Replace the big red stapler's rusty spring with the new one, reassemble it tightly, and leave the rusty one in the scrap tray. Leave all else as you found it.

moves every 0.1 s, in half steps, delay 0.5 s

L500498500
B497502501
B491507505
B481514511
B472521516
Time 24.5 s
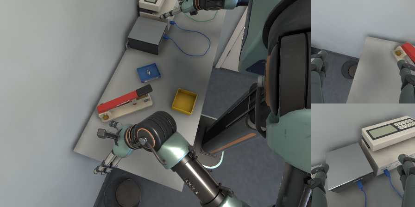C566 R520638441436556552564501577126t500425646i512574647m488574647e636597402 L461632275434576499510510599126t500575645i512426647m488426647e554592218

R508492491 B463528521
B456533525
B450536528
B447538530
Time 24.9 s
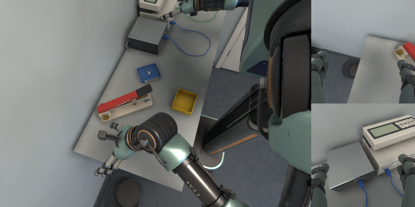C566 R520638439435556552563502578126t500425646i512574647m488574647e637597401 L462632272435576498509510599126t500575645i512426647m488426647e555592217

B444540532
B444541532
B447539530
B450537529
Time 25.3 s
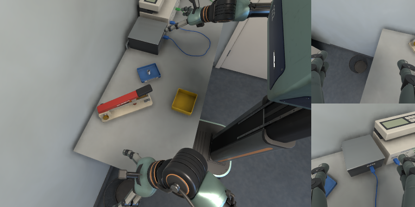C566 R526638414431556547557501582126t500425646i512574647m488574647e645596386 L481632244435576494502510600126t500575645i512426647m488426647e578592195

B454533526
B461529523
B469523518
B479516512
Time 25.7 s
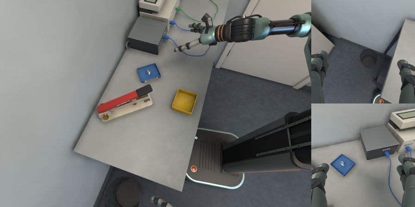C566 R535638385427556541550501587126t500425646i512574647m488574647e656597368 L505632212436576488492510599126t500575645i512426647m488426647e606592172

B487509507
hold
hold
hold
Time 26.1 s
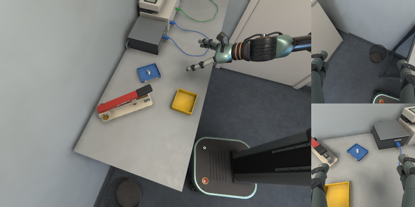C566 R544637364425555536544501590126t500425646i512574647m488574647e665597356 L526631189436575484486509599126t500575645i512426647m488426647e629592157

L499500502
hold
hold
hold
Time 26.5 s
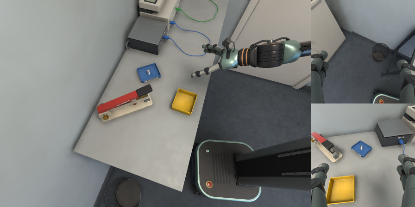C566 R545638361424556535543501590126t500425646i512574647m488574647e667597354 L529631186437575483485510598126t500575645i512426647m488426647e633592155

hold
hold
R459488489500490491500t500503500i500497500m500497500 L482494525504514506500t500497500i500504500m500504500
R418474473501478483500t500512500i500489500m500489500 L466488548509526510500t500488500i500512500m500512500
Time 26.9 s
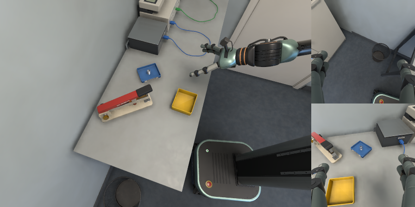C566 R544638362424556535542501591126t500425646i512574647m488574647e667597354 L529632187437576483485510598126t500575645i512426647m488426647e633592155

R395464465500472480500i500488500m500488500 L456486561510532513500t500488500i500512500m500512500
R394466462499472478500t500510499i500489499m500489499 L453486562510534513500t500489500i500511500m500511500
R398466464499472478500t500507499i500490499m500490499 L454486561511534514500t500493500i500511500m500511500
R398466464499472478500t500506500i500489500m500489500 L456486561511536514500t500494500i500511500m500511500
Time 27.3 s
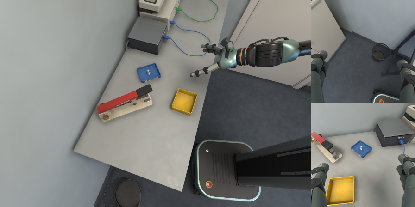C566 R544638361425556534542501591126t500425646i512574647m488574647e667597354 L529632187436575483485509598126t500575645i512426647m488426647e633592155

R400466465501472478500t500506500i500488500m500488500 L458486560511534514500t500495500i500511500m500511500
R398464464501472478500t500506500i500487500m500487500 L458486560511534514500t500494500i500511500m500511500
R400464465500472480500t500507500i500488500m500488500 L456486559511534514500t500493500i500511500m500511500
R398464464498472479500t500508500i500488500m500488500 L456484561510534513500t500492500i500511500m500511500
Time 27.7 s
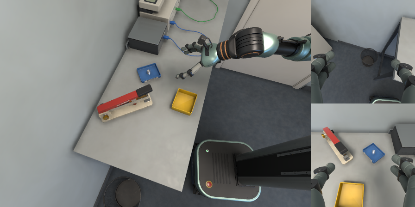C566 R520631353429568518522496598102t500439645i512558647m488558647e638612350 L518628201428569507511501599102t500561646i512441647m488441647e631599162

R400466465498472479500t500509500i500488500m500488500 L458486560510534513500t500491500i500512500m500512500
R402464466500472480500t500509500i500488500m500488500 L459486558510534513500t500491500i500512500m500512500
R400462465500472480500t500509500i500495500m500495500 L458484560511534514500t500491500i500510500m500510500
R400464465500474480500t500509500i500495500m500495500 L458484560511534514500t500491500i500505500m500505500
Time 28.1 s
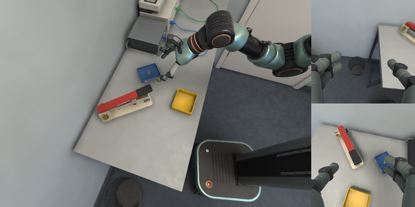C566 R502625346437578507504494600084t500445646i512546646m488546646e614616344 L510626213426561527532496595085t500555646i512453647m488453647e627604167

R410468467500476480500t500512500i500497500m500497500 L461486555510532513500t500489500i500504500m500504500
R415470469501478483500t500508500i500499500m500499500 L463488549509530510500t500489500
R440476478500482489500t500510498i500491498m500491498 L465488550509530510500t500490498i500510498m500510498
R474488491500492496500t500503500i500499500m500499500 L462486556510530513500t500497500i500501500m500501500
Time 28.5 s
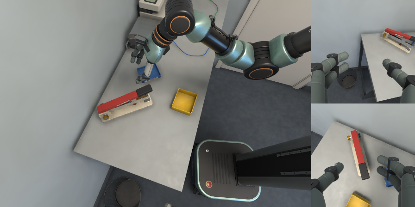C566 R480619338450586494482496598060t500455646i512533647m488533647e583608337 L500623226430552549554494584061t500545646i512466647m488466647e618610175

Rt500508499i500494499m500494499 L457484562511532514500t500498500i500499500m500499500
Rt500501501i500503501m500503501 L457484564510534513500
L456486561510534513500
L454484561510534513500
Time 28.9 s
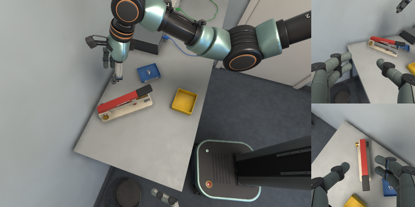C566 R461613331464592487465500594046t500466646i512530647m488530647e559589333 L492621238439542567572494569045t500533646i512471647m488471647e606614185

L464488547508526512500
Rt500499500 L485492524504514506500
hold
hold
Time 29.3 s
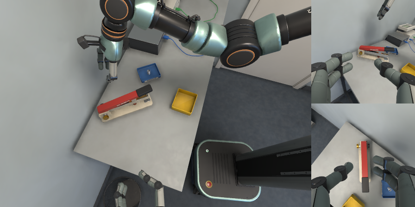C566 R460612331465593486464500593038t500472645i512527646m488527646e555585333 L482617252456530584588497547040t500530646i512472647m488472647e586613197

hold
hold
hold
R502498501
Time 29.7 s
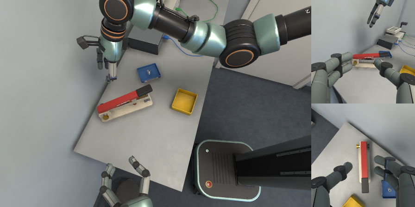C566 R459612331465593486464500593041t500471646i512529647m488529647e555585333 L477616259465525590593500536041t500529646i512472647m488472647e577610202

hold
R504496500
R504496500
hold
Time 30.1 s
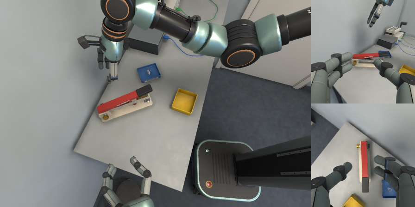C566 R460612331465593486464500593041t500470646i512529647m488529647e555585333 L477616259465525590593500536041t500529646i512472647m488472647e577610202

hold
R502504501e497502501 L502504501e495504502
R502514501e497512501 L502514501e497516503
R503528499e497526501 L502528501e497528501
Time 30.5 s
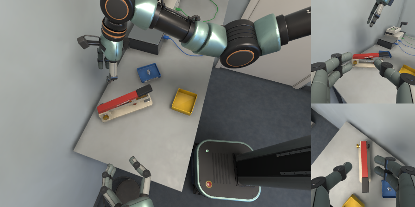C566 R460612331465593486464500593041t500470646i512529647m488529647e555585333 L477616259465525590593500536041t500529646i512472647m488472647e577610202

R503538499e498536499 L502538501e497538501
R503548499e498542499 L503546499e497542501
R504554502e500544500 L503552499e497544501
R504548500e500542500 L503550499e497544501
R504542500e497540501 L502544501e497542503
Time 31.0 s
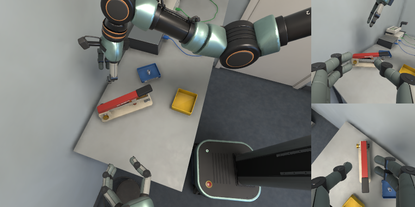C566 R460613331465593486464500593041t500470646i512529647m488529647e555586333 L477617259465525590593500536041t500529646i512472647m488472647e577611202

R503540499e496538500 L502540501e497542503
R502538501e496538500 L502538501e496542500
R502540501e496540500 L503542499e497542501
R502538501e497538501 L503540499e497542501
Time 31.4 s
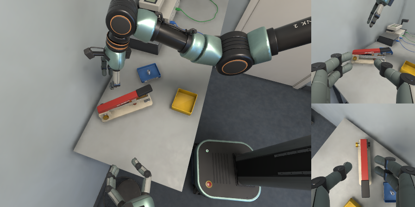C566 R460624331465593486464500593041t500470646i512529647m488529647e555595333 L477627259465525590593500536041t500529646i512472647m488472647e577620202

R503540499e497538501 L503540499e497542501
R504538500e497538501 L502538501e497542501
R504542500e498540499 L502542501e497542501
R502540501e497540501 L502540501e497542501
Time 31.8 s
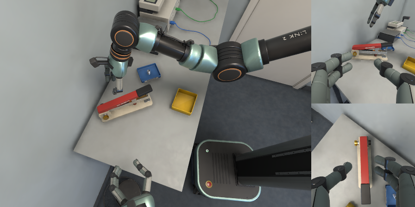C566 R460634331465593486464500593041t500470646i512529647m488529647e555607333 L477638259465525590593500536041t500529646i512472647m488472647e577632202

R502542501e496540500 L503540499e497542501
R502542501e497540501 L503540499e497542501
R503540499e498540499 L503540499e497542501
R503534499e496538500 L502534501e497542501
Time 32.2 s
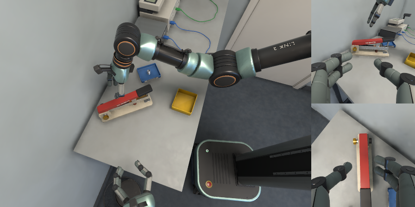C566 R460642331465593486464500593041t500470646i512529647m488529647e555613333 L477646259465525590593500536041t500529646i512472647m488472647e577638202

R503522499e494530499 L502524501e496536500
hold
hold
hold
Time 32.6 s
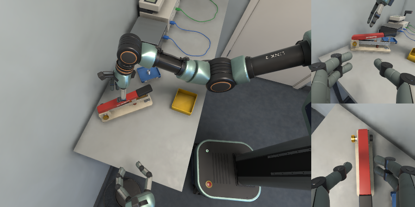C566 R460651331465593486464500593041t500470646i512529647m488529647e555623333 L477655259465525590593500536041t500529646i512472647m488472647e577647202

hold
hold
R499518502
R498536504500502500500
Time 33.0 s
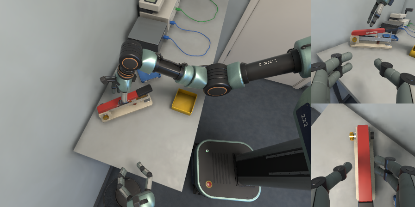C566 R460656331465593486464500593041t500470646i512529647m488529647e555629333 L477660259465525590593500536041t500529646i512472647m488472647e577654202

R499548502
R499552502
R502556501
R504554502t500504500i500496500m500496500
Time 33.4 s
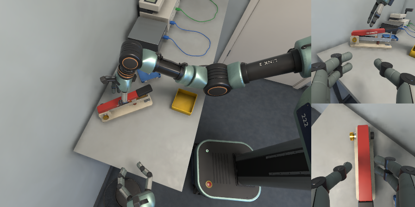C566 R460656331465593486464500593041t500470646i512529647m488529647e555629333 L477660259465525590593500536041t500529646i512472647m488472647e577654202

R503544499t500505500i500495500m500495500
R503532499t500505500i500495500m500495500
R503518499t500504499i500497499m500497499
R502510501t500513496i500490497m500490497
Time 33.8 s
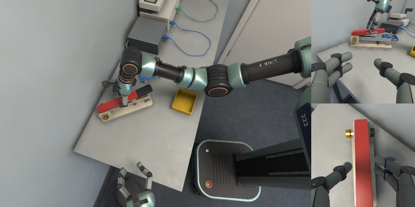C566 R459665331465593486464500593041t500470646i512529647m488529647e556631333 L477660259465525590593500536041t500529646i512472647m488472647e577654202

R502502501t500505499i500496499m500496499
Rt500509497i500493498m500493498
Rt500495502i500500502m500500502
Ri500499502m500499502
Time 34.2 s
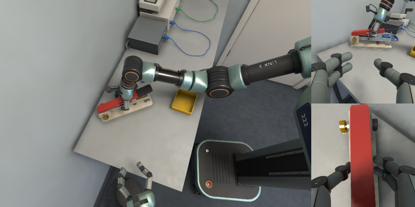C566 R459675331465593486464500593033t500475646i512525647m488525647e558633333 L477660259465525590593500536041t500529646i512472647m488472647e577654202

Ri500499502m500499502
Ri500496501m500496501
Ri500495500m500495500
Ri500494500m500494500
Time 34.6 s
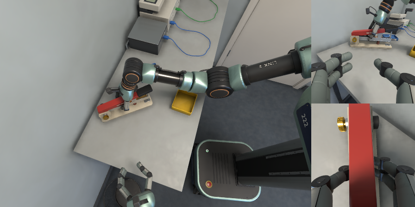C566 R459677331465593486464500593018t500482644i512518645m488518645e558633333 L477660259465525590593500536041t500529646i512472647m488472647e577654202

Ri500497499m500498499
Rt500515495i500488495m500488495
Rt500530485i500478488m500478488
Rt500539476i500470482m500470483
Rt500537477i500470483
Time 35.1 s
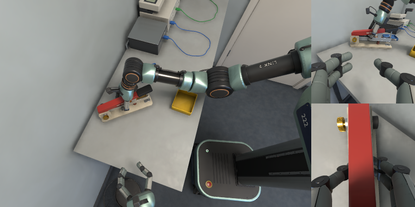C566 R459677331465593487465500593021t500477645i512515647m488515647e558633333 L477660259465525590593500536041t500529646i512472647m488472647e577654202

Ri500470483m500470484
hold
hold
hold
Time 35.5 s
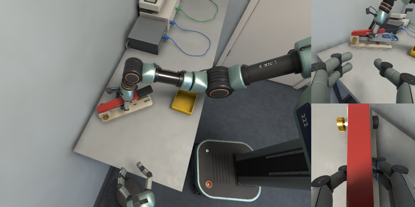C566 R459677331465593487465500593013t500481644i512512646m488512645e558633333 L477660259465525590593500536041t500529646i512472647m488472647e577654202

hold
R505494498
R505492498
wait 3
R504486500
R504480500
R504470500
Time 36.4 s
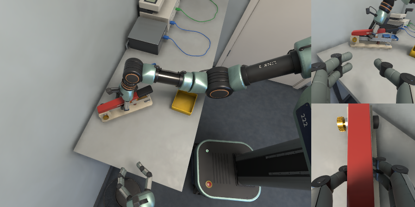C566 R459677331465593487465500594013t500481644i512512646m488511646e559634332 L477661259465525590593500536041t500529646i512472647m488472647e577654202

R504458500
R509450500499502502500
R515446500500504504500
R524452500500514504500
R536456503499524502500
R542470503499530502500
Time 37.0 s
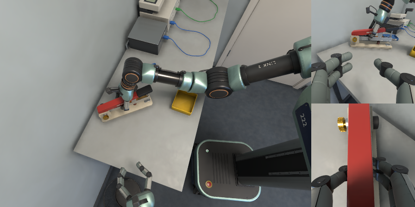C566 R459676331466593487465500594013t500481644i512512646m488511646e558633332 L477661259465525590593500536041t500529646i512472647m488472647e577654202

R538478503501530503500
R526498500499518502500
R513508499499508502500
R504508500
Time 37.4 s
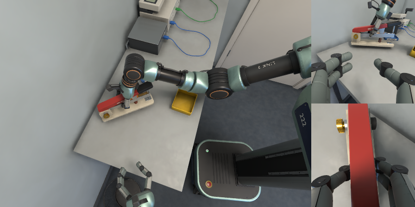C566 R461670331465593489469500595013t500482644i512512646m488512647e560635332 L477661259465525590593500536041t500529646i512472647m488472647e577654202

R504502500
R505498498
R508498497499500502500
R507498499
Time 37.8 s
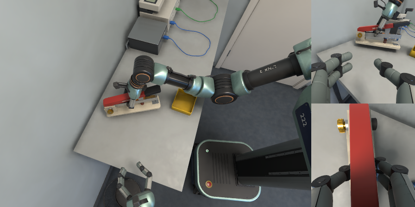C566 R468670332464593495487500599013t500482644i512512646m488512647e565641329 L477661259465525590593500536041t500529646i512472647m488472647e577654201

R504510500t500529485i500477488m500477488
R504510502t500511496i500492497m500492497
Rt500499500i500501500m500501500
Rt500498500i500502500m500502500
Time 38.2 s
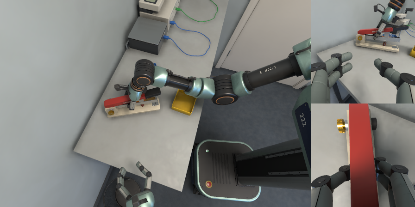C566 R468674332463593496488500599013t500482644i512512646m488512647e567642329 L477661259465525590593500536041t500529646i512472647m488472647e577654202

Rt500497500i500503500m500503500
Rt500497500i500504500m500504500
Rt500489500i500513500m500514499
Rt500491500
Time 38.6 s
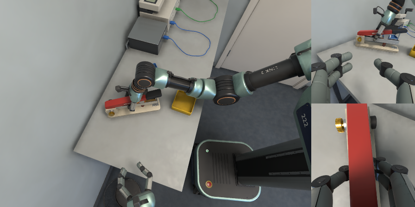C566 R468676332463593496488500599014t500481644i512512646m488512647e567642329 L477660259465525590593500536041t500529646i512472647m488472647e577654202

Rt500495501i500510500m500510500
Rt500501501m500504500
R503492499t500501501i500503500m500502500
R503458499
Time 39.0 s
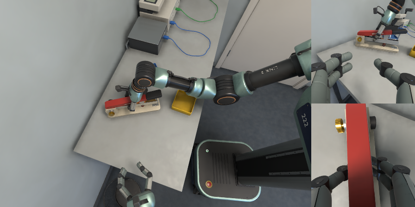C566 R468676332462593495488500599021t500478645i512515646m488516647e567642329 L477660259465525590593500536041t500529646i512472647m488472647e577654202

R503422499
R503402499
R503410499
R502440501
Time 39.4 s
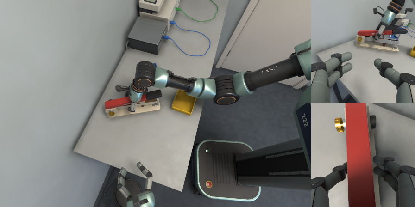C566 R468676332463593495488500599040t500470645i512527646m488528647e567642329 L477660259465525590593500536041t500529646i512472647m488472647e577654202

R502474501
hold
hold
hold
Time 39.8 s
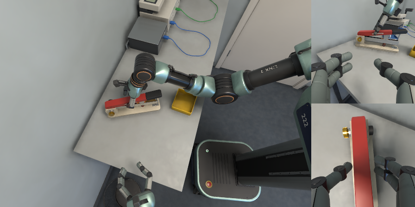C566 R468661332462593495488500599041t500471646i512529647m488529646e563638329 L477660259465525590593500536041t500529646i512472647m488472647e577654202

hold
hold
R502500501
hold
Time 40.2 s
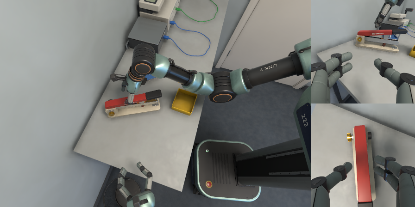C566 R468656332463593495488500599041t500471646i512529647m488529646e561637330 L477660259465525590593500536041t500529646i512472647m488472647e577654202

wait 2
R503480488488506497500
R502464477477510497500
R499460471471512496500
R501468472470512493500
R501474472470512493500
R503480473472514494500
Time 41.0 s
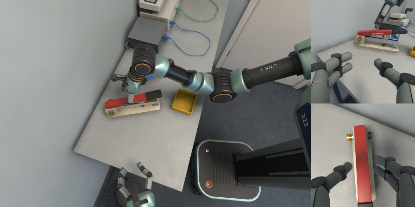C566 R468657332463593495488500599041t500471646i512529647m488529646e562637330 L477660259465525590593500536041t500529646i512472647m488472647e577654202

R503488473472514494500
R501496472469512495500
R501504472469512495500
R502510475472512494500
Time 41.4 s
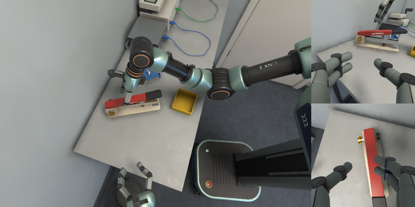C566 R468650326465592481496519598041t500471646i512529647m488529646e559634332 L477660259465525590593500536041t500529646i512472647m488472647e577654202

R503506484484508497500
hold
hold
hold
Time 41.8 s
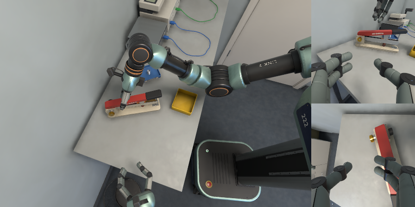C566 R468647320466588466507539592041t500471646i512529647m488529646e558633334 L477660259465525590593500536041t500529646i512472647m488472647e577654202

B501500499
B508499491
B521498476
B535496459
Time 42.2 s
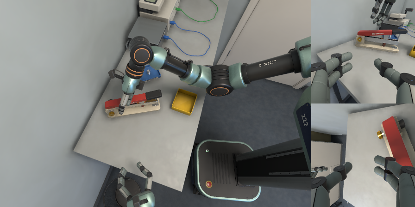C566 R468649316466583457513550586041t500471646i512529647m488529646e559634335 L477660259465525590593500536041t500529646i512472647m488472647e577654202

B546495447
B550493442
B549494443
B542495450
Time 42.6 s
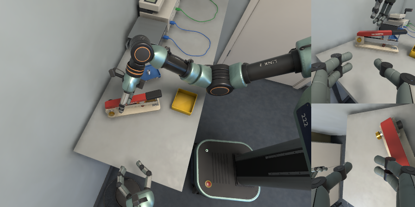C566 R468648319465583457514550586041t500471646i512529647m488529646e559634336 L476660261466525591594500535041t500529646i512472647m488472647e575654202

B530497463
B514498482
hold
hold
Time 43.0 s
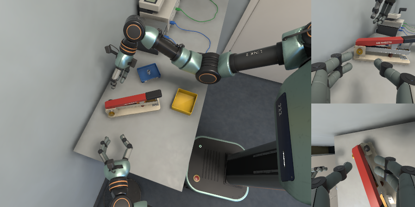C566 R457650348460584463527550582041t500471646i512529647m488529646e552634349 L457661290481525595598499520041t500529646i512472647m488472647e550654215

R502496495500500500500
hold
hold
R498500504
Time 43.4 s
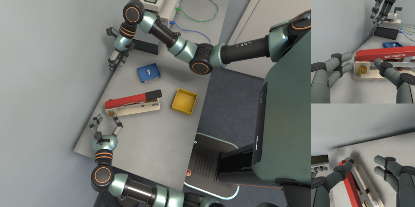C566 R455649366456583467534550579041t500471646i512529647m488529646e549635360 L449661308489525596599500511041t500529646i512472647m488472647e532654227

hold
hold
hold
hold
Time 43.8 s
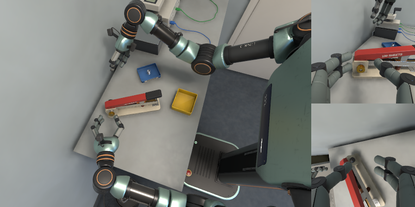C566 R456649365456583467534550580041t500471646i512529647m488529646e549634360 L450660307489525596599500511041t500529646i512472647m488472647e532654226

R499516488488506501500 L501528498500498500500
R494534478475510502500 L502556495500496500500
R493544471469512502500 L505574493500494500500
R493540471471514502500 L503566493500494500500
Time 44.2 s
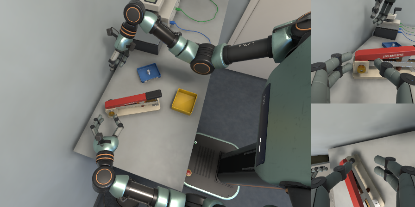C566 R456649365456583466534550580041t500471646i512529647m488529646e549634360 L450660307489525596599500511041t500529646i512472647m488472647e532654227

R496542470471514502500 L502542495500496500500
R496544470471512502500
R493542471471512502500
R493542471471514502500
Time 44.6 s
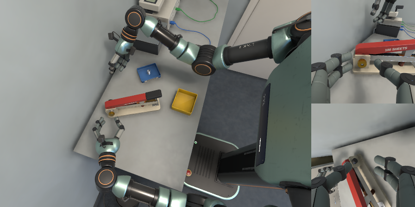C566 R454654361454578458538560570041t500471646i512529647m488529646e552637360 L450670306487525596599500514041t500529646i512472647m488472647e534655226

R493542471470514504500
R495540472472512503500
R499524482482508501500
R501506494
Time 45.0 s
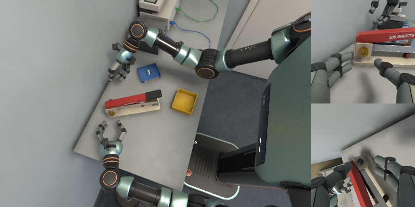C566 R453663355448567447543574552041t500471646i512529647m488529646e556641359 L450675306485525596599500515041t500529646i512472647m488472647e535656226

hold
hold
hold
hold
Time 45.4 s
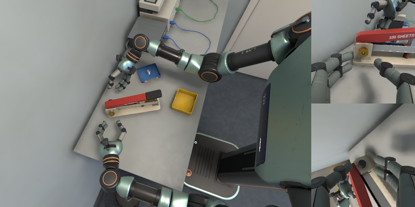C566 R451671350443556440546582534041t500471646i512529647m488529646e559644357 L450675306485525596599500515041t500529646i512472647m488472647e535656226

hold
L503496499
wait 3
R491510470499500502500t500502500i500499500 L500502509498502510500t500498500i500501500m500501500
R483524444t500506498i500496499m500496499 L501504518497504521500t500492498i500506499m500506499
R481524444t500504500i500497500m500497500 L498506523496506524500t500497500i500502500m500502500
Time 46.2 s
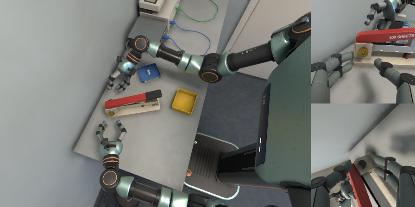C566 R451671350442556440546582534041t500471646i512529647m488529646e559644357 L450675306485525596599500515041t500529646i512472647m488472647e535656226

R487516466t500504499i500497500m500497500 L498508523496506524500t500492498i500507499m500507499
R491510481t500509498i500493499m500493499 L498506523496506524500t500500501i500501500m500501500
R493508486t500502500i500499500m500499500 L498504523495506526500t500495499i500504499m500504499
R493504490t500498501 L498500523495508531500t500503501i500499501m500499501
R495502491t500500502i500498501m500498501 L499500522494508533500
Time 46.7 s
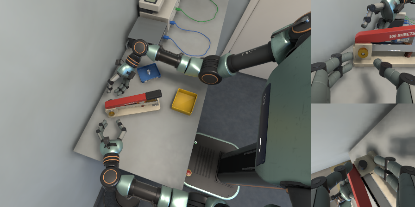C566 R449673344442555440545583533039t500472645i512528646m488528646e558645353 L450676307485525596599507514037t500527645i512473647m488473647e535656228

Rt500503501i500496501m500497501 L499498517494508533500
L500498515494508533500
Rt500501500i500495500m500495500 L499498513494508533500
R503500499501500503500i500494500m500495500 L500498509496508529500t500497500i500503500m500503500
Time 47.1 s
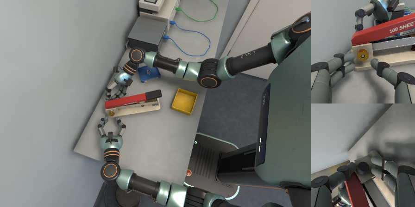C566 R446677339442555440545583533026t500480644i512522646m488523646e556644350 L449678312485525596597524509028t500523645i512477646m488477646e534655232

R503500499503498503500i500494500m500499500 L500498504496506518500t500495499i500504499m500504499
R503498499505496504500i500494500 L502498501t500497500i500503500m500503500
R501496498507494505500i500494500 L502498501499500502500t500495499i500505499m500505499
R501498498505496504500i500494500 Lt500500501i500501500m500501500
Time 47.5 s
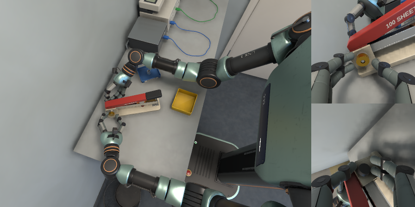C566 R445677338442555440545583533024t500479646i512520647m488521647e556643349 L449678317484525596587549501032t500525645i512476647m488476647e533654235

R503498499503498503500i500494500
Ri500494500
Rt500502499i500499499m500498499 Li500499500m500499500
Rt500507498i500497498m500495498 Li500498500
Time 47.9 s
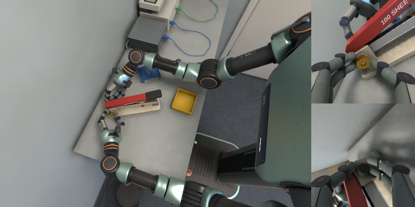C566 R445677338442555440543583535022t500478646i512514647m488520647e556644349 L448678318485525596581558497026t500522645i512479647m488479647e532654236

Rm500494498
Rt500508497i500497498 Lt500500499i500499500
Rt500508497i500497499m500494498
Rt500509497i500497499m500493498
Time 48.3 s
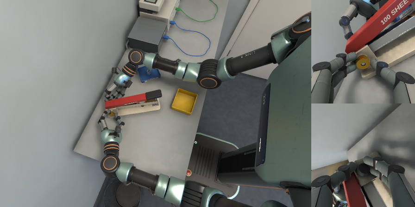C566 R445677338441555441540583538019t500478646i512508647m488520647e556644349 L448678318484525596581559498024t500522646i512481646m488480646e533654236

Rt500509497m500492498
Rt500510497i500498499
Rt500511496i500498499m500491497
Rt500512496i500498499m500490497
Rt500513496i500497499
Rt500513495m500489496
Rt500510496i500502500m500491497
Rt500503498i500513502m500497498
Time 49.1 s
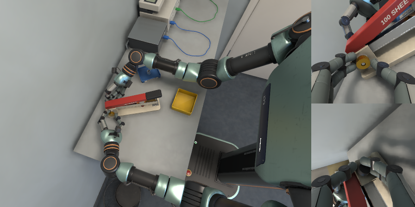C566 R445677338441555441540584538013t500480645i512502644m488520647e556644349 L448678318484525596581559498025t500522645i512479646m488480646e533654236

R501502503t500496500i500522504m500503500
Rt500499501i500515504m500499500
Rt500499501i500499502m500500501
Rt500499500i500496500m500501500
Ri500494500m500501500
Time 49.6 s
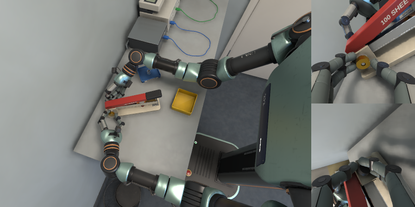C566 R445677338441555440540584538014t500481645i512503643m488520647e556644349 L448678318484525596581559498025t500522645i512479646m488480646e533654236

Ri500494500
R503496499
Ri500494499
Rt500503499i500498498m500497499
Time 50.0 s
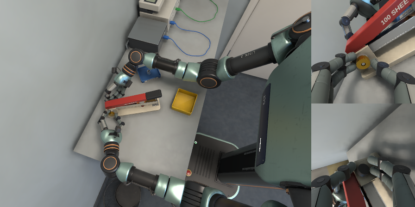C566 R445677338442555441540583538022t500478646i512514647m488520647e556644349 L448678318484525596581559498025t500522645i512479646m488480646e533654236

Rt500501500i500498499m500499500
Rt500504500i500498500m500495500
Rt500499501
Rt500500501i500501500m500499500
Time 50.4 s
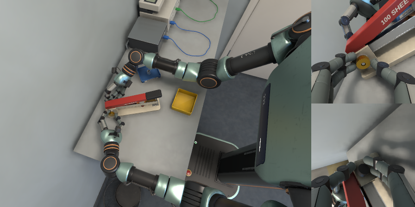C566 R445677338442555441540583538020t500477645i512508647m488521647e556644349 L448678318484525596581559498025t500522645i512479646m488480646e533654236

Rt500506498i500497498m500495498
Rt500513495i500492496m500490496
Rt500518493i500489495m500487495
Rt500516493
Rt500515494
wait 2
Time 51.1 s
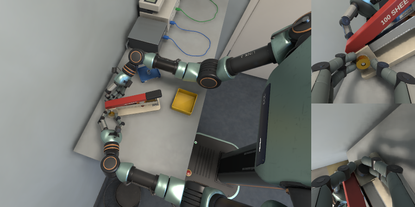C566 R445677338442555441540583538017t500478646i512505646m488519647e556644349 L448678318484525596581559498025t500522645i512479646m488480646e533654236

Ri500501500
hold
hold
hold
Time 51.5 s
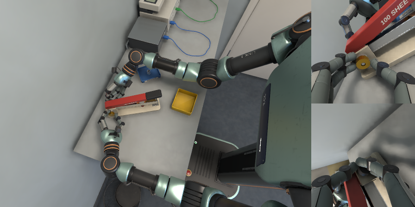C566 R445677338441555440540584538009t500482644i512495641m488520647e556644349 L449678318484525596581559498025t500522645i512479646m488480646e533654236

Ri500499500
hold
hold
hold
hold
hold
hold
hold
hold
hold
hold
hold
hold
hold
hold
hold
hold
hold
hold
hold
hold
hold
hold
hold
hold
hold
hold
hold
hold
hold
hold
R503502499
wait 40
Lt500496500i500507500m500505500
Li500509500
Lt500496500i500504500
Lt500501500i500499500m500505500
Lt500498500i500501500m500501500
Lt500483493i500514495m500512495
Lt500469484i500525489m500522489
Lm500522489
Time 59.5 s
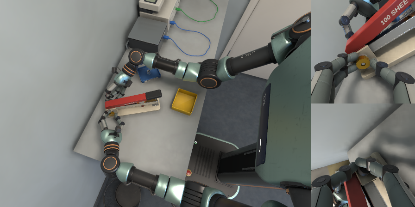C566 R445677338441555440540584538008t500482644i512494641m488520647e556644349 L448678318484525596581559498020t500520646i512483647m488483647e533654236

L501498498504494476500
L502496496511484435500i500523490m500520491
L502496496516474404500t500470484i500525489m500521490
L502496496516472394500t500467481i500528487m500524488
L501496498514476412500t500464478i500531484m500527486
L499496497507488455500t500464476i500533482m500529484
Lt500464478m500530484
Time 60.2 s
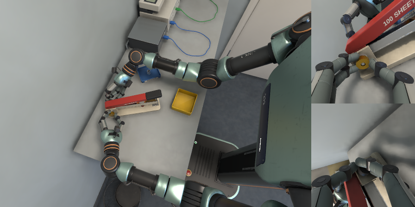C566 R445677338441555440540584538008t500482644i512494641m488520647e556644349 L449678318485525596591541504015t500518645i512485646m488486645e532654236

Rt500512496i500499500m500486496 Lt500465478
R502500496
Rt500512495 L500496496504494482500t500469483i500529486m500526487
Rt500513495i500497499m500485495 L500496496509484445500t500474488i500525489m500522490
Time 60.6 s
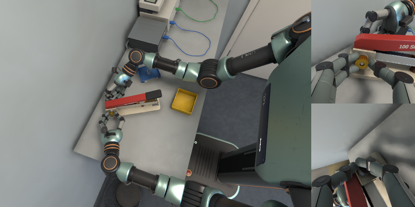C566 R446677338441555440540584538005t500484643i512494641m488519646e556644349 L449678318485525596597484520014t500516644i512484646m488486646e533654236

L500496496512478418500t500480491i500520491m500518492
L500496496515474406500t500484494i500518493m500515494
L497498497516474404500t500486495i500516494m500514494
L499498497515474406500t500487496i500515494m500513494
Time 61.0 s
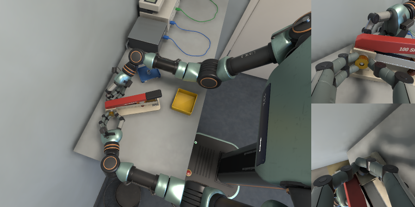C566 R446677338441555441540583538004t500485644i512495642m488518647e556644349 L449678318485525596595478521014t500516643i512484646m488486646e533654236

L499498497515474406500t500488496m500512495
L499500497515474406500t500488496
L500500496515474406500t500488496i500514494m500511495
L500500496513476405500t500489496m500510496
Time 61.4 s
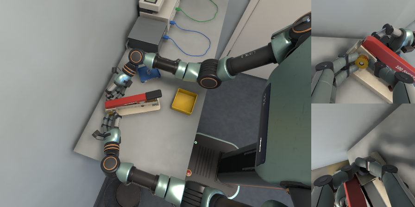C566 R446677338441555441540583538004t500485644i512494642m488518647e556644349 L449678318485525596566431528015t500516644i512484647m488485647e533654236

L501500498513476405500
L501500498514474403500i500513495m500509497
L501500498516474404500t500494498i500507497m500504498
L501500498515476406500t500499500i500500501m500500501
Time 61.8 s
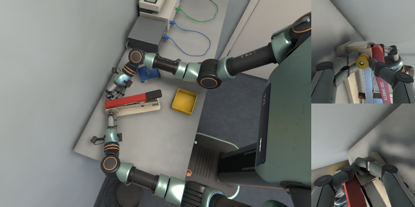C566 R446677338442555441540583538004t500485644i512494642m488518647e556644349 L449677318485524596503403525016t500518645i512484647m488485646e533654236

L501498498507488449500t500501500i500498500m500498500
L503498499495506526500t500502500i500497500m500497500
L503498499486522586500t500503499i500496499m500496499
L503498499481528608500t500503500m500496500
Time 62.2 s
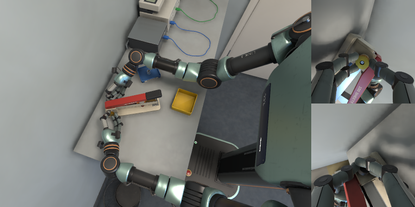C566 R446677338442555441540583538004t500485644i512494642m488518647e556644349 L449678317484525596431428507016t500518645i512484647m488486646e533654236

L501498498482528610500t500503500i500497500
L502498501482530610500t500501500i500497500m500496500
L503498499482530610500i500498500m500497500
L501496498482528610500
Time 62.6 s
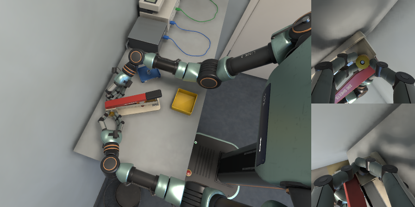C566 R446677338442555441540583538004t500485644i512494642m488518647e556644349 L449678317484525596435424509022t500521645i512481647m488483646e533654236

L501498498482528610500
L500498500481528608500
L502498501481528608500
L503498499483528608500
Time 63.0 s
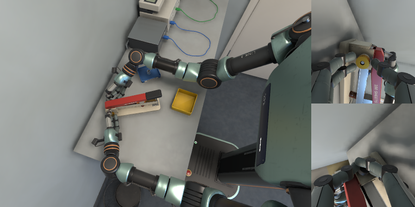C566 R446677338442555441540583538004t500485644i512494642m488518647e556644349 L449678317485525596510404527028t500523645i512478647m488479646e533654236

L503498499484528606500
L501498498482530610500
L501498498481530612500
L501498498482528610500
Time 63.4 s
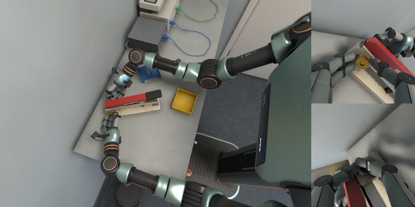C566 R446677338442555441540583538004t500485644i512494642m488518647e556644349 L448678317484525595573437529028t500523645i512477647m488478646e533654236

L501498498481528608500
L503498499480528609500
L502498501481528608500
L502498501482530610500
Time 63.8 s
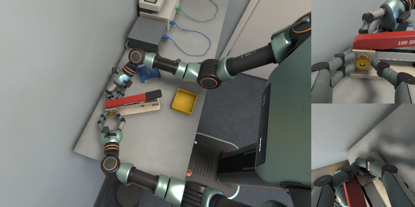C566 R446677338442555441540583538004t500485644i512494642m488518647e556644349 L449678317485525596597521510028t500523645i512477647m488478646e533654236

L501498498482530610500
L501498498482530610500
L501498498483528608500
L501498498482528610500
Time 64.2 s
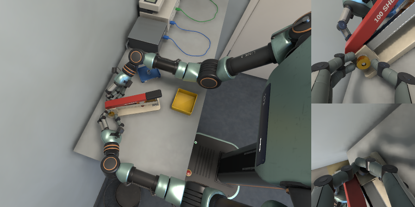C566 R446677338442555441540583538004t500485644i512494642m488518647e556644349 L449678317484525595555582487028t500523645i512477647m488478646e533654236

L503498499481528608500t500496501i500506500m500504501
L503498499480528609500
L503498499486522586500t500496500m500504500
L501498498493512545500t500499500i500502500
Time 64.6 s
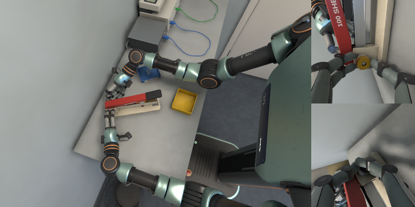C566 R446677338442555441540583538004t500485644i512494642m488519647e556644349 L449678317485525596487595473029t500523645i512477647m488478646e533654236

Lt500496498i500502499m500503499
Lt500491497i500505498m500506498
L503498499500500500500t500487495i500509497m500509497
L503498499503494477500t500487495
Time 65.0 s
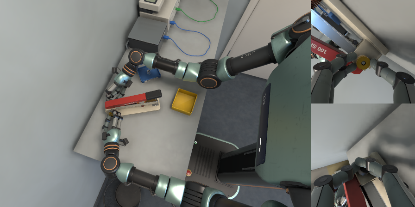C566 R445677338442555441540583538004t500485644i512494642m488519647e556644349 L449678317484525595418550473022t500521646i512482647m488481647e533654236

L503498499511484435500t500487495i500509497m500508497
L503498499516474404500
L503496499518472394500
L503496499518470390500
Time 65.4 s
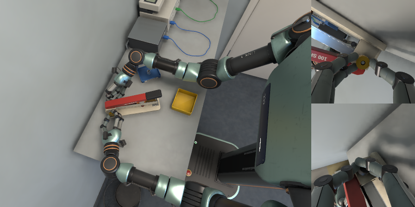C566 R445677338442555441540583538004t500485644i512494642m488518647e556644349 L448678317484525596415545474019t500519645i512484646m488483646e533654236

L501498498518470390500
L501498498518470390500
L501498498519472392500
L501498498519472392500
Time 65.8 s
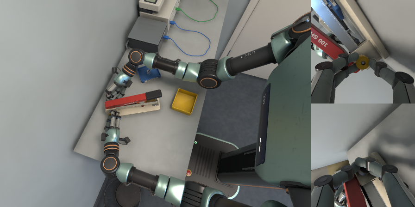C566 R445677338442555441540583538004t500485644i512494642m488518647e556644349 L449678317484525595449581470017t500519645i512485646m488484646e533654236

L501496498518472390500
L501496498517472392500
L501496498517472392500
L501498498518470390500
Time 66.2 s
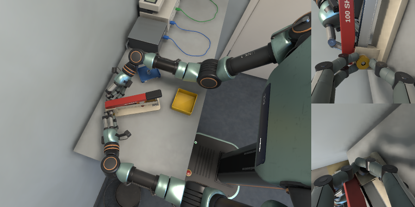C566 R445677338442555441540583538004t500485644i512494642m488518647e556644349 L449678317484525596527594480017t500519645i512485646m488485645e533654236

L501498498517470392500
L501498498517470392500
L501498498518472390500
L501498498518472390500
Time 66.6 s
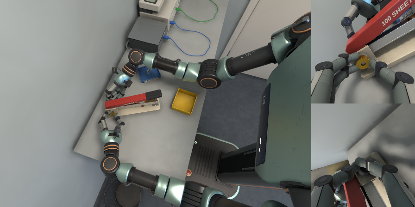C566 R445677338442555441540583538004t500485644i512494642m488518647e556644349 L449678317485525596592539505017t500519645i512485646m488485645e533654236

L501498498517470392500
L501498498518470390500
L501500498517470392500
L501500498518470390500
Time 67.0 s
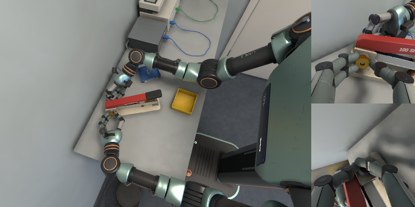C566 R446677338442555441540583538004t500485644i512494642m488518647e556644349 L449678317484525596593471523017t500518645i512484646m488484646e533654236

L501500498519470388500
L501500498517472392500
L501500498518472390500t500489497i500511496m500509497
L501500498517472392500t500495499i500506498m500504499
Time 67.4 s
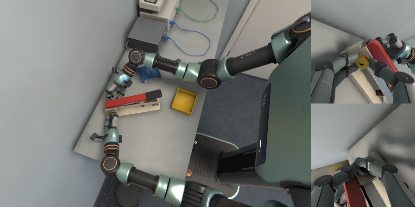C566 R446677338442555441540583538004t500485644i512494642m488518647e556644349 L449677317485525596531409529017t500517644i512484647m488484646e533654236

L503500499518470390500t500500499i500501500m500499500
Lt500501499i500498500m500498500
L503498499496506518500t500502499i500497500m500497500
L501498498485522583500t500502500i500496500m500496500
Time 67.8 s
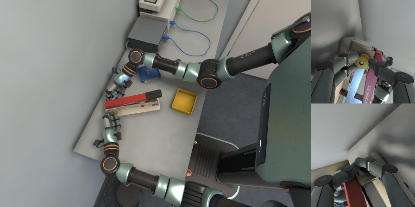C566 R446677338442555441540583538004t500485644i512494642m488518647e556644349 L449677317485525596462409517017t500517644i512483647m488484646e533654235

L501498498481528608500
L502498501482528610500
L502496501483530608500t500501500
L501496498482530610500
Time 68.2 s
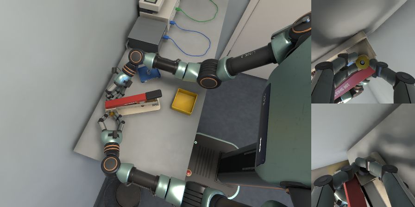C566 R445677338442555441540583538004t500485644i512494642m488518647e556644349 L449678317484525596422437504021t500520644i512482647m488482646e533654235

L501498498481528608500i500499500
L501498498482528610500i500498499m500499500
L503498499483528608500t500501501
L503498499483528608500m500499501
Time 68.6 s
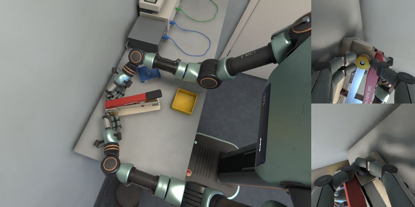C566 R446677338442555441540583538004t500485644i512494642m488518647e556644349 L449678317485525596490403524025t500522644i512479647m488479646e533654236

L503498499482528610500t500501501m500499501
L500498500482528610500
L500498500481528608500
L501498498481530608500
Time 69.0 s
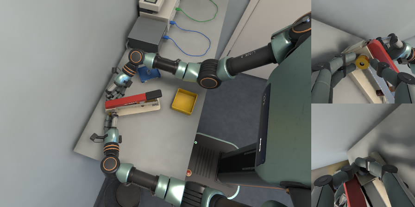C566 R446677338442555441540583538004t500485644i512494642m488518647e556644349 L449678317485525596557423529027t500522644i512478647m488479646e533654235

L503498499482530610500
L501498498481530612500
L503498499483528608500
L503498499482528610500
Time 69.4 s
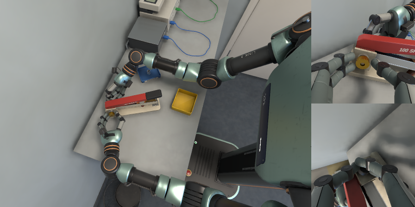C566 R446677338442555441540583538004t500485644i512494642m488518647e556644349 L449678317484525596598490519029t500523646i512477646m488478647e533654235

L501498498482528610500
L500498500481528608500
L501498498482530610500
L503498499482530610500
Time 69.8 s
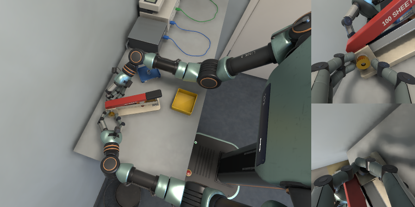C566 R446677338442555441540583538004t500485644i512494642m488518647e556644349 L449678317485525596571570493029t500523646i512477646m488478647e533654235

L501498498483528608500
L502498501481528608500t500495500i500504500m500506500
L503498499481528608500
L503498499486522586500t500495500m500506500
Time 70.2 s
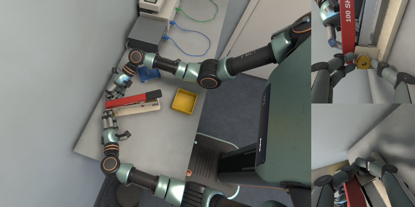C566 R446677338442555441540583538004t500485644i512494642m488518647e556644349 L449678317484525596508597476029t500523646i512477646m488478647e533654235

L501498498493512545500t500501500i500504501m500504500
Li500504500m500501499
Li500505500
Lt500493498i500501499m500503499
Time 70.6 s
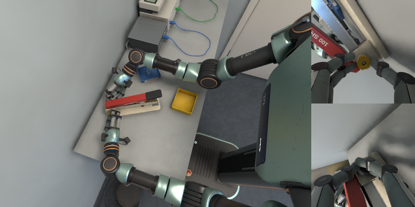C566 R446677338442555441540583538004t500485644i512494642m488519647e556644349 L449678317485525596433569471026t500522646i512478646m488480647e533654235

L503498499503494484500t500490498i500502499m500505499
L501498498510484443500
L503498499516476409500t500492497i500504498m500506498
L503498499518472394500t500491497i500506498m500507498
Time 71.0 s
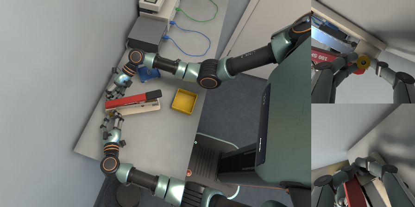C566 R446677338442555441540583538004t500485644i512494642m488518647e556644349 L449678317485525596414545475022t500522646i512483647m488484647e533654235

L503498499517472392500t500491496m500508497
L503498499517472392500t500490496
L503498499519472392500
L503498499519470392500t500489496
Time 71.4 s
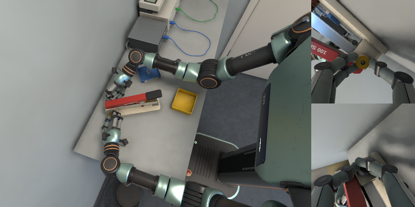C566 R445677338442555441540583538004t500485644i512494642m488518647e556644349 L448678317484525596438573471018t500519646i512483646m488484647e533654235

L502496496518470390500
L501496498518472390500i500506498
L501496498518472390500
L501496498518472390500t500488495m500507497
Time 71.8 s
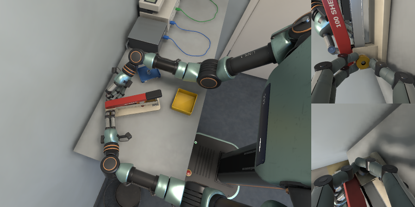C566 R445677338442555441540583538004t500485644i512494642m488518647e556644349 L449678317485525596513596477018t500519646i512484646m488485646e533654235

L501496498518470390500
L501496498519470392500m500508497
L501496498519470392500i500506498
L501496498518470390500t500488496i500507498m500509497
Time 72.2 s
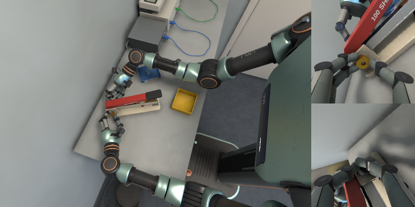C566 R445677338442555441540583538004t500485644i512494642m488518647e556644349 L449678317485525596574567494017t500519646i512484646m488486646e533654235

L501496498517472392500m500510496
L499498497519472392500i500508497
L499498497518470390500m500511496
L499498497517470392500
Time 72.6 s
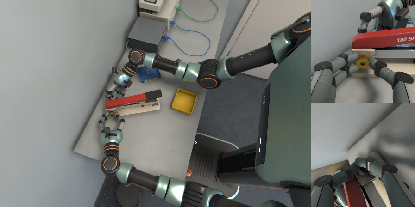C566 R446677338442555441540583538004t500485644i512494642m488518647e556644349 L449678317485525596598494517017t500518645i512484646m488485646e533654235

L499500497517470392500
L499500497517470392500
L502500496516470389500
L502502496518472390500
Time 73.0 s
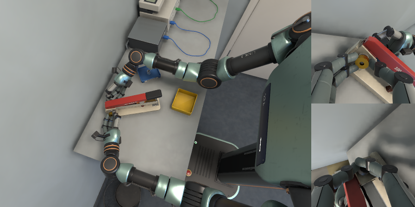C566 R446677338442555441540583538004t500485644i512494642m488518647e556644349 L449677317485525596552420529016t500517645i512483646m488485647e533654235

L501502498519472388500t500493498i500506498m500507497
L501500498518470390500t500499500i500501500m500501500
L501500498510480422500t500501500i500499500m500498500
L503500499499500502500t500502500i500497500m500497501
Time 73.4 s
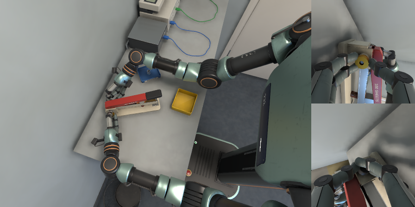C566 R446677338442555441540583538004t500485644i512494642m488518647e556644349 L449677317484525596476405521016t500517645i512483646m488485646e533654235

L503498499488520573500t500503499i500496499m500495500
L503498499482528606500
L500498500482528610500t500502499i500498500
L500498500483528608500t500501500m500497500
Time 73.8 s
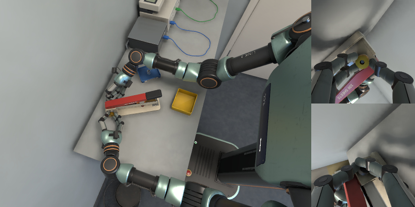C566 R446677338442555441540583538004t500485644i512494642m488518647e556644349 L449677317484525596417444501019t500519646i512482647m488485646e533654235

L503498499481528608500m500497500
L503498499480528609500t500501501
L503498499482530610500
L501498498482530610500
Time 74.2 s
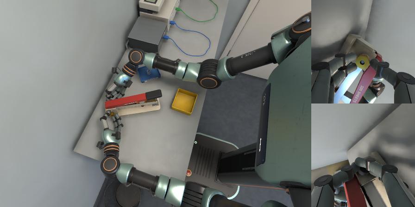C566 R446677338442555441540583538004t500485644i512494642m488518647e556644349 L449678317485525596458411517025t500522645i512479646m488481647e533654235

L501498498482530610500
L501498498482528610500
L501498498482528610500
L501498498482528610500
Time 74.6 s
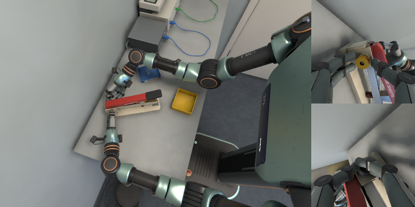C566 R446677338442555441540583538004t500485644i512494642m488518647e556644349 L449678317484525595535411530028t500523645i512478646m488478647e533654235

L502498501481528608500
L502498501481530608500
L503498499481530608500
L501498498482530610500
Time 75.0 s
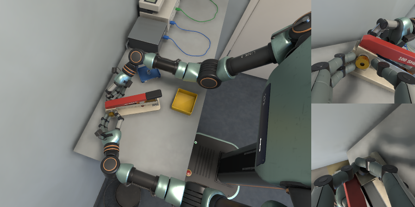C566 R446677338442555441540583538004t500485644i512494642m488518647e556644349 L449678317484525596592468523029t500524646i512478646m488478647e533654235

L501498498483528608500
L501498498483528608500
L503498499482528610500
L503498499483528608500
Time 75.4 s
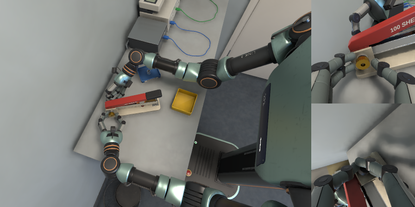C566 R446677338442555441540583538004t500485644i512494642m488518647e556644349 L449678317485525595590544503029t500524646i512478646m488478647e533654235

L502498501483530608500
L500498500480530609500
L501498498481528608500t500495500i500504500m500505500
L501498498482528610500
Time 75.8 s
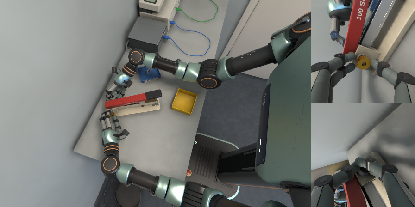C566 R446677338442555441540583538004t500485644i512494642m488518647e556644349 L449678317484525596531593481029t500524646i512478646m488478647e533654235

L501498498486524592500t500495500i500504500m500505500
L501498498491514555500t500501500i500504500m500505500
L503498499t500498499i500501500m500501500
Lt500492498i500503499m500504499
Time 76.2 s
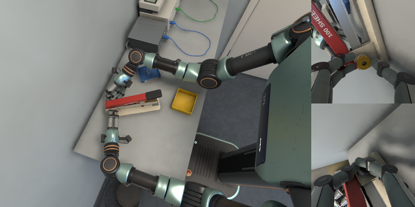C566 R446677338442555441540583538004t500485644i512494642m488518647e556644349 L449678317485525596453583470029t500524646i512478646m488478647e533654235

Lt500486495i500506497m500506497
L503498499503496484500t500485495i500508497m500508497
L503498499510486443500i500509497m500509497
L503496499516476409500
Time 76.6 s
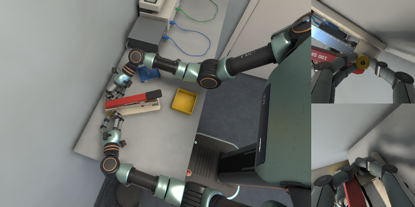C566 R446677338442555441540583538004t500485644i512494642m488519647e556644349 L449678317484525596414545474021t500521646i512482646m488483647e533654235

L503496499519472392500
L503498499517472392500
L503498499518472390500
L503496499517472392500
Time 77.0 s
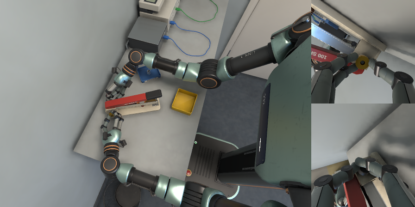C566 R445677338442555441540583538004t500485644i512494642m488518647e556644349 L448678317485525596424559472017t500518645i512483646m488484646e533654235

L501496498516470394500
L501496498517470392500
L501496498518470390500
L501496498520472391500
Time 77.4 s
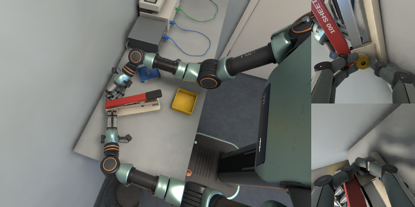C566 R445677338442555441540583538004t500485644i512494642m488518647e556644349 L449678317485525596484595473017t500519646i512484645m488485646e533654235

L501496498520472391500
L501496498517472392500t500485494i500507499m500506498
L501496498517470392500
L501496498517470392500
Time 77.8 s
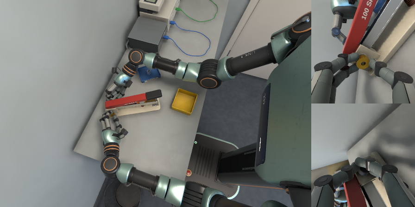C566 R445677338442555441540583538004t500485644i512494642m488518647e556644349 L449678317484525596567574492017t500519646i512484645m488485646e533654235

L500496500519472392500t500487495m500508497
L498498499517472392500
L499498497518470390500i500509497m500510496
L499500497517470392500
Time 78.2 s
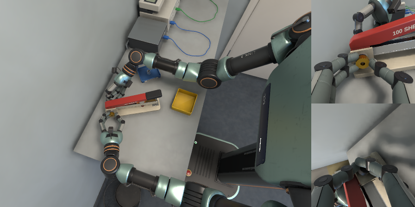C566 R446677338442555441540583538004t500485644i512494642m488518647e556644349 L449678317485525596598514512017t500518645i512484646m488485646e533654235

L499500497517470392500
L499500497517470392500
L499502497518470390500
L501502498518472390500
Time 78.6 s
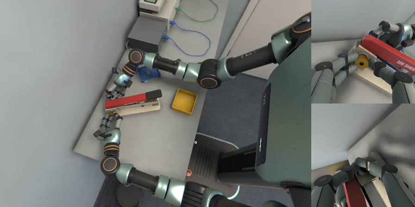C566 R446677338442555441540583538004t500485644i512494642m488518647e556644349 L449677317485525596568432528016t500517645i512483647m488484647e533654235

L502502496517472392500t500489496i500510496
L502502496515472391500t500493498i500507498m500506498
L503502499517472392500t500499500i500501500m500501500
L503500499513480421500t500501500i500499500m500498500
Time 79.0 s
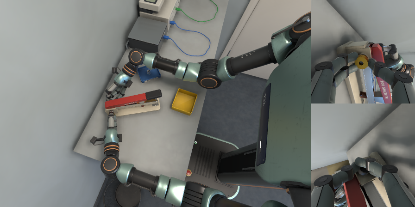C566 R446677338442555441540583538004t500485644i512494642m488518647e556644349 L449677317484524596505403525016t500517645i512483647m488484647e533654235

L503500499499500502500t500502499i500497499m500497500
R501500498 L503498499486518572500t500503499i500496499m500496500
L502498501482528606500t500503499i500496499m500495500
L502498501482530610500i500497500
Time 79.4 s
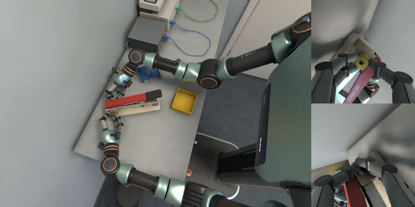C566 R446677338442555441540583538004t500485644i512494642m488518647e556644349 L449677317484525596425434505017t500518645i512482647m488484646e533654235

L501498498482530610500t500501500m500498500
L501498498482528610500m500498500
L501498498482528610500t500501501m500499500
L503498499481528608500
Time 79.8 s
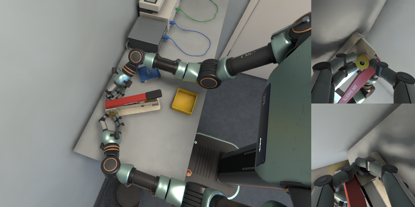C566 R445677338442555441540583538004t500485644i512494642m488518647e556644349 L449678316484525595440421511023t500521645i512479647m488481647e533654235

L503498499481528608500
L500498500482530610500
L500498500483530608500
L501498498483528608500
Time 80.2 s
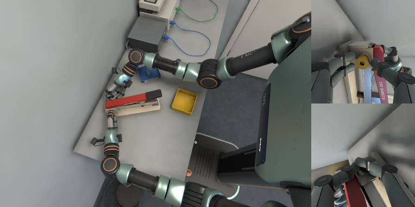C566 R445677338442555441540583538004t500485644i512494642m488518647e556644349 L449678317484525596516405527028t500522645i512477647m488478647e533654235

L503498499482528610500
L503498499482528610500
L500498500482530610500
L501498498480528609500
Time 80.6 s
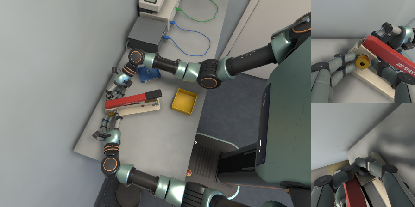C566 R446677338442555441540583538004t500485644i512494642m488518647e556644349 L449678317485525596582450526029t500523645i512477647m488478647e533654235

L501496498481528608500
L503498499483528608500
L502498501483528608500
L501500498482530610500
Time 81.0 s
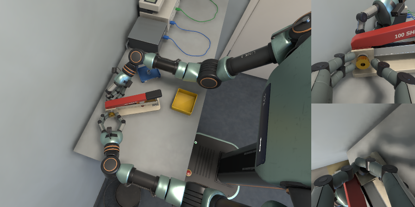C566 R446677338442555441540583538004t500485644i512494642m488518647e556644349 L449678317484525596596526509029t500523645i512477647m488478647e533654235

L501498498481530608500
L501498498482528610500
L502498501482528610500
L502498501481528612500t500495500i500505500m500505500
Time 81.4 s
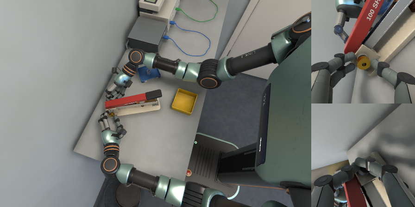C566 R445677338442555441540583538004t500485644i512494642m488518647e556644349 L449678317484525596540590483029t500523645i512477647m488478647e533654235

L503496499480528609500
L503498499484524591500t500495500i500505500m500505500
L503498499492516553500t500501500i500505500m500505500
Lt500496498i500502499m500502499
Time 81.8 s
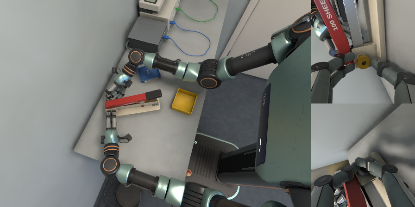C566 R446677338442555441540583538004t500485644i512494642m488518647e556644349 L449678317484525596463588471029t500523645i512477647m488478647e533654235

L501498498499500502500t500491497i500504498m500504498
Lt500486495i500507497m500507497
Lt500487495i500508497m500508497
Lt500487495i500509497m500509497
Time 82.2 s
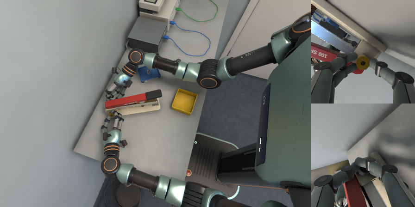C566 R445677338442555441540583538004t500485644i512494642m488518647e556644349 L449678317484525595416547474021t500520646i512482647m488482647e533654235

L503498499501500498500
L503496499506492467500
L503496499512480427500
L503496499516474404500t500489496i500507498m500507498
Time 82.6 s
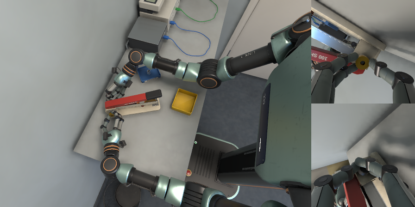C566 R445677338442555441540583538004t500485644i512494642m488518647e556644349 L449678317484525596415545474018t500518645i512483646m488483646e533654235

L503496499516472398500t500491497i500505499m500505499
L501496498516472398500i500504499
L501498498517472396500
L501498498518474399500
L501496498517472396500
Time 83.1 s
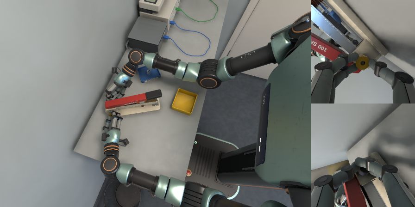C566 R445677338442555441540583538004t500485644i512494642m488518647e556644349 L449678317484525596437572471017t500518645i512484646m488484646e533654235

L501496498517472396500
L501496498516472398500
L501498498517474396500
L501498498517474396500
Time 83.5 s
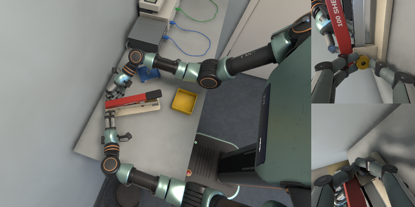C566 R445677338442555441540583538004t500485644i512494642m488518647e556644349 L449678317485525596517596478018t500519646i512484646m488484646e533654235

L501498498517472396500
L501498498517472396500
L501500498517472396500t500490496m500506497
L501500498517474396500t500491497
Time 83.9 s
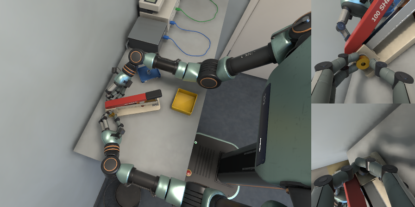C566 R446677338442555441540583538004t500485644i512494642m488518647e556644349 L449678317484525596574567495018t500519646i512485645m488484646e533654235

L501500498517472396500m500508497
L501498498515472395500t500492498m500508497
L501500498515472395500
L501500498517472396500
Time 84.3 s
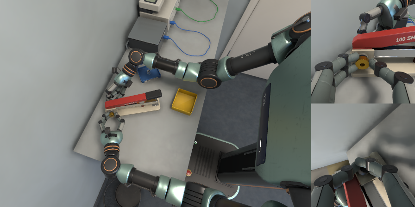C566 R446677338442555441540583538004t500485644i512494642m488518647e556644349 L449677317484525596599498517017t500518645i512485646m488483647e533654235

L501500498517472396500
L501500498518472394500t500493498m500507498
L503500499517472396500t500497499i500502499m500503499
L503500499515474402500t500501500i500499500m500499500
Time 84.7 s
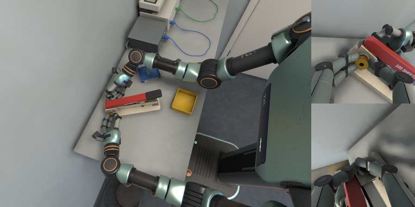C566 R446677338442555441540583538004t500485644i512494642m488518647e556644349 L449677317485525596566431529017t500517645i512484646m488482647e533654235

L503498499506490461500t500502500i500498500m500498500
L503498499493512541500t500503500i500497500m500496500
L502498501485524589500t500503500i500497500m500496500
L500498500484526602500
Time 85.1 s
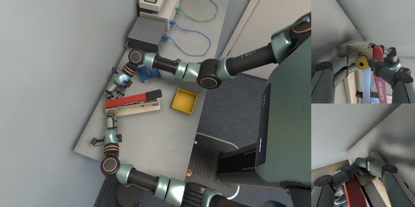C566 R445677338442555441540583538004t500485644i512494642m488518647e556644349 L449677316484525596496403524017t500518645i512484646m488482647e533654235

L500496500482528606500
L501498498482528606500t500501500i500498500
L501496498484526602500
L503498499484526602500
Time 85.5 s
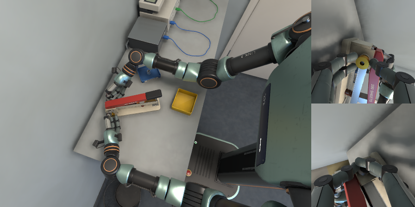C566 R445677338442555441540583538004t500485644i512494642m488518647e556644349 L449678316485525596488404523023t500521646i512481646m488480647e533654235

L503498499483528604500i500499500
L502500501483528604500
L500498500483528604500
L501498498483528604500
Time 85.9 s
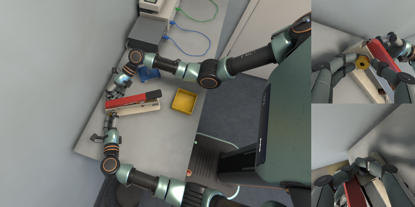C566 R445677338442555441540583538004t500485644i512494642m488518647e556644349 L449678316485525596560425529027t500523646i512479646m488478647e533654235

L501498498484526602500
L503498499484526602500
L503498499483528604500
L503498499483528604500
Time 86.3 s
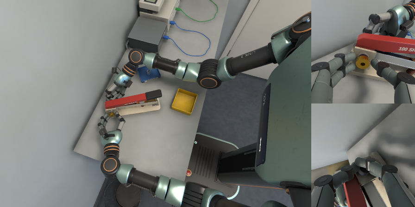C566 R445677338442555441540583538004t500485644i512494642m488518647e556644349 L449678316484525596598491518028t500523646i512478646m488478647e533654235

L500498500483528604500
L500498500483528604500
L501498498483528604500
L503498499483526604500
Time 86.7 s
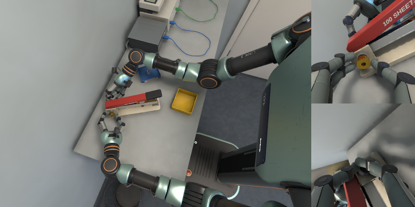C566 R446677338442555441540583538004t500485644i512494642m488518647e556644349 L449678316484525596580560497028t500523646i512478646m488478647e533654235

L503498499484526606500
L502498501482528606500t500497500i500502500m500503500
L501498498483528604500t500495500i500505500m500505500
L501496498484526602500t500495500m500505500
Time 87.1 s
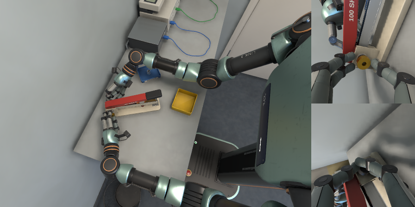C566 R446677338442555441540583538004t500485644i512494642m488518647e556644349 L449678316485525596516596477028t500523646i512478646m488478647e533654235

L501498498488518571500t500499500i500505500m500505500
L502498501495508531500t500498500i500501500m500501500
Lt500494498i500503499m500503499
L503498499t500488496i500506498m500506498
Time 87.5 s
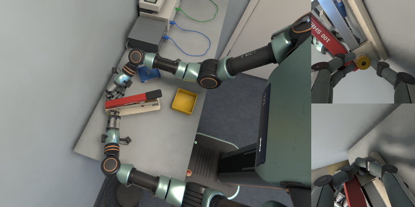C566 R445677338442555441540583538004t500485644i512494642m488518647e556644349 L449678316485525596436571471025t500521646i512479646m488480647e533654235

Rt500514494 L503498499499500497500t500486495i500508497m500509497
L503498499506492467500t500487495i500508497
L503498499512482429500t500486495i500510497m500509497
L503498499516474404500
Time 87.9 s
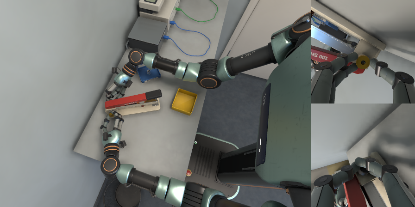C566 R445677338442555441540583538004t500485644i512494642m488518647e556644349 L449678316484525596414545474021t500520646i512482647m488483647e533654235

L503498499516474400500i500509497
L503498499517474401500
L503498499516474398500
L503498499516472398500
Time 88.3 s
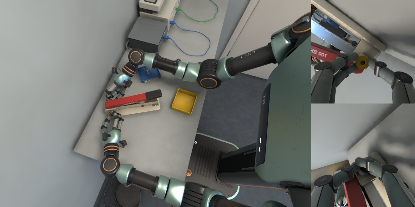C566 R445677338442555441540583538003t500485644i512494642m488519647e556644349 L449678316484525596423558473017t500518645i512483646m488484646e533654235

L501496498516472400500
L501496498516472400500
L501496498516474398500
L501496498518474399500t500487495i500506499m500505498
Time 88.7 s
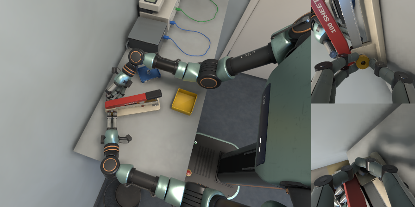C566 R445677338442555441540583538003t500486644i512494642m488519647e556644349 L449678316485525596495596474017t500519646i512484646m488485646e533654235

L501496498517474401500t500489496i500504500m500503499
L500496500516474400500
L500496500516474398500
L500496500516472400500t500488495i500506498m500505498
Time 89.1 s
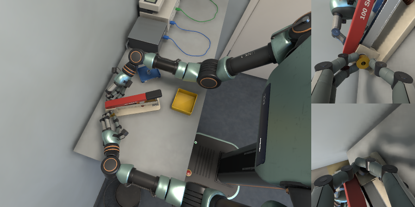C566 R445677338442555441540583538003t500485644i512494642m488518647e556644349 L449678316484525595556582488017t500519646i512485645m488486646e533654235

L502496501516472398500t500488495i500507497m500507497
L500498500517474401500t500487495i500509497m500508497
L500498500518474399500m500509497
L498498499516472400500i500510497
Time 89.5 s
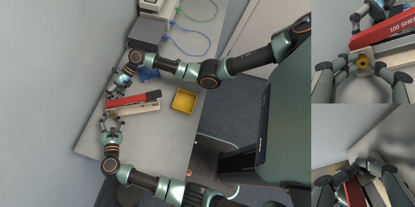C566 R446677338442555441540583538003t500486644i512494642m488519647e556644349 L449678316485525596597525509017t500518646i512484646m488485646e533654235

L500498500516472400500
L500500500516474400500
L500500500515474402500
L500500496510482432500
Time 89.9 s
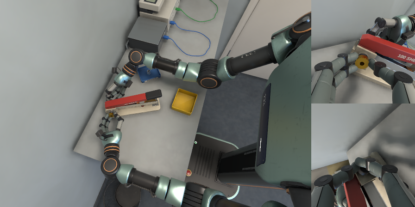C566 R446677338442555441540583538003t500486644i512494642m488519647e556644349 L449678316485525596585453525016t500517645i512483646m488484646e533654235

L501502494504492471500
L501502492
L502500490
L502500490
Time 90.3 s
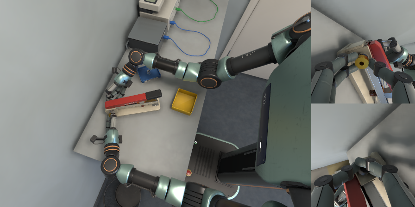C566 R446677338442555441540583538003t500486644i512494642m488519647e556644349 L449677316485525596527408528016t500517645i512483647m488484647e533654235

L502500495500500500500
hold
hold
L502500490
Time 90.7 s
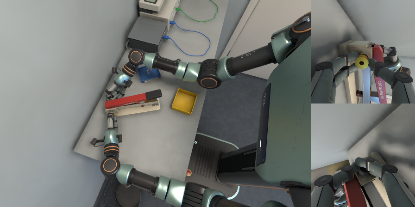C566 R446677338442555441540583538003t500486644i512494642m488519647e556644349 L449677316485525596505404526016t500517645i512483647m488484647e533654235

L503500479
L501498472496500500500
L499492473488502501500
L493490475477506503500
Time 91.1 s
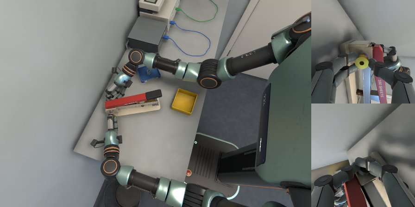C566 R446677338442555441540583538003t500486644i512494642m488519647e556644349 L449677315485525596505404526016t500517645i512483647m488485647e533654234

L486486477468508503500i500511496
L480484476463508504500
L480486476463508504500
L482488477463510504500
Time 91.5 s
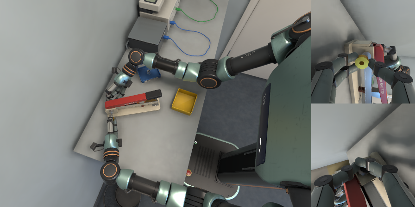C566 R445677338442555441540583538003t500486644i512494642m488519647e556644349 L449677311485527595505404528016t500517645i512483647m488485647e534655231

L482490477463510504500
L481492479462508503500
L483494479462508503500
L484496478463508504500
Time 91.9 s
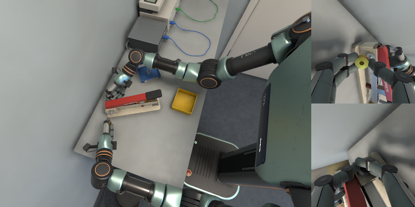C566 R445677338442555441540583538003t500486644i512494642m488519647e556644349 L446676306489547587509413548016t500517645i512483647m488485647e530653230

L484498478463508505500
L483502479463508504500
L483502479463510504500
L481506479462510503500
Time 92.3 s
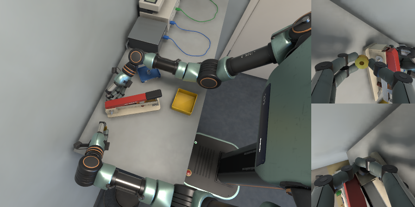C566 R445677338442555441540583538003t500486644i512494642m488519647e556644349 L442675301492569572515429569016t500517645i512483647m488485647e522648234

L483508479462508503500
L483510479463508504500
L484510478463508505500
L484512478463508505500
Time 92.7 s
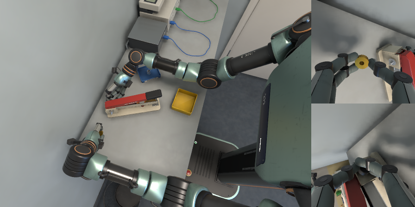C566 R446677338442555441540583538003t500486644i512494642m488519647e556644349 L438676296494585552521450584016t500517645i512483647m488485647e516643239

L483514479463508504500
L483518479463508504500
L485522480468508503500
L492524488479506502500t500489496i500512495
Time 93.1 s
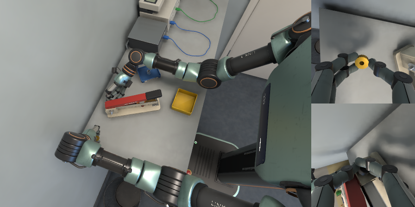C566 R445677338442555441540583538003t500486644i512494642m488519647e556644349 L433679290494597525529478593016t500517645i512483647m488485647e511635248

L498522495490502502500
L501518498
L503512499t500491497i500508497m500506498
Lt500497499i500503499m500502499
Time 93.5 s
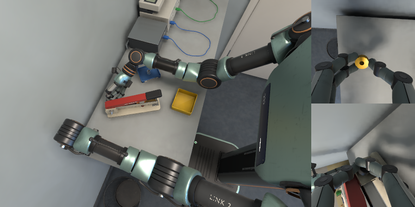C566 R445677338442555441540583538003t500486644i512494642m488519647e556644349 L430682286493600502534500594016t500517645i512483647m488485647e508630253

Lt500501500i500499500m500499500
Lt500502500i500498500m500498500
Lt500503500i500497500m500496500
Lt500504500i500496500m500496500
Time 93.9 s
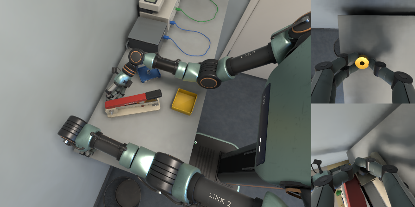C566 R445677338442555441540583538003t500486644i512494642m488519647e556644349 L429687285492600496535507593016t500517645i512484646m488485646e507627255

Lt500506500i500494500m500493500
hold
Lt500503500i500497500
hold
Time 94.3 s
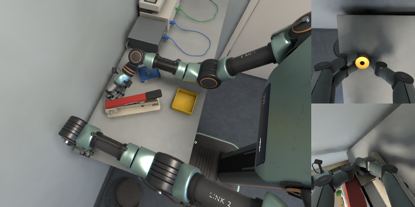C566 R445677338442555441540583538003t500486644i512494642m488519647e556644349 L429687285492600496535507593020t500520646i512481647m488483647e507627255

L502492496t500504500i500496500m500496500
L502464496
L503438499i500497500
L503448499
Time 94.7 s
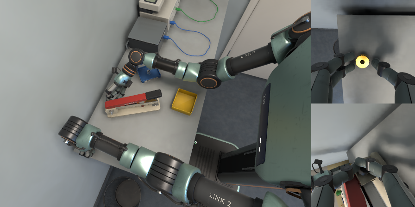C566 R445677338442555441540583538003t500486644i512494642m488519647e556644349 L429687285492600496535507593032t500525646i512476647m488477647e507627255

L503478499
hold
hold
hold
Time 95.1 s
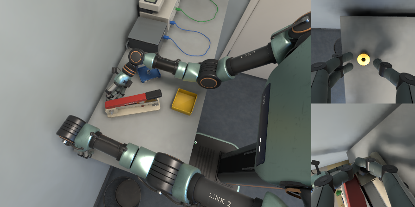C566 R445677338442555441540583538003t500486644i512494642m488519647e556644349 L429682285492600496535507593038t500528646i512473647m488473647e507627255

Lt500507502i500493502m500493502
Lt500522505i500478504m500478504
Lt500533503i500464502m500463502
Lt500536498i500463498m500463498
Li500472496m500473496
Lt500516496
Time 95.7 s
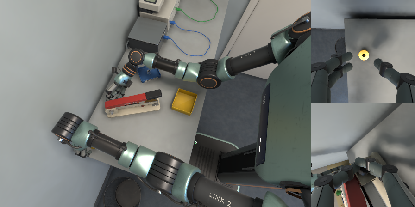C566 R445677338442555441540583538003t500486644i512494642m488519647e556644349 L429678285492600496535507593040t500529646i512472647m488472647e507627255

Lt500508498i500494498
hold
hold
L509498508512508507500t500495500i500504500m500503500
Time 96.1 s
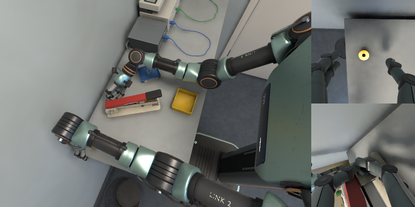C566 R445677338442555441540583538003t500486644i512494642m488519647e556644349 L429678285492600496535507593111t500564649i512436649m488436649e507627255

L516498518521518516500t500488500i500512500m500511500
L521500518526520520500t500488500i500512500
L520498520528522521500t500490499i500511499m500510499
L520500520528520521500t500493499i500511499m500510499
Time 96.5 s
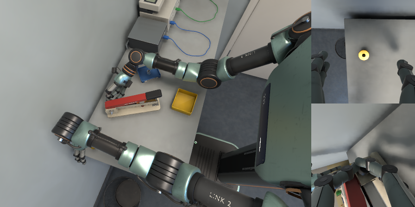C566 R445677338442555441540583538003t500486644i512494642m488519647e556644349 L429678285492600496535507593126t500575646i512427647m488427647e507627255

L519500521528522521500t500494500i500511500m500510500
L517500521526520520500t500495500i500512500m500511500
L517500521526520520500t500494500i500513497m500512500
L517500521526520520500t500493500i500512493m500511497
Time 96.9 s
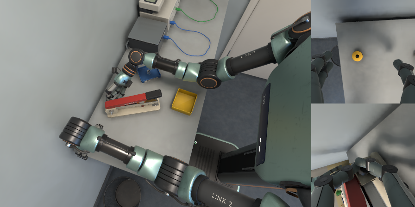C566 R446677338442555441540583538003t500486644i512494642m488519647e556644349 L432678289481597512545498589109t500564646i512438647m488437647e516639251

L517500521528522521500t500492500i500513487m500512491
L517500521528522521500t500491500i500512487m500513485
L519502521529522519500t500491496i500511491m500511487
L517502521529520519500t500491493i500510496m500510492
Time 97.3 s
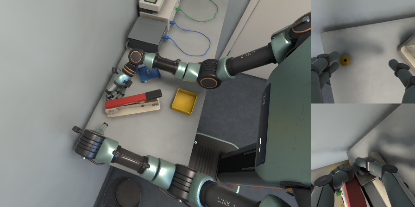C566 R445677338442555441540583538003t500486644i512494642m488519647e556644349 L435678293471590532558490581092t500557646i512449647m488447647e523646247

L517502521528520521500t500491489i500504499m500509497
L516500522528520521500t500488487i500505499m500503499
L516500522528522521500t500489490m500505499
L516502522528522521500t500491495
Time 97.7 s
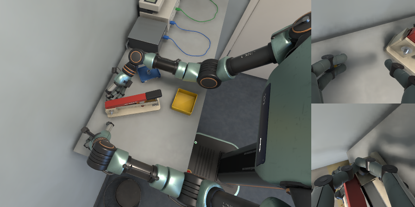C566 R445677338442555441540583538003t500486644i512494642m488519647e556644349 L438678298465578553571485569067t500549646i512466635m488463639e531652241

L516502522528522521500t500494498m500503500
L516502522528522521500t500501502m500501500
L516500522528522521500t500497500
L516500522528520521500
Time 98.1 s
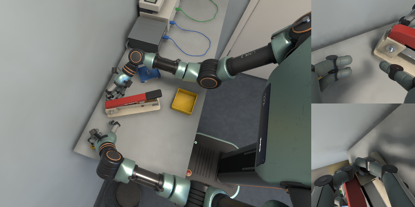C566 R446677338442555441540583538003t500486644i512494642m488519647e556644349 L441678304465560572583484554045t500536635i512474631m488474631e536655236

L516500524528520521500
L516502524528522521500
L515500522526520520500
L510498513516512514500
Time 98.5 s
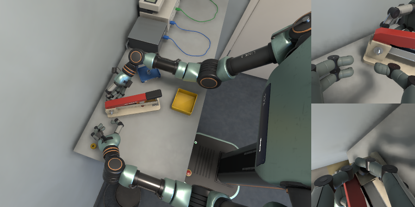C566 R445677338442555441540583538003t500486644i512494642m488519647e556644349 L444678309470540587592488537033t500527630i512477630m488477631e538656232

hold
hold
hold
L499498513
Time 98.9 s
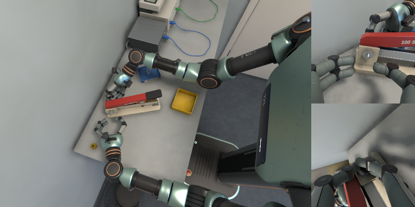C566 R445677338442555441540583538003t500486644i512494642m488519647e556644349 L448678314481515597598497520031t500525630i512477630m488477630e533654234

L498498525
L497498531
L496500529
L497500521501500498500
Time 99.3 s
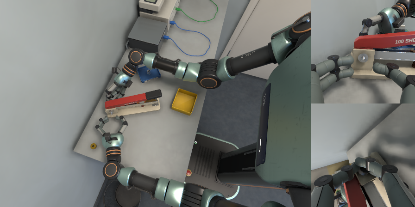C566 R445677338442555441540583538003t500486644i512494642m488519647e556644349 L449678316484510598599501516031t500525630i512477630m488477630e532654234

L499496513
hold
hold
Lt500497500i500503501m500504500
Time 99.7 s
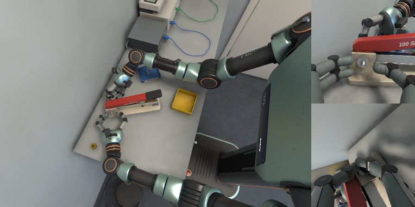C566 R445677338442555441540583538003t500486644i512494642m488519647e556644349 L448678321484510598599501516031t500525630i512477630m488477630e531653237

L502498501t500496500i500504501m500505500
Lt500496500
Lt500496500i500504501m500505500
Li500504501m500505500
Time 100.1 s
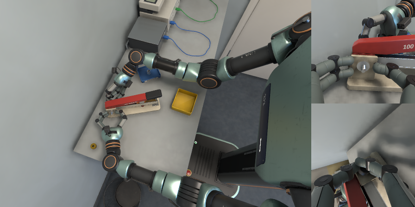C566 R445677338442555441540583538003t500486644i512494642m488519647e556644349 L448678323484509598599500516031t500525629i512477630m488477630e530652239

Lt500497500i500504501m500505500
Lt500497500i500504501m500505500
Lt500496500i500504501m500505500
Lt500501500i500504501m500505500
Lt500501500i500500501m500501500
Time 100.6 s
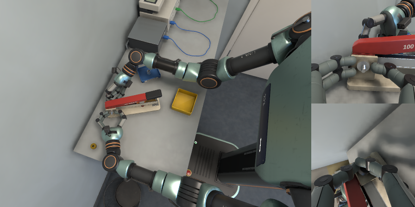C566 R445677338442555441540583538003t500486644i512494642m488519647e556644349 L448678323484509598599500516021t500520630i512482630m488482631e529652239

Lt500498498i500501499m500501498
Lt500496498m500501498
hold
Lt500496499i500502500m500503499
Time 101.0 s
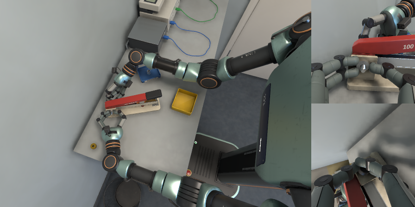C566 R445677338442555441540583538003t500486644i512494642m488519647e556644349 L448678323484509598599500516014t500518630i512486630m488487631e529652239

hold
hold
L502498496
L502498490
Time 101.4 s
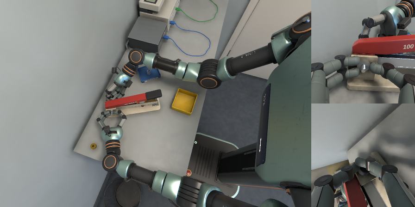C566 R445677338442555441540583538003t500486644i512494642m488519647e556644349 L448678323484509598599500516014t500518629i512486630m488487630e529652239

L504498482
L506498476i500504498
L506498472
L505498474
L505498483
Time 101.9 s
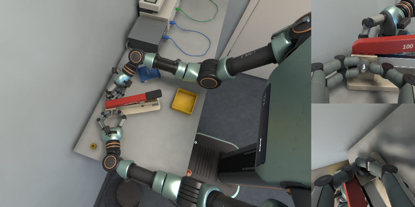C566 R445677338442555441540583538003t500486644i512494642m488519647e556644349 L448678322484509598599500516013t500517629i512486631m488488631e530652239

L503498493
hold
hold
R500500504 L500494491488494493500
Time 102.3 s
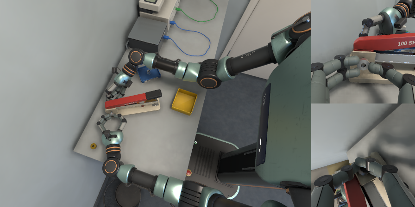C566 R445677338442555441540583538003t500486644i512494642m488519647e556644349 L448678318484509598599500516013t500517629i512486631m488488631e531653236

R500500511 L499492482479486484500
R497498521 L497490477474482480500
R495500531 L498490479475482478500
R495500535 L495490481477482479500
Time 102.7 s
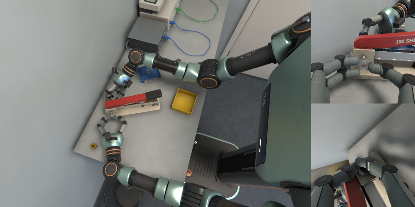C566 R445677338442555441540583538003t500486644i512494642m488519647e556644349 L449678316484509598599500516013t500517629i512486631m488488631e532654234

R495498535 L498494479477482479500
R495498535 L496494479474480480500
R497498531 L498494479474482480500
R497496531t500508497i500501501m500487496 L498494479474482480500
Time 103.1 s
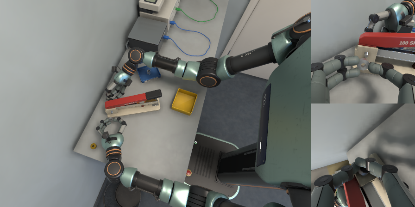C566 R445677341442555440540583538003t500486644i512494642m488519647e555642352 L448677312476528593596491528013t500517629i512486631m488488631e537656232

R498496530t500503499i500504503m500491498 L496496479475482478500
R496496529 L496498479475482478500
R501496529t500504498 L496498479474482480500
R516484533t500506498i500501500m500490497 L496500479474482480500
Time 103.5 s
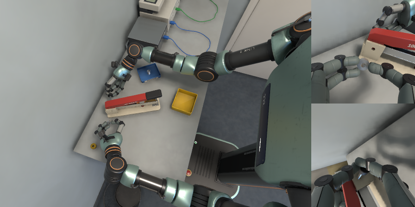C566 R444677347442555441540583538003t500486644i512494642m488519647e553640355 L447677308470545584590484541013t500517629i512486631m488488631e539657233

R539472537 L495502481474482480500
R560456533 L495504481474482480500
R574446530 L496504479476482481500
R583442530i500499500 L496506479476482481500
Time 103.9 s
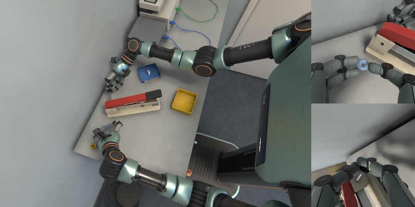C566 R443677354442555441540583538006t500485644i512497644m488519647e551637359 L446677303469565570581480555013t500517629i512486631m488488631e538656236

R579446528t500508496i500498499m500488496 L496508479475482478500
R550466515t500510496i500496499m500487496 L495508481475482478500
Rt500512495i500496498m500486495 L494510480474482480500
R501498498t500509497i500497499m500487496 L494514480474482480500
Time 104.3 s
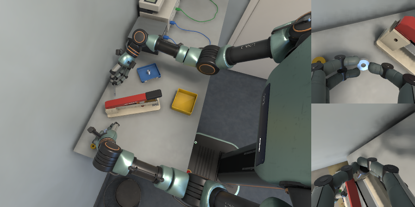C566 R451671361441555441540583538006t500485644i512497644m488519647e557640364 L444679299471580552570480569013t500517629i512486631m488488631e534653241

Rt500505498i500501500m500490497 L494514478474482480500i500505497m500502499
L496514479474482480500
L496514479474482480500
L495516481476484481500
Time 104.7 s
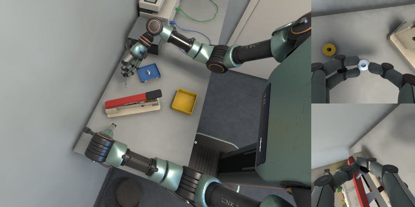C566 R464662366441555441540583538004t500486644i512495643m488519647e570646369 L443681294480593531555485582013t500517629i512486631m488488631e527648248

L495520482479486482500
L497522488488490488500
L501522492493496495500
L503518497
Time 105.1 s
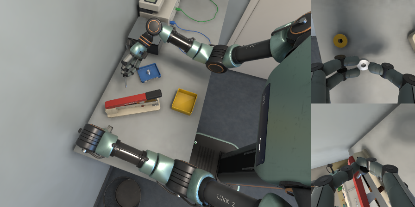C566 R464662366442555441540583538005t500485644i512496644m488519647e570646369 L442685289490599513544492589013t500517630i512486630m488488631e522643251

L503512499t500498499i500503498m500501500
Lt500499500i500501499
Lt500501500i500499500m500499500
Lt500502500i500498500m500498500
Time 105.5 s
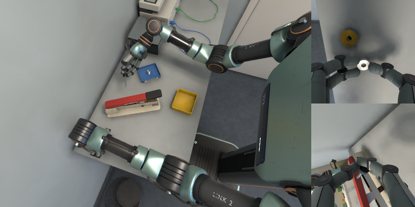C566 R463663366442555441540583538006t500485644i512496644m488519647e570646369 L441690286501600500535500594013t500517630i512486630m488488631e514636254

Lt500504500i500496500m500496500
Lt500505500i500495500m500495500
Lt500507500i500492500m500490500
Lt500505500
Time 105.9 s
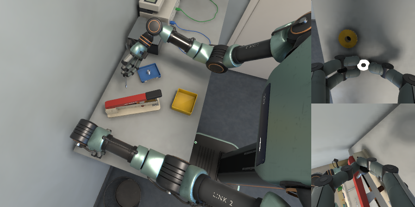C566 R464662366442555441540583538006t500485644i512496644m488519647e570646369 L441691286500600500536500593013t500517630i512486630m488488631e514635254

Lt500503500
hold
Li500499500
hold
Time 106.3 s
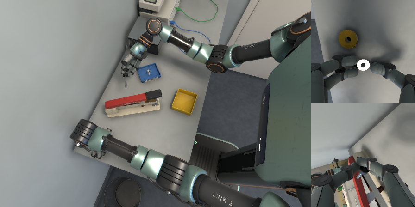C566 R464662366442555441540583538006t500485644i512496644m488519647e570646369 L441692286500600500536500593023t500522630i512481630m488483631e514636254

L503492499t500502500i500497500m500497500
L503460499t500503500i500496500m500496500
L503432499t500503500i500496500m500496500
L503444499
hold
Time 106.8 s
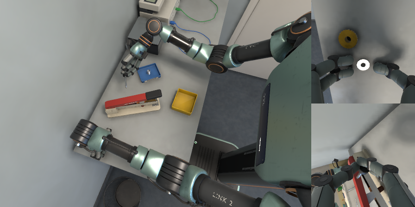C566 R464662366442555441540583538006t500485644i512496644m488519647e570646369 L441692286500600500536500593032t500525630i512477630m488477631e514636254

hold
L499498497
Lt500501500
Lt500506506i500495506m500494506
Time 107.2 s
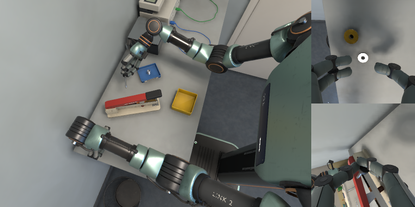C566 R464662366442555441540583538006t500485644i512496644m488519647e570646369 L441683286500600500536500593038t500528630i512473631m488473631e514635254

Lt500519514i500480514m500480514
L503498499t500534517i500464516m500464516
Lt500539510i500461510m500461510
Lt500529503
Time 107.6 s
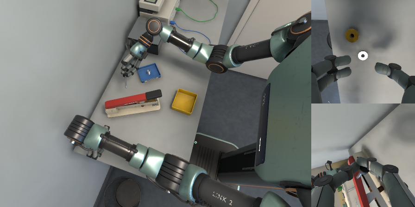C566 R464663366442555441540583538006t500485644i512496644m488519647e570646369 L441682286500600500536500593039t500528630i512472631m488472631e514635255

Lt500515498i500487499m500487499
hold
hold
L488482473499486506500t500496500i500504500m500504500
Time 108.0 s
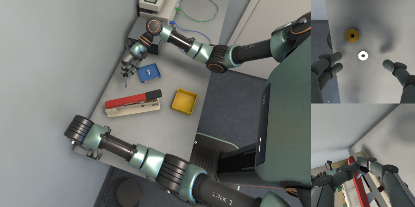C566 R464662366442555441540583538006t500485644i512496644m488519647e570646369 L441682286500600500536500593090t500553646i512446646m488446647e514635255

L472466449498472510500t500487500i500512500m500512500
L464458434497464512500i500512500
L465460435497466512500t500490500i500511500m500510500
L465460435499466513500t500493500i500511500m500510500
L466460437499466513500t500495500i500511500m500510500
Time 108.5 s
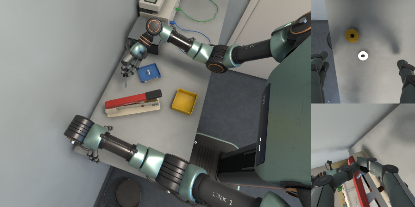C566 R464662366442555441540583538006t500485644i512496644m488519647e570646369 L441682286500600500536500593126t500575645i512427647m488426647e514635255

L464460438497466512500t500495500i500511500m500510500
L464460438496466514500t500494500i500511500m500510500
L465460436496464514500t500493500i500511500m500510500
L468460438497466512500t500492500i500511500m500511500
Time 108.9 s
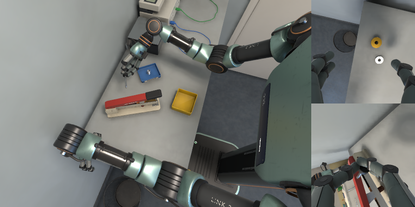C566 R464662366442555441540583538006t500485644i512496644m488519647e570646369 L434675274493600497514504599106t500562646i512439647m488438647e511635249

L466458437497466512500t500492500i500512500m500511500
L465460436497466512500t500491500i500512500m500511500
L464460438497466512500t500491500i500505500m500512500
L464460438496466514500t500492500i500505500m500505500
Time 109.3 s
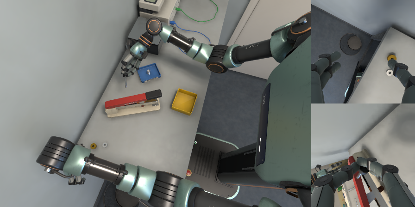C566 R464662366442555441540583538006t500485644i512496644m488519647e570646369 L425666260484598492485505599085t500554646i512454647m488451647e506633240

L466460437496466514500t500489500i500503500m500505500
L466460437497466512500t500500499i500502499m500502499
L466460439497466512500t500497499i500505499m500506499
L467460442497468512500t500496500i500501500m500502500
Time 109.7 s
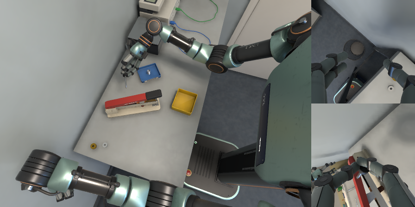C566 R464662366442555441540583538006t500485644i512496644m488519647e570646369 L419659248479597487464505593065t500546646i512465647m488462647e503630236

L481474463499480508500t500495500
L495490487t500495500m500499500
L503498499t500499500i500501500m500501500
Lt500496499i500504499m500503499
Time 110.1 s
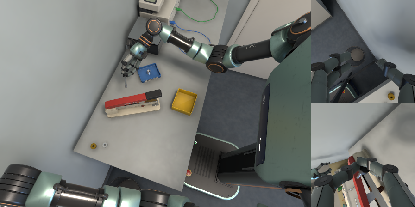C566 R464662366442555441540583538006t500485644i512496644m488519647e570646369 L410650234475594478440503580050t500537646i512470647m488470647e497622230

Lt500498500i500500499m500499500
Li500499500
Lm500498500 B498499497
B492497488
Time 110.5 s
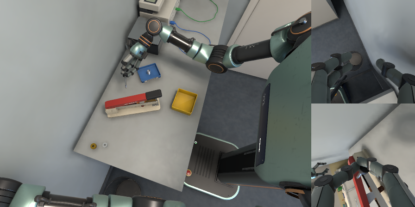C566 R464662366442555441540583538006t500485644i512496644m488519647e570646369 L406646227474593474430500572045t500533645i512471647m488471647e495619229

B483493474
B473489460
B465486449
B459485439
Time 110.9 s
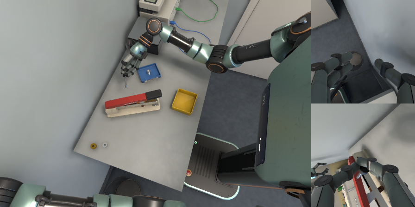C566 R464663366441555441540583538006t500485644i512496644m488519647e570646370 L406646228474593474431500572042t500530645i512471646m488471647e495619229

B453483430
B450482426
B449482424
B449482423
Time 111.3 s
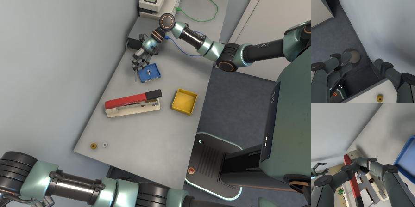C566 R484663380436556447544583534006t500485644i512496644m488519647e591646373 L412646249471593477438500579042t500530645i512471646m488471647e502619241

B449482423
B453483429
B459485438
B465488448
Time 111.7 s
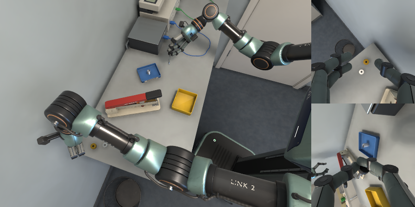C566 R531662402426555462550583524006t500485644i512496644m488519647e633646372 L433646289467593483456500590042t500530645i512471646m488471647e518619262

B473490460
B482493471
B491496485
hold
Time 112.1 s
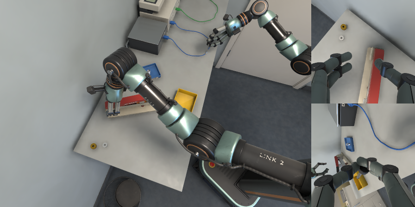C566 R576662413420555476553583514006t500485644i512496644m488519647e665646366 L458645320464593490474500597042t500530645i512471646m488471647e534619276

hold
hold
hold
hold
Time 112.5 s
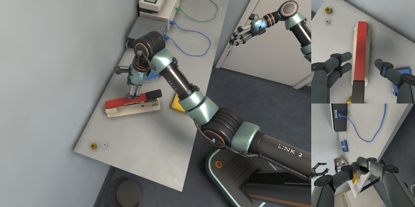C566 R602662415418555485555583508006t500485644i512496644m488519647e690646357 L475645336463593494485500599042t500530645i512471646m488471647e548619286

hold
hold
hold
hold
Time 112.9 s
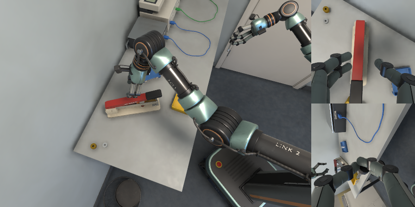C566 R600663415418555485555583508006t500485644i512496644m488519647e690646357 L473646336464593494484500599042t500530645i512471646m488471647e548619285

hold
L504540486
L506584476
L505596478
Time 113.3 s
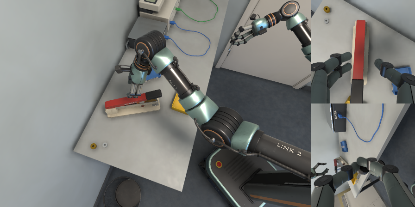C566 R601662415418555485555583508006t500485644i512496644m488519647e690646357 L474646335463593494484500599042t500530645i512471646m488471647e548619285

L503580488
L502570496
Rt500505499 L503566499t500496500i500504500m500504500
L503552499t500495500i500505500m500505500
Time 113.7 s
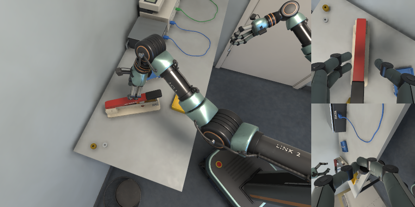C566 R601662415418555485555583508006t500485644i512496644m488519647e690646357 L474652334463593494485501599042t500530645i512471646m488471647e548620284

L503534497
L503518497t500499500i500501500m500501500
L503508499t500491498i500506499m500506499
L501502498t500498500i500502500m500502500
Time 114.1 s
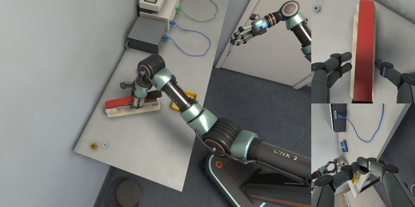C566 R601662415418555485555583508006t500485644i512496644m488519647e690646357 L474669332464593494484500599042t500530645i512471646m488471647e551628280

L501498498t500492498i500507499m500507499
Lt500502501i500499501m500500501
Lt500498501i500503501m500503501
Lt500498502i500504501m500504501
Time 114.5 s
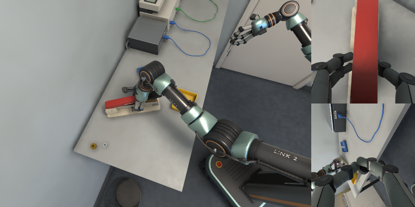C566 R601662415418555485555583508006t500484645i512496644m488519647e690646357 L475676332463593494484500599033t500526645i512475646m488475646e552630279

Lt500496501i500505500m500505500
Lt500495500i500506500m500506500
Lt500499500i500506500m500506500
Lt500498499i500501499m500502499
Lt500483493i500512495m500512495
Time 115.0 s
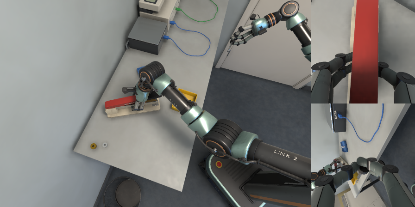C566 R601662415418555485555583508006t500484645i512496644m488519647e690646357 L474676332463593494485500599024t500521645i512480647m488480647e552630279

Lt500468482i500523488m500523488
Lt500459473i500531483m500531483
Lt500461474m500531483
hold
hold
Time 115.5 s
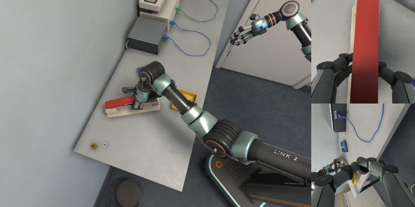C566 R601662415418555485555583508006t500484645i512496644m488519647e690646357 L475676332463593494484500599017t500519646i512484647m488484648e552630279

hold
Rt500507497m500490497
L503494499
hold
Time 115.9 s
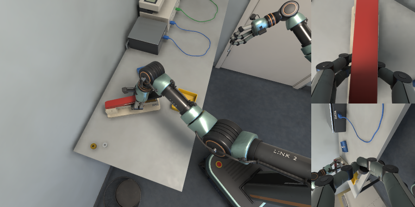C566 R601663415418555485555583508006t500484645i512496644m488519647e690646357 L474676332463593494484500599013t500515645i512485646m488485646e552630279

hold
L503488497
L503480497
L503464497
L503448497
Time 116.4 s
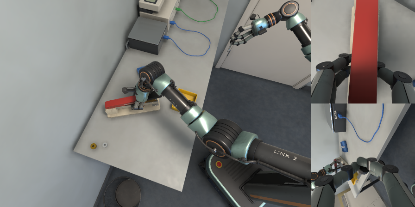C566 R601662415418555485555583508006t500485645i512496644m488519647e690646357 L474676332463593494484500599013t500515645i512485646m488485646e552630279

L503440497
L506440487
L511456450
L515478411
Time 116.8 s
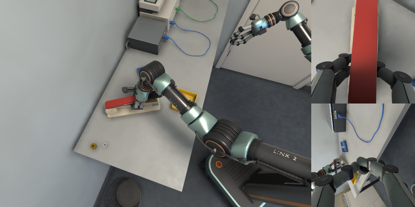C566 R601663415418555485555583508006t500485645i512497644m488519647e690646357 L474675332463593494485500599013t500515645i512485646m488485646e552630279

L519504392
L517518401
L514542434
L507560470
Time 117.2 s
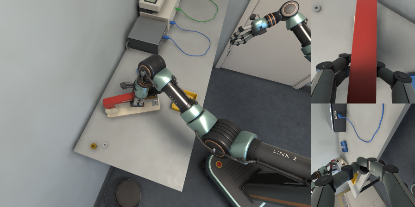C566 R601662415418555485555583508006t500485645i512497644m488519647e690646357 L475665331463593494485500599013t500515645i512485646m488485646e551629279

L505570493
L504568500
L504548500
L503524497t500463476i500531483m500532482
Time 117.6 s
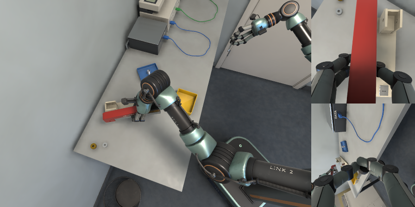C566 R601662415418555485555583508006t500485645i512497644m488519647e690646357 L478666310463593494485500599013t500515645i512485646m488485646e550639256

L503512497
L503512499
L503508499
L503506499t500471483i500524488m500525488
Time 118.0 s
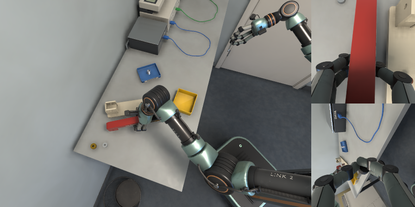C566 R601663415418555485555583508006t500485645i512497644m488519647e690646357 L478681309464593494484500599013t500515645i512485646m488485646e553643255

L503502499t500489496i500509497m500509497
Lt500501500i500499500m500499500
Lt500502500i500498500m500498500
Lt500502500i500497500m500497500
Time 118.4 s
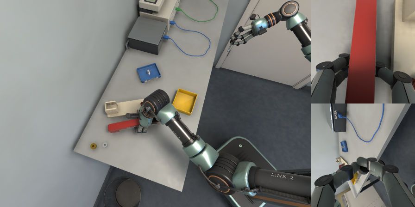C566 R601662415418555485555583508006t500485645i512497644m488519647e690646357 L478685308464593494484500599013t500515645i512485646m488485646e554643255

Lt500503500i500496500m500496500
Lt500511500i500490500m500489500
hold
Lt500507500m500493500
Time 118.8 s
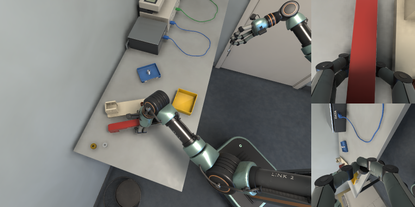C566 R601662415418555485555583508006t500485645i512497644m488519647e690646357 L478686309463593494485500599017t500518645i512484647m488484647e554643255

Li500496500
hold
hold
hold
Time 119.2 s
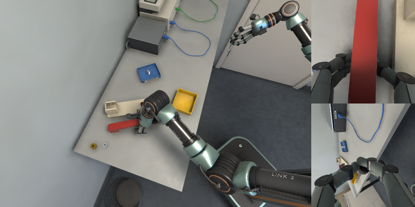C566 R601662415418555485555583508006t500485645i512497644m488519647e690646357 L478686309463593494485500599030t500524645i512478647m488477647e554643255

L503498499
L503500499
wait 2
L501456498t500501500i500499500m500498500
L502414501t500496500i500504500m500504500
L501390507500502504500t500495500i500505500m500505500
L506396516501506507500
L512418538501516512500t500497499m500502499
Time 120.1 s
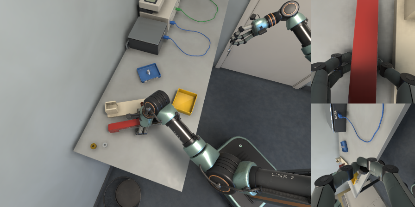C566 R601662415418555485555583508006t500485645i512497644m488519647e690646357 L478686309463593494485500599039t500529645i512472647m488473647e554643255

L517444562501526518500t500488496i500509497m500510497
L521480572499530522500t500480492i500515495m500516495
L520512574499530522500t500498500i500502500m500502500
L519544572499530522500t500508503i500495502m500494502
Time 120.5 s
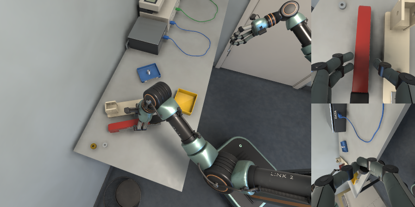C566 R601662415418555485555583508006t500485645i512497644m488519647e690646357 L478670310462592495486500599033t500525645i512475647m488475647e551641255

L516562564500526520500m500491503
L512546538501516512500
L505514513502506505500
hold
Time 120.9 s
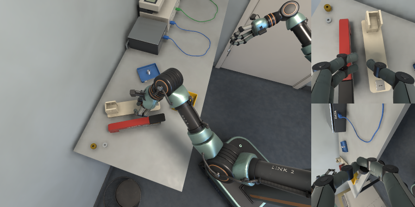C566 R601663415418555485555583508006t500485645i512497644m488519647e690646357 L481661322450587503504499600008t500511641i512486644m488487644e555641262

hold
hold
hold
L499524497
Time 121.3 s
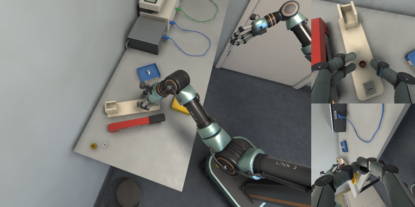C566 R601662415418555485555583508006t500485645i512497644m488519647e690646357 L484671334442581511518500598026t500522645i512479646m488479646e564646267

L500548496
L502552496
L501540498
L501524498
L501512498
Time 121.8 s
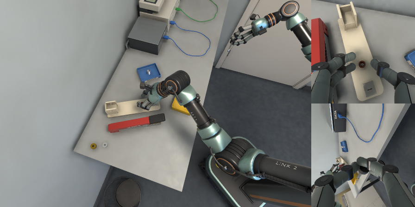C566 R601663415418555485555583508006t500485645i512497644m488519647e690646357 L484671334442581511519500598027t500523645i512478646m488479646e565647267

hold
hold
Lt500497500i500503500m500503500
Lt500496500i500504500m500504500
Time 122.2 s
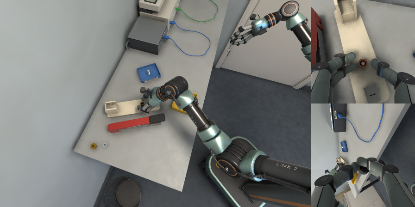C566 R601662415418555485555583508006t500485645i512497644m488519647e690646357 L483680333442581511519500598027t500523645i512478646m488479646e566648266

Li500504500
Lt500496500i500504500m500504500
Lt500496500i500504500m500504500
Lt500496500i500504500m500504500
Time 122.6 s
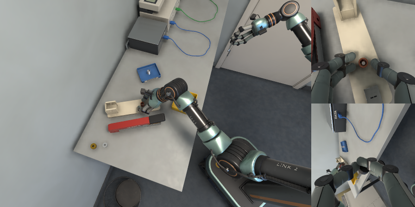C566 R601662415418555485555583508006t500485645i512497644m488519647e690646357 L483682333442581511519500598027t500523645i512478646m488479646e567648266

Lt500496500i500504500m500504500
Lt500501500i500504500m500504500
Li500504500m500504500
Li500504500m500504500
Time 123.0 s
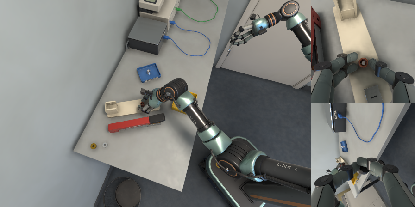C566 R601662415418555485555583508006t500485645i512497644m488519647e690646357 L483682333442581511519500598018t500518645i512483646m488482646e567648266

Li500505500m500505500
Li500505500
Li500505500m500499500
Lt500497499i500501499m500501499
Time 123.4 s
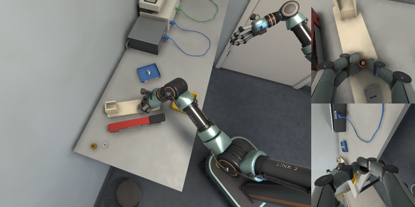C566 R601662415418555485555583508006t500485645i512497644m488519647e690646357 L483682334442581511519500598013t500516645i512487646m488486646e567648266

Lt500493498i500502498m500504498
Lt500490497i500504497m500506498
hold
Lt500495499i500504499m500505499
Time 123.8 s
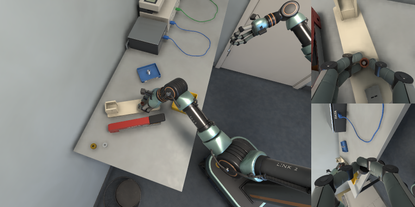C566 R601662415418555485555583508006t500485645i512497644m488519647e690646357 L483682333442581511519500598011t500519646i512491647m488489647e567648266

hold
Lt500496498
Lt500495498
L501498498
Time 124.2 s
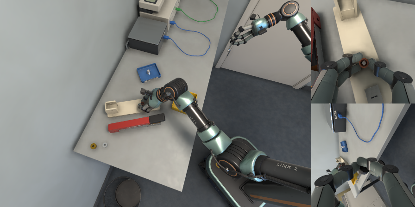C566 R601662415418555485555583508006t500485645i512497644m488519647e690646357 L483682333442581511519500598009t500516645i512491646m488489646e567648266

L501492498
L501484498
L501468498500500500500
L504456500500502500500
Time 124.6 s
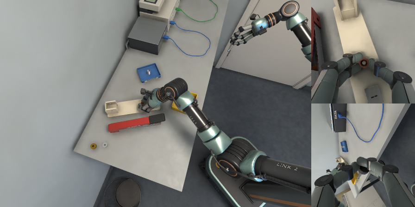C566 R601662415418555485555583508006t500485645i512497644m488519647e690646357 L483682333442581511519500598009t500517645i512492646m488490647e567648266

L517454501499510497500
L534460502497520497500
L549468502495530496500
L559474504496536494500
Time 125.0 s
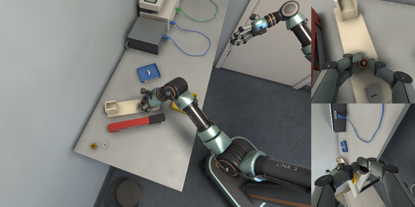C566 R601663415418555485555583508006t500485645i512497644m488519647e690646357 L484680333442581511519500598009t500517645i512492646m488490647e566648266

L564480504494538493500
L564482504494538493500t500494498i500504498m500506498
L561486505494536493500m500505498
L561490505496536494500
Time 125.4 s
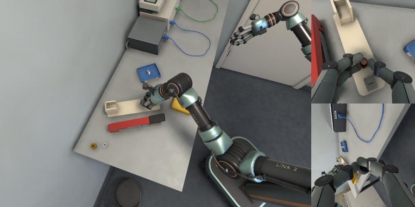C566 R601662415418555485555583508006t500485645i512497644m488519647e690646357 L488672334445582515528501596008t500516645i512492646m488490647e566648265

L561494505496538494500i500503499
L563498506494538493500
L563500506494538493500
L563504506494538493500
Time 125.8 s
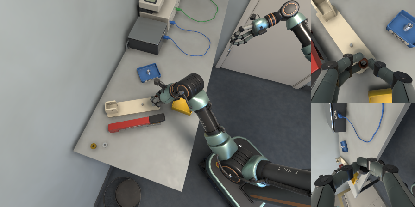C566 R601662415418555485555583508006t500485645i512497644m488519647e690646357 L501668335454585526553503585008t500516645i512492646m488490647e569651261

L561508505496536494500
L562510508496536494500
L563512506494538493500
L557512505494536493500
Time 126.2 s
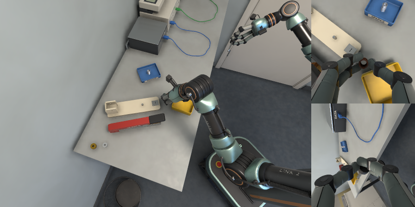C566 R601662415418555485555583508006t500485645i512497644m488519647e690646357 L514668337466588534574503567008t500516645i512492646m488490646e572653259

L538508503498522495500
L513502499501508498500
hold
hold
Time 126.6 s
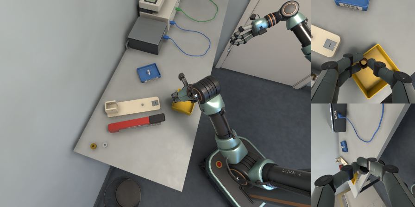C566 R601662415418555485555583508006t500485645i512497644m488519647e690646357 L529670339481591538591501542008t500516645i512492646m488490646e579656259

hold
hold
hold
hold
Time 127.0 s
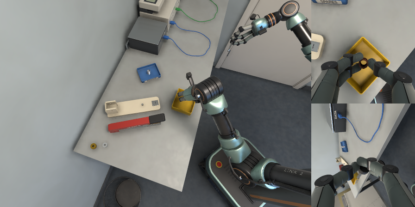C566 R601662415418555485555583508006t500485645i512497644m488519647e690646357 L534671339487591539595500533008t500516645i512492646m488490647e581656259

hold
L499520497
L501540498499500502500
L501548498
L503538499
L501534498
L501528498
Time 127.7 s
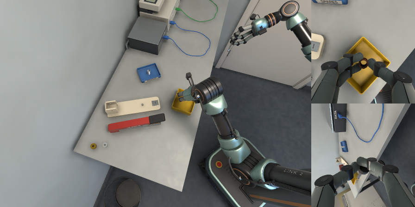C566 R601662415418555485555583508006t500485645i512497644m488519647e690646357 L534671339487591539594500533008t500516645i512492646m488490647e580656259

L501520498
L501510498t500496499i500502499m500504498
L501504498t500499500i500501500m500501500
L501500498t500501500i500499500m500499500
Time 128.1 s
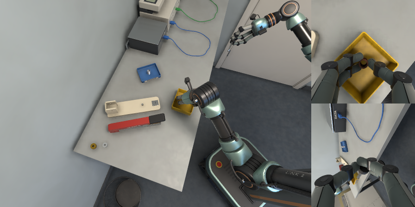C566 R601662415418555485555583508006t500485645i512497644m488519647e690646357 L534682339486591538594500533008t500516645i512492646m488490647e584658256

Lt500502500i500498500m500498500
Lt500503500i500496500m500496500
Lt500504500i500495500m500495500
Lt500504500i500491500m500492500
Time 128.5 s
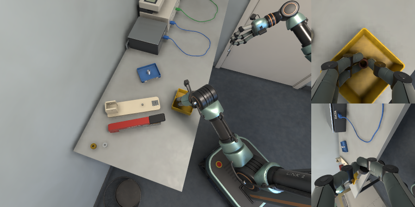C566 R601662415418555485555583508006t500485645i512497644m488519647e690646357 L534685339486591538594500533008t500516645i512492646m488490646e584658255

Lt500501500m500494500
Lt500499500
hold
hold
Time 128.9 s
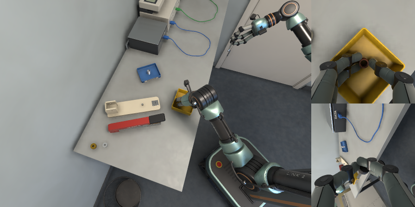C566 R601662415418555485555583508006t500485645i512497644m488519647e690646357 L534685339486591538594500533015t500520646i512489646m488487647e584658255

hold
L501474498
L501452498
L499440502
L498444510t500503500i500497500m500497500
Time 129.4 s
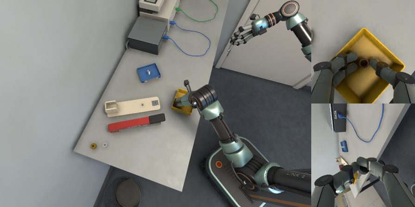C566 R601662415418555485555583508006t500485645i512497644m488519647e690646357 L534685339486591538594500533022t500520646i512481646m488481647e584658255

L486460542504502500500
L474482574508506501500
L466496592510506502500m500499500
L464500598511506505500
L464502596513508506500
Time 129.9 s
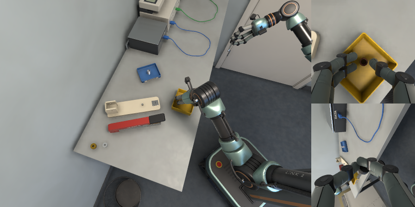C566 R601662415418555485555583508006t500485645i512497644m488519647e690646357 L534678340486591539594500533022t500520646i512481646m488481647e582657257

L464502596514508504500
L466502598514508504500
L464502596512506503500
L465504594512506503500
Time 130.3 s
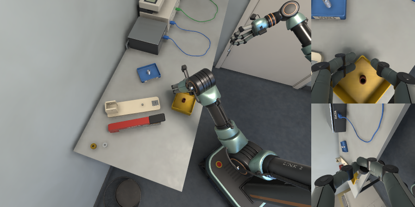C566 R601663415418555485555583508006t500485645i512497644m488519647e690646357 L529673353487589543595500530028t500523646i512479646m488478647e579653269

L468502588511506505500
L478500560509504504500
L492498523
hold
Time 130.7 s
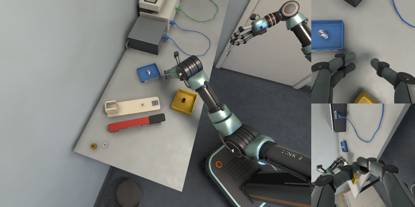C566 R601662415418555485555583508006t500485645i512497644m488519647e690646357 L520674376487585552597500524028t500523646i512478646m488478647e572641285

hold
hold
hold
B502500503
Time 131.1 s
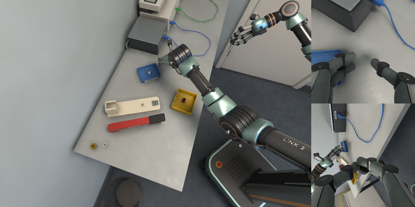C566 R601663415418555485555583508006t500485645i512497644m488519647e690646357 L515674392488581557598500521028t500523646i512478646m488478647e568631293

B511501516
B522503533
B530505544
B530505543
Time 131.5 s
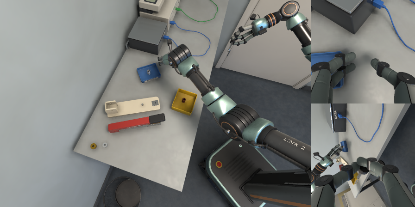C566 R601662415418555485555583508006t500485645i512497644m488519647e690646357 L515674392487581557598500521028t500523646i512478646m488478647e568631293

B520503529
hold
hold
hold
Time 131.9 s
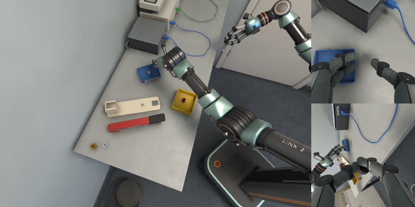C566 R584662415419555479554583512006t500485645i512497644m488519647e677646364 L500674385483581556596501529028t500523646i512478646m488478647e560631291

hold
hold
hold
hold
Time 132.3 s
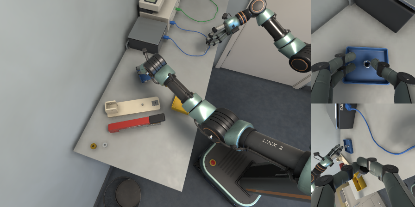C566 R572663415421556475553583515006t500485645i512497644m488519648e668646368 L489674380480581555594500534028t500523646i512478646m488478647e556632289

hold
hold
hold
L500524504
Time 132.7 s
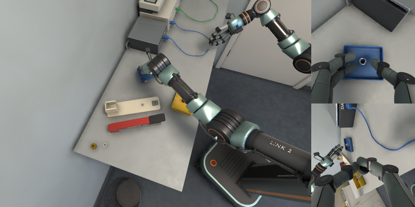C566 R573663415421555475553583515006t500485645i512497644m488519648e668646368 L490675380480581555594500534028t500523646i512478646m488478647e556631289

L500546509
L503550508
L504536502
L503522497
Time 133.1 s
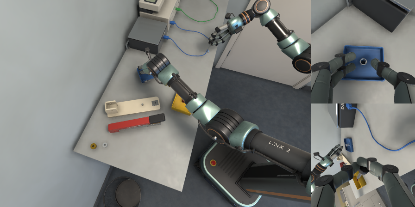C566 R573662414421555475553583515006t500485645i512497644m488519648e668646368 L490674380480581555594500534028t500523646i512478646m488478647e556631289

L502510496
hold
hold
Lt500496500i500504500m500504500
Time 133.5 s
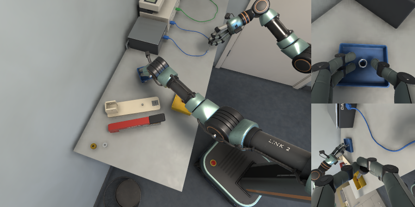C566 R572663415421555475553583515006t500485645i512497644m488519648e668646368 L490683382480581555594500534028t500523646i512478646m488478647e555630290

Lt500495500i500505500m500505500
Lt500495500
Lt500495500i500505500m500505500
Lt500495500i500505500m500505500
Lt500495500i500505500m500505500
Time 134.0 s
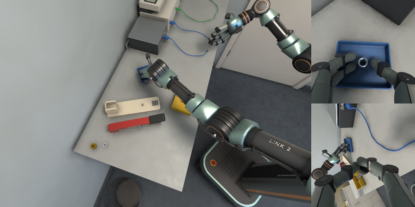C566 R573662414421555475553583515006t500485645i512497644m488519648e668646368 L490685382480581555594500534027t500523646i512479646m488479646e555630290

Lt500495500i500505500m500505500
Lt500499500i500501500m500501500
Lt500496498i500502499m500503499
Lt500493497i500505498m500505498
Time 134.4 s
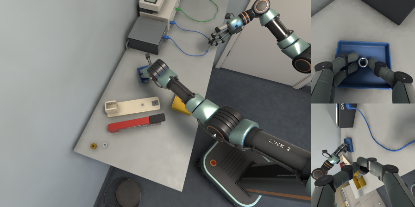C566 R572662414421555475553583515006t500485645i512497644m488519648e668646368 L490685382480581555594500534015t500516646i512485647m488484647e555630290

Lt500491496i500507497m500507497
hold
Lt500492497m500507498
Lt500493498i500504499
Li500504499
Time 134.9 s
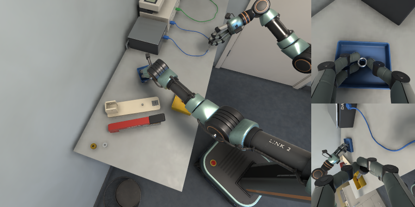C566 R572662414421555475553583515006t500485645i512497644m488519648e668646368 L490685382480581555594500534012t500515646i512486647m488485647e555630290

Lt500493497m500508497
L501492498i500505498
L502484496
L501468498t500494498i500503499
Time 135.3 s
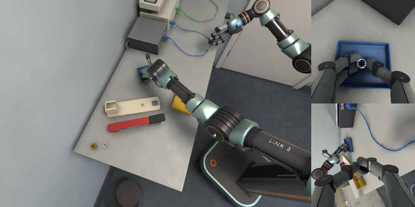C566 R572662414421555475553583515006t500485645i512497644m488519648e668646368 L490685382480581555594500534009t500513645i512488646m488486646e555630290

L501456492500502500500t500496499i500502500m500507498
L497458466498502499500
L493468436495500498500t500495498i500502499m500506498
L487480409491500496500
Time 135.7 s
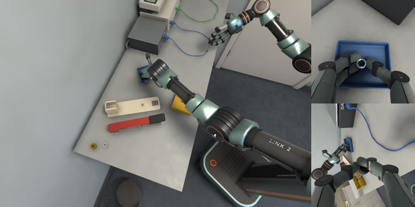C566 R572663415421555475553583515006t500485645i512497644m488519648e668646368 L490685382480581555594500534008t500512645i512489646m488486647e555630290

L487486396489500495500t500493497i500503498m500507497
L484492386489500495500m500508497
L485492389489500495500t500492497
L485494389489500495500i500503499
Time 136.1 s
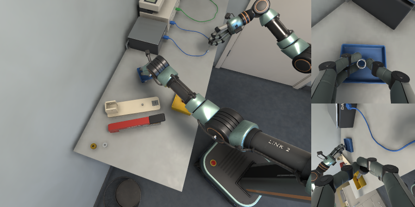C566 R572662415421555475553583515006t500485645i512497644m488519648e668646368 L490678379481581555594500533009t500513645i512489646m488486647e555632288

L486494387488500497500t500493497
L485492389488500497500m500509497
L487492396489500495500
L492494433493500497500t500494498m500508497
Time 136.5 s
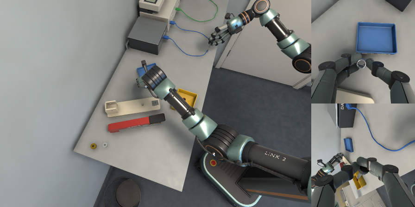C566 R572662414421555475553583515006t500485645i512497644m488519648e668646368 L487675359483586549594500533008t500513645i512489646m488486647e554640276

L498498475t500496499i500501500m500507498
hold
hold
Lt500495498m500507497
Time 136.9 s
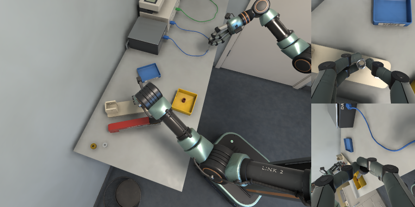C566 R572662414421555475553583515006t500485645i512497644m488519648e668646368 L484674336485590542594500533008t500512645i512489646m488486647e549643259

hold
L504498506497500501500
L505502519492500503500
L507508529489500506500
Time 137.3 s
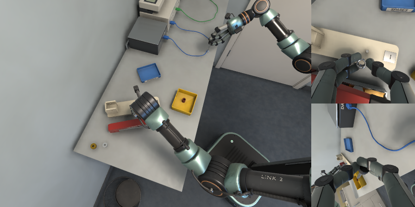C566 R572662414421555475553583515006t500485645i512497644m488519648e668646368 L483674327486591539594500533009t500513645i512489646m488486647e547643253

L507510534486500507500
L507508525489500506500
L505508513
L502512501
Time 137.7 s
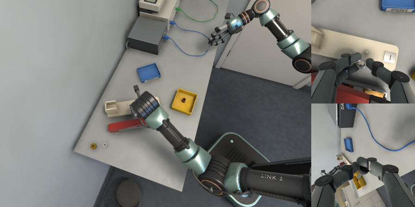C566 R572662414421555475553583515006t500485645i512497644m488519648e668646368 L483674327486591538594500533009t500513645i512489646m488486647e548643254

L502514496
L502514496
L501514498
L500510500
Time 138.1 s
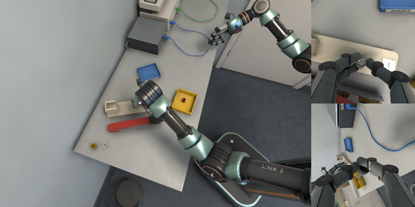C566 R572663415421555475553583515006t500485645i512497644m488519648e668646368 L484676334483594530594507533009t500513645i512489646m488486647e550643264

L503508499
L503504499
L501502498
L501500498
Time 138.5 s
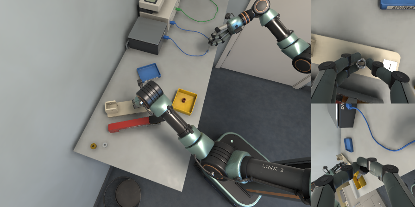C566 R572662414421555475553583515006t500485645i512497644m488519648e668646368 L484679334482594530594507533009t500513645i512489646m488486647e551643264

hold
hold
Lt500498499m500503499
Lt500499500i500501500m500501500
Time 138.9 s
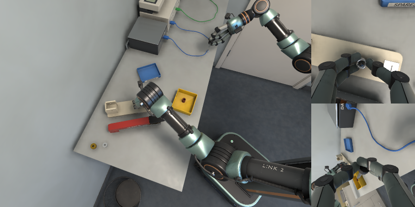C566 R572662414421555475553583515006t500485645i512497644m488519648e668646368 L484681334482594530594507533008t500513645i512488646m488487646e552644264

Lt500502500i500498500m500498500
Lt500503500i500497500m500497500
Lt500504500i500495500m500496500
Lt500507500i500492500m500493500
Lm500495500
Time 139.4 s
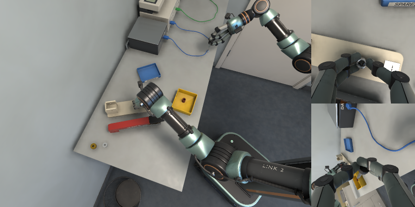C566 R572662414421555475553583515006t500485645i512497644m488519648e668646368 L484682334482594530594507533009t500513645i512488646m488487646e552644264

hold
Lt500502500
hold
L501486498
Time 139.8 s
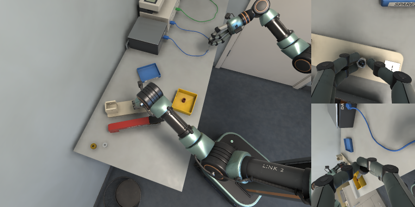C566 R572662414421555475553583515006t500485645i512497644m488519648e668646368 L484682334482594530594508533018t500518646i512484646m488482646e552644264

L501464498
L501446498502498501500t500508500i500492500m500492500
L499442497500494500500
L493446497500484500500
L486456496503472499500
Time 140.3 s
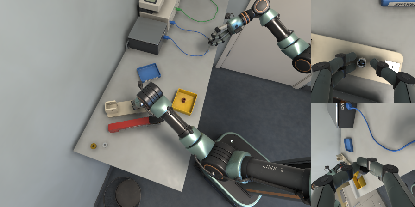C566 R572662414421555475553583515006t500485645i512497644m488519648e668646368 L484682334482594530594508533026t500522646i512479646m488479646e552644264

L483464495503464499500
L482470492503464499500i500499500
L482474490502464501500
L485476489502462501500
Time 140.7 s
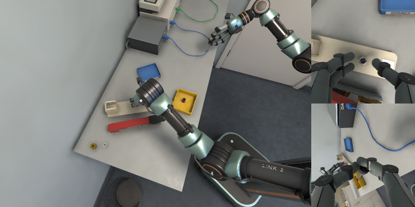C566 R572662414421555475553583515006t500485645i512497644m488519648e668646368 L483673334481594530594508535036t500527646i512474647m488474646e550642264

L488478488502462501500
L489480486502462501500
L490486483503464499500
L494488480503462499500
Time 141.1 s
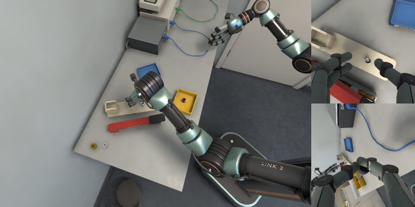C566 R572662414421555475553583515006t500485645i512497644m488519648e668646368 L480665333476593527583506555041t500530646i512471647m488471646e548640266

L496492474502462501500
L499496473502464501500
L501502472503464499500
L505504469503462499500
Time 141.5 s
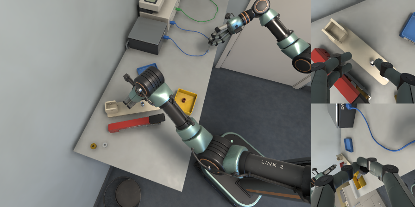C566 R572662414421555475553583515006t500485645i512497644m488519648e668646368 L476661330468593519563505577042t500530646i512471647m488471646e547638268

L506508467502462501500
L507510464502464501500
L510512463503464499500
L511516461503464499500
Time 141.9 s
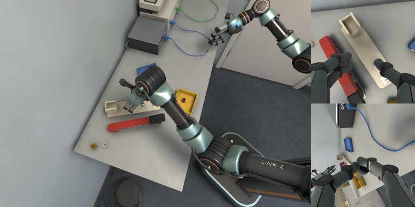C566 R572662414421555475553583515006t500485645i512497644m488519648e668646368 L475660326465593513543504590042t500530646i512471647m488471646e548639268

L513518460500464500500
L514518458500462500500
L510514467502470501500
L505506483
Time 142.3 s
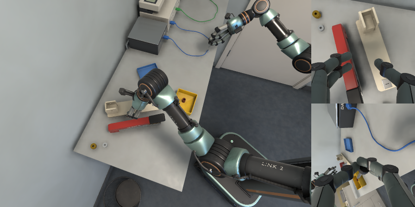C566 R572662414421555475553583515006t500485645i512497644m488519648e668646368 L476662318462593504514502599042t500530646i512471647m488471646e549642265

hold
hold
L503516499
L503534497501502498500
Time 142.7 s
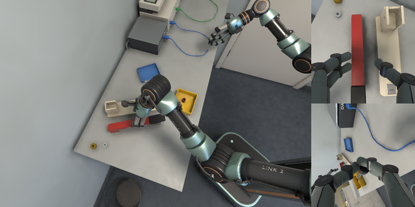C566 R572662414421555475553583515006t500485645i512497644m488519648e668646368 L478665311463593496491501600042t500530646i512471647m488471646e551644262

L502548496
L502550496
L503554499
L503554499t500495500i500504500m500504500
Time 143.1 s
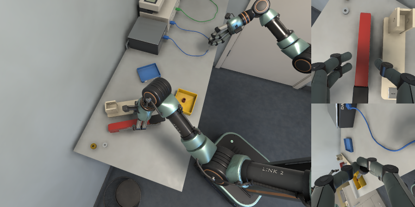C566 R572662414421555475553583515006t500485645i512497644m488519648e668646368 L478667309463593494484500599042t500530646i512471647m488471646e552645260

L503544499i500505500m500505500
L503530499t500495500
L503518499t500499500i500501500m500501500
L501510498t500492498i500505499m500505499
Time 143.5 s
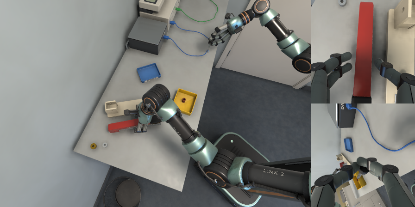C566 R572662414421555475553583515006t500485645i512497644m488519648e668646368 L478677308464593494485500599042t500530646i512471647m488471646e553646259

Lt500499500i500502500m500502500
Lt500493498i500505499m500505499
Lt500488496i500510498m500510498
Lt500475489i500519493m500519493
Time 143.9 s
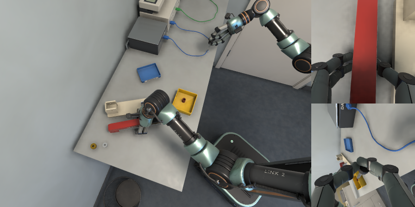C566 R572662414421555475553583515006t500485645i512497644m488519648e668646368 L478685308464593494485500599033t500525646i512475646m488476646e556648258

Lt500466480i500527488m500527488
Lt500468479i500526487m500526487
Lt500467479i500528487m500528487
L503496499
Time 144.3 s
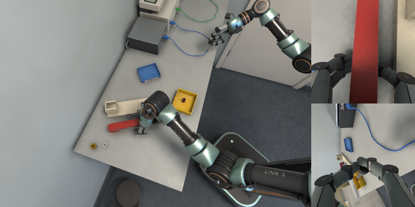C566 R572662414421555475553583515006t500485645i512497644m488519648e668646368 L478687308464593494485500599024t500520644i512479646m488479646e556649258

Lt500468480m500529486
hold
hold
hold
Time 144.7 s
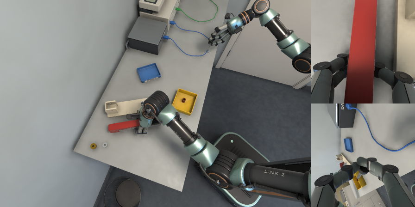C566 R572662414421555475553583515006t500485645i512497644m488519648e668646368 L478687308464593494485500599013t500514642i512483645m488483645e556649258

hold
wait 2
L503494497
hold
hold
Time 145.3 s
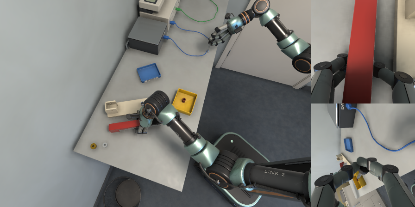C566 R572662414421555475553583515006t500485645i512497644m488519648e668646368 L478687308464593494485500599013t500514642i512484645m488483645e556649258

hold
L500490500
L502480501
L500454500500500496500
L501432498501500492500
L501414498502498490500i500529485
L503414499502498490500
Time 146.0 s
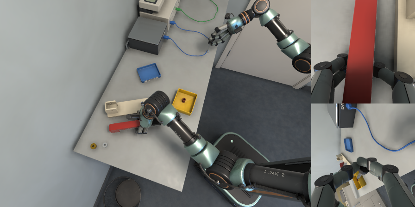C566 R572662414421555475553583515006t500485645i512497644m488519648e668646368 L479687308464593494485500599013t500514642i512484645m488483645e556649257

L501416507502498490500
L503424519501498492500
L506442551501498494500
L509460585500500496500
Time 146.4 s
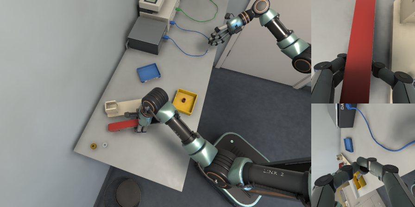C566 R572663414421555475553583515006t500485645i512497644m488519648e668646368 L478680308466594495485500599013t500514642i512483645m488483645e553647258

L512474606
L512484606t500469481
L511500570
L505510533
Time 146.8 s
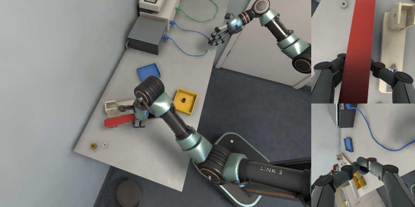C566 R572662414421555475553583515006t500485645i512497644m488519648e668646368 L478664310473596496484500599013t500514642i512483645m488483645e547640262

L501510507
hold
hold
hold
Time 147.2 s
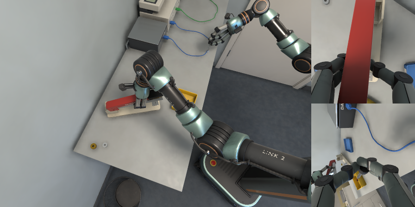C566 R572663415421555475553583515006t500485645i512497644m488519648e668646368 L480659332476597495484501599013t500514642i512483645m488483645e548630283

hold
hold
hold
L503496497
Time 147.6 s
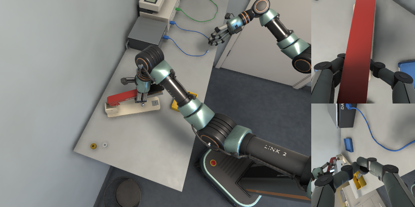C566 R572662414421555475553583515006t500485645i512497644m488519648e668646368 L480661334475597496484500599013t500514642i512483645m488483645e549630284

L503500499
L503504499
L503504499
L504502495
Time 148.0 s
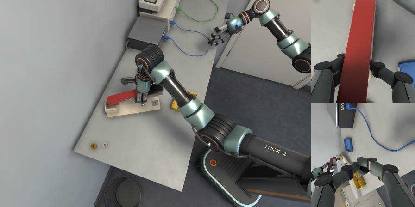C566 R572663415421555475553583515006t500485645i512497644m488519648e668646368 L480661335475597496484500599013t500514642i512483645m488483645e549630284

L503498493
L504496491
L504496491
L505498489
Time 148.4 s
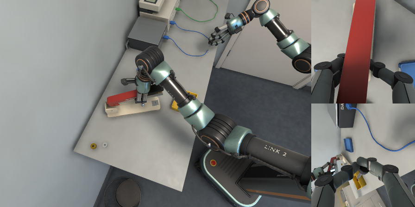C566 R572663415421555475553583515006t500485645i512497644m488519648e668646368 L480663335475597496484500599013t500514642i512483645m488483645e549630284

L504498491
L502500495
L502502501
L501504503
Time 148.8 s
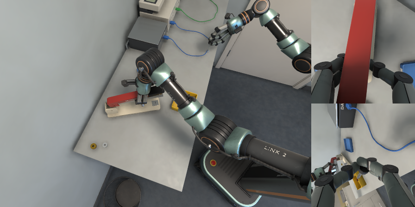C566 R572662414421555475553583515006t500485645i512497644m488519648e668646368 L480663334475597496484500599013t500514642i512483645m488483645e549631283

L501502503t500470482i500530484m500530484
L502500501
Rt500507497m500491498
hold
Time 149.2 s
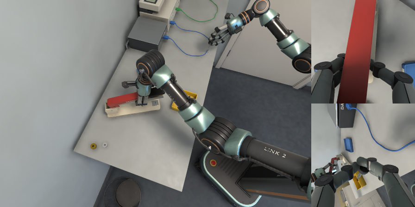C566 R572663415421555475553583515006t500485645i512497644m488519648e668646368 L481664333475597496484500599013t500514642i512484645m488483645e550632282

hold
L498508499499500506500
L492524499498500510500
L487532499497500512500
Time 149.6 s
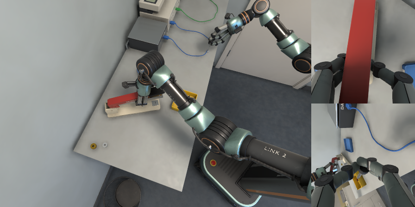C566 R572663415421555475553583515006t500485645i512497644m488519648e668646368 L480666333475597496484500599013t500514643i512484645m488484645e550632282

L486528498499500513500
L488524497499500513500
L489520495500502511500
L489510495
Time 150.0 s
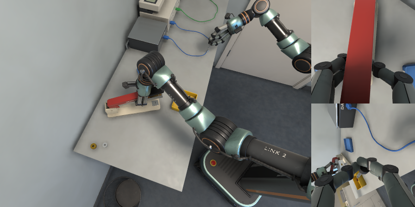C566 R572662414421555475553583515005t500486644i512497644m488519648e668646368 L480668334473596495483500599013t500514643i512484645m488484645e550632282

Rm500489497 L491504496
L491496496500500500500
L493494497
L495494498
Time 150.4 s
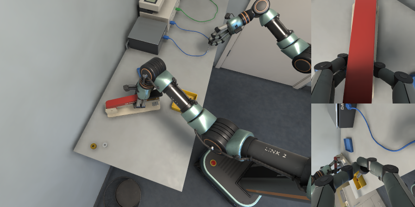C566 R572663415421555475553583515005t500486644i512497644m488519648e668646368 L476675333464593494483500599013t500514643i512484645m488484645e553635282

hold
L499494497
L502494496
L503494497
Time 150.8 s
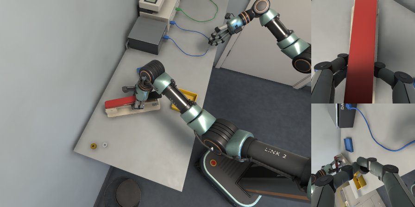C566 R572663415421555475553583515005t500486644i512497644m488519648e668646368 L474676333464593493484501599013t500514643i512484645m488484645e552635281

hold
hold
hold
L501498498t500483493i500516494m500516494
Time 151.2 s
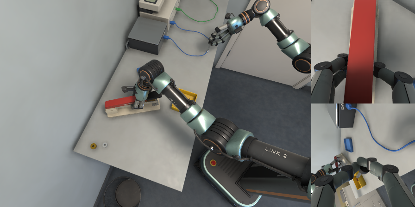C566 R572663415421555475553583515005t500486644i512497644m488519648e668646368 L474676333464593493483501599013t500514643i512484645m488484645e552634282

Lt500500499i500501500m500501500
Lt500501500i500499500m500499500
Lt500502500i500497500m500497500
Lt500502500i500496500m500496500
Lt500508500i500492500m500492500
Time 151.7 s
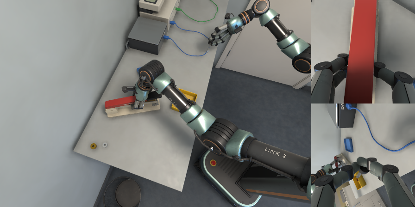C566 R572662414421555475553583515005t500486644i512497644m488519648e668646368 L474676333464593493484501599013t500514643i512484645m488484645e552635281

Lt500510501i500492500m500492500
Li500493501m500494501
Lt500505502m500496501
hold
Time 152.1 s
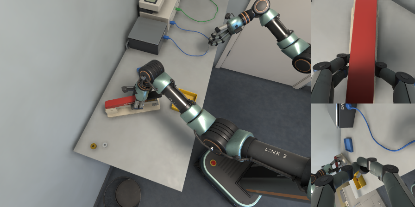C566 R572663414421555475553583515005t500486644i512497644m488519648e668646368 L474676333463593494484500599019t500517644i512482646m488481646e552634282

L499478497t500503501i500498500m500498500
L495440496m500498500
L491408496
L492400494
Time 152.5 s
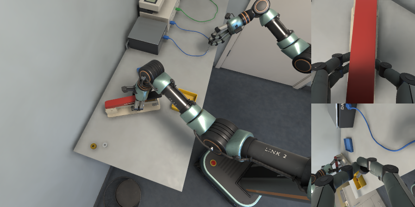C566 R572662414421555475553583515005t500486644i512497644m488519648e668646368 L474676333464593494484500599037t500527645i512473646m488473646e552634282

Rt500505498m500489496 L493422495
L499462497
hold
L501498498
hold
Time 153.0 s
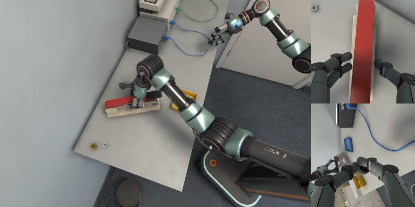C566 R572662414421555475553583515005t500486644i512497644m488519648e668646368 L473663333463593494484500599041t500530646i512471646m488471647e549630283

Lt500503501i500497501m500497501
Lt500513503i500487503m500487503
Lt500526503i500471503m500471503
Lt500537500i500466501m500463500
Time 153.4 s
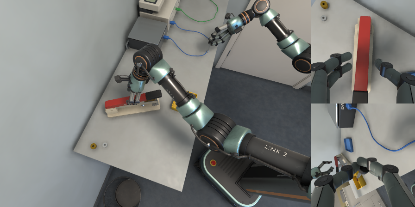C566 R572662414421555475553583515006t500485645i512497644m488519648e668646368 L472656332464593494484500599042t500530646i512471646m488471647e548628284

Lt500533497i500467497m500467497
hold
Lt500510497
Lt500504499
hold
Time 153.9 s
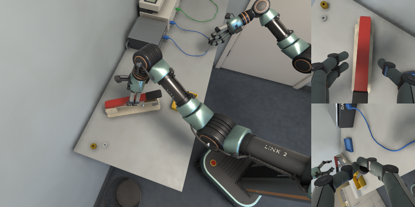C566 R572662414421555475553583515006t500485645i512497644m488519648e668646368 L472656332464593494484500599077t500547649i512453650m488453650e547628284

Li500499500
L509492504505506504500t500488500i500508500m500508500
L525480513511518509500i500512500m500512500
L539472520514528513500t500489500i500512500m500511500
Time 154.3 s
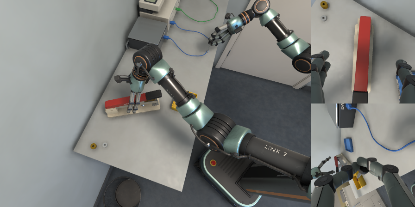C566 R572662414421555475553583515006t500485645i512497644m488519648e668646368 L472656332464593494484500599126t500573646i512428647m488427647e547628284

L543470521516532514500t500492499i500511499m500510499
L541474522516532514500t500494500i500511500m500511500
L538476523518532514500t500494500i500511500m500511500
L540480524518532514500t500494500i500512500m500512500
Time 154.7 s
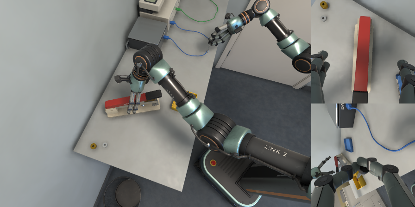C566 R572663415421555475553583515006t500485645i512497644m488519648e668646368 L473655333462592497487498599121t500569646i512431647m488431647e549631283

L541482522518530514500t500493499i500512496m500511497
L541486522516532514500t500493500i500512492m500511493
L541490522516532514500t500492500i500513486m500512487
L539494521519532513500t500491497i500512487m500512486
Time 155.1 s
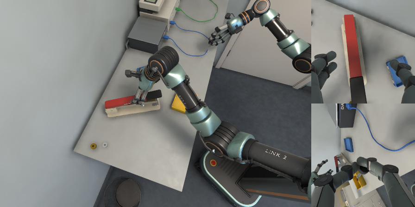C566 R573662414421555475553583515006t500485645i512497644m488519648e668646368 L481650339454587517510487599096t500559646i512445647m488445647e556640278

L539496521519532513500t500491494i500510491m500511490
L539500521518532514500t500491490i500510496m500511495
L540502524518532514500t500489487i500511499m500510499
L540504524518532514500t500489489i500510500m500511500
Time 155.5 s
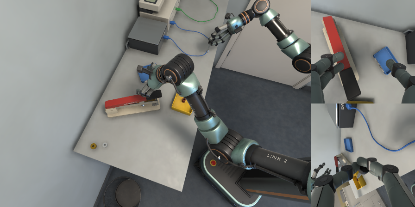C566 R572662414421555475553583515006t500485645i512497644m488519648e668646368 L488646343452580535531478593076t500552645i512459643m488458644e561645275

L538506523518532514500t500491493i500505500m500505500
L530506517513524510500t500493498i500504500m500505500
L515500506507512505500t500494500
Lt500495500
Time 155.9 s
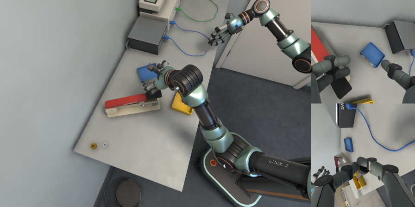C566 R572662414421555475553583515006t500485645i512497644m488519648e668646368 L496646349455570555553472580052t500541640i512472631m488472631e566651268

Lt500492500
hold
Lt500495500
Lt500498499i500502499m500502499
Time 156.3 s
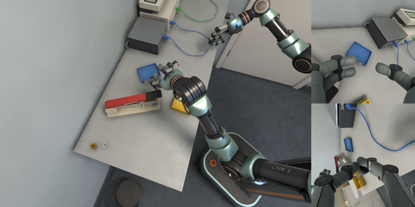C566 R572662414421555475553583515006t500485645i512497644m488519648e668646368 L504647354462559571571469563031t500529629i512481631m488481631e571655262

L499500497t500499500i500500501m500500499
Lt500499500i500499500m500499500
Li500499500m500499500
hold
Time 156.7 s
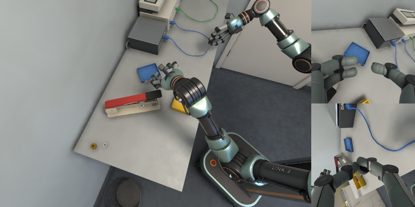C566 R572663415421555475553583515006t500485645i512497644m488519648e668646368 L504647354463558572572469562021t500521630i512483630m488483631e571655262

hold
B502501504
B509505514
B520511529
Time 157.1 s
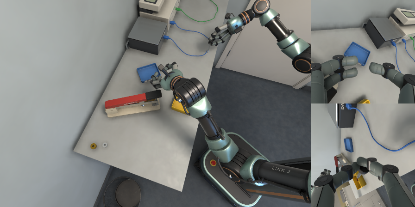C566 R572662414421555475553583515006t500485645i512497644m488519648e668646368 L504647354463558572572469562019t500519629i512483631m488483630e571655261

B530517545
B537522557
B543527567
B546529571
B548529575
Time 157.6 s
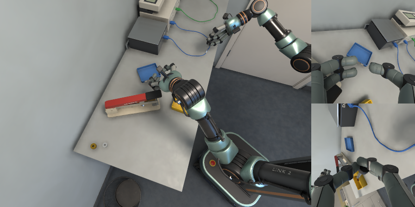C566 R564662412421555472552584517006t500485645i512497644m488519648e660646370 L498646349459558571570470565019t500518630i512483630m488483630e567655259

B547529575
B542526567
B537522558
B529517546
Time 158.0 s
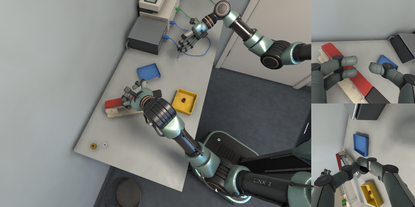C566 R525663401427555460549583525006t500485645i512497644m488519648e633646374 L469647329449558564559469575019t500518630i512483630m488483630e556655252

B520512532
Rm500489496 B510506516
hold
hold
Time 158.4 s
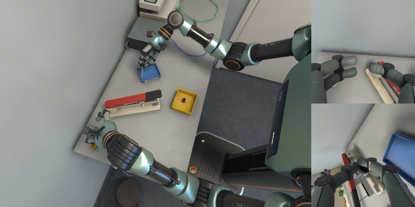C566 R475663374438556444543583536006t500485645i512497644m488519648e582646371 L437647291437558551541469586019t500518630i512483630m488483630e537655234

hold
hold
hold
hold
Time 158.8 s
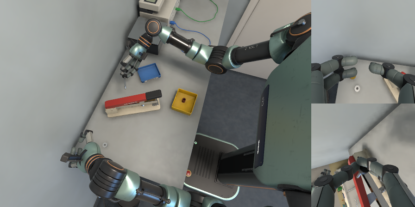C566 R463662365442556441540583538006t500485645i512497644m488518648e570646369 L430647279434558547535469588019t500518630i512483630m488483630e533655228

hold
hold
hold
hold
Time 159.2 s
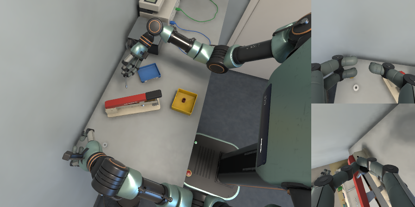C566 R464663365441555441540583538006t500485645i512497644m488518648e570646369 L431647280434558547535469588019t500518630i512483630m488483630e533655229

R472518490 L509514515503512508500
R443538481 L519530530506526516500
R427546477t500507498i500499500 L523540536508532521500
R427546477t500509497i500498500m500488496 L521538536510532522500
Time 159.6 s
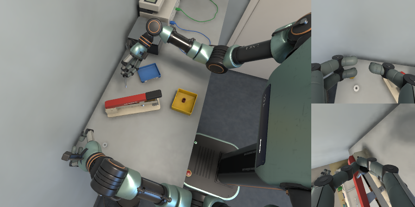C566 R464662365441555441540583538006t500485645i512497644m488518648e570646369 L431647280433558547535469588019t500518630i512483630m488483630e533655229

R434542476t500510496i500496499m500486495 L523538538510532522500
R448536475t500512495i500496498m500485494 L523534538508532521500
R470522474t500513494i500495497m500484494 L524536539508532521500
R492506474t500515494i500495497m500482493 L524536539508532521500
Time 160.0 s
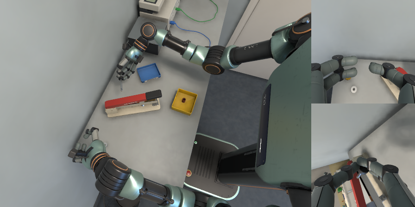C566 R456668363442555440540583538006t500485645i512497644m488518648e565644366 L433651285435552556547470583019t500518630i512483630m488483630e536656228

R505498485t500512495i500497498m500484494 L523536538509532519500
Rt500507498i500501501m500488496 L522536540508532521500
Rt500505498i500502501m500489496 L522536540508532521500
L520536539508532521500
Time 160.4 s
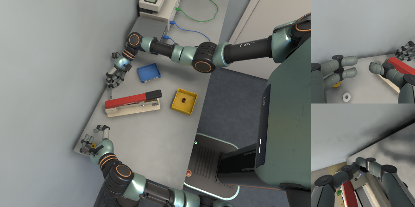C566 R443677358442555440540583538004t500485645i512494643m488518647e551635363 L437659293443539573569475568019t500518630i512483630m488483630e542658225

Rm500490497 L522538540508532521500
L520534539508532521500
L522536540508532521500
L521532537508530521500
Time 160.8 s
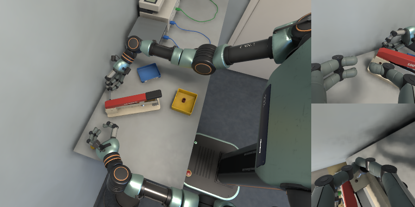C566 R443677355441555441540583538005t500485645i512495644m488518647e551635361 L443668303458525587587483546019t500518630i512483630m488483630e542658226

L514520523505520513500
hold
hold
hold
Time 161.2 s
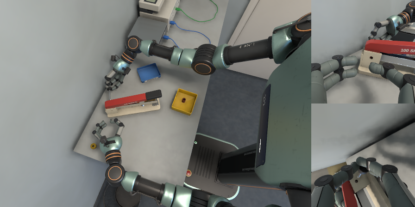C566 R443677355441555441540583538005t500484645i512496644m488518648e551635361 L447675312477515596597494524019t500518630i512483630m488483630e536656231

hold
R504496502495490498500 L501498513
R504496502490484498500 L498498530
R504494500492486499500t500507497m500489496 L497496538499498502500
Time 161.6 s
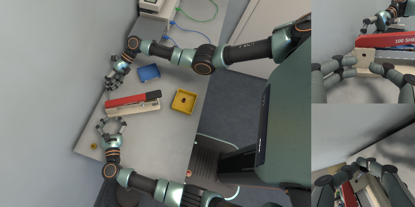C566 R443677356441555441540583538005t500484645i512496644m488518648e551635361 L449678315484511598599500516019t500518630i512483630m488483630e532654233

R507498494 L495498535
R506494492 L500498524
R507496490 L501496512
R505496489 L501496503
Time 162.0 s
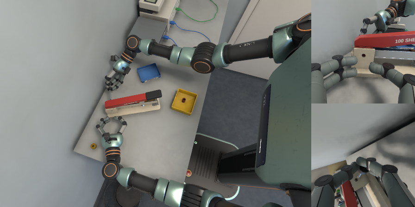C566 R443677356444554437539584538005t500484645i512496644m488518648e549634361 L449678316484511598599500516019t500518630i512483630m488483630e532654234

R503496488
R503496488 Li500500501
R505498489
R505498489t500508497i500498499m500488496
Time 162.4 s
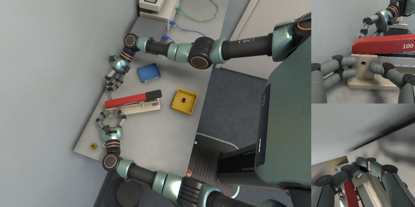C566 R443677355447553433538585537005t500485645i512496644m488518647e546629363 L448678323483511598599500517019t500518630i512483630m488483630e530652239

Rt500510496i500497498m500487495 Li500499501
Rt500506498i500500499m500494498
Rt500506498m500497500
Rt500498503i500507503m500504504
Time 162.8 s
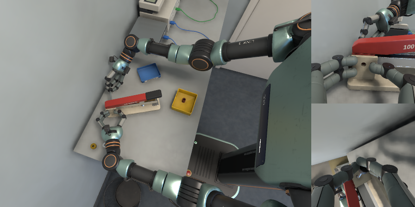C566 R443677353447553434538584538005t500485645i512496644m488518647e547630362 L447678323483512598599500517018t500518629i512483630m488483630e530652239

Rt500500503m500502504
Rm500500502 L502498501i500499501
Rt500504500m500496500
Rm500498500 L504496502
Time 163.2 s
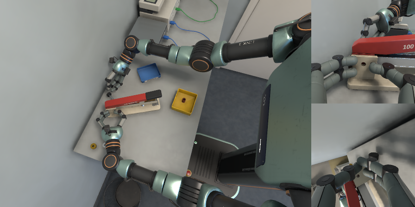C566 R444677352448553433538585537000t500490643i512497644m488506643e547631362 L448678323483511598599500517018t500518629i512483630m488483630e530652239

Rt500507497i500495498m500494498
Rt500512494i500490495m500490496 L502498501
Rt500515492i500487494m500487494
Rt500510495i500492496m500493497
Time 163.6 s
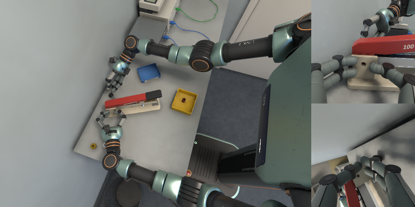C566 R444677352448553433538585537000t500490646i512503647m488507647e547631362 L447678323483511598599500517018t500518629i512483631m488483630e530652239

Rt500503499i500497499m500499499
R503498497501500498500t500500501i500500499m500501500
R510498493509500489500t500496500i500504500m500505500
R514498489518500479500t500491501i500510501m500509501
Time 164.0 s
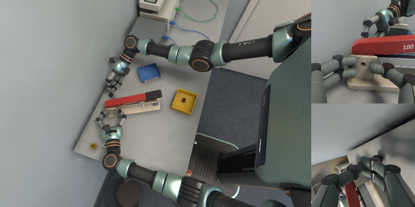C566 R444677352447553434538585537000t500496644i512501646m488502645e547631362 L448678323483511598599500517018t500518629i512483631m488483630e530652239

R515498487522502475500t500489501i500513501m500511501
R515500487521502472500m500509501 Li500499500
R516500488520500474500i500506500
R516498489520500474500
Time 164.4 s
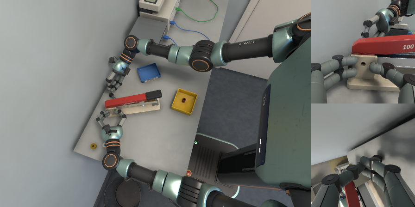C566 R444677352448554434539584538000t500495645i512502646m488504646e547631362 L448678323483511598599500517019t500518629i512483631m488483630e530652239

R514500489522500475500 Li500501500
R514500489519502476500
R510500491513502486500 Li500501500
R506496496505500493500
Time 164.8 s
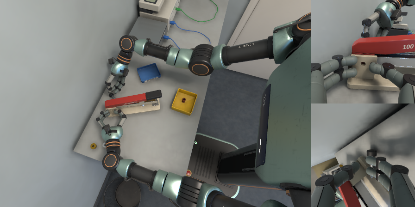C566 R447678350460572444554569549013t500484645i512514647m488514646e546632357 L448678323483511598599500517019t500518629i512482631m488483630e530652239

hold
hold
R499514497502494501500
R496528494502490501500
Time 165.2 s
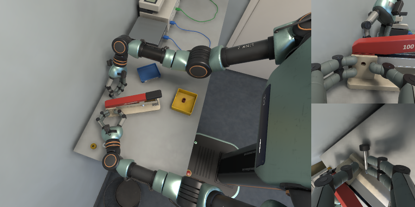C566 R450678348473585456565550557015t500483646i512515647m488515646e542629352 L447678323483511598599500517018t500518629i512483631m488483630e530652239

R494532489501492498500
R495528487
R497518488
R501508494
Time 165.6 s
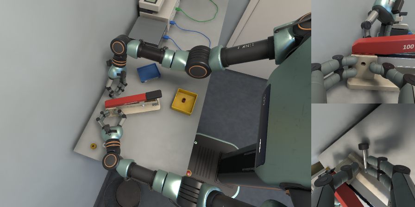C566 R450679348474586456565549558015t500483646i512515647m488515646e542628352 L448678323483512598599500517018t500518629i512483631m488483630e530652239

R502500496
hold
hold
Rt500504500i500496500m500496500
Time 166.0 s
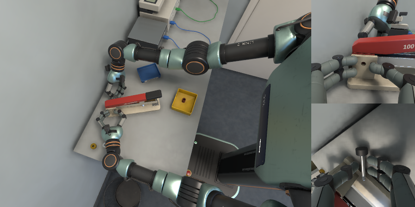C566 R448685346478586455563548561015t500483646i512515647m488515646e538623352 L447678323483512598599500517018t500518629i512483631m488483630e530652239

Rt500505500i500495500m500495500
Rt500505500
Rt500505500i500495500m500495500
Rt500505500i500495500m500495500
Rt500501500i500499500m500499500
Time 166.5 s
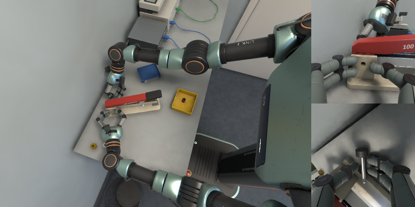C566 R448686345477586455563548561014t500484646i512515647m488515646e537622352 L448678323483512598599500517018t500518629i512483631m488483630e530652239

Rt500506497i500496498m500496498
Rt500511494i500493496m500493496
Rt500514493i500490495m500490495
Rt500512494
Rt500512495i500490496m500490496
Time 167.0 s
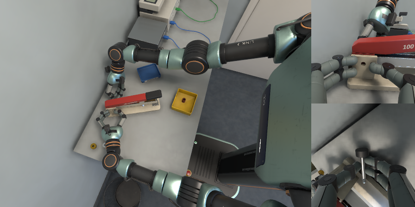C566 R448686345477586455563548561005t500488646i512510647m488510647e538622352 L448678323483511598599500517018t500518629i512483631m488483630e530652239

hold
hold
hold
hold
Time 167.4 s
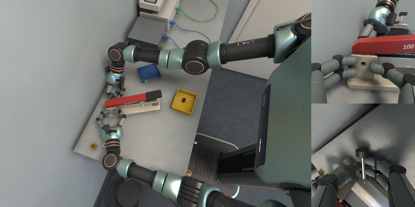C566 R448686345477586455563548561003t500490645i512510646m488510646e538622352 L447678323483512598599500517018t500518629i512483631m488483630e530652239

R507496499
hold
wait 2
R503488499
R502480501
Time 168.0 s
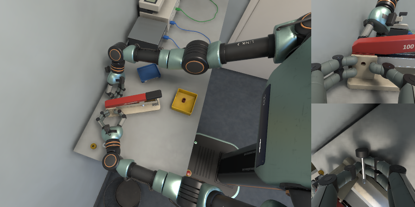C566 R448686345477586455563548561003t500490645i512510646m488510646e538622352 L447678323483511598599500517018t500518629i512483631m488483630e530652239

R502472505503504499500
R502470510505510498500
R501474507509520495500
R498480504511528490500
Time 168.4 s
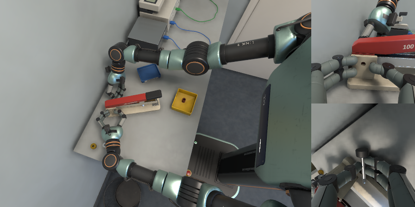C566 R448686345477586455563548561003t500490645i512510646m488510646e538623352 L447678323483512598599500517018t500518629i512483631m488483630e530652239

R497484503514532489500
R495486502514534489500
R497490501514534489500
R497490501514534489500
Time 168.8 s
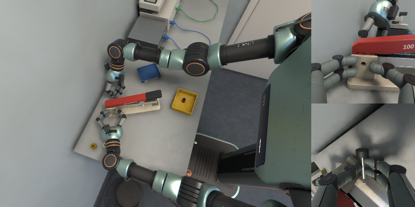C566 R448682347476587457565547560003t500490645i512510646m488510646e539624351 L447678323483512598599500517018t500518629i512483631m488483630e530652239

R497490501516532489500
R497490503516532489500
R496490500513532490500
R496490498513532490500
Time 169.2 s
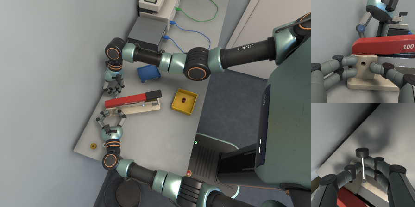C566 R446679348475593472582535546003t500490645i512510646m488510646e539625346 L447678323483511598599500517018t500518629i512483631m488483630e530652239

R500492491510524491500
R503492488507514494500
R505496489
R504496495502502501500
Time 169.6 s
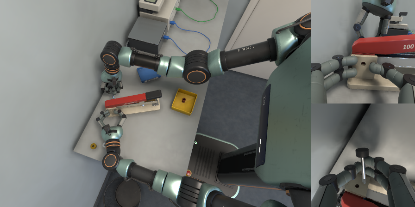C566 R445677349478597486592525530003t500490645i512510646m488510646e537624343 L447678323483511598599500517018t500518629i512483631m488483630e530652239

hold
hold
hold
R503498499
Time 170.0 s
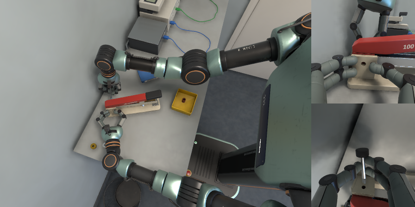C566 R445676348482598497597518515003t500490645i512510646m488510646e535619340 L447678323483511598599500517018t500518629i512483631m488483630e530652239

R503498497
R502498495498502499500
R503498493
R503496493
R506496492
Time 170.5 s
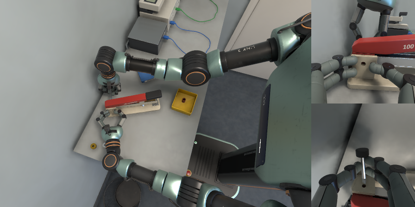C566 R445676347482598498597518515003t500490645i512510646m488510646e535620339 L447678323483511598599500517018t500518629i512483631m488483630e530652239

R506496492
R504498491
R504498491
R503498493
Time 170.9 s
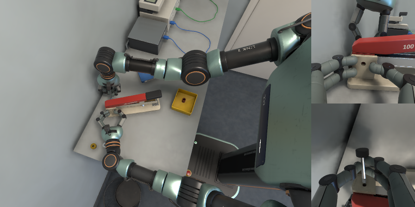C566 R445676346483598497597518514003t500490645i512510646m488510646e534619339 L447678323483511598599500517018t500518629i512483631m488483630e530652239

R505498493
R506496492
R506496492
R503498493
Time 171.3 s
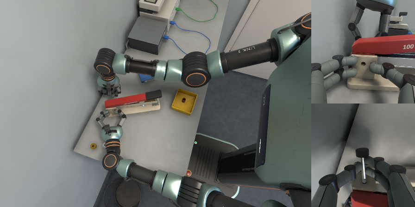C566 R445676344483598497597518514003t500490645i512510646m488510646e535620337 L447678323483511598599500517018t500518629i512483631m488483630e530652239

R503498497
hold
hold
hold
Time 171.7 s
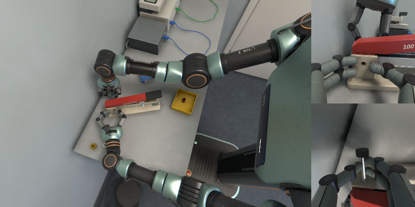C566 R445676343482598497597518514003t500490645i512510646m488510646e535620336 L447678323483511598599500517018t500518629i512483631m488483630e530652239

hold
R504498495
R505498493
R504498491
R504496491
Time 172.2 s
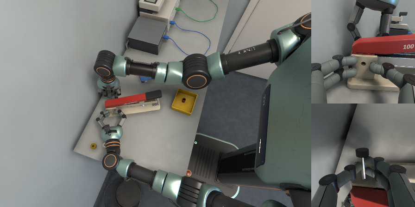C566 R445676342483598497597518514003t500490645i512510646m488510646e535620336 L447678323483511598599500517018t500518629i512483631m488483630e530652239

R504496491
R505496493
R504498495
hold
hold
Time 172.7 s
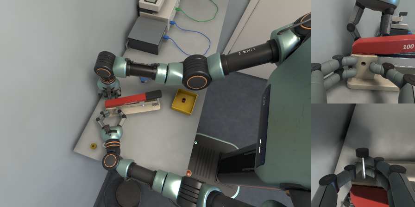C566 R445676341483598497597518514003t500490645i512510646m488510646e535621335 L447678323483511598599500517018t500518629i512483631m488483630e530652239

hold
Rt500506498i500495498m500495498
Rt500501500i500499500m500499500
Rt500499500i500502500m500502500
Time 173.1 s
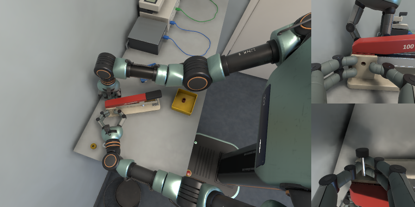C566 R446676340483598497597518514003t500490645i512510646m488510646e536621334 L447678323483511598599500517018t500518629i512483631m488483630e530652239

Rt500497500i500503500m500503500
Rt500496499i500504499m500504499
Rt500492500i500508500m500508500
Rt500486500i500513500m500513500
hold
Ri500508500
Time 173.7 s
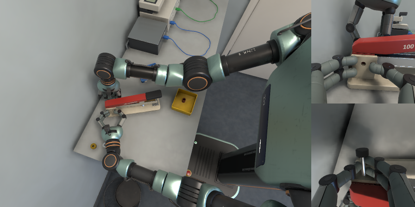C566 R446676340483598497597518514005t500489646i512511647m488511647e536621334 L447678323483511598599500517018t500518629i512483631m488483630e530652239

hold
hold
hold
R505490502497496507500
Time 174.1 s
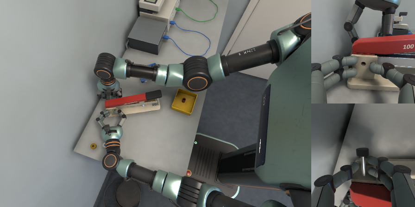C566 R446676340483598497597518514020t500481646i512518646m488518646e535621334 L447678323483511598599500517018t500518629i512483631m488483630e530652239

R508478508492486518500
R510476511487478525500
R511478516485476528500
R509486519485478528500
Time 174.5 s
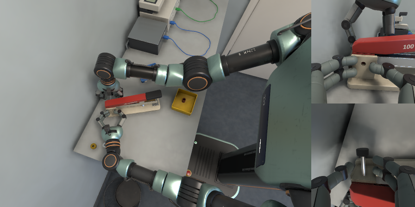C566 R446676340483598497597518514035t500473646i512526646m488525646e535621334 L447678323483511598599500517018t500518629i512483631m488483630e530652239

R507494523485476528500
R507500525485476528500
R507504525483478528500
R508504526483476530500
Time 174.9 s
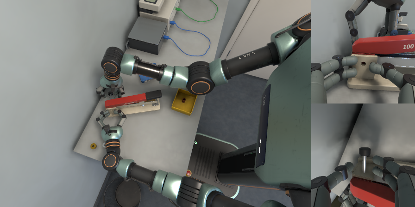C566 R446673341471595488592531522035t500473646i512526646m488525646e540629334 L448678323483511598599500517018t500518629i512483631m488483630e530652239

R508502526485476530500
R507502525485478528500
R507504525485478528500
R505504524485476528500
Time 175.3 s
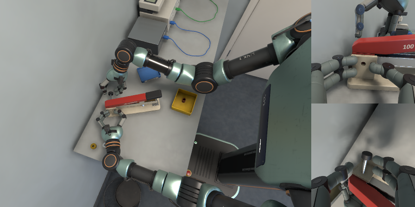C566 R447672346454584470577554533035t500473646i512526646m488525646e550639343 L447678323483511598599500517018t500518629i512483631m488483630e530652239

R506504522483476528500
R505500519488482523500
R504498511494490513500
hold
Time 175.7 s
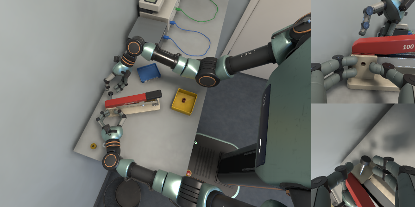C566 R448672351444569454558572538035t500473646i512526646m488525646e555642352 L448678323483512598599500517018t500518629i512483631m488483630e530652239

hold
hold
hold
hold
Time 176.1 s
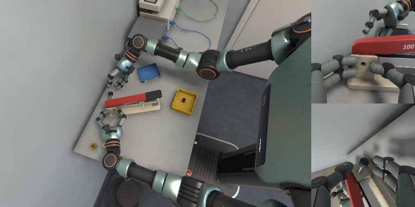C566 R448673355441556442542583538035t500473646i512526646m488525646e557642359 L447678323483512598599500517018t500518629i512483631m488483630e530652239

R501500498
hold
hold
hold
R497504492492500499500t500503500i500498500m500499500
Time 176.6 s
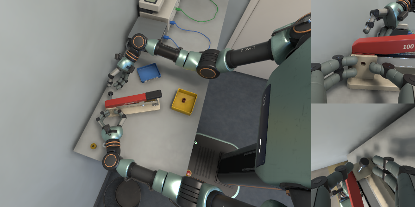C566 R448673354442556441541583538035t500473646i512526646m488525646e557641360 L448678323483512598599500517018t500518629i512483631m488483630e530652239

R490512487485500495500t500506498i500496499m500496499
R488514484485500495500t500503500i500498500m500498500
R488512484488500497500t500499500i500500501m500500501
R490512483i500501501m500501501
R491510485i500501500m500501500
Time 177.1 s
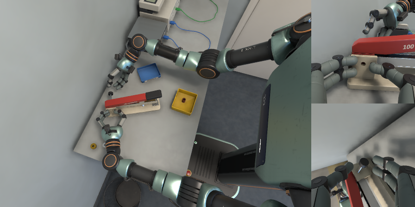C566 R448673354442556441541583538035t500473646i512526646m488525646e557641359 L448678323483512598599500517018t500518629i512483631m488483630e530652239

R494506489
R496502494
R500500496
R501498498
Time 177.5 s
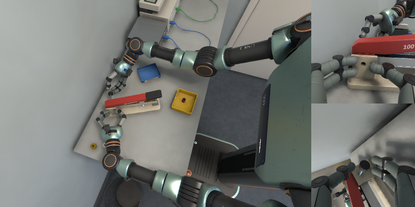C566 R445677351443551435543585529031t500476645i512524647m488524647e553638360 L447678323483512598599500517018t500518629i512483631m488483630e530652239

Rt500504500i500496500m500496500
Ri500495500m500495500
Rt500505500
Rt500505500i500495500m500495500
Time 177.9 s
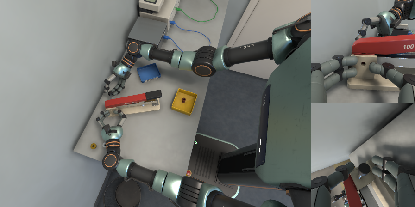C566 R444678349443551435543585529033t500475645i512525647m488524646e551636359 L448678323483512598599500517018t500518629i512483631m488483630e530652239

Rt500504500i500495500m500495500
Rt500504500i500495500m500495500
Rt500504500i500495500m500501500
Rt500499500i500495500
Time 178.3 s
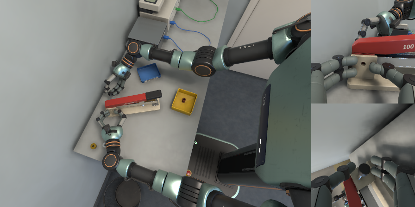C566 R443678349443551435543585529026t500478645i512521647m488521646e551636359 L448678323483512598599500517018t500518629i512483631m488483630e530652239

Rt500499500i500495500
Ri500495500
Ri500495500
Ri500495500m500499500
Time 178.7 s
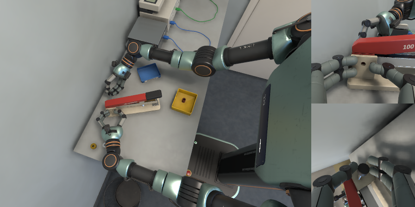C566 R444678349443551435543585529018t500482645i512516647m488518647e551636359 L448678323483512598599500517018t500518629i512483631m488483630e530652239

Ri500495500
Rt500503499i500498499m500497499
Rt500510497i500494497m500492498
Rt500516494i500490495m500487496
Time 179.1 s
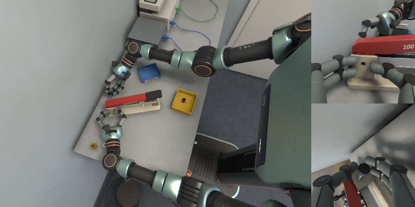C566 R443678349443551435543585529017t500481646i512511647m488520647e551636359 L447678323483512598599500517018t500518629i512483631m488483630e530652239

Rt500516493i500490495m500486495
Ri500492496m500484494
Rt500513495m500482494
Rt500512495i500497499
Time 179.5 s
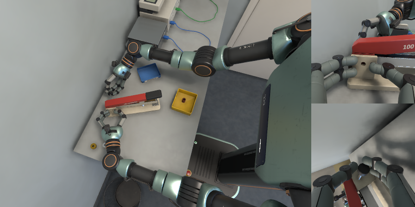C566 R443678349443551435543585529013t500482645i512506646m488519647e551636359 L448678323483512598599500517018t500518629i512483631m488483630e530652239

hold
R503496499
R503494499504500502500
R503492499508500501500
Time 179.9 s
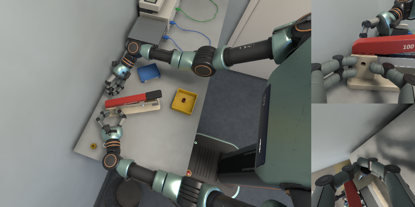C566 R444678349443551435543585529004t500487644i512497642m488520647e551636359 L448678323483512598599500517018t500518629i512483631m488483630e530652239

R502490496510500502500
R502490496513500501500
R502490496513500501500
R503490497511500500500
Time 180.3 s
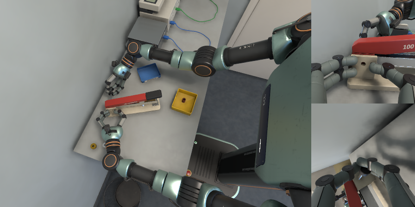C566 R444678349443551435543585529004t500487644i512496642m488520647e551636359 L448678323483512598599500517018t500518629i512483631m488483630e530652239

R504492491506500501500t500512495m500481493
R504496486
hold
R502496495
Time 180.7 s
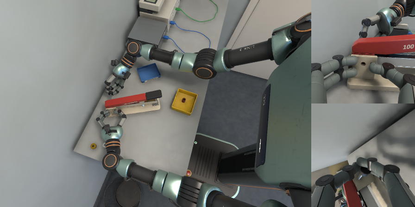C566 R443677349443556440542583536004t500487644i512496642m488520647e552638357 L448678323483512598599500517018t500518629i512483631m488483630e530652239

hold
hold
R504498491
R505498483
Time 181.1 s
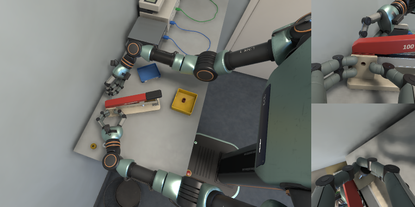C566 R444676347443558442542582540004t500487644i512496642m488520647e553639355 L448678323483512598599500517018t500518629i512483631m488483630e530652239

hold
R502496495
hold
hold
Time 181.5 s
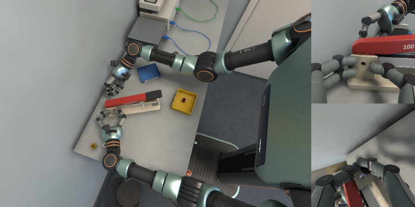C566 R444676347443558442542582540004t500487644i512496642m488520647e553640354 L447678323483512598599500517018t500518629i512483631m488483630e530652239

hold
hold
hold
Rm500480492
hold
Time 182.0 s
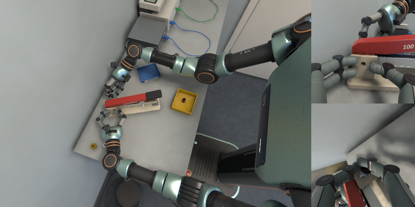C566 R444676345443558442542582539004t500487644i512496642m488520647e553640353 L447678323483512598599500517018t500518629i512483631m488483630e530652239

hold
R502496490
R505496485
R505496485
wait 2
Rt500511496
hold
R503496493
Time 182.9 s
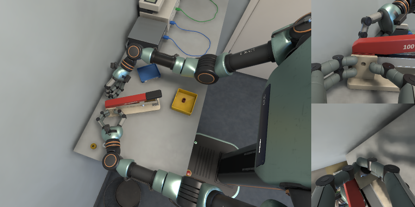C566 R444676343443558442542582540004t500487644i512496642m488520647e554641352 L447678323483512598599500517018t500518629i512483631m488483630e530652239

R504496486
hold
Li500499500
hold
L503496499
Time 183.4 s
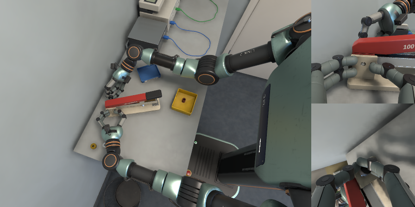C566 R444676343443558442542582540004t500487645i512496642m488520647e554641352 L447678323483512598599500517018t500518629i512483631m488483630e530652239

hold
R506496496
R507494494
R505492493
R501492494
R499492493
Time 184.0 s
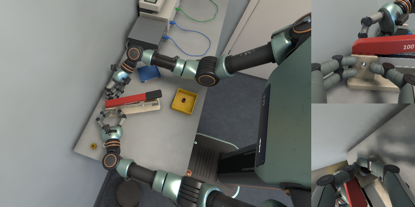C566 R444676341443558442542582539004t500487645i512497642m488520647e554642351 L447678323483512598599500517019t500518629i512482631m488483630e530652239

R497494492t500510496m500478492 Li500501500
R499496493
R500500491
R503500493
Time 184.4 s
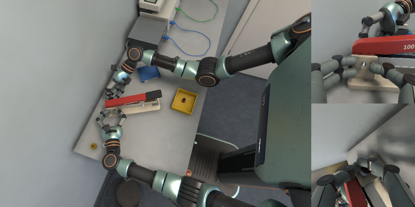C566 R445676341443558442542582540004t500488645i512497642m488521647e555642350 L447678323483512598599500517019t500518629i512482631m488483630e530652239

R506500496
R506498496
R505496498
R503494497
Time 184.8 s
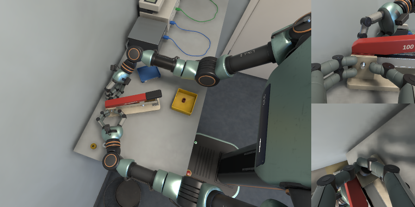C566 R444676340443558442542582540004t500488645i512497642m488521647e554642350 L448678323483512598599500517018t500518629i512483631m488483630e530652239

R502494496
hold
hold
hold
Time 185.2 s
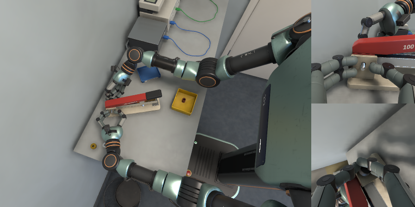C566 R445676340443558442542582539004t500487645i512496642m488520647e555642350 L447678323483512598599500517018t500518629i512483630m488483630e530652239

R501494494
R502494490
R502494490
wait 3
L504498480t500506500i500494500m500494500
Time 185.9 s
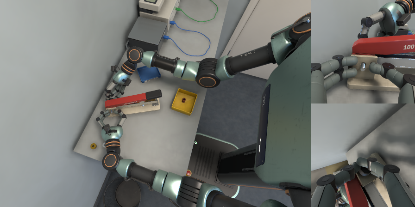C566 R445676339443558442542582540004t500488645i512496642m488521647e555643349 L447678323483512598599500517018t500518629i512483630m488483630e530652239

L508498462
L508498453495496496500i500494500
L507496455491490490500
L503498464486484483500
L501500472481482479500
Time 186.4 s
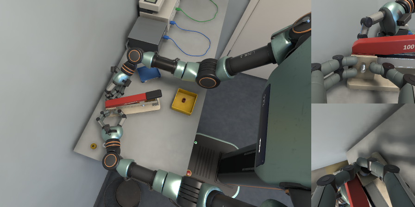C566 R445676338443558442542582540004t500488645i512496642m488521647e555643349 L448678323483512598599500517018t500518629i512483630m488483630e530652239

L499498478479480478500
L498498479479478478500
L498498479477478477500
L498498479477480477500
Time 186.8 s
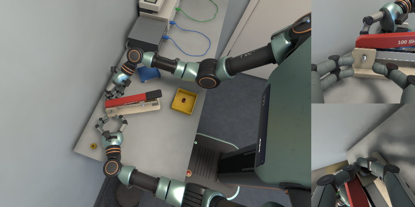C566 R445676338443558442542581540004t500488645i512496642m488521647e555643349 L448678315481515597598498520030t500524629i512477631m488477630e534655233

L496498479479480478500
L496500479479478478500
L497500481477478477500
L497498481477478477500
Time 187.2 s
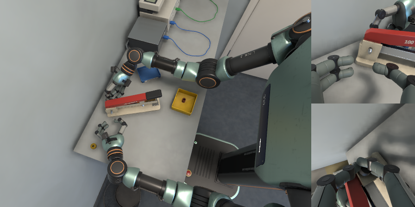C566 R445676338443558442542582540004t500488645i512496642m488521647e555643349 L447679310470535589592485537031t500524629i512477631m488477630e541658232

Rt500509496m500478491 L495498481479478478500
L495500481479480478500
L495500481477480477500
L495500481477478477500
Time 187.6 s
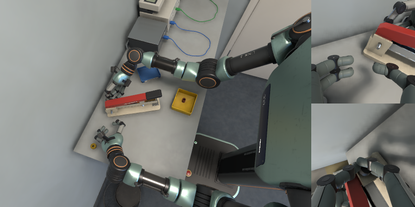C566 R445676338443558442542582540004t500488645i512496642m488521647e555643349 L446680305465554577582478553031t500524629i512477631m488477630e542657234

L497500481479480478500
L496500479477480477500
L495500481477480477500
L497500481477478477500
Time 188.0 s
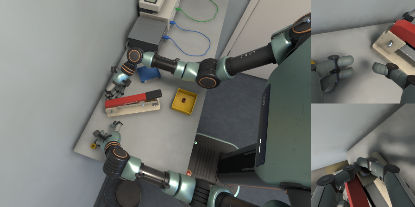C566 R445676338443558442542582540004t500488645i512496642m488521647e555643349 L445681302464568564571475566031t500524629i512477631m488477630e540656238

L495500481479478478500
L495500481479480478500
L495500481477480477500
L495500481477480477500
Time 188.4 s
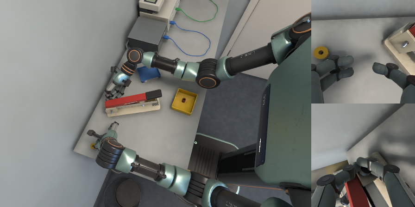C566 R445676338443558442542582540004t500488645i512496642m488521647e555643349 L444681297469583546555476580031t500524629i512477631m488477630e535653244

L494500480477478477500
L494500480478480480500
L494500480478480480500
L495502481480480480500
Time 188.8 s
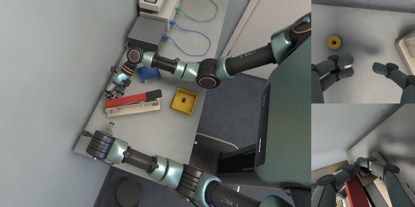C566 R445676338443558442542582540004t500488645i512496642m488521647e555643349 L443682293478593528539482590031t500524629i512477631m488477630e528648249

L497500486487486485500
hold
hold
hold
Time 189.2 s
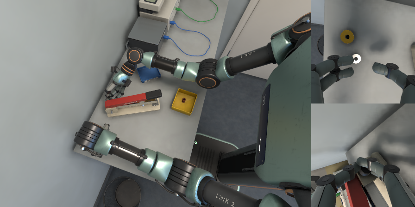C566 R445676338443558442542582540004t500488645i512496642m488521647e555643349 L441683288492599508521494598031t500524629i512477631m488477630e517639253

hold
L503516499
L502532501501502503500
L503536499
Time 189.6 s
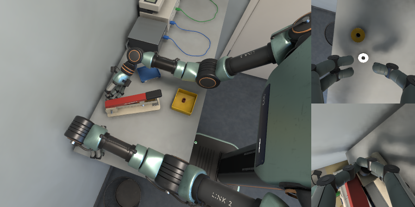C566 R445676338443558442542582540004t500488645i512496642m488521647e555643349 L441684286501600500512500599031t500524629i512477631m488477630e513634254

L503526499
L503516497
Rm500477490 L503510497
hold
hold
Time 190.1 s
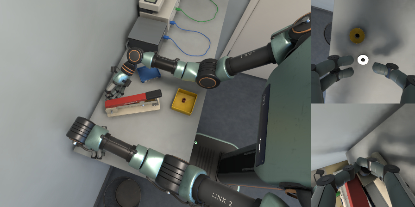C566 R445676338443558442542582540004t500488645i512496642m488521647e555643349 L441687286500600500513500599031t500524629i512477631m488477630e514635254

Lt500494500i500504500m500504500
Lt500493500i500505500
Li500505500m500505500
Li500505500m500505500
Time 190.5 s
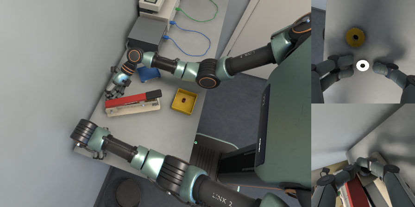C566 R445676338443558442542582540004t500488645i512496642m488521647e555643349 L441692286499600500513500599031t500524629i512477631m488477630e514636254

Li500505500m500505500
Lt500499500i500505500m500505500
Lt500498500i500505500m500505500
Lt500499500i500505500m500505500
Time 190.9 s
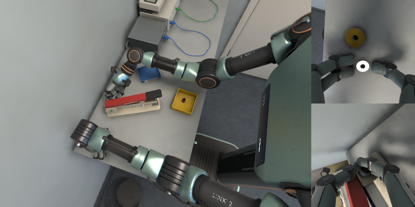C566 R445676338443558442542582540004t500488645i512496642m488520647e555643349 L441692286499600500513500599024t500520630i512479631m488479630e514636254

Lt500501500i500502500m500499500
Lt500499499i500501499m500501499
Lt500497497i500501498m500502498
Lt500497498i500501499m500502499
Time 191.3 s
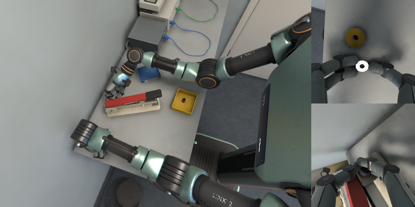C566 R445676338443558442542582540004t500488645i512496642m488520647e555643349 L441692286499600500513500599016t500517630i512485631m488484630e514636253

hold
Lt500498500
hold
Li500502499m500503499
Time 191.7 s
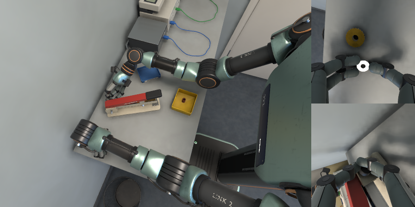C566 R445676338443558442542582540004t500488645i512496642m488520647e555643349 L441692286499600500513500599015t500518630i512487631m488486631e514636254

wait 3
L502498495
hold
L503500497
hold
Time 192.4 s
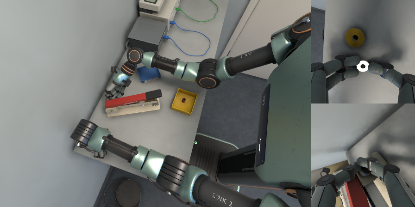C566 R445676338443558442542582540004t500488645i512496642m488520647e555643349 L441692286499600500513500599013t500517629i512487630m488486631e514636254

L503494499
L503488499
L503476499502500501500t500497499
L504468502505504504500m500503498
L507470505509510510500
L509476510517516516500
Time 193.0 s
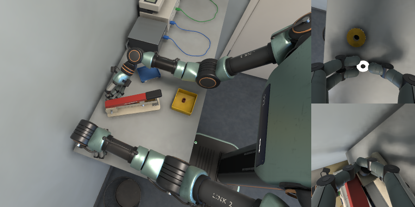C566 R445676338443558442542582540004t500487645i512496642m488520647e555643349 L441692286499600500513500599013t500517629i512487630m488486631e514636253

L511486514522520520500
L511490514523522523500m500504499
L511492516523522523500
L509494515524522524500
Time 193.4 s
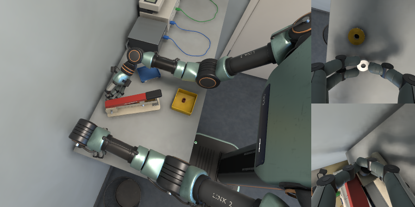C566 R445676338443558442542582540004t500488645i512496642m488520647e555643349 L441687287497600502515498599013t500517630i512488630m488486631e516638253

L509494515524522524500m500504498
L509494515523522523500
L509494515523520523500
L509494515523520523500
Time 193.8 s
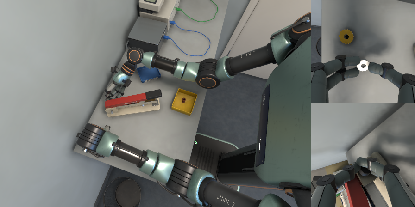C566 R445676338443558442542582540004t500487645i512496642m488520647e555643349 L442685290486598516528488595013t500517630i512488630m488486630e523644251

L509494515523522523500
L509494515523522523500
L509496515524522524500
L509494515524522524500
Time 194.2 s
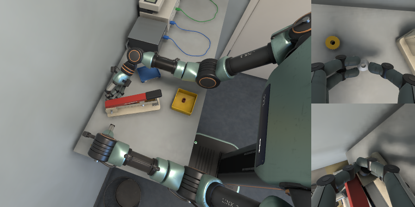C566 R445676338443558442542582540004t500487645i512496642m488520647e555643349 L443684294474590535546479586013t500517630i512488630m488486631e531651246

L509494515523522523500
L509496515523522523500
L508496517524522524500
L506494516524522524500
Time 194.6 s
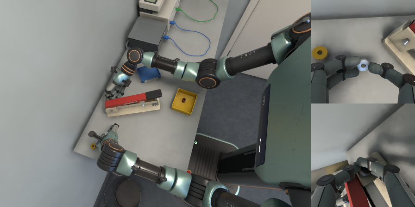C566 R445676338443558442542582540004t500487645i512496642m488520647e555643349 L445682298467578553562475574013t500517630i512488630m488486631e537655240

L506494516523522523500
L506494516523522523500
L508496517523522521500
L508494517524522524500
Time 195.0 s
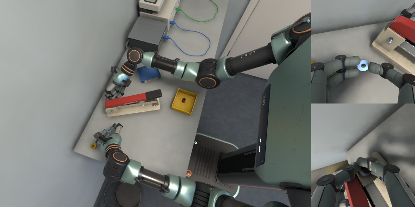C566 R445676338443558442542582540004t500487645i512496642m488520647e555643349 L446681302465560572578476557013t500517630i512488630m488486631e541657233

L506494516524522524500
L506494516524522524500
L507494518524522524500
L507494518523522523500
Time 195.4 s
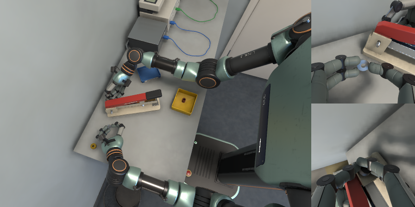C566 R445676338443558442542582540004t500487645i512496642m488520647e555643349 L447680306470541586590482540013t500517630i512488630m488486631e540657230

L504494515518518519500
L504494506509510510500
hold
hold
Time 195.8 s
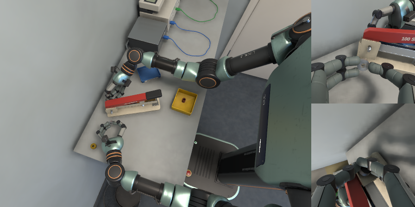C566 R445676338443558442542582540004t500487645i512496642m488520647e555643349 L448680310478523595596490525013t500517630i512488630m488486631e537656230

hold
L499496508500504500500
L496494518500510500500
L497494521
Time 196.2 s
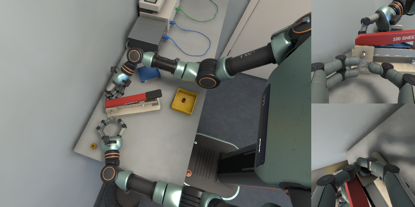C566 R445676338443558442542582540004t500488645i512496642m488520647e555643349 L449679313487509599599500513013t500517630i512488630m488486631e531653232

L501496518
L501498512t500496498i500501500m500504497
L500496509
L500496509
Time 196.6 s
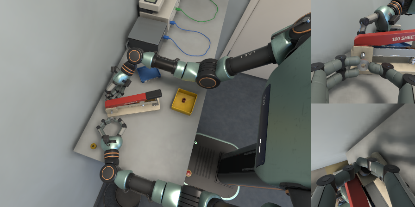C566 R445676338443558442542581540004t500488645i512496642m488520647e555643349 L449678314489509599599500511013t500517630i512488630m488486631e530653232

L501496512
hold
L501496503
hold
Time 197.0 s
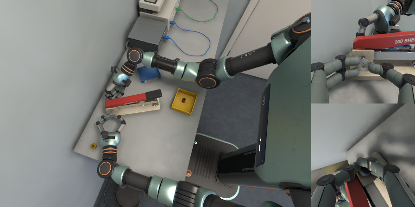C566 R445676338443558442542582540004t500487645i512496642m488520647e555643349 L448678318492509599600500508013t500517630i512487630m488486630e526650236

L503496499500500500500
hold
hold
L501496503
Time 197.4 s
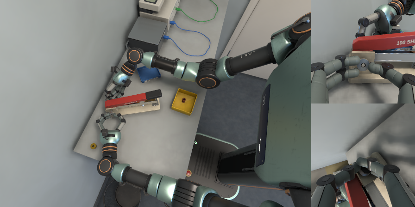C566 R445676338443558442542582540004t500488645i512496642m488520647e555643349 L448678320492509599600500508013t500517630i512487631m488486630e526650237

L501496507
L500496509
L500496509t500497499i500501500m500503499
L500496509
L500496509
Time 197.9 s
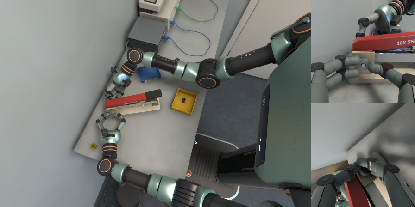C566 R445676338443558442542582540004t500488645i512496642m488520647e555643349 L448678320492510599600500508013t500517630i512487631m488486630e526650237

Li500502499
L502498505
hold
Li500502499
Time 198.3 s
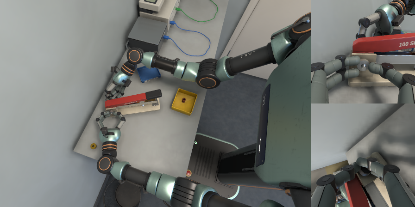C566 R445676338443558442542582539004t500488645i512496642m488520647e555643349 L447678322492510599600500508013t500517630i512488631m488486630e525649238

L501496503t500496498
L503494499
L503492497
L502496496
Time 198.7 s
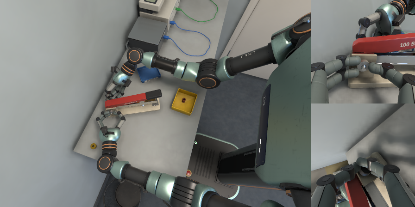C566 R445676338443558442542581540004t500488645i512496642m488521647e555643349 L447678322492510599600500508013t500517630i512489630m488486630e524649239

R502494496 L502498496
L503500497t500497499
L503502497m500504498
L503500497i500499500
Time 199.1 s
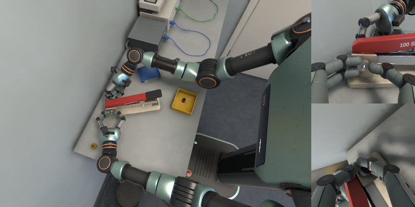C566 R445676338443558442542582540004t500488645i512496642m488520647e555643349 L448678322492510599600500508012t500517629i512489630m488486630e525649239

L503496497
hold
L505496498
L503496499t500498499m500503499
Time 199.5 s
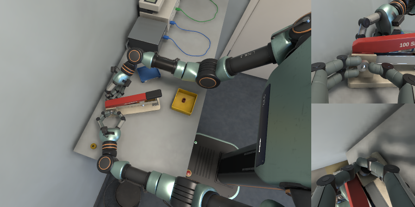C566 R445676338443558442542582539004t500488645i512496642m488520647e555643349 L448678322492509599600500508012t500517630i512489630m488486630e525649239

L501496498i500501500
L499496497
L499496497
hold
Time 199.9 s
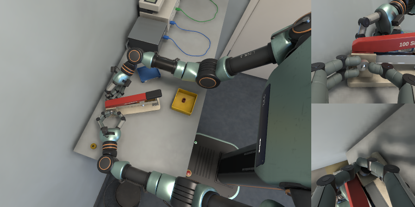C566 R445676338443558442542582540004t500488645i512496642m488520647e555643349 L448678322492510599600500508012t500517630i512488630m488486630e525649239

L503496499
L503496503
L502496505t500497498
L502496505
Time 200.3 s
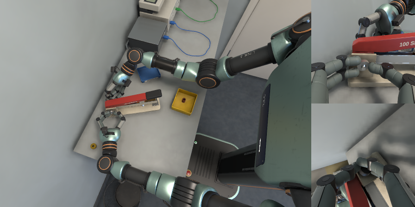C566 R445676338443558442542582540004t500488645i512496642m488520647e555643349 L448678322492510599600500508012t500517630i512489630m488486630e525649239

hold
Lt500496499i500501499m500504498
hold
hold
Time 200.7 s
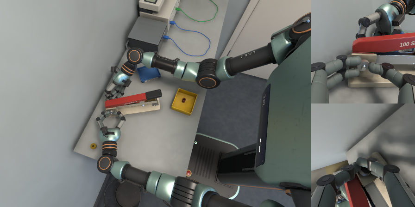C566 R445676338443558442542582540004t500488645i512496642m488520647e555643349 L447678322492510599600500508012t500517630i512489630m488486630e525649239

L501494498
L500494496
L502494496
L503498497
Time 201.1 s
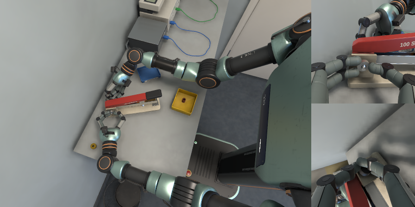C566 R445676338443558442542581540004t500488645i512496642m488520647e555643349 L447678322492510599600500508012t500517629i512489630m488486630e524649239

L505500498
Lm500503498
Lt500497499
L503496499
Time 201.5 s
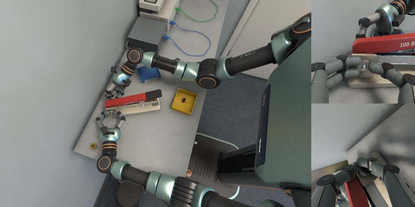C566 R445676338443558442542582539004t500488645i512496642m488520647e555643349 L447678322492510599600500508012t500517630i512489630m488487630e524649239

L503494499
L504492500m500503499
L503494499
L501498498
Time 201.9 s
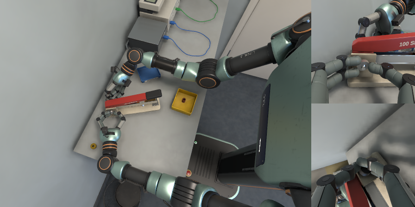C566 R445676338443558442542582540004t500488645i512496642m488520647e555643349 L448678322492510599600500508012t500517630i512489630m488486630e525649239

L499500497t500497498
L499500497
L501496498
Lt500496498m500504498
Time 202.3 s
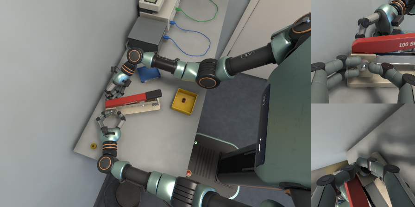C566 R445677338443558442542582540004t500488645i512496642m488520647e555643349 L448678322492510599600500508012t500517630i512489630m488486630e525649239

L501496503
L502496505
hold
hold
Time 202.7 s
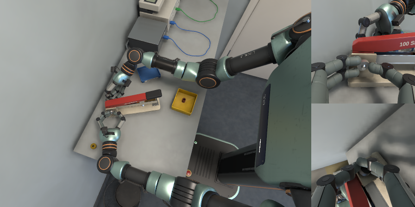C566 R445676338443558442542582539004t500488645i512496642m488520647e555643349 L448678322492510599600500508012t500517630i512489630m488487630e524649239

L500496500
L497496497
L500496496
L503496497
L507496499
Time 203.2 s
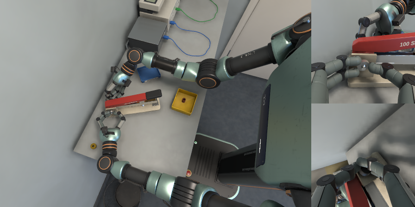C566 R445676338443558442542581540004t500488645i512496642m488520647e555643349 L448678322492510599600500508012t500517629i512489630m488486630e524649239

hold
Lt500497499m500502499
L501496498m500503499
L501494498
L501492498
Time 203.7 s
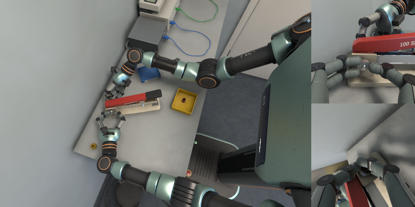C566 R445676338443558442542582539004t500488645i512496642m488520647e555643349 L447678322492510599600500508012t500517630i512489630m488487630e524649239

L501494498
L501498498t500497498
L501502498m500504498
L503502499t500496498
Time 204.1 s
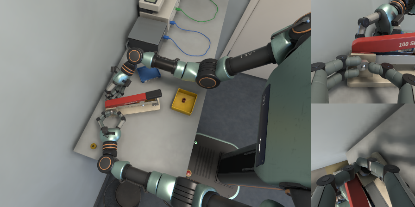C566 R445676338443558442542582540004t500488645i512496642m488520647e555643349 L448678322492510599600500508012t500517630i512489630m488486630e525649239

L503498499t500497498
L503496499t500496498
L501496503t500497499i500501500m500503499
L502496505i500501500
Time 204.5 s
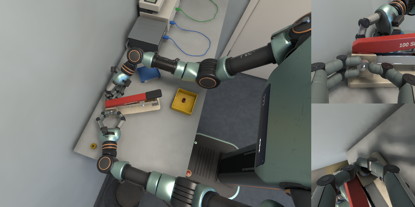C566 R445676338443558442542582539004t500488645i512496642m488520647e555643349 L448678322492510599600500508012t500517630i512489630m488486631e525649239

hold
hold
L500498500t500496498m500504498
L499498497
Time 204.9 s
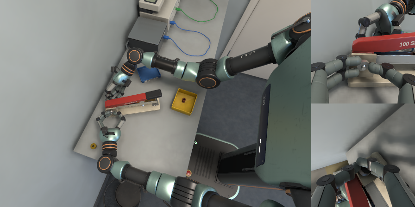C566 R445676338443558442542582539004t500488645i512496642m488520647e555643349 L448678322492510599600500508012t500517629i512489630m488486630e525649239

L500498496
L503494497
L505492498
L507492499
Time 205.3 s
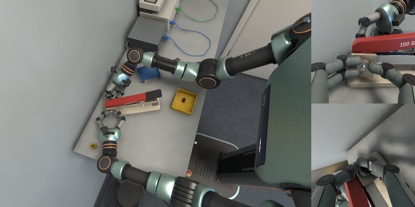C566 R445676338443558442542581540004t500488645i512496642m488520647e555643349 L448678322492510599600500508012t500517629i512489630m488486630e525649239

L503496499t500497499i500500499m500503499
L501498498
L499496497
L497494497m500503498
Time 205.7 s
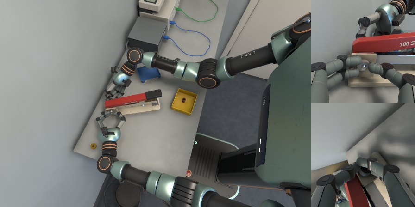C566 R445676338443558442542582539004t500488645i512496642m488520647e555643349 L448678322492510599600500508012t500517630i512489630m488487630e525649239

L499494497
L503498499t500497498m500503498
L506502501t500496498i500501500
L506502501
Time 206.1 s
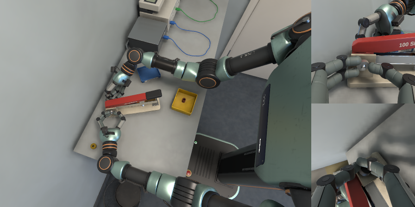C566 R445677338443558442542582539004t500488645i512496642m488520647e555643349 L448678322492510599600500508012t500517630i512489630m488486631e525649239

Lt500497499
L501496498m500503499
L500496500t500498499
L500496504
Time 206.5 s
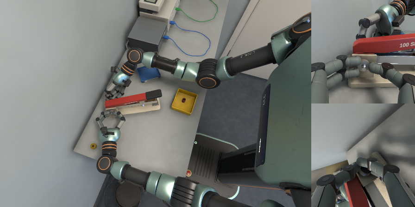C566 R445676338443558442542582539004t500488645i512496642m488520647e555643349 L447678322492510599600500508012t500517630i512489630m488486630e525649239

hold
hold
hold
hold
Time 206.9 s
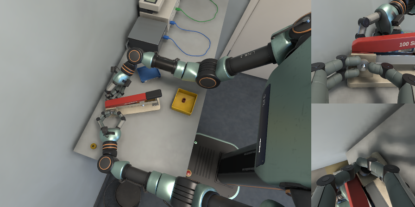C566 R445676338443558442542582540004t500488645i512496642m488520647e555643349 L448678322492510599600500508012t500517630i512489630m488486630e525649239

hold
L503496499
hold
L502496501
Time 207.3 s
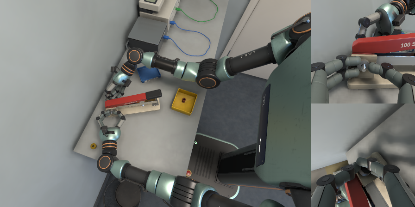C566 R445676338443558442542582540004t500488645i512496642m488520647e555643349 L447678323492510599600500508012t500517630i512489630m488487630e524649239

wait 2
Lm500502499
Lt500499500i500501500m500501500
Lt500501500i500499500m500499500
L503496499t500503500i500498500m500498500
Lt500504500i500496500m500496500
Lt500505500i500495500m500495500
Lt500506500i500489500m500491500
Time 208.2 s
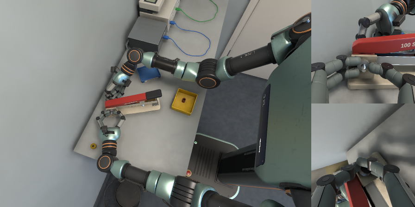C566 R445676338443558442542582540004t500488645i512496642m488520647e555643349 L447678323492510599600500508012t500517630i512489630m488487631e524648239

hold
hold
hold
hold
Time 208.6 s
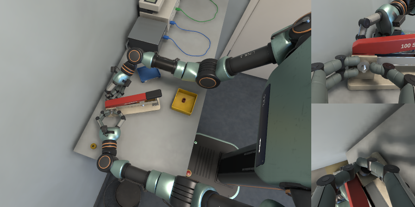C566 R445676338443558442542582540004t500488645i512496642m488520647e555643349 L447678323492510599600500508019t500520630i512486630m488483631e524648239

hold
L502496495
L504496480
L508496462
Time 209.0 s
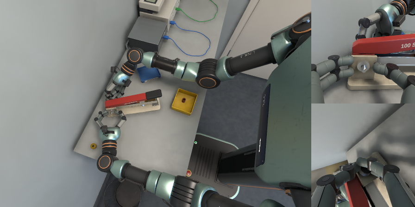C566 R445676338443558442542582540004t500488645i512496642m488520647e555643349 L447678323492510599600500508032t500525629i512476630m488476631e524649239

L512498453
L511498455
L507496470
hold
hold
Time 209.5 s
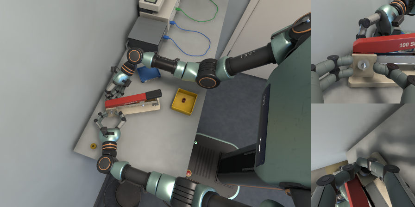C566 R445676338443558442542582539004t500488645i512496642m488520647e555643349 L448678320492510599600500508032t500525630i512476630m488476631e526650237

hold
Lt500502502i500498502m500498502
Lt500512511i500488511m500488511
L503498499t500530517i500469517m500470517
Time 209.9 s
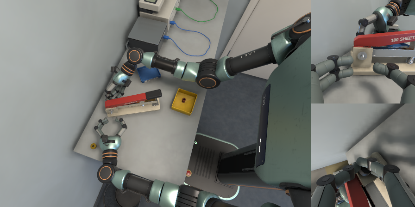C566 R445676338443558442542582540004t500488645i512496642m488520647e555643349 L449678313492510599600500508032t500525630i512476630m488476631e528652233

Lt500540514i500461514m500462514
Lt500537506i500466507m500466506
Lt500524500i500481501
Lt500511498i500488498m500487498
Li500494499
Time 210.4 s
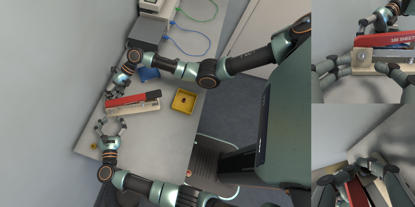C566 R445676338443558442542582540004t500488645i512496642m488520647e555643349 L449678313492510599600500508045t500531636i512469637m488469637e528652233

Lm500496499
L499496493492504503500t500492500i500509500m500509500
L494496484481510509500t500488500i500512500m500512500
L487494479473514512500t500488500i500511500m500512500
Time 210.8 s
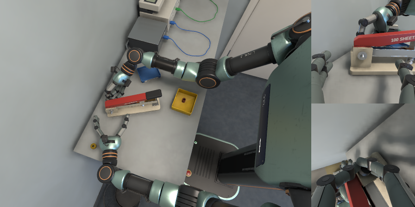C566 R445676338443558442542582540004t500488645i512496642m488520647e555643349 L449678313492510599600500508125t500573646i512431648m488431648e528652233

L485496478468516514500t500491499i500510499m500511499
L485494478468516514500t500493500i500511500m500511500
L486494477468516514500t500495500i500511500m500512500
L486494477468516514500t500494500i500511500m500512500
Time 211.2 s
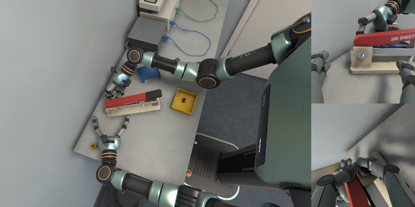C566 R445676338443558442542582540004t500488645i512496642m488520647e555643349 L448678312495516599600503505116t500568646i512434647m488434647e526651232

L485496478468516514500t500493500i500511500m500512500
L487496479468516514500t500492500i500511500m500512500
L487496479468516514500t500492500i500512500m500512500
L487494479468516514500t500492500i500512500m500512500
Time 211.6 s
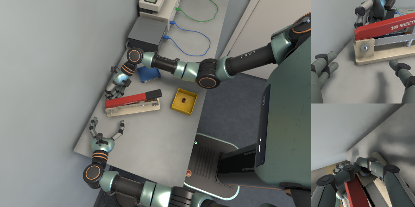C566 R445676338443558442542582540004t500488645i512496642m488520647e555643349 L445678308502535594599512494096t500558646i512445647m488446647e521648232

L487496479468516514500t500491500i500512500m500512500
L488496482468516514500t500491500i500512500m500511500
L488496482468516514500t500490500i500506500m500505500
L489496480468516514500t500488500i500506500m500504500
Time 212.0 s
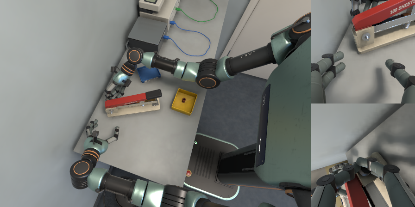C566 R445676338443558442542582540004t500488645i512496642m488520647e555643349 L442678303508559581595519477072t500549646i512459647m488461647e514642234

L487496479466516513500t500488500
L488496482468516514500t500499499i500503499
L489496480468516514500t500496499i500505499m500505499
L489498480468516514500t500498500i500501500m500501500
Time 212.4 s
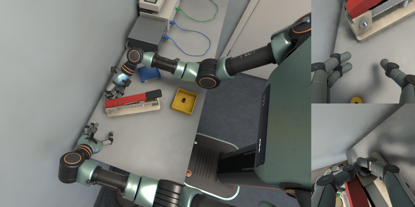C566 R445676338443558442542582540004t500488645i512496642m488520647e555643349 L439678299510574566590521463051t500540646i512471647m488473647e510638237

L487496479468516514500t500494499i500503499m500502499
L489496480468516514500t500493499i500503499m500502499
L491498481468514514500t500499500i500499500m500499500
L489498480467516516500t500499501i500497501m500498501
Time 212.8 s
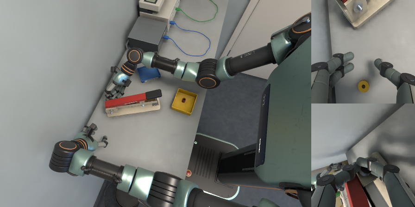C566 R445676338443558442542582540004t500488645i512496642m488520647e555643349 L436679295508589546583520448039t500531646i512475647m488475647e507633242

L489498480467516516500t500501501
L489498480468516514500
L489500480468516514500
L493498486475512511500
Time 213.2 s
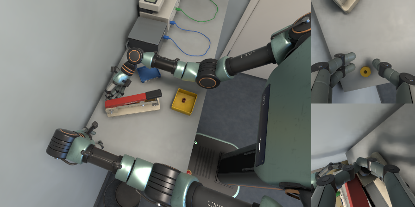C566 R445676338443558442542582540004t500488645i512496642m488520647e555643349 L433679290503597524575514435030t500525645i512479646m488478646e506629248

L500498491487506505500
hold
hold
hold
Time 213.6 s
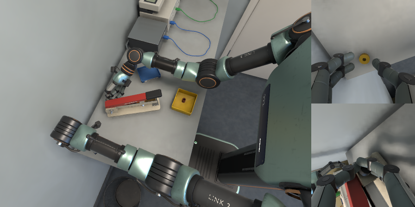C566 R445676338443558442542582540004t500488645i512496642m488520647e555643349 L430679286494600500566504425033t500526646i512476647m488476647e507627253

hold
hold
L503498497
hold
hold
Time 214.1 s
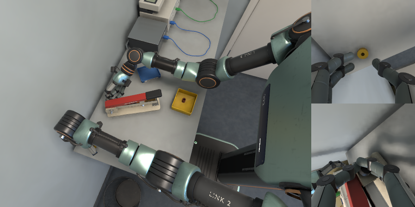C566 R445676338443558442542582540004t500488645i512496642m488520647e555643349 L429679285490599492562500422033t500526646i512476647m488476647e507626256

hold
L503518499499500502500
L503534499
L504536500
L503526499
L503516497
L503508497
L503504497
hold
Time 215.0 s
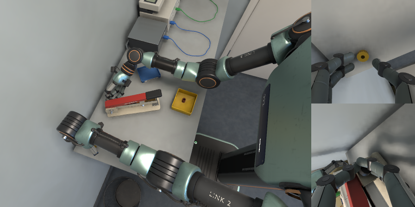C566 R445676338443558442542582539004t500488645i512496642m488520647e555643349 L429683285490599492562500422033t500526646i512476647m488476647e508627256

hold
Lt500496500i500503501m500504500
Lt500495500i500504501m500505500
Lt500495500m500505500
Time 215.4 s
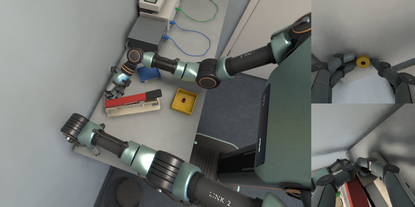C566 R445676338443558442542582539004t500488645i512496642m488520647e555643348 L429687285489599492562500422033t500526646i512476646m488476647e508627256

Lt500495500i500505500m500505500
Lt500495500i500506500m500505500
Lt500495500m500505500
Lt500499500i500505500m500501500
Lt500501500i500505500
Li500505500
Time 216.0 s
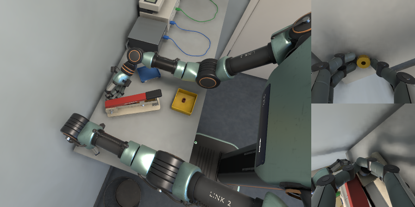C566 R445676338443558442542582539004t500488645i512496642m488520647e555643349 L428687285489599492562501422026t500522646i512478647m488480647e507627256

Lt500494498i500502499m500505498
Lt500489496i500504498m500508497
Lt500484494i500508497m500511496
Li500509497m500511496
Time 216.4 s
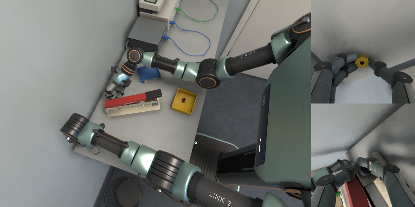C566 R445676338443558442542582539004t500488645i512496642m488520647e555643349 L428687285489599492562501422019t500518646i512481647m488483647e507627256

hold
Li500510497m500512496
hold
hold
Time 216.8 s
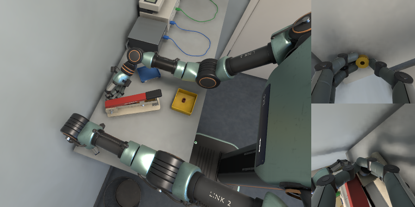C566 R445676338443558442542582539004t500488645i512496642m488520647e555643349 L428687285489599492562501422017t500517645i512483646m488483647e507627256

L504494495
L506486496
L504474500503498499500
L507466503507494494500
L508470506514486489500
L512482507521480483500
L514492508524478480500
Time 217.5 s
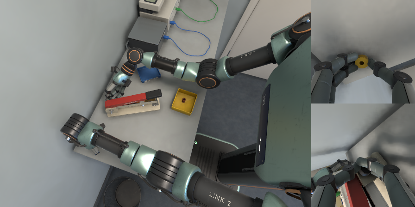C566 R445676338443558442542582539004t500488645i512496642m488520647e555643349 L429687285490599492562500422016t500517645i512483646m488484647e508627256

L514494508526478481500
L515494511526478481500
L516494509523478482500
L515494511523476482500
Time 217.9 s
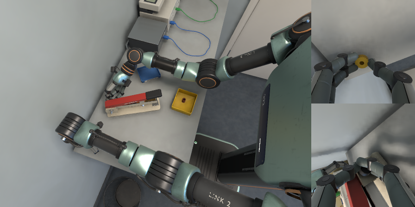C566 R445676338443558442542582539004t500488645i512496642m488520647e555643348 L429682286494600496566501425016t500517645i512483646m488484647e506626255

L513494510526476481500
L515496511526478481500
L516496509526478481500
L518496510526478481500
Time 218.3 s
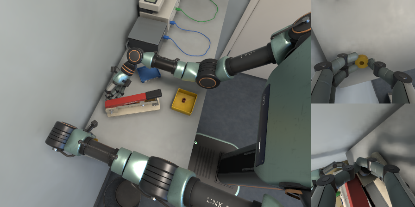C566 R445676338443558442542582540004t500488645i512496642m488520647e555643349 L432681289507599514578503437016t500517645i512483646m488484647e503623251

L516494509524478480500
L516496509523478482500
L516496509525476483500
L518496510526476481500
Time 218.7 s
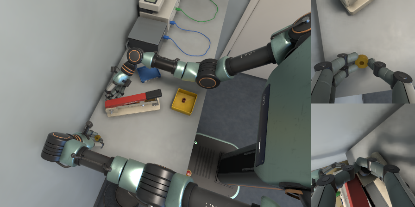C566 R445676338443558442542582539004t500488645i512496642m488520647e555643349 L435681292516593533587502451016t500517645i512483646m488484647e501623247

L517498512526478481500
L515498511523478482500
L517496512524476480500
L519496513526476481500
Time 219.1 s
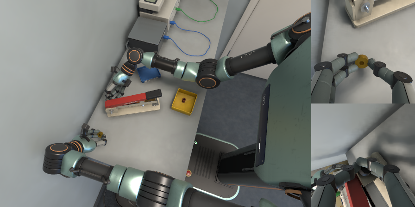C566 R445676338443558442542582540004t500488645i512496642m488520647e555643349 L437680295522583551594496466016t500517645i512483646m488484647e501626242

L518498510525478483500
L518498510526478481500
L517496512526478481500
L519496513525478483500
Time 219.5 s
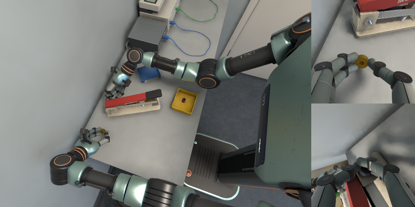C566 R445676338443558442542582539004t500488645i512496642m488520647e555643349 L440680298523569568597488480016t500517645i512483646m488484647e504631238

L519496513525478483500
L519498513526476481500
L516498514524476480500
L518498514524476480500
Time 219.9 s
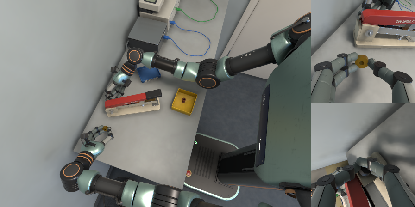C566 R445676338443558442542582540004t500488645i512496642m488520647e555643349 L443679301518553583597476494016t500517645i512483646m488484647e509638233

L518496514526478481500
L518498514526478481500
L519498513523478482500
L512496507516486489500
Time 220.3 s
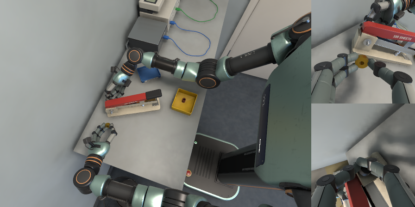C566 R445676338443558442542582540004t500488645i512496642m488520647e555643349 L446679305509533594592462505016t500517645i512483646m488484647e519646230

hold
hold
L503498499
hold
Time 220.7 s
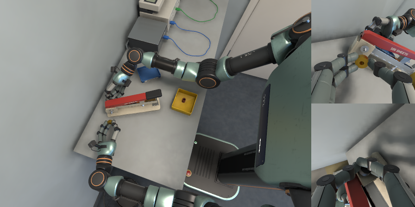C566 R445676338443558442542582540004t500488645i512496642m488520647e555643349 L448678308498517598585449511016t500517645i512483646m488484647e525650229

L503498503499500493500
L502496510498500484500
L501496513499500478500
L501496513500500480500
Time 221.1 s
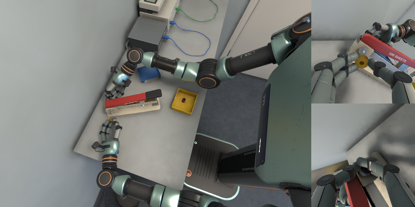C566 R445676338443558442542582539004t500488645i512496642m488520647e555643349 L450678309492511599582444512016t500517645i512483646m488484647e529653229

L501496513499500487500
L501496513
L501498512
L500498509
L500496509
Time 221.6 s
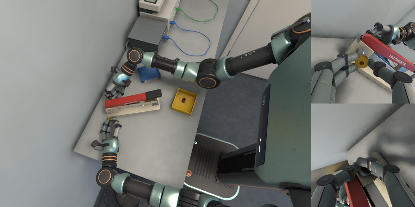C566 R445676338443558442542582539004t500488645i512496642m488520647e555643349 L449678311494513599575435513016t500517645i512483646m488484647e528652231

L501496507
hold
hold
L503496499
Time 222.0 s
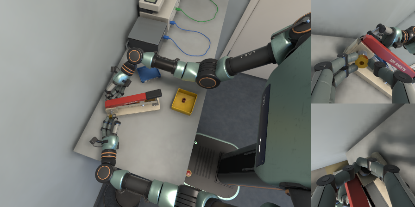C566 R445676338443558442542582539004t500488645i512496642m488520647e555643349 L449678314494513599572432513016t500517645i512483646m488484647e527651233

hold
hold
hold
L501498503
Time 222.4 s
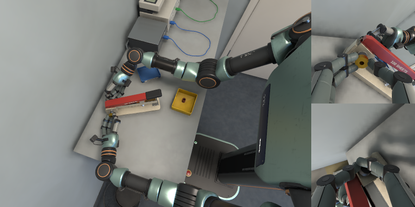C566 R445676338443558442542582539004t500488645i512496642m488520647e555643349 L449678315494513599572432513016t500517645i512483646m488484647e526651234

L500498509
hold
hold
Lt500488495
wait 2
L503496499
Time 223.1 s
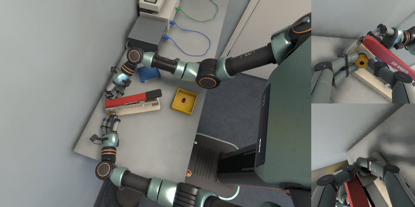C566 R445676338443558442542582539004t500488645i512496642m488520647e555643349 L449678316494513599572432513016t500517645i512483646m488484647e526650235

L502496501
hold
hold
L502496501
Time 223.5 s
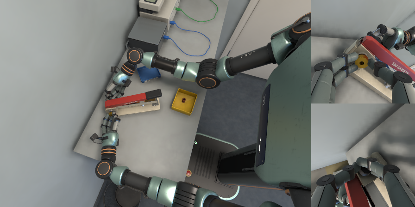C566 R445676338443558442542582539004t500488645i512496642m488520647e555643349 L449678317494513599572432513016t500517645i512483646m488483647e526650235

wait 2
L502498501499500517500
L503498503496500533500
L504498502495500541500
L504496502493500541500
L503496503493500541500
L503498503495500541500
L504498502494500543500
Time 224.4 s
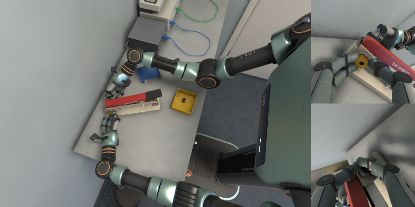C566 R445676338443558442542582539004t500488645i512496642m488520647e555643349 L449678317494513599575435513016t500516645i512483646m488483647e526650235

L504498502494500543500
L503498503495500541500
L503498503495500541500
L503498503493500541500
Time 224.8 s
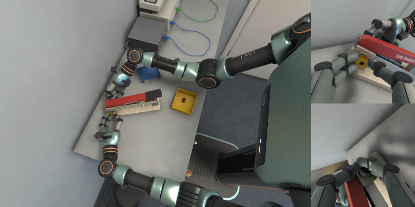C566 R445676338443558442542582540004t500488645i512496642m488520647e555643349 L449678317490515598590460516016t500517645i512483646m488484647e529652235

L503498503493500541500
L503498503495502541500
L503498503495502541500
L503498503494500543500
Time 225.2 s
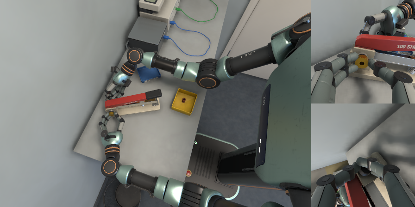C566 R445676338443558442542582540004t500488645i512496642m488521647e555643349 L449678317485515598598489517016t500517645i512483646m488484647e532653235

L503498503494500539500
L503498497496500524500
L503498493500500511500
L503498488
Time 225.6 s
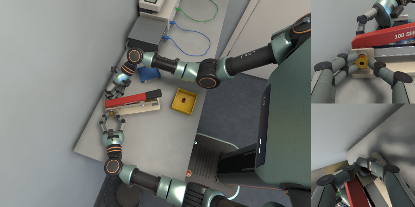C566 R445676338443558442542582540004t500488645i512496642m488521647e555643349 L449678317481515597597518516016t500517645i512483646m488484647e534655235

L504498486
hold
hold
hold
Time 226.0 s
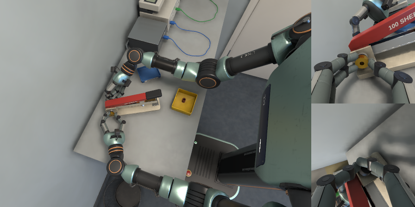C566 R445676338443558442542582540004t500488645i512496642m488521647e555643349 L449679317478513597590542515016t500517645i512483646m488484647e536655235

L503498493
L503498493498500504500
L502496496493504512500
L501496498486510522500
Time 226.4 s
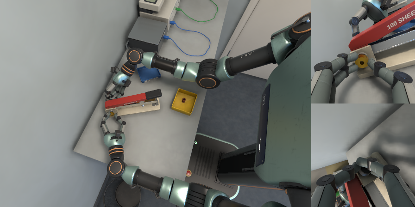C566 R445676338443558442542582539004t500487645i512496642m488520647e555643348 L449679316478512597589543515016t500517645i512483646m488484647e536656234

L498494499483512530500
L499494502482512531500
L499494502480512531500
L500494504480514535500
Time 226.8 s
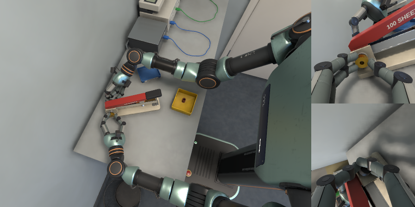C566 R445676338443558442542582539004t500487645i512496642m488520647e555643348 L449679316478513597588544515016t500517645i512483646m488484647e537656234

L501494503481518557500
L501496503484524582500t500489496i500506498m500509496
L504496502482526595500t500487496i500507498m500510496
L504496502483526599500t500486495i500508498
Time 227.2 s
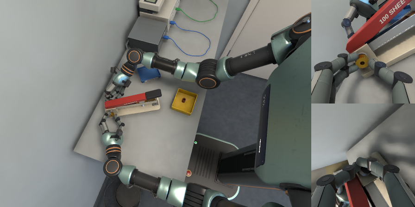C566 R445676338443558442542582539004t500487645i512496642m488520647e555643348 L449678316482520596578562502016t500518645i512483646m488485646e534655234

L504496502485526598500
L503496503485526598500t500490497i500507498m500508498
L504498506484526600500t500494498
L504500506483526598500t500495498i500505498m500505498
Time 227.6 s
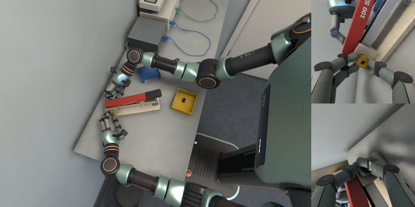C566 R445676338443558442542582540004t500487645i512496642m488520647e555643349 L448678316484525595533592481016t500518646i512484646m488486646e533654235

L504500506483528599500t500498499i500502499m500502499
L505500504486524586500t500501500i500499500m500499500
L505500504498506519500t500503500i500498500m500498500
L505500504510484441500t500504500i500497500m500497500
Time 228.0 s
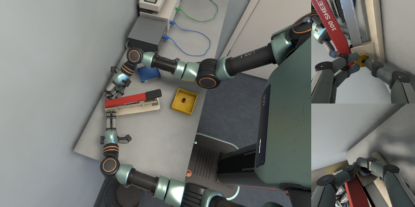C566 R445676339443558442542582540004t500487645i512496642m488520647e555643349 L448678316484525595471591471009t500511644i512485646m488487645e533654234

L505500504516474398500t500505501i500495500m500496500
L503500503520472391500t500510502m500494500
L504498502519470388500t500512503m500493501
L504498502519470388500t500512503i500498501m500496501
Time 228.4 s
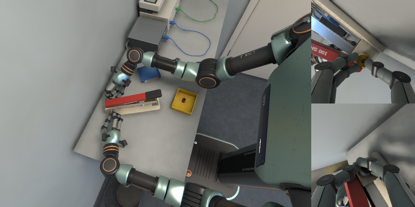C566 R445676339442558442542581540004t500488645i512496642m488521647e555643349 L448678316484525596420553473010t500512643i512484646m488486646e533654235

L504498500520472391500t500506502
L503496499519472392500t500501500
L503496497519472392500t500498500
L503496499519472392500
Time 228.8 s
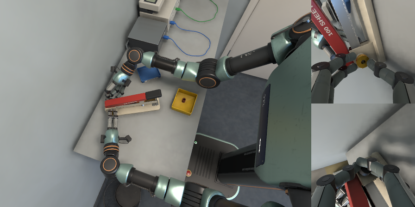C566 R445676339443558442542582540004t500488645i512496642m488520647e555643349 L448678317484525596476593472021t500518644i512479646m488481646e533654235

L503498499518470390500
L503498499518470390500
L503498497518472390500
L503496497519472392500
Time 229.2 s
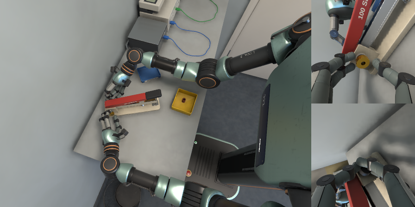C566 R445676338443558442542582540004t500487645i512496642m488520647e555643349 L448678317485525596554583487031t500526646i512478647m488478647e533654235

L501496498519472392500
L503498499518470390500
L503496499517470392500
L503496499518470390500
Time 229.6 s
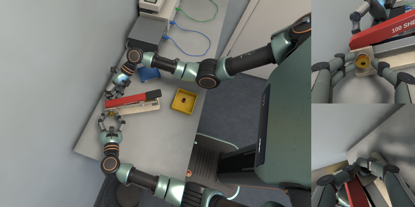C566 R445676338443558442542582540004t500487645i512496642m488520647e555643348 L448678317485525596599510513029t500524646i512478647m488478647e533654235

L503496499520472391500
L503498499519472392500
L503498499518470390500
L503498499519470392500
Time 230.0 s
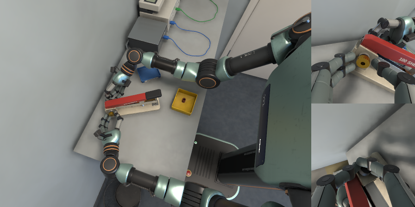C566 R445676338443558442542582540004t500487645i512496642m488520647e555643348 L448678317484525595579445527029t500524646i512478647m488478647e533654235

L504496500519472392500
L504498500519472392500t500495500i500505500m500505500
L503496499517472392500t500494500i500506500
L503498499516472398500t500494500i500506500m500506500
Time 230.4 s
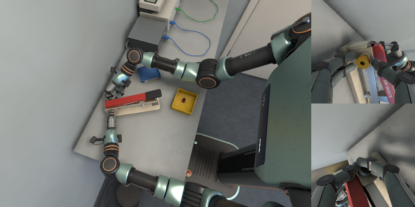C566 R445676338443558442542582540004t500487645i512496642m488520647e555643348 L448678317485525596510404527029t500524646i512478647m488478647e533654235

L503496499511482435500t500498499i500501499m500501499
L503498499505494474500t500495498i500503499m500503499
Lt500490496i500506498m500506498
Li500506498
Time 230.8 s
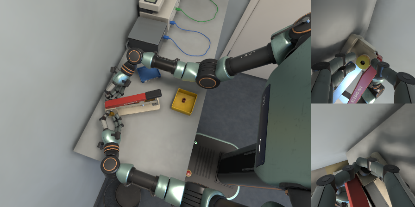C566 R445676338443558442542582540004t500487645i512496642m488520647e555643348 L448678317484525596436424509026t500522646i512479647m488479647e533654235

L503498499499502508500t500493497m500505498
L503498499492512542500t500492497
L504498500485522583500
L503498497482526606500
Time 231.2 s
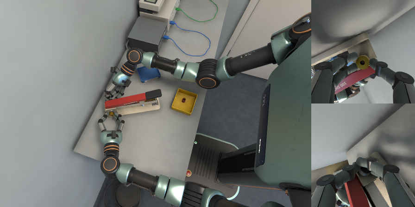C566 R445676338443558442542582540004t500487645i512496642m488520647e555643348 L448678317484525596411454497020t500520646i512482647m488483646e533654235

L503498497483528608500i500506498m500505498
L503498499482530610500t500490497i500507498m500507498
L503498499481528608500t500489496i500508497m500508497
L503498499481528608500
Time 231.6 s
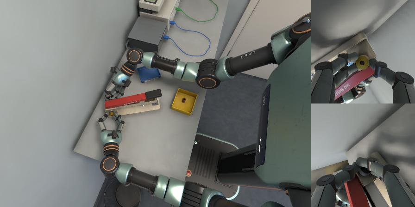C566 R445676338443558442542582540004t500487645i512496642m488520647e555643348 L448678317485525596429430507018t500519645i512483646m488484646e532654235

L503500499480528609500
L503498499482530610500
L503498499482530610500t500490497i500506498m500506498
L500498500482528610500t500490496i500507498m500506498
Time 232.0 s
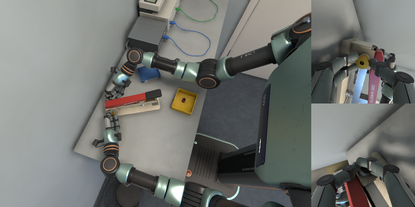C566 R445676338443558442542582540004t500487645i512496642m488520647e555643348 L448678317484525596490403523018t500518645i512483646m488484646e533654235

L502496501481528612500
L502496501482528610500t500489496m500506498
L502496501482530610500
L502494501482530610500
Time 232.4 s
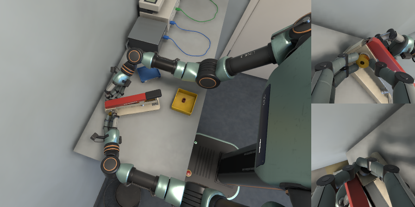C566 R445676338443558442542582540004t500487645i512496642m488520647e555643348 L449678317485525596564429529017t500518645i512484646m488485645e533654235

L503494499480530609500
L504496500480528609500
L504496500482528610500
L504496500482530610500
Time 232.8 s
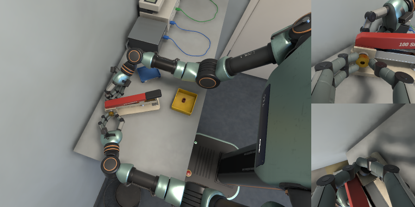C566 R445676338443558442542582540004t500487645i512496642m488520647e555643348 L448678317484525596599500516017t500518645i512484646m488485645e533654235

L502496501481530608500
L504496502480530609500t500488495i500509497m500506498
L503496503482530610500t500493498i500508498m500505499
L505498504482530610500t500495499m500505499
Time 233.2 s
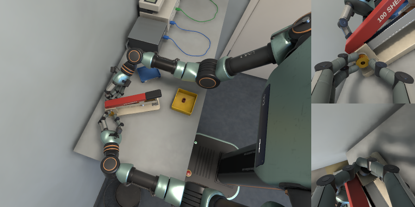C566 R445676338443558442542582540004t500487645i512496642m488520647e555643349 L448678317484525595562578490017t500519645i512484646m488485645e533654235

L503500503482530610500t500496499i500506498m500504499
L503500503483528608500t500498499i500502499m500501499
L503500503485524594500t500501500i500499500m500499500
L502500505496506524500t500503500i500498500m500498500
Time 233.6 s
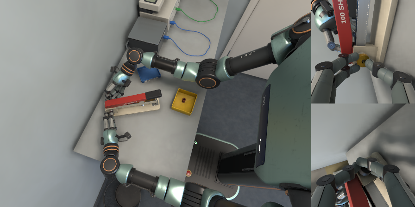C566 R445676338443558442542582540004t500487645i512496642m488520647e555643349 L448678316484525595498597474009t500512643i512485646m488487645e533654235

L502500505509486445500t500504501i500497500m500497500
L503500503517474401500t500505501i500496500m500496500
L503498503518472390500t500505501
L504498502519472386500t500505501
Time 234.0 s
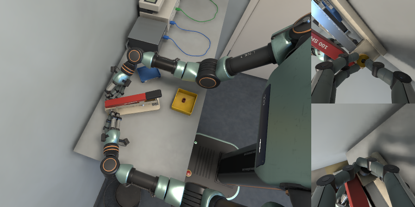C566 R445676339443558442542582540004t500487645i512496642m488520647e555643349 L448678316484525596427562472010t500512643i512484646m488486645e533654235

L504498502519472388500t500504501
L504498500519470388500t500503501
L503496499520470391500
L503496499520470391500
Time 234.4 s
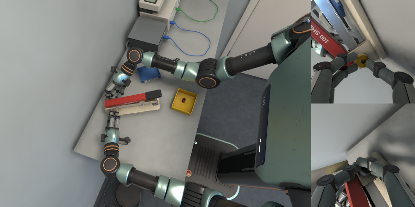C566 R445676339443558442542582540004t500487645i512496642m488520647e555643349 L448678317484525595457585470016t500514642i512481646m488483645e533654235

L503496499520472391500t500499500
L503496499517472392500
L503496499517472392500t500498499
L503496499517470392500t500497499
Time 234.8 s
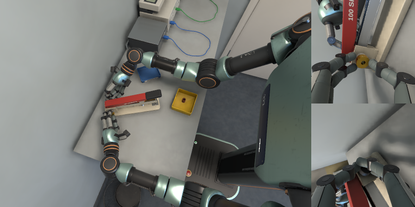C566 R445676338443558442542582540004t500487645i512496642m488520647e555643349 L448678317484525595537591482022t500519643i512479647m488482645e533654235

L503498499520470391500
L503498499519470392500t500497499
L501498498519472392500t500497499
L503496499520472391500t500497499
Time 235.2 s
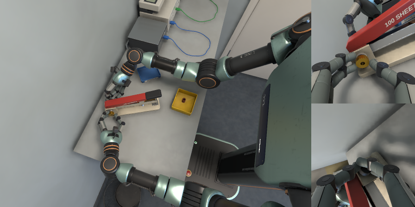C566 R445676338443558442542582540004t500487645i512496642m488520647e555643349 L448678317485525595592539504023t500520644i512479647m488481645e533654235

L501496498518470390500
L503498499517472392500t500497499
L503498499518470390500
L501498498519472392500t500497499
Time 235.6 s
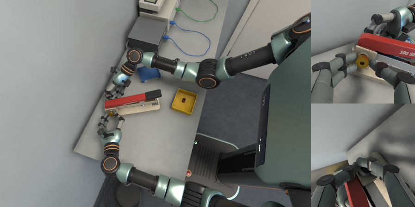C566 R445676338443558442542582539004t500487645i512496642m488520647e555643348 L448678317484525596585454526021t500519643i512479647m488481645e533654235

L501500498519472392500
L501500498518470390500
L503500499517472392500t500504502i500504500m500501501
L505500498518472390500t500505502i500505500m500502501
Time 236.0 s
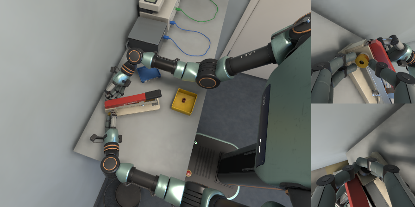C566 R445676338443558442542582539004t500487645i512496642m488520647e555643348 L448678317484525596520406528021t500518643i512479647m488481645e533654235

L503500497517474396500t500504502
L503498499511482435500t500502501i500504500m500504501
Lt500496499i500502499m500501499
Lt500491497i500506498m500505498
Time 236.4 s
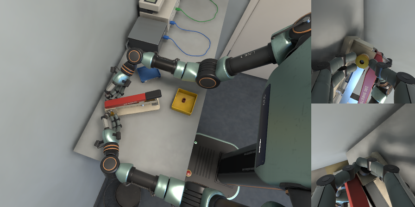C566 R445676338443558442542582539004t500487645i512496642m488520647e555643348 L448678317484525596453413515021t500518643i512479647m488481645e533654235

Lt500489496i500507497m500506497
Lt500495498i500504498m500502499
Lt500495499i500506498m500503499
Lt500494499
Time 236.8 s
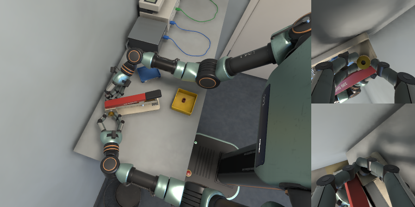C566 R445676338443558442542582539004t500487645i512496642m488520647e555643348 L448678317484525596411454497022t500523645i512484647m488484647e533654235

L504494500m500504499
Lt500493498i500507498
Lm500505499
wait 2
L503496499492512542500
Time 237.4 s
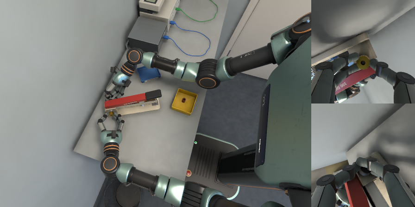C566 R445676338443558442542582539004t500487645i512496642m488520647e555643348 L448678317484525596411454497018t500520645i512484646m488485645e533654235

L503496499486524586500
L502498501481528608500
L502498501482528610500
L504496500482530610500
L504496500480530609500
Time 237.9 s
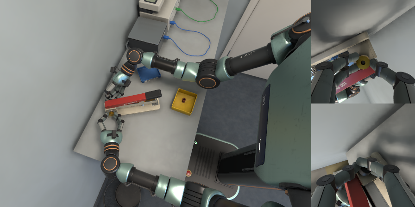C566 R445676338443558442542582539004t500487645i512496642m488520647e555643348 L448678317484525595416445501018t500520645i512484646m488485646e533654235

L503498499480528609500
L503498499482528610500
L502498501482530610500
L502496501482530610500
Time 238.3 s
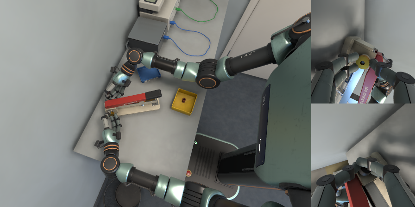C566 R445676338443558442542582540004t500487645i512496642m488520647e555643348 L448678317484525596470406519018t500519644i512484646m488485646e533654235

L502496501481530612500
L504496500481528612500m500506497
L504496500483528608500
L504496500481528608500
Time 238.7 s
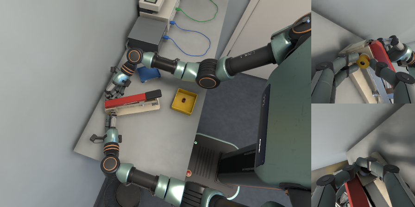C566 R445676338443558442542582540004t500487645i512496642m488520647e555643348 L448678317484525596556423529018t500519644i512485646m488485646e533654235

L503496499481528608500
L504498500482530610500
L503498499482530610500
L503498499480530611500
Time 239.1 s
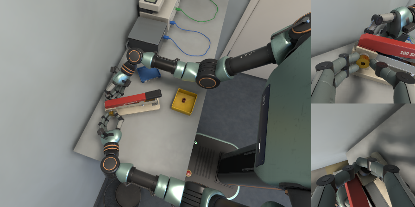C566 R445676338443558442542582540004t500487645i512496642m488520647e555643348 L448678317484525596598491519017t500520645i512485646m488485646e533654235

L502498501481528608500
L504498502482530610500t500491497m500504499
L504498502482530610500t500490496i500507498m500505499
L502498501480528609500t500488496
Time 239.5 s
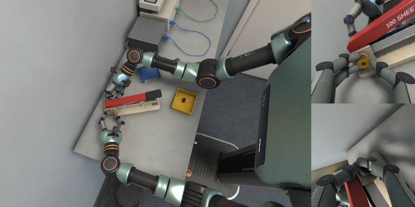C566 R445676338443558442542582540004t500487645i512496642m488520647e555643348 L448678317484525596577564496018t500520645i512486646m488486645e533654235

L502498501480528609500i500508497m500506498
L503498503482528610500t500493498i500506498m500505499
L503498503482530610500t500501500i500502499m500501499
L503498503484526596500t500507502i500499500m500499500
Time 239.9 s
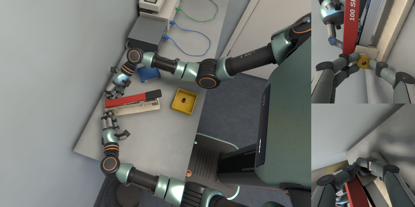C566 R445676338443558442542582540004t500487645i512496642m488520647e555643349 L448678317484525596518596478017t500520645i512486646m488486645e533654235

L502498505496506524500t500508502i500497500m500497500
L500498504509486445500t500509502i500496500m500496500
L501498503517474401500m500497500
L501498503520472389500
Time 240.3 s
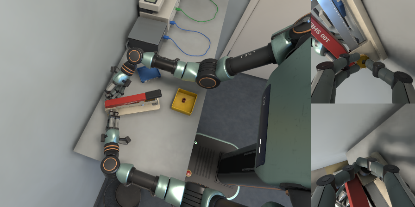C566 R445676338443558442542582540004t500487645i512496642m488520647e555643349 L448678317484525596442576470009t500513642i512486646m488487645e533654235

L504496500520472391500t500502501
L503496499518470390500t500499500i500498500m500499500
L503496497518470390500t500499500i500496500m500498500
L503496499519472392500t500500501i500496501m500497501
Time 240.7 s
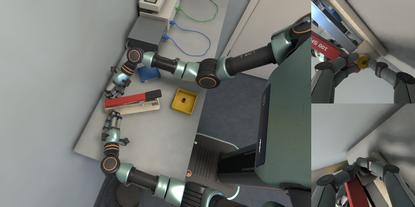C566 R445676339443558442542582540004t500487645i512496642m488520647e555643349 L448678317484525595449581470021t500521644i512483646m488483645e533654235

L503498499519472392500m500497501
L503498499518472390500i500498501
L503496497519472392500m500498501
L503496499519472392500
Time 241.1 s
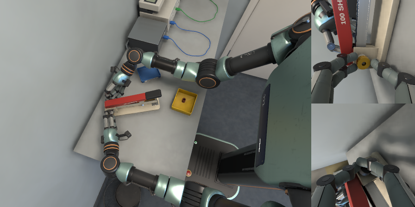C566 R445676338443558442542582539004t500487645i512496642m488520647e555643349 L448678318484525595518596478024t500523644i512482646m488482645e533654236

L503498499518470390500i500499500
L503498499518470390500m500499500
L503496499518470390500
L503496499519472392500
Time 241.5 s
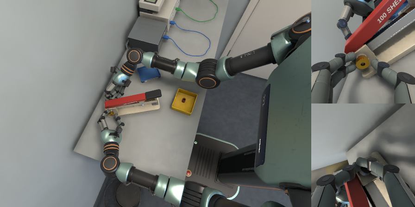C566 R445676338443558442542582539004t500487645i512496642m488520647e555643348 L448678318485525596583556498027t500523645i512479647m488479646e533654236

L503496499520472391500
L503498499519472392500
L503496499518470390500
L503496499517472392500
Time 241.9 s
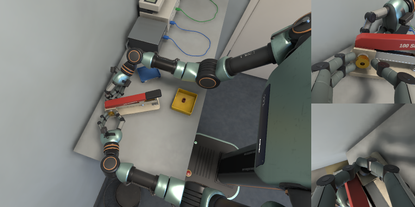C566 R445676338443558442542582539004t500487645i512496642m488520647e555643348 L448678317484525595596481521028t500523646i512478647m488478646e533654235

L503498499518472390500
L503498499519472392500
L503496499519470392500
L503496499518470394500t500496500i500505500m500504500
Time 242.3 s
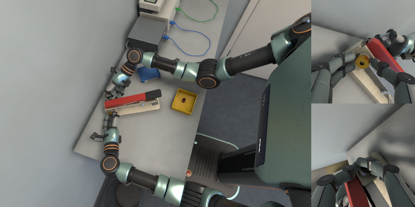C566 R445676338443558442542582540004t500487645i512496642m488520647e555643348 L448678317484525596549418529028t500523646i512478647m488478646e533654235

L503498499517472392500t500495500
L503498499516474398500t500495500i500505500m500504500
L503498499512482433500t500500499i500505500m500504500
L504498500504494476500t500499500i500501500m500501501
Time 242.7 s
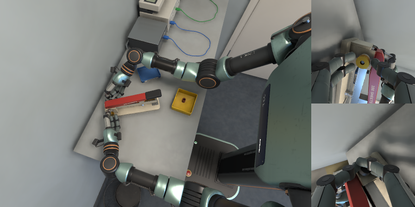C566 R445676338443558442542582539004t500487645i512496642m488520647e555643348 L448678317485525596471406520028t500523646i512478647m488478646e532654236

Lt500494498i500504498m500502499
L503496499500500500500t500489497i500505498m500505498
Lt500491497i500504498m500504498
L503498499499502508500i500505498
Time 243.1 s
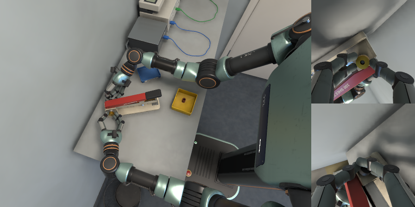C566 R445676338443558442542582540004t500487645i512496642m488520647e555643348 L448678317484525596412452498021t500520646i512482647m488482646e533654235

L504498500492512542500t500492497i500507498m500504499
L504498500485522583500
L504498500483528604500t500491497
L503498499482528610500t500490496i500508497m500506498
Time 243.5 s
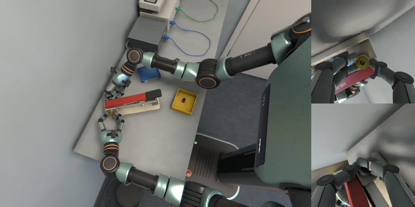C566 R445676338443558442542582540004t500487645i512496642m488520647e555643348 L448678318484525596411454497018t500518645i512483646m488484646e533654236

L503498499481528608500t500489496i500509497m500507497
L503498499481528608500t500488496m500508497
L503498499482530610500t500489496i500510497
L503498499481530608500
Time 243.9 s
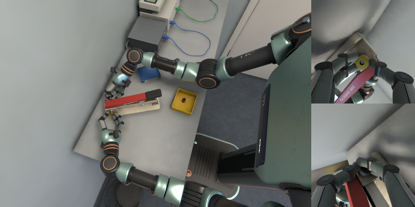C566 R445676338443558442542582540004t500487645i512496642m488520647e555643348 L448678318484525596444418512018t500518645i512483647m488483646e533654236

L503498499480528609500
L503498499481528612500t500493498i500506498m500505498
L503498499482528610500
L503498499482530610500i500505498
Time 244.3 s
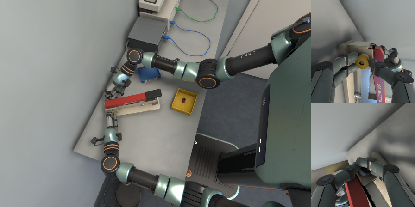C566 R445676338443558442542582540004t500487645i512496642m488520647e555643348 L448678318484525596520406528017t500518645i512483646m488483646e533654236

L503496499481528608500t500492497
L503496499481528608500
L502496501481528608500
L502496501483530608500
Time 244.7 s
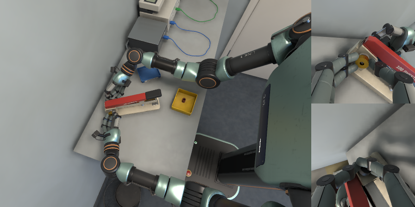C566 R445676338443558442542582540004t500487645i512496642m488520647e555643348 L448678318484525596585454526017t500518645i512484646m488483646e533654236

L503496499482530610500
L503496499481528608500
L503496499481528608500
L503496499480530609500
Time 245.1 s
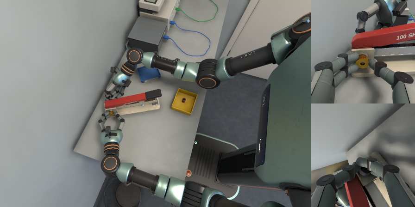C566 R445676338443558442542582540004t500487645i512496642m488520647e555643348 L448678318484525595597520511017t500518645i512484646m488484646e533654235

L503496499482530610500
L503496499482530610500
L503496499482528610500
L504496502480528609500t500493497i500503499m500502499
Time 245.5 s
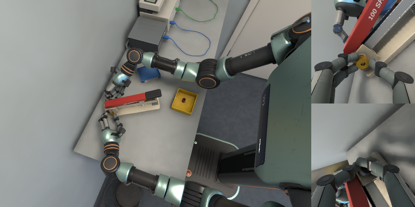C566 R445676338443558442542582539004t500487645i512496642m488520647e555643348 L448678318484525595555583488018t500519645i512484646m488484645e533654236

L504496502480528611500t500498499i500501500m500501500
L504496502484526596500t500501500i500499500m500499500
L504496502496508524500t500502500i500498500m500498500
L503498499509486445500t500503500i500496500m500497500
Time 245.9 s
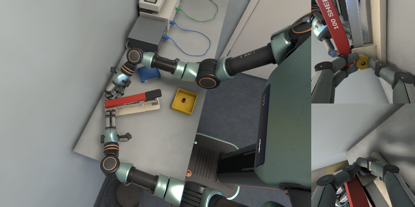C566 R445676338443558442542582539004t500487645i512496642m488520647e555643348 L448678317484525596469591471018t500519645i512484646m488484645e533654235

L503498499517474402500m500497500
L503498499520470391500m500498500
L503498499517472392500
L503498499518472390500
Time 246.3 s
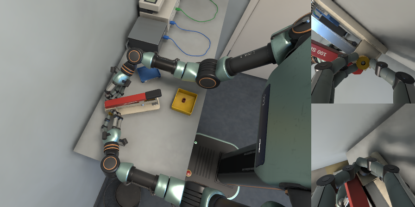C566 R445676338443558442542582539004t500487645i512496642m488520647e555643348 L448678318484525596420554473020t500521646i512483646m488483645e533654236

L503496499519472392500i500499500m500499501
L503496497518470390500i500498500m500498501
L503496497517472392500m500498501
L503498499518470390500
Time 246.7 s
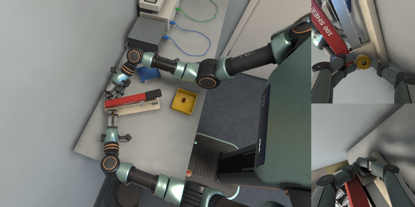C566 R445676338443558442542582539004t500487645i512496642m488520647e555643348 L448678318484525596477593472026t500523646i512480646m488480645e533654236

L503498499520470391500
L503496499519472392500m500499500
L503496499519472392500
L503496499518470390500
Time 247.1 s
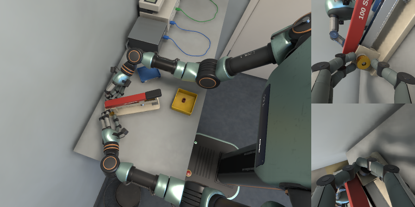C566 R445676338443558442542582539004t500487645i512496642m488520647e555643348 L448678318484525595554583487027t500523646i512479646m488479646e533654236

L504498500518470390500
L503496499519472392500
L503496499519472392500
L503496499519472392500
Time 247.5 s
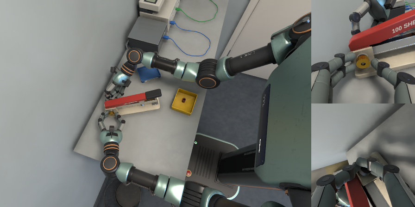C566 R445676338443558442542582539004t500487645i512496642m488520647e555643348 L448678318485525596597520510028t500523646i512478646m488478646e533654236

L503498499518472394500
L503498499518472394500
L503498499518470390500
L503498499519470388500
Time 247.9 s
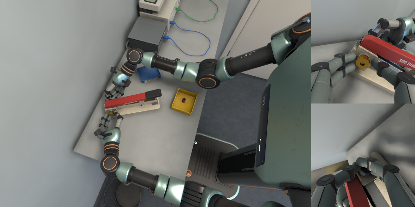C566 R445676338443558442542582539004t500487645i512496642m488520647e555643348 L448678318485525596578444527028t500523645i512478646m488478646e533654236

L504496500519472392500
L503496499517472392500t500496500i500503500m500504500
L503496499516472394500t500495500i500504500
L503496499516472398500t500495500i500504500m500504500
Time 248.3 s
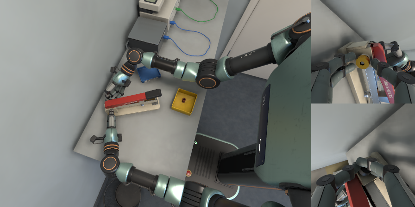C566 R445676338443558442542582539004t500487645i512496642m488520647e555643348 L448678318484525596500403525028t500523645i512478646m488478646e533654236

L503498499512482433500t500495500i500504500m500504500
Lt500501500i500504500m500504500
Lt500496499i500501500m500501500
Lt500491496i500505498m500504498
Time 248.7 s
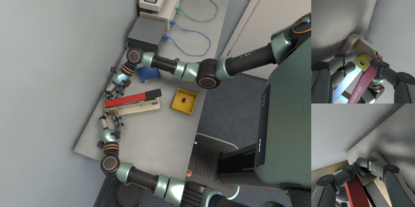C566 R445676338443558442542582539004t500487645i512496642m488520647e555643348 L448678318484525595436424510026t500522646i512479646m488479646e533654236

L504496500499502506500t500485494i500508497m500507497
L504496500493510541500
L504498500488520578500i500509497m500508497
L503498499483526598500
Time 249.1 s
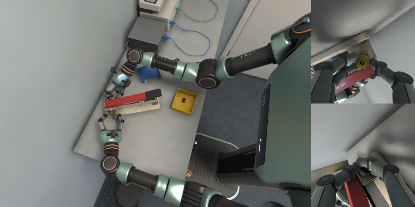C566 R445676338443558442542582540004t500487645i512496642m488520647e555643348 L448678318484525595411454497021t500520646i512482647m488483647e533654236

L503498499483528604500
L503500499483528604500
L503500499483528604500
L503500499482526601500
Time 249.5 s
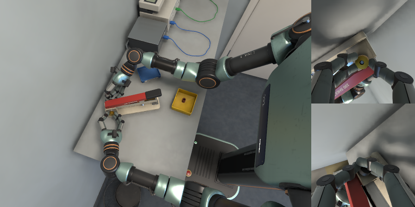C566 R445676338443558442542582540004t500487645i512496642m488520647e555643348 L448678318484525596427432505017t500517645i512483646m488484646e533654236

L501500498481526603500
L501498498481526603500
L501498498483528604500
L500498500484526602500
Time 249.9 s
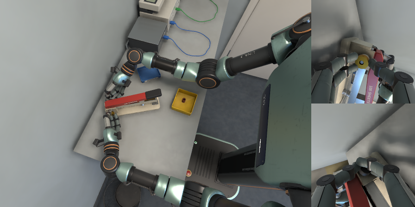C566 R445676338443558442542582539004t500487645i512496642m488520647e555643348 L448678318484524596484404522017t500517645i512482646m488484646e533654236

L500496500483528604500
L500494500484526602500t500489496m500506498
L501494498484526602500t500488496i500509497m500507498
L503494499483526604500t500489496i500508497m500506498
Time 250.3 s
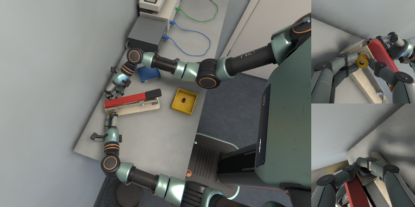C566 R445676338443558442542582539004t500487645i512496642m488520647e555643348 L449678318484525595555422530017t500517645i512483646m488484646e533654236

L503496499483528604500t500488496
L504496502484528602500
L504494502483528604500i500508498
L504494500483528604500
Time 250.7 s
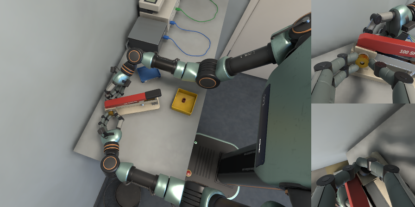C566 R444676338442558442542582539004t500487645i512496642m488520647e555643348 L448678318484525596596483520017t500517645i512483646m488485645e533654236

L504496500482528601500
L503496499482526601500
L504496500484526602500t500489496i500506498m500504499
L504496500484528602500t500496499i500502500m500501500
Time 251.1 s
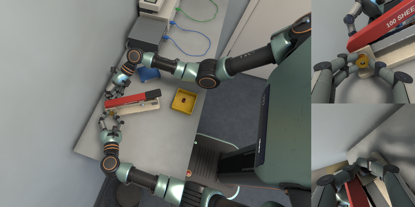C566 R445676338443558442542582539004t500487645i512496642m488520647e555643348 L448678318484525596578562497017t500518646i512483645m488485645e533654236

L504496502484524591500t500501500i500499500m500499500
L502496501495506522500t500502500i500498500m500498500
L503498499508486447500t500503500i500496500m500497500
L503498499515476406500i500496500m500496500
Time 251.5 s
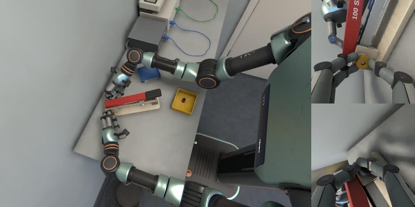C566 R445676338443558442542582539004t500487645i512496642m488520647e555643348 L448678318484525595525595480017t500519646i512484646m488485645e533654236

L503498499516474400500t500502499i500498500m500497500
L503498499516474398500t500502499
L503498499518472399500i500499500m500498500
L503496499517474401500m500498501
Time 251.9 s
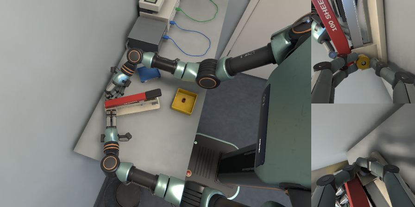C566 R445676338443558442542582539004t500487645i512496642m488520647e555643348 L448678318484525596488596473022t500521646i512482646m488483645e533654236

L503496499518474399500i500498501m500498501
L503496499516474400500t500499500
L503498497516474400500
L503498499516472398500
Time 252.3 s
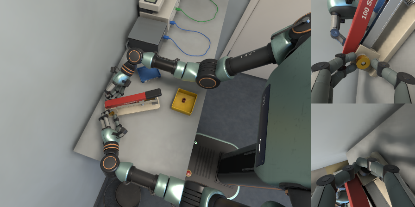C566 R445676338443558442542582539004t500487645i512496642m488520647e555643348 L448678318484525596566575491027t500524645i512479646m488480645e532654236

L503498499517472401500
L504496500518472399500
L504496500518474399500
L503496499516474398500
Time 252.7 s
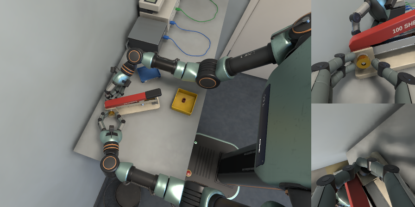C566 R445676338443558442542582539004t500487645i512496642m488520647e555643348 L448678318485525596599511513029t500524645i512478647m488478646e532654236

L503496499516474398500
L503498499517474401500
L503498499517472396500
L503496499516472398500
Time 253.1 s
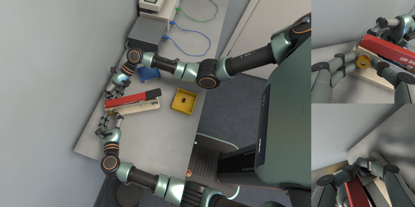C566 R445676338443558442542582539004t500487645i512496642m488520647e555643348 L448678318484525595582450527028t500523645i512477647m488478646e533654236

L503496499517472396500
L503498499518474399500
L503496499517474401500t500496500i500504500m500504500
L503496499516474398500t500495500i500505500
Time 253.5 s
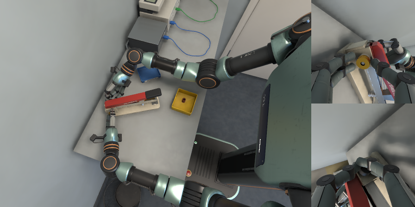C566 R445676338443558442542582539004t500487645i512496642m488520647e555643348 L448678318485525596522407528028t500523645i512477647m488478646e532654236

L503496499516474404500t500495500i500505500m500504500
L503498499509484439500t500500501i500505500m500504500
Lt500498499i500502499m500501500
Lt500493497i500504498m500504498
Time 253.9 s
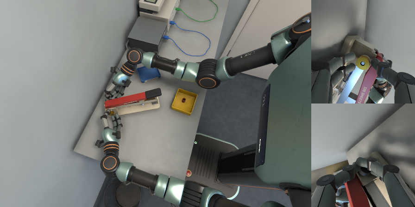C566 R445676338443558442542582539004t500487645i512496642m488520647e555643348 L448678318484525596449415514028t500523645i512477647m488478646e532654236

Lt500487495i500507497m500507497
L503496499499502506500t500487495i500508497m500508497
L503496499495510541500t500487495
L503496499487520579500i500508497m500508497
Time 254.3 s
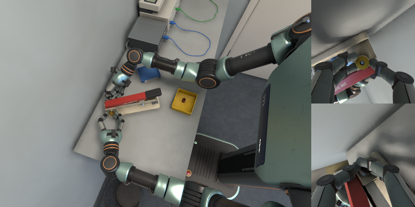C566 R445676338443558442542582539004t500487645i512496642m488520647e555643348 L448678318485525596411454498021t500520646i512483647m488482647e532654236

L504496500482526601500i500509497
L504496500482528606500t500489496
L505498498483528608500
L503498497483528604500
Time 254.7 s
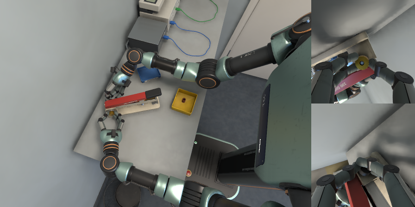C566 R445676338443558442542582539004t500487645i512496642m488520647e555643348 L448678318484525596417444501017t500517645i512483646m488483646e532654236

L503498499482528606500
L501498498480528605500
L501498498480528605500
L501498498482528606500
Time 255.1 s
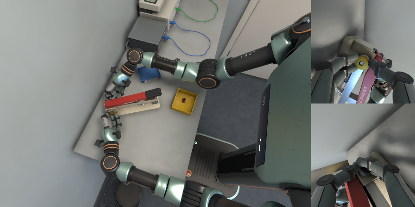C566 R445676338443558442542582539004t500487645i512496642m488520647e555643348 L448678318484525596468407519017t500517644i512483646m488483646e533654236

L501498498484528606500
L501498498482528606500
L501498498481528608500i500507498
L503496499482528606500
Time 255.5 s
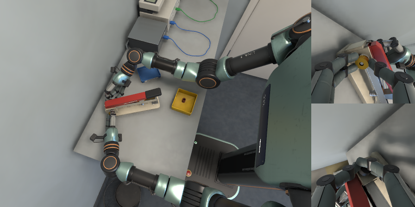C566 R445676338443558442542582539004t500487645i512496642m488520647e555643348 L448678318484525596543415530017t500517645i512484646m488483646e533654236

L503496499483526604500
L501496498484528606500
L502496501484528606500
L502496501483526599500
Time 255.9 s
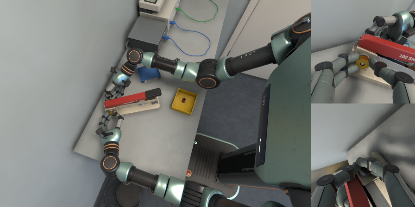C566 R444676338442558442542582539004t500487645i512496642m488520647e555643348 L448678318485525596594473522017t500518645i512485645m488484645e533654236

L503496499488516562500i500506498m500505499
L503496499495508526500
hold
R505494498 Lt500486494i500507498
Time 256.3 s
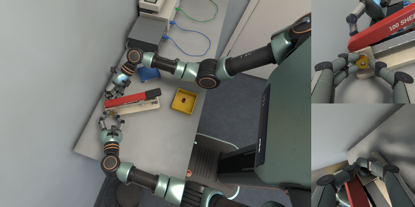C566 R444676338442558442542582539004t500487645i512496642m488520647e555643348 L448678318484525596588547502017t500519645i512485645m488485645e533654236

L502496501499500502500t500483493i500509497m500508498
L502496501498504514500t500473486i500517493m500516494
L501494503494508533500t500468482i500522491m500520492
L501494503490516559500t500468481m500520491
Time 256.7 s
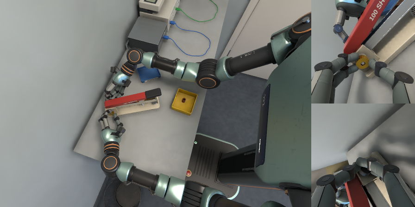C566 R444676338442558442542582539004t500487645i512496642m488520647e555643348 L448678318484525596564576491017t500519645i512484646m488485645e533654236

L501494503485522583500m500521491
L501494503484526596500
L501494503484526596500
L501496507484526596500t500476487i500521490m500520491
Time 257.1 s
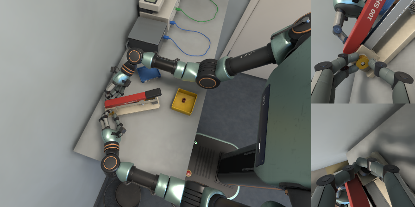C566 R444676338442558442542582539004t500487645i512496642m488520647e555643348 L448678318484525596556582488015t500518645i512485645m488485645e533654236

L502496505486524592500
L502496505491516560500
L502496505498506525500i500522489
hold
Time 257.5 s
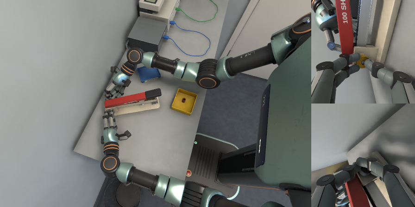C566 R444676338442558442542582539003t500488645i512496642m488520647e555643349 L448678318484525595504597475007t500511642i512487645m488487645e533654236

hold
L503496503t500483491i500516493m500515494
L504496502t500494497i500506498m500505498
Lt500501500i500499500m500499500
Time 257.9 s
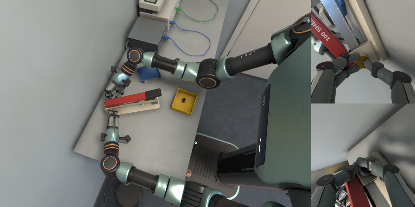C566 R444676339442558442542582539003t500488645i512496642m488521647e555643349 L448678318484526595453583470007t500511642i512487646m488487645e533654236

Lt500502500i500498500m500498500
Lt500503500i500497500m500497500
Lt500505501i500496500m500496500
Lt500510503i500492500m500493501
Lt500514504m500492501
Lt500516504m500495501
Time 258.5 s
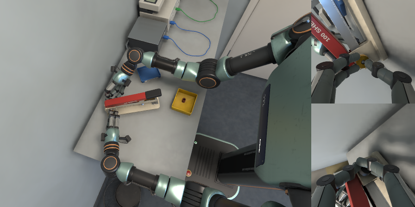C566 R445676339442558442542582539003t500488645i512496642m488521647e555643349 L448678318484525595452582470009t500512642i512486646m488486645e533654236

Lt500513503i500498501
Lt500502501m500499501
Lt500497500
L503496499501498492500
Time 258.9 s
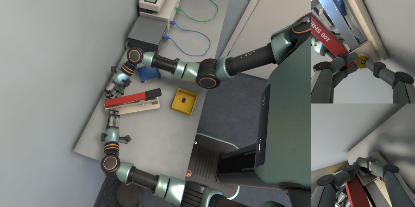C566 R445676339442558442542582539003t500488645i512496642m488521647e555643349 L448678318484525595452582470016t500514642i512481646m488482645e533654236

L502496501503494477500
L503496503505492469500
L503498503506490467500t500499500
L503498503506490467500
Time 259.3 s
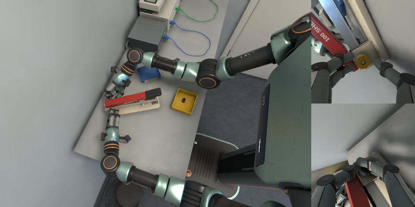C566 R445676338442558442542582539003t500488645i512496642m488520647e555643348 L448678318484525595452582470037t500530646i512476647m488476646e533654236

L502498505506488467500
R503494499500500500500 L500496504509484449500i500499500
L500496504514478423500
L501496503518476410500i500496501
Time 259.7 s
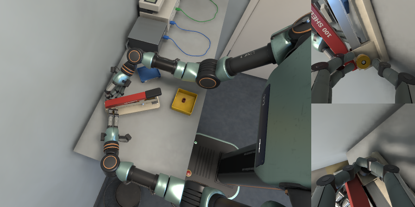C566 R445676338442558442542582539003t500488645i512496642m488520647e555643348 L448678318484525595464588470033t500526646i512476647m488476647e533654236

L503498499518474403500t500498500i500501501m500502500
L503498497517474401500t500495500i500504500m500501500
L503500499517474402500t500495500i500505500m500501500
L502500501513482431500t500500499i500506500
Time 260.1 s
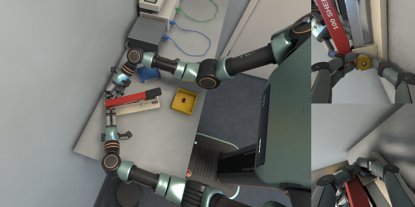C566 R445676338442558442542582539003t500488645i512496642m488521647e555643348 L448678319483525595500597474031t500525646i512478646m488476647e533654237

L502498501506492467500t500502500i500505500
L503498499501498492500t500498500i500501500
Lt500493499i500503499m500504499
Lt500488497i500506498m500508498
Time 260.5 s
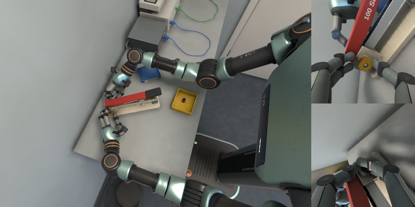C566 R445676338442558442542582539003t500488645i512496642m488521647e555643348 L448677319483525595566575492030t500523646i512478647m488474647e533654237

L503500499t500485495i500510497m500511497
L503500499498502510500t500478490i500516493m500518494
L502498501494506524500t500468483i500524489m500526490
L502498501489514550500t500467482i500525488m500528489
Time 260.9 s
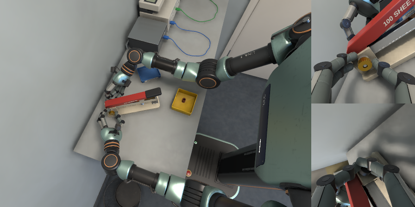C566 R445676338442558442542582539003t500488645i512496642m488521647e555643348 L448677319483525595581558500029t500524646i512481647m488474647e533654237

L502498501485522579500
L502496501485522574500i500524489
L505492502490514542500
Rt500508497m500479491 Li500526489m500524490
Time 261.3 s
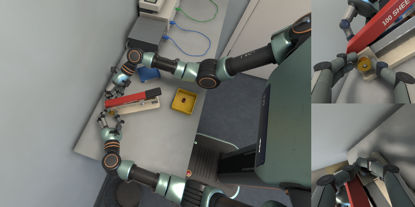C566 R445676338442558442542582539003t500488645i512496642m488521647e555643348 L448677320482524595579562499026t500521645i512482647m488474647e533654237

hold
hold
Rm500477490 L509496500t500474487i500523491m500519493
L511496496t500489496i500510497m500508498
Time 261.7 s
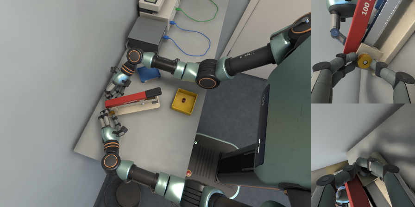C566 R445676338443558442543582539003t500488644i512496642m488521647e555643348 L447678319481525595544588486023t500520645i512481646m488478646e533654237

L510496493t500501500i500499500m500499500
L510494491t500502500i500498500m500497500
Lt500502500i500497500m500496500
R500494504 Lt500500499
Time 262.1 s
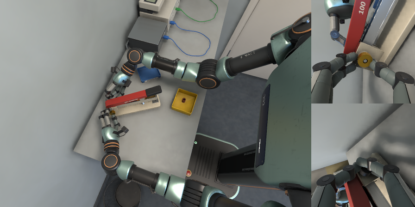C566 R445676338443558442543582539003t500488644i512496642m488521647e555643348 L447677319482524595542590485021t500518644i512481646m488480646e533654237

hold
Lm500501500
L502496501501500498500t500497499m500502500
L503496499504494486500
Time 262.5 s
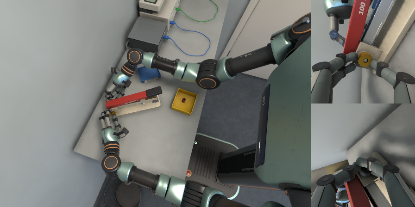C566 R445677337443558441543582539004t500488645i512496642m488521646e555643348 L448678318482525595542589484027t500522645i512480646m488477646e534654236

L504496500507490475500t500496499
L506498501508488466500
L506496501506486466500t500496499
L506496501506486466500
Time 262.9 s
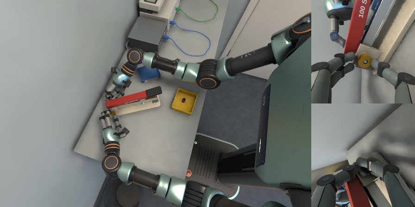C566 R445676338443558442542582539004t500487645i512496642m488521646e555643348 L449677318483525595542589484030t500524645i512478646m488476646e534654236

L506496501508486466500t500496499
L506498501508486466500
L506498501507488468500t500497499
L504498500504492480500
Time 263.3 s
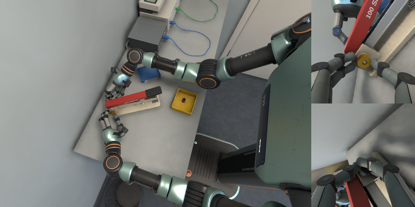C566 R445676338443558442542582539004t500487645i512496642m488521646e555643348 L449678318481525595559580491028t500523645i512477646m488478646e535655236

hold
hold
Lt500502501i500504500m500503500
Lt500503501i500505500m500504500
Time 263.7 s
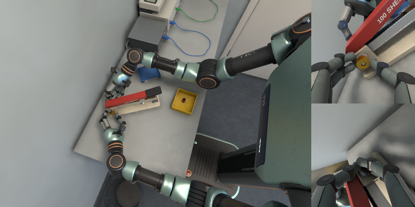C566 R445676338442558442542582539004t500487645i512496642m488521646e555643348 L450678318477525594577564502026t500521644i512477646m488478646e538656236

hold
Lt500502501i500505500m500504501
Li500504500m500504500
Li500501500m500501500
Lt500496499i500502499m500501499
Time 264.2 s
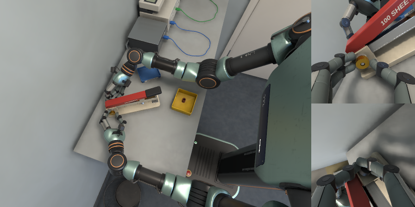C566 R445676338442558442542582539004t500487645i512496642m488521646e555643348 L450678318477525594581559504025t500521644i512479646m488479646e538656236

Lt500492497i500505498m500504498
Lt500487496i500509497m500508497
Lt500491497i500507498m500507498
Li500508498m500507498
Lt500491497i500508497m500508498
hold
Li500509497
hold
L504498500499502502500t500487495i500511496m500510496
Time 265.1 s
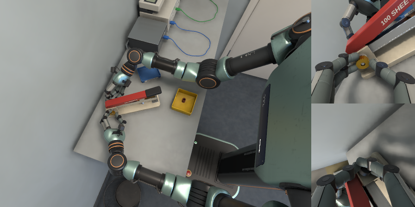C566 R445676338442558442542582539004t500487645i512496642m488521646e555643348 L450678318476525594581559504018t500519644i512485646m488484646e538656236

L504496500496504514500t500477489i500518492m500518492
L504496502493508532500t500471485i500524489m500524489
L502496501486516557500t500471484
L502496501482520571500i500524489
L502496501486514553500t500470484i500519491
hold
Lm500524489
L502496501
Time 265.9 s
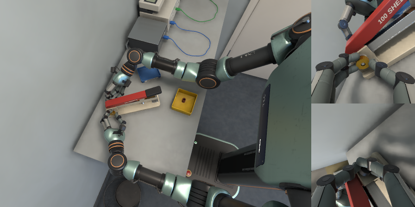C566 R445676338442558442542582539004t500487645i512496642m488521646e555643348 L450678319476525594571571499015t500518644i512487645m488485645e539656236

Rt500506497m500482493 Lt500477489i500514494m500519492
Rt500502499i500499500m500494498 Lt500492497i500505498m500507498
Rt500499500i500501500m500501500 Lt500501500i500499500m500499500
Rt500498500i500503500m500502500 Lt500502500i500498500m500498500
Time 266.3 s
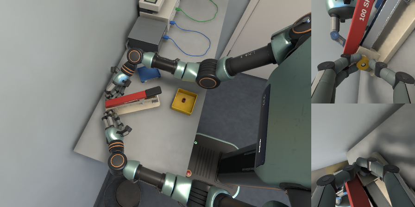C566 R445676338442558442542582539004t500488645i512496642m488521646e555643348 L450677319477525594546588488014t500518644i512489644m488485646e539656236

Rt500496500i500504500m500502500 Lt500503500i500497500m500497500
Rt500494500i500505500m500503499 Lt500503500i500496500m500497500
Rt500485501i500523503m500510499 Lt500507500i500488501m500492500
Rt500483501i500524504m500510499 Lt500507501i500489501
Rt500485501i500521504m500505500 Lt500503501i500491501m500495500
Rt500496500i500512502m500499500 Li500496501
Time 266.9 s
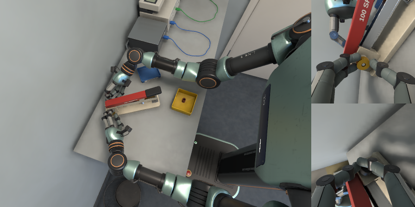C566 R445676338442557442542582539007t500487644i512498642m488525647e555643348 L450677319477525594546588488020t500521645i512487645m488482646e538656236

Rt500501500i500506501m500495500
Rm500493501
R504498502t500499500i500505500m500497500 L502498496t500502500i500497500m500497500
R509492508 L505498485
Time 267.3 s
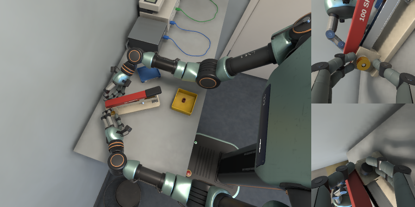C566 R445676338442558442542582539038t500471645i512519645m488533646e555643348 L450677319477525594546588488035t500528645i512476646m488475646e538656237

R515484515m500501500 L509494469
R519476521 L513482455
R521468522 L516464448t500501500
R523448528 L518444438
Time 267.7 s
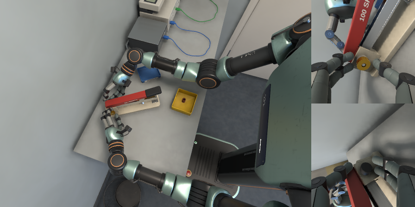C566 R445676338442558442542582539038t500472645i512525646m488528647e555643348 L450677319477525594546588488035t500527646i512475647m488475646e538656237

R526426531i500500501 L517432436
R527416534 L512450457
R526420531
R516450522 L502496501
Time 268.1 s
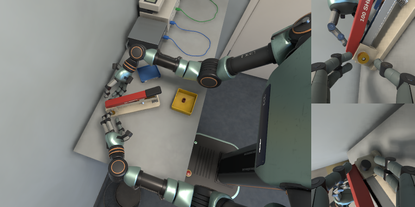C566 R448673342442558442542582539041t500470645i512529646m488528647e557644350 L451675312477525594546588488040t500529646i512472646m488472646e540657232

hold
R502496501
hold
hold
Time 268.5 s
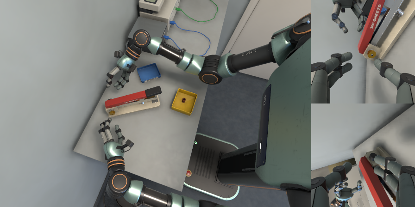C566 R453658348442558442542582539042t500470645i512529647m488528647e559644355 L454665301477525594546588488041t500530646i512472646m488472646e543658221

hold
hold
L500500500
hold
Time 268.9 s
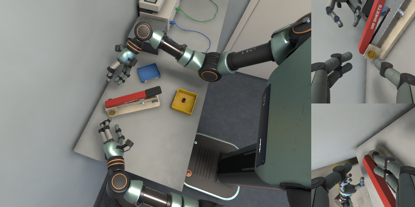C566 R454654350442558442542582539041t500470645i512529647m488528647e559644357 L454665302477525594546588488041t500530646i512472646m488472646e543658221

hold
hold
R503498499
hold
hold
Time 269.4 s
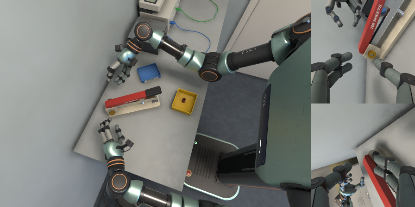C566 R454654350442558442542582539041t500470645i512529647m488528647e559644357 L454665302477525594546588488041t500530646i512472646m488472646e543658221

hold
hold
hold
hold
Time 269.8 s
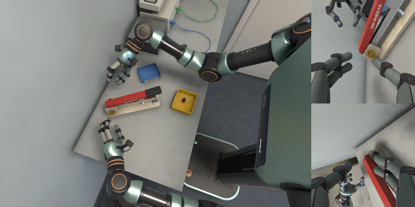C566 R454654350442558442542582539041t500470645i512529647m488528647e559644357 L454665302477525594546588488041t500530646i512472646m488472646e543658221

hold
hold
hold
hold
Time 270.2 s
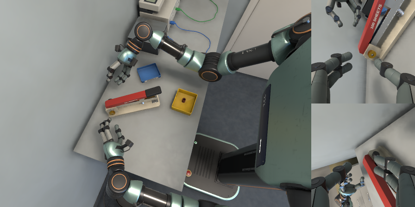C566 R454654350442558442542582539041t500470645i512529647m488528647e559644357 L454665302477525594546588488041t500530646i512472646m488472646e543658221

done
